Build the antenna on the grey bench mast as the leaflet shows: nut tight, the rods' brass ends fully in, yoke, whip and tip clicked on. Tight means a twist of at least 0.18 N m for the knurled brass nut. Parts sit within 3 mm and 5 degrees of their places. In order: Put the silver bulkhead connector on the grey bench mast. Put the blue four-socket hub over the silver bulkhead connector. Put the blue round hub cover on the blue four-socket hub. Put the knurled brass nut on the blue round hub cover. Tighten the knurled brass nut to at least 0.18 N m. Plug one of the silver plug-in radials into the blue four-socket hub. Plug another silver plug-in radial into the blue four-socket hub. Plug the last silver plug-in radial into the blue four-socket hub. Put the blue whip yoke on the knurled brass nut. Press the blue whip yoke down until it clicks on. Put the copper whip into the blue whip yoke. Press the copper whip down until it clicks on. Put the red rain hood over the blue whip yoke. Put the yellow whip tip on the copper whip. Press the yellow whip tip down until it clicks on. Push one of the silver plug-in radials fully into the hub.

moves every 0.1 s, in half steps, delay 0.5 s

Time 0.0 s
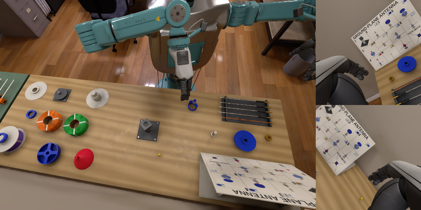C565 R512615328500600500510500400096t515488623i521606624m504606625e438584357 L623617346500600500490500600096t515512623i521394624m504394625e658611417

hold
B502496497
B506486489
B510473478
B515460468
B518451460
B520446457
B520446457
B518449459
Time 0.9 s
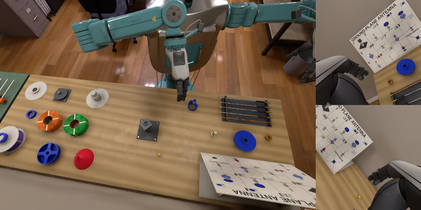C565 R503615326500600500506500400096t515488623i521606624m504606625e429584357 L615617340499600500494500600096t515512623i521394624m504394625e651611409

B515457464
B512467473
B508480483
B503493494
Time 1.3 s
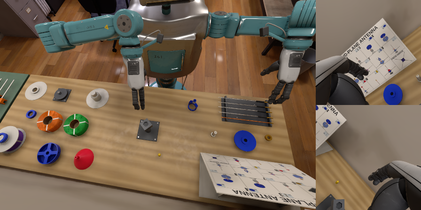C565 R465615319500600500494500400096t515488623i521606624m504606625e396584359 L577617319500600500506500600096t515512623i521394624m504394625e623611383

hold
hold
hold
hold
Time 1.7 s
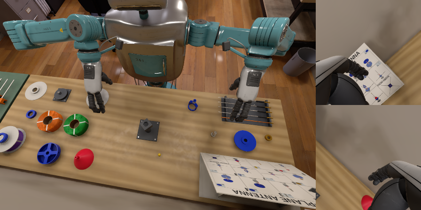C565 R438615318501600500485500401096t515488623i521606624m504606625e374584363 L550617307500600500515500599096t515512623i521394624m504394625e602611367

hold
hold
hold
hold
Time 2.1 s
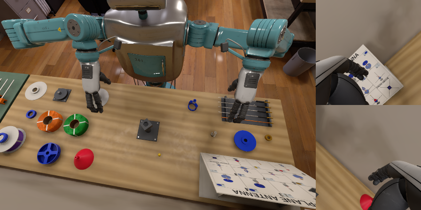C565 R439615318500600500485500401096t515488623i521606624m504606625e374584363 L552617308500600500515500599096t515512623i521394624m504394625e603611368

Li501500500m501500500
Li502500500m502500500
Li502500500
hold
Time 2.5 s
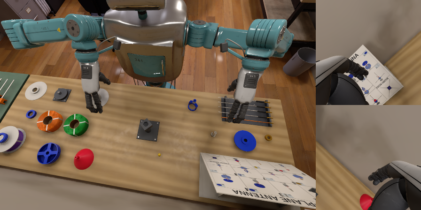C565 R439615318500600500485500401096t515488623i521606624m504606625e374584363 L551617308500600500515500599096t515512623i521394624m504394625e602611368

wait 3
R492496498500498500500 L498498499t500497501i501506501m500503500
R481494497500494500500 L495498497500498500500t500492501i501512501m500509500
R467510494498484499500 L491508495500496500500t500489501i500514501m500512500
R455530487496472500500 L490522493500492500500t500488500i500512500m500512500
R445546484493460501500 L490534490500488500500t500489500i500511500m500512500
R441552487489452499500 L490542485500482500500t500488500i500511500m500512500
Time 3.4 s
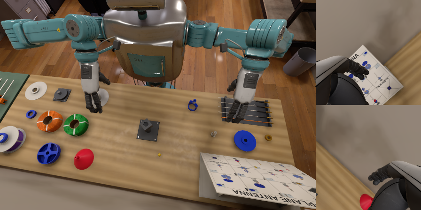C565 R439615318500600500485500401096t515488623i521606624m504606625e374584364 L551617308500600500515500599096t515512623i523395624m506394625e602611367

R440554493486450497500 L491550484500478500500t500486500i500511500m500512500
R440554498484450496500 L490556481500474500500t500488500i500512500m500512500
R441554509483452493500 L493558478500472500500t500489500i500511500m500512500
R443554522481454490500 L496560478500472500500t500490500i500506500m500510500
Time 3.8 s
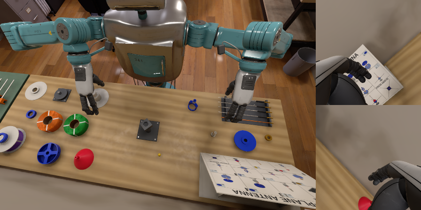C565 R431618316500600498500498400096t515488623i521606624m504606625e363592368 L550620306500600500511500599075t515499624i524411626m506407625e602611366

R444556538477454488500 L502560479500474500500t500496500i500503500m501505500
R443560551476456485500 L506560480498476499500t500497500m501503500
R446560564479460484500 L510558485498478499500t500498499i500503499m500502499
R450558573482466483500 L513556489500482500500t499500500i500501500m500501500
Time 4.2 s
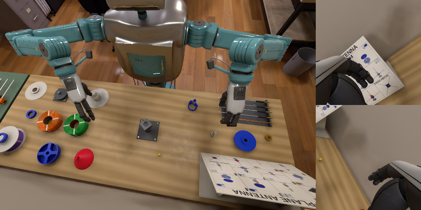C565 R418631315506599487540486409096t515488623i521606624m504606625e347608383 L548632302500600501491499600042t515483624i524427626m506424625e601613364

R456554574483474484500 L517558493500486500500t500496499i500502499m500502499
R463550573487480486500 L521560500500490500500t501486497i499506499m500506498
R474540561491486491500e511500574 L520560504500492500500t500499500i500499500m500499500
R484528546496492495500 L521560507m500498501
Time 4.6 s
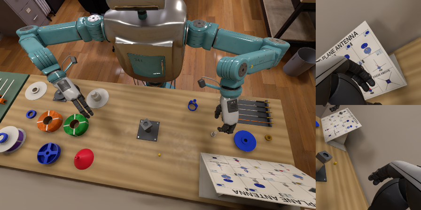C565 R408642323520595476561469427096t515488623i521606624m504606625e339619411 L548644298500600500475500597032t515478624i524430626m507430625e600617362

R493514526 L520558509500498500500
L518552512500498500500
L515544510
R500500500 L510536507
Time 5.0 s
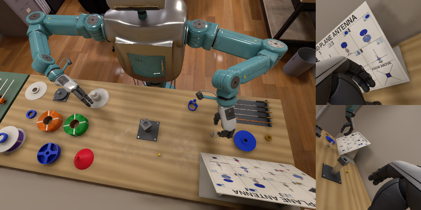C565 R400653338535589471568455442096t515488623i521606624m504606625e341619433 L552656297500600500466500594020t516470623i523435625m507434624e602620365

L506528506
L503522504
L500512500
hold
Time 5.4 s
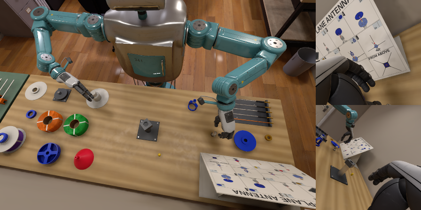C565 R398656343536588470569453445096t515488623i521606624m504606625e342619436 L556668299500600500464500593029t515475624i524431625m507431625e604622370

L500500500
hold
L500500500
hold
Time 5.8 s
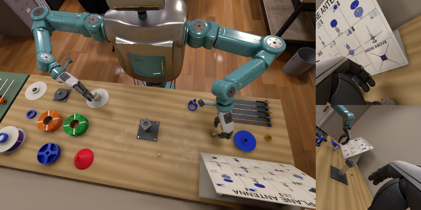C565 R398656343536588471569453445096t515488623i521606624m504606625e342619436 L557673300500600500464500593029t515475624i524431625m507431625e604622371

L500506500
L500518500
L498528499498500499500
L498532499
L499534502
L499532502
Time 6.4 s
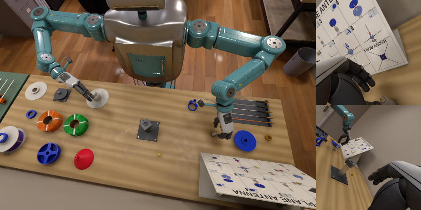C565 R398656343536588471569453445096t515488623i521606624m504606625e342619436 L557674300500600500464500593029t515475624i524431625m507431625e604622371

L500528500
L500526500
L500520500
L500510500
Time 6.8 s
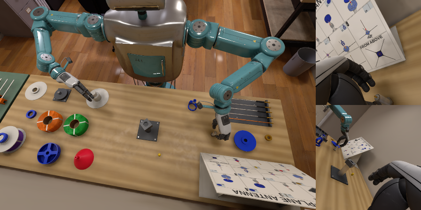C565 R398656343536588471569453445096t515488623i521606624m504606625e342619436 L557680300500600500464501593029t515475624i524431625m507431625e604624371

hold
hold
Lt500496500i500504500m500504500
Lm500505500
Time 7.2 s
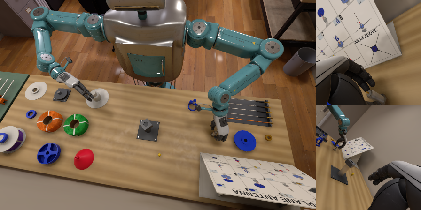C565 R398656343536588471569453445096t515488623i521606624m504606625e342619436 L557686300500600500464501593029t515475624i524431625m507431625e604625370

Lt500496500i500504500m500505500
Lt500496500i500504500m500505500
Li500504500m500505500
Lt500497500i500505500m500505500
Lt500497500i500505500m500505500
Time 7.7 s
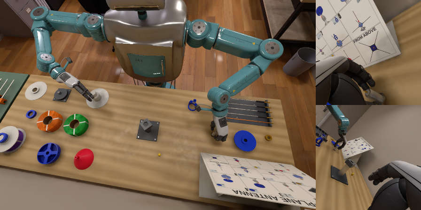C565 R398656343536588471569453445096t515488623i521606624m504606625e342619436 L557686300500600500464501593026t515474624i524433625m507433625e604625370

Lt500497500i500505500m500505500
Lt500496500i500505500m500505500
Lt500501500i500505500m500500499
Li500505500m500499499
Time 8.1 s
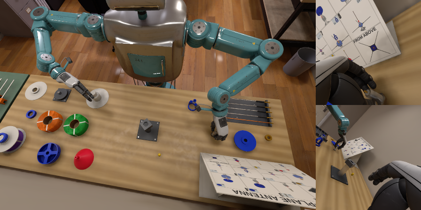C565 R398656343536588471569453445096t515488623i521606624m504606625e342619436 L557686300500600500464501593016t515469624i524438625m507439625e604625370

Lt500496499i500501499m500503499
Lt501489497i499502498m499506498
Lt501486496i499503498m499507498
hold
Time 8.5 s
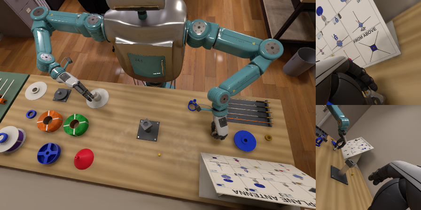C565 R398656343536588471569453445096t515488623i521606624m504606625e342619436 L557686300500600499464501593010t515468625i524443626m507443626e604625370

Li499505499
Lm500507497
Li498505498
hold
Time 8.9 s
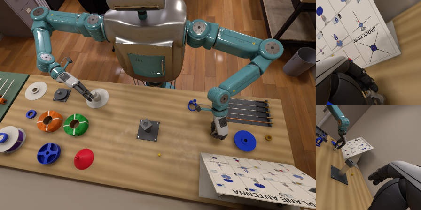C565 R398656343536588471569453445096t515488623i521606624m504606625e342619436 L557686300500600500464501593008t515467624i524445625m506444625e604625370

L500496500t501488497
L500480500i499505498
L496466498t500487496i499506498m499507497
L484458496e498488490
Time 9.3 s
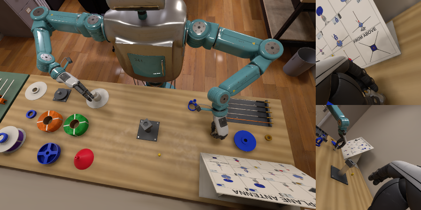C565 R398656343536588471569453445096t515488623i521606624m504606625e342619436 L557686300500600500464501593007t516466624i524445625m506444625e604625370

L462456495500502500500m500508497e490488472
L432456491500510500500t501486495i498507497m500508496
L409460492500522500500t501485495m500509496
L396464495500530500500
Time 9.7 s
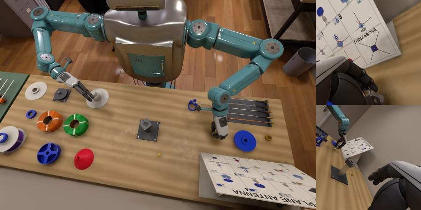C565 R398656343536588471569453445096t515488623i521606624m504606625e342619436 L557683300500600500464501593007t516466624i524445625m506444626e604625370

L392466499500536500500
L390466503500542500500
L389464509499544502500e453488443
L390464514499546502500e451484447
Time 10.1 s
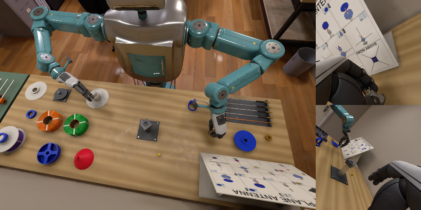C565 R398656343536588471569453445096t515488623i521606624m504606625e342619436 L546674299500600499469501595006t515466624i524445625m506444626e600623361

L393462518497546501500e452484450
L395462519497544501500
L394462521500542500500
R500500500 L392462520500538500500
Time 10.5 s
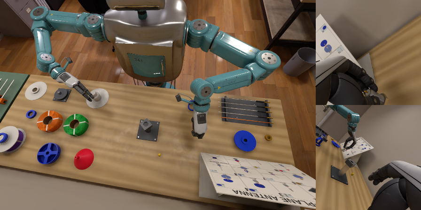C565 R398656343536588471569453445096t515488623i521606624m504606625e342618436 L523667299500600499496501600006t515466624i524445625m507444626e590623348

L393468518499532502500
L399480512499526502500e424484460
L412492508499518502500
L439508504499510502500
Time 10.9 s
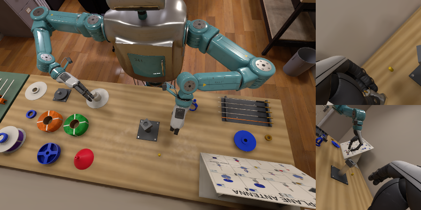C565 R398656343536588471569453445096t515488623i521606624m504606625e342619436 L500659303500600498528502596006t515466624i524445625m507444626e578620337

L465518502
L487512500
hold
hold
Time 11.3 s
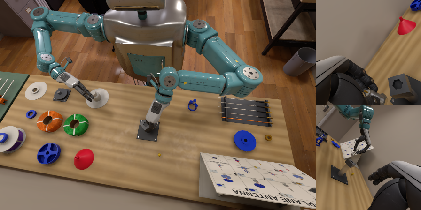C565 R398656343536588471569453445096t515488623i521606624m504606625e342618436 L478653306499600498549502587006t515466624i524445625m507444626e562616328

hold
Lt500485495i499506498m499510495
hold
hold
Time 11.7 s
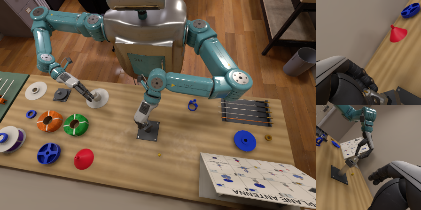C565 R398656343536588471569453445096t515488623i521606624m504606625e342619436 L472656307498600498551503586006t515466624i524445625m507444626e558618326

L503500499
hold
hold
hold
L498502504498498499500
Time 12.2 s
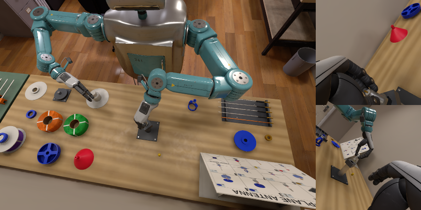C565 R398656343536588471569453445096t515488623i521606624m504606625e342619436 L472656307498600498551503586006t515466624i524445625m506444626e558618327

L497504505496494500500
L497508505496494500500
L498512504498496499500
L499516502
L499516502
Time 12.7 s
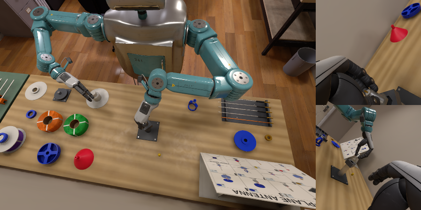C565 R398656343536588471569453445096t515488623i521606624m504606625e342619436 L472656307498600497551503586006t515466624i524445625m506444626e558618327

L499514502
L500512500
L500508500
hold
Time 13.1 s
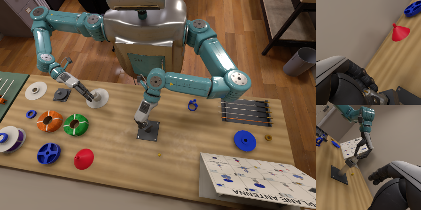C565 R398656343536588471569453445096t515488623i521606624m504606625e342619436 L472658307499600495548505588006t515466624i524445625m506444626e557619326

hold
Lt500493498i499503499m500505497
L503500499t500501500i500501500m500501500
Li500499500m500499500
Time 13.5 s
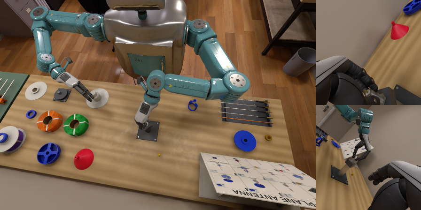C565 R398656343536588471569453445096t515488623i521606624m504606625e342619436 L472661308499600495548505588006t515466624i524445625m506444625e557621326

Lt500501500i500498500m500498500
Lt500501500i500497500m500497500
Lt500502500i500497500m500497500
Lt500508500i500490500m500489500
Rt500497499i500504498m500502499 Lt500507500m500491500
Rt499489495i500513494m500508496 Lt500503500i499494500
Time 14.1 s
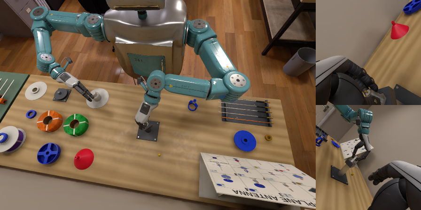C565 R398656343536588471569453445096t515488623i521606624m504606625e342619436 L472661308499600495548505588009t516468624i524444625m506443626e558621326

Rt499482490i500517489m500516490
Rt502480486i500518487m500515489
Rt502485488i500514488m500516487
Rt501492492i500509491
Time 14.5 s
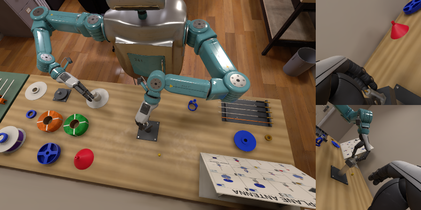C565 R398656343536588471569453445096t515488623i521606624m504606625e342619436 L472661308499600495548505588021t515472624i524437625m506436626e558621326

Rt498497497
Ri500502498
R499498497t500503502i500497503m500497503 L499498502
R493492487t500508507i500491508m500491508 L499486502
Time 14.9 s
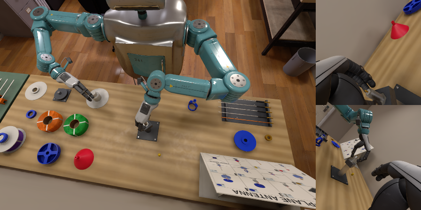C565 R398656343536588471569453445096t516468612i521623613m504622615e342619436 L472661308499600495548505588026t516474624i524433625m506432626e558621326

R486484472t501510508i500492506m500493505 L500470500
R471488448501504503500t500509506m500497501 L504458497
R456496425504508505500t500498498i500499501m500498501 L511458497
R448506411509512509500t500499499i500497502m500497503 L529476488499504502500e534484513
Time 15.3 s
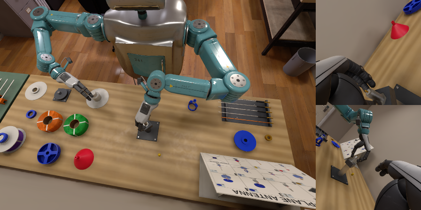C565 R398656343536588471569453445096t515464607i521630607m504630608e342619436 L472661308499600495548505588026t516474624i524433625m506432626e558621326

R442512405511518513500t500499500i500497503 L551496477496510503500
R439518406512522516500t500502502i500497503m500497503 L578508473493518505500
R436524407516526517500t500503502 L599508476488528510500
R432530411518530517500t500505503i500497502m500498501 L612508485484536512500
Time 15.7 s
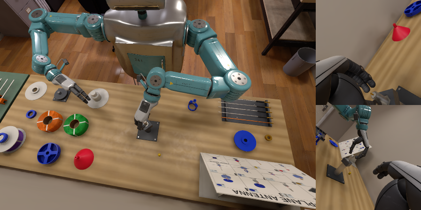C565 R394653335535589471568455443096t515474615i521621613m504623614e340619427 L472654308499600495548505588026t516474624i524433625m506432626e558617326

R430532415520534518500t501519507i500485505m500492502e512496422 L619506493483540516500
R427534425521536516500t500501500i500500499m500499500e514492431 L614504502483538518500
R428534432519538515500i500504498m500502500e517494434 L609502504485536519500
R431536438518538512500e520496438 L601502506486534518500
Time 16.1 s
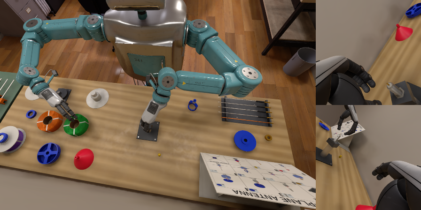C565 R379658313521595477563468429096t515473615i521619617m504619618e339621410 L487653302494599490559511580026t516474624i524433625m506432626e577620336

R434534445518538509500 L594502507489530517500
R438532446514538508500 L591504508490528515500
R441534441511536506500 L594506511492526516500
R446538435507530504500 L592508515492526514500
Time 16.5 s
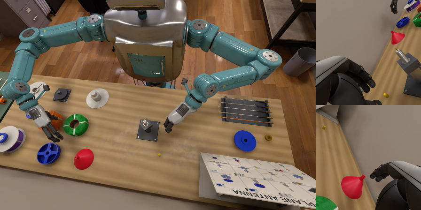C565 R365664299509599487548484414096t515482618i521612619m504615619e342620394 L508654302480597483574526562026t516474624i524433625m506432626e601622363

R464540449504520502500 L575508513494518511500
R481536467 L550504508496510507500
R490522485499504502500 L526502507
L507502504500502500500
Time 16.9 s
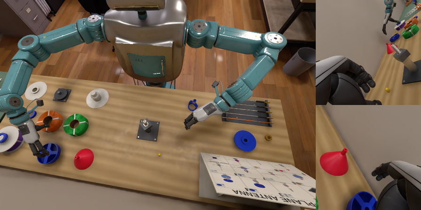C565 R351671287501600498523497403096t515476616i521618617m504618618e348620381 L528655303465592481581540543026t516474624i524433625m506432626e607620380

R500502500
hold
hold
hold
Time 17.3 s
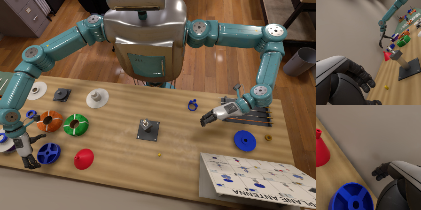C565 R345678278501600500511500401096t515476616i521618617m504619618e354624371 L542656305456588482582547532026t515474624i524433625m506432626e608619385

R501516498
R502532496500498500500
R502538496
R501536498
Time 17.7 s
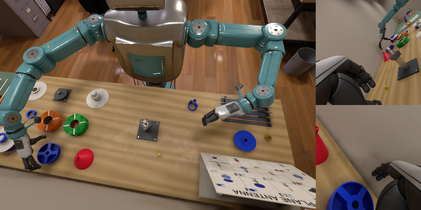C565 R345678278500600500511500401096t515476616i521618617m504619618e354624371 L542656306456588483582547532026t515474624i524433625m506432626e608619385

R500534500
R499530502
R500518500
hold
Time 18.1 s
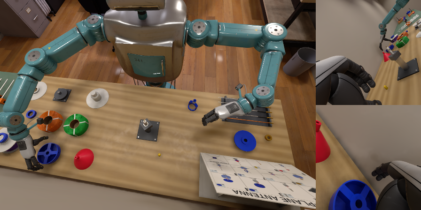C565 R345684277500600500511500401096t515476616i521618617m504619618e355626370 L542656305456588483582547532026t515474624i524433625m506432626e608619385

hold
Rt500501501i500497502m500496502
Rt500504503i500495503m500494503
Ri500495503m500494503
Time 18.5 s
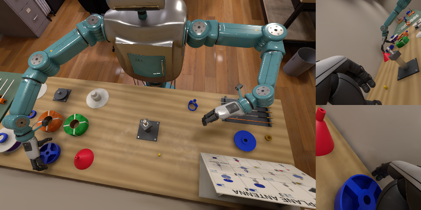C565 R345690278500600500511500401096t515476616i521618617m504619618e356629370 L542656306456588483582547532026t515474624i524433625m506432626e608619385

Rt500504502i500495503m500495503
Rt500503502i500496503m500496503
Ri500496503m500496503
Rt500502501i500495503m500495502
Rt500505502i500493503m500495501
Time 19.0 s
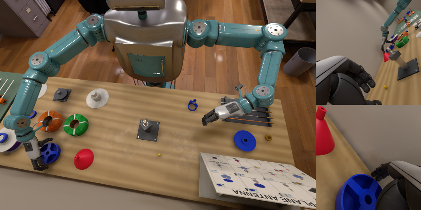C565 R345690277500600500511500401096t515478617i521614619m504614621e356629370 L542656306456588483582547532026t515474624i524433625m506432626e608619385

Rt500505503i500493503m500495501
Ri500499501
Rt500499500m500494501
Rt501500499m500495500
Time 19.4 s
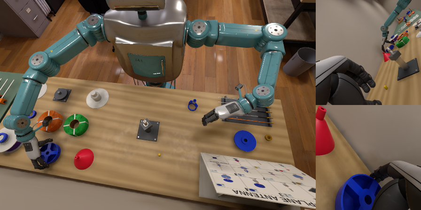C565 R345690277500600500511500401096t515481620i521610622m504609624e356629370 L542656306456588483582547532026t515474624i524433625m506432626e608619385

Rt501501500i500499500m500501500
Rt500515505i500494502m500499500
Rt499526506i500488503m500495500
Rt500522505i500492502m500495500
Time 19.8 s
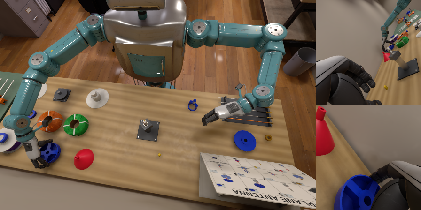C565 R345689277500600500511500401096t515483621i521606624m504603625e356629370 L542656306456588483582547532026t515474624i524433625m506432626e608619385

Rt500519505
Rt501518504i499490503m500493501
Rt501519504
Rt501521505i499489503m500492501
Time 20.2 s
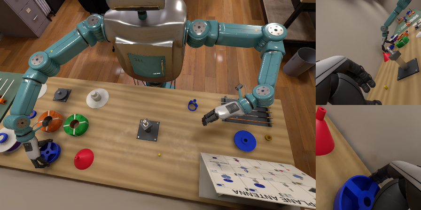C565 R345689277500600500511500401096t515483621i521604625m504602625e356629370 L542656306456588483582547532026t515474624i524433625m506432626e608619385

Ri500487504
R500500500t501523505
R500488500
R502472501t501526505i499486503m500492500
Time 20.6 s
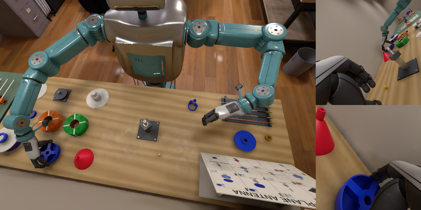C565 R345689278500600500511500401096t515486622i521605625m504603625e356629370 L542656306456588483582547532026t515474624i524433625m506432626e608619385

R518458505e486470518
R538454509t501527505
R568458518498498499500t501529505i499486503
R593464525500494500500t501530506i499485504m501492501
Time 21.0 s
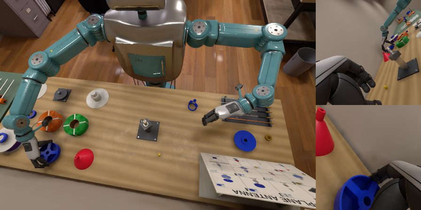C565 R345688277500600501511501401096t515485622i522604625m504602625e356629370 L542656305456588483582547532026t515474624i524433625m506432626e608619385

R609464529500492500500
R616462528500492500500e493474510
R618462529501490498500t501524502i500486501m500491499e499472502
R616460528501488498500t500514500i500491500m500493499e505472496
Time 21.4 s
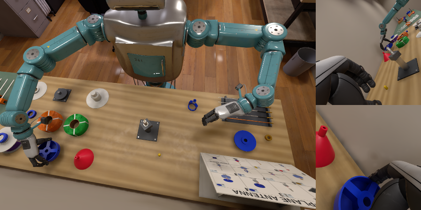C565 R353680279500600500512500401096t515485622i521603625m504601625e352623374 L542656306456588483582547532026t515474624i524433625m506432626e608619385

R592464522501490498500t499483497i501511497m500498500e507480490
R548482512t499479497i500513497m500495500
Ri500510497m500495500
Rt500494498i500501499
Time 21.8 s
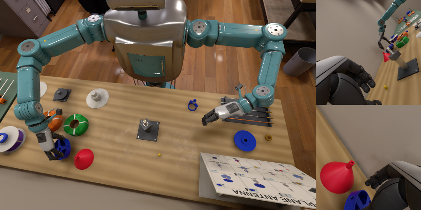C565 R377672285499600499518499402060t516514628i521587629m505592626e350617378 L542656306456588483582547532026t515474624i524433625m506432626e608619385

R498500499t500500499i500497500m500495500
Rt500502500i500495500m500495500
R500500500t500504500m500495500
Rt500504500i500496500m500495500
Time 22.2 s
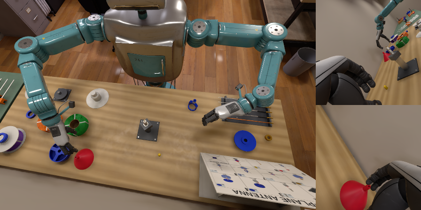C565 R389667288500600500522500402075t515500625i521594625m505585625e350615377 L542656305456588483582547532026t515474624i524433625m506432626e608618385

Ri500495500m500495500
Rt500504500m500495500
Rt500504500i500496500m499495500
Rt500504500i500495500m499495500
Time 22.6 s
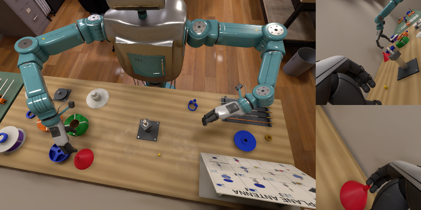C565 R389667288500600500522500402068t515501625i521590625m505580625e351615376 L542656306456588483582547532026t515474624i524433625m506432626e608618385

Rt500504500i500495500m500495500
Rt500504500i500495500m500495500
Rt500505500i500495500m500495500
Rt500505500i500495500m500495500
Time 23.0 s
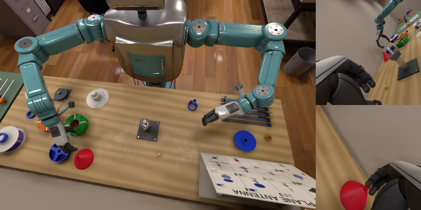C565 R389667288500600500522500402058t515506625i521585625m504574625e350615377 L542656306456588483582547532026t515474624i524433625m506432626e608618385

Rt500505500i500495500m500495500
Rt500505500i500495500m500495500
Rt500505500i500495500m500495500
Rt500506500i500495500m500495500
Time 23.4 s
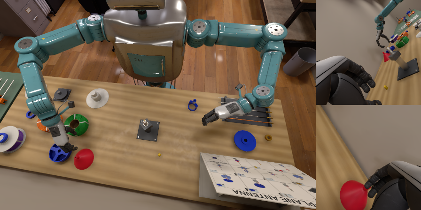C565 R389667288500600500522500402047t515511625i521579625m504567625e350615377 L542656306456588483582547532026t515474624i524433625m506432626e608618385

Rt500506500i500495500m500494500
Rt500506500i500495500m500494500
Rt500506500i500494500m500494500
Rt500506500i500494500m500495500
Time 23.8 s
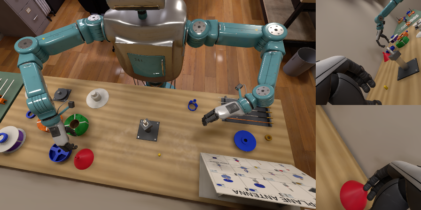C565 R389667288500600500522500402035t515517625i521573625m504561626e350615377 L542656306456588483582547532026t515474624i524433625m506432626e608618385

Rt500506500i500494500
Rt500506500i500494500
Rt500506500i500494500
Rt500506500i500494500
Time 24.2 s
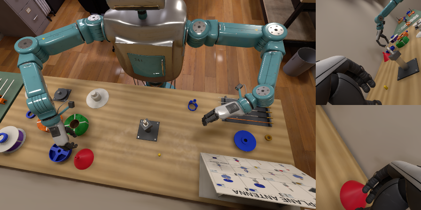C565 R389667288500600500522500402021t515524625i521566626m504554626e350615377 L542656306456588483582547532026t515474624i524433625m506432626e608618385

Rt500506500i500494500
R498500499t500501500i500503500m500509500
R488496496t500493500i500511500m500515500
R473498490500496500500t500487500i500516500m500519500
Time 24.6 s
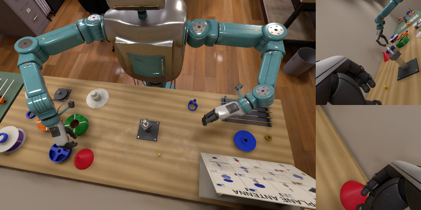C565 R389667288500600500522500402009t515531625i521559626m504551626e350615377 L542656306456588483582547532026t515474624i524433625m506432626e608618385

R455512483500486500500t500483500i500518500m500519500
R440526477500476500500t500482500i500518500m500518500
R427530475500466500500t500482500i500518500m500518500
R421526478502458501500t500482499i500518499m500518499
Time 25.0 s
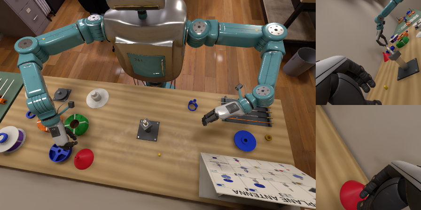C565 R388667288500600500522500402010t515533625i521559626m504558626e350615377 L542656306456588483582547532026t515474624i524433625m506432626e608618385

R419524482499458502500t500482499i500518499m500518499
R424524485499466502500t500482499i500517499m500518500
R447528490499480502500t500482496i500517496m500518498
R471528496t500483493i500516493m500517494
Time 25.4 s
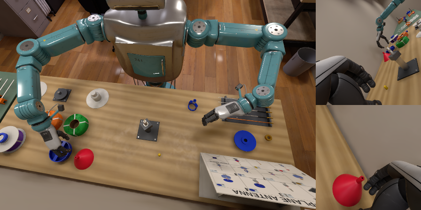C565 R374672283501600501541500409060t515510625i521585626m504585626e351619375 L542656306456588483582547532026t515474624i524433625m506432626e608618385

R488518498499498502500t498486493i500513493m500513493
Ri500510494m500508495
Rt500495497i501507495
Ri501504496
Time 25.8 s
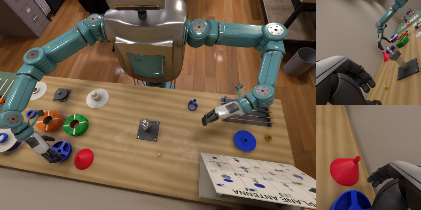C565 R361677280501600500559500419096t515488622i521607624m504608624e357625368 L542656305456588483582547532026t515474624i524433625m506432626e608618385

hold
R497512501i500502497
R497528501
R500536500
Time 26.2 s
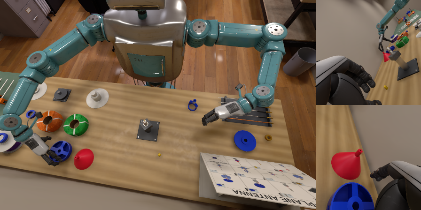C565 R360679280500600500559500419096t514476617i521614621m504618618e358626367 L542656306456588483582547532026t515474624i524433625m506432626e608618385

R500538500
R500534500
R500530500
R500518500
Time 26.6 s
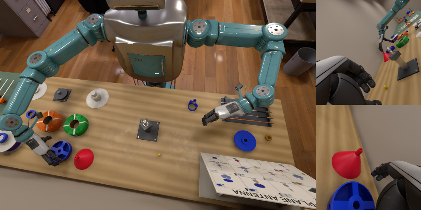C565 R360681280500600500559500419096t515476616i521618617m504618618e358627367 L542656306456588483582547532026t515474624i524433625m506432626e608618385

R500508500
hold
Rt500501501i500498501m500498501
Rt500505503i500495503m500495503
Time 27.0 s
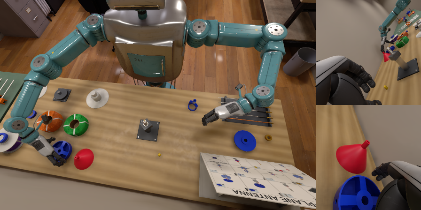C565 R360688280500600500559500419096t515476616i521618617m504618618e359631366 L542656306456588483582547532026t515474624i524433625m506432626e608618385

hold
Ri500496503m500496503
Ri500496503m500496503
Rt501502501i500496503m500495503
Ri500494503m500495503
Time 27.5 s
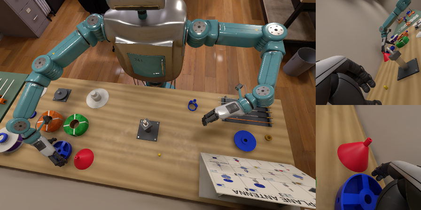C565 R360690280500600500559500419096t515477617i521616618m504616619e359631366 L542656306456588483582547532026t515474624i524433625m506432626e608618385

Rt500502501i500493503m500495502
Rt500504502i500494502m500495501
Rt500504503i500501500m500495501
Rt500504502i500502499m500494500
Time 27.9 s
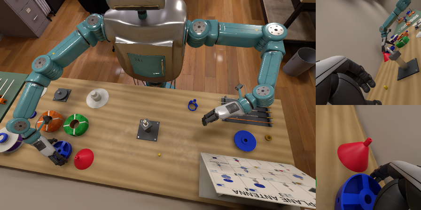C565 R360689280500600500559500419096t515481619i521611622m504611623e359631366 L542656306456588483582547532026t515474624i524433625m506432626e608618385

Rt500499499m500495500
Rt500504501i500498501m500499500
Rt500515504i500492503m500497501
Rt500526506i500485504m500494501
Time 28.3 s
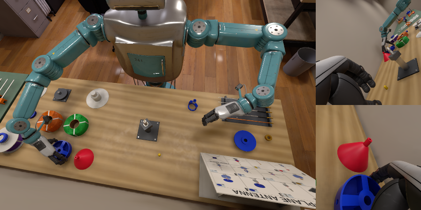C565 R360689280500600500559500419096t515484621i521605624m504604625e359631366 L542656306456588483582547532026t515474624i524433625m506432626e608618385

Rt500529505i499482504m500490501
Rt501527504
Rm501489500
hold
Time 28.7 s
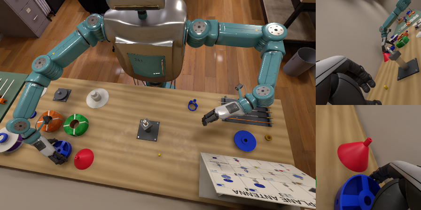C565 R360689280500600500559500419096t515486622i521606624m504603625e359631366 L542656306456588483582547532026t515474624i524433625m506432626e608618385

hold
R500486500e495486504
R502466501
R516448504
R538440509
R565436514
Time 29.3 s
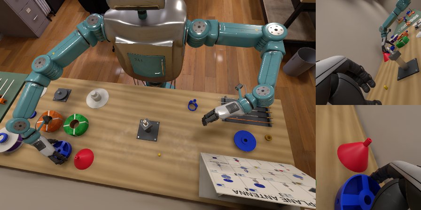C565 R360689280500600500559500419096t515487623i521604625m504603625e359631366 L542656306456588483582547532026t515474624i524433625m506432626e608618385

R589436520500502500500
R603438523500504500500e482460525
R608442526500504500500e491460513
R610446527501506498500e498464504
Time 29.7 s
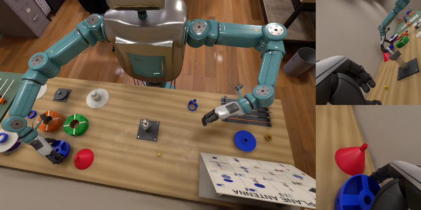C565 R362682281500600500559500419096t515487623i521604625m504603625e356626369 L542656306456588483582547532026t515474624i524433625m506432626e608618385

R610448527501508498500e505466496
R610450527501510498500e513462489
R613450526501512498500e520464479
R612452528501516498500e526466473
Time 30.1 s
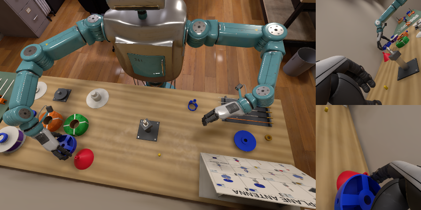C565 R381668285499600500557500418096t515487623i521604625m504603625e352618374 L542656306456588483582547532026t515474624i524433625m506432626e608618385

R612458528501518498500e533464468
R613456526501520498500e546456461
R616460530503522499500e558454454
R616464530501526498500e567452454
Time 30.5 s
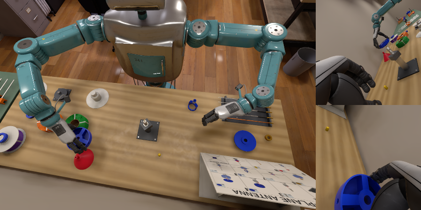C565 R404658291499600500552500415096t515487623i521604625m504603625e355610371 L542656305456588483582547532026t515474624i524433625m506432626e608618385

R616470530500528500500
R617474531500530500500
R617484531501534498500
R612496528501534498500e614466461
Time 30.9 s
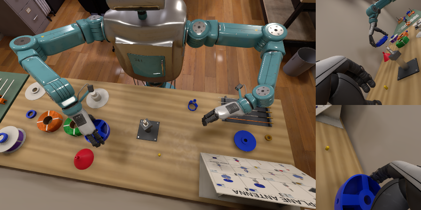C565 R428648296499600501540501409096t515487623i521604625m504603625e364601363 L542656306456588482582547532026t515474624i524433625m506432626e608619385

R601510527500532500500e614472470
R573524521500522500500
R542530511
R516522504t499527504i500485503m500489501
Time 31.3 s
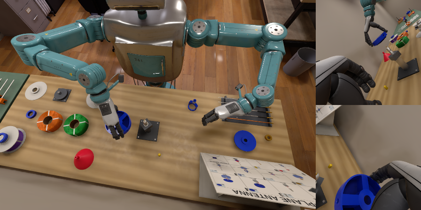C565 R453643303499600501520501402096t515487623i521604625m504603625e383592353 L542656306456588483582547532026t516474624i524433625m506432626e608618385

hold
R500500500498502499500
hold
R498498499500500500500
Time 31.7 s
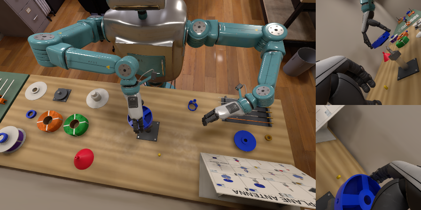C565 R472645308499600501501501400096t515487623i521604625m504603625e400590348 L542656306456588483582547532026t515474624i524433625m506432626e608618385

R500498500
hold
R500502500t501526504i499486503
R498510499502500501500
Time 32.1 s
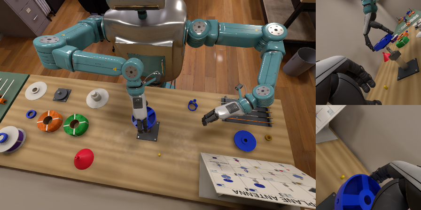C565 R473647308500600501500501400096t515487623i522603625m504603625e401590348 L542656306456588483582547532026t515474624i524433625m506432626e608618385

R497518496
R497526496501500503500
R498530499
R500530500
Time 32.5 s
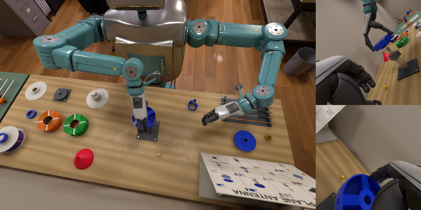C565 R473647308500600501501501400096t515487623i522603625m504603625e401590348 L542656306456588483582547532026t515474624i524433625m506432626e608618385

R500530500
R502530501
R502530501
R502528501
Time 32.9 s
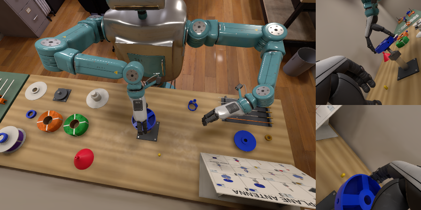C565 R472653307499600502501502400096t515487623i521603625m504603625e401593347 L542656306456588483582547532026t515474624i524433625m506432626e608618385

R500524500
R500520500
R499516502e503502499
R500510500
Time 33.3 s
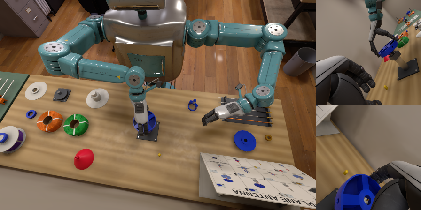C565 R472659307499600502501502400096t515487623i521603625m504603625e402596345 L542656306456588483582547532026t515474624i524433625m506432626e608618385

hold
hold
hold
R500502500t501513503i499493502m500494501
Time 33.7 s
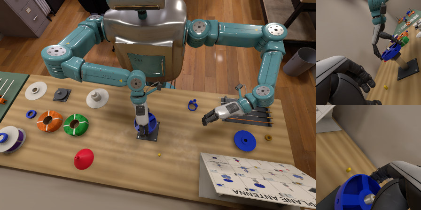C565 R472664307498600502501502400096t515487623i521604625m504603625e402598345 L542656305456588483582547532026t515474624i524433625m506432626e608618385

R500500500t500501500i500500501m500500501
Rt500499500i500501500m500501500
Rt500498500i500501500m500501500
Rt500499500i500501500m500502500
Rt500499500i500501500m500503500
Rt501495497i500506497m500508496 Li500499500
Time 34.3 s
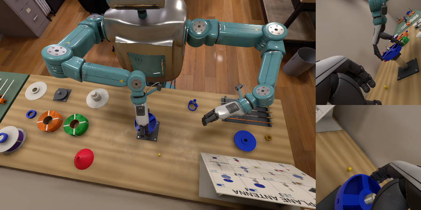C565 R472664307498600502501502400096t515487622i521604624m504603625e402598345 L542656306456588483582547532026t516474624i524433625m506432626e608618385

Rt501490494i500511493m500512493 Lt499507501i501490500m500496500
Rt500493495i500509493m500509494 Lt499527501i501469498m500479500
Rt500497498i500504497 Lt500548492i499450489m499463496
Lt500551483i497454485m498450486
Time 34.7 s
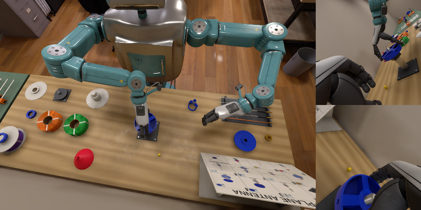C565 R472664307499600502501502400096t515484622i521607624m504605626e402598345 L542656306456588483582547532026t515474624i524433625m506432626e608618385

Rt500501500 Lt500537481i497468484m498458483
Rt500501500 Lt499518487i498484489
Lt500507494i499493495m499489493
Rt500501500
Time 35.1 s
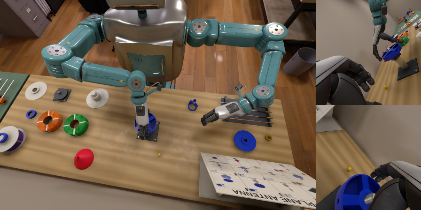C565 R472664307499600502501502400096t515475616i521616617m503616619e402598345 L542656306456588483582547532058t515490626i525413625m507420626e608618385

R500496500 L501500498t501498501i500502502m500503503
R500484500 L506492489t500492506i500509507m500509508
R501468498 L515488476501502498500t500488509i500512510m500512510
R498450495500498500500 L532502456503506490500t500490508i500512509m500511508
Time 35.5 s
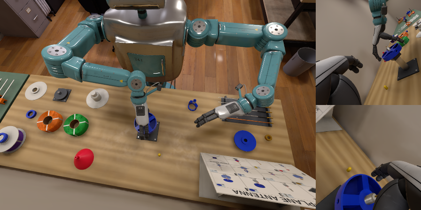C565 R472664307499600502501502400096t515477617i521616618m503617619e402598345 L542656306456588483582547532096t515535608i521372608m505372610e608618385

R494438490500492500500 L552520441508510481500t500493505i500505504m500506504
R482446483498480499500 L570538440510514473500t500499502m500501500
R469460477496466498500 L582548448510516469500t500502498i500503501m500502500
R450474475494454499500e419502525 L590550467508516468500t500504497i500502501m500501500
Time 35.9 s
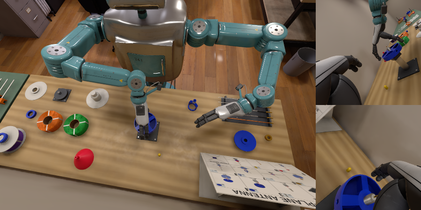C565 R473661307499600502501502400096t515478617i521616618m503617619e402597345 L543655304456588483582547532096t515531611i521376612m504376614e608619383

R431482477490448497500 L598550482506516467500t500499500m500501501
R410488486487446495500 L603548498506516472500t500496502
R394494500484448492500 L603542507504514475500m500499500
R384500518482454488500 L599540514503512481500t500495502i500504502m500503501
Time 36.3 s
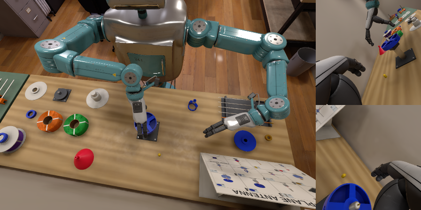C565 R469649304499600500515500401096t515478617i521616618m504617619e395594348 L558662292471595492592530525096t515524617i521384618m504384619e603623368

R383506533481460485500e377550607 L589540516502508488500t500501499i500500501m500501500e489500478
R386512548483468484500 L562542511499504493500t500500501
R390514562483476484500 L535538503500502496500t501501500i500498499m500499500
R396518572485482485500 L513526500
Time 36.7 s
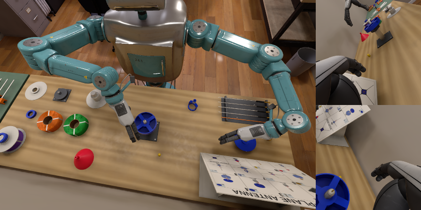C565 R454647301503600493547492412096t515478617i521616618m504617619e371599358 L577671290488599498598513517096t515523617i521385619m504384620e599625361

R404520578488484484500 Lt500500499
R411520586488488484500 L502500501498500499500t499500500
R416520589489490487500
R425522589492492489500 Lt501500500
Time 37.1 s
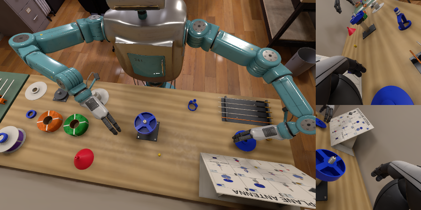C565 R431648308517597481566475430096t515478617i521616618m504617619e347611383 L593679292495600499599505512096t515522618i521385620m504386620e597627357

R436522586496494491500 Lt501500500
R453516570498496495500 Lt500501500
R469510549499496497500e511510560 Lt499500500
R487506525
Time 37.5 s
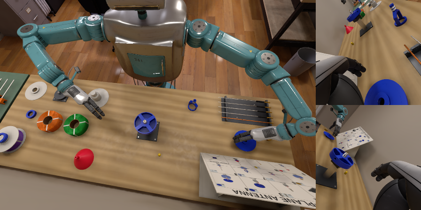C565 R411651325530591473569460440096t515478617i521616618m504617619e339619414 L594681292495600499599505511096t515521618i521385619m504385620e597627357

R496504507
hold
hold
R500500500
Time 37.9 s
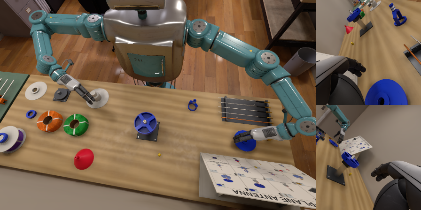C565 R400655341536588470569453444096t515478617i521616618m504617619e342621435 L594681292495600499599505511096t516521618i521385619m504385620e597627357

hold
L498500499
hold
hold
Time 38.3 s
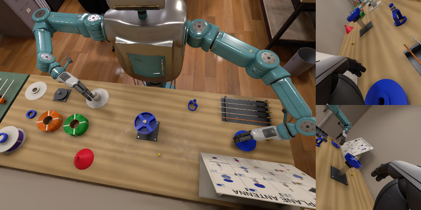C565 R398655343536588471569453445096t515478617i521616618m504617619e342621436 L594681292496600499599505511096t515521618i521385619m504385620e597627357

hold
L501514498
L503530499
R500500500 L503538499
L501536498
L501532498
L500528500
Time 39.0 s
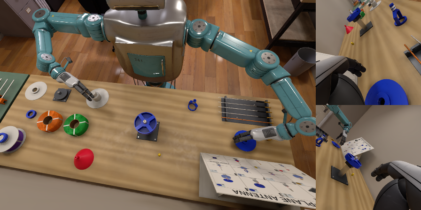C565 R398655343536588471569453445096t515478617i521616618m504617619e342621436 L594682292495600499599505511096t515521618i521385619m504385620e596627356

L500516500
hold
L500500500
Lt500498501i500504502m500503502
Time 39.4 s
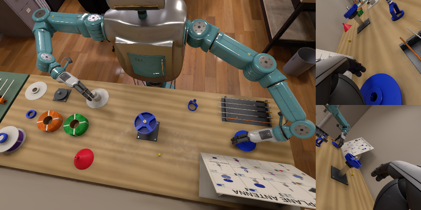C565 R398655343536588471569453445096t515478617i521616618m504617619e342621436 L594691292495600499599505511096t515521618i521385619m504385620e595631354

Lt500496502i500506503m500505503
Li500505503m500505503
Li500504503m500505503
Li500504503m500505503
Lt500498502i500506503m500505502
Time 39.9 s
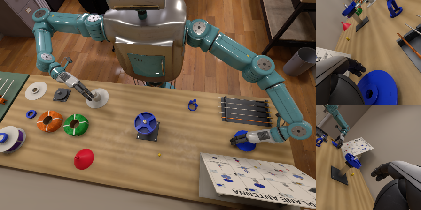C565 R398655343536588471569453445096t515478617i521616618m504617619e342621436 L594692292495600499599505511096t515520618i521386619m504385621e594632354

Lt500497502i500506502m500506500
Lt500496503i500505502m500505500
Lt500494502i500499500m500505500
Lt501499500m500506500
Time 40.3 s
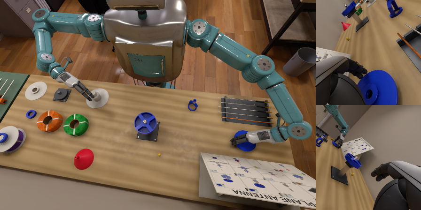C565 R398655343536588471569453445096t515478617i521616618m504617619e342621436 L594692292496600499599505511096t515517620i521391623m504392625e594632354

Lt501495502i500501500m500501500
Lt501491503i500504501m500502500
Lt500489504
hold
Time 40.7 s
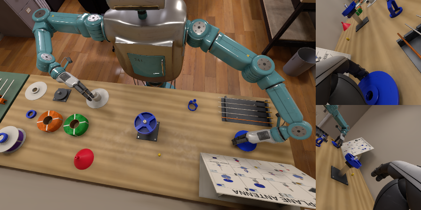C565 R398655343536588471569453445096t515478617i521616618m504617619e342621436 L594692292496600499599505511096t514516622i521396625m504398625e594631354

Lm500503501
hold
hold
L500486500
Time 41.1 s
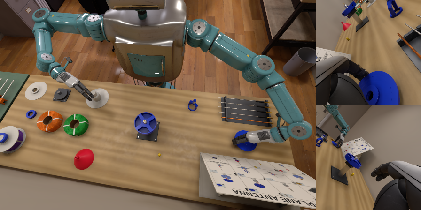C565 R398655343536588471569453445096t515478617i521616618m504617619e342621436 L594692292496600499599504511096t515515622i521398625m504398625e594631354

L497470501
L484456496
L465454493
L434456492
L409456492
L392458495e510482510
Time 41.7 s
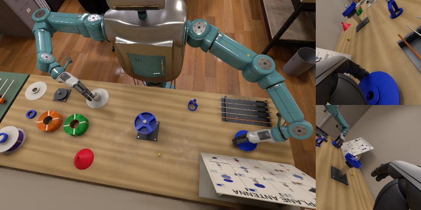C565 R399655343536588471569453445096t515478617i521616618m504617619e342621436 L594689292496600499599504511096t515515622i521398625m504398626e595630355

L386458496
L385458500
L385458502
L386456505
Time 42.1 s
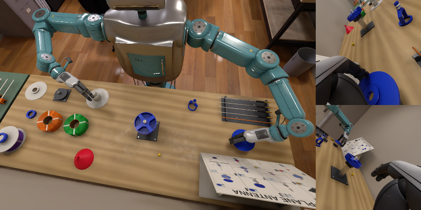C565 R399655343536588471569453445096t515478617i521616618m504617619e342621436 L581679290496600499599504511096t515515622i521398625m504398626e598627359

L385456507
L387456508e480488469
L388456511e478482468
L388456515e472486463
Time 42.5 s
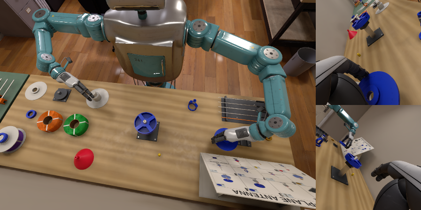C565 R399655343536588471569453445096t515478617i521616618m504617619e342621436 L557671290496600499599504511096t515515622i521398625m504398626e598624359

L387456517500500500500e469488461
L388456519
L388458519500498500500
L388460522
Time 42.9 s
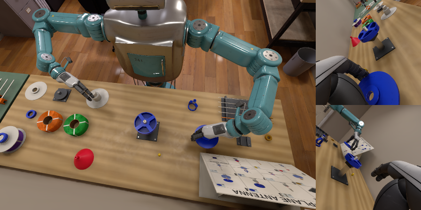C565 R399655343536588471569453445096t515478617i521616618m504617619e342621436 L533661292496600499599504511096t515515622i521398625m504398626e594622353

L388462527
L386468530e440474455
L386476530e437474457
L393494531e438484463
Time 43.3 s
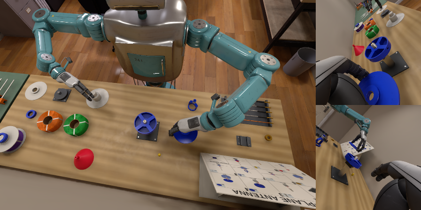C565 R398655343536588471569453445096t515478617i521616618m504617619e342621436 L506651297497600499599503512096t515515622i521398625m504398626e586619344

L406514532499498502500e442494469
L438530523e460504481
L468536513e482512491
L491526504
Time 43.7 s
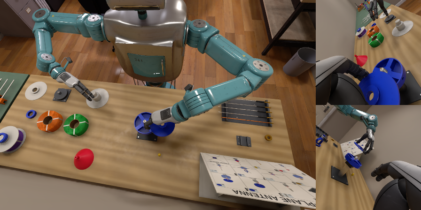C565 R398655343536588471569453445096t515478617i521616618m504617619e342621436 L482645303497600499599503512096t515515622i521398625m504398626e573614334

hold
hold
hold
L502510501
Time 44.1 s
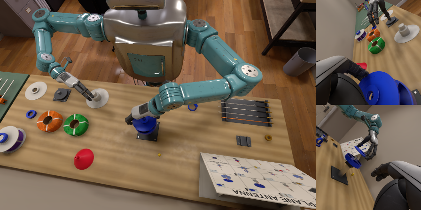C565 R398655343536588471569453445096t515478617i521616618m504617619e342621436 L471650307496600498599504513096t515515622i521398625m504398626e564614329

L503520504
L503524504
L501526503
L500526500
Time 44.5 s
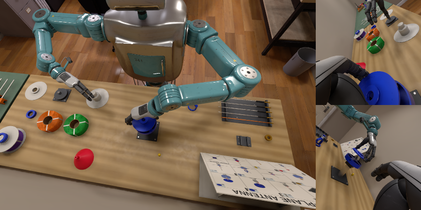C565 R398655343536588471569453445096t515478617i521616618m504617619e342621436 L471652308496600498599504513096t515515622i521398625m504398626e565615329

L500524500t499491503m501503500
L500520500
L500518500
hold
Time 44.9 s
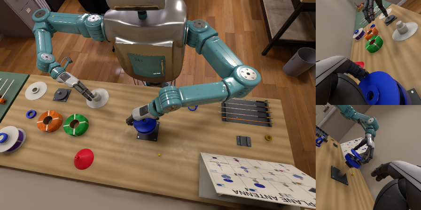C565 R398655343536588471569453445096t515478617i521616618m504617619e342621436 L471656308496600498599504513096t515515622i521398625m504398626e565617329

L500504500
hold
hold
Lt501495502i500501500m500501500
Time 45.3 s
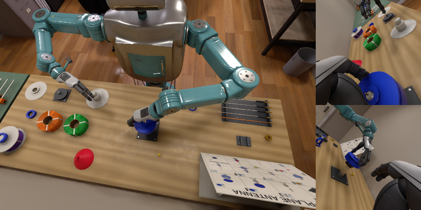C565 R398655343536588471569453445096t515478617i521616618m504617619e342621436 L471661308496600498599504513096t514515622i521398626m505399625e566620329

Lt500499500i500499500m500500501
Lt500501500m500499500
Lt500501500i500498499m500498500
Lt500502500i500497499m500497500
Lt500503499i500496499m500497500
Lt501506496i500487494m500490496
Li500489494m500489494
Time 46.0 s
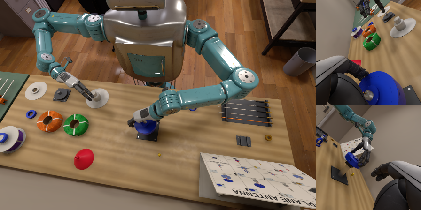C565 R398655343536588471569453445096t515478617i521616618m504617619e342621436 L471661308496600499599504513096t514517621i521398625m505398626e566620329

hold
hold
Lt501499500m499499499
hold
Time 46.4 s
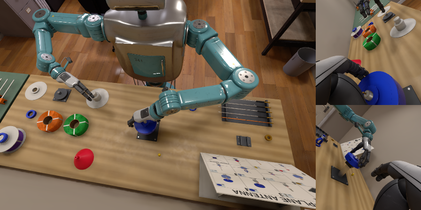C565 R398655343536588471569453445096t515478617i521616618m504617619e342621436 L471661308496600499599504513096t514520620i521393624m505393625e566620329

Lt500499500
Lt500499500
hold
hold
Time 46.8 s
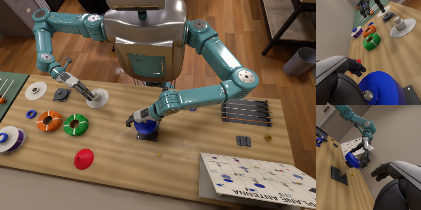C565 R398655343536588471569453445096t515478617i521616618m504617619e342621436 L471661308496600499599504513096t515523618i521385619m505385620e566620329

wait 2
L500492500
L502478501
L506460501
L514446503
L537440504e524468515
L571444504
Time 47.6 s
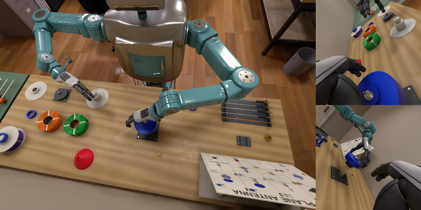C565 R398655343536588471569453445096t515478617i521616618m504617619e342621436 L471661308496600499599504513096t515521618i521385619m504385620e566620329

L592466497
L596496490
L576518486
L549530490
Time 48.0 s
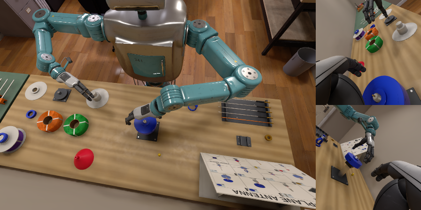C565 R398655343537588471569453445096t515478617i521616618m504617619e342621436 L475651309496600498599504513096t515521618i521385619m504385620e568615331

L523528494
L508516498501500498500
hold
hold
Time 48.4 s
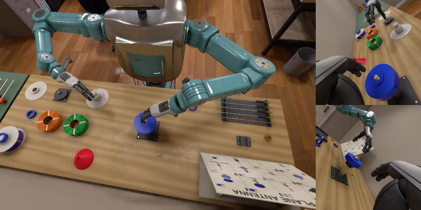C565 R399655343537588471569453445096t515478617i521616618m504617619e342621436 L493648307495600498599505513096t515521618i521385619m504385620e582616339

hold
Li500501500
Lt500498502i501503502m501501501
Lt500495504i502506504m501504503
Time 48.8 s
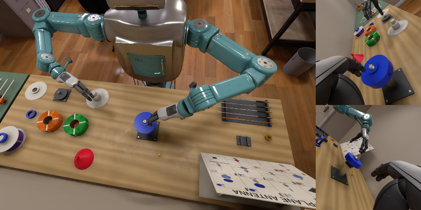C565 R398655343536588471569453445096t515478617i521616618m504617619e342621436 L496652306496600499599504513096t515521618i521385619m504385620e583618341

Lt500492505i502508505m502507505
Lt500493504m502508505
Lm501506503
hold
Lm500501500
hold
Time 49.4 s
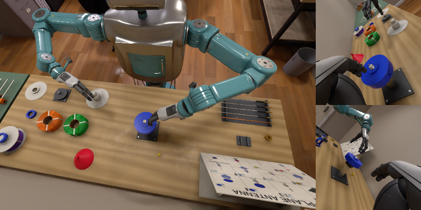C565 R398655343536588471569453445096t515478617i521616618m504617619e342621436 L496652306496600499599504513096t515516622i523391623m505389624e583618341

L508496498t500495501i500505501m500505499
L523488492t500489501i500511501m500511499
L548490482t500485501i500512501m500512500
L577504475t500486500i501512500m500513500e536500535
L600520469t500487500i501511500m500513501
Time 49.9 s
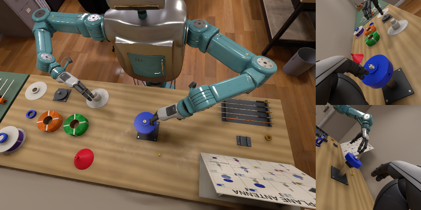C565 R398655343536588471569453445096t515478617i521616618m504617619e342621436 L496651306496600499599504513096t515512623i523394624m506394625e583618341

L611526466500498500500t500487500i500511500m500512500
L614532465501496498500t500493500i500512500m500512500
L615534466501494498500t500495500i500505500m500505500
L618534470501492498500t500497500i500505500m500505500
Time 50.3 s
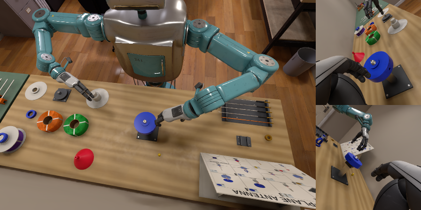C565 R398655343537588471569453445096t515478617i521616618m504617619e342621436 L506651303496600499599504513075t516497624i524408626m506407625e588618345

L617534472499490497500t500497500
L619534473499490497500t499500500i500501500m500501500e517500527
L618532474501488498500t500495500i500503500m500503500
L619530477501486498500t500499500i500501500m501500500
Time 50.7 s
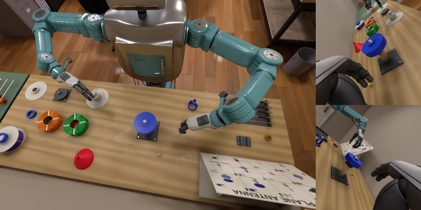C565 R398655343536588471569453445096t515478617i521616618m504617619e342621436 L530657295496600499599504516050t515487624i524421626m506421625e595621354

L619532482499482497500t500495500i500503500m500503500
L621530485499480497500t500501500i500499500m500499500
L622528488501478498500t500501500i500499500
L622528492501474498500i500499500
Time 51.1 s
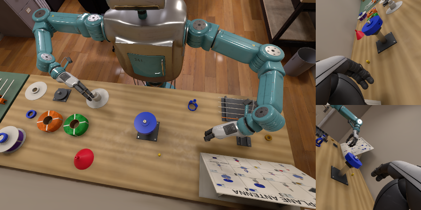C565 R398655343536588471569453445096t515478617i521616618m504617619e342621436 L558665289497600499597503524044t515483624i524424626m506424625e599622360

L622528497501470498500
L622524506501466498500
L620522512502460496500
L615522523502456496500
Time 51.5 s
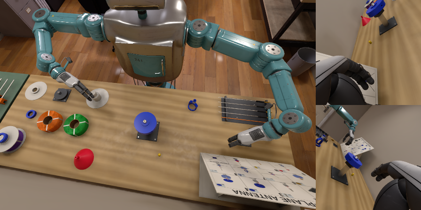C565 R398655343536588471569453445096t515478617i521616618m504617619e342621436 L581670286498600499593502537043t515482624i524424626m506424625e600623362

L606522536501456498500
L583524540499464497500
L553528533499476497500
L524524522
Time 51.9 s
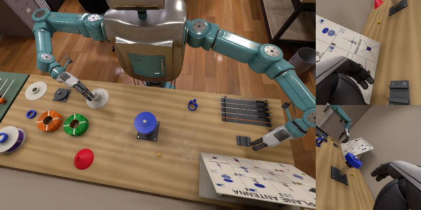C565 R398655343536588471569453445096t515478617i521616618m504617619e342621436 L607676287499600500581501558044t515483624i524424626m506424625e600625362

L509512509500496500500
hold
hold
L498514499501502498500
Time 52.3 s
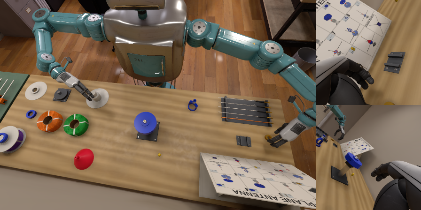C565 R399655343536588471569453445096t515478617i521616618m504617619e342621436 L624681294500600500563500577044t515483624i524424626m506424625e603625369

L498528499
L498534499
L498532499
L498528499
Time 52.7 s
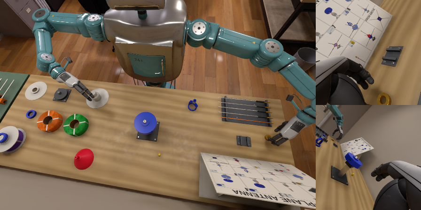C565 R398655343536588471569453445096t515478617i521616618m504617619e342621436 L626683295500600499562501578044t515483624i524424626m506424625e604625370

L500526500
L500516500
hold
hold
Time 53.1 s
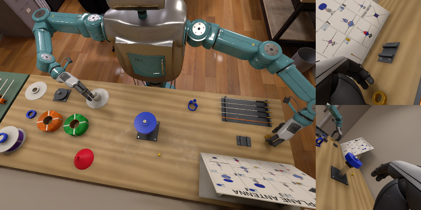C565 R399655343536588471569453445096t515478617i521616618m504617619e342621436 L625689295500600500563500578044t515483624i524424626m506424625e603628368

Lt500497500i500503500m500503500
Lt500495500i500506500m500505500
Lt500495500
Lt500495500i500506500m500505500
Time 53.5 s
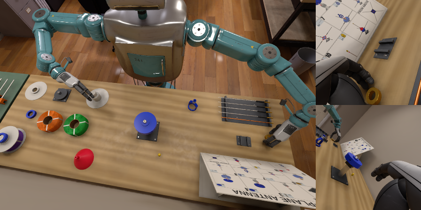C565 R398655343536588471569453445096t515478617i521616618m504617619e342621436 L625692295500600500563500578044t515483624i524424626m506424625e602629368

Lt500496500i500506500m500505500
Lt500496500i500506500m500505500
Lt500496500i500506500m500505500
Lt500496500i500506500m500505500
Lt499500500i500502500m500505500
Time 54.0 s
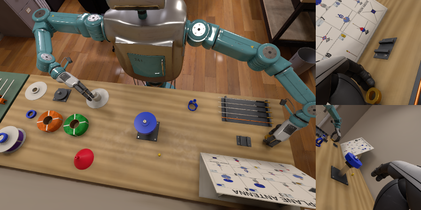C565 R398655343536588471569453445096t515478617i521616618m504617619e342621436 L625692295500600500563500578035t515479624i524429626m506428625e602629368

Lt500495499i499503499m500501499
Lt501489497i499504498m500502498
Lt502484496i499506498m500504498
Lt501486497m500505498
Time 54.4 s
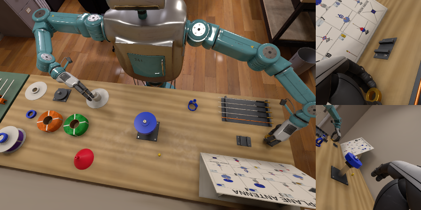C565 R398655343536588471569453445096t515478617i521616618m504617619e342621436 L625692295500600500563500578025t515475625i524436626m506434625e602629368

Li499507498m500506498
Lm500507498
hold
hold
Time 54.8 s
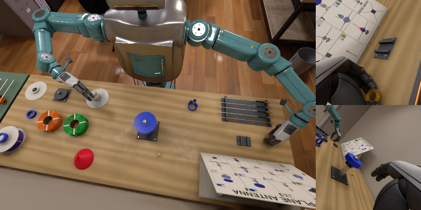C565 R399655343536588471569453445096t515478617i521616618m504617619e342621436 L625692295500600500563500578023t515474624i524437625m506435625e602629368

L500484500
L501470498
L497462494
L486464484
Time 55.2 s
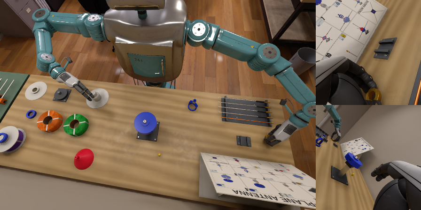C565 R398655343536588471569453445096t515478617i521616618m504617619e342621436 L625692295500600500563500578022t515473624i524437625m506435625e602629368

L467474469
L445480459
L427478463
L420474476
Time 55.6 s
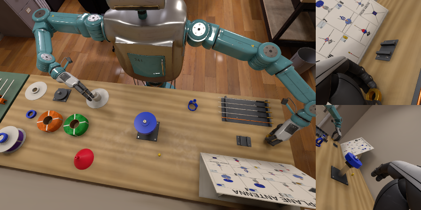C565 R399655343536588471569453445096t515478617i521616618m504617619e342621436 L625688295501600500563500578022t515473624i524437625m506435625e603627368

L434476488
L453484495
L476492498
hold
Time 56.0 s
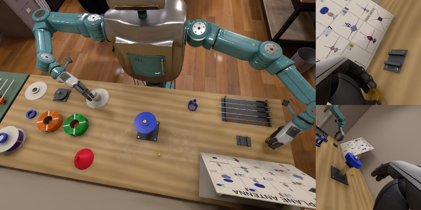C565 R398655343536588471569453445096t515478617i521616618m504617619e342621436 L616683288501600500563500578022t515473624i524437625m506435625e603626368

hold
L500500500
Lt502487496
R499494502e501492503 L500494500
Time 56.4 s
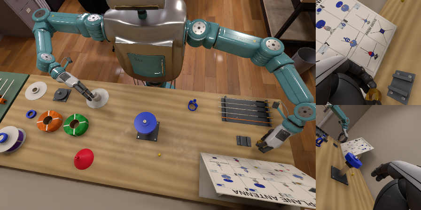C565 R398655343536588471569453445096t515478617i521616618m504617619e342621436 L604679286501600500563500578022t515473624i524437625m506435625e604624371

R499484502e501478503 L500484500e498488499
R499474502e499466502 L499472502e497480501
R502464501e500456500 L499464502e497474501
R502456501e499454502 L502456501e496472500
R500450500e499452502 L500448500e496470500
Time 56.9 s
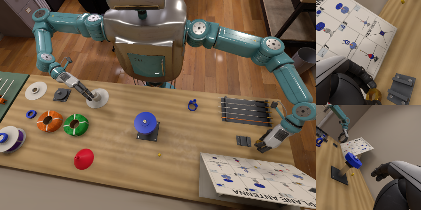C565 R398655343536588471569453445096t515478617i521616618m504617619e342621436 L604678286500600500563500578022t515473624i524437625m506435625e604624371

R498448499e499452502 L500450500e496468500
R500462500e499462502 L500460500e496472500
R500468500e499468502 L500468500e496474500
R500468500498500499500e499464502 L500468500e494472499
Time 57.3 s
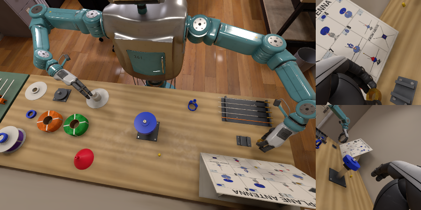C565 R399649344536588471569453445096t515478617i521616618m504617619e342612437 L604672286500600500563500578022t516473624i524437625m506435625e604619372

R500458500e499456502 L500458500e494468499
R500462500e500458500 L500460500e494468499
R500466500e500462500 L501464498e494470499
R500464500e500462500 L500466500e494470499
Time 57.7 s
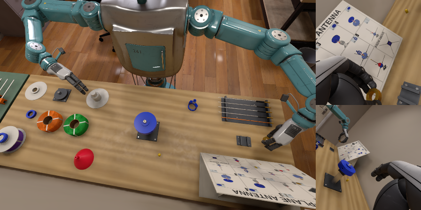C565 R399639344536588471569453445096t515478617i521616618m504617619e341604437 L603662286500600500563500578022t516473624i524437625m506435625e603612371

R500462500e500460500 L499462502e494468499
R500458500e500458500 L500458500e492466498
R500456500e500456500 L500456500e493464496
R500456500e500456500 L500456500e493464496
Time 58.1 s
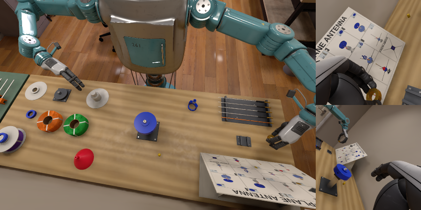C565 R398631344537588470569453445096t515478617i521616618m504617619e341595437 L604654286500600500563500578022t516473624i524437625m506435625e602606371

R500458500e500456500 L498456499e493464496
R500458500e500458500 L500458500e493464496
R500460500e500458500 L500460500e493464496
R500458500e500458500 L500460500e493464496
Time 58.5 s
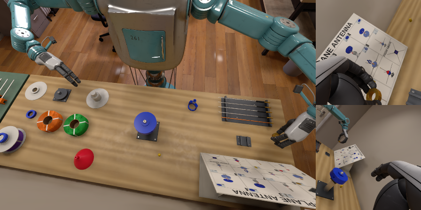C565 R398623344537588470569452445096t515478617i521616618m504617619e341586437 L604645286500600500563500578022t516473624i524437625m506435625e600599370

R500458500e501458498 L500458500e491464495
R499456497e501456498 L500456500e491462495
R499456497e501454498 L500456500e489460494
R500460500502500501500e500456500 L500460500e490462493
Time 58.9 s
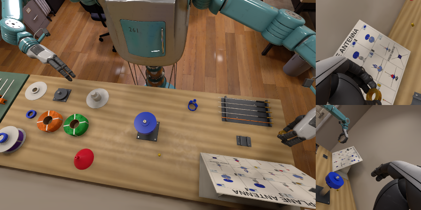C565 R399613344537588470569453445096t515478617i521616618m504617619e341577437 L603636286500600500563500578022t516473624i524437625m506435625e599591370

R500468500e500456500 L500468500e489464494
R500478500e500468500 L498478499e491478495
R500490500e500486500 L500488500
Re500498500
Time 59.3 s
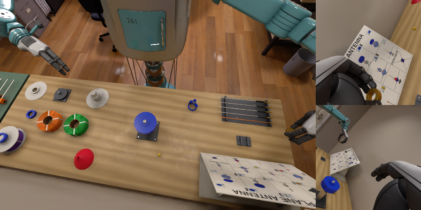C565 R398604343537588470569453445096t515478617i521616618m504617619e341568436 L604627286500600500563500578022t516473624i524437625m506435625e597583369

hold
hold
hold
L485492499500502500500
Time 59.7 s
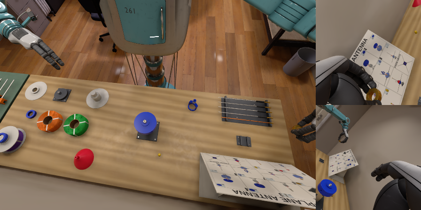C565 R398598344537588471569453445096t515478617i521616618m504617619e341561436 L603621286500600500563500578022t516473624i524437625m506435625e595578368

L466488500
L436502505500508500500
L411518509500514500500
L396532513502520501500
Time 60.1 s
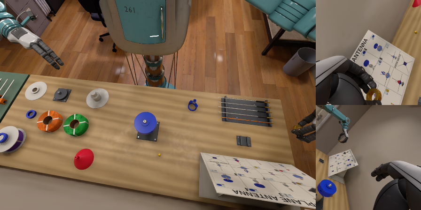C565 R398598343537588471569453445096t515478617i521616618m504617619e341561436 L604621286500600500563500578022t516473624i524437625m506435625e595578368

L387536517501524503500
L383538519499526502500
L382534521499524502500
L381532523500522500500
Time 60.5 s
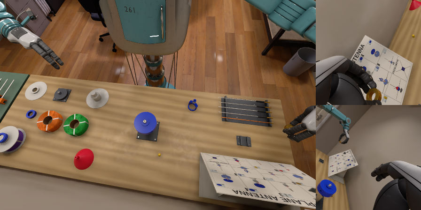C565 R398598343537588471569453445096t515478617i521616618m504617619e341561436 L591622287501600500567499574022t516473624i524437625m506435625e597581372

L380530525500522500500e484522492
L380526525501520503500e480522487
L382522526501518503500e474524481
L379520526500516500500
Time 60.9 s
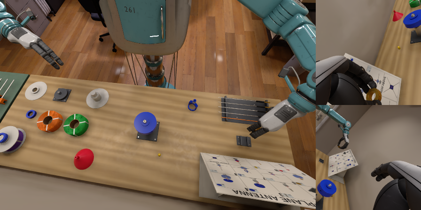C565 R398598343536588471569453445096t515478617i521616618m504617619e341561436 L567630291500600500579500561022t516473624i524437625m506435625e596587374

L379518524500514500500
L379516524499512502500
L380514522499510502500
L380514522500508500500
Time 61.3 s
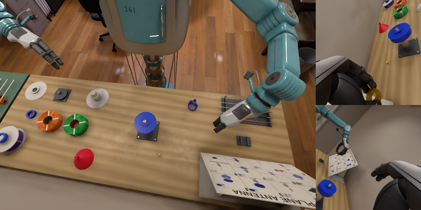C565 R398598343536588471569453445096t515478617i521616618m504617619e341561436 L542636297500600500587500549022t516473624i524437625m506435625e591592371

L379514519502508501500t501488497m499507497
L377516518
L378518517500504500500
L385522516
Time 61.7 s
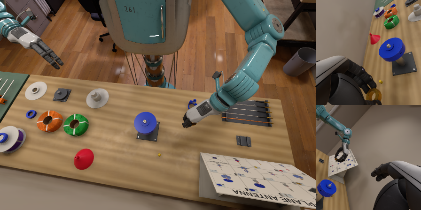C565 R398598343536588471569453445096t515478617i521616618m504617619e341561436 L516639302500600500591500541022t516473624i524437625m506435625e582598365

L396524513499502502500
L422526506
L451526503
L478516502
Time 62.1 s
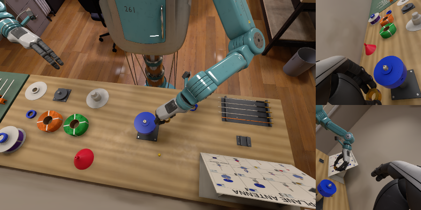C565 R398598343536588471569453445096t515478617i521616618m504617619e341561436 L490643306500600501593499537022t516473624i524437625m506435625e566604358

L495506502
hold
hold
L500508500
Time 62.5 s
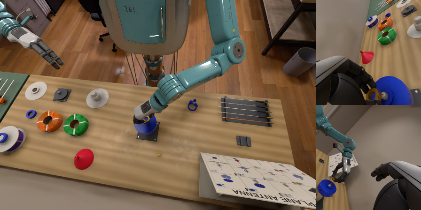C565 R398598343536588471569453445096t515478617i521616618m504617619e341561436 L472648308500600501593500536022t516473624i524437625m506435625e553608356

L497518501
L499522502
L500520500
L500518500
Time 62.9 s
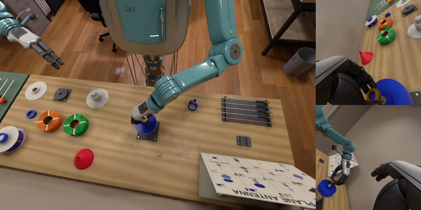C565 R398598343537588471569453445096t515478617i521616618m504617619e341561436 L472649308500600500593500536022t516473624i524437625m506435625e553609356

L500516500500508500500
L500512500500544500500
L500506500498584499500
L503504499498606499500t499488497
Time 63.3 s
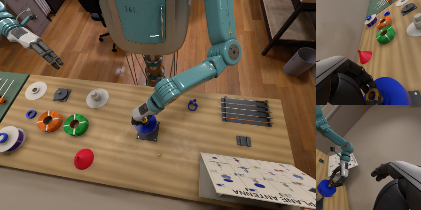C565 R398598343537588471569453445096t515478617i521616618m504617619e341561436 L472654308499600500593500536022t516473624i524437625m506435625e552610357

L503502499500612500500
L502502501500600500500
L502502501501582498500
L503502499501572498500t499489498i499506498m500505498
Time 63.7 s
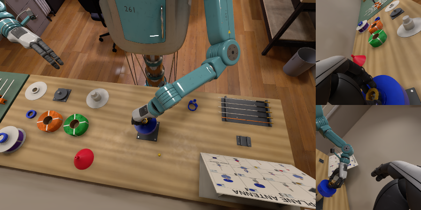C565 R398598344536588471569453445096t515478617i521616618m504617619e341561436 L471655308500600500600500506022t516473624i524437625m506436625e549607354

L502502501501552498500t499495499i500503499m500502499
L500502500498524499500t501500500i500499500m500499500
Lt500501500
Lt500501500i500498500m500498500
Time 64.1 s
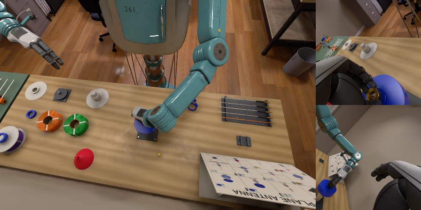C565 R398598343536588471569453445096t515478617i521616618m504617619e341561436 L472655308499600500580501440022t516473624i524437625m506436625e530597346

Lt500502500i500498500m500498500
L500500500t500503500i500497500m500497500
Lm500498500
Lt499500500i500496500m500498500
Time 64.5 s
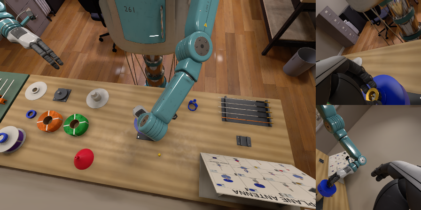C565 R399598343536588471569453445096t515478617i521616618m504617619e341561436 L472656308499600500564500423025t516475624i524436626m506434625e519591345

hold
Lm501499500
hold
hold
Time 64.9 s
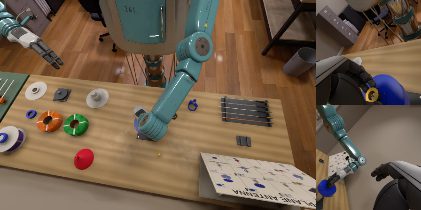C565 R398598343537588471569453445096t515478617i521616618m504617619e341561436 L472656308500600500564500423030t516477624i524433626m506431625e520591345

L498500499500470500500
L498500499500440500500
L503500499500426500500
L501498498502412501500e601548527
L500498500502396501500
L499500502502390501500e584548547
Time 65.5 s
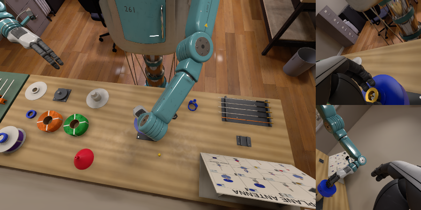C565 R398598343537588471569453445096t515478617i521616618m504617619e341561436 L472656308500600500565500424031t515477624i524430625m507430625e523593345

L499500502499390502500e550554554
L499498502499392502500
L497498501499392502500
L498500499500388500500
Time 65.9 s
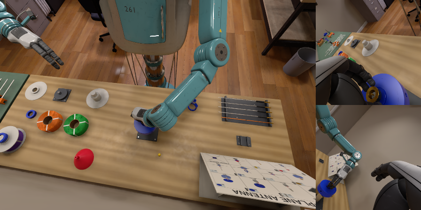C565 R398598343537588471569453445096t515478617i521616618m504617619e341561436 L472656307501600500597499474031t515477624i524430625m507430625e545604350

L498500499500386500500
L498500499500384500500
L500500500500384500500e411526523
L500500500499384497500
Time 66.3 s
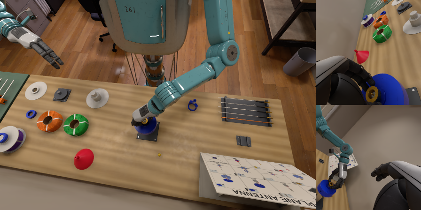C565 R398598343537588471569453445096t515478617i521616618m504617619e341561436 L472655308500600500586499550031t515477624i524430625m507430625e552614360

L500500500499386497500e392496506
L498500504501420498500
L498500504501464498500
hold
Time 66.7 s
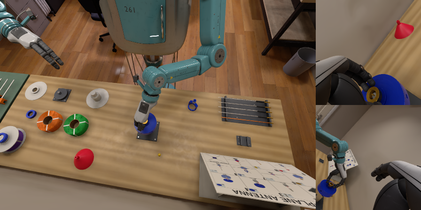C565 R398598343536588471569453445096t515478617i521616618m504617619e341561436 L472655308499600501521499598031t515477624i524430625m507430625e538622367

hold
Lt500499500i500502500e502496492
Lt500495500i500506500m500504500
hold
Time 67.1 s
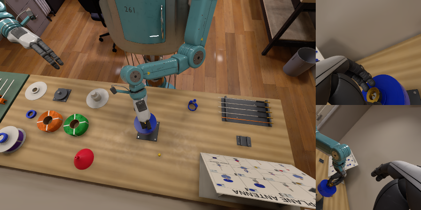C565 R398598343537588471569453445096t515478617i521616618m504617619e341561436 L472655308499600500457499590031t515477624i524430625m507430625e522622369

Lt500496500i500506500m500504500
Lt500501500i499500499m500501500
Lt500496499i499503499
Lt500490498i499505499m500503499
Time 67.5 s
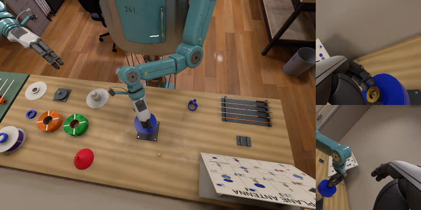C565 R398598343537588471569453445096t515478617i521616618m504617619e341561436 L472655308500600500455500589029t515475624i524432626m507431625e522621368

Lt501486496i499508498m500505498
Lt501488497
L501502498500532500500t501488497i499509498m499506498
L499502497500578500500
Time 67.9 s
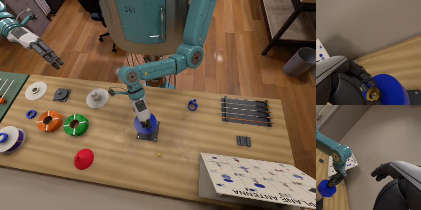C565 R398598343537588471569453445096t515478617i521616618m504617619e341561436 L472655308500600500455500589025t515474624i524434625m507433625e522621368

L501502498500606500500
L501502498500614500500i498507498e608484480
L500502500500616500500
L500504500500616500500
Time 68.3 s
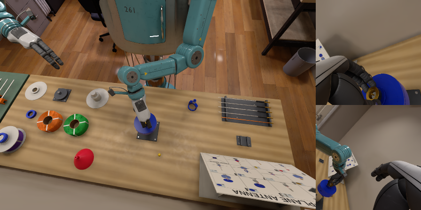C565 R398598343537588471569453445096t515478617i521616618m504617619e341561436 L471655308500600500463500593022t515472624i524435625m506434625e525622368

L500502500501612503500
L501502498502606501500
L501502498502604501500
L500502500502604501500
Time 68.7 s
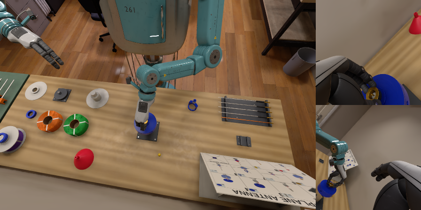C565 R398598343537588471569453445096t515478617i521616618m504617619e341561436 L472656308501600500541500591022t516472624i524436626m506435624e545619364

L501502498502606501500
L500502500502610501500
L498502499502606501500t499487497m501504499e404448458
L498502499500590500500
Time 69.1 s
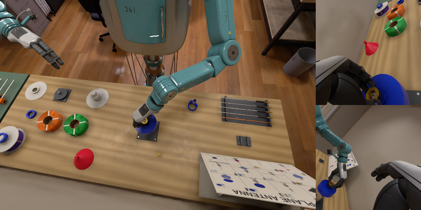C565 R398598343536588471569453445096t515478617i521616618m504617619e341561436 L472656308501600500596499527022t516472624i524435626m506435624e553609356

L500502500500574500500
L499502502500566500500t499489497i499506498m500504499
L499502502500544500500t500496499i500503499m500502499
L499502502501520498500t501500500i500499500m499500500
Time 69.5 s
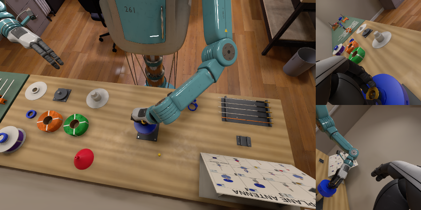C565 R398598343536588471569453445096t515478617i521616618m504617619e341561436 L472656308500600500592500460022t516472624i524435626m506435624e539600347

Lt500501500m500499500
Lt500501500i500498500m500498500
Lt500502500i500497500m500497500
Lt500503500i500497500m500496500
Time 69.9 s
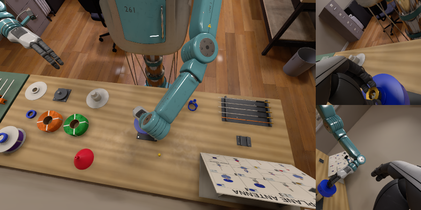C565 R398598343536588471569453445096t515478617i521616618m504617619e341561436 L472656308499600500565501424023t516473624i524435625m506435625e520591344

Lm500498500
L500500500500498500500t500501500i500498500
L500500500500478500500
L500498500500454500500t499500500
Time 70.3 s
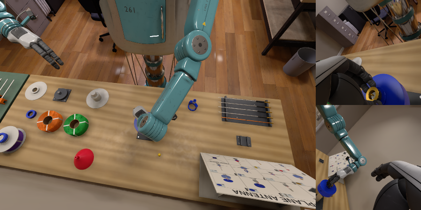C565 R398598343537588471569453445096t515478617i521616618m504617619e341561436 L472656308500600500563500423027t516475624i524433626m506433625e518590344

L503498499500440500500m500499501e600538508
L501498498500432500500
L500500500500412500500
L499500502499396502500
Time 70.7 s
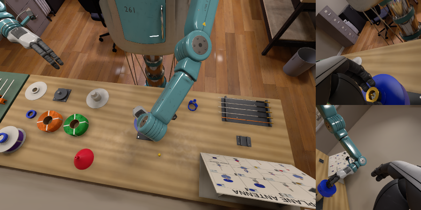C565 R398598343537588471569453445096t515478617i521616618m504617619e341561436 L471656308500600500568500427031t516477624i524430626m506430625e522592344

L499498502499394502500
L499498502501398503500e551532536
L497500501501402503500
L497500501499402502500
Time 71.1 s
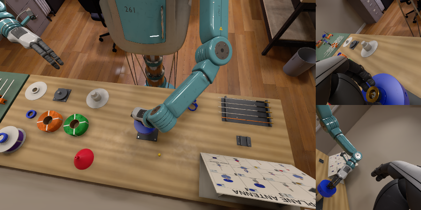C565 R398598343537588471569453445096t515478617i521616618m504617619e341561436 L472656307501600500595499470032t515477624i524430626m506429626e542600347

L498498499500396500500
L498498499500390500500
L499500497500386500500
L499500497500384500500
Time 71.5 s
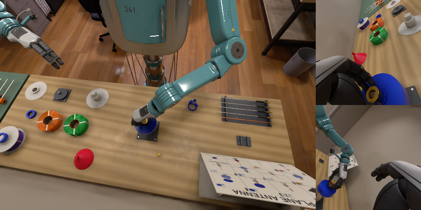C565 R398598343537588471569453445096t515478617i521616618m504617619e341561436 L472656308500600500590499543032t515477624i524430626m506429626e555607355

L501500498498384499500
L500502500499384497500
L499502502501414498500e411498505
L498500504501458498500
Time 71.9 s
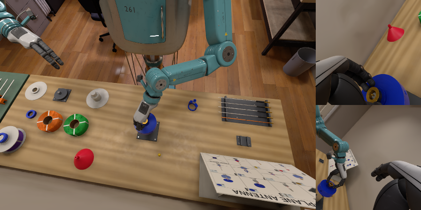C565 R398598343536588471569453445096t515478617i521616618m504617619e341561436 L472655308499600501534499594032t515477624i524430626m506429626e546616361

hold
Lt500499500i500501500m500502500
Lt500494500i500506500m500506500
hold
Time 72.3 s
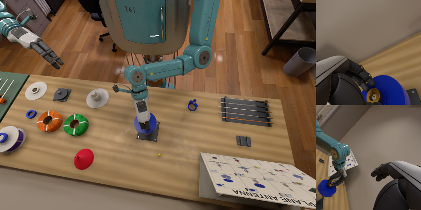C565 R398598343536588471569453445096t515478617i521616618m504617619e341561436 L471655307498600500460499591032t515477624i524430626m506429626e526619365

Lt500495500i500506500m500506500
Lt500501500i500506500m500501500
Lt500495498i499502499m500503498
Lt501489497i499504498m500505497
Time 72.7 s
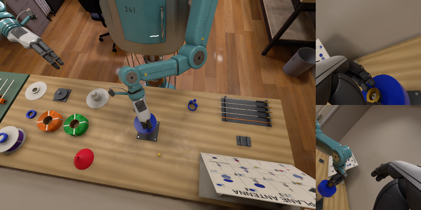C565 R398598343536588471569453445096t515478617i521616618m504617619e341561436 L472655307499600500455500589029t515476625i524431626m506432626e524619365

Lt501483496i499505498m500507497
Lt501485497
L500500500500530500500
L501502498500574500500i499506498
L503502499500604500500e604494487
L502504501500612500500
L502504501500614500500
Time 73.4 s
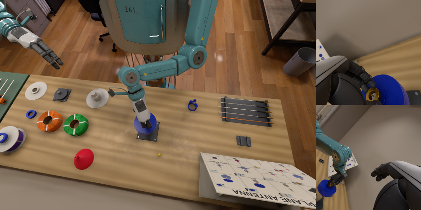C565 R398598343537588471569453445096t515478617i521616618m504617619e341561436 L471655307499600500455500589023t515473624i524436625m506435625e524619364

L502504501500616500500
L502504501502612501500
L503504499502604501500
L501504498502600501500
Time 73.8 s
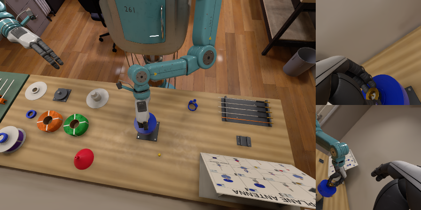C565 R398598344537588471569453445096t515478617i521616618m504617619e341561436 L471656308500600500509500600022t516473625i524436625m506435625e542618362

L501504498500600500500e486452458
L501504498500600500500
L501502498502604501500
L500504500502606501500
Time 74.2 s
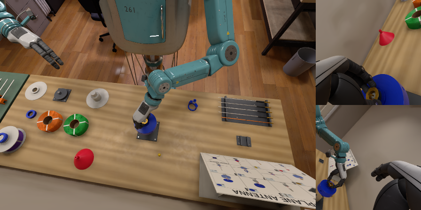C565 R398598343537588471569453445096t515478617i521616618m504617619e341561436 L472656308501600500578499562022t516473625i524436625m506435625e554608356

L498502499502594501500
L500502500500576500500t499487496
L500504500500566500500
L499502502500556500500
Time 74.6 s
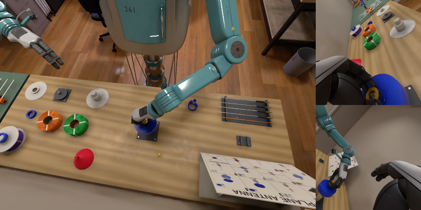C565 R398598344536588471569453445096t515478617i521616618m504617619e341561436 L472656308501600500600499495022t516473625i524435625m506435625e547600348

L499502502501532498500
hold
hold
hold
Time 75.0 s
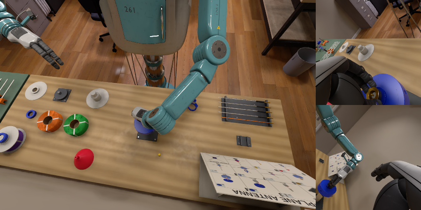C565 R398598343536588471569453445096t515478617i521616618m504617619e341561436 L472656308500600500577500437022t516472624i524435625m506435625e527593344

Lt499492498i499504499m500504499
Lt500499500i500501500m500501500
Lt500501500i500499500m500499500
Lt500501500i500498500m500498500
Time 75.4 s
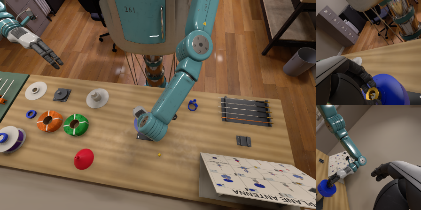C565 R398598343536588471569453445096t515478617i521616618m504617619e341561436 L472656308500600500564500423022t516473624i524435625m506435625e519590344

Lt500502500i500498500m500498500
Lt500502500i500497500m500497500
Lt500502500
Li500498500m500498500
hold
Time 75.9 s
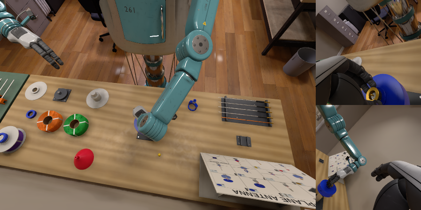C565 R398598343537588471569453445096t515478617i521616618m504617619e341561436 L472656308500600500564500423026t516475624i524434625m506433625e519590344

Lt499500500i500499500m500499500
L498500499500490500500
L498498499500466500500e567520497
L503498499500446500500
L504500502500438500500
L502500501499424502500
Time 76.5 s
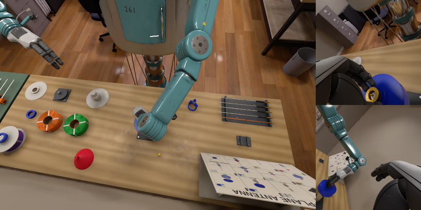C565 R398598343537588471569453445096t515478617i521616618m504617619e341561436 L472656308500600500564500423031t516477624i524431625m506430626e519590344

L500500500499406502500
L500500500502398501500
L499498502501402503500
L499498502501408503500
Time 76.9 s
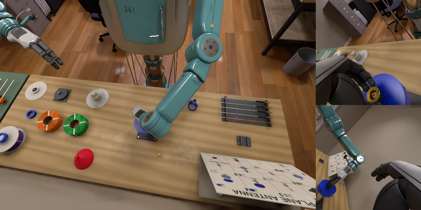C565 R398598343537588471569453445096t515478617i521616618m504617619e341561436 L472656308501600500582499443032t515477624i524430625m506430626e535595344

L499500502501408503500
L497500501500406500500
L498500499500398500500
L499500497500390500500
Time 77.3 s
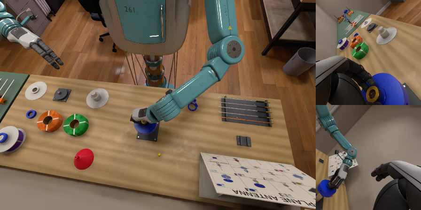C565 R399598343537588471569453445096t515478617i521616618m504617619e341561436 L472656307501600500600499506032t515477624i524430625m506430626e553601350

L499498497500386500500
L499498497498384499500
L501500498498384499500
L500502500499386497500
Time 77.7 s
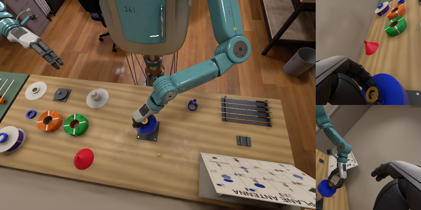C565 R398598343537588471569453445096t515478617i521616618m504617619e341561436 L472656308501600501574499567032t515477624i524430625m506430626e555607355

L501502503501418498500
L500500504501462498500
L502502501
Lt500498500i499501500m500502500
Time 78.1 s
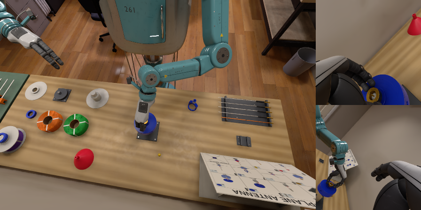C565 R398598343536588471569453445096t515478617i521616618m504617619e341561436 L471655307499600500501500600032t515477624i524430625m506430626e538616360

Lt500495500i499505500m500506500
Lt500495500
Lt500498500i500505500m500506500
Lt500501500i500505500m500501500
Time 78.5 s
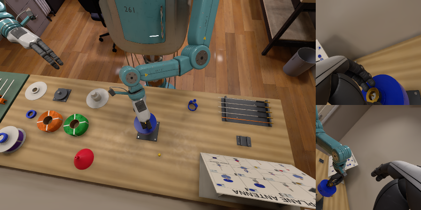C565 R398598343537588471569453445096t515478617i521616618m504617619e341561436 L472655308499600500455500589032t515477624i524430625m506430626e526617362

L500500500t500495499i500501500m500503499
Lt501489498i500502499m500504498
Lt501487497i499503499m500505498
Lt501490498
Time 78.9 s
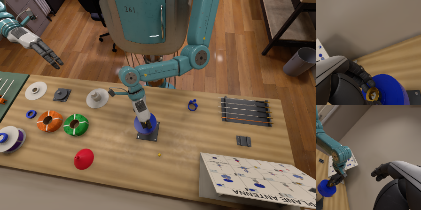C565 R398598343536588471569453445096t515478617i521616618m504617619e341561436 L472656307500600500455500589025t515475625i524435626m506435626e526617362

L500500500500532500500t501489498i499505499m500506498
L501502498500578500500e581496489
L503502499500606500500t500489497
L502502501500614500500t500488497m500506498
L500502500500616500500t500486496i499506498m500507497e593462479
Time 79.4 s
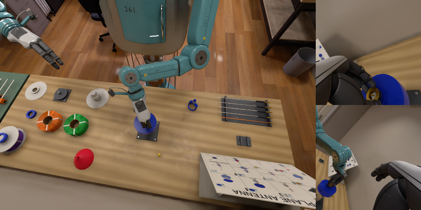C565 R398598343537588471569453445096t515478617i521616618m504617619e341561436 L472656308500600500455500589023t515473624i524435626m506435626e526617362

L500502500500616500500t500486496
L500504500502610501500
L500502500502600501500
L502502501502596501500
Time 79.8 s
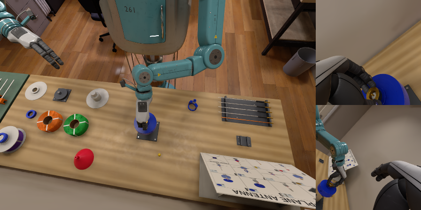C565 R399598343537588471569453445096t515478617i521616618m504617619e341561436 L472656308500600500521500598022t516473625i524435626m507435626e545614359

L500502500502592501500e485458469
L501502498502592501500
L501502498500598500500
L500502500500604500500
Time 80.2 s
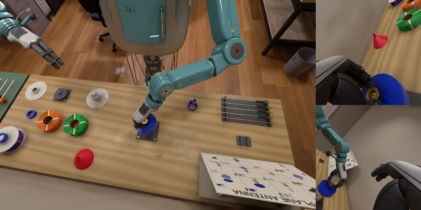C565 R398598343536588471569453445096t515478617i521616618m504617619e341561436 L472656308501600500589499546022t516472624i523435625m507435625e556604353

L499502502500596500500
L499502502500580500500
L500502500500568500500
L499502502500558500500t499490498i500505499m499505499
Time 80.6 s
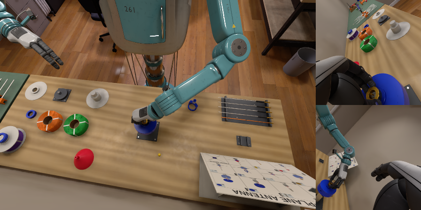C565 R398598343536588471569453445096t515478617i521616618m504617619e341561436 L472656308501600500599499488022t516472624i523435625m507435625e548597347

L499500502501536498500t500497500i500501500m500501500
Lt500501500i500499500m500499500
Lt500501500i500498500m501498500
Lt500501500i500498500m500498500
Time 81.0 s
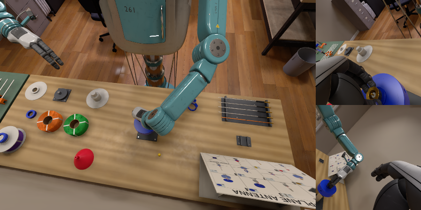C565 R398598343536588471569453445096t515478617i521616618m504617619e341561436 L472656308499600500575501434022t516472624i523435625m507435625e528592344

Lt500502500i500497500m500497500
Lt500503500m500497500
hold
Lm500498500
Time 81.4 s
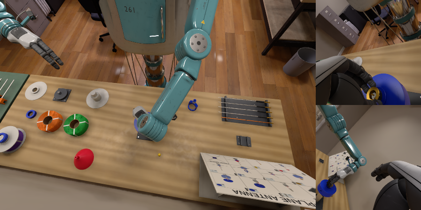C565 R398598343536588471569453445096t515478617i521616618m504617619e341561436 L472656308500600501564501423025t517474625i524434625m507434626e518589344

Lt499500500i500499500
L500500500500494500500
L500500500500472500500
L503500499500450500500
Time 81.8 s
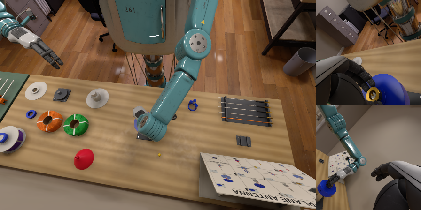C565 R398598343537588471569453445096t515478617i521616618m504617619e341561436 L472656308500600501564500423032t516477625i524431625m507430626e518589344

L503498499500440500500e604528505
L500498500499426502500
L500500500500408500500
L500500500500400500500
L499498502499404502500
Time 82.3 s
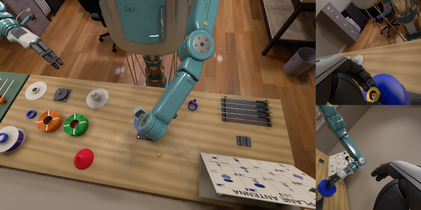C565 R398598343537588471569453445096t515478617i521616618m504617619e341561436 L471656308500600500573500432032t516477625i524430625m507430626e529593344

L499498502501410503500
L499500502501412503500e530524525
L497500501501410503500
L498500499499404502500
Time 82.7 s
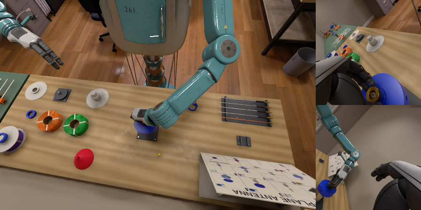C565 R398598343537588471569453445096t515478617i521616618m504617619e341561436 L472656307501600500599499484032t516477625i524430625m507429626e550597347

L498500499500396500500
L499500497500388500500
L499498497498384499500
L501498498498384499500e402532514
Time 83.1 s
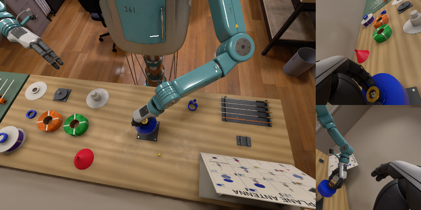C565 R398598343537588471569453445096t515478617i521616618m504617619e341561436 L472656308501600501588499548032t516477625i524430625m507429626e557602352

L501500498501384498500
L500502500501402498500
L499502502499444497500
L501500503
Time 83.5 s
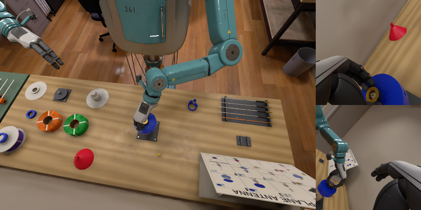C565 R398598343536588471569453445096t515478617i521616618m504617619e341561436 L472656308499600501530499595032t516477625i524430625m507429626e546612357

L502500501501498498500
Lt500494500i500505500m500505500
Lt500493500m500506500
Li500505500m500506500
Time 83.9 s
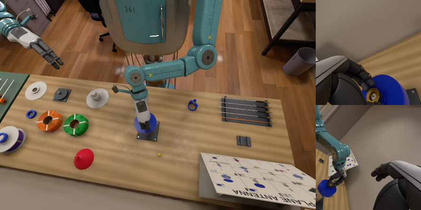C565 R398598343536588471569453445096t515478617i521616618m504617619e341561436 L471656307499600500458499591032t516477625i524430625m507429626e528615360

Lt500500499i500506500
Lt500494498i500502499m500503498
Lt501488497i499504499m499505498
Lt501483496i499505498m499506497
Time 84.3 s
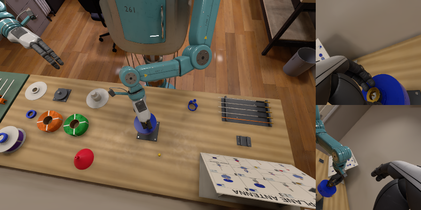C565 R398598343536588471569453445096t515478617i521616618m504617619e341561436 L472656307499600500455500589028t516475625i524432626m507432626e527615360

hold
L500500500500518500500t501487497
L500502500500560500500t500490498i499504499m500505499e562496490
L501502498500596500500t500489497m500505498
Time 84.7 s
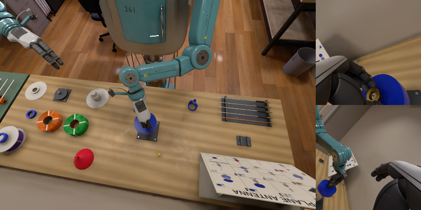C565 R398598343536588471569453445096t515478617i521616618m504617619e341561436 L472656307500600500455500589024t515475625i524435626m507435625e527615360

L503502499500612500500t500487497i499505499
L502502501500614500500t500486496m500506498e597466484
L500502500502616501500t500485496i499506498
L500504500502612501500
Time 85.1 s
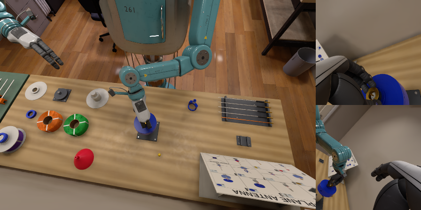C565 R398598343537588471569453445096t515478617i521616618m504617619e341561436 L471656308500600500465500594023t516473625i524435625m506435625e533615359

L502502501502604501500t499486496
L500502500502598501500e514446469
L501502498502594501500
L501502498501590503500
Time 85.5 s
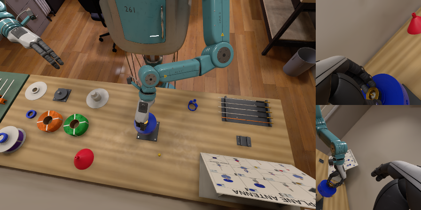C565 R398598343537588471569453445096t515478617i521616618m504617619e341561436 L472656308501600500552499586022t516472624i524435625m506435625e552608355

L501502498499590502500
L498502499500596500500
L498502499500600500500
L497502501502588501500
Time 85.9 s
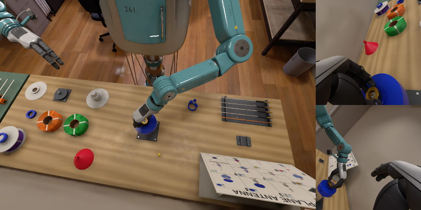C565 R398598343536588471569453445096t515478617i521616618m504617619e341561436 L472656308501600500593499537022t516472624i524435625m506435625e556598349

L499502502503572499500
L499502502501566498500
L499502502500550500500t498487497
L498500504501526498500
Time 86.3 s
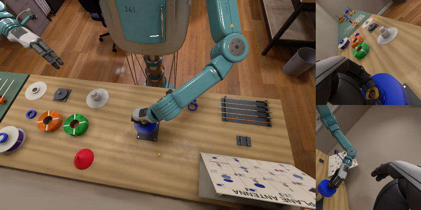C565 R399598344536588471569453445096t515478617i521616618m504617619e341561436 L472656308500600499596500471022t516472624i524435625m506435625e542595345

hold
L499502502
hold
L499500502500500500500
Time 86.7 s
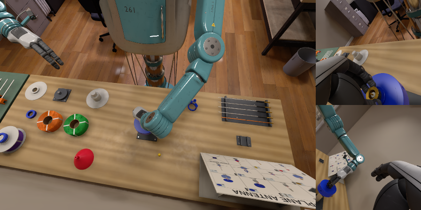C565 R398598343536588471569453445096t515478617i521616618m504617619e341561436 L472656308499600500568501427022t516472624i524435625m506435625e521589343

hold
hold
hold
Lt499493498i500503499m500503499
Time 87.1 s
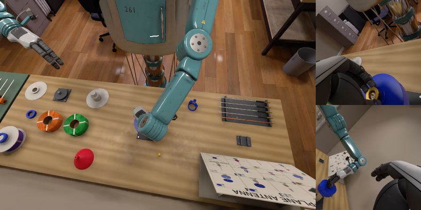C565 R399598343536588471569453445096t515478617i521616618m504617619e341561436 L472656308500600500564500423022t515472625i524435625m506435625e518588344

Lt501500500i500499500m500501500
Lt500501500m500499500
Lt500501500i500498500m500498500
Lt499501500i500498500m500497500
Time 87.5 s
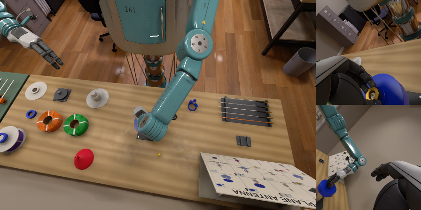C565 R398598343537588471569453445096t515478617i521616618m504617619e341561436 L472656308500600500564500423023t515473625i524435625m506435625e519589344

Lt499502500i500497500m500497500
Lt499503500m500497500
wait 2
Lt500500499
L499502497500486500500t500499500
L499500497500462500500t500499500i500499500
L503500499500446500500e603526498
L504498500500438500500m501500500
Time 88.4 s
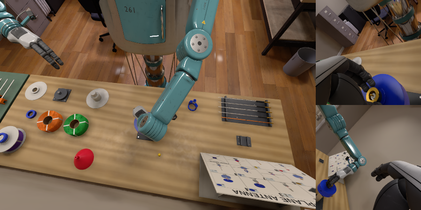C565 R398598343537588471569453445096t515478617i521616618m504617619e341561436 L472656308500600500564500423032t515478625i524431625m506430626e519589344

L502500501500424500500
L498498499500408500500
L499498502499404502500
L501500503501410503500
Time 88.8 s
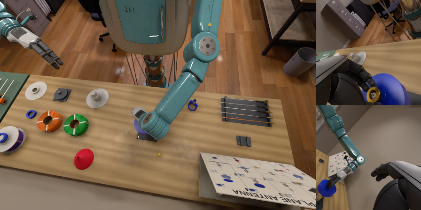C565 R398598343537588471569453445096t515478617i521616618m504617619e341561436 L472656307500600500579500439032t515477625i524430625m506430626e531592343

L499500502501414503500
L497500501502414501500
L497498501500412500500
L497500501500408500500
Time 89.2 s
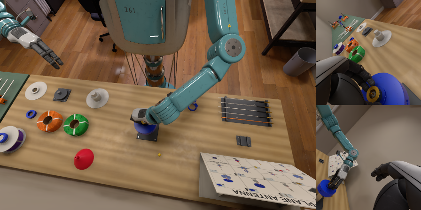C565 R398598343537588471569453445096t515478617i521616618m504617619e341561436 L472656307501600500600499497032t515477625i524430625m507430625e551596346

L499498497499398502500
L500498496499388502500
L499500497498384499500
L499500497498384499500
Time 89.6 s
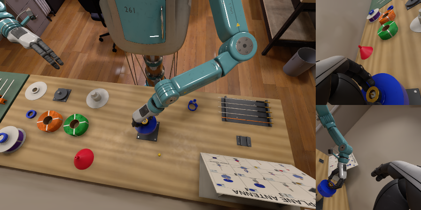C565 R398598343537588471569453445096t515478617i521616618m504617619e341561436 L472656308501600501583499556032t515477625i524430625m507430625e557599350

L501500498499384497500
L502500501501402498500
L500502504501444498500
L501502503
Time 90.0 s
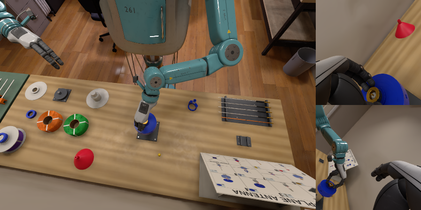C565 R398598343536588471569453445096t515478617i521616618m504617619e341561436 L471656308499600501510499600032t515477625i524430625m507430625e547609354

hold
Lt500495500i500504500m500505500
Lt500494500
Lt500494500i500504500m500506500
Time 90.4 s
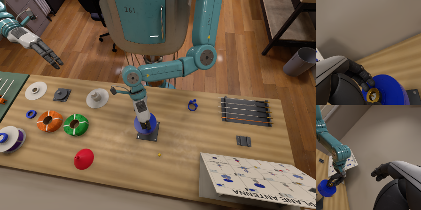C565 R398598343536588471569453445096t515478617i521616618m504617619e341561436 L471656308499600500456499590032t515477625i524430625m507430625e529613357

Lt500500499i500504500m500501499
Li500504500
Lt500496499i499500500m500502499
Lt501490498i499501499m499505499
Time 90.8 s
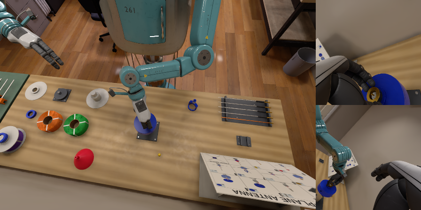C565 R398598343537588471569453445096t515478617i521616618m504617619e341561436 L472656308500600500455499589026t515474625i524433625m507433626e529613357

Lt501487498i499502499m499506499
L500500500500516500500i500504499
L499502497500560500500t500490498e560492489
L501502498500598500500
L503502499500612500500t500489497m500506498
L500504500500614500500t500488497i499505499m500507498e595462487
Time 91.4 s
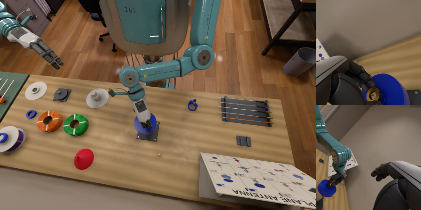C565 R398598343537588471569453445096t515478617i521616618m504617619e341561436 L472656308500600500455499589024t515473624i524434625m506434625e529613357

L500504500500614500500t500486496m500507497
L502504501502612501500
L502504501502604501500
L500504500502596501500
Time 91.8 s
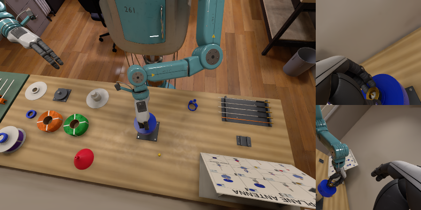C565 R398598343537588471569453445096t515478617i521616618m504617619e341561436 L472656308500600500502500600023t516472625i524434625m506435626e545611355

L501502498502588501500e493456471
L501502498502584501500
L501502498502584501500
L500502500502590501500
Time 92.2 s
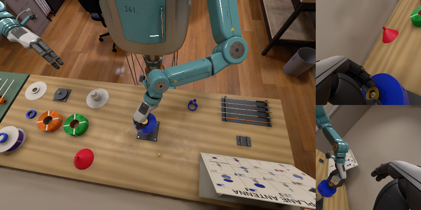C565 R398598343537588471569453445096t515478617i521616618m504617619e341561436 L472656308501600500574499567022t515472624i524435625m506435625e557600351

L498504499500598500500
L497502501500590500500t499487497i499506498
L499502502500574500500
L499502502500566500500
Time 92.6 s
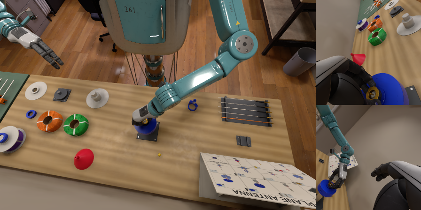C565 R398598343537588471569453445096t515478617i521616618m504617619e341561436 L472656308501600500600499509022t515472624i524434625m506435625e552594346

L500502500500558500500t500490498i499504499m500505499
L499502502501534498500t500497500i500501500m500501500
Lt500501500i500499500m500499500
Lt500501500i500498500m500498500
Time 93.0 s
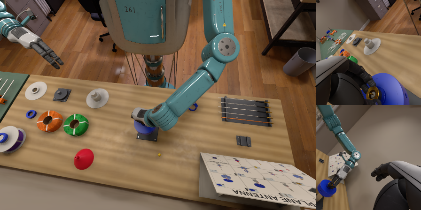C565 R398598343536588471569453445096t515478617i521616618m504617619e341561436 L472656308500600500585500448022t515472624i524435625m506435625e534592343

Lt500501499i500497500m500498500
Lt500502499i500497500m500497500
L500500500500502500500t500502500m500497500
Lt500502500
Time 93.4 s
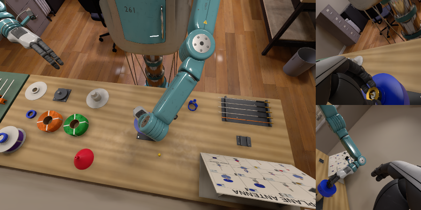C565 R398598343536588471569453445096t515478617i521616618m504617619e341561436 L472656308499600500564501423024t515474625i524435625m506435625e519588343

L498498499500494500500
L498500499500472500500i500499500
L501500498500450500500e596520494
L504498500500440500500
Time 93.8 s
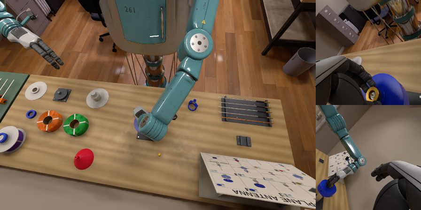C565 R398598343537588471569453445096t515478617i521616618m504617619e341561436 L472657308500600500564500423029t515476624i524431625m506432625e519588344

L502498501500430500500
L500500500500414500500
L500500500500404500500
L501500503501408503500
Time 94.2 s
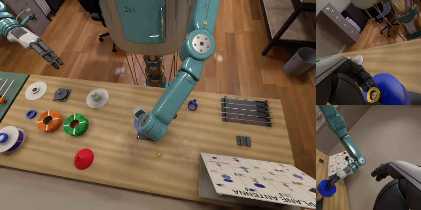C565 R398598343537588471569453445096t515478617i521616618m504617619e341561436 L471656308500600500573500432032t515477624i524430625m506430625e529591343

L499498502501414503500
L499500502501418503500
L497500501501420503500
L497500501500418500500
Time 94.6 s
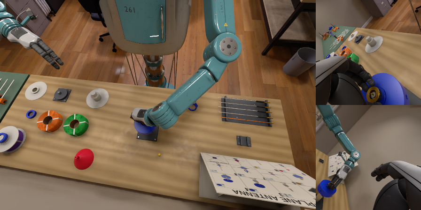C565 R398598343537588471569453445096t515478617i521616618m504617619e341561436 L472656307502600500599498490032t515477624i524430625m506430625e549594345

L499498497500408500500
L499500497500396500500
L499500497500388500500
L499500497498384499500
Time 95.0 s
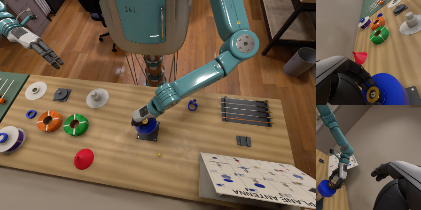C565 R398598343537588471569453445096t515478617i521616618m504617619e341561436 L472656308500600500591500542032t515477624i524430625m506430625e558595348

L501500498498384499500
L500500500499386497500
L501500503501414498500e412510508
L501500503501458498500
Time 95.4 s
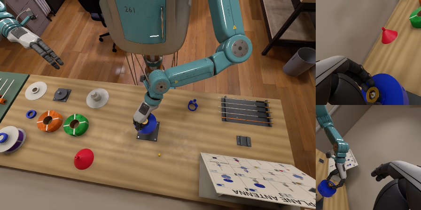C565 R398598343536588471569453445096t515478617i521616618m504617619e341561436 L472656308500600501544499590032t515477624i524430625m506430625e551605352

L502502501
Lt500499500i500499500m501501500
Lt500495500i500504500m501505500
hold
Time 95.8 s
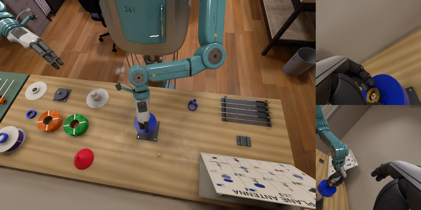C565 R398598343536588471569453445096t515478617i521616618m504617619e341561436 L471656307499600500465499594032t515477624i524430625m506430625e531611355

Lt500495500m500506500
Lt500501500i500504501m500501500
Li500504500
Lt500498500i499500500m500502499
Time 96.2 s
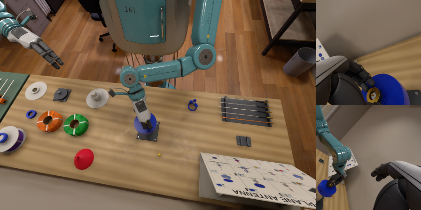C565 R399598343536588471569453445096t515478617i521616618m504617619e341561436 L472656308499600500455500589031t515477624i524430625m506431625e530611355

Lt501492498i499501499m499505498
Lt501488497i499503499m499506498
L500500500500528500500
L501500498500574500500i500504499m500506498
L501502498500604500500t500491498e600478487
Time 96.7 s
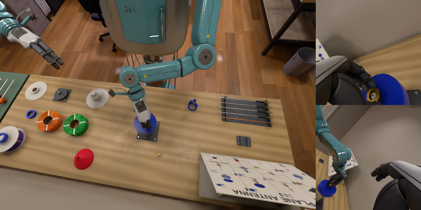C565 R398598343537588471569453445096t515478617i521616618m504617619e341561436 L472656308500600500455500590025t515475625i524434626m507434626e530611355

L500502500500612500500t499490498i500505499
L500502500500614500500t499488498m500506498
L500502500502616501500t499487497i499505499m500507498e575452483
L500502500502608501500e552440475
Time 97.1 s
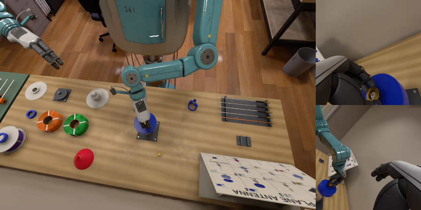C565 R398598343537588471569453445096t515478617i521616618m504617619e341561436 L471656308500600501478499598023t516473624i523434625m506435625e536610354

L502502501501594503500
L502502501501584503500i499505498
L501502498500580500500
L501502498500578500500
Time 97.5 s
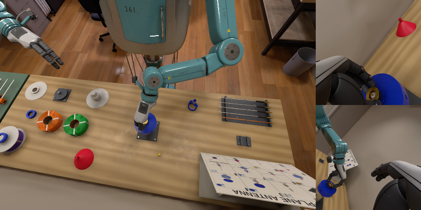C565 R398598343537588471569453445096t515478617i521616618m504617619e341561436 L472656308501600501565499576022t516473624i524435625m506435625e554602351

L501502498500580500500
L500502500500588500500
L500502500500596500500
L499502502502590501500
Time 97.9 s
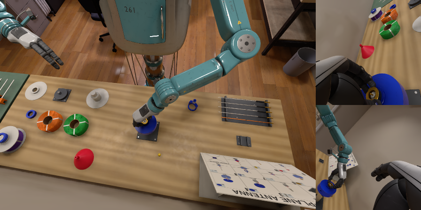C565 R398598343536588471569453445096t515478617i521616618m504617619e341561436 L472656308501600500595499532022t516472624i524435625m506435626e557593347

L499502502502576501500t498488497
L499502502501566498500
L499502502499560497500
L499500502499540497500
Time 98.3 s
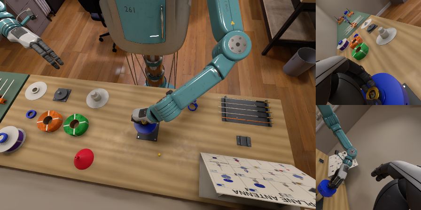C565 R398598343536588471569453445096t515478617i521616618m504617619e341561436 L472656307500600500593500462022t516472624i524435625m506435626e545593344

L499500502501518498500
hold
hold
Lt498490497i500504499m500506498
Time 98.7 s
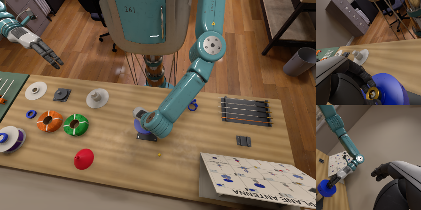C565 R399598343536588471569453445096t515478617i521616618m504617619e341561436 L472656307499600500569501428022t516472624i524435625m506435626e524589343

Lt499496499i500502500m500502499
Lt500501500i500499500m500499500
Lt500501500
Lt500501500i500498500m500498500
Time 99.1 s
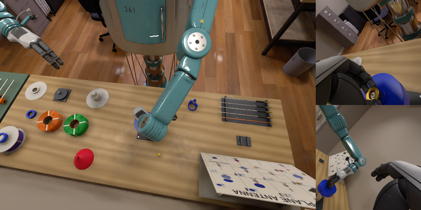C565 R398598343536588471569453445096t515478617i521616618m504617619e341561436 L472656308500600500563501423022t516472624i524435625m506435626e518588344

Lt500502500i500497500m500497500
Lt500503500i500497500m500497500
Li500499500
Lt500501500m500497500
Li500499500m500498500
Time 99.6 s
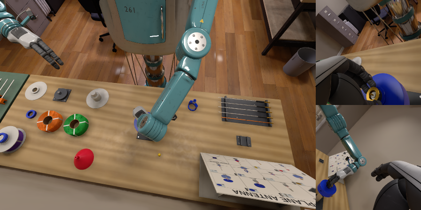C565 R398598343537588471569453445096t515478617i521616618m504617619e341561436 L472656308500600500563500423026t516475624i524433625m506433626e518588344

L500500500500496500500
L500500500498478499500
L501500498500456500500e594514493
L503498499500442500500
L502498501500436500500
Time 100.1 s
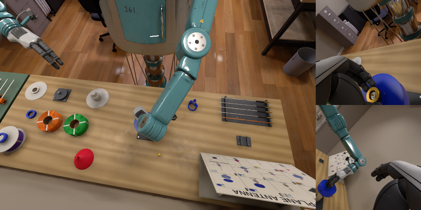C565 R398598343537588471569453445096t515478617i521616618m504617619e341561436 L472656308500600501563501423032t516477624i524431625m506430626e518588344

L500500500499422502500
L500500500499410502500
L501500503501410503500
L499498502501418503500
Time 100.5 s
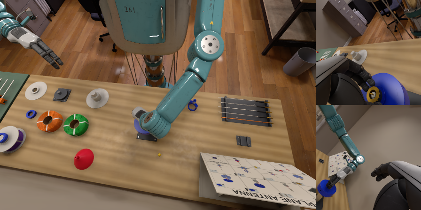C565 R399598343537588471569453445096t515478617i521616618m504617619e341561436 L472656308501600500585499447032t516477624i524430625m506429626e533590342

L497498501502422501500
L497498501502422501500
L499500502501422503500
L500502500499420502500
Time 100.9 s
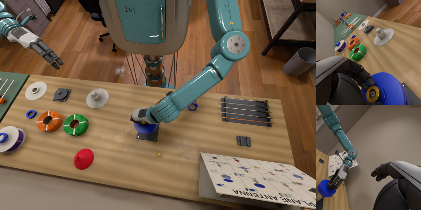C565 R399598343537588471569453445096t515478617i521616618m504617619e341561436 L472657307501600499600499499032t516477624i524430625m506429626e552592345

L499500497500408500500
L499498497500394500500
L499498497498386499500
L499500497498384499500
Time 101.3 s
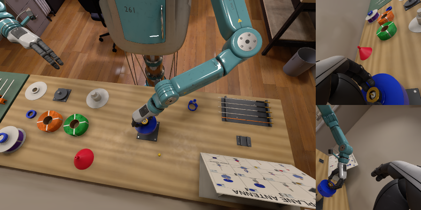C565 R398598343537588471569453445096t515478617i521616618m504617619e341561436 L472657308500600501581499559032t516477624i524430625m506429626e558593347

L499500497498384499500e398532509
L500502500501388498500
L501500503501426498500
L501502503501470498500
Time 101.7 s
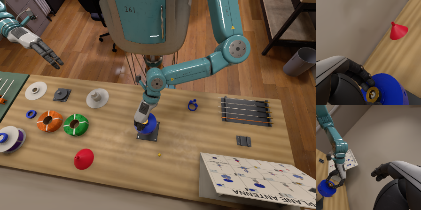C565 R398598343536588471569453445096t515478617i521616618m504617619e341561436 L472656308499600501518499598032t516477624i524430625m506429626e550603351

hold
Lt499497500i500501501m500503500
Lt499494500i500504500m500506499
Li500505500
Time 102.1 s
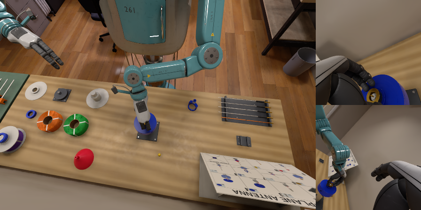C565 R398598343537588471569453445096t515478617i521616618m504617619e341561436 L471656308499600500456499590032t516477624i524430625m506429626e531608353

Lt500500499i500506500m500506500
Lt500501500i500505500m501500500
L500500500t500498500i500501500m500501500
Lt501492499i499501499m500502499
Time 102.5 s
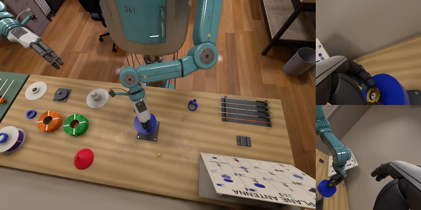C565 R398598343537588471569453445096t515478617i521616618m504617619e341561436 L472656308499600500455499589027t515474625i524432625m506433625e530608353

Lt501487497i499503499m499505498
L500500500500504500500t501489497
L500500500500542500500i499505499
L501502498500586500500m500506498e584482488
L503502499500608500500t500489497
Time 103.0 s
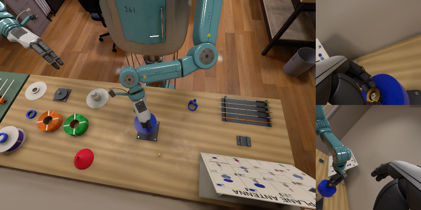C565 R398598343537588471569453445096t515478617i521616618m504617619e341561436 L472656307500600500455499589025t515475625i524435626m506434626e530608353

L502502501500614500500t500488497i500506498
L500502500500614500500t499486497m500506498e584456488
L502504501502614501500
L502502501502602501500e539440478
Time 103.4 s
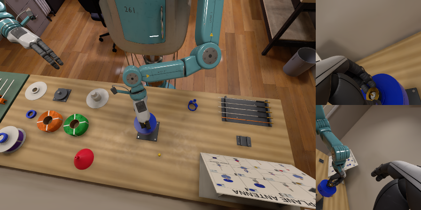C565 R398598343537588471569453445096t515478617i521616618m504617619e341561436 L471656307500600500484500599023t516473624i523435625m506435625e539607352

L502502501501586503500
L500502500502578501500
L501502498500574500500
L501502498500574500500
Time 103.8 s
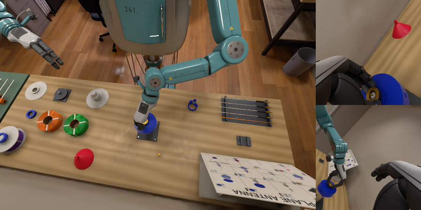C565 R398598343537588471569453445096t515478617i521616618m504617619e341561436 L472657308501600500562499578022t515473624i524436625m506435625e555598349

L501502498500574500500
L501502498500582500500
L500502500500592500500
L500502500500590500500
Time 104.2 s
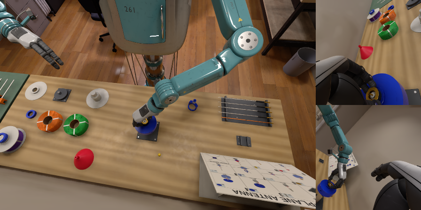C565 R398598343536588471569453445096t515478617i521616618m504617619e341561436 L472657308500600500595499530022t515473624i524436625m506435625e556589345

L500502500500578500500
L500502500501566498500
L500502500501560498500t500488497
L499502502501544498500t500495499i499503499m500503499
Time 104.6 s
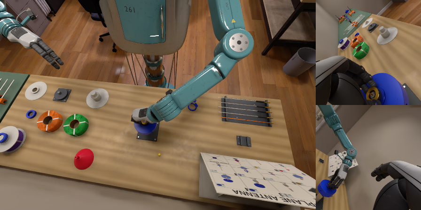C565 R398598343536588471569453445096t515478617i521616618m504617619e341561436 L472657308500600500596500472022t515472624i525435625m506435625e545591343

Lt500501500i500499500m500499500
hold
Lt500501500i500498500m500498500
Lt500502500i500498500m500498500
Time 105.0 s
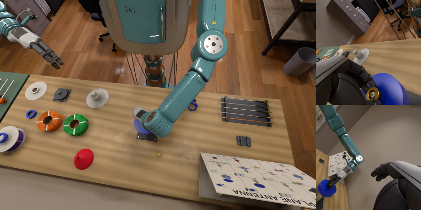C565 R398598343536588471569453445096t515478617i521616618m504617619e341561436 L472657308499600500570501429022t515472624i525435625m506435625e524589343

Lt500503500i500496500m500496500
Li500497500m500497500
hold
hold
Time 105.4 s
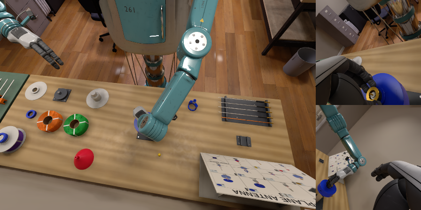C565 R399598343536588471569453445096t515478617i521616618m504617619e341561436 L472657308500600500564501423026t515474625i525434625m506433625e518587343

hold
L500500500500484500500
L500498500500460500500e590512489
L503498499500444500500
L503498499500438500500i499500500
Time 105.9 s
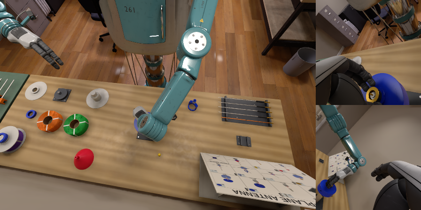C565 R398598343537588471569453445096t515478617i521616618m504617619e341561436 L472657308500600500564500423032t515477625i524430625m506429625e518587343

L500498500499426502500
L500500500499410502500e599498510
L500500500499410502500
L500498500501418503500t500499500
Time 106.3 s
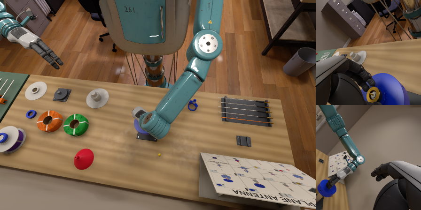C565 R399598343537588471569453445096t515478617i521616618m504617619e341561436 L472657308501600500584499445032t515477625i524430625m506429625e532589342

L499500502502426501500
L499500502502428501500e528500508
L499498502502428501500
L500500500499426502500
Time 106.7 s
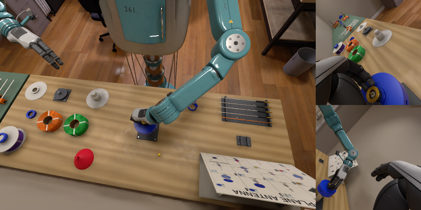C565 R398598343537588471569453445096t515478617i521616618m504617619e341561436 L472657307501600499600499496032t515477625i524430625m506429625e551589344

L499500497500420500500
L499500497500404500500
L499498497498390499500
L499498497497384501500e427546509
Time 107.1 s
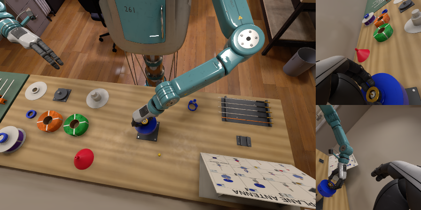C565 R398598343537588471569453445096t515478617i521616618m504617619e341561436 L472656308501600501588499547032t515476625i524430625m506429625e557589345

L499500497498384499500
L499502497498386499500
L499502502501402498500
L501500503501444498500
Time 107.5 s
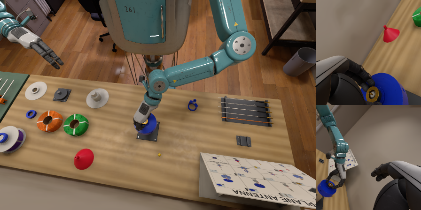C565 R398598343536588471569453445096t515478617i521616618m504617619e341561436 L472656308500600501540499592032t515476625i524430625m506429625e552599348

hold
hold
Lt500495500i500504500m500505500
hold
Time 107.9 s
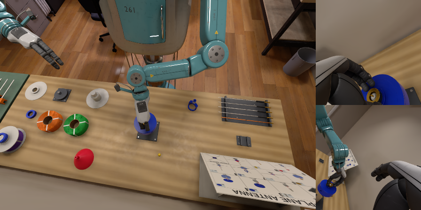C565 R398598343536588471569453445096t515478617i521616618m504617619e341561436 L471656307499600500462499593032t515477625i524430625m506429625e533606351

Lt500495500i500504500m500505500
Lt500501500i500504500m500505500
Lt500497499i500501500m500501499
Lt501492498i500502499m500502498
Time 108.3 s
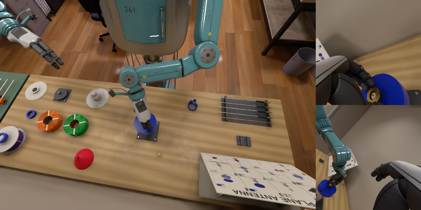C565 R398598343536588471569453445096t515478617i521616618m504617619e341561436 L472656308500600500455500589028t515475625i524432625m506432626e531606351

Lt501486497i499503499m500504498
Lt501485496i499505498m500506498
L500500500500516500500e517492493
L501502498500560500500i499506499
L501502498500596500500
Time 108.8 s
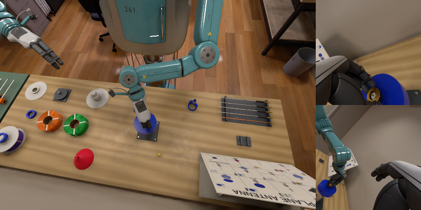C565 R398598343536588471569453445096t515478617i521616618m504617619e341561436 L472656307500600500455500589025t515475625i524434625m506435625e531606351

L500502500500612500500e599468489
L500504500500616500500
L500504500502616501500
L499504502502608501500e550448486
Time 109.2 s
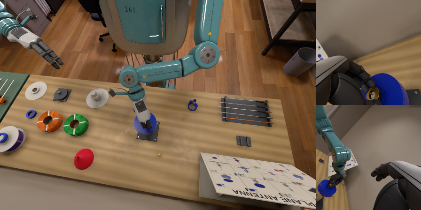C565 R398598343537588471569453445096t515478617i521616618m504617619e341561436 L471656308500600500464500593022t515472624i523434625m506435625e536605350

L500504500501592503500e526438477
L500502500502580501500
L500502500500572500500
L501502498500568500500
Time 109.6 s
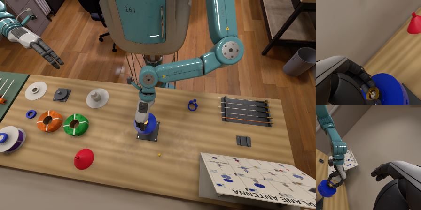C565 R399598343537588471569453445096t515478617i521616618m504617619e341561436 L472657308501600500543499590022t516472624i523434625m506435625e554597348

L501502498500568500500
L498502499502568501500
L498502499500578500500e447534501
L500502500500594500500t498488497i500506498
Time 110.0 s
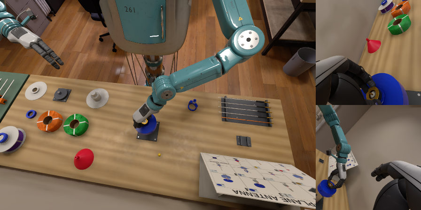C565 R398598343537588471569453445096t515478617i521616618m504617619e341561436 L472657308501600500592499540022t516472624i523434625m506435625e557586344

L499504502500594500500
L499502502500578500500
L499502502500566500500
L500502500501562498500
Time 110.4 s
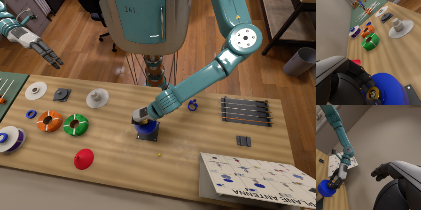C565 R398598343536588471569453445096t515478617i521616618m504617619e341561436 L472657307500600500600500498022t516472624i523434626m506435625e550589343

L499502502501544498500
hold
hold
hold
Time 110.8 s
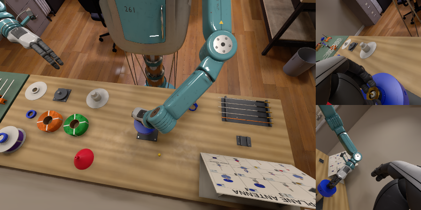C565 R398598343536588471569453445096t515478617i521616618m504617619e341561436 L472657308499600500577501437022t515472624i524435625m506435625e530589342

Lt500488497i499505499m500505499
Lt500495499i499502500m500502500
Lt500501500i500499500m500500499
Lt500501500m500499500
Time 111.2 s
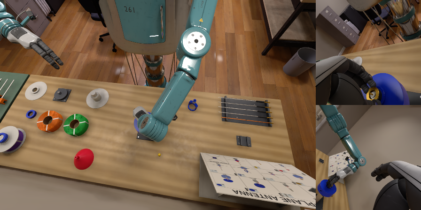C565 R398598343536588471569453445096t515478617i521616618m504617619e341561436 L472657308499600501564501423022t515472624i524435625m506435625e518587343

Lt500501500i500498500m500498500
Lt500501500i500497500m500497500
L500500500t500502500i500497500m500497500
hold
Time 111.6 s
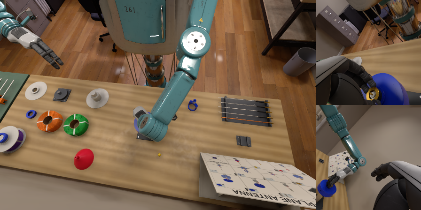C565 R398598343537588471569453445096t515478617i521616618m504617619e341561436 L472657308499600501564501423024t515473624i524434625m506435625e518587344

hold
L501500498498484499500m500499500
L501500498498460499500
L502498501500446500500i500499500m500499500
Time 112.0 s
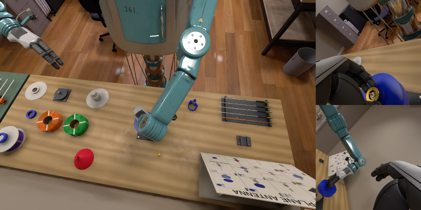C565 R398598343537588471569453445096t515478617i521616618m504617619e341561436 L472657308500600501564501423028t515475624i524432625m506432625e517587344

L502498501501440503500
L500498500499428502500e597508504
L500500500500412500500
L502500501502410501500
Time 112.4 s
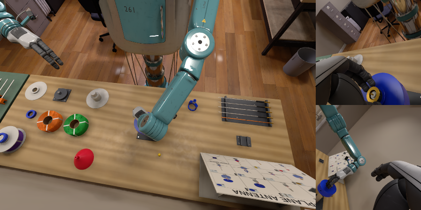C565 R398598343537588471569453445096t515478617i521616618m504617619e341561436 L472657308501600500573499432031t515476624i524431625m506430625e526589342

L499498502501416503500
L497498501501424503500
L497500501502426501500
L499500502502426501500e517514511
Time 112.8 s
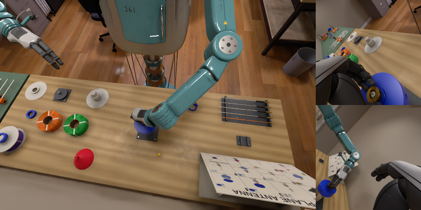C565 R398598343537588471569453445096t515478617i521616618m504617619e341561436 L472657307501600499598499478031t515476624i524430625m506430625e547591343

L499500502499426502500
L501500498500420500500
L499500497500404500500
L497500496498390499500
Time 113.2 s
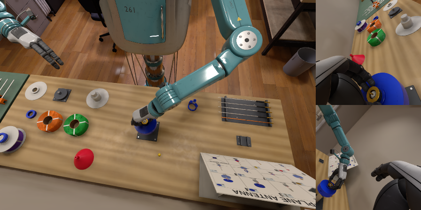C565 R398598343537588471569453445096t515478617i521616618m504617619e341561436 L472657308501600500594499535032t515476624i524430625m506430625e557589345

L499498497498384499500e425546510
L499498497498384499500
L501500498498386499500
L499502502501402498500e406518511
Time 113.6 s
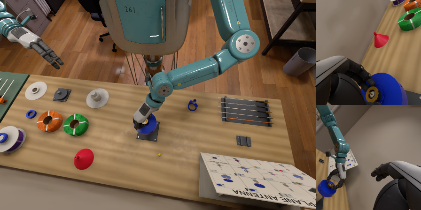C565 R399598343536588471569453445096t515478617i521616618m504617619e341561436 L472657308500600501558499582032t515476624i524430625m506430625e555597348

L499502502501444498500
hold
L502500501
L502500501t500495500i500504500m500504500
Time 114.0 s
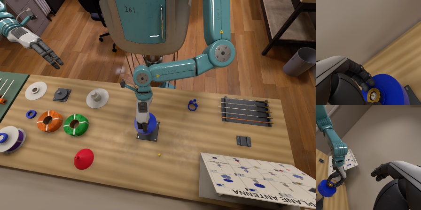C565 R398598343536588471569453445096t515478617i521616618m504617619e341561436 L472656307499600500478500598032t515477624i524430625m506430625e538606351

hold
Lt500495500i500504500m500505500
Lt500501500i500504500m500505500
Li500504500m500499500
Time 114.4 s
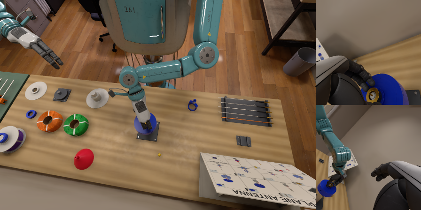C565 R398598343536588471569453445096t515478617i521616618m504617619e341561436 L472656308499600500455499589032t515477624i524430625m506430625e531606352

Li500502500m500499500
Lt501492499i499500500m500502499
Lt501487497i499502499m500505498
L500502500500514500500t501491498i499501499m500504499
L501502498500550500500i500503499m500504499
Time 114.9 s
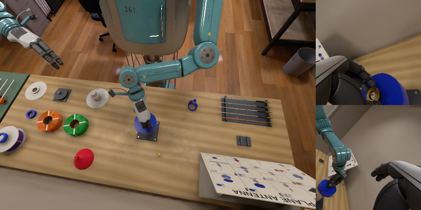C565 R398598343536588471569453445096t515478617i521616618m504617619e341561436 L472656307500600500455500589026t515476625i524435625m506434625e531606352

L501502498500580500500t500491498i499504499m500505499
L500502500500592500500t500489498i499505499e585476489
L500502500500594500500t500488497m500505498
L500502500500596500500t500487497i500505499m500506498
L500502500500596500500t500486497e561458492
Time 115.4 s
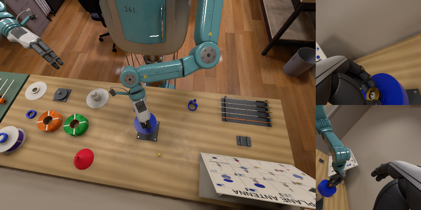C565 R398598343537588471569453445096t515478617i521616618m504617619e341561436 L472657308500600500470500595024t515473624i524434625m506434625e535606351

L502504501502596501500t500486496
L501504498502580501500t500492498i499503499m500504499
L501502498501544503500t500499500i499501500m500501500
Lt500501500i500499500m500499500
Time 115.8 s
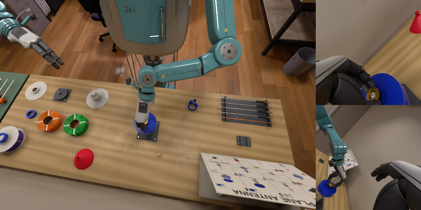C565 R398598343537588471569453445096t515478617i521616618m504617619e341561436 L472657308501600500536500593023t516473624i524435625m506435625e551601349

L500502500500502500500t500501500i500498500m500498500
Lt499502500i500498500m500498500
Lt500502500i500497500m500497500
Lt500503500
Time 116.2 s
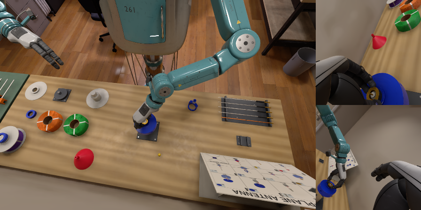C565 R398598343537588471569453445096t515478617i521616618m504617619e341561436 L472657308500600500579500562024t516473625i524435625m506435625e558593347

Lt500502500m500497500
hold
Lt499500500i500499500
hold
hold
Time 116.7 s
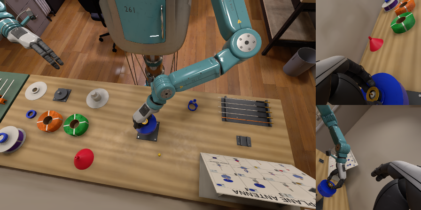C565 R398598343537588471569453445096t515478617i521616618m504617619e341561436 L472657308500600500579500561031t516477625i524431625m506431625e558593347

L500500500500464500500
L500498500500424500500
L498498499500406500500e462542512
L498498499500404500500
L498498499498404499500
L500500500498404499500e421530508
L500500500498406499500
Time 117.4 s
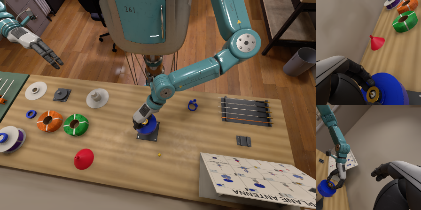C565 R398598343536588471569453445096t515478617i521616618m504617619e341561436 L472657308500600501567499574033t515477625i524430625m506429625e556597348

L500500500500412500500
L499500502500442500500
hold
hold
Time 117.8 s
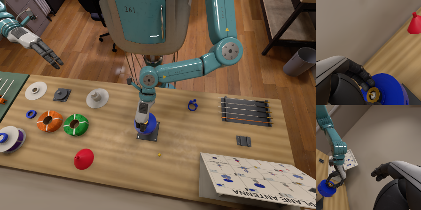C565 R398598343536588471569453445096t515478617i521616618m504617619e341561436 L472657307500600501505499600033t515477625i524430625m506429625e542604350

Lt500496500i500503500m500503500
Lt500494500i500505500m500505500
Lt500494500m500505500
Lt500499500i500505500m500505500
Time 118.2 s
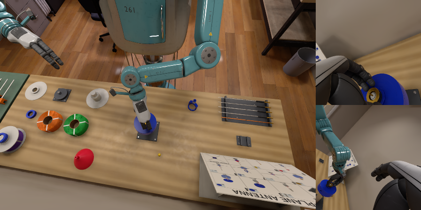C565 R398598343536588471569453445096t515478617i521616618m504617619e341561436 L471657308499600500455499589033t515477625i524430625m506429625e531607352

Lt500498500i500501500m500501500
Lt501489497i499504499m500504498
Lt502480494i499507498m499507497
Lt503474491i498511496m499510495
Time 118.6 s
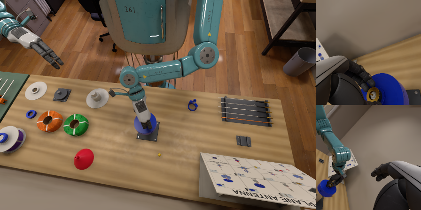C565 R398598343537588471569453445096t515478617i521616618m504617619e341561436 L472657308500600500455500589025t515474625i524434625m506433625e531607352

L500500500500506500500t502476492m499511496
L501500498500540500500i498512496e540490489
L501500498500578500500m500511496
L501502498500596500500
L501502498500600500500e586468491
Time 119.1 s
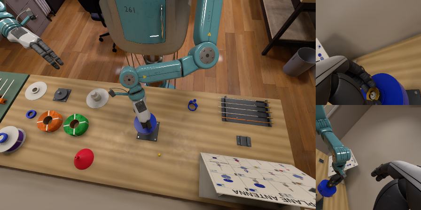C565 R398598343537588471569453445096t515478617i521616618m504617619e341561436 L472657308500600500455500590021t515471624i524435625m506435625e531607352

L500502500500602500500
L500502500500602500500
L500502500500600500500e548452487
L499502502502596501500t497476492
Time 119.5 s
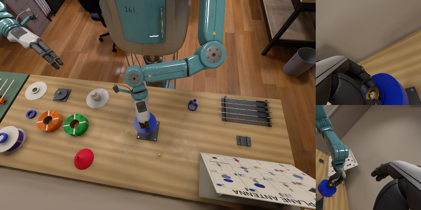C565 R398598343537588471569453445096t515478617i521616618m504617619e341561436 L472657308500600500491500600021t516472624i524435625m505436625e543604350

L499502502502586501500
L498502504501578503500t492477492m501508497
L498502504499568502500
L495500504499542502500t490477492i499514496m501507497
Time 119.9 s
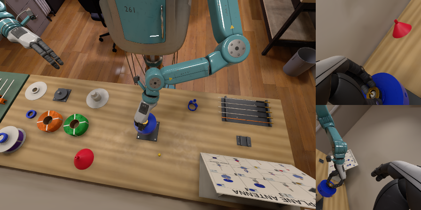C565 R399598343537588471569453445096t515478617i521616618m504617619e341561436 L472657308501600500559499580021t519472624i523435625m505437625e556595348

L496500507502518501500
hold
L496502507
L498502508501502498500i498517495m500504499
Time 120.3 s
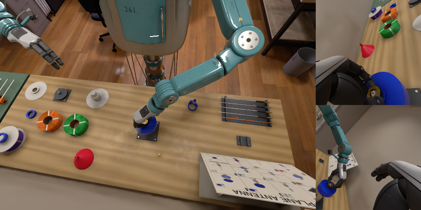C565 R398598343536588471569453445096t515478617i521616618m504617619e341561436 L472657307500600500594500534020t522471624i523433625m505438624e556588344

Lt504481494m500504499
hold
L499502506501508498500t505480494i497517495
L501504507502536496500
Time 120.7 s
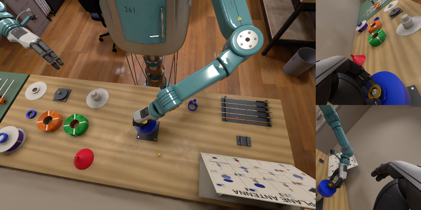C565 R398598343537588471569453445096t515478617i521616618m504617619e341561436 L472657307499600500598501522015t510467623i524433626m506440623e556588344

L501504507502562496500
L498504508501570498500t505480493i498519494
L501504512502546501500t507484494i498519494m500505498
hold
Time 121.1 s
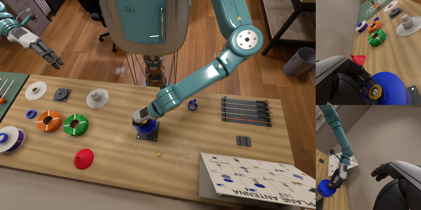C565 R398598343537588471569453445096t515478617i521616618m504617619e341561436 L472657307499600499598501520015t510468623i524433626m506441624e555588344

hold
hold
L504510509503546495500t506481494m500501500
L504510509500586496500
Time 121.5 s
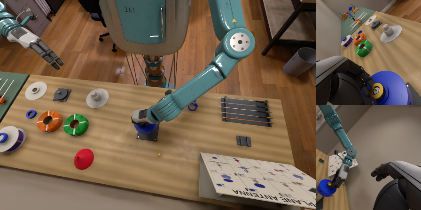C565 R398598343537588471569453445096t515478617i521616618m504617619e341561436 L471656306499600499599501484010t510464623i523434626m506444622e548590343

L505510512502570496500t507485495i499518494
L507510513504530497500t506483493i500514496m500501500
L512510511
L512510511502504496500
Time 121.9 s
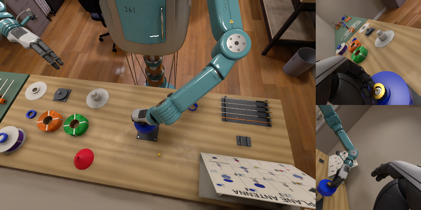C565 R398598343537588471569453445096t515478617i521616618m504617619e341561436 L471656306499600499597501478007t511464623i523435625m506448621e544590343

Lm500502499
L510508510t503492498i499506499m500501500
L510504507t499500500i500499500m500499500
L506500506t500501500
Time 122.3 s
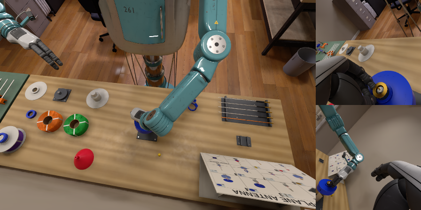C565 R398598343537588471569453445096t515478617i521616618m504617619e341561436 L470656306498600499582501443002t511460622i524438625m506448621e533589342

L503496504t501502500i500499500m500498500
Lt502503500i500499500m500497500
L502498501t501504500i500498499m500496500
Lt503513501i500491499m500488502
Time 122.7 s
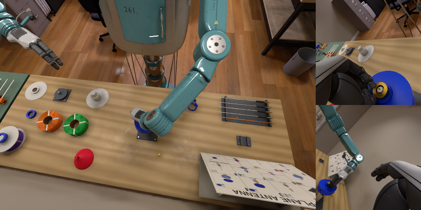C565 R398598343537588471569453445096t515478617i521616618m504617619e341561436 L470656307498600499582501442002t511460622i523438625m506448621e532589342

Lt504517501i500489499m500486503
Lt505515501i500493500m500488503
Lt502506501i500500501m500493502
Lt501500501i500504501
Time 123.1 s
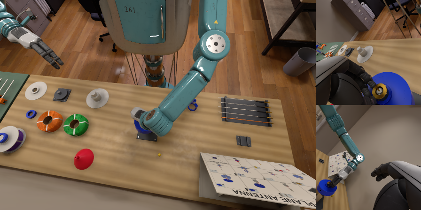C565 R398598343537588471569453445096t515478617i521616618m504617619e341561436 L470655307499600500581500442008t510463622i523434626m506446621e532589342

hold
Lm500499500
L500498500
hold
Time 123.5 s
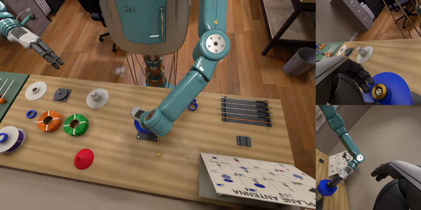C565 R398598343537588471569453445096t515478617i521616618m504617619e341561436 L470655307500600500581500442036t515479624i524425625m506431625e532589342

L502500501497500501500
L506500506494500503500e534498500
L508502511488500505500e550498500
L508502511487500507500
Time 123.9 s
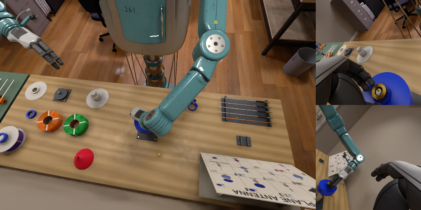C565 R398598343537588471569453445096t515478617i521616618m504617619e341561436 L470655307500600500581500442034t515478624i523429626m506429625e532589342

L508502511487500507500
L506504510487500507500
L505504507491500504500
L504504505496500503500
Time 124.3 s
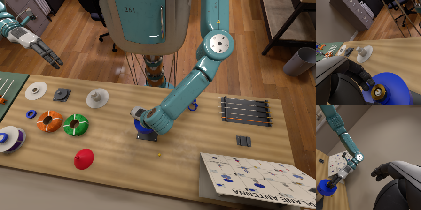C565 R398598343537588471569453445096t515478617i521616618m504617619e341561436 L471655308498600495581499442034t515478624i523429626m506429625e537589342

L501502503499500502500
hold
hold
Lt500496500i500504500m500503500
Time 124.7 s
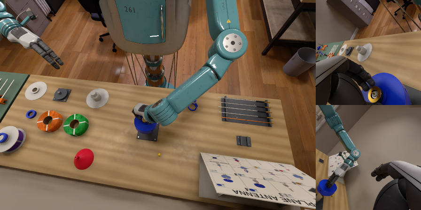C565 R398598343537588471569453445096t515478617i521616618m504617619e341561436 L472655309494599487581497442034t515478624i523429626m506429625e546590343

Lt500495500i500506500m500505500
Lt500495500i500506500
Lt500495500i500506500m500505500
Lt500501500i500506500m501500500
Li500506500m500499500
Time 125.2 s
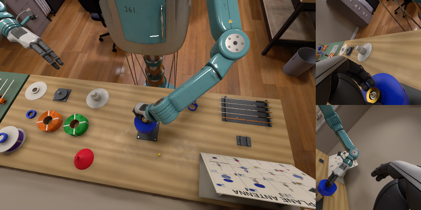C565 R398598343537588471569453445096t515478617i521616618m504617619e341561436 L473656310493599486581498442034t515478624i523429626m506429625e546590343

Li500506500
Li500507500
Li500507499
Lt500495499i500503498m500502499
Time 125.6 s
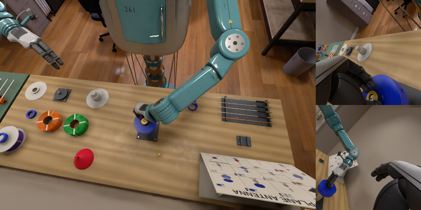C565 R398598343537588471569453445096t515478617i521616618m504617619e341561436 L473656310493599486581498442023t515473625i524437626m506434625e546590343

Lt501490498i499504498m500504499
Lt500492499i499502499
hold
L499498497503500499500t500494499i499503499
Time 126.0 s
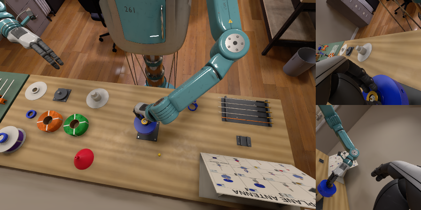C565 R398598343537588471569453445096t515478617i521616618m504617619e341561436 L472656310493599486581498442022t515475625i524443626m506433625e546590343

L497498496506500497500t501493499i499504499m500503500
L497498494509500496500m500503499
L497498494509500496500i499505499m500504499
L496500491509500496500
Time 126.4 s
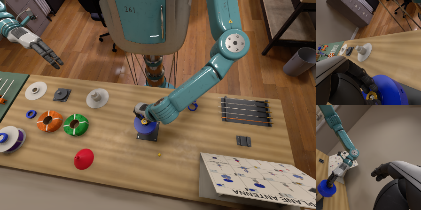C565 R398598343536588471569453445096t515478617i521616618m504617619e341561436 L473656310493599486581498442017t515472624i524444625m506435625e547590343

L496500491509500496500t500494498i499505498m500504499
L498500492509498496500t500493498
L498502492507498495500
L498502492506500497500
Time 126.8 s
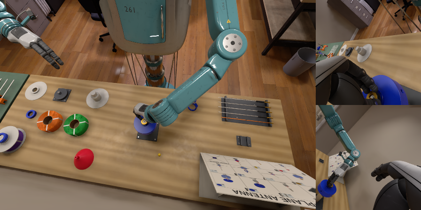C565 R398598343536588471569453445096t515478617i521616618m504617619e341561436 L472655309495599491581499442015t515470624i524445626m506435625e542589342

L498502495504500497500
hold
Lt500493499i499504499m500504499
hold
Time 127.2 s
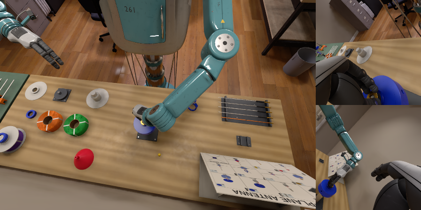C565 R398598344536588471569453445096t515478617i521616618m504617619e341561436 L472655309498600498581500442013t516469624i524446625m506436625e536589342

Lt500492498i499505498m499506498
Li499505498
Lt500497499i500499500m500502499
Lt500506500i500489501m500496500
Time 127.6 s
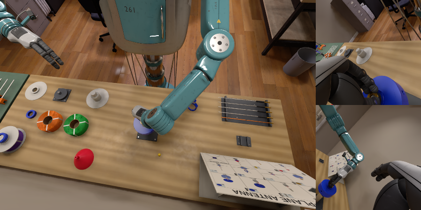C565 R398598344536588471569453445096t515478617i521616618m504617619e341561436 L472654308500600501581500442010t516466624i524447625m506436625e534588342

Lt499511501i501484501m500493500
Lt499512501i502483500m500493500
Li500489500
L500500500t500503500i499495500
Li499499500
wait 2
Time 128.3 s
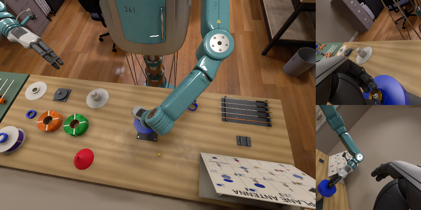C565 R398598343537588471569453445096t515478617i521616618m504617619e341561436 L472655308500600500581500442028t515475624i525433626m506430625e534589342

hold
L501504498500454500500
L501504498498410499500e604502508
L504502500500402500500
L501500503501416503500
L499502502501424503500
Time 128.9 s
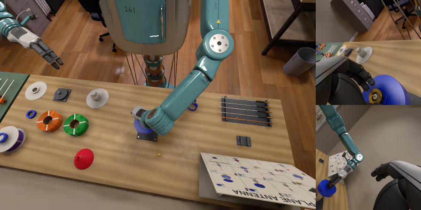C565 R398598343537588471569453445096t515478617i521616618m504617619e341561436 L472655308500600500581500442035t515478624i524428625m507428625e534589342

L498502504501426503500e536500510
L498502504502426501500e525532520
L499502502500424500500e513564532
L501504498500412500500e494584542
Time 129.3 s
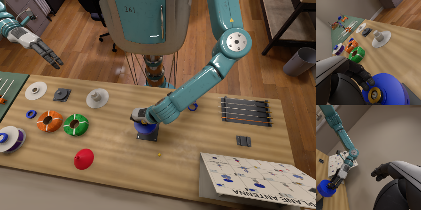C565 R399598343536588471569453445096t515478617i521616618m504617619e341561436 L472656308501600500600499494035t515478624i524428625m507428625e552588343

L500502496497400501500
L500502496497426501500
L499500497497468501500
hold
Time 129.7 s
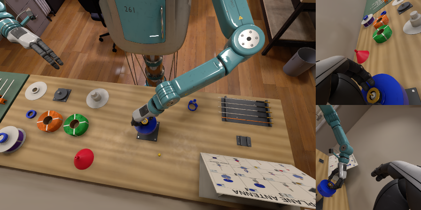C565 R399598343537588471569453445096t515478617i521616618m504617619e341561436 L472656308501600501589499546035t515478624i524428625m507428625e558593347

hold
hold
L500500500
Lt500497500i500501500m500501500
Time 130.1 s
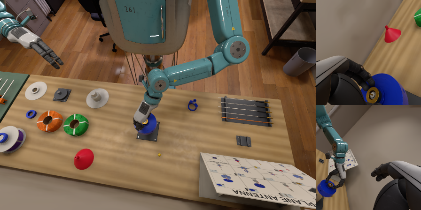C565 R398598343537588471569453445096t515478617i521616618m504617619e341561436 L472656308499600500551500586035t515478624i524428625m507428625e554604352

L501502498t501490498i499505499m500504499
Lt500496500i500505500m500505500
L500502500t500499500i500505500m500505500
Lt500503500i500504500m500504500
Lt500502500i500501500m500505500
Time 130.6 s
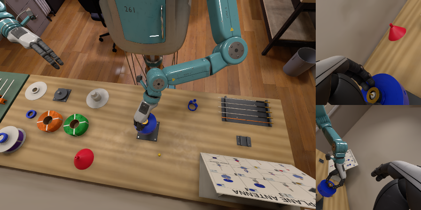C565 R398598343537588471569453445096t515478617i521616618m504617619e341561436 L472656308500600500551500586034t515478624i524429625m507428625e554604352

Lt500496500i500501500m500501500
Lt501487497i499505498m500505498
Lt502479494i499510497m499508496
Lt502477493i498511497m499510495
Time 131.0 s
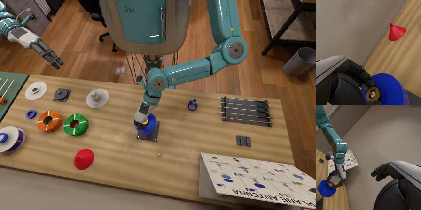C565 R398598343537588471569453445096t515478617i521616618m504617619e341561436 L472657308500600500551500586026t515476624i524434625m507434625e554604352

L500500500500508500500i498512497m499511496
L500500500500528500500
L500502500500542500500
L500502500500546500500
L500502500500538500500t500484496i499509498m500506498
L500502500500520500500t498483495i499509497m501506497
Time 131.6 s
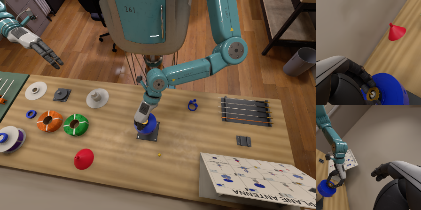C565 R398598343537588471569453445096t515478617i521616618m504617619e341561436 L472657308500600500551500586022t515473624i524435625m506436625e554604352

Lt497481494i499511496m501507497
Lt496479493i499512496m501508497
Lm500508497
L499502502502508501500
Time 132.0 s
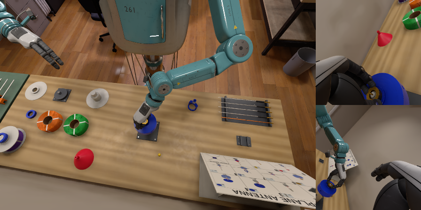C565 R399598343536588471569453445096t515478617i521616618m504617619e341561436 L472657307500600500573500568021t518472624i523435625m505437625e557600351

L499502502502520501500t495479493
L499502502501528498500
L499502502501532498500
L499502502500528500500
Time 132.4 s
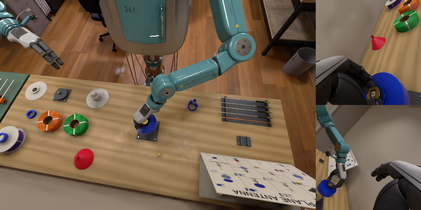C565 R398598343536588471569453445096t515478617i521616618m504617619e341561436 L472657307500600500577500564021t519472624i524435625m506437624e557599350

hold
Lt492479493m501506498
hold
hold
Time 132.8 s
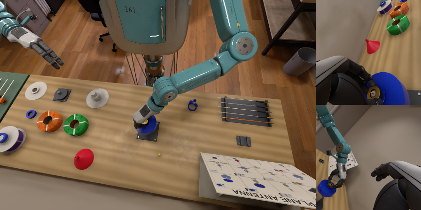C565 R398598343536588471569453445096t515478617i521616618m504617619e341561436 L472657307500600500586500551021t519472624i524435625m505438624e558597349

L499502502t495488497i499507498m500503499
Lt500499500i500501500m500501500
Lt500501500i500499500m500499500
L500502500t500501500i500499500m500498500
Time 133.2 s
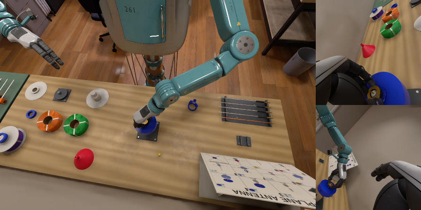C565 R398598343536588471569453445096t515478617i521616618m504617619e341561436 L472657307500600500589500545022t520473624i524434625m505438624e558596349

Lt499502500i500498500m500497500
L500498500t499502500i500497500m500497500
L500486500t497506500i500494500m500491501
L500474500t497505500m501489501
L503466499t497503500i499497500m501493500
L509464500t497501500m501498500
L527472501
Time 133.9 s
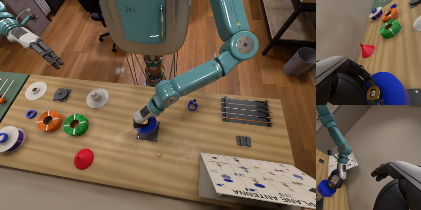C565 R398598343537588471569453445096t515478617i521616618m504617619e341561436 L472657307500600500589500545028t520476624i525431625m505434625e557596349

L542482502
L546488504
L537490504e532484508
L520494501
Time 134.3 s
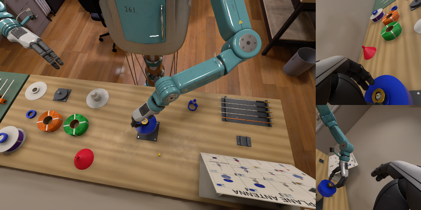C565 R398598343537588471569453445096t515478617i521616618m504617619e341561436 L473651307500600500589500545038t516480624i524427625m506426625e559593348

L506496501
hold
L500500500
hold
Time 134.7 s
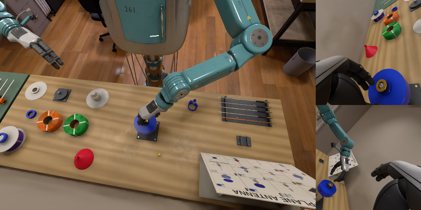C565 R399598343537588471569453445096t515478617i521616618m504617619e341561436 L481648308500600500589500545038t515480624i524427625m506427625e567591350

Lt500503501i500495501m500498501
Lt500513502i499485502m500490502
Lt500524500i498476500m499478501
Lt500527498i498477499m498472500
Lt500520497i498482497m498477498
hold
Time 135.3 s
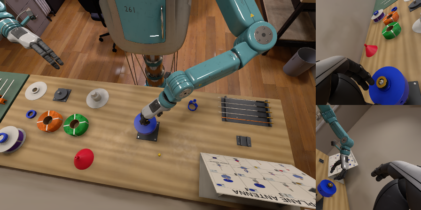C565 R398598343537588471569453445096t515478617i521616618m504617619e341561436 L482647308500600500589500545038t515480624i524427625m506426625e568590350

hold
hold
L507494488t500498501i500502501m500503500
L514490474t500493501i500508501m500509500
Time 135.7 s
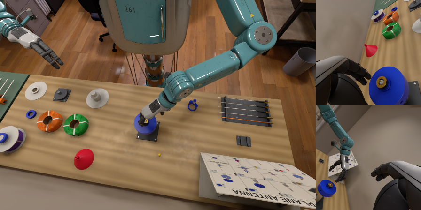C565 R398598343537588471569453445096t515478617i521616618m504617619e341561436 L482647308500600500589500545095t515508624i522398625m505398627e568590350

L533504454500498500500t500489501i500511501m500512500
L552528441499496502500t500487501i500513500m500512500
L573546439499492502500i500511500m500512500
L588554445499488502500i500512500m500512500
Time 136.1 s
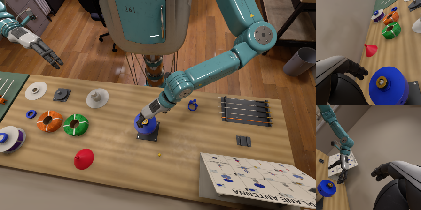C565 R398598343537588471569453445096t515478617i521616618m504617619e341561436 L482647308500600500589500545096t515512623i521394624m504393625e568590350

L600556458499484502500t500497498i500512500m500512500
L605554470497482501500t500493499i500511500m500512500
L610550484497480501500t500490500i500512500m500512500
L613546492499478502500t500489500i500512500m500512500e546504536
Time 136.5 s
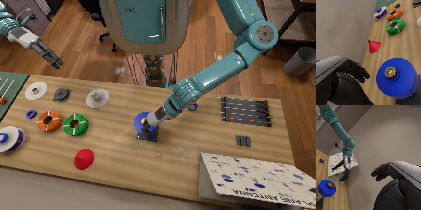C565 R398598343537588471569453445096t515478617i521616618m504617619e341561436 L490650298499600500589501547076t515499626i521408625m504407625e569590351

L615540500499476502500t500489500i500512500m500512500e549498540
L617536510497474501500t500490500m500511500e550496542
L618532517497474501500t500489500i500506500m500505500
L618528522499474502500t500489500i500504500m500504500
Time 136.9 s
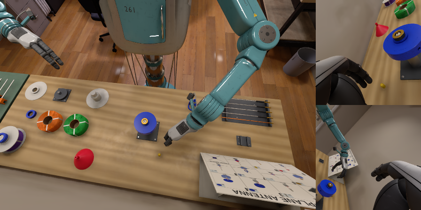C565 R398598343537588471569453445096t515478617i521616618m504617619e341561436 L511661289498600499582502557055t515492624i521423626m504422625e576593357

L617524526499472502500t500497500i500502500m500501500
L616520530500472500500t500494498i500506498m500504499
L614516536498472499500t500498500i500501500m500501500
L615514539498474499500t500496499i500502499
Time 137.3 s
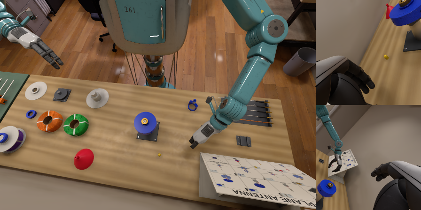C565 R398598343537588471569453445096t515478617i521616618m504617619e341561436 L539670290497600497569504572026t515478625i521436626m504437625e587593366

L614514541499474502500t501490498i500505499m500503499
L613512542499474502500t500499500i500498500m500499500
L613510547500474500500t500498500i500501500m500501500
L612506549498474499500t499503501i500496501m500498500
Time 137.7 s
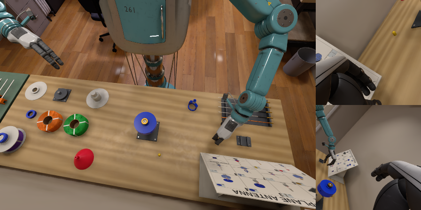C565 R398598343537588471569453445096t515478617i521616618m504617619e341561436 L561674296497600496555505583016t515471624i521441625m504440625e596590377

L611506550498476499500m500499500
L611506550500478500500
L602508550500482500500
L593510547500484500500
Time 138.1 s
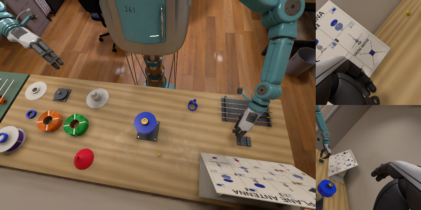C565 R398598343537588471569453445096t515478617i521616618m504617619e341561436 L585677304497600495538506592010t516466623i521442624m504440625e602588387

L571514538500490500500
L546518524
L523512512
hold
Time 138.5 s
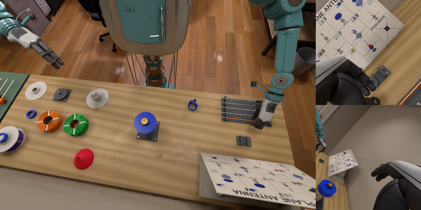C565 R398598343537588471569453445096t515478617i521616618m504617619e341561436 L609678315498600494522507597013t515468624i521440625m504439625e605587396

L500500500
hold
L498502499
L496512503500498500500
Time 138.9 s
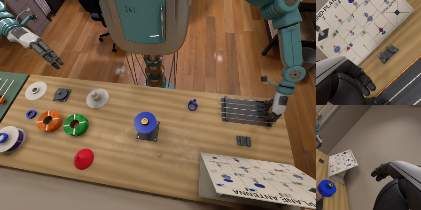C565 R398598343537588471569453445096t515478617i521616618m504617619e341561436 L622681322498600493516507598013t515468624i521440625m504439625e604592398

L494524503
L495530504498498499500
L497528501
L500526500
L500524500
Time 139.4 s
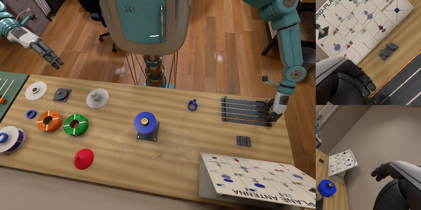C565 R398598343536588471569453445096t515478617i521616618m504617619e341561436 L623681322499600493516507598013t515468624i521440625m504439625e603592398

L500514500
hold
L500500500
Lt500498500i500502500m500502500
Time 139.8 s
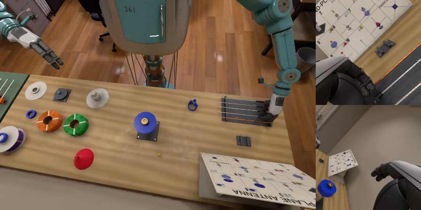C565 R398598343536588471569453445096t515478617i521616618m504617619e341561436 L622687322499600492515508599013t515468624i521440625m504439625e600598397

Lt500496500i500504500m500504500
Li500504500m500504500
Lt500496500i500505500m500504500
Lt500501500i500505500m500504500
Lt500499500i500501500m499500500
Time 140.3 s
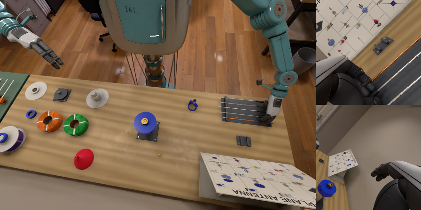C565 R398598343537588471569453445096t515478617i521616618m504617619e341561436 L622690322499600493515508599013t515467624i521440625m504440625e599600397

Lt501494498i500502498m500500499
Lt501489497i500504498m500501499
Li500505498m500502499
Li500506498m500503499
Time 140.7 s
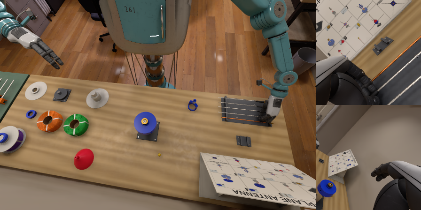C565 R398598343537588471569453445096t515478617i521616618m504617619e341561436 L622690322499600493515508599006t515465624i521444626m504444625e599600397

Lt501491497i499507497m500504498
hold
hold
L500484500
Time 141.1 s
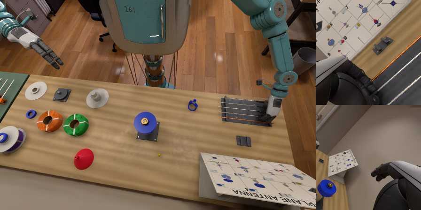C565 R398598343537588471569453445096t515478617i521616618m504617619e341561436 L622690322499600493515507599005t515463624i521444625m504443625e599600397

L500462500
L499434493
L493414483502500501500
L479398471504498500500
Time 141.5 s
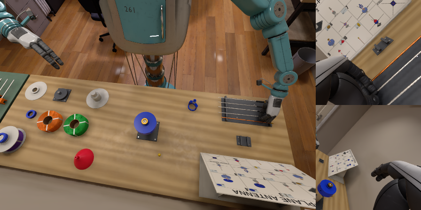C565 R398598343537588471569453445096t515478617i521616618m504617619e341561436 L622690322499600493515507599004t515464624i521444625m504444625e599600397

L466394466509496500500
L455404469511494501500
L448418474512492502500
L442430476512490502500
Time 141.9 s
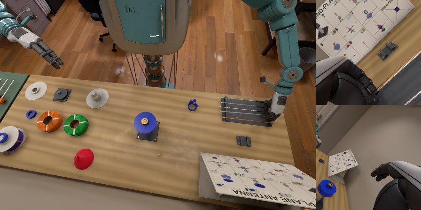C565 R398598343537588471569453445096t515478617i521616618m504617619e341561436 L621675320499600493514507599004t515463624i521444625m504444625e606588399

L435438477515486501500
L429442476515484501500
L416444475520478501500
L402450475523470503500
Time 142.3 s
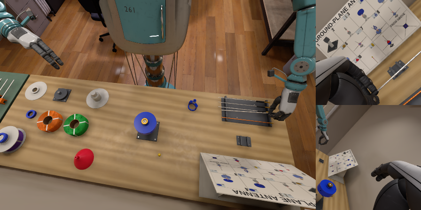C565 R398598343536588471569453445096t515478617i521616618m504617619e341561436 L612657315499600500511500599004t515463624i521444625m504444625e609567395

L393458475523464503500e473606461
L389468475524460506500e455614440
L387480478527456510500e440596421
L386488480528452511500e433566412
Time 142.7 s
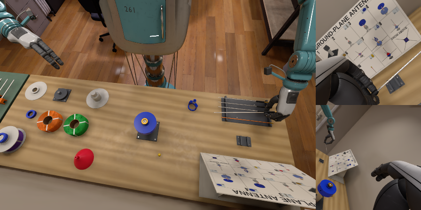C565 R398598343536588471569453445096t515478617i521616618m504617619e341561436 L597645310498599512500488599004t515463624i521444625m504444625e609565394

L390496482526450511500e430548415
L397502481523450512500e429538426
L405510483521450516500
L411514484520450518500
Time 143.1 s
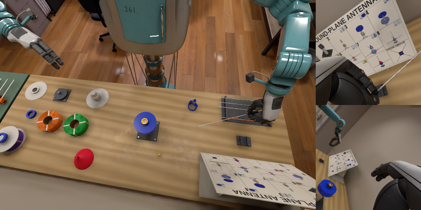C565 R398598343536588471569453445096t515478617i521616618m504617619e341561436 L573637306487595527473470592004t515463624i521444625m504444625e601587383

L415518484517448518500
L420520485515448519500t500491497i500506498m500503499
L424524485512448520500
L429526485509448521500
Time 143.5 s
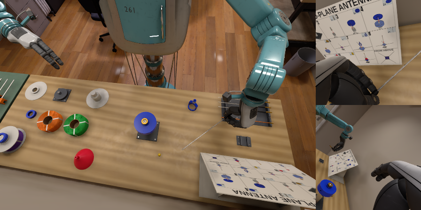C565 R398598343536588471569453445096t515478617i521616618m504617619e341561436 L550637302467588535447452570004t515463624i521444625m504444625e586596367

L432528484507448522500
L434530483507448522500
L436534484504448522500
L439534483502448522500
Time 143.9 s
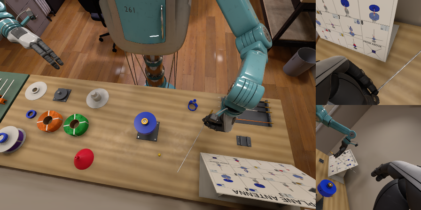C565 R398598343536588471569453445096t515478617i521616618m504617619e341561436 L532641299443578528434437540004t515463624i521444625m504444625e573602360

L441536482498446521500
L442536481496446520500
L442540481495448522500
L446542478493448521500
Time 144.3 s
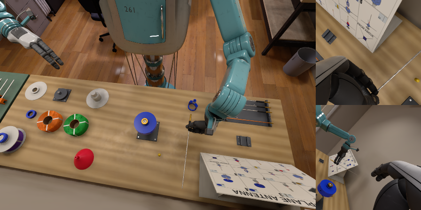C565 R398598343536588471569453445096t515478617i521616618m504617619e341561436 L516647294425566506435425511004t515463624i521444625m504444625e564609361

L449544477492448519500
L453544477492452516500
L458538485492466511500
L466530491494480506500
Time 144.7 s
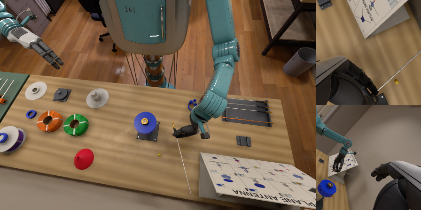C565 R398598343536588471569453445096t515478617i521616618m504617619e341561436 L504654289419553474448415489004t515463624i521444625m504444625e556618366

L479518498497490501500
hold
hold
L500500500500500500500
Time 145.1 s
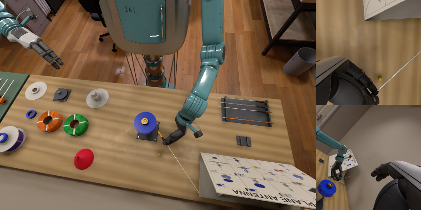C565 R398598343536588471569453445096t515478617i521616618m504617619e341561436 L494663284427542446464409479004t515463624i521444625m504444625e546624371

L500500500
L500500500502502501500
L499498502504506505500
L494498506504506505500
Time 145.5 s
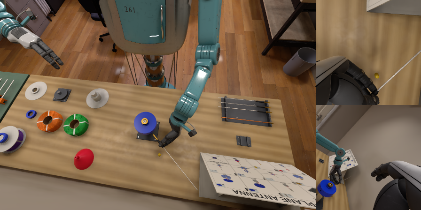C565 R398598343537588471569453445096t515478617i521616618m504617619e341561436 L491665283429541442465409479004t515463624i521444625m504444625e543625372

L492500511502504501500
L490502515
L490500515
L493500510
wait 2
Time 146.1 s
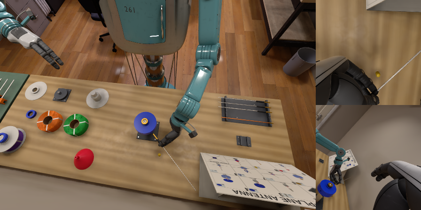C565 R398598343536588471569453445096t515478617i521616618m504617619e341561436 L490665284427540445466409478004t515463624i521444625m504444625e543625372

L494500508
L488500518
L484500521
L485500519
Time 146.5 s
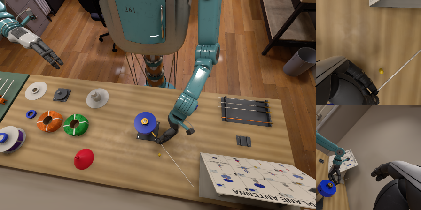C565 R398598343537588471569453445096t515478617i521616618m504617619e341561436 L489665287426540446466409478004t515463624i521444625m504444625e543626373

L487500516
L491500513
hold
L498500504
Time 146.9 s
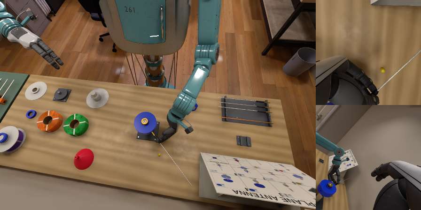C565 R398598343537588471569453445096t515478617i521616618m504617619e341561436 L487665289426541446466409478004t515463624i521444625m504444625e543627375

hold
hold
hold
hold
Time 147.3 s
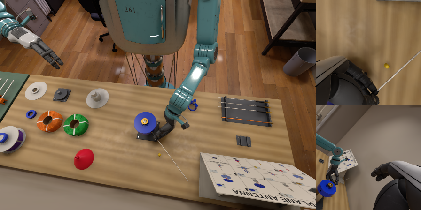C565 R398598343537588471569453445096t515478617i521616618m504617619e341561436 L485665292427541446466409478004t515463624i521444625m504444625e542628377

hold
L497500501
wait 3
Lt500495499i500503499m500502500
Lt499500500i500501500m500501500
Lt500501500i500499500m500499500
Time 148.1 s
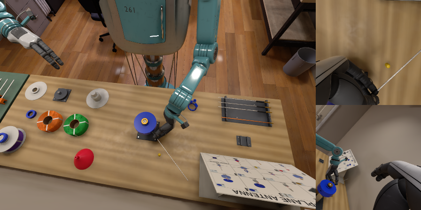C565 R398598343536588471569453445096t515478617i521616618m504617619e341561436 L485665292426541446466409478004t515463624i521444625m504444625e542628377

L500500500t500502500i500498500m500498500
Lt500502500i500498500m500497500
Lt500503500i500497500m500497500
Lt500505500i500494500m500494500
Lt500505500m500494500
L501500498i500496500
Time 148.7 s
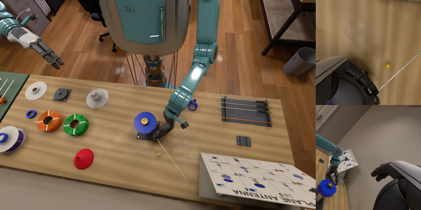C565 R398598343536588471569453445096t515478617i521616618m504617619e341561436 L485665292426541446466409478007t515465624i521443625m503443625e542628377

Lm501498500
Li500499500
hold
hold
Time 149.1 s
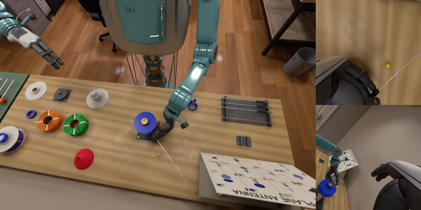C565 R398598343537588471569453445096t515478617i521616618m504617619e341561436 L484665292426540446466409478016t515469624i521438625m503438625e542628377

L513494509
L529488518500502500500t500498500i500503500m500503500
L553484528502506501500i500501500m500501500
L574484531503512499500t500494499i500504499m500502499
L594494527503528495500t500499500i500501500m499500500
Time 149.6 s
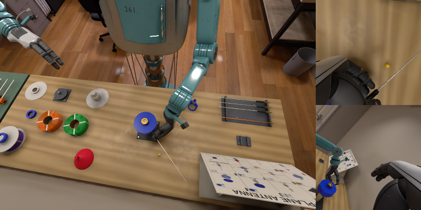C565 R398598343537588471569453445096t515478617i521616618m504617619e341561436 L485665292426540446466409478021t515471624i521435625m504435625e542628377

L607502521505546491500t500498500i500502500m500501500
L611506514506554489500t500501501e585458482
L608508510504556488500t500499500e574454476
L605510511502556488500t500495499i500504499m500502500
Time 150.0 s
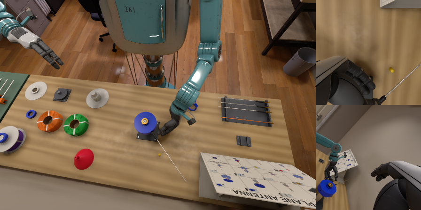C565 R398598343537588471569453445096t515478617i521616618m504617619e341561436 L495662297424541449465409479017t515469624i521437625m504436625e551629381

L603510512500556487500t500499500i500501500m499500500
L603510512500556484500t500496499i500502499m500501499
L604510513500556484500t500502501i500498501m500501500
L606510513497554485500
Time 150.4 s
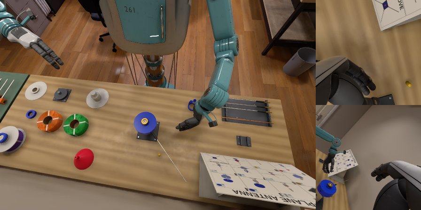C565 R398598343537588471569453445096t515478617i521616618m504617619e341561436 L517663302415548480453412491015t515468624i521439625m504437625e568621379

L605510515495554484500
L604510517493556483500t500501500
L604510517492556482500
L603510519489554483500
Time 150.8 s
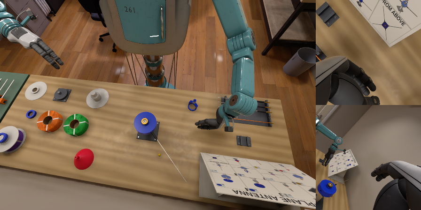C565 R398598343537588471569453445096t515478617i521616618m504617619e341561436 L542666306421558518444419515011t515466624i521440625m504439625e577613374

L604510521488554484500
L605510524485554485500
L604512526482552486500
L601512527480552487500
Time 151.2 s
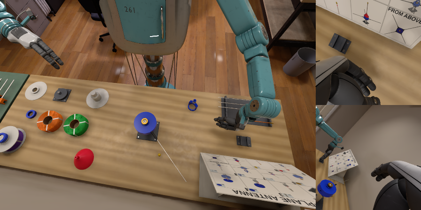C565 R398598343537588471569453445096t515478617i521616618m504617619e341561436 L563668310438567540445426538013t515467624i521439626m504439625e582606372

L600510529477552488500
L598510529476552490500
L594510532475550491500
L588512535472548494500
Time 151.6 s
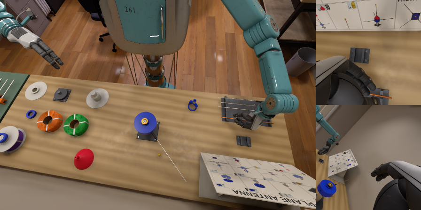C565 R398598343537588471569453445096t515478617i521616618m504617619e341561436 L586671315464577552458437565013t515467624i521439626m504439625e590601377

L580514536471548496500
L564516534474542498500
L546518529478534499500
L526526523485524499500
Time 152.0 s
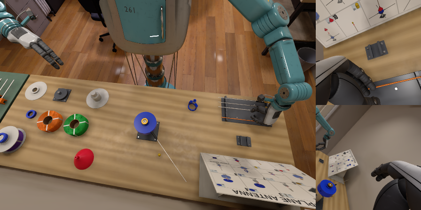C565 R398598343537588471569453445096t515478617i521616618m504617619e341561436 L610674322491589545486455588013t515467624i521439626m504439625e598597387

L510530515491514500500
L502520505
hold
hold
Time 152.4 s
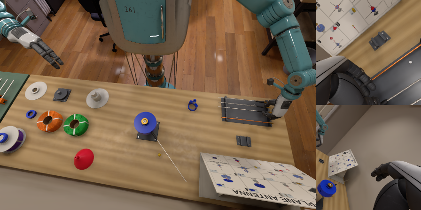C565 R398598343537588471569453445096t515478617i521616618m504617619e341561436 L622677327502595530509470595013t515467624i521439626m504439625e602595396

L499500502
hold
hold
L499512502
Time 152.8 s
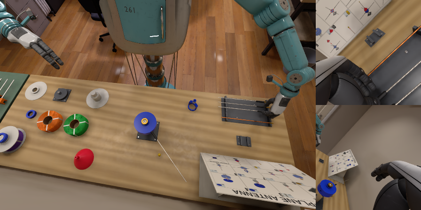C565 R398598343537588471569453445096t515478617i521616618m504617619e341561436 L624681329504597526515474595013t515467624i521439626m504439625e601597397

L498524504498500499500
L496528503
L497528501
L500526500
L500524500
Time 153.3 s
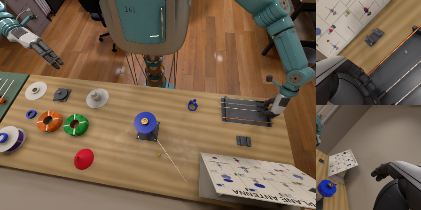C565 R398598343537588471569453445096t515478617i521616618m504617619e341561436 L624682329504596526515474595013t515467624i521439626m504439625e600598397

L502514501
hold
hold
Lt500497500i500504500m500502500
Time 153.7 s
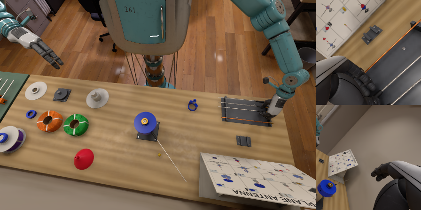C565 R398598343536588471569453445096t515478617i521616618m504617619e341561436 L623687330504597525515475596013t515467624i521439626m504439625e598602395

Lt500495500i500506500m500505500
Lt500495500i500506500
Lt500495500i500507499m500505500
Lt500498499i500503499m500500499
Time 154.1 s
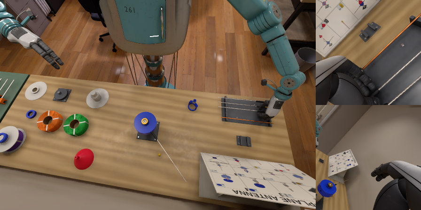C565 R398598343537588471569453445096t515478617i521616618m504617619e341561436 L623690330504597525515475596013t515467624i521439626m504439625e597603394

Lt501493498i499504498m500501499
Lt501489496i499506498m500501499
Lt501488496i499507497m500503499
Li500508497
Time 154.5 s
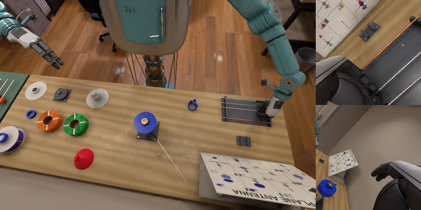C565 R398598343537588471569453445096t515478617i521616618m504617619e341561436 L623690330504597525515475596006t515465625i521444626m504443626e597603394

Lm500504499
hold
hold
L500484500
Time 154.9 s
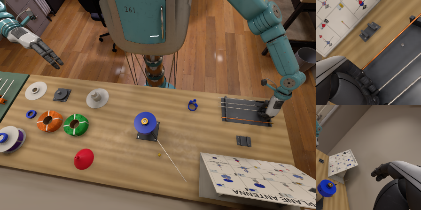C565 R398598343537588471569453445096t515478617i521616618m504617619e341561436 L623690330504597525515474596005t515463624i521444626m504443625e597603394

L496466498e523470517
L482450495500504500500
L462448491502512501500
L434454488504530502500
L413462485504546502500
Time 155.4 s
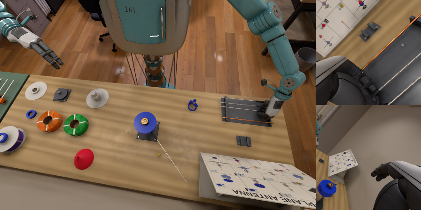C565 R398598343537588471569453445096t515478617i521616618m504617619e341561436 L623689330504597525515474596004t515463624i522444626m504443625e597602395

L400470488504556500500
L397476488504558500500
L398478491506556501500
L397478493506556501500
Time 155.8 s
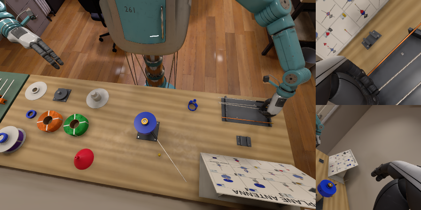C565 R398598343537588471569453445096t515478617i521616618m504617619e341561436 L618680329506597525521474594004t515463624i522444626m504443625e603594399

L395480494505558498500
L394482495504558497500
L394482498504556497500
L395482501504556497500
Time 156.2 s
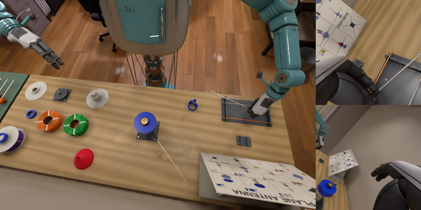C565 R398598343536588471569453445096t515478617i521616618m504617619e341561436 L597673326516596524556471577004t515463624i522444626m504443625e603593396

L395484501504556497500
L395486501504556497500
L394486503504556497500
L396486504504556497500
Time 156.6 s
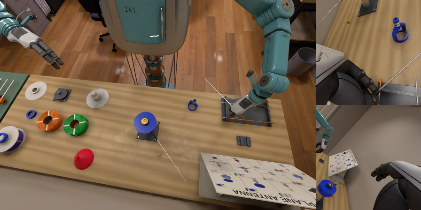C565 R398598343536588471569453445096t515478617i521616618m504617619e341561436 L575669325527594518582467547004t515463624i522444626m504443625e599597390

L397488506501556498500
L399490507499556497500
L399490507500556496500
L400492508500556496500
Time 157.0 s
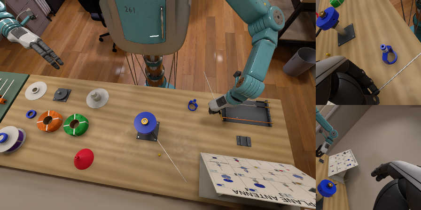C565 R398598343536588471569453445096t515478617i521616618m504617619e341561436 L553666325535593507593464509004t515463624i522444626m504443625e590603381

L402496509500556496500
L403500512499556497500
L407502509499554497500
L412506508499550497500
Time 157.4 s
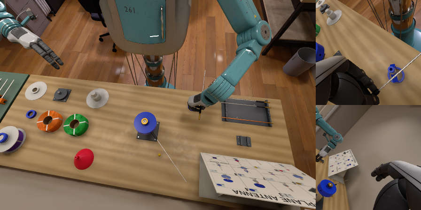C565 R398598343536588471569453445096t515478617i521616618m504617619e341561436 L532663326537592492588462470004t515463624i522444626m504443625e578609370

L428508500498534499500
L447506492500516500500
L474504493500506500500
hold
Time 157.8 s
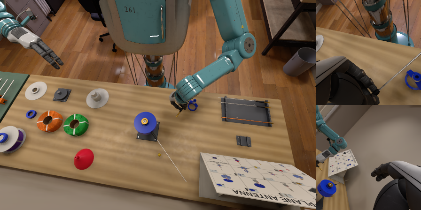C565 R398598343536588471569453445096t515478617i521616618m504617619e341561436 L508663327533591475563459434004t515463624i522444626m504443625e562611362

hold
hold
L499500502497498505500
L499500502493496510500
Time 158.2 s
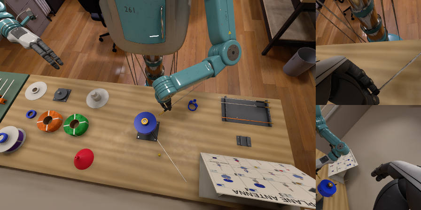C565 R398598343536588471569453445096t515478617i521616618m504617619e341561436 L497664327529591470551458425004t515463624i522444626m504443625e551611358

L499502502492496511500
L499502502493498510500
hold
Lm501504498
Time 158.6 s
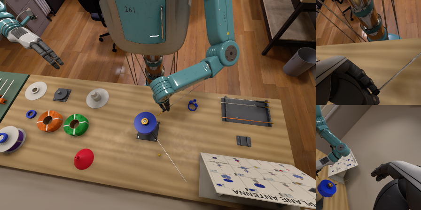C565 R398598343537588471569453445096t515478617i521616618m504617619e341561436 L497664326529591469551458425004t515463624i522444626m504443625e552612358

L500500500499500502500
hold
L502500501500500500500
hold
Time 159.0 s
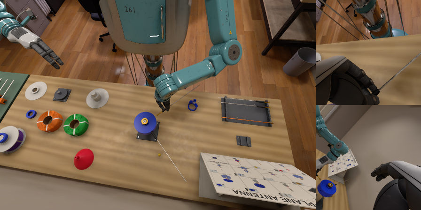C565 R398598343537588471569453445096t515478617i521616618m504617619e341561436 L496664327523591465556458428004t515463624i522444626m504443625e556613360

hold
L496500498502500496500
L493498496504500493500
L488498493
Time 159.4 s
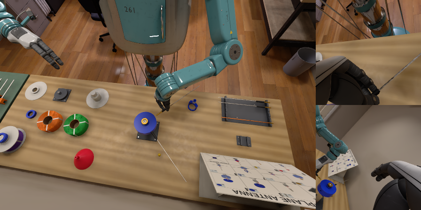C565 R398598343537588471569453445096t515478617i521616618m504617619e341561436 L496664327522591464556458429004t515464624i522444626m505444625e556613360

L485500490502498496500
L485500490
L487500491
L492500494
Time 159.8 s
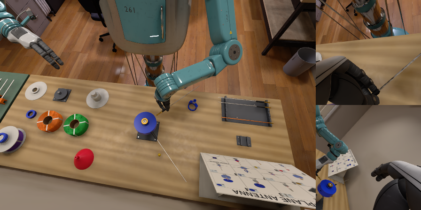C565 R398598343536588471569453445096t515478617i521616618m504617619e341561436 L496664326525591466555458428004t515464624i522444626m505444625e554612359

hold
hold
hold
L492500494t502489496
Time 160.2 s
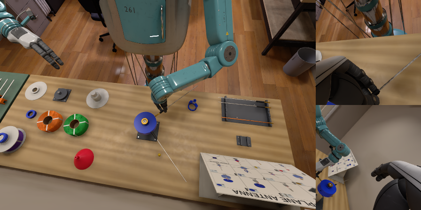C565 R398598343536588471569453445096t515478617i521616618m504617619e341561436 L493664325526591467555458428004t515464624i522444626m505444625e550612358

L483500489
L479500484
L481500485
L484498487
L487498491
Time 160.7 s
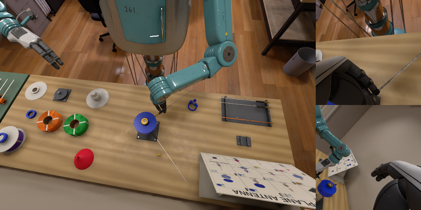C565 R398598343536588471569453445096t515478617i521616618m504617619e341561436 L492664324526591467555458428004t515464624i522444626m505444625e549612357

L491500495
hold
hold
hold
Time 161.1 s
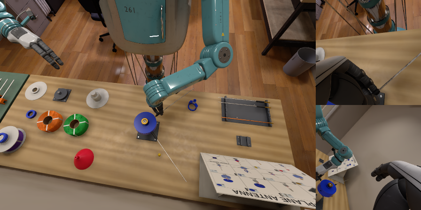C565 R398598343536588471569453445096t515478617i521616618m504617619e341561436 L488664321526591467555458428004t516464624i522444626m505444625e544611355

L500500500
Lt500494498i499504499m500502499
Lt500501500i500501500m500501500
Li500499500m500499500
Lt500501500i500498500m500498500
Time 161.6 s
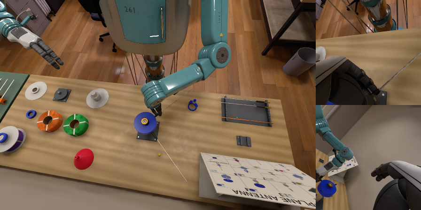C565 R398598343537588471569453445096t515478617i521616618m504617619e341561436 L487664320526591467555458428004t516464624i522444626m505444625e543610355

Lt500501500i500497500m500497500
Lt500502500i500497500m500497500
Lt500506500i500492500m500493500
hold
hold
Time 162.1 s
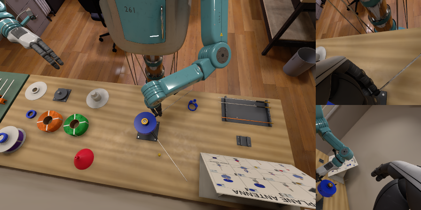C565 R398598343537588471569453445096t515478617i521616618m504617619e341561436 L487664320526591467555458428008t516466624i522443626m505443625e543610355

hold
hold
Lt499500500
Lm499500500
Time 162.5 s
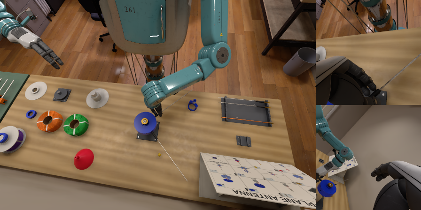C565 R398598343537588471569453445096t515478617i521616618m504617619e341561436 L487664320526591467555458428019t516470624i522436626m505436625e543610355

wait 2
L495484504i499501499
L492468511
L496452516502498501500
L508446518502492501500t500497500i500502500m500502500
L543456514502476501500i501500500m501500500
L577474509503460504500t501494499i500503500m500502500
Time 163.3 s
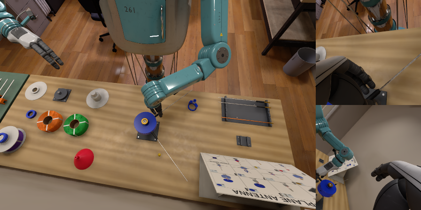C565 R398598343537588471569453445096t515478617i521616618m504617619e341561436 L486663320526591467555458428022t515472624i522434626m504435625e543610355

L604490505504450505500t500498500m500503500
L615502505504444505500t500498499i500501500m500501500
L619508502504442505500t500501500i500501500m500501500
L621512503503442504500t500499500
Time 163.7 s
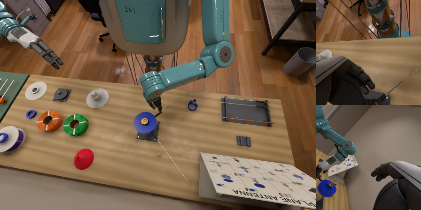C565 R398598343537588471569453445096t515478617i521616618m504617619e341561436 L492652324529591471564459435018t515469624i521436625m504436625e548609355

L622516504503442504500t500495499i500503499m500502499
L624518505502442505500t501491498i500505499m500503499
L622520504500442504500t500501500i500499500m500500501
L622522504501442503500t500499500i500501500m500501500
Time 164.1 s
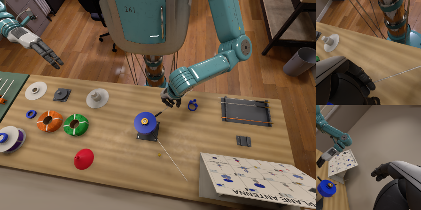C565 R398598343537588471569453445096t515478617i521616618m504617619e341561436 L513652325534593484584463460014t515467624i521438625m504438625e569610364

L622524506501442503500t499506502i500498501m500499501
L622524506498442504500i500499501
L621524508498442504500e548456564
L620524509498444504500
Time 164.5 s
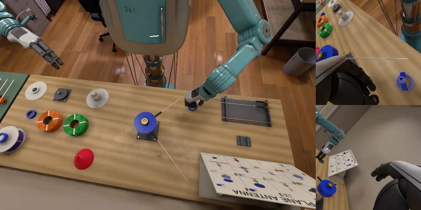C565 R398598343537588471569453445096t515478617i521616618m504617619e341561436 L539656327534594500594466499006t516462623i521441624m504440625e588605379

L619526511497444501500
L619526511497442501500
L618528513497442501500
L617530515497442501500
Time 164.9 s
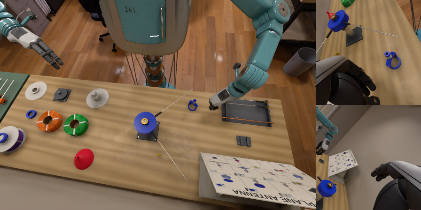C565 R398598343537588471569453445096t515478617i521616618m504617619e341561436 L564661328528595514587469539013t515467624i521439625m504439625e601595393

L616532516497442501500
L616536516497444501500
L610540518498448499500
L601542520498454499500
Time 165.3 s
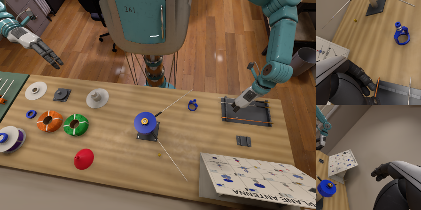C565 R398598343537588471569453445096t515478617i521616618m504617619e341561436 L592668331517596523559472575013t515467625i521439626m504439626e606587402

L573542516498468499500
L543538509
L518524505501496498500
L504508500
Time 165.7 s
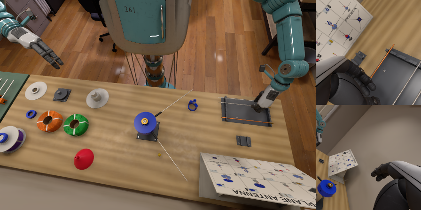C565 R398598343537588471569453445096t515478617i521616618m504617619e341561436 L613674335507596526529473592013t515467625i521439626m504439626e606590406

hold
hold
hold
hold
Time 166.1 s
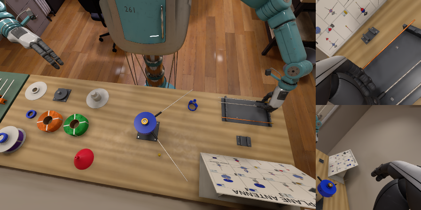C565 R398598343536588471569453445096t515478617i521616618m504617619e341561436 L625681337503597526515474595013t515467625i521439626m504439626e603596405

hold
L497500501
hold
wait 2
L502512501
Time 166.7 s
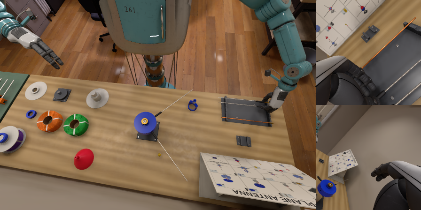C565 R398598343537588471569453445096t515478617i521616618m504617619e341561436 L624681337504596526515474595013t515467625i521439626m504439626e603596405

L503524499497500501500
L500530500
L501528498
L500526500
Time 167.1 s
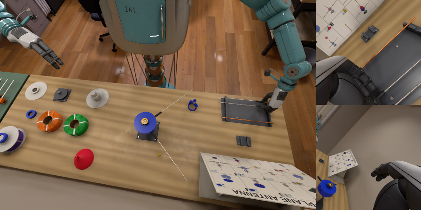C565 R398598343537588471569453445096t515478617i521616618m504617619e341561436 L624681337504596526515474595013t515467625i521439626m504439626e603595405

L500522500
L500514500
hold
hold
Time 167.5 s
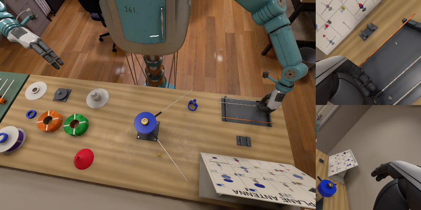C565 R398598343536588471569453445096t515478617i521616618m504617619e341561436 L625687337503597525515475596013t515467625i521439626m504439626e600600403

Lt500496500i500503500m500503500
Lt500494500i500505500m500505500
Lt500494500i500506500m500506500
Lt500494500i500506500m500506500
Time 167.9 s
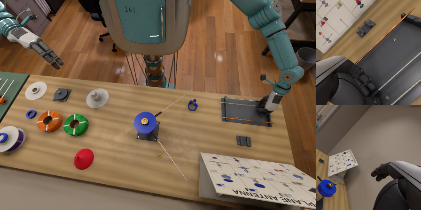C565 R398598343537588471569453445096t515478617i521616618m504617619e341561436 L624690337504597525515475596013t515467625i521439626m504439626e599602401

Lt501496499i500502499m500501499
Lt501492497i499504498m500501498
Lt501487495i499506497m500502498
hold
Li500508497m501505498
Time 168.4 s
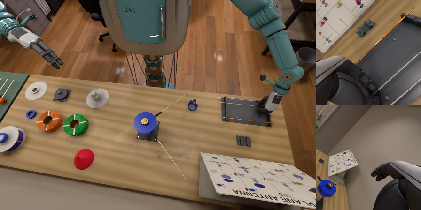C565 R398598343537588471569453445096t515478617i521616618m504617619e341561436 L624690337504597525515475596006t515464625i521443626m504443626e599602401

hold
hold
L500484500
L498466499
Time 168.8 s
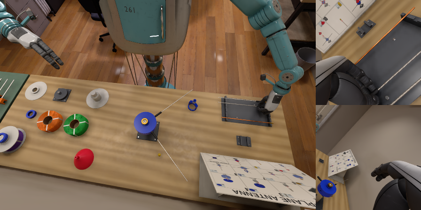C565 R398598343537588471569453445096t515478617i521616618m504617619e341561436 L624690337504597525515475596004t515462624i521443626m504442625e599602401

L488452493
L468444488
L440440481502502505500
L416442480501502512500
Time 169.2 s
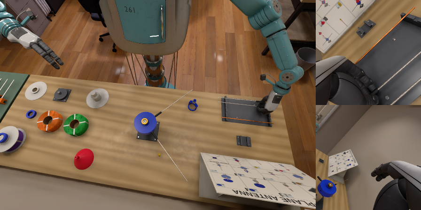C565 R398598343537588471569453445096t515478617i521616618m504617619e341561436 L624690337504597525515475596004t515462624i522443625m505443625e599601402

L401446481500500516500
L394452487500500516500
L390456489500502516500
L388460493500504516500e506480497
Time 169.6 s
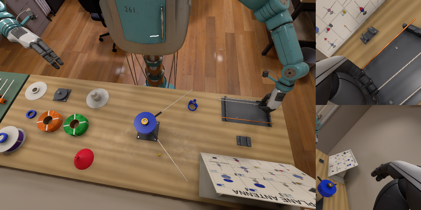C565 R398598343537588471569453445096t515478617i521616618m504617619e341561436 L620679335504597525515475596004t515462624i522444625m505443625e604593406

L388462497500504516500
L386466501501504514500
L386468501501506514500
L385470502500508513500
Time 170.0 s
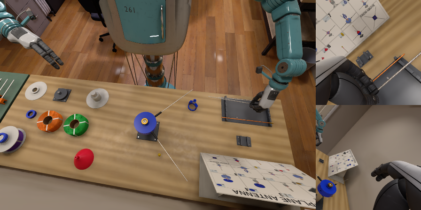C565 R398598343536588471569453445096t515478617i521616618m504617619e341561436 L598668332494597525518476595004t515462624i522444625m505443625e607587408

L384472504501508512500
L384476506500508509500
L382478505500510509500
L383480508500510509500
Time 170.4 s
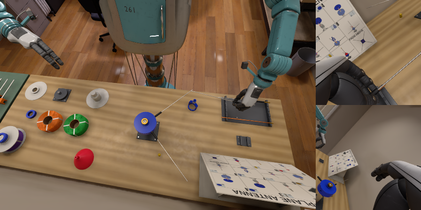C565 R398598343536588471569453445096t515478617i521616618m504617619e341561436 L574660331485595526524478594004t515462624i522444625m505443625e607585405

L382480509498512508500
L381484511497512505500t502489496
L379486510498514504500
L379488510498516504500
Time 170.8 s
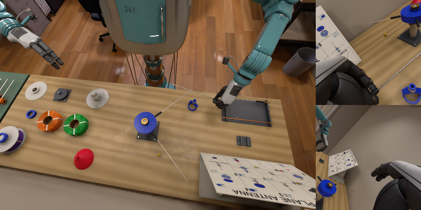C565 R398598343536588471569453445096t515478617i521616618m504617619e341561436 L549655333480594527531479593004t515462624i522444625m505443625e604593401

L381492511497518501500
L380494513496518500500
L378498512494520499500
L378502512493522496500
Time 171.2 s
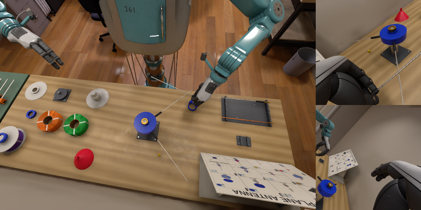C565 R398598343536588471569453445096t515478617i521616618m504617619e341561436 L523651335478593528540482590004t515462624i522444625m505443625e593607393

L379508510489524494500
L380514509488528493500
L381522507486530492500
L384530501482532491500
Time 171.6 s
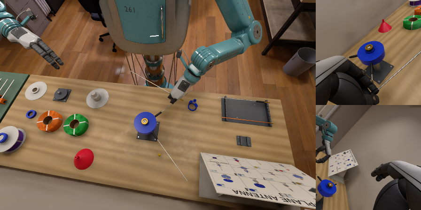C565 R398598343536588471569453445096t515478617i521616618m504617619e341561436 L498649337482594529551484584004t515462624i522444625m505443625e575618383

L398544491481534490500
L420554480481534490500
L459548471485522494500
L491534470492510498500
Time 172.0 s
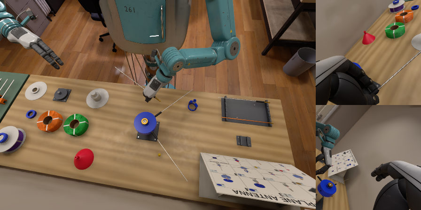C565 R398598343536588471569453445096t515478617i521616618m504617619e341561436 L472652339492597524566487574004t515462624i522444625m505443625e554624373

L507518479
hold
hold
hold
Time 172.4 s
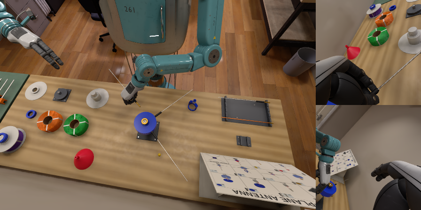C565 R398598343536588471569453445096t515478617i521616618m504617619e341561436 L453661337504599512581490558004t515462624i522444625m505443625e538623368

L502500496503502504500
L504498493506504506500
L507498488
L509500487504500502500
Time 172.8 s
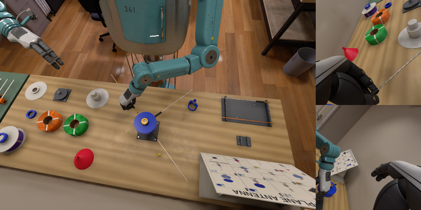C565 R398598343536588471569453445096t515478617i521616618m504617619e341561436 L453664333504599509582491556004t515462624i522444625m505443625e538622368

L509500487
L509500487
L506500492
hold
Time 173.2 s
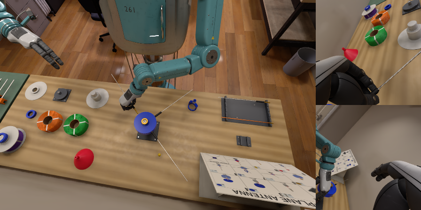C565 R398598343537588471569453445096t515478617i521616618m504617619e341561436 L454664332502599512583492555004t515462624i522444625m505443625e539622367

hold
hold
L499500502
L494500506
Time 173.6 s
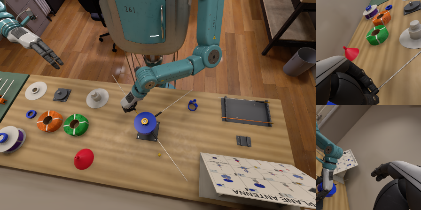C565 R398598343537588471569453445096t515478617i521616618m504617619e341561436 L455664330501599513583492554004t516462624i522444625m505443625e540621366

L492500511
L491500513
L493500510
hold
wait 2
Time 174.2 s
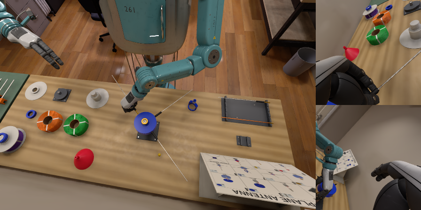C565 R398598343537588471569453445096t515478617i521616618m504617619e341561436 L455664330502599513583492555004t516462624i522444625m505443625e540621367

L501500498502502501500
L503502495504504502500
L507502490
L509500487502502501500
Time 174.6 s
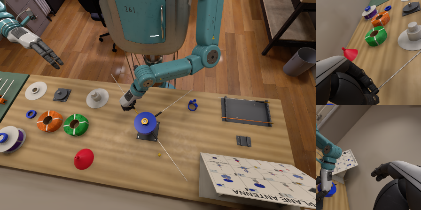C565 R398598343537588471569453445096t515478617i521616618m504617619e341561436 L454664332502599513583492555004t516462624i522444625m505443625e539622367

L509500487
L508500489
L506500492
hold
hold
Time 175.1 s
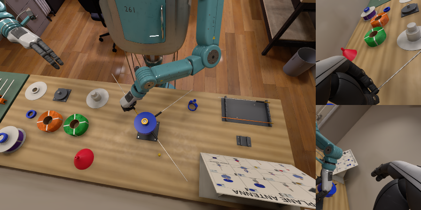C565 R398598343537588471569453445096t515478617i521616618m504617619e341561436 L455665331501599514584491553004t516462624i522444625m505443625e540621366

L499500502t499489497
L496500507
L492500511
L491500513
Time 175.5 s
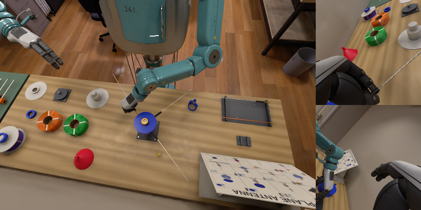C565 R398598344537588471569453445096t515478617i521616618m504617619e341561436 L455664329501599515585491552004t517462624i522443625m505443625e541621366

L493500510
hold
hold
hold
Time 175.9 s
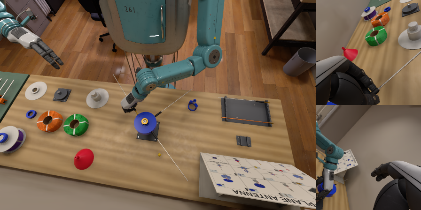C565 R398598343537588471569453445096t515478617i521616618m504617619e341561436 L455665330501599515585491553004t516462625i522444625m505443625e540621366

L499500502504502505500
L499500502510506507500
L499500502511506508500
L500498500511504508500
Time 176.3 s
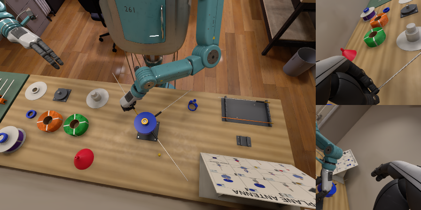C565 R398598343537588471569453445096t515478617i521616618m504617619e341561436 L454665332501599515585491553004t516462625i522444625m505443625e540621367

L499500502508504506500
hold
L500500500
hold
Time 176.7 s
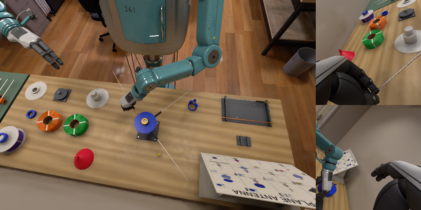C565 R398598343537588471569453445096t515478617i521616618m504617619e341561436 L454664332497598520587492550004t516462625i522444625m505443625e540621366

hold
L503500495502500501500
L507500490504502502500
L508500489
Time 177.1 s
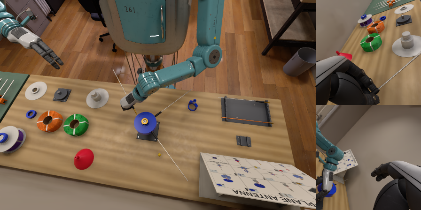C565 R398598343537588471569453445096t515478617i521616618m504617619e341561436 L453664333495597523588493548004t516462625i522444625m505443625e540621366

L508500489
L509502487
L508502489
L506500494
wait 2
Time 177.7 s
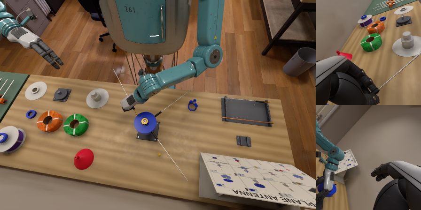C565 R398598343537588471569453445096t515478617i521616618m504617619e341561436 L455664330495597525588493547004t516462625i522444625m505443625e541620365

L501500498
hold
hold
L507500490
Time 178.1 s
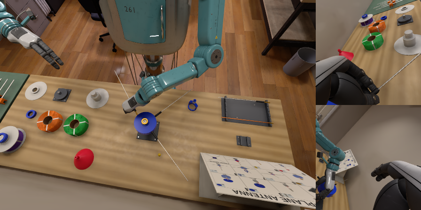C565 R398598343537588471569453445096t515478617i521616618m504617619e341561436 L456665329494597525588493547004t516462625i522444625m505443625e541620365

L514500482
L516500479
L513500480
L511498483
L509498487
L506500492
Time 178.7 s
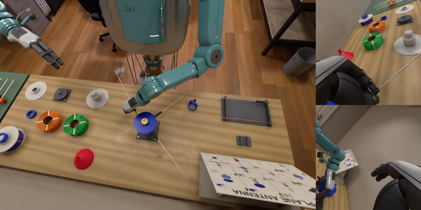C565 R398598343537588471569453445096t515478617i521616618m504617619e341561436 L457665327495597525588493547004t515462625i522444625m505443626e542619364

hold
hold
L506502494504504502500
L507502495508508506500
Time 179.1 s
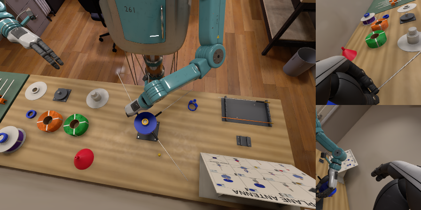C565 R398598343537588471569453445096t515478617i521616618m504617619e341561436 L459664324494597525588493547004t516462625i522444625m505443626e543618363

R501500498 L508500493515512510500
L508498493519516515500
L504496497519516515500
L503498499516514513500
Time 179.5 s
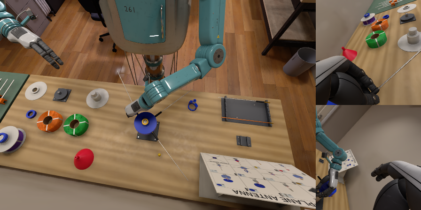C565 R398598344537588471569453445096t515478617i521616618m504617619e341561436 L460664324494596526588493546004t516462625i522444625m505443626e543618363

L506498494
L508498489504504502500
hold
hold
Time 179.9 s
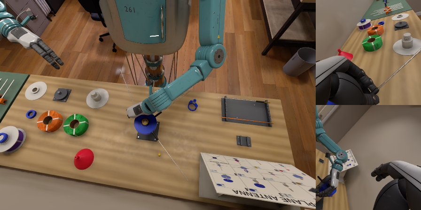C565 R399598343536588471569453445096t515478617i521616618m504617619e341561436 L461664323489592537593496537004t515462625i522444625m505443626e541616361

L504502497t499491497i499505499
Lt501494497i499503499
Lt501494498i499504499
hold
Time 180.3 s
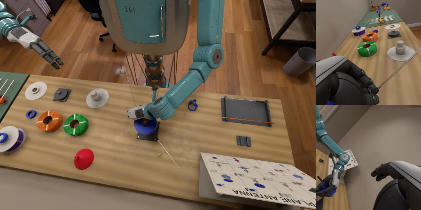C565 R398598343537588471569453445096t515478617i521616618m504617619e341561436 L462664322487589543595498531004t516462625i522444625m505442626e539615359

L497500505
L490500515
L483500523t501494498i500505498
L479500527
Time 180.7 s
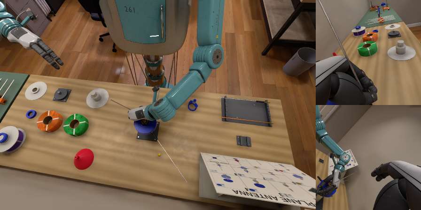C565 R398598343537588471569453445096t515478617i521616618m504617619e341561436 L462664322487589543595498531000t515457623i521447624m505446624e539615359

L480502530498498499500
L484504530495494497500
L493510530490490493500
L501514528486486488500
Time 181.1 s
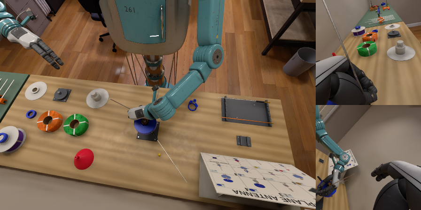C565 R398598343537588471569453445096t515478617i521616618m504617619e341561436 L460664325488589543595498531000t515457623i521447625m505447624e539616360

L508520527481482485500
L510520528479478484500
L509520530479478484500
L509520530477478483500
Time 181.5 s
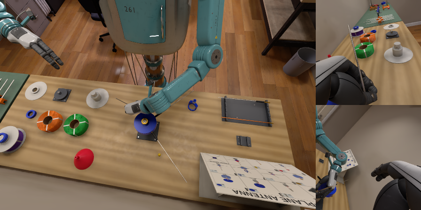C565 R398598343537588471569453445096t515478617i521616618m504617619e341561436 L457665330488591540594497534000t515457623i521447625m505447624e541619364

L510522528478478482500
L511522526478476482500
L509522525477476483500
L508522527477478483500t501495498i500503499
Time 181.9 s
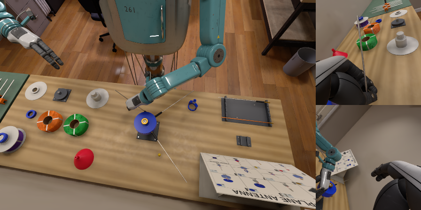C565 R398598343537588471569453445096t515478617i521616618m504617619e341561436 L459669335494596526588493548000t515457623i521447625m505447624e546623370

L509524525478478482500t501496499
L511528517478480482500t501499500i500501500m499499501
L512532511479482484500
L512532507482482486500m500500501
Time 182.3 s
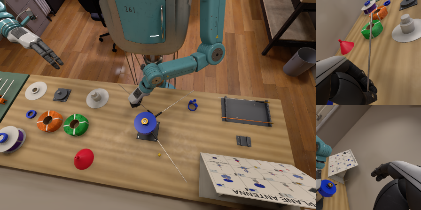C565 R398598343537588471569453445096t515478617i521616618m504617619e341561436 L462674341504600508576492565000t515457623i521447625m505447624e546628378

L512532504484484487500e483508518
L512532504484484487500m500501500e483508516
L512530502485486490500i500502499
L510524503489488492500t501497499
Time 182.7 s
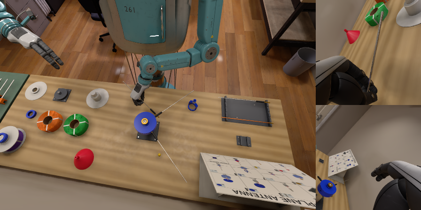C565 R398598343537588471569453445096t515478617i521616618m504617619e341561436 L464679345515599495566494575000t515457624i521447625m504446624e543632386

L506516501492492494500
hold
hold
hold
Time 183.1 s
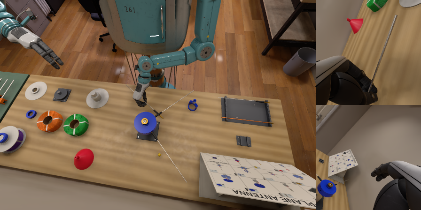C565 R398598343537588471569453445096t515478617i521616618m504617619e341561436 L467686345525596486555498583000t515458624i521447625m504446625e539634390

L495500502502500505500
L486502504506500510500
L480506508509502516500
L475506509512502520500
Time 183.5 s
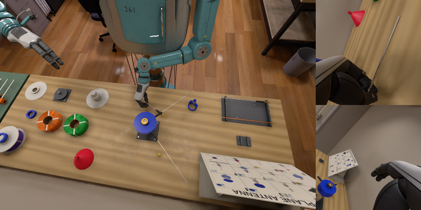C565 R398598343537588471569453445096t515478617i521616618m504617619e341561436 L468688345529594483551500586000t515457624i521447625m504446625e538634392

L475506509514502521500
L475506509514502521500
L479508509510502519500
L482508508509502516500
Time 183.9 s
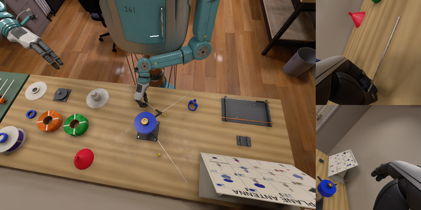C565 R398598343536588471569453445096t515478617i521616618m504617619e341561436 L466689346524596485552500586000t515457624i521447625m504446625e538634392

L484508505509502514500
L486506504508502511500
L492504502t501501500i500499500m500498500
L497502501501500503500t500509501i500493501m500492501
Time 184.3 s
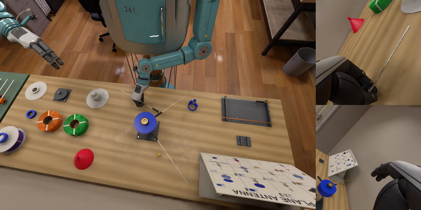C565 R398598343537588471569453445096t515478617i521616618m504617619e341561436 L460690348509599494553500585000t515457624i521447625m504447625e539634393

Lt500514501i500489501m500489501
Li500490500m500491500
Lm500495500
hold
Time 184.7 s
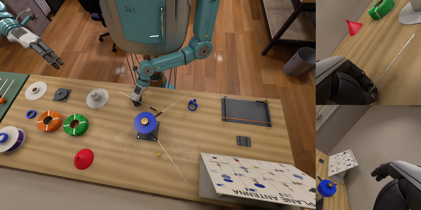C565 R398598343537588471569453445096t515478617i521616618m504617619e341561436 L457692350501600500554500584000t515457623i521447625m504447625e539634393

Lm500499500
hold
hold
hold
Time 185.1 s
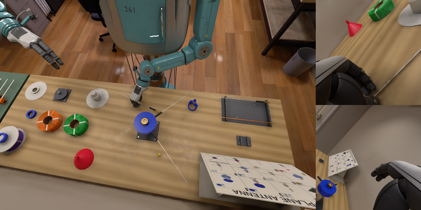C565 R398598343537588471569453445096t515478617i521616618m504617619e341561436 L457692350500600500554500584018t515470624i521437625m504436625e539634393

L500486500
L500470500
L504464497
L510468494e515494485
L519484490e521494486
L524500488
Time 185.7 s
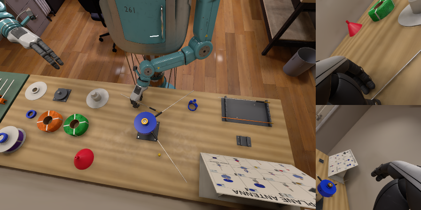C565 R398598343537588471569453445096t515478617i521616618m504617619e341561436 L457692350500600500554500584021t515471624i521435625m504435625e539634393

L519506490
hold
hold
hold
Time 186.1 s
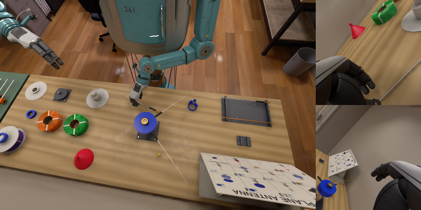C565 R398598343537588471569453445096t515478617i521616618m504617619e341561436 L459685349500600500554500584021t515471624i521435625m504435625e542634391

Lt500502500i500498501
Lt500510502i499488503m500508494
Lt500524502i497474502m501521476
Lt500534499i495466498m502522459
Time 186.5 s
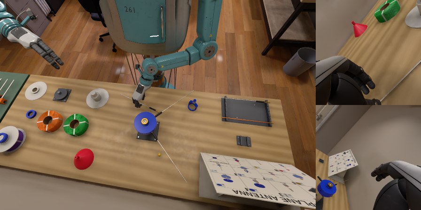C565 R398598343537588471569453445096t515478617i521616618m504617619e341561436 L461685348500600500554500584021t515471624i521435625m504435625e544633391

Lt500531497i495472496m502512462
Lm501501475
Lm500499489
Lm500500495
Lm500500498
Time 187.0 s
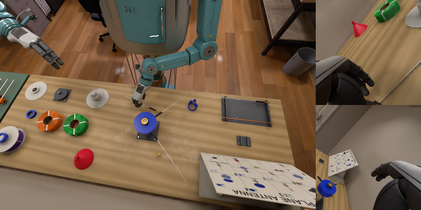C565 R398598343537588471569453445096t515478617i521616618m504617619e341561436 L461685348500600500554500584045t515493627i519410628m505455601e544633391

hold
Lt500490501i499505501
L503498499t500485501i499510501
L504496497t500485498i500513501
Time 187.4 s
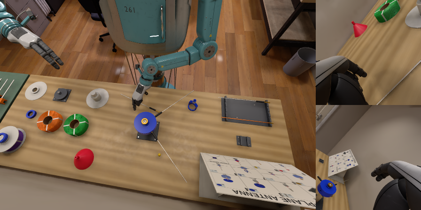C565 R398598343537588471569453445096t515478617i521616618m504617619e341561436 L461685348500600500554500584071t515512623i516395624m506457576e544633391

L506496497t500488493i500513494
L507496495t500488486i500513488
L510498494t501490485i501513483
L511500492500498500500t501490489i501511488
L514502491t502488494i502510494
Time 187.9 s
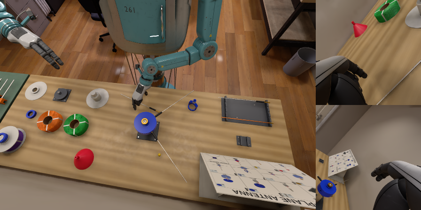C565 R398598343537588471569453445096t515478617i521616618m504617619e341561436 L461685347500600500554500584056t515501624i515403625m506457575e545633390

L515502490500496500500t501490498i501510499
L516502488500494500500t501491500i501505500
L518504487500494500500t499501499i500501499m500500499
L520504488500492500500t499505500i500502500
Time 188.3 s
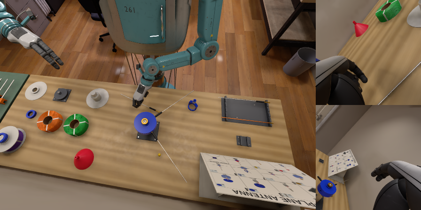C565 R398598343537588471569453445096t515478617i521616618m504617619e341561436 L463685346500600500554500584031t516486610i516421611m506457575e546633390

L520500488500490500500t500501500i500505500
L519498490500490500500t501498500
L519498490500492500500t501496500
L518498492498492499500t501495500i500501500m500500501
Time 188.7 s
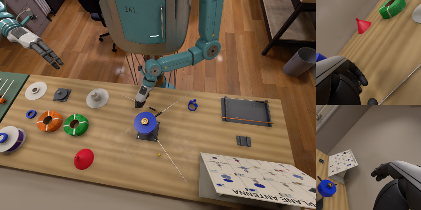C565 R398598343537588471569453445096t515478617i521616618m504617619e341561436 L467685344500600500551500586015t517474607i517431608m506457575e548633390

L515498492498492499500t500498500
L514500494500494500500t500499499i501503499m500500499
L512502495500496500500t500499500i500501500m500499500
L511504497t500499500i500501500
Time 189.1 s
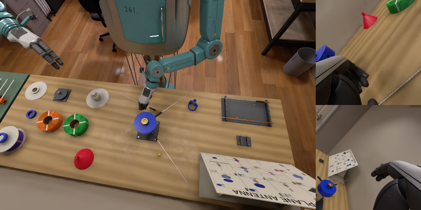C565 R398598343537588471569453445096t515478617i521616618m504617619e341561436 L470685342500600500545500589014t517475606i517435608m506457574e550633391

L508506498500498500500t500498500i499499500m500500501
L507508499t500499500i500499500
L505510498
L503510499
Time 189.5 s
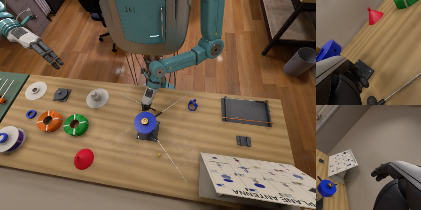C565 R398598343537588471569453445096t515478617i521616618m504617619e341561436 L474685340500600500541500591011t517472606i518436607m506457574e551632392

L501510498
L500508500
hold
L500502500
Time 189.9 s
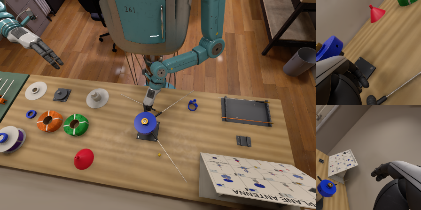C565 R398598343537588471569453445096t515478617i521616618m504617619e341561436 L475686340500600500540500592009t517470606i518436608m506456574e552632392

hold
hold
hold
L500512500500498500500
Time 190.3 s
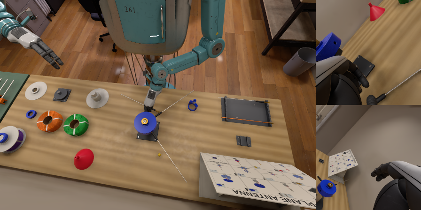C565 R398598343537588471569453445096t515478617i521616618m504617619e341561436 L476688339500600500540500592009t517470606i518435608m506457574e552633392

L501524503
L501530503
L499530502
L500528500
L500524500
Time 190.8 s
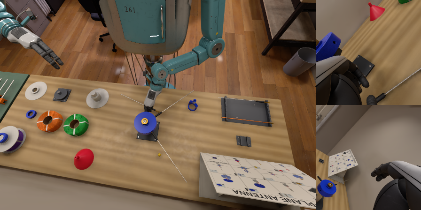C565 R398598343537588471569453445096t515478617i521616618m504617619e341561436 L476688339500600500540500592009t517470606i518435608m506457574e552633393

L500514500
hold
hold
Lt500497500i500503500
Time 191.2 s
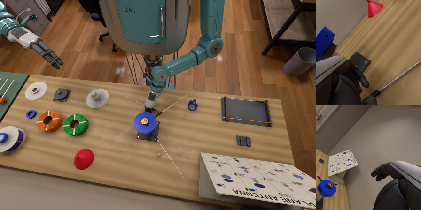C565 R398598343536588471569453445096t515478617i521616618m504617619e341561436 L476695340500600500539500592009t517471606i518435608m506457574e550633394

Lt500495500i500505500
hold
Li500505500
Li500505500
Lt500499500i500505500
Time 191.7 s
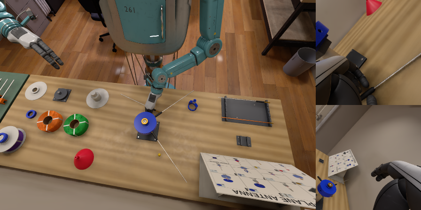C565 R398598343537588471569453445096t515478617i521616618m504617619e341561436 L476697340500600500539500592009t517470606i518436608m506457574e550633394

Lt501498500i501505500
Lt501497500i501505500
Lt500500499i500501499
Lt500498498i500502498m500500498
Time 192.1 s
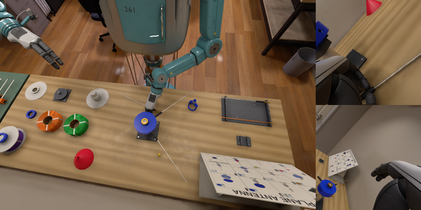C565 R398598343537588471569453445096t515478617i521616618m504617619e341561436 L476697340500600500539500592001t517465606i518442608m506457574e550633394

Lt501496497i501504497m500500497
Lm500500497
Lt501495498i501506498m500500497
Lt500495498m500500497
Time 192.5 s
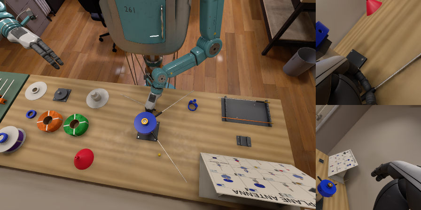C565 R398598343537588471569453445096t515478617i521616618m504617619e341561436 L476697340500600500539500592000t518465607i519445609m506457574e550633394

Lm500500497
Lt500494498i501505497m500500497
Lm500500497
R501500498 L500500500
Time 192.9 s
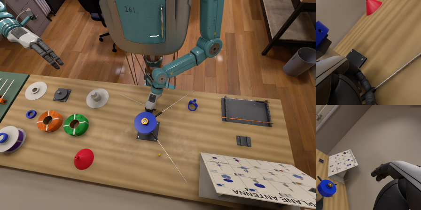C565 R398598343537588471569453445096t515478617i521616618m504617619e341561436 L476697340500600500539500592000t518464606i519446608m506457571e550633394

R510506490 L500486500m500500497e505498491
R520518479 L500472500e507496490
R536544467500502500500 L492460498500502500500e506496489
R548568460 L480452499497508501500i501506496m500499498
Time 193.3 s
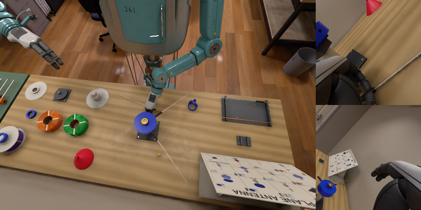C565 R398598343537588471569453445096t515478617i521616618m504617619e341561436 L476697340500600500539500592000t518464606i519446608m506456567e550633394

R556588459500504500500 L459450496491520504500
R555600468498506499500 L439448495486532509500
R546606486498512499500 L426438494487540511500
R531604505498516499500 L426434494490542510500
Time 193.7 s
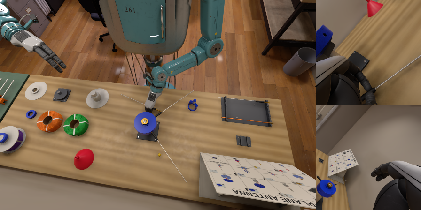C565 R403603339536588471569453445096t515478617i521616618m504617619e341564430 L475692340500600500539500592000t518464606i519446608m506456564e551633393

R508578520498514499500 L445446493494532508500
R488550527498512499500 L470466493497520505500
R478534529498512499500 L481476492499514506500
R477532531498512499500 L484478492498512504500
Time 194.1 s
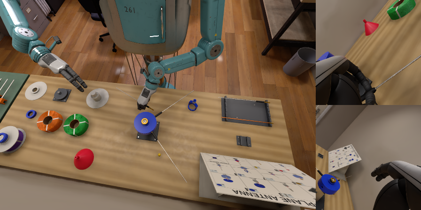C565 R414626333535588468565453440096t515478617i521616618m504617619e343573418 L461678338492599492560511579000t518464606i519446608m506455563e549631387

R476532528498510499500 L485480490498510504500
R472526526498508499500 L492486489499508502500
R471520525500506500500 L501492489
R471516525500506500500 L504496488e506490485
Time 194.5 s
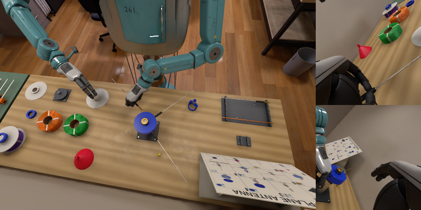C565 R413636337533587464559451436096t515478617i521616618m504617619e343577422 L455672337488599491570515569000t518464606i519446608m506455563e548629380

R471516525500506500500 L505496487
R469518524500508500500 L504496488502502501500
R464516524 L502496492
R462516525498504499500
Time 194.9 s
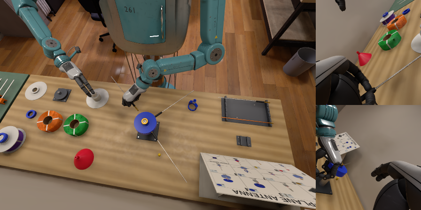C565 R407641343531587462555450433096t515478617i521616618m504617619e344582432 L453668335486599490574517565000t518464606i519446608m506455563e548627376

R473512517
R489506508500502500500
hold
hold
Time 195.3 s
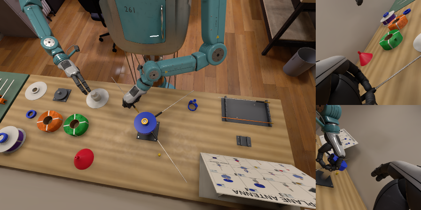C565 R401644348530587460552450431096t515478617i521616618m504617619e346585442 L453668333485599491575517564000t518464606i519446608m506455563e549625374

L501502498501502503500
L503500495504502505500
L505500491505502503500
L506500489
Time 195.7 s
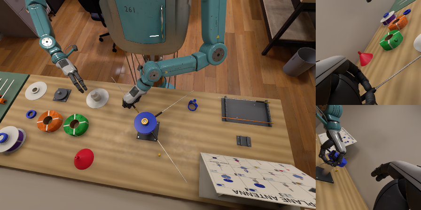C565 R397646350530586459551450430096t515478617i521616618m504617619e348587447 L453667332485599491575517565000t518464606i519446608m506455563e549625374

L506500489
L506498489
L506500492
L506500492
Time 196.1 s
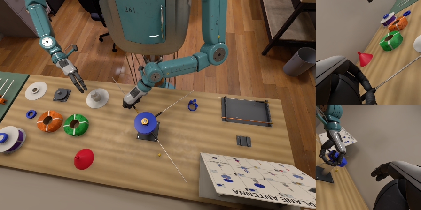C565 R397646350529586459551450430096t515478617i521616618m504617619e348587447 L454668332483598494575517564000t518464606i519446608m506455563e550624373

hold
hold
L500500500
hold
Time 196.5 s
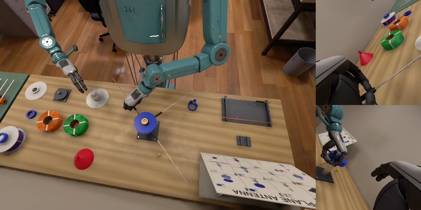C565 R397646350529586459551450430096t515478617i521616618m504617619e348587447 L455668330483598494575517564000t518464606i519446608m506455563e550624372

L501500498
L506500492501500503500
L510498485503500504500
L513498480
L513498480
L514500482
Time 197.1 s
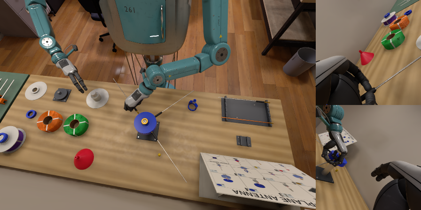C565 R397646350529586459551450430096t515478617i521616618m504617619e348587447 L456668329483598494575517564000t518464606i519446608m506455563e551623371

L512500486
L506500492
hold
hold
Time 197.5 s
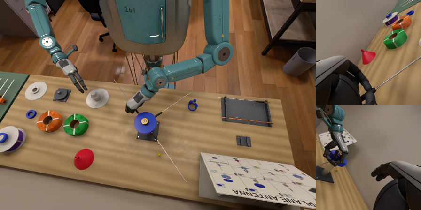C565 R397646350529586459551450430096t515478617i521616618m504617619e348587447 L458667325482598495575517564000t518464606i519446608m506455563e553622370

Lt500498499i500503498
L500500500t499500500i500501500
Lt500501500i500499500
Lt500502500i500498500
Lt500502500i500497500
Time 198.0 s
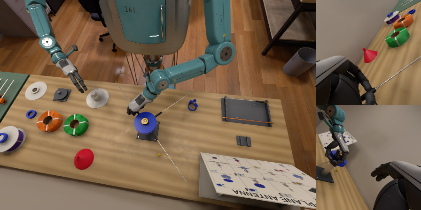C565 R397646350530586459551450430096t515478617i521616618m504617619e348587447 L459667323482598495575517564000t518464606i519446608m506455563e554621369

L500498500t500503501i500497500
L502488501t500508500i499490499m500501504
L504474502i499490499m500502507
L507464504t500504500m500502507
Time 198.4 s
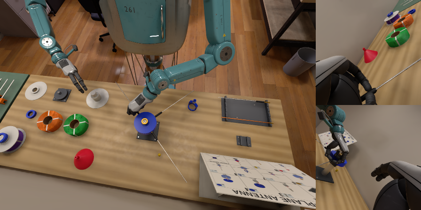C565 R397646350529586459551450430096t515478617i521616618m504617619e348587447 L460667323482598495575517564001t518466606i519444608m506455563e554621369

L511458508i499497500m500500506
L524460519m500499505
L530464532
L530474532
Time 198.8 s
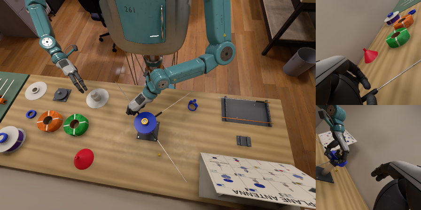C565 R397646350529586459551450430096t515478617i521616618m504617619e348587447 L460665324482598495575517564011t517472606i518436608m506457566e554620369

L523480526
R498500499 L513490514
hold
hold
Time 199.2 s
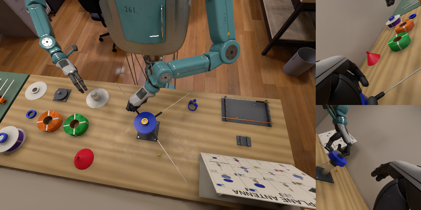C565 R397646350530586459551450430096t515478617i521616618m504617619e348587447 L464656327482598495575517564013t518473607i517433608m506457573e560619369

hold
Lt500500501i500499502m500500501
Lt500506508i499491511m499499512
Lt501520516i500477517m498490532
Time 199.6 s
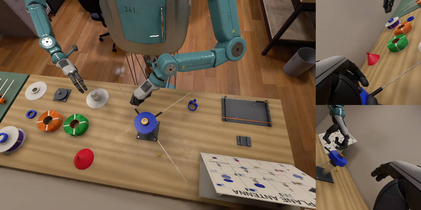C565 R397646350530586459551450430096t515478617i521616618m504617619e348587447 L468654331482598495575517564013t518473607i517433608m506457574e564618371

Lt500531516i502469514m498461547
Lt498531508i504475505m499441537
Lt497521500i504488500m500455518
Li503494498m500474502
Lm500488500
hold
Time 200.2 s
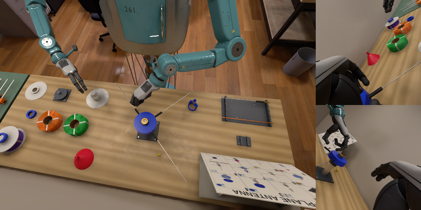C565 R397646350529586459551450430096t515478617i521616618m504617619e348587447 L468654331482598495575517564036t518485619i516416623m505453597e564618371

Lm500496500
hold
hold
hold
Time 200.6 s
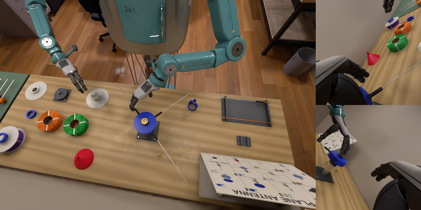C565 R397646350529586459551450430096t515478617i521616618m504617619e348587447 L467654331482598495575517564096t515512623i521398625m504397625e564618371

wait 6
L501496498t500498501i500499500m500501500
L504484488t500489502i500504500m500506500
L510472473t500483501i500510500m500512500
L523460449i500512500m500512500
L533454425t500490500i500510500m500512500
L543456410501500498500t500490500i500511500m500512500
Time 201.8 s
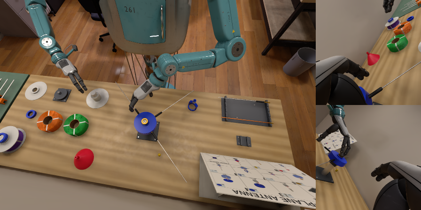C565 R397646350529586459551450430096t515478617i521616618m504617619e348587447 L468653331482598495575517564096t515512623i521398625m504394625e564618371

L552460403t500486500i500511500m500512500
L558466400t500487500i500511500m500512500
L564472401499498497500t500490500i500512500m500512500
L570480406t500491500i500512500m500512500
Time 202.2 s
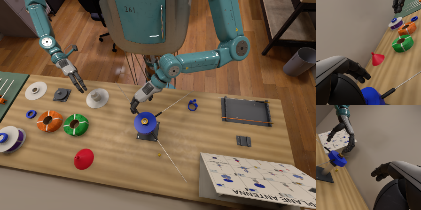C565 R397646350529586459551450430096t515478617i521616618m504617619e348587447 L472646321482598495575517564071t515495624i521410626m504407625e566612365

L577488410499496497500t500491500i500513500m500512500
L587498417499494497500t500490500i500506500m500512500
L592506425499494497500t500495500i500507500m500506500
L599514437500494496500t500496500m500505500
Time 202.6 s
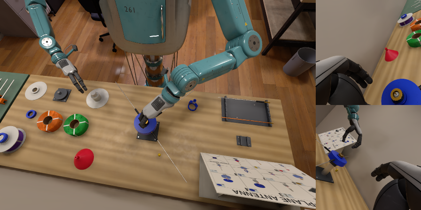C565 R397646350529586459551450430096t515478617i521616618m504617619e348587447 L484639300483599495575516564042t515481625i521424626m504423625e569602358

L604522449500492496500t500499499i500503499m500501499
L608530463500488496500t500494498i500505498m500503499
L612538478499486497500t500499500i500501500m500501500
L612542494499486497500t500496500i500503500m500502500e540498528
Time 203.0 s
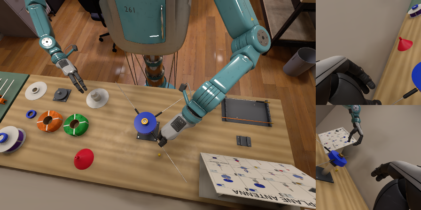C565 R397646350529586459551450430096t515478617i521616618m504617619e348587447 L502638282485599495573515567020t515471625i521435626m504436626e571597356

L612544507500486496500t500494498i500504499m500502499
L610546520500484496500t500501500i500499500m500500501
L607546530499484497500t500503501m500499501
L603544541499484497500i500496501
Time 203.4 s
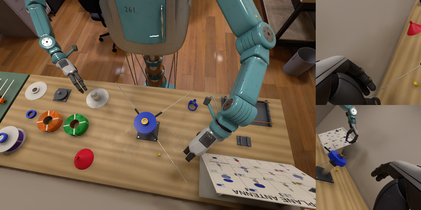C565 R397646350530586459551450430096t515478617i521616618m504617619e348587447 L527645273488599494567513573013t515467624i521440625m504439625e575596358

L600544546499482497500
L598542554501482498500
L595540560501482498500
L592538565501482498500
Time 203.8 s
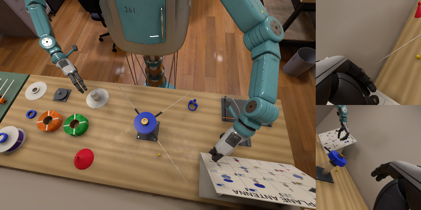C565 R397646350530586459551450430096t515478617i521616618m504617619e348587447 L548653276491599493560511579011t515466624i521441625m504439626e585596366

L589538570501482498500
L590536573501482498500
L587532576501482498500
L585530579501484498500
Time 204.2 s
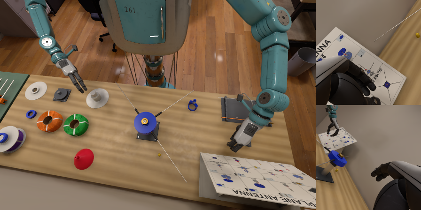C565 R397646350530586459551450430096t515478617i521616618m504617619e348587447 L569662288494599492549511586014t515468625i521439625m504439626e595595379

L583528583500484500500
L584526585500484500500
L582526589503484499500
L579524590503484499500e508492561
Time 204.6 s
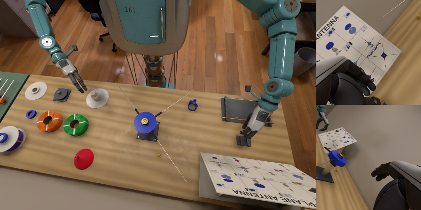C565 R397646350530586459551450430096t515478617i521616618m504617619e348587447 L588669303496600491537510592014t515468625i521439625m504439626e603590391

L576520591501484498500
L573518589501486498500
L567518583501490498500
L550518563500494500500
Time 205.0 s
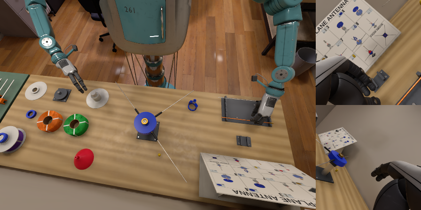C565 R397646350530586459551450430096t515478617i521616618m504617619e348587447 L606675320497600491526510596014t515468625i521439625m504439626e607586403

L532518542
R500500500 L515512519
hold
hold
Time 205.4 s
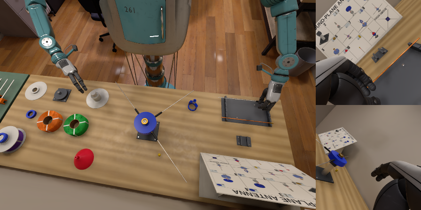C565 R397646350530586459551450430096t515478617i521616618m504617619e348587447 L622678339499600491517509598014t515468625i521439625m504439626e606589417

hold
L499512502502498501500
L498524504
L497530505500498500500
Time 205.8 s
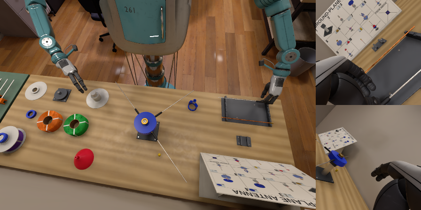C565 R397646350529586459551450430096t515478617i521616618m504617619e348587447 L626681344498600491516509598014t515468625i521439625m504439626e605592420

L498530504
L501528503
L500522500e493514487
L500514500
hold
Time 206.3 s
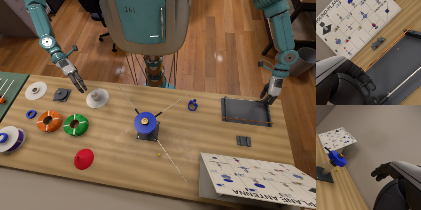C565 R397646350529586459551450430096t515478617i521616618m504617619e348587447 L626684345498600492515509599014t515468625i521439625m504439626e603595420

hold
L500500500t500496500i500502500m500504500
Lt500494500i500505500m500506500
Lt500494500m500506500
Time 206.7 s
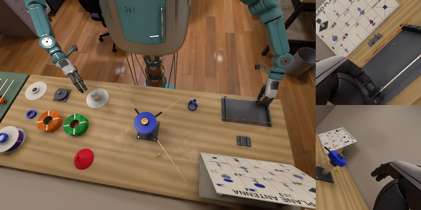C565 R397646350529586459551450430096t515478617i521616618m504617619e348587447 L625689345498600491515509599014t515468625i521439625m504439626e601599418

Lt500495500i500505500m500506499
Lt500498499i500501500m500502499
Lt500494498i500503499m500503498
Lt501489496i499505498m500504498
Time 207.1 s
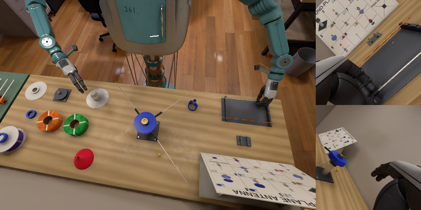C565 R397646350529586459551450430096t515478617i521616618m504617619e348587447 L626690345498600491515509599009t515465625i521441625m504442626e601599417

Lt501487496i499506498
Lt501488496m500504498
hold
Li500506497
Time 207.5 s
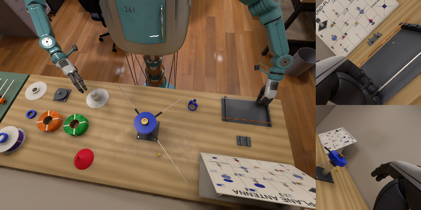C565 R397646350529586459551450430096t515478617i521616618m504617619e348587447 L626690345498600491515509599006t515464625i521443626m504444626e601599417

Lm501505498
hold
R499500497 L500498500
R492494489 L500486500
R484488475500496500500 L503470499
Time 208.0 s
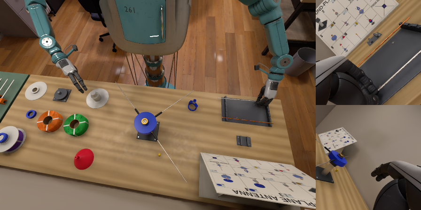C565 R397646350529586459551450430096t515478617i521616618m504617619e348587447 L626690345498600491515509599004t515463624i521443626m504444626e601599417

R474482455500486500500 L506456492
R469474436500478500500e494508438 L516450479
R476450426500474500500 L532450456
R488430425500474500500 L547452437
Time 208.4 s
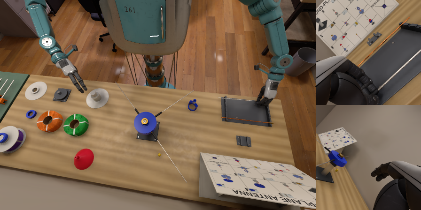C565 R397646350530586459551450430096t515478617i521616618m504617619e347587446 L625689345498600491515509599004t516463624i521443625m505444626e602598418

R500428428500480500500 L552446424
R507438431500486500500 L548438423
R509458441500492500500 L539430430
R506478455 L528432438
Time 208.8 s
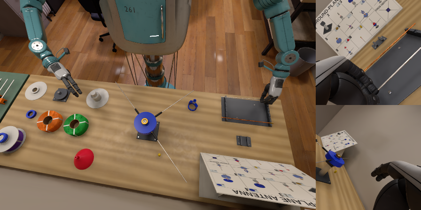C565 R391639338535586464560450438096t515478617i521616618m504617619e346588434 L629679341499600491515509599004t516463624i521443625m505444626e605591416

R503492477 L518444453
L508460468
L504478484
R500500500
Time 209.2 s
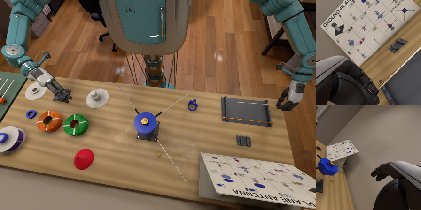C565 R392627325539587468567450445096t515478617i521616618m504617619e348592420 L638668327498600491515509599004t516463624i521443625m505444626e605589401

hold
hold
L498502499
R500510500e507524499 L498510499e499514502
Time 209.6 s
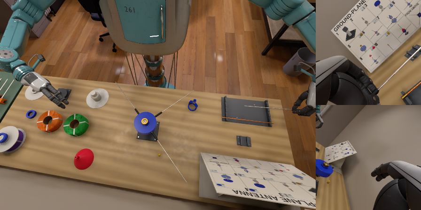C565 R393626321539587469567450445096t515478617i521616618m504617619e349593417 L641658318498600492515509599004t516463624i521443625m505444626e605586394

R500526500e514558499 L498526499e495540504
R500542500e521580500 L500544500e492564502
R498552499e522586498 L500554500e488576498
R498556499e522582498 L500554500e487574495
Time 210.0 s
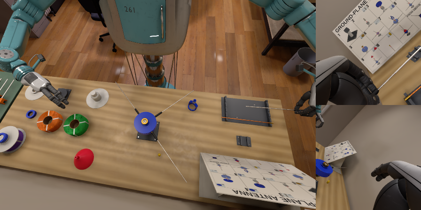C565 R393626320539587468567450445096t515478617i521616618m504617619e349593417 L642657317498600491515509599004t516463624i521443625m505444626e605586394

R500550500e518572496 L500548500501500498500e490566497
R500540500e511562497 L500540500e494556499
R500536500e512560495 L500538500e494556499
R502532501e512560495 L500532500e493556501
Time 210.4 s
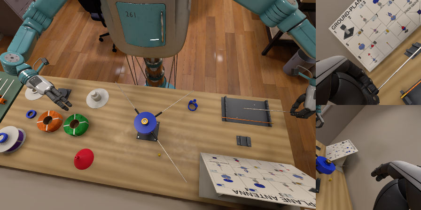C565 R392634320539587468567450445096t515478617i521616618m504617619e353608417 L641666317498600491515509599004t516463624i521443625m505444626e603598394

R500518500e510550494 L501518498e495548502
R500504500e507528495 Le496526500
hold
hold
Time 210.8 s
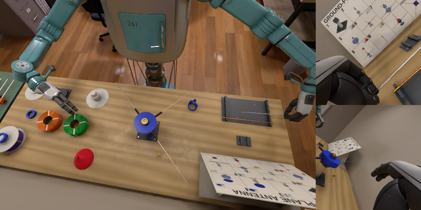C565 R392644320539587468567450445096t515478617i521616618m504617619e357622417 L641675317499600492515508599004t516463624i521443625m505444626e601611394

L499502502
hold
L492492494
L482480483
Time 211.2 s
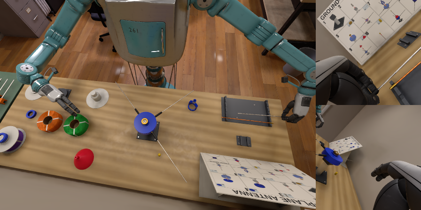C565 R392645320539587468567450445096t515478617i521616618m504617619e358629416 L642677317499600492515508599004t516463624i521443625m505444626e600618394

L462470469502500501500
L437466453505500503500
L416466444512500504500
L405466440516500504500
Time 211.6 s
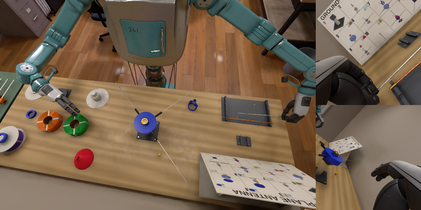C565 R392646320539587468567450445096t515478617i521616618m504617619e358629416 L641677317499600492515508599004t516463624i521443625m505444626e600618395

L398466441518500505500
L394468444517500507500t500490496i500506498
L392470447519500508500
L390472451521498507500
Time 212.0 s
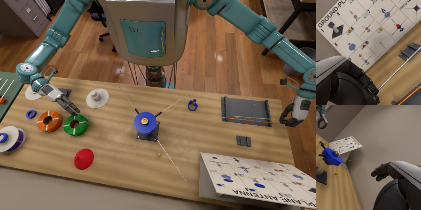C565 R392646321539587468567450445096t515478617i521616618m504617619e358629416 L626669307498600498515502599004t516463624i521443625m505444626e601616395

L388474454521498507500
L388474459520498506500
L386474462520498506500
L386476464520498506500
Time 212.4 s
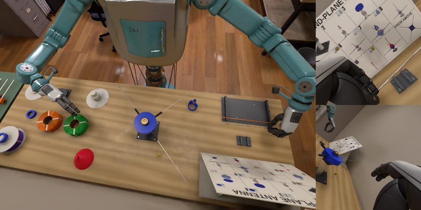C565 R392646321539587468567450445096t515478617i521616618m504617619e358629416 L606663297494599510515491599004t516463624i521443625m505444626e600614385

L385478466520498506500
L384478470517496507500
L383478474517496507500
L383480476518496505500
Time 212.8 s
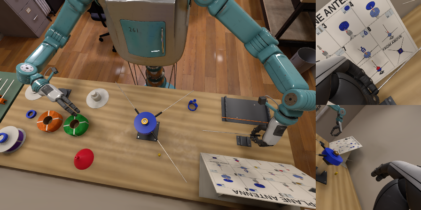C565 R392646321539587468567450445096t515478617i521616618m504617619e358629416 L579657288490596527514475596004t516463624i522443625m505444626e591615370

L382480478516494504500
L381480482513492505500
L380482486512492504500
L381484489512492504500
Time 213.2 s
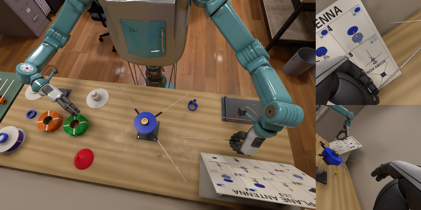C565 R392646320539587468567450445096t515478617i521616618m504617619e358629416 L557653283486592537513464593004t516463624i522443625m505444626e578615356

L380486491512492504500
L380488491510490503500
L380488495506488501500
L379490497504486500500
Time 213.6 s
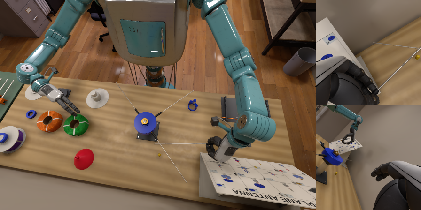C565 R392646320539587468567450445096t515478617i521616618m504617619e358629416 L532649279481587546509455589004t516463624i522443625m505444626e563613346

L379492501503486499500
L378494503501486498500
L379498506498482499500
L379502510496480495500
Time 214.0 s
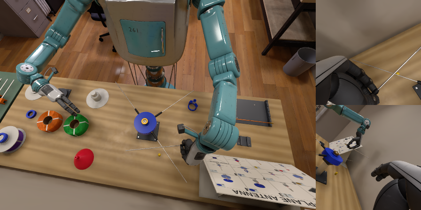C565 R392646320539587468567450445096t515478617i521616618m504617619e358629416 L506646278476583551503448585004t516463624i522443625m505444626e546610339

L379508515493478492500e422480506
L379512519490476488500e424468507
L384524522486470484500e418466513
L391540526483466477500e399462528
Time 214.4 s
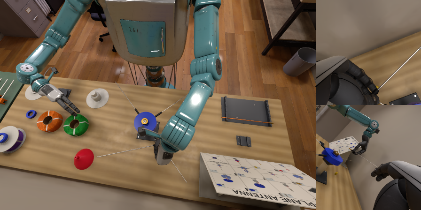C565 R392646320539587468567450445096t515478617i521616618m504617619e358629416 L480645279471582549493447585004t516463624i522443625m505444626e528607338

L422542524484470480500e405472533
L462532516488478484500e437486530
L487530511490484488500e462496520
L493532512493488487500e464496521
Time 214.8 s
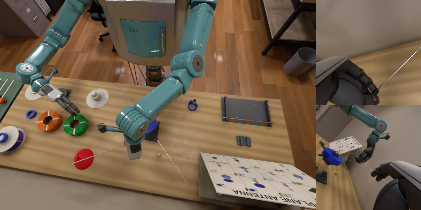C565 R392646320539587468567450445096t515478617i521616618m504617619e358629416 L455648282471588538473454585004t516463624i522443625m505444626e511601340

L492532514495490488500e457490525
L502526510495490493500e489496503
L519522508496492495500e540512476
L527522510
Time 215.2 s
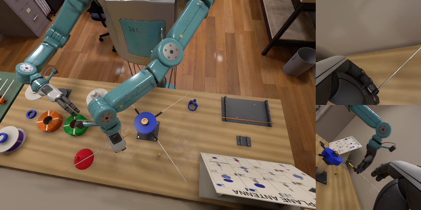C565 R392646321539587468567450445096t515478617i521616618m504617619e358629416 L444656286477594525453467582004t516463624i522443625m505444626e496597346

L515514506499500497500
Lt500490497m500505497
hold
hold
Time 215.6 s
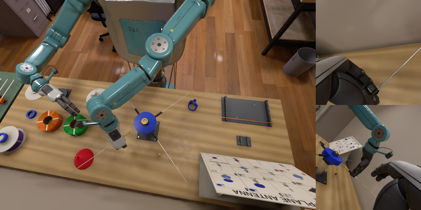C565 R392646321539586468567450445096t515478617i521616618m504617619e358629416 L445662288482596520446473580004t516463624i522443625m505444626e495597347

L502500501503502499500
L503502506504504497500
L503502511502506496500
L506502510
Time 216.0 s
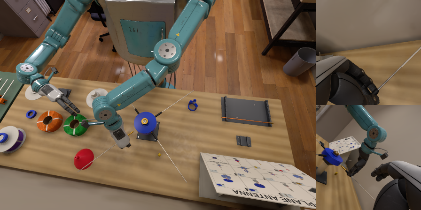C565 R392646321539586468567450445096t515478617i521616618m504617619e358629416 L447664289483597519445475580004t516463624i522443625m504444625e498598345

L510500507
L510500507502502501500
L511500506
L508500506
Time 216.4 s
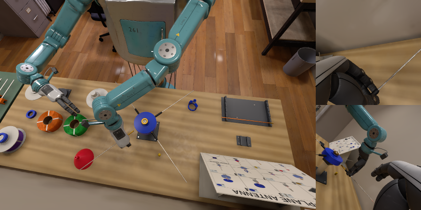C565 R392646321539586468567450445096t515478617i521616618m504617619e358629416 L447664290485597521447474581004t516463624i522444625m504444625e499598344

L506500506
hold
hold
hold
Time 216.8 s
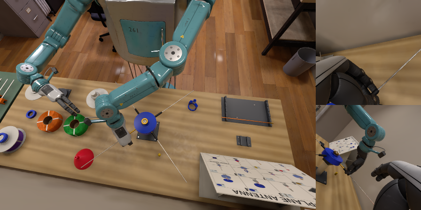C565 R392646320539586468567450445096t515478617i521616618m504617619e358629416 L449664292485596522448474581004t516463624i522443625m504445625e504599342

L501500498
L496500495
L492500494
L489500494
hold
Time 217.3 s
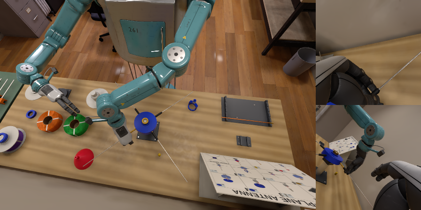C565 R392646320539586468567450445096t515478617i521616618m504617619e358629416 L450664292485596522448474581004t517463624i522443625m504444625e505599342

hold
hold
L504500497496498503500
L505502496494496506500
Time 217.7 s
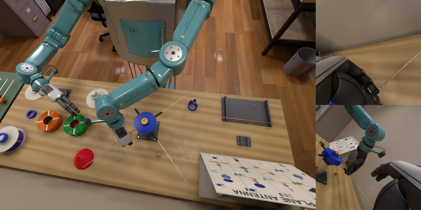C565 R392646321539587468567450445096t515478617i521616618m504617619e358629416 L448664291485596522448473581004t516463624i522443625m504444625e502599343

L507502495493496510500
L506502497493496510500
L505500498t499490497m500504499
L502500501
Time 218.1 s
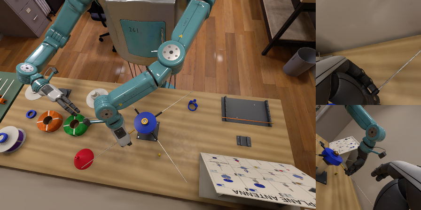C565 R392646321539587468567450445096t515478617i521616618m504617619e358629416 L448664291484597521448474581004t516463624i522443625m504444625e502599343

hold
hold
L498500504
L497498505501500498500
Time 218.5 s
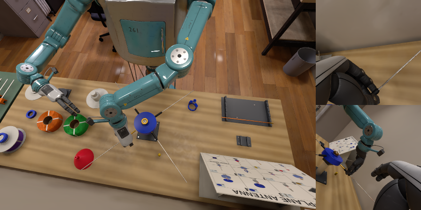C565 R392646320539587468567450445096t515478617i521616618m504617619e358629416 L449664290478596516447475581004t516463624i522443625m504444625e508600341

hold
L499498502
hold
hold
L502500501
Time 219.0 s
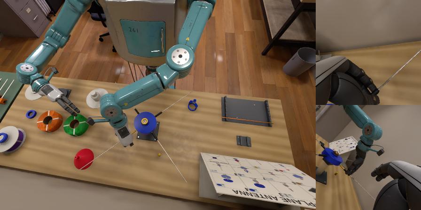C565 R392646320539587468567450445096t515478617i521616618m504617619e358629416 L449664290479596516447474581004t516463624i522443625m504444626e508600341

L504500502
L509500505
L512500507
L509500505
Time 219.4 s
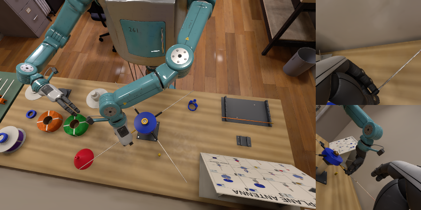C565 R392646320539587468567450445096t515478617i521616618m504617619e358629416 L449664291479596517447475581004t516463624i522443625m504444626e508600341

hold
hold
L501502503504502497500
L503502504506502494500
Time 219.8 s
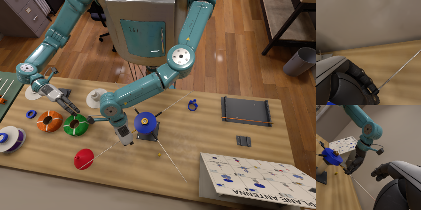C565 R392646320539587468567450445096t515478617i521616618m504617619e358629416 L450664291479596517447475581004t516463624i522443625m504444626e511601340

L507502508
L514500512501502498500
L520502513
L518500512e525496491
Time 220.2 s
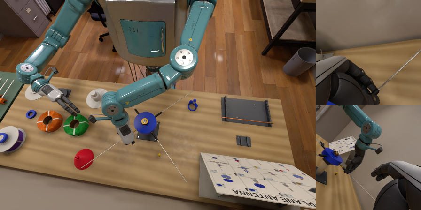C565 R392646320539587468567450445096t515478617i521616618m504617619e358629416 L451664292479596517447475581004t516463624i522443625m504444626e511601340

L512500511
L511498508
hold
hold
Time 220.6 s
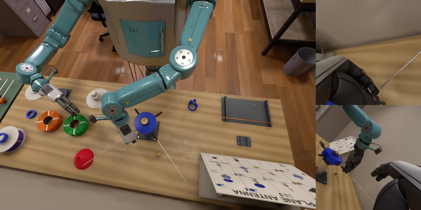C565 R392646320539586468567450445096t515478617i521616618m504617619e358629416 L453664294482597519448474581004t516463624i522443625m504444626e514601339

hold
Lt499495499i500503499m500502499
Lt501500500i500501500m500501500
Lt500501500i500499500m500499500
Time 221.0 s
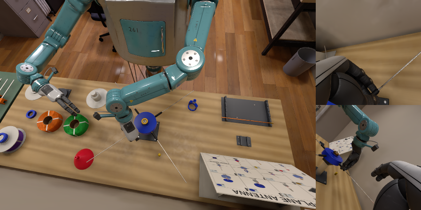C565 R392646320539586468567450445096t515478617i521616618m504617619e358629416 L456664296482597519448474581004t516463624i522443625m504444626e518600338

Lt500501500i500498500m500498500
Lt499502500i500497500m500497500
Lt499503500i500497500m500497500
Lt499506500i500494500m500492500
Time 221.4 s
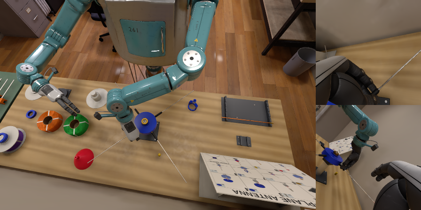C565 R392646320539587468567450445096t515478617i521616618m504617619e358629416 L456664296482596519448474581005t516464625i522443625m504444626e517600338

hold
Lm500495499
Li499498500
hold
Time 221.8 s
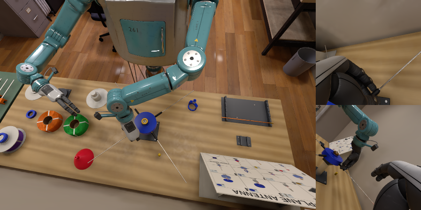C565 R392646321539587468567450445096t515478617i521616618m504617619e358629416 L456664296482596519448474581010t516466625i522441625m504441626e517600338

hold
hold
hold
hold
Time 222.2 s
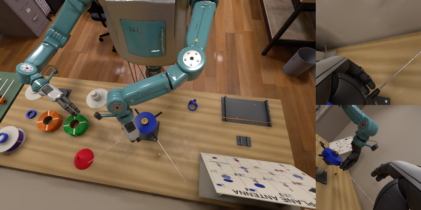C565 R392646320539587468567450445096t515478617i521616618m504617619e358629416 L456664296482596519448474581021t515471625i521435625m504434625e517600338

hold
L501494498
L504484497
L506472494
L507462490
L513464480
L521476468
L525486461
L520490463
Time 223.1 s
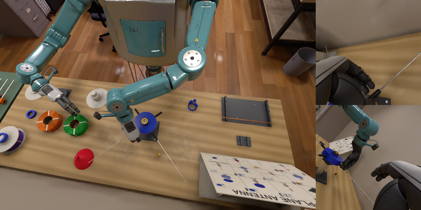C565 R392646320539587468567450445096t515478617i521616618m504617619e358629416 L457662296482597519448474581022t515471625i521435625m504434625e518599337

L513494475
hold
L501498498
hold
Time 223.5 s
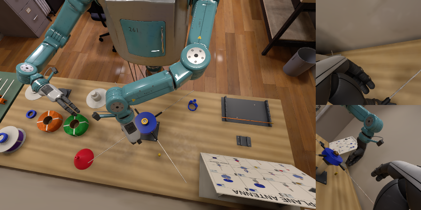C565 R392646320539587468567450445096t515478617i521616618m504617619e358629416 L461656289482596520448474581022t515471625i521435625m504434625e520596336

L500500500
Lt500502500i500498501m500501500
Lt499510502i499488503m500508496
Lt499524502i497474502m501518478
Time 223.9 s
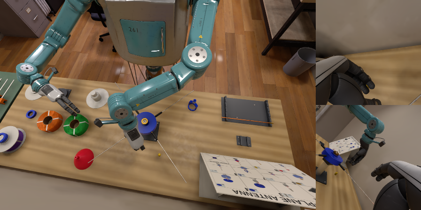C565 R392646320539587468567450445096t515478617i521616618m504617619e358629416 L462655286482596520448474581022t515471625i521435625m504434625e520595336

Lt500534499i495467498m502520461
Lt501531496i496473495m501513461
Li498484496m501504473
Li499493498m501501490
Lm500500495
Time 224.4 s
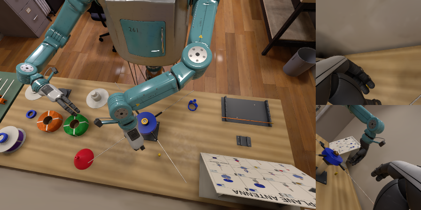C565 R392646320539587468567450445096t515478617i521616618m504617619e358629416 L462655286482596519448474581029t515477626i520427628m504439622e520595336

Lt500501500i499500500m500500497
hold
hold
hold
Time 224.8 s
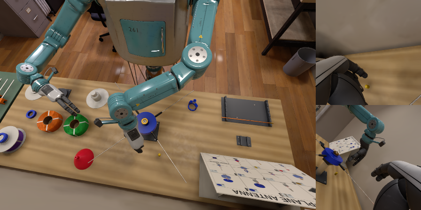C565 R392646320539587468567450445096t515478617i521616618m504617619e358629416 L462655286482596519448474581069t515510623i516395624m506456578e520595336

L501484489t500489502i500505502
L504468475500504500500t500484502i500511502
L514462457497516501500t500485501i500511502
L525466445495532504500t500490499i500512500
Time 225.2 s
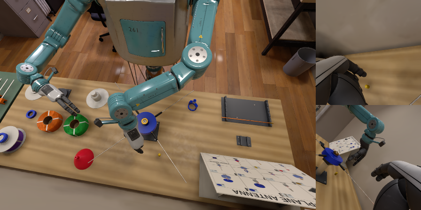C565 R392646320539587468567450445096t515478617i521616618m504617619e358629416 L462655286482596519448474581072t515512623i515394624m506456574e520595336

L541476449494544508500t500491499i500510499
L554486463493552510500t500488500i500510500e587494490
L565498485492554514500t500485500i500511500
L572504502493554517500i500512500
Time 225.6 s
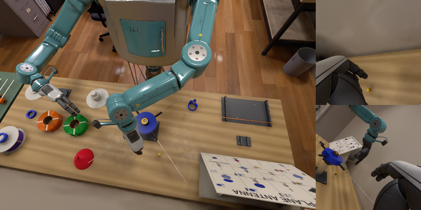C565 R392646321539586468567450445096t515478617i521616618m504617619e358629416 L464649280484597520455475585050t515496625i515406626m506457574e519592336

L577510521494552520500t500492500i500511500
L581514534495552522500t500499500i500505500
L587520549498550526500t500499500i500505500
L592524561501548528500
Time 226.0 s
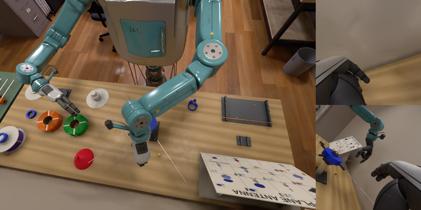C565 R392646320539586468567450445096t515478617i521616618m504617619e358629416 L474646273484596521486477596033t515485624i515417626m506457574e536591334

L594526570503546529500t500495499i500507499m500500498
L591528576505542530500t500499500i500501500m500499500e596520571
L589530579507536529500t500496499i500504499m500500499
L586532582508534527500t500501500i500498500m500500501
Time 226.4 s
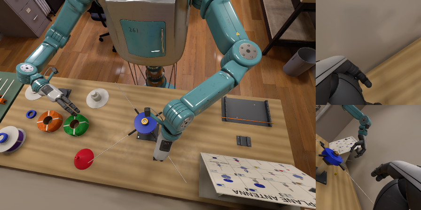C565 R392646320539586468567450445096t515478617i521616618m504617619e358629416 L491649280477594524526482595021t515478624i515427626m506457574e563598340

L581534586511532526500
L577534589512528524500
L576536591513524523500
L572536590511522522500
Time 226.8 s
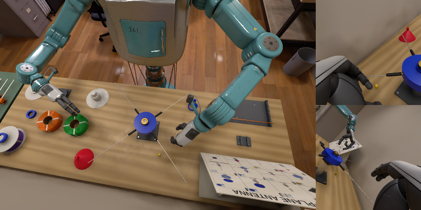C565 R392646321539586468567450445096t515478617i521616618m504617619e358629416 L510654296467588535556489582017t515476624i516431625m506456573e584602355

L563538590510520519500
L552538585509516514500
L533534565507510508500
L515526544
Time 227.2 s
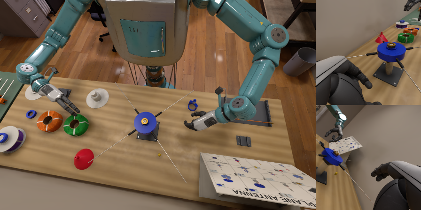C565 R392646320539586468567450445096t515478617i521616618m504617619e358629416 L527661315460578548573495568018t515476624i516430625m506456574e595605369

L505516525
hold
hold
hold
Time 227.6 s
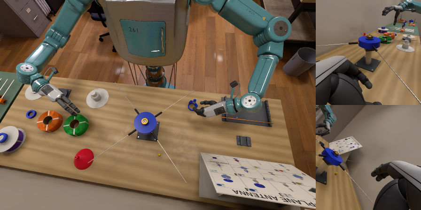C565 R392646321539586468567450445096t515478617i521616618m504617619e358629416 L538668332458571556580500560018t515476624i516430625m506456574e600606378

L495510504e499498497
L492520511
L490522515
L489522517
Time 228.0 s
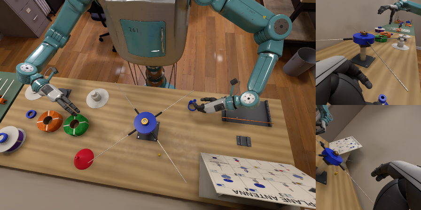C565 R392646321539587468567450445096t515478617i521616618m504617619e358629416 L538670336458571557581500559018t515476624i516430625m506456574e601605380

L489520517
L490518515
L494510508
hold
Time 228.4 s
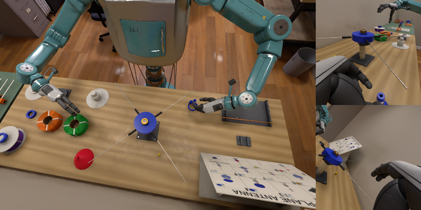C565 R392646320539587468567450445096t515478617i521616618m504617619e358629416 L537673337458571557581500559018t515476624i516430625m506456574e601606379

hold
Lt500498500i499501500
Lt500496500i499503500
Li500504500
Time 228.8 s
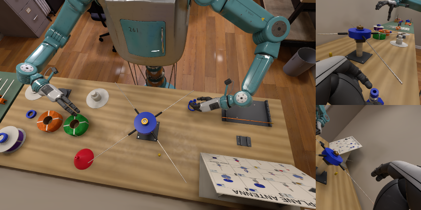C565 R392646321539587468567450445096t515478617i521616618m504617619e358629416 L535677340458571557581500559018t515476624i516430625m506456574e601607380

Li500504500
Lt500497500i500504500
Li500504500
Lt500497500i500504500
Lt500497500i500504500
Li500504500
Lt500497500i501505500
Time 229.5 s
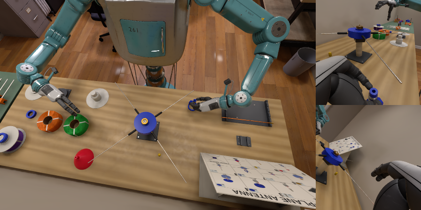C565 R392646320539587468567450445096t515478617i521616618m504617619e358629416 L535677340458571557581500559012t515472624i515434625m506456574e601607380

Lt500497500i501505500
Lt500501500i500501500
Lt500495499i500505498m500500499
Lt501489497i502511496m500500497
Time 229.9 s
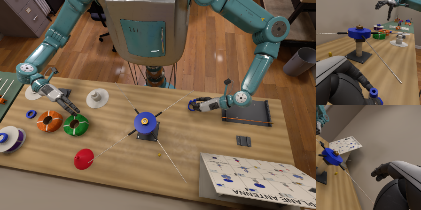C565 R392646320539587468567450445096t515478617i521616618m504617619e358629416 L535677340458571557581500559006t516469624i515439625m506456574e601607380

Lt501485495i502514494
Li502513495m500500497
Lt501485495i502514495m500500497
Lm500500497
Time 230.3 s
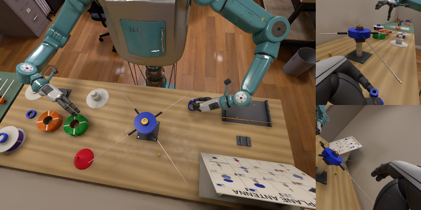C565 R392646320539587468567450445096t515478617i521616618m504617619e358629416 L535677340458571557581500559005t516469624i516441625m506456574e601607380

Lm500500497
L501498498m500500497
L507488490
L513474480m500500497
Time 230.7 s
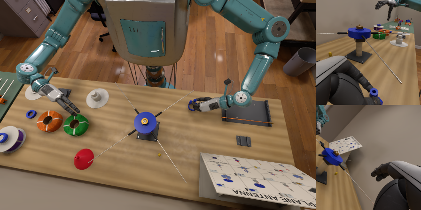C565 R392646320539587468567450445096t515478617i521616618m504617619e358629416 L535677340458571557581500559002t516467624i516442625m506456570e601607380

L510452469500498500500
L498430458500494500500m500500497
L472416451500484500500
L448414449500474500500
L428418452500466500500
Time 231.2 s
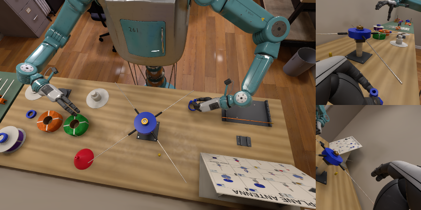C565 R392646320539587468567450445096t515478617i521616618m504617619e358629416 L536675339458571557581500559003t516467624i516443625m506456567e601606380

L419424452500462500500
L414432454500456500500
L412440457500454500500e493482476
L419450466499456502500
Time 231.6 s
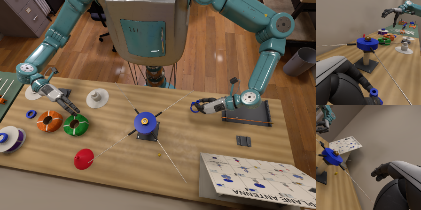C565 R392646320539587468567450445096t515478617i521616618m504617619e358629416 L533660330454571554575500566003t516467624i516443625m507456563e602601378

L430460474499458502500
L435468477501460503500
L434470479500460500500e470530466
L432472479500456500500e456560463
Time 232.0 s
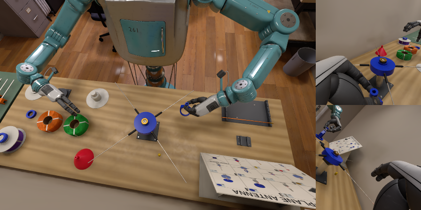C565 R392646320539587468567450445096t515478617i521616618m504617619e358629416 L513643318440571536550499586003t516467624i516443625m507456563e601598375

L430474478500450500500e439574456
L427478479499444502500e416574444
L425484483497442501500
L430494490497446501500
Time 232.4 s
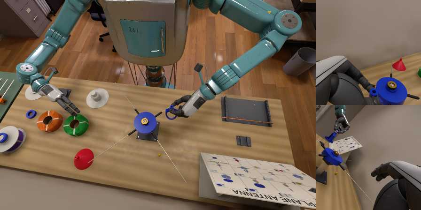C565 R392646321539587468567450445096t515478617i521616618m504617619e358629416 L499637313432571520527499596003t516467624i516443625m507456563e597599368

L444508499500454500500
L461524504500470500500
L478528504500486500500
L492518502
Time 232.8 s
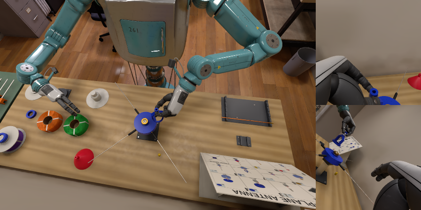C565 R392646321539587468567450445096t515478617i521616618m504617619e358629416 L484632308430571495492499600003t516467624i516443625m507456563e580614357

hold
L500502500498500499500
hold
hold
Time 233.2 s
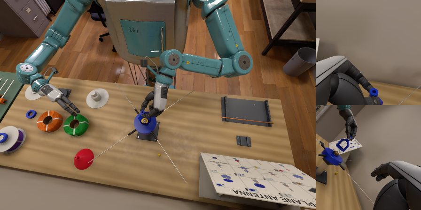C565 R392646320539587468567450445096t515478617i521616618m504617619e358629416 L473634307434571475465500594003t516467624i516443625m507456563e565624353

L500510500
L502520501
L502526501
L500526500e503504506
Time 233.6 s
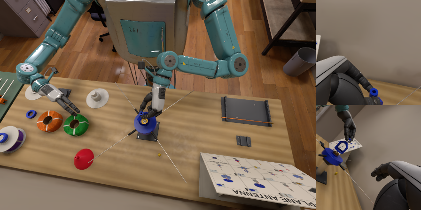C565 R392646320539587468567450445096t515478617i521616618m504617619e358629416 L473635307434571474464500593003t516467624i516443625m507456563e564624353

L500522500
L500516500
L502512501
L500504500
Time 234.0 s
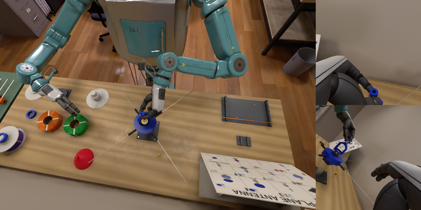C565 R392646320539587468567450445096t515478617i521616618m504617619e358629416 L473638308434571474464500593003t516467624i516443625m507456563e565626355

L500502500503500499500
hold
hold
Lt501489497i501510497m500499499
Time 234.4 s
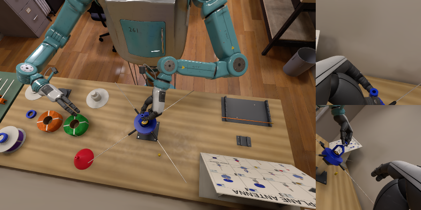C565 R392646320539587468567450445096t515478617i521616618m504617619e358629416 L473642308434571474464500593003t516467624i516443625m507456563e565626356

L500500500t500496499i500503499m500499500
Lt500501500i500499500m500501500
Lt500501500m500501501
Lt500502500i500498500
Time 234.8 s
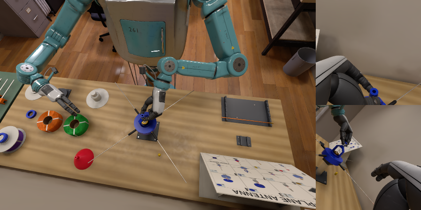C565 R392646321539587468567450445096t515478617i521616618m504617619e358629416 L473642308434571475464500593004t516468624i516441625m507455563e565626355

L500498500t500502500i500498500
L507490504t500506500i500493500m500500501
L517480507t499507500i499491500m500500505
L528476508t499504500m500500504
L530478507m500500507
L531488505
L530500503m500500505
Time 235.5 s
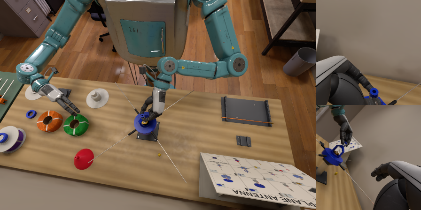C565 R392646320539586468567450445096t515478617i521616618m504617619e358629416 L474641308434571475464500593011t516472624i516437625m507456564e566626355

hold
L507502499
L500500500
Lm499500501
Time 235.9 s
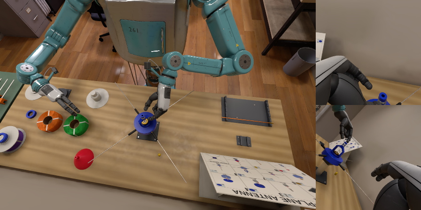C565 R392646320539586468567450445096t515478617i521616618m504617619e358629416 L480637309434571475464500593016t515475624i515431625m507457571e571623357

Lt500501500
Lt500504501i500495501m500500501
Lt500515502i500483502
Lt500527501i500472500
Lt500531498i500471497
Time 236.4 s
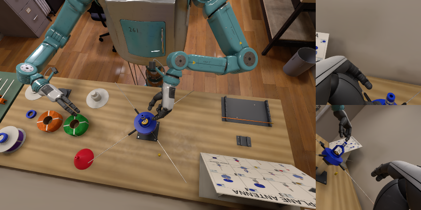C565 R392646320539587468567450445096t515478617i521616618m504617619e358629416 L482638309434571475464500593016t515475624i515431625m506457574e574623358

Lt500523497i500480497
hold
hold
hold
hold
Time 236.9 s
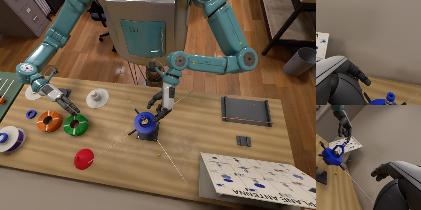C565 R392646320539587468567450445096t515478617i521616618m504617619e358629416 L482638309434571475464500593047t515495626i515408627m506457574e574623358

Rt517509504i501504498m501502500
Rt548540502i502513492m501508499
Rt562573485i504518488m501525492
Rt542594464i504520484m500531485
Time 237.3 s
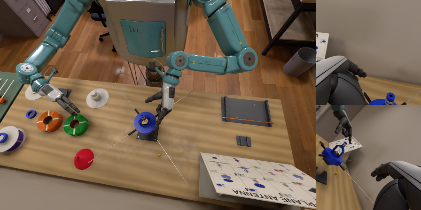C565 R392646320539587468567450445096t515478617i521616618m504617619e358629416 L482638309434571475464500593071t515512623i515395624m506457574e574623358

Rt495592454
Rt476560468i502508492
Rt477528485i501504495m500503497
Rt489508497m500502498
R503498499t494502501 L502498501t500498501i500503501
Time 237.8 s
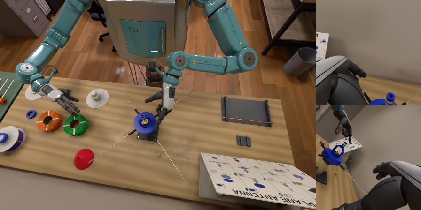C565 R392646320539587468567450445079t581544606i525634606m504641612e358629416 L482638309434571475464500593071t515512623i515395624m506457574e574623358

R514492499m500502499 L509496500t500492501i500508501
R530488498t498501500 L520498501501500498500t500489501i500513501e519484503
R559498495 L534514500503504490500t500487501i500510500
R586510491 L548532496506510480500i500506498
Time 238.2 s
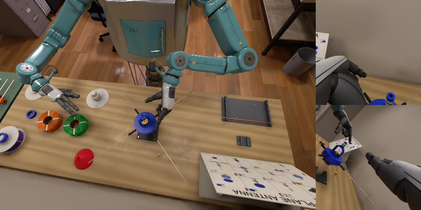C565 R392646320539587468567450445029t560602574i527642598m504651604e358629416 L482638309434571475464500593071t515512623i515395624m506457574e574623358

R606516488t501500499 L562550490511514472500i500507490
R618514488 L572558484512516465500t500499497i501511482
R623510486500498500500t500500499 L577560480511518463500t500495493i501510484
R624504484t499500500 L580558477509518462500t500490486i501509491
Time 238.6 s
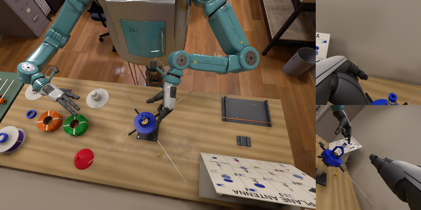C565 R397644320539587468567450445030t556603575i527643597m504653602e359630415 L485638310435572475464500593057t515505624i515407627m506457574e578620359

R622498483500500500500 L585554477507518465500t501489484i501510498e531466514
R622496483 L587548481506516467500t501490488i501511500e532466517
R623494482501500503500 L593544484504514471500t501490494i501511500
R620494478 L593540486502514474500t501490498i501505500
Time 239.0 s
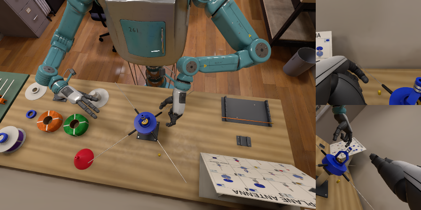C565 R420647318539587469567450445029t556604574i527643597m504653602e366635409 L499649308450586487474500597042t515496624i516420613m506457574e586614363

R621494474 L597538493503512477500t501489499i500504500
R618500470 L598534495502512479500i500502500
R610512468500498500500 L599530501502510483500t501495500i500501500
R597524468502498501500e556484450 L600526503500508487500t500503499i501503498m500500499
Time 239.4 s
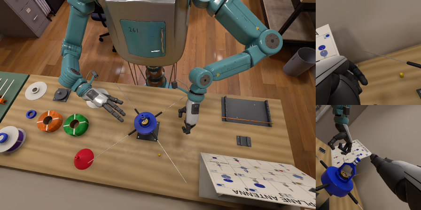C565 R446647314538587469568451445029t555604574i527643597m504653602e379641398 L518660303473596496486500599023t516483608i517432608m506457574e593607367

R563536475e522480462 L601524511499508488500t500502500i500501500m499500500
R530538482e508490484 L602522513500506491500t500499500
R509526491e504498497 L602520518499506493500t500497499i500502499m500500499
L601520522499506493500t500499500i500499500m501500500
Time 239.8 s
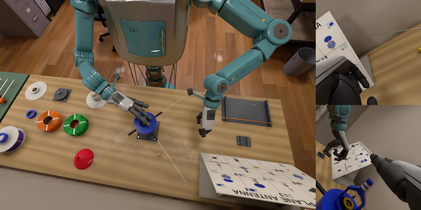C565 R471647308538588470568452445029t555604574i527643597m504653602e398642386 L539668302489599500496500600009t517471606i518437608m507457574e599602374

L601520527t500499500i500501500
L600520529501502498500t500498501i500499501m500500501
L598520532501502498500
L598520534499504497500
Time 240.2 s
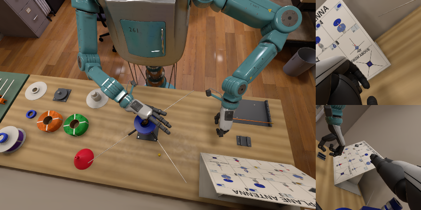C565 R483654303537588471569453445029t555604574i527643597m504653602e402640381 L561673304496600500501500600008t517471606i518438608m506457574e605595382

L589522534
L576522532
L555522525
L536522517
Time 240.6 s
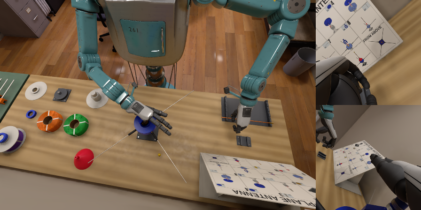C565 R483654303537588471569453445029t555604574i527643597m504653602e401640381 L583678310499600500504500600006t517469607i518439608m507457574e608588390

L517514507
hold
hold
L500500500
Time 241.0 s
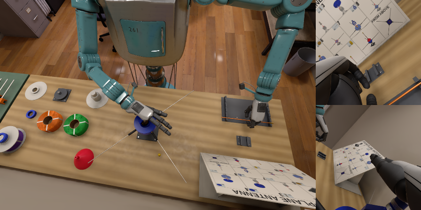C565 R483654303537588471569453445029t555604574i527643597m504653602e401640381 L600682316500600500506500600006t517468607i518438608m506457574e609585393

hold
hold
R502512501499502502500
R502522501
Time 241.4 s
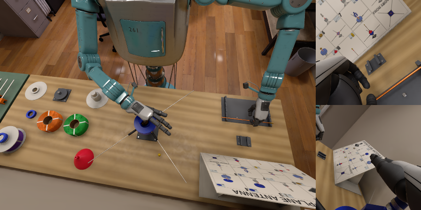C565 R483654303537588471569453445029t555604574i527643597m504653602e401640381 L604684318500600500506500600006t517468607i518438608m506457574e609586393

R502526501
R500524500
R500522500
R500526500
R500532500
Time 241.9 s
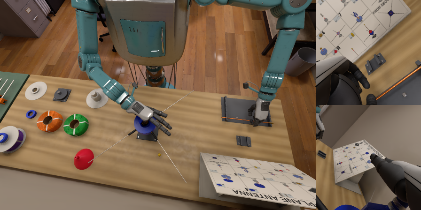C565 R483656303536588470569453445029t555604574i527643597m504653602e402640382 L604685318500600500506500600006t517468607i518438608m506457574e609586393

R499536502
R497538501
hold
hold
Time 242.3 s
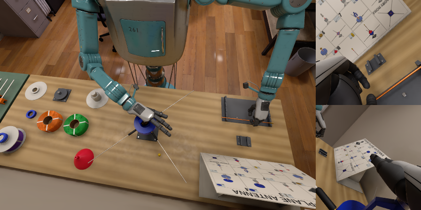C565 R484659303536588470569453445029t555604574i527643597m504653602e402641382 L604684318500600500506500600006t517468607i518438608m506457574e609586393

hold
R499524502
R501512503
R502494501
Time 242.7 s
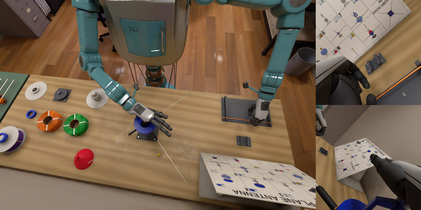C565 R483659303535589470569454445029t555604574i527643597m504653602e402641382 L604684318500600500506500600006t517468607i518438608m506457574e609586393

R500478500
R500468500
R500470500
R500484500
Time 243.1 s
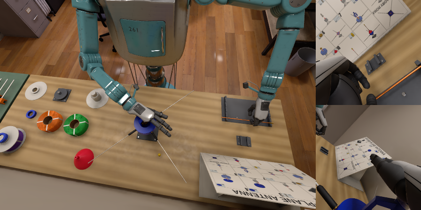C565 R483659303534589470570455444029t555604574i527643597m504653602e402641382 L604685318500600500506500600006t517468607i518438608m506457574e609586393

hold
hold
L498512499
L498524499
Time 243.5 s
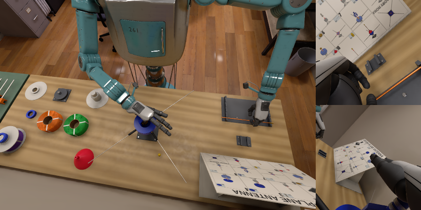C565 R484653303536588470569453445029t555604574i527643597m504653602e402640381 L604684318500600500506500600006t517468607i518438608m506457574e609586393

L498532499
L500532500
L498530499
L500524500
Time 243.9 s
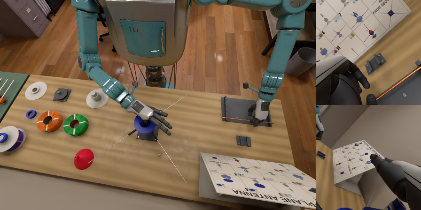C565 R483653303536588470569453445029t555604574i527643597m504653602e402640381 L603686318500600500506500600006t517468607i518438608m506457574e609586393

L500514500
L500504500500500500500
L500500500
Lt500498500i500503500
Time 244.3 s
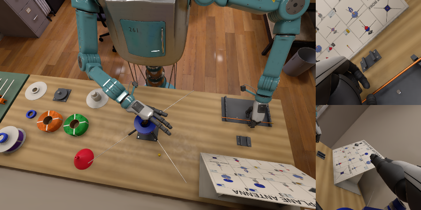C565 R483653303536588470569453445029t555604574i527643597m504653602e402640381 L603692318500600500506500600006t517468607i518438608m506457574e608591390

Lt500495500i500505500
Li500505500
Li501505500
Li501505500
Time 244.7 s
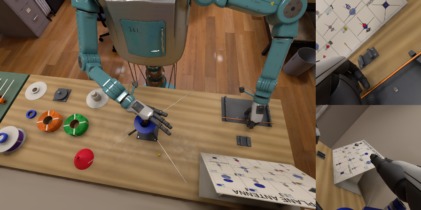C565 R483653303536588470569453445029t555604574i527643597m504653602e402640381 L603694318500600500506500600006t517468607i518438608m506457574e608592390

Lt500499500i501505500
Lt500498499i500504499
Lt500502499i500501499
Lt500499498i500502498m500500499
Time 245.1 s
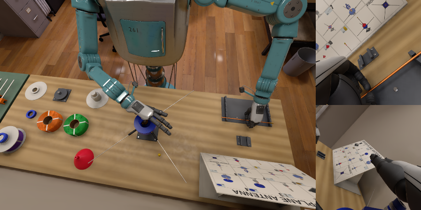C565 R483653303536588470569453445029t555604574i527643597m504653602e402640381 L603694318500600500506500600000t517464607i518443608m506457574e608592390

Lt501497498i501504498m500500497
hold
Lt501496499m500500497
Li500503498m500500497
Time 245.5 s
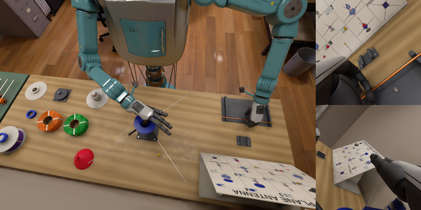C565 R483653303536588470569453445029t555604574i527643597m504653602e402640381 L603693318500600500506500600000t517463607i519447608m506457574e608592390

Li500504498m500500497
Lt500496498m500500497
R500498500 L500498500m500500497
R489486503 L500484500m500500497
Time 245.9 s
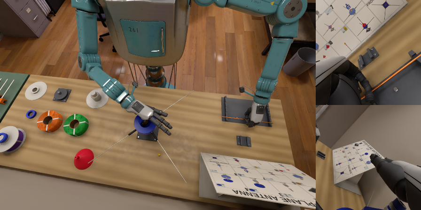C565 R483653303536588470569453445029t555604574i527643597m504653602e402640381 L603694318500600500506500600000t518463606i520449608m506457571e608592390

R474472506 L498468499
R445466514 L486458492i501504498m500500497
R419466520 L468456488502500501500
R400472526 L440452477505500503500t501497499i501503498m500499499
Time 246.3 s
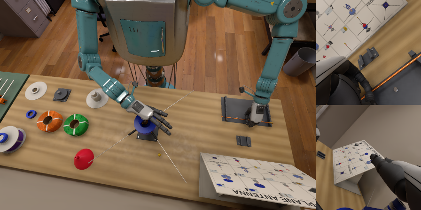C565 R483653303536588470569453445029t555604574i527643597m504653602e402640381 L603693318500600500506500600000t517462606i519449608m507457567e608592390

R392478529 L417450469508500506500
R389482529 L402450463513502509500
R386482530 L396450465518502512500
R386486530 L393450468521502516500
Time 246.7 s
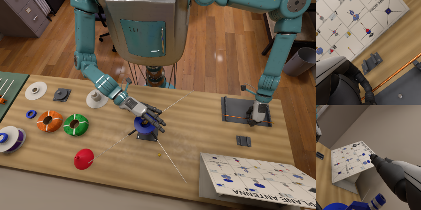C565 R473647306536588470569453445029t555604574i527643597m504653602e392638383 L600686316500600500506500600000t517462605i519449608m507457564e609588392

R386486530 L392450469522502518500e483520455
R386488532 L392450472523502521500m500500501
R386486532 L395448476522502523500
R387486533 L395448480523502526500
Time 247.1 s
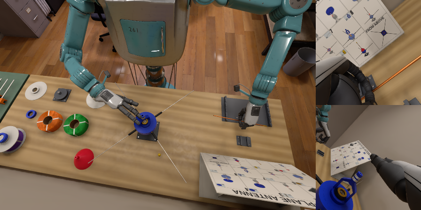C565 R449642312536588470569453445029t555604574i527643597m504653602e373634393 L580675310494599510506491599000t518462606i520449608m507456564e608589388

R389486534e459462564 L396446483522502527500
R396488533e468466560 L397444486521502529500
R406488532e473466551 L397442488518502530500
R427490527e479472539 L399440494517502532500
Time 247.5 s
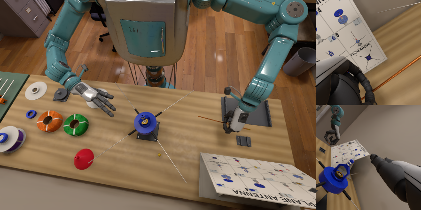C565 R422639320536588470569453445029t555604574i527643597m504653602e358625407 L554663304477593528511474596000t518462606i520449608m507456565e603594378

R451494519e489482526 L402440497517502536500
R475498509e493490512 L402438500515500540500
L403436503512498541500
R500500500 L405434508509498543500
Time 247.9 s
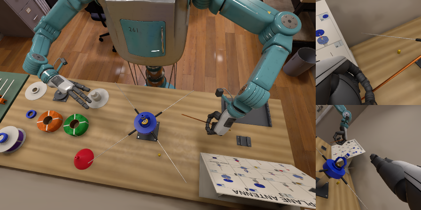C565 R403636326536588470569453445029t555604574i527643597m504653602e350617420 L534652302462583540518465592000t518462606i520449608m507456565e596597367

L408432512507498547500
L409430513506496548500
L411428514502494551500
L413428515500492555500
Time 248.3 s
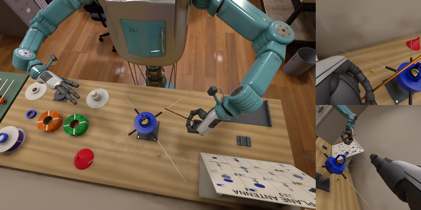C565 R396636329536588470569453445029t555604574i527643597m504653602e348615423 L512638303441565548529461587000t518462606i520449608m507456565e590600360

R500500500500498500500 L415430516500490555500e480534499
L421436512500488552500
L430446508498490546500
L446470503498492533500
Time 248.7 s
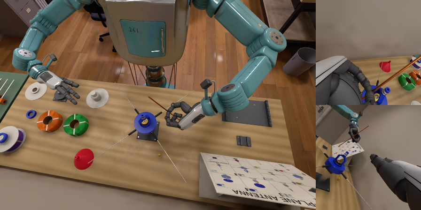C565 R396636329536588470569453445029t555604574i527643597m504653602e348615423 L492621305422539549539470587000t518462606i520449608m507456565e587605358

L464490499500494518500
L482500500499498506500
L495502502499500502500
hold
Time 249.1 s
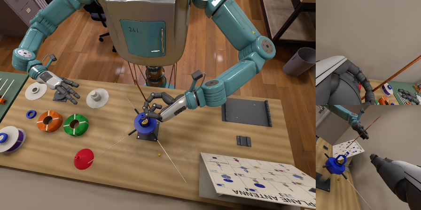C565 R396636329537588471569453445029t555604574i527643597m504653602e348615423 L473606308409505542541487590000t518462606i520449608m507456565e581613358

hold
L501504498502500496500
L503506499503500495500
L503504499
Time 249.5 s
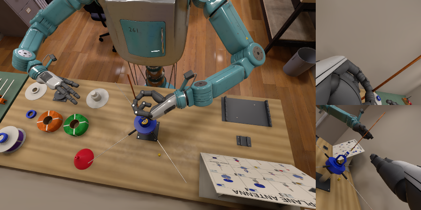C565 R396635329537588471569453445029t555604574i527643597m504653602e348615423 L470605308408500540540489591000t518462606i520449608m507456565e578617357

L503502499501500498500
hold
L500500500
hold
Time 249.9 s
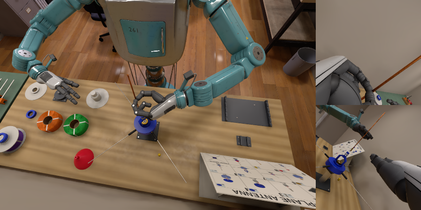C565 R396636329537588471569453445029t555604574i527643597m504653602e348615423 L470606308408501540540487591000t518462606i520449608m507456565e578616357

L500504500
L502510501t501497500i500504497
L502514501
L500512500
L500512500
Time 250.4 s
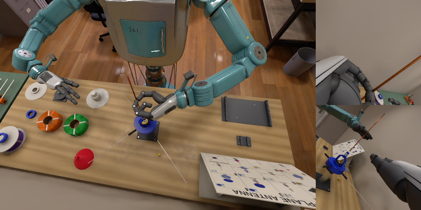C565 R396636329537588471569453445029t555604574i527643597m504653602e348615423 L470606308408502540540487591000t518462606i520449608m507456565e578616357

L500512500
L500508500t500497499i501505497m500500499
hold
hold
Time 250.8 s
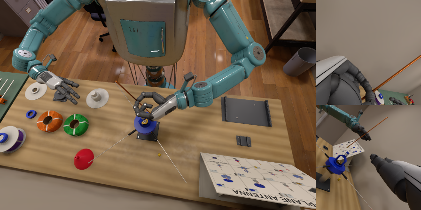C565 R396636329537588471569453445029t555604574i527643597m504653602e348615423 L470609308408502540540487591000t518462606i519449608m507456565e578617358

L500490500
L500480500
L500482500498500504500
L500490500498500508500
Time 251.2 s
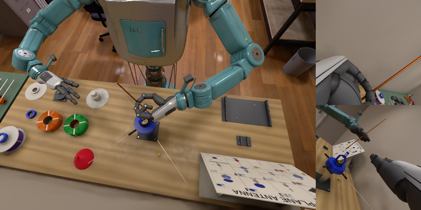C565 R396636329537588471569453445029t555604574i527643597m504653602e348615423 L470610308408502540540487591000t518462606i519449608m507456564e578618358

L498498499498500512500
L498500499496500516500i501504497m500500501
L499502502498500517500
L499500502497500519500
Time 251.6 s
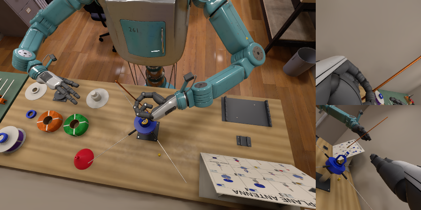C565 R396635329537588471569453445029t555604574i527643597m504653602e348615423 L470607308408501540540488591000t518462606i519449608m507456564e578617357

L500498500497500519500
L501500498498500517500
L500500500498500512500t500497498i501505496m500500499
L500500500498500508500
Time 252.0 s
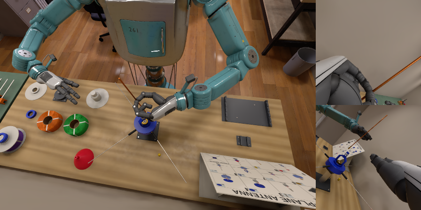C565 R396636329537588471569453445029t555604574i527643597m504653602e348615423 L470607308409493540541493591000t518462606i519449608m507456565e575624360

L500500500500500504500
Lt500497499i501504497
hold
hold
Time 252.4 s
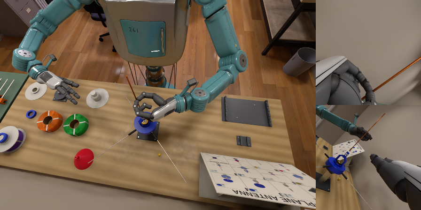C565 R396636329537588471569453445029t555604574i527643597m504653602e348615423 L470606308410483541541500591000t518462606i519449608m507456565e569632364

L500504500
L500506500
L500508500
L500506500
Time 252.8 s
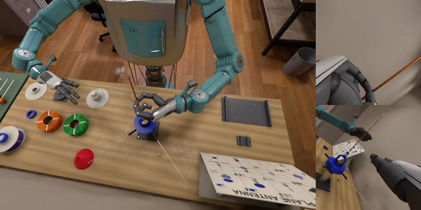C565 R396636329537588471569453445029t555604574i527643597m504653602e348615423 L470606308411481541541501591000t518462606i519449608m507456564e568633364

L500504500
Li501505497m500499499
hold
hold
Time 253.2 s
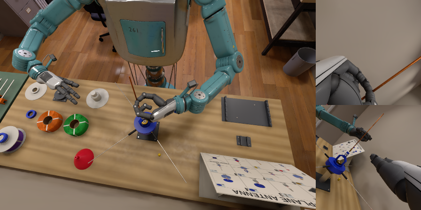C565 R396636329537588471569453445029t555604574i527643597m504653602e348615423 L470607308411481541541501591000t518462606i519449608m507456564e568634365

hold
L502500501
hold
L504502502
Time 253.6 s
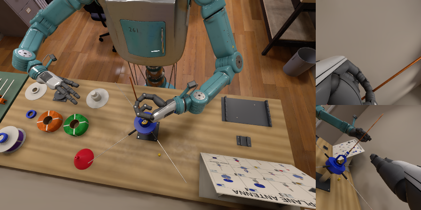C565 R396636329537588471569453445029t555604574i527643597m504653602e348615423 L470608308411481541541501591000t518462606i520449608m507455563e568634365

hold
hold
hold
L498498499499500497500
L498494499500500496500
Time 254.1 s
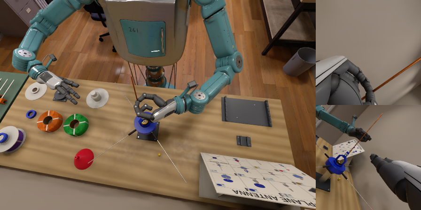C565 R396636329537588471569453445029t555604574i527643597m504653602e348615423 L471608308411481541541501591000t518462606i520449608m507455563e568634365

L500492500500500496500
L500496500501500494500
L500498500
L500498500500500496500
L500500500501500494500
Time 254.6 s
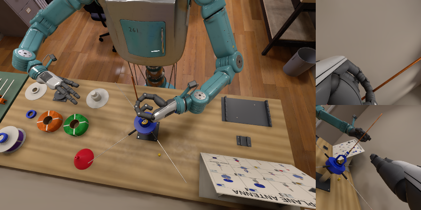C565 R396636329537588471569453445029t555604574i527643597m504653602e348615423 L471608308410482541541501591000t518462606i520449608m507455563e569633365

L500500500501500494500
L498498499503500495500
L498498499501500494500e512482490
Le511482492
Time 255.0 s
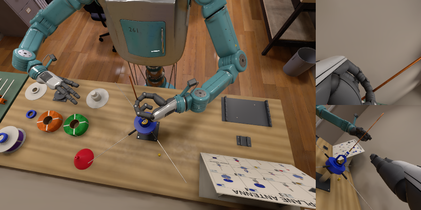C565 R396636329537588471569453445029t555604574i527643597m504653602e348615423 L471607308410485541541499591000t518462606i520449608m507455563e571631363

L500500500500500496500
L500500500503500495500
L500498500501500494500
L500498500501500494500
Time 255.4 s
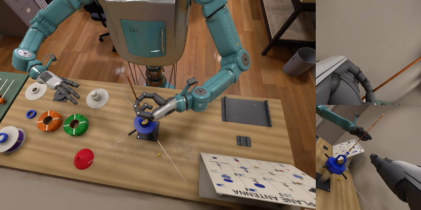C565 R396636329537588471569453445029t555604574i527643597m504653602e348615423 L470607308409488540541496591000t518462606i520449608m507455563e573627362

hold
L498500499500500496500
L498500499501500494500
L500498500501500494500
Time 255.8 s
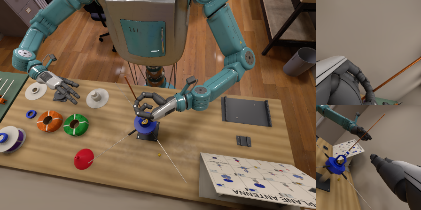C565 R396635329537588471569453445029t555604574i527643597m504653602e348615423 L470607308409491540541494591000t518462606i520449608m507455563e575624360

L500498500501500494500
hold
L498500499500500496500
hold
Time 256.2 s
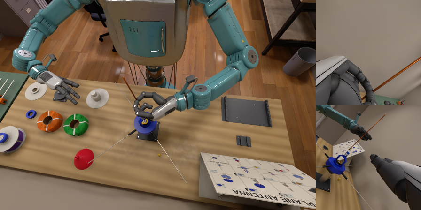C565 R396636329537588471569453445029t555604574i527643597m504653602e348615423 L470607308409495540541492591000t518462606i520449608m507455563e576621359

L500500500501500498500
hold
hold
L500500500500500504500
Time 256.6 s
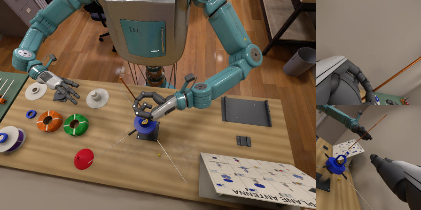C565 R396636329537588471569453445029t555604574i527643597m504653602e348615423 L470607308409498540540490591000t518462606i520449608m507455563e577619358

L500500500498500508500
L498502499499500511500
L498502499498500512500
L497504501500500513500
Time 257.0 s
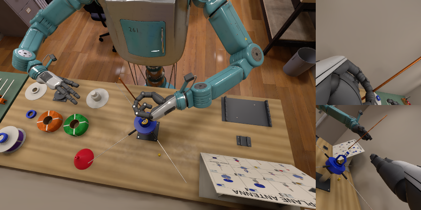C565 R396636329537588471569453445029t555604574i527643597m504653602e348615423 L470607308409499540540489591000t518462606i520449608m507455563e577618358

L500504500499500511500
L500504500500500509500
L500502500499500506500
L500502500
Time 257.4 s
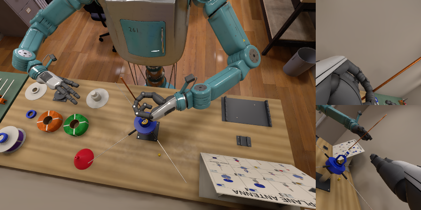C565 R396636329537588471569453445029t555604574i527643597m504653602e348615423 L470607308409493540541493591000t518462606i520449608m507455563e575623360

hold
hold
L499504502
L499506502
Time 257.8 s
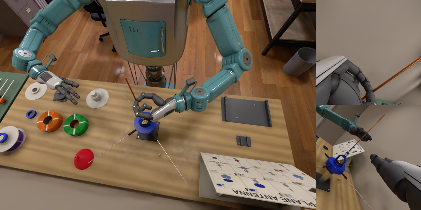C565 R396636329537588471569453445029t555604574i527643597m504653602e348615423 L470608308410487540541496591000t518462606i520449608m507455563e572628362

L500508500
L500510500
hold
hold
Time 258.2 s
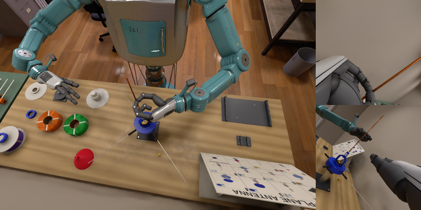C565 R396636329537588471569453445029t555604574i527643597m504653602e348615423 L470608308410487540541496591000t518462606i520449608m507455563e572629362

hold
L503504499501500503500
L504508497
L503512499
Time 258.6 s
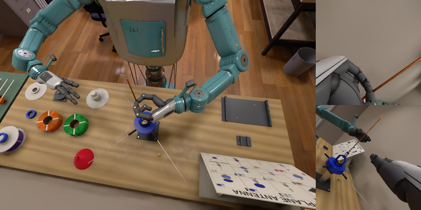C565 R396636329537588471569453445029t555604574i527643597m504653602e348615423 L470610308410487540541496591000t518462606i520449608m507455563e571630363

L500512500
L500514500
L500512500
L500508500
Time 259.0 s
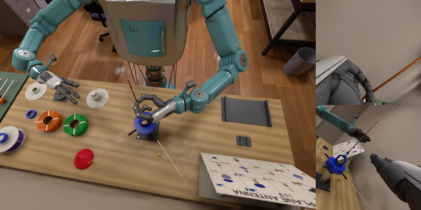C565 R396636329537588471569453445029t555604574i527643597m504653602e348615423 L470610308410486540541496591000t518462606i520449608m507455563e571631363

hold
hold
R505482496
R512462490
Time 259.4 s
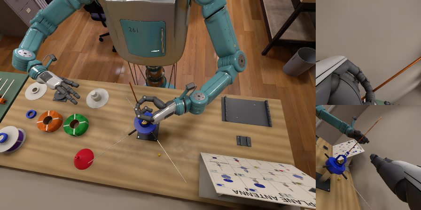C565 R396636329537588471569453445029t555604574i527643597m504653602e348615423 L470613308410485540541496591000t518462606i520449608m507455563e570632364

R530440482
R547424475
R563414468
R572414466
R580418465
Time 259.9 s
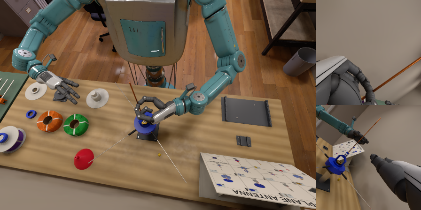C565 R397633328537588471569453445029t555604574i527643597m504653602e348614422 L470613308410485540541496591000t518462606i520449608m507455563e570632364

R586420466
R589424468
R593428470
R595432471
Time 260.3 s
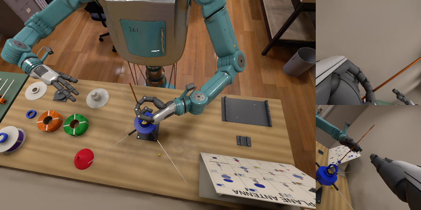C565 R410615322536589471569454445029t555604574i527643597m504653602e350611408 L470613308410485540541496591000t518462606i520449608m507455563e570632364

R598436473
R602442475
R606448475
R608456476
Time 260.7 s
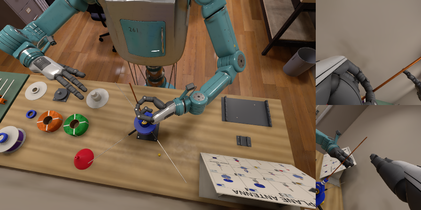C565 R426601316536589471570454445029t555604574i527643597m504653602e357608387 L470613308410485540541496591000t518462606i520449608m507455563e570632364

R612464478
R613480479
R611500480
R593532484
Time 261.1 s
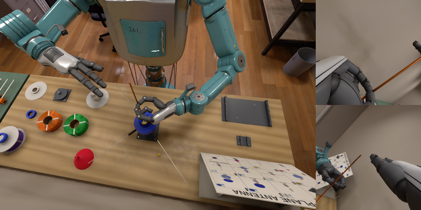C565 R447587310536589471569454445029t555604574i527643597m504653602e371601369 L470613308410485540541496591000t518462606i520449608m507455563e570632364

R568556487
R536560492
R514550496
R503530499
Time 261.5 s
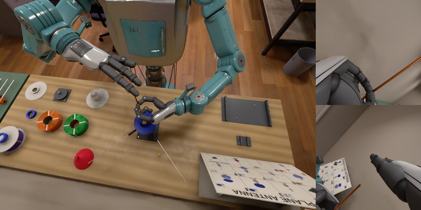C565 R471581305536589471570454445029t555604574i527643597m504653602e389595358 L470613308410485540541496591000t518462606i520449608m507455563e570632364

hold
hold
hold
R498512499
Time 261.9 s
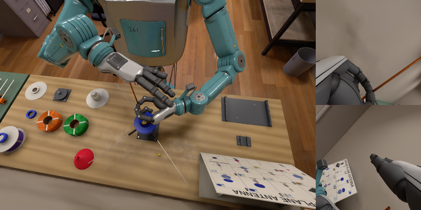C565 R483592303536588471569453445029t555604574i527643597m504653602e395601357 L470613308410485540541496591000t518462606i520449608m507455563e570632364

R498522499501502498500
R498528499
R498528499
R498524499
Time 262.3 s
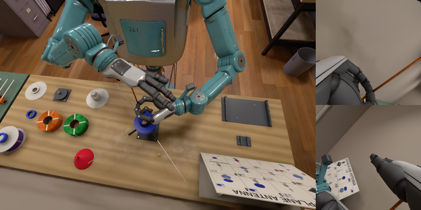C565 R484594303537588471569453445029t555604574i527643597m504653602e394602357 L470613308410485540541496591000t518462606i520449608m507455563e570632364

R498528499
R501534498
R502540496
R502540496
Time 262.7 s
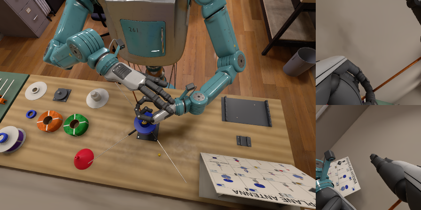C565 R483598303537588470568452445029t555604574i527643597m504653602e394605359 L470613308410486540541496591000t518462606i520449608m507455563e570632364

hold
hold
R503528495 L499498497i500503498
R503516495 Lt500499499i500501499
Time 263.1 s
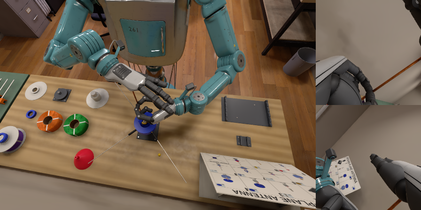C565 R483599303536588470569453445029t555604574i527643597m504653602e393605359 L470613308410486540541496591000t518462606i520449608m507455563e569632365

R503498495 Lt500501500i500499500
R502480496 Lt500502500i500499500
R501470498 Lt500502500i500498500
R500470500 L503500499t500503500i500497500
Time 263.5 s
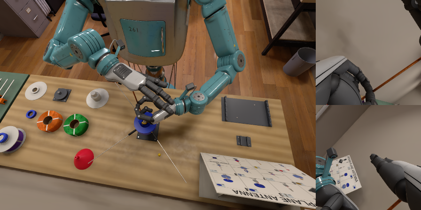C565 R483599303535589471570455445029t555604574i527643597m504653602e394604358 L470613308410486540541496591000t518462606i520449608m507455563e570632364

R500482500 L512502495t500506500i499492500m500501503
R500492500 L524504488t500509501i499488500m500501506
L542508481t500506501i499490500m500502507
L551508477t500502500i499495500m500501507
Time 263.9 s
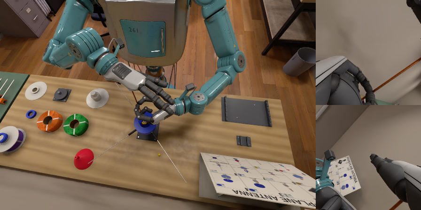C565 R483596302536589471569454444029t555604574i527643597m504653602e394603358 L470613308410485540541496591000t518464606i519448608m507455563e570632364

L547508480
L533506486m499500503
L517504493
hold
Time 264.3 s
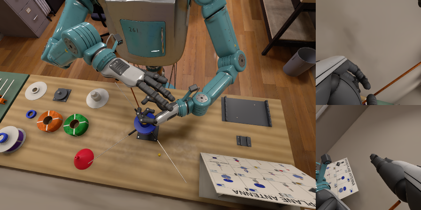C565 R483593303537588471568453444029t555604574i527643597m504653602e394602357 L475614305410486540541496591010t518471607i519437608m507456569e571632365

L501500498
hold
R504500502 Lm500500501
R516492508
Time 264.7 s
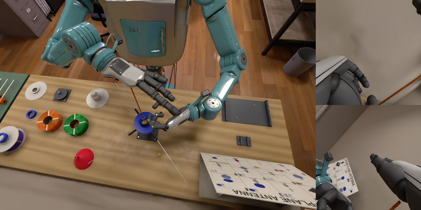C565 R483593303537588471568453445029t555604574i527643597m504653602e394602357 L482615302410486540541496591009t518471606i518436608m506457573e572632366

R533482515
R543482516
R545486513
R528492506
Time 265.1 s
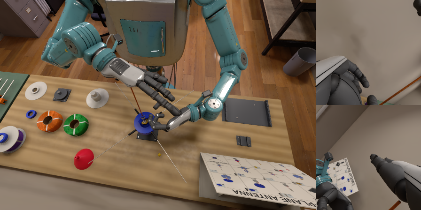C565 R483593303537588471568453444029t555604574i527643597m504653602e395602357 L482615302410486540541496591009t518471606i518436608m506457574e572632366

hold
R500500500
hold
hold
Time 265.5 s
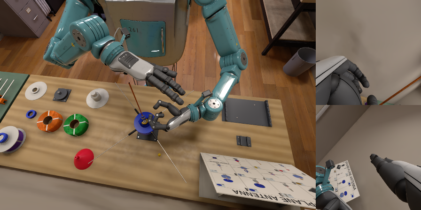C565 R491590306537588471568453445029t555604574i527643597m504653602e400599355 L482615302410485540541496591009t518471606i518436608m506457574e572632366

Rt511492504i498496505m500495505
Rt523467521i494485516m499456523
Rt515438538i491477520m500409509
Rt480414545i491470520m502403471
Rt441413531i494475514m503438450
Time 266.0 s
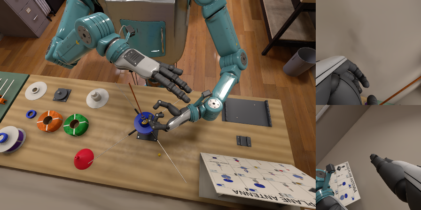C565 R493589306537588471568453444029t555604574i527643597m504653602e402599355 L482615302410486540541496591009t518471606i518436608m506457574e572632366

Rm502479462
Rt466469499
Rt487489497i500499500m500499496
hold
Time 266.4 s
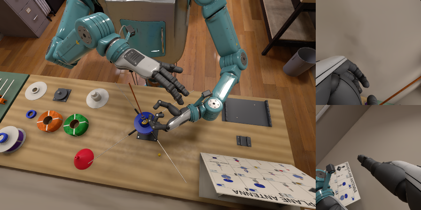C565 R493589306537588471568453445027t577562602i519625614m504583623e402599355 L482615302410486540541496591009t518471606i518436608m506457574e572632366

R499498502t497502501i500496501 L502498501
R493488512t499508501i500492500 L513490509498500499500
R484476526499500502500t500511501i500490500e479484500 L528482520493502496500
R465476549498500504500t500513501 L555482534483506489500
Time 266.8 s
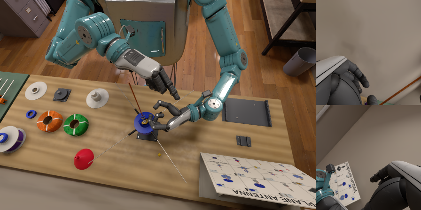C565 R493589306537588471568453445069t519490624i515604624m506544576e402599355 L482615302410486540541496591009t518471606i518436608m506457574e572632366

R441486568496500507500i500491499 L578484544470510480500e567460527
R418502572496500512500i500489500 L586484546460512472500
R405516563496500516500t500503498i500488500 L582482541455514469500
R396530547494502520500t500507499i500488500 L574482535453514468500
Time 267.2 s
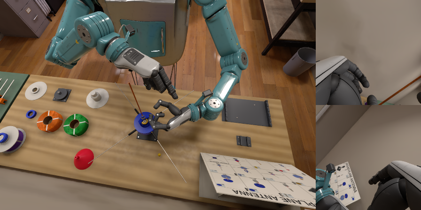C565 R492588307537588471569453445062t515492624i515595626m506544575e400597355 L484614303410486541541497591009t518471606i518436608m506457574e575631368

R392540533493502521500t500510500i500490500 L565482530452512470500
R393550518492502523500t500511500i500495500 L557482526450510471500
R394556503492504523500t500511500i500496500 L551482523450510471500
R399562489492506523500t500510500 L545482522452510472500
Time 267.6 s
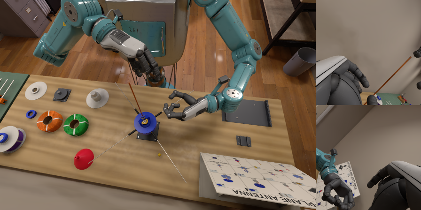C565 R478586321531589468571455446044t515504625i515583625m506544575e385597360 L500611312412511547548510587009t518471606i518436608m506457574e589622373

R405566479494504524500t500501499i500495499m500500499 L539484521451508474500e529456522
R410570470494504524500t500508498i501488497m500500497 L534486518448506474500e529454527
R413574463493506521500t500503500i500501500m500501500 L528486515448506474500
R420576455493506521500t500509499i500495499m500500499 L524488515450506475500
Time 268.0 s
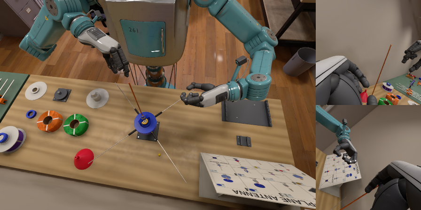C565 R452597326515591461577464447026t515516625i515572625m506543575e367601372 L515608319424550541560530574009t518471606i518436608m506457574e597612377

R424580451493506521500t500499501i499506502m500500502 L519492515450506475500
R429582446493506521500i499504501 L514494512451504476500
R434582442493506521500 L510496512455504478500
R440584438493506521500i500502500 L504502509466502484500
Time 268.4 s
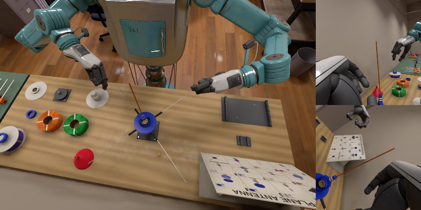C565 R435609322501590457580473446016t515523623i516564624m506543573e357604386 L523606321436573524569541560009t518471606i518436608m506457574e603603383

R445586437494506520500 L500504504476502490500
R451586435495506518500 L499502502488502493500
R454588433495506518500
R460590431496506516500
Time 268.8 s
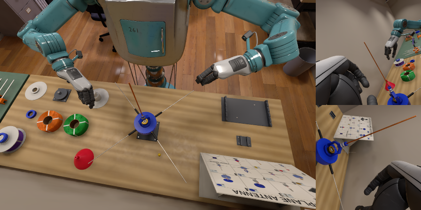C565 R418626311485587453581483444017t515524624i515569626m506543574e354608393 L527605323450587496579547540009t518471606i518436608m506457574e606599390

R464590431497506514500
R470588434496504512500
R474580438497504510500
R481562451497502505500
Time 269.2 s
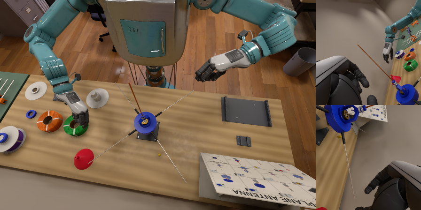C565 R404647295470581450580493440019t515523624i515570625m506544575e358614391 L527606324457589483583546532009t518471606i518436608m506457574e606601391

R489540465
R496520482
R498506495
hold
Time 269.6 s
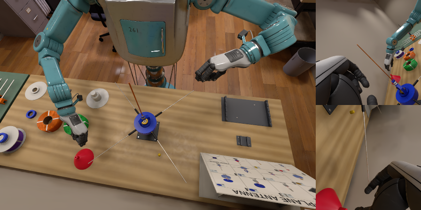C565 R396665282461577450578500438019t515523624i515570625m506544575e367620384 L527606324457589483583546532009t518471606i518436608m506457574e606601391

hold
R495510493
R488522484499502502500
R484526483
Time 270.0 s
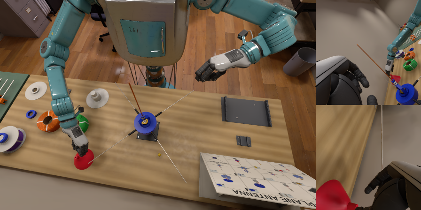C565 R395671277460577450578500438019t515523624i515570625m506544575e370621381 L527606324457589483583546532009t518471606i518436608m506457574e606601391

R484526483
R486524484
R490520485
R496512491
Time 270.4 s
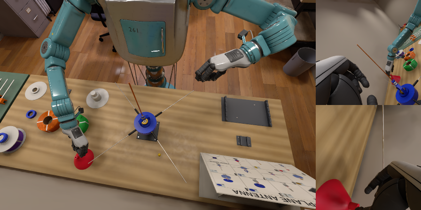C565 R393673275460576450578500437019t515523624i515570625m506544575e372621380 L527606324457589483583546532009t518471606i518436608m506457574e606601391

hold
R500500500
Rt500504500i500497500
Rt500506500i500495500
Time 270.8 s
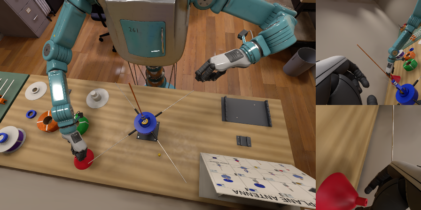C565 R390678272459576450578500437019t515523624i515570625m506544575e375621377 L527606324457589483583546532009t518471606i518436608m506457574e606601391

Ri500495500
Rt500505500i500495500
Rt500504500i500495500
Rt500504500i500495500
Rt499504500i500494500
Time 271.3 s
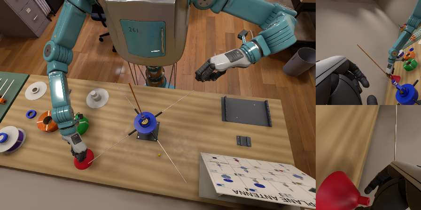C565 R390679272459576450578500437013t515527624i515567626m506544575e375621377 L527606324457589483583546532009t518471606i518436608m506457574e606601391

Rt500505500i501494500
Rt500505500i501494500
Rt501503499i501496499m500500499
Rt501508497i501491496m500500497
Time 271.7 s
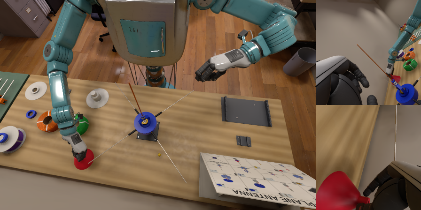C565 R390679272459576450578500437006t515531624i516562626m506544575e375621377 L527606324457589483583546532009t518471606i518436608m506457574e606601391

Rt501513495i502487494
Rt501514495m500500497
Ri502488496m500500497
Rt501514496m500500497
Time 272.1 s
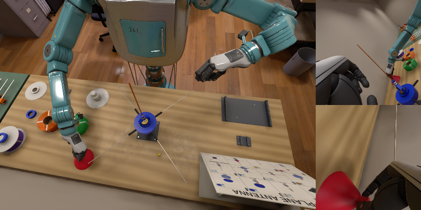C565 R390679272459576450578500437003t515533625i516559627m506544574e375621377 L527606324457589483583546532009t518471606i518436608m506457574e606601391

Ri502487496m500500497
hold
R502498501m500500497
R507488508
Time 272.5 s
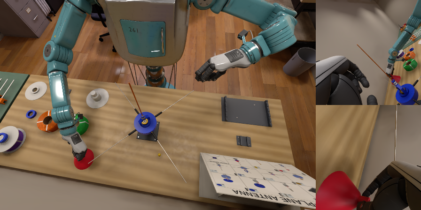C565 R390679272459576450578500437001t515534624i516558625m506544571e375621377 L527606324457589483583546532009t518471606i518436608m506457574e606601391

R513472518
R521450525m500500497e469488520
R530428529
R538410531500498500500
R539400532t502513496m500501498
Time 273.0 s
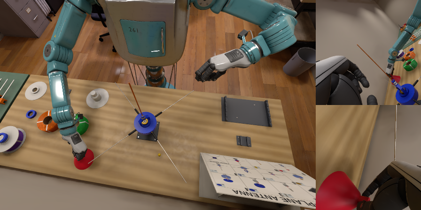C565 R391678272459576450578500437001t515534624i516558626m506544567e375621377 L527606324457589483583546532009t518471606i518436608m506457574e606601391

R540392531503496499500
R543390530
R544390528500496500500
R545392526500494500500
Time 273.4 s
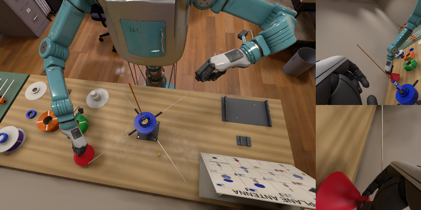C565 R396666277459576449578500437002t515534624i516558626m507544564e368618382 L527606324457589483583546532009t518471606i518436608m506457574e606601391

R543392525500494500500
R546392524500494500500
R546392524500494500500
R548392525502494501500
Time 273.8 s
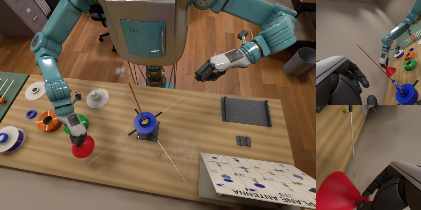C565 R405644284461576449579500439002t515534624i516558626m507545563e364612381 L527606324457589483583546532009t518471606i518436608m506457574e606601391

R548392525502494501500
R549392524501494498500e522440464
R550394525501494498500
R553396524500494500500 L500500500
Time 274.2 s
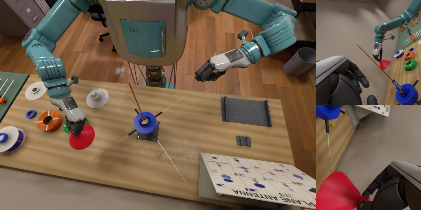C565 R416618290463576447582500443002t515534624i516558626m507545563e365603376 L527606324457589483583546532009t518471606i518436608m506457574e606601391

R556396523500492500500
R558398524500492500500
R560400523500492500500
R565402523500492500500
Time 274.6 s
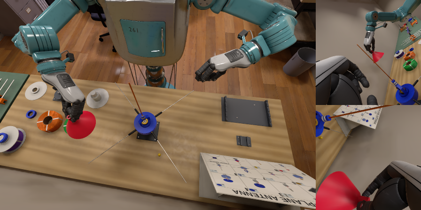C565 R426595295466577445585500447002t515534624i516558626m507545563e370591368 L527606324457589483583546532009t518471606i518436608m506457574e606601391

R571406524500492500500
R575414524498492499500
R586430525498490499500e566438490
R593452525498490499500e560438498
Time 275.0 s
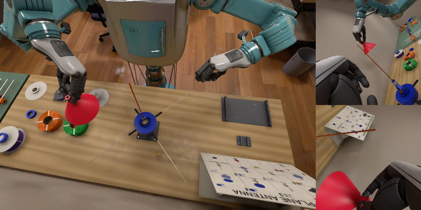C565 R438573300469576444588500452002t515534624i516558626m507545563e380577361 L527606324457589483583546532009t518471606i518436608m506457574e606601391

R591490521500492500500e548462499
R576526515500494500500e538494493
R550542508e521514491
R525542504
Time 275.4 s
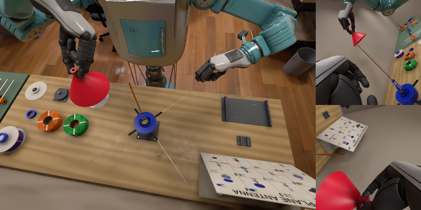C565 R452557305472576442590500456002t515534624i516558626m507545563e394562357 L527606324457589483583546532009t518471606i518436608m506457574e606601391

R510526503
hold
hold
hold
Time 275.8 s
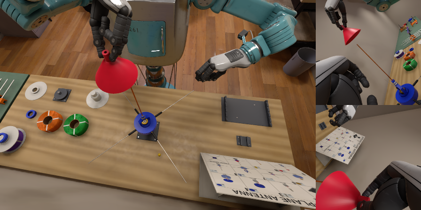C565 R470556309475576441592500461002t515534624i516558626m507545563e402559356 L527606324457589483583546532009t518471606i518436608m506457574e606601391

R499512497499498497500
R498526495
R498542495499500497500
R501550498
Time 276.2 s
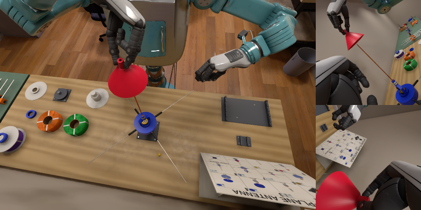C565 R472561309475576440592500461002t515534624i516558626m507545563e402561355 L527606324457589483583546532009t518471606i518436608m506457574e606601391

R500552500
R500546500
R500534500
R500524500
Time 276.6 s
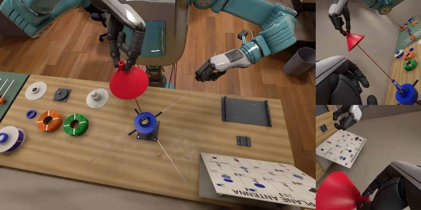C565 R472565308477576440593498462002t515534624i516558626m507545563e400565355 L527606324457589483583546532009t518471606i518436608m506457574e606601391

R500518500
R500516500
hold
R500502500
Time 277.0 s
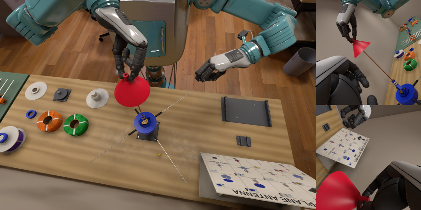C565 R472576308477576440592498462002t515534624i516558626m507545563e398571354 L527606324457589483583546532009t518471606i518436608m506457574e606601391

hold
hold
R500518500
R500540500
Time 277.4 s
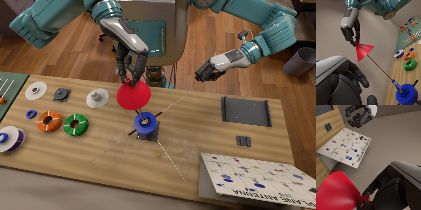C565 R472579308477576440592498462002t515534624i516558626m507545563e397573354 L527606324457589483583546532009t518471606i518436608m506457574e606601391

R500562500
R500578500
R500588500
R500590500
R500590500
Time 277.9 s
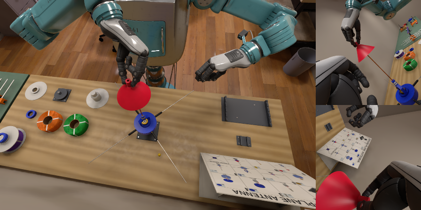C565 R472581308477576440592498462002t515534624i516558626m507545563e397575354 L527606324457589483583546532009t518471606i518436608m506457574e606601391

R500590500
R502590501e490548510
R500588500e492546511
R500584500e493546512
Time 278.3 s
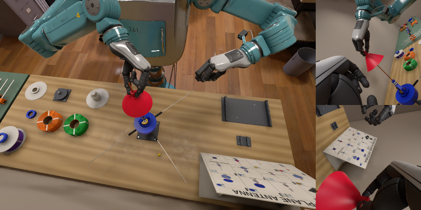C565 R472598308477576440592498462002t515534624i516558626m507545563e394586355 L527606324457589483583546532009t518471606i518436608m506457574e606601391

R500576500
R500556500
R500538500
R500524500
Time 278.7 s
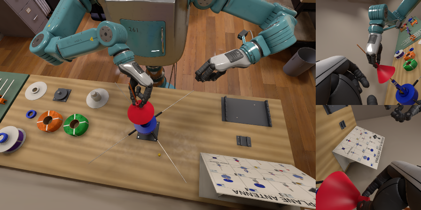C565 R473617308477576440592498462002t515534624i516558626m507545563e392597357 L527606324457589483583546532009t518471606i518436608m506457574e606601391

R500520500
R500516500
R500516500
R500510500
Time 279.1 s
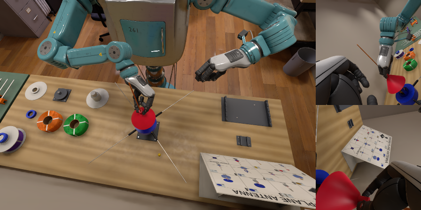C565 R472631308477576440592498462002t516534624i516558626m507545563e391605359 L527606324457589483583546532009t518471606i518436608m506457574e606601391

hold
hold
R500502500t502510497i502490497
Rt501503499i501497499
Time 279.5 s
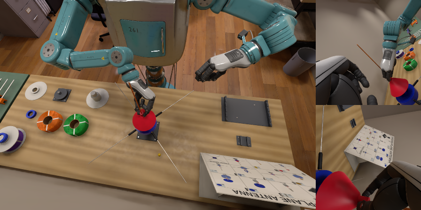C565 R472635308477576440592498462002t515534624i516558626m507545563e391607360 L527606324457589483583546532009t518471606i518436608m506457574e606601391

Rt500499500i500501500
R502502501t500499500
Rt500498500i499502500
R500500500t500498500i499502500
Rt500495500i499506500m500500502
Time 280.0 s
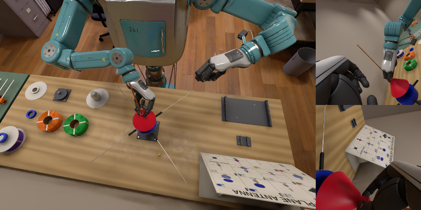C565 R472636308477576439592498462003t515534624i516558626m507545563e391607360 L527606324457589483583546532009t518471606i518436608m506457574e606601391

Rt501493500i500508500 Lt500502504i499496505
Rt501495500m500499507 Lt500512513i497485514
Rm500497506 Lt501527517i497470516
Rm500499507 Lt499533513i499467510
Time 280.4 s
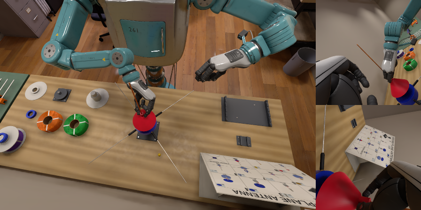C565 R473636308477576440592498462006t515531624i515560626m507545563e391607360 L527606324457589483583546532009t518471606i518436608m506457574e606601391

Rm500500505 Lt499529504
Lt497516499i501489498
Lt498507498
Rm499500501
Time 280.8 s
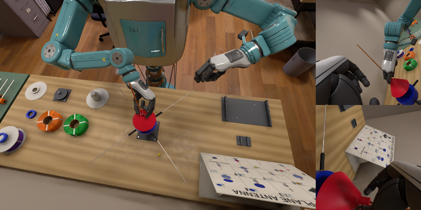C565 R473636308477576440592498462015t515526624i515568626m507544568e391607360 L527606324457589483583546532030t518483619i515419622m506457574e606601391

hold
Rm500500501
hold
hold
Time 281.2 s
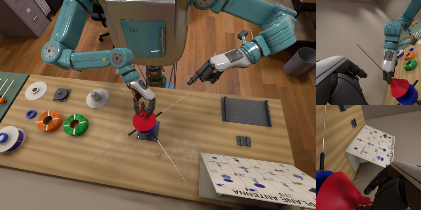C565 R473636308477576440592498462016t515525624i515568626m507543573e391607360 L527606324457589483583546532068t516511623i515398625m506457574e606601391

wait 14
R503486511 L504504497502498501500t500491501i500502500
R507470524 L506514492504494500500t500485501i500508500
R506454544502500496500 L508540486511488501500t500483501i500510500
R498442560506502489500 L506568480518482500500t500486500
R464430560513504475500 L502590476524476502500t500486500i500508499e499506506
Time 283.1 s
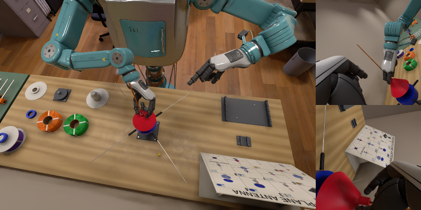C565 R473636308477576440592498462016t515525624i516568626m507543574e391607360 L527606324457589483583546532069t515512623i515399625m506457574e606601391

R429424548522504462500 L497602471526472502500t500486500i500511500e499504502
R403426530525504457500 L492608468527470505500t500488500i500512500
R390430514524506456500 L489608465527468505500t500490500i500512500
R385434502523506458500e384478595 L487606461528468508500i500511500
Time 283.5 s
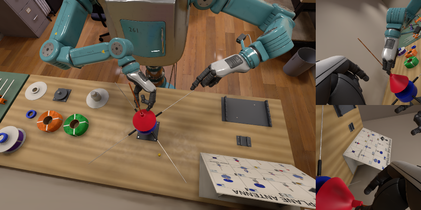C565 R473627317480578441592495462016t515525624i516568626m507543574e390605360 L529614321457590487579544542046t516494624i515409626m506457574e606603392

R382436496521504461500 L482604461527468510500t500499500i500503500m500500499
R381438493517504464500 L477602458527466510500t500502500i500501500m500499500
R380442495515506467500 L474600455526466511500t500502500i500501500
R386448498515506472500 L470598450526464516500t500497500i500506499m500500499
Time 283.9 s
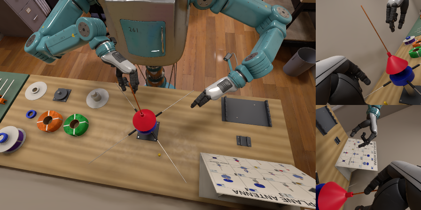C565 R453610325506590456585473455016t515525624i516568626m507543574e369602372 L527639314456590497564534569023t515478624i516424626m506457574e604607391

R395456501513504475500 L466594448525462518500t500499500i500502500m501500500
R418468506507502483500 L460588443525462518500t500499500i500502500
R442480507505502491500 L454580437522462518500t500495499i500505499m500500499
R470490505502500496500 L448568432521460520500t499500500i500501500m500500501
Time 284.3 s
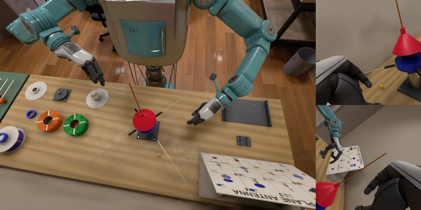C565 R432599325525590465576460449016t515525624i516568626m507543574e351597392 L522658306449586502546524586022t515479624i516427626m506456574e596621386

R490496502501500498500 L443556429518460521500t500496499i500504499m500500499
L437538430515464519500t500501501i500498501m500500501
L436522437509472516500
L448512452506482510500
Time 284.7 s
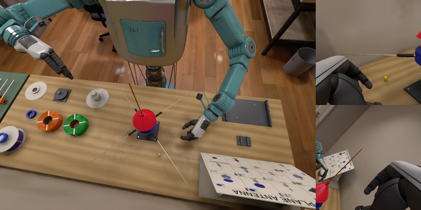C565 R415591326536588470569453445016t515525624i516568626m507543574e345594405 L513677294437578502518512598017t516476624i516431625m507456574e581635381

L463510471503490504500i499499500
L480506487
hold
hold
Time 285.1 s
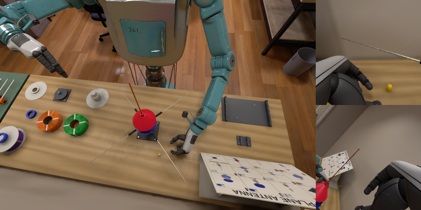C565 R413591326537588470569453445016t515525624i516568626m507543574e345594406 L498685279427568494492500600017t515476625i516431626m507457574e561643373

hold
hold
hold
L492506498
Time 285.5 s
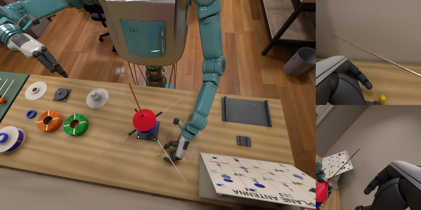C565 R413591326537588470569453445016t515525624i516568626m507543574e345594406 L494686276426567492489500599017t515476625i515430626m507457574e555644370

L483514498499500502500
L478518499
L480520499
L480518499
L483514498
L490508497
hold
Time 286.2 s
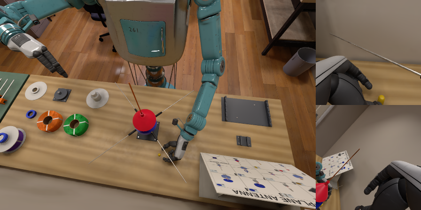C565 R413591326537588470569453445016t515525624i516568626m507543574e345594406 L492688276426567492489500599017t515476625i515430626m507457574e552644370

hold
Lt500496500i500504500
Lt500494500i500506500
Lt500494500i500506500
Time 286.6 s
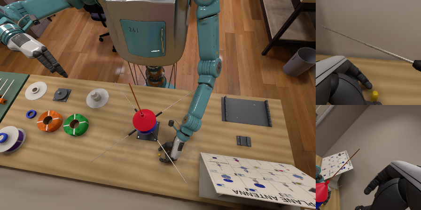C565 R413591326537588470569453445016t515525624i516568626m507543574e345594406 L488692276426567492489500599017t515476625i515430626m507457574e549644368

Lt500494500i501506500
Lt500495500i501506500
Lt500495500i501506500
Lt500495500i501506500
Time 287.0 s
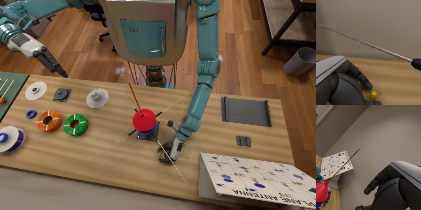C565 R413591326537588470569453445016t515525624i516568626m507543574e345594406 L488692275426567492489500599013t515473625i515433626m507457574e549644368

Lt500498499i500503499
Lt500494498i500506498m500500499
Lt500490496i501510496m500500497
Lt501488496i502511496
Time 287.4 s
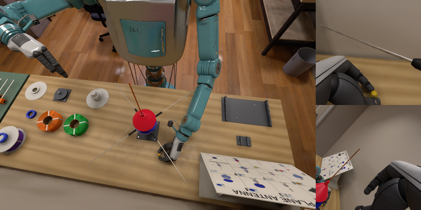C565 R413591326537588470569453445016t515525624i516568626m507543574e345594406 L488692275426567492489500599003t515467625i516440626m506457574e549644368

Li502511496m500500497
Lm500500497
Lm500500497
Lm500500497
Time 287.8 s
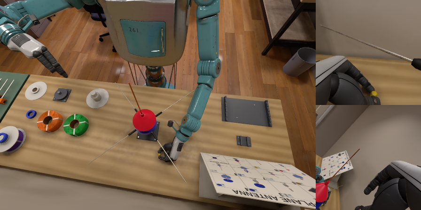C565 R413591326537588470569453445016t515525624i516568626m507543574e345594406 L488692275426567492489500599001t515466624i516442626m507456572e549644368

L502498501
L512488502m500500497
L529474504
L549454506
L566440508m500500497
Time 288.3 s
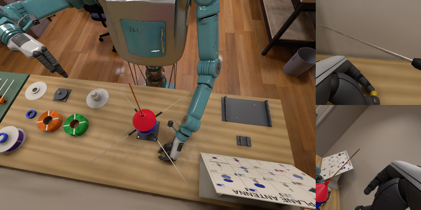C565 R413591326537588470569453445016t515525624i516568626m507543574e345594406 L488692275426567492489500599001t515465624i516442625m507456568e549644368

L570436510
L563434513
L547424527499504502500m500499499
L528410542499508502500
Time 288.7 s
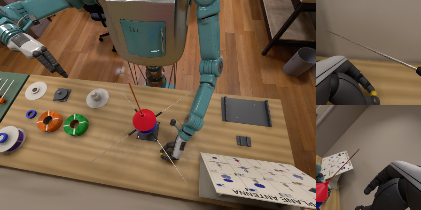C565 R413591326537588470569453445016t515525624i516568626m507543574e345594406 L494686276426567492489500599001t515465624i516442625m507456566e555644370

L510398549500512500500
L498390546502514501500
L489388542501514503500
L483386536501512503500
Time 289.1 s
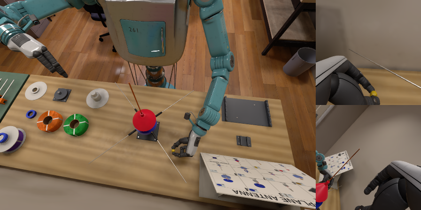C565 R413591326537588470569453445016t515525624i516568626m507543574e345594406 L507672280426567492489500599001t515465624i516442625m507456563e568641375

L478384533501512503500
L473382529500512500500
L469384524500510500500
L465386522501508503500
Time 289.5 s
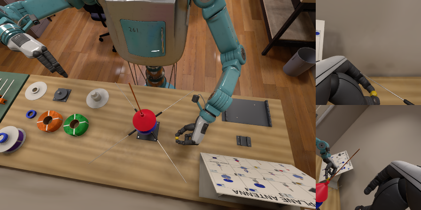C565 R413591326537588470569453445016t515525624i516568626m507543574e345594406 L507646291425566499499500600002t515465624i516442625m507455563e578635377

L461388522501508503500
L459388521502508501500
L453388520500506500500
L449392518499504502500
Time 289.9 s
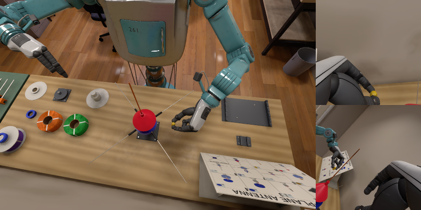C565 R413591326537588470569453445016t515525624i516568626m507543574e345594406 L502624296425566504505501600002t515465624i516442625m507455563e580628369

L443394517499504502500
L439398517501504503500
L436410518
L439428517500502500500
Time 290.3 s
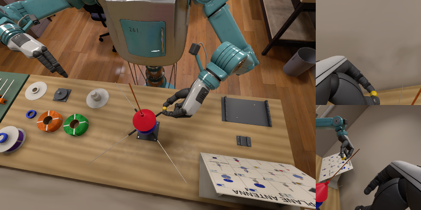C565 R414591326537588470569453445016t515525624i516568626m507543574e345594406 L493601301425565508510500599002t515465624i516442625m507455563e574619356

L450458512
L464484508
L482498504
hold
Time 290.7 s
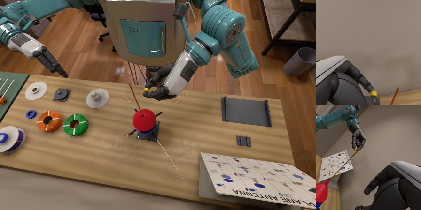C565 R413591326537588470569453445016t515525624i516568626m507543574e345594406 L481579305424565510513500599002t515465624i516442625m507455563e562606343

hold
L500504500
L502508501
L502510501
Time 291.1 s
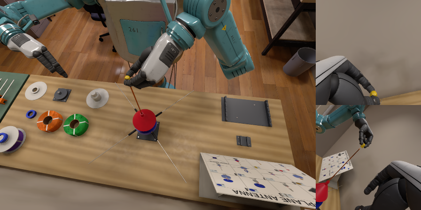C565 R413591326537588470569453445016t515525624i516568626m507543574e345594406 L473574307425565510513500599002t515465624i516442625m507455563e555601339

L504508500
hold
hold
hold
L497504501
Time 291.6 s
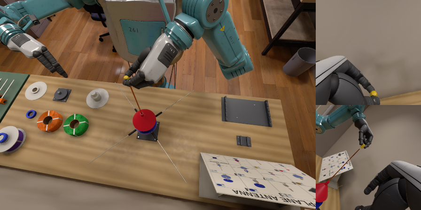C565 R413591326537588470569453445016t515525624i516568626m507543574e345594406 L473575307424565510513500599002t515465624i516442625m507455563e556602339

L497506501
L499508502
L500508500
L500506500
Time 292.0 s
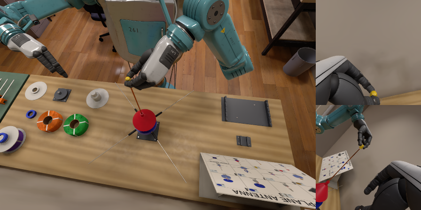C565 R413591326537588470569453445016t515525624i516568626m507543574e345594406 L473576307424565510513500599002t515465624i516442625m507455563e556603339

Lt503489497
hold
hold
L500506500
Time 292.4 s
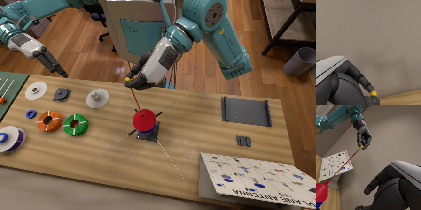C565 R413591326537588470569453445016t515525624i516568626m507543574e345594406 L473577307424565510513500599002t515465624i516442625m507455563e557604340

L500510500
L500510500
hold
hold
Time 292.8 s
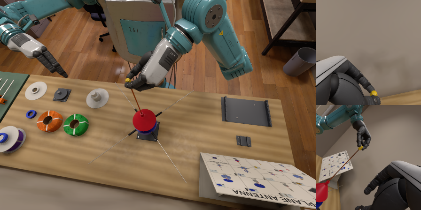C565 R413591326537588470569453445016t515525624i516568626m507543574e345594406 L473578307424565510513500599002t516466624i516442625m507455563e557604340

Lt500489497
Lt500492498i501508498
L500500500t500497499i500503499
Lt500501500i500499500
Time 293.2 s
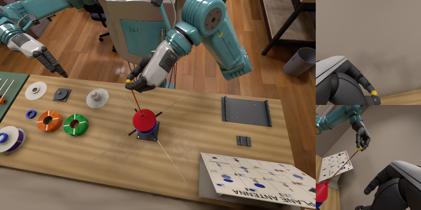C565 R413591326537588470569453445016t515525624i516568626m507543574e345594406 L473579307424565510513500599002t517466624i516442625m507455563e557605340

Li500499500
Lt500502500i500498500
Lt501502500i500498500
Lt500506500i499494500m500500502
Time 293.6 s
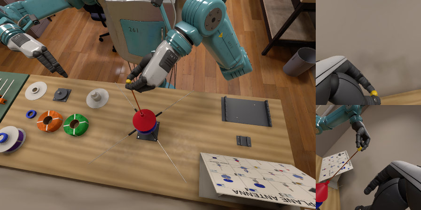C565 R413591326537588470569453445016t515525624i516568626m507543574e345594406 L473579307424565510513500599002t516466625i516442626m507455563e557605340

Lt499506500i499493500m500500504
Lm500501504
Lm500501507
Lm499500504
Lm499499504
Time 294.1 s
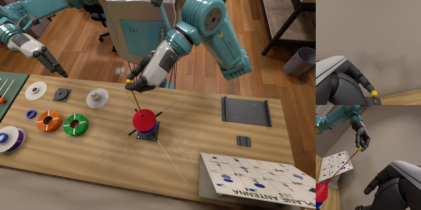C565 R413591326537588470569453445016t515525624i516568626m507543574e345594406 L473579307425565510513500599007t517469625i516439626m507455563e557605340

Lm500500502
Lm500500502
Lm500500502
Lm500500502
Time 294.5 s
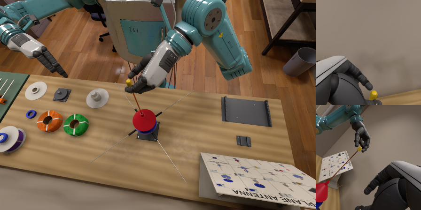C565 R413591326537588470569453445016t515525624i516568626m507543574e345594406 L473579307424565510513500599014t516474625i515432626m507456569e557605340

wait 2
Rt515506500i500507500m499501503 Lm500500501
Rt538524492i499539496m498511532
Rt549543477i505560484m496554551
Rt536557462i508557476m497598529
Rt504559455i509535478m500597495
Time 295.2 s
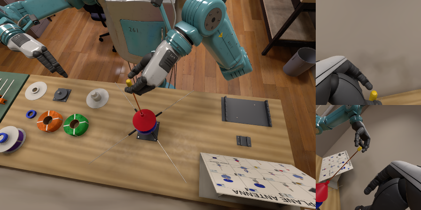C565 R413591326537588470569453445016t515525624i516568626m507543574e345594406 L473579307424565510513500599015t516474625i515432626m506456574e557605340

Rt487540469i507516487m502559476
Rt486519486i504509491
Rt492505498m501506494
Rm500502498 L502498501
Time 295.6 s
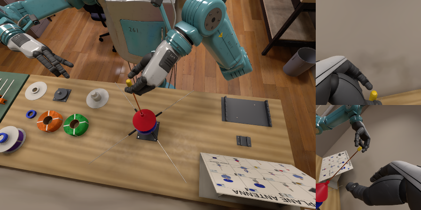C565 R413591326537588470569453445030t568564605i519624614m503594627e345594406 L473579307424565510513500599015t516474625i515432626m506456574e557605340

Ri501501499 L512490499
Rt499501500 L524482497
L532478495
R503498499t500500499 L535486494
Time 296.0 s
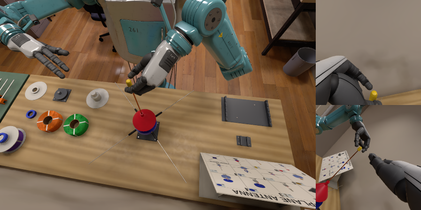C565 R413591326537588470569453445029t557603575i526642598m504653603e345594406 L473579307424565510513500599015t516474625i515432626m506456574e557605340

R513488498 L531514489499506493500
R526478494 L524548485499514486500
R553478485t498501500 L516580479496522478500
R578484476t501500500 L509600475493528471500
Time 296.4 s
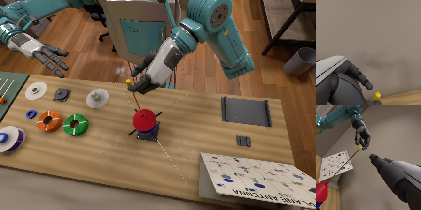C565 R413591326537588470569453445030t556604575i527643597m504653602e345594406 L477576307424565510513500599015t516474625i515432626m506456574e559603340

R598488469t499501500 L504608471490532468500
R607488462t501500500 L503608470489534469500
R608486458t499500500 L502610471486534470500
R608486458t500499500e568482414 L502610471486534472500
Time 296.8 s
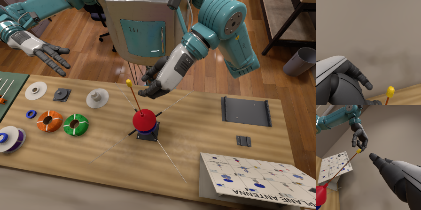C565 R419587325537588471569453445030t556603574i527643597m504653602e347594399 L483585304432572515522500597015t516474625i515432626m506456574e564606343

R607488457t499500500 L501612473485536474500
R607490457 L499610472484536475500
R608496458 L501612473480536478500
R607504462 L500610475481536481500
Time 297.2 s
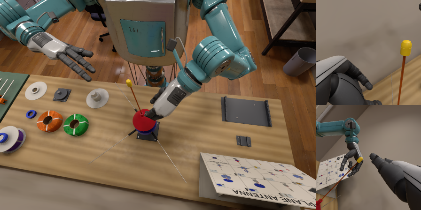C565 R441585317537588471569453445029t556604574i527643597m504653602e358593380 L484608298455586523545500589015t516474625i515432626m506456574e563611345

R598520469 L498606483483532484500
R586534475 L497596489486526488500
R558540485 L496576498490518493500
R531538494 L497552501495508497500
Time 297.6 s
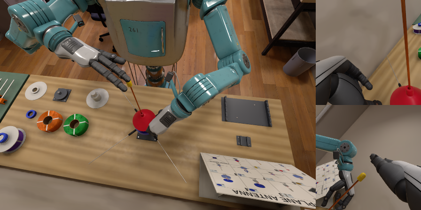C565 R464583308537588471569453445029t555604574i527643597m504653602e375589364 L485632292477595521567500574015t516474625i515432626m506456574e560615346

R512524499 L496526503
L497508501
hold
hold
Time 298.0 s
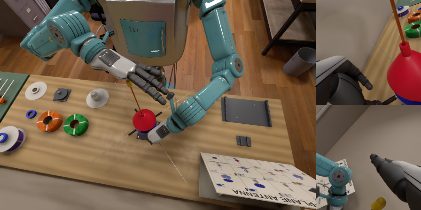C565 R482589303537588471569453445029t555604574i527643597m504653602e389591357 L485653289489598515580500560015t516474625i515432626m506456574e557620347

R498512499
R498522499
R498526499
R498526499
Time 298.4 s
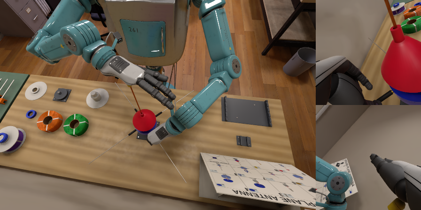C565 R483592303537588470569453445029t555604574i527643597m504653602e390593357 L485656290490598514581500559015t516474625i515432626m506456574e557622348

R500524500
R500526500
R501532498
R502538496
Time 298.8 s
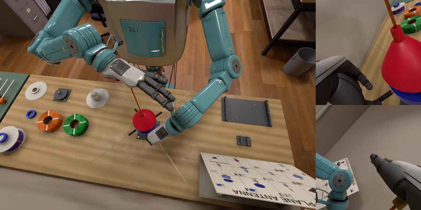C565 R483596302537588470569453445029t555604574i527643597m504653602e389595358 L485656290490598514581500559015t516474625i515432626m506456574e557622348

hold
R502536496
hold
hold
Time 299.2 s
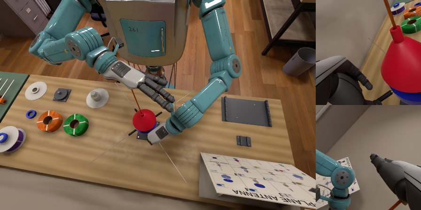C565 R483597303536588470569453445029t555604574i527643597m504653602e389596358 L485656290490598514581500559015t516474625i515432626m506456574e557622348

R502520496
R502502496e495500502
R499472497
R488442505
R462434520
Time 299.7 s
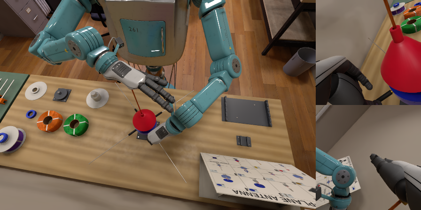C565 R483597303535589471570454445029t555604574i527643597m504653602e389595358 L485656290490598514581500559015t516474625i515432626m506456574e557622348

R432446530
R403462532
R388474531
R384484531
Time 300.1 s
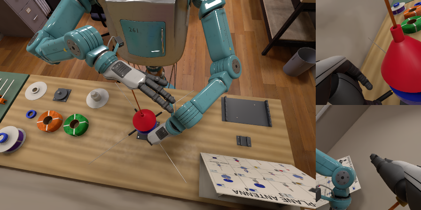C565 R483593303536589471570454445029t555604574i527643597m504653602e388591357 L485656290490598514581500559015t516474625i515432626m506456574e557622348

R383488528
R383490528
R381490527
R380490529
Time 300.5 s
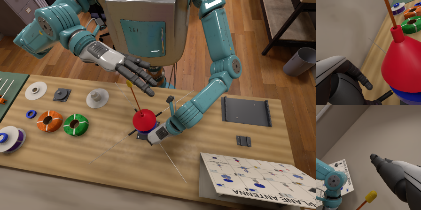C565 R467583309537588470569452445029t555604574i527643597m504653602e374589365 L485656290490598514581500559015t516474625i515432626m506456574e557622348

R380490529e444496579
R382492530e451492578
R384492531e460494576
R390490532e469490567
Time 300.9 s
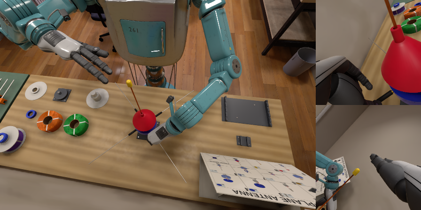C565 R442580315537588470569452445029t555604574i527643597m504653602e358591379 L485656290489598514581500559015t516474625i515432626m506456574e557622348

R400488531
R422492527502500501500
R447496519
R474498511
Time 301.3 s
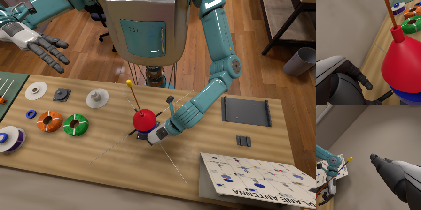C565 R417578322537588470569452445029t555604574i527643597m504653602e348590396 L485656290490598514581500559015t516474625i515432626m506456574e557622348

hold
R500500500
hold
L500502500
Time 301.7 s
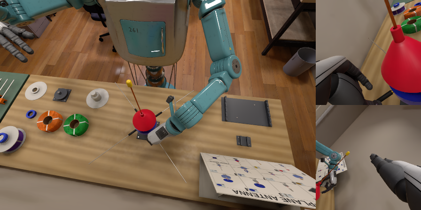C565 R397576329537588470569453445029t555604574i527643597m504653602e344589407 L485656290490598514581500559015t516474625i515432626m506456574e557622348

L497512501
L495522504
L493528505
L494528503
L496526503
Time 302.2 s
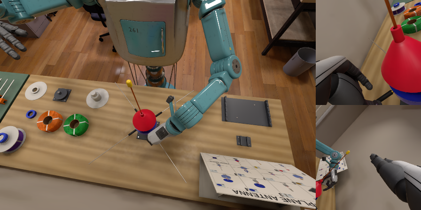C565 R396576329537588471569453445029t555604574i527643597m504653602e343588408 L485656290490598514581500559015t516474625i515432626m506456574e557622348

L498522504498500499500
L499514502
hold
hold
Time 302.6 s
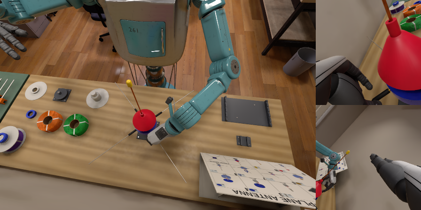C565 R396576329537588471569453445029t555604574i527643597m504653602e344588407 L484661290490598514581500559015t516474625i515432626m506456574e556624349

Lt499496500i500504500
Lt499494500i500506500
Li501506500
Lt500495500i501507500
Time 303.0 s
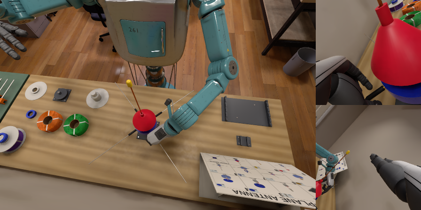C565 R396576329537588471569453445029t555604574i527643597m504653602e344588407 L483665291490599514581500559015t516474625i515432626m506456574e556625350

Lt500495500i501507500
Lt500495500i500507500
Lt500495500i500507500
hold
Lt500495498i501506498m500500499
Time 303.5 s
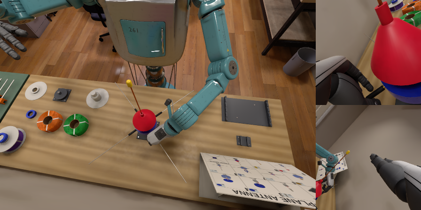C565 R396576329537588471569453445029t555604574i527643597m504653602e344588407 L483665291490599514581500559007t515469625i516438626m506456574e556625350

Lt501491497i502509496m500500497
Lt501488496i502511495
L498500504m500500497
L496500507m500500497
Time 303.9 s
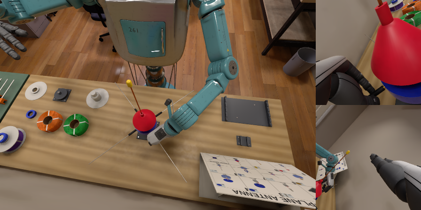C565 R396576329537588471569453445029t555604574i527643597m504653602e344588407 L483664291490599514581500559000t515465625i516444627m506456574e556625350

Lm500500497
Lm500500497
hold
Lm500500497
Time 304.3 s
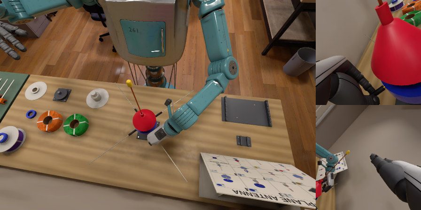C565 R396576329537588471569453445029t555604574i527643597m504653602e344588407 L483665291490599514581500559000t515464625i516446625m506456572e556625350

hold
hold
Lt501495498i501505498
Lt501500500i500501500m500500501
Lt500501500i500499500
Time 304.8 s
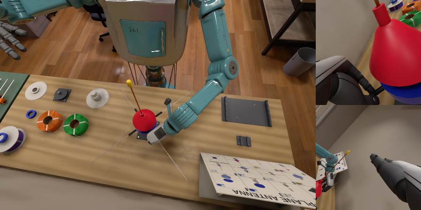C565 R396576329537588471569453445029t555604574i527643597m504653602e344588407 L483665292490599514581500559000t515464625i516446625m507456566e556626351

Lt500501500i500499500
Lt500502500i500498500
Lt500503500i500497500
Lt500508500i499491500m500500502
Lt500508500i499489500m500501505
hold
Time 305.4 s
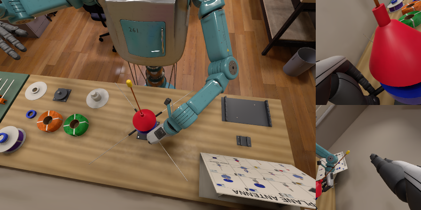C565 R396576329537588471569453445029t555604574i527643597m504653602e344588407 L483665292490599514581500559001t515466625i516444626m507456567e556626351

Lm500500505
Lm500500502
Lm500500502
hold
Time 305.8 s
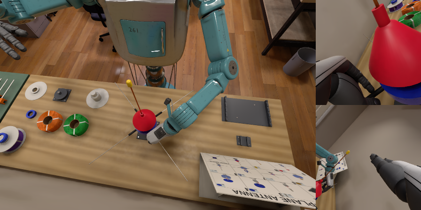C565 R396576329537588471569453445029t555604574i527643597m504653602e344588407 L483665292490599514581500559011t515472625i516436626m507456569e556626351

hold
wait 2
L501482498t501504500i500496500
L505464496t501510500i500490500
L519442494499502502500t500515500i500485500
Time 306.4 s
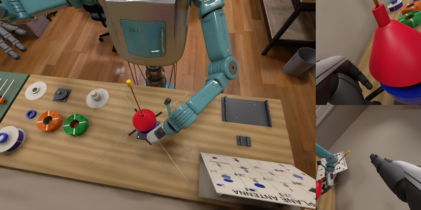C565 R396576329537588471569453445029t555604574i527643597m504653602e344588407 L483665292490599514581500559016t515475625i515432626m507457574e556626351

L534426500495504504500t500518500i500483500
L558416515488508510500t500518500i500482500e568476516
L578418532481512515500t500518499i500482499e595482539
L585422550478514520500t500517498i500484498e605486558
L582424559477514522500t500512498i500490498
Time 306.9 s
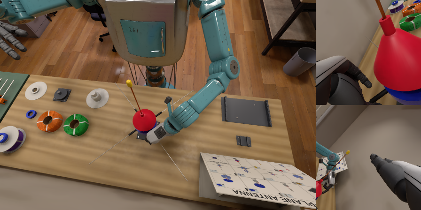C565 R396576329537588471569453445029t555604574i527643597m504653602e344588407 L485656291489599513581501559033t515486625i515419626m507457574e557623349

L577422564477514522500
L573422566480514521500
L570422569483512518500
L567422570484510517500
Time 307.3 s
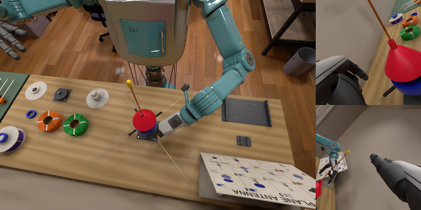C565 R396576329537588471569453445029t555604574i527643597m504653602e343588408 L499640296480598502584516552063t515506624i515399625m507457574e575619356

L562422567487508516500
L554426560491506513500e546450575
L542442545494504508500e525476554
L530460529e512496533
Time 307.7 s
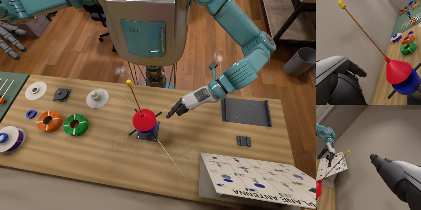C565 R396576329537588471569453445029t555604574i527643597m504653602e343588408 L514623310466593489584536540071t515512623i515394624m507457574e595612373

L518478514499502502500e502504513
Le502502505
hold
hold
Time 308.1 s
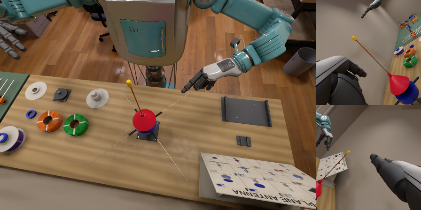C565 R396576329537588471569453445029t555604574i527643597m504653602e343588408 L525608322457589483583546533071t515512623i515395624m507457574e605603389

hold
hold
hold
hold
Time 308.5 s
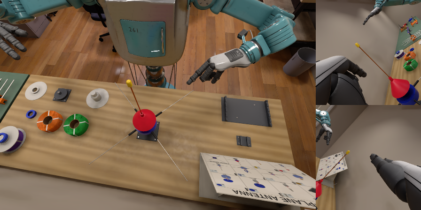C565 R396576329537588471569453445029t555604574i527643597m504653602e343588408 L527605324457588483582547532071t515512623i515395624m507457574e606603391

hold
hold
hold
hold
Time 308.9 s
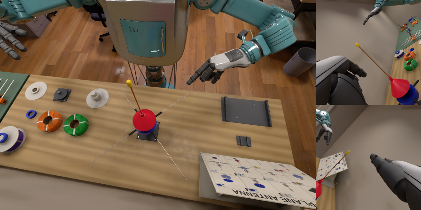C565 R396576329537588471569453445029t555604574i527643597m504653602e343588408 L527605324457588483582547532071t515512623i515395624m507457574e606603391

hold
hold
hold
hold
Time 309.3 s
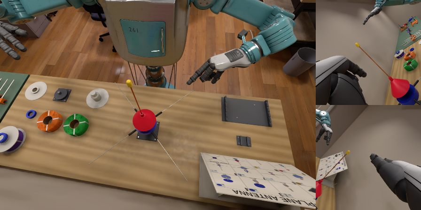C565 R396576329537588471569453445029t555604574i527643597m504653602e343588408 L527605324457588483582547532071t515512623i515395624m507457574e606603391

done
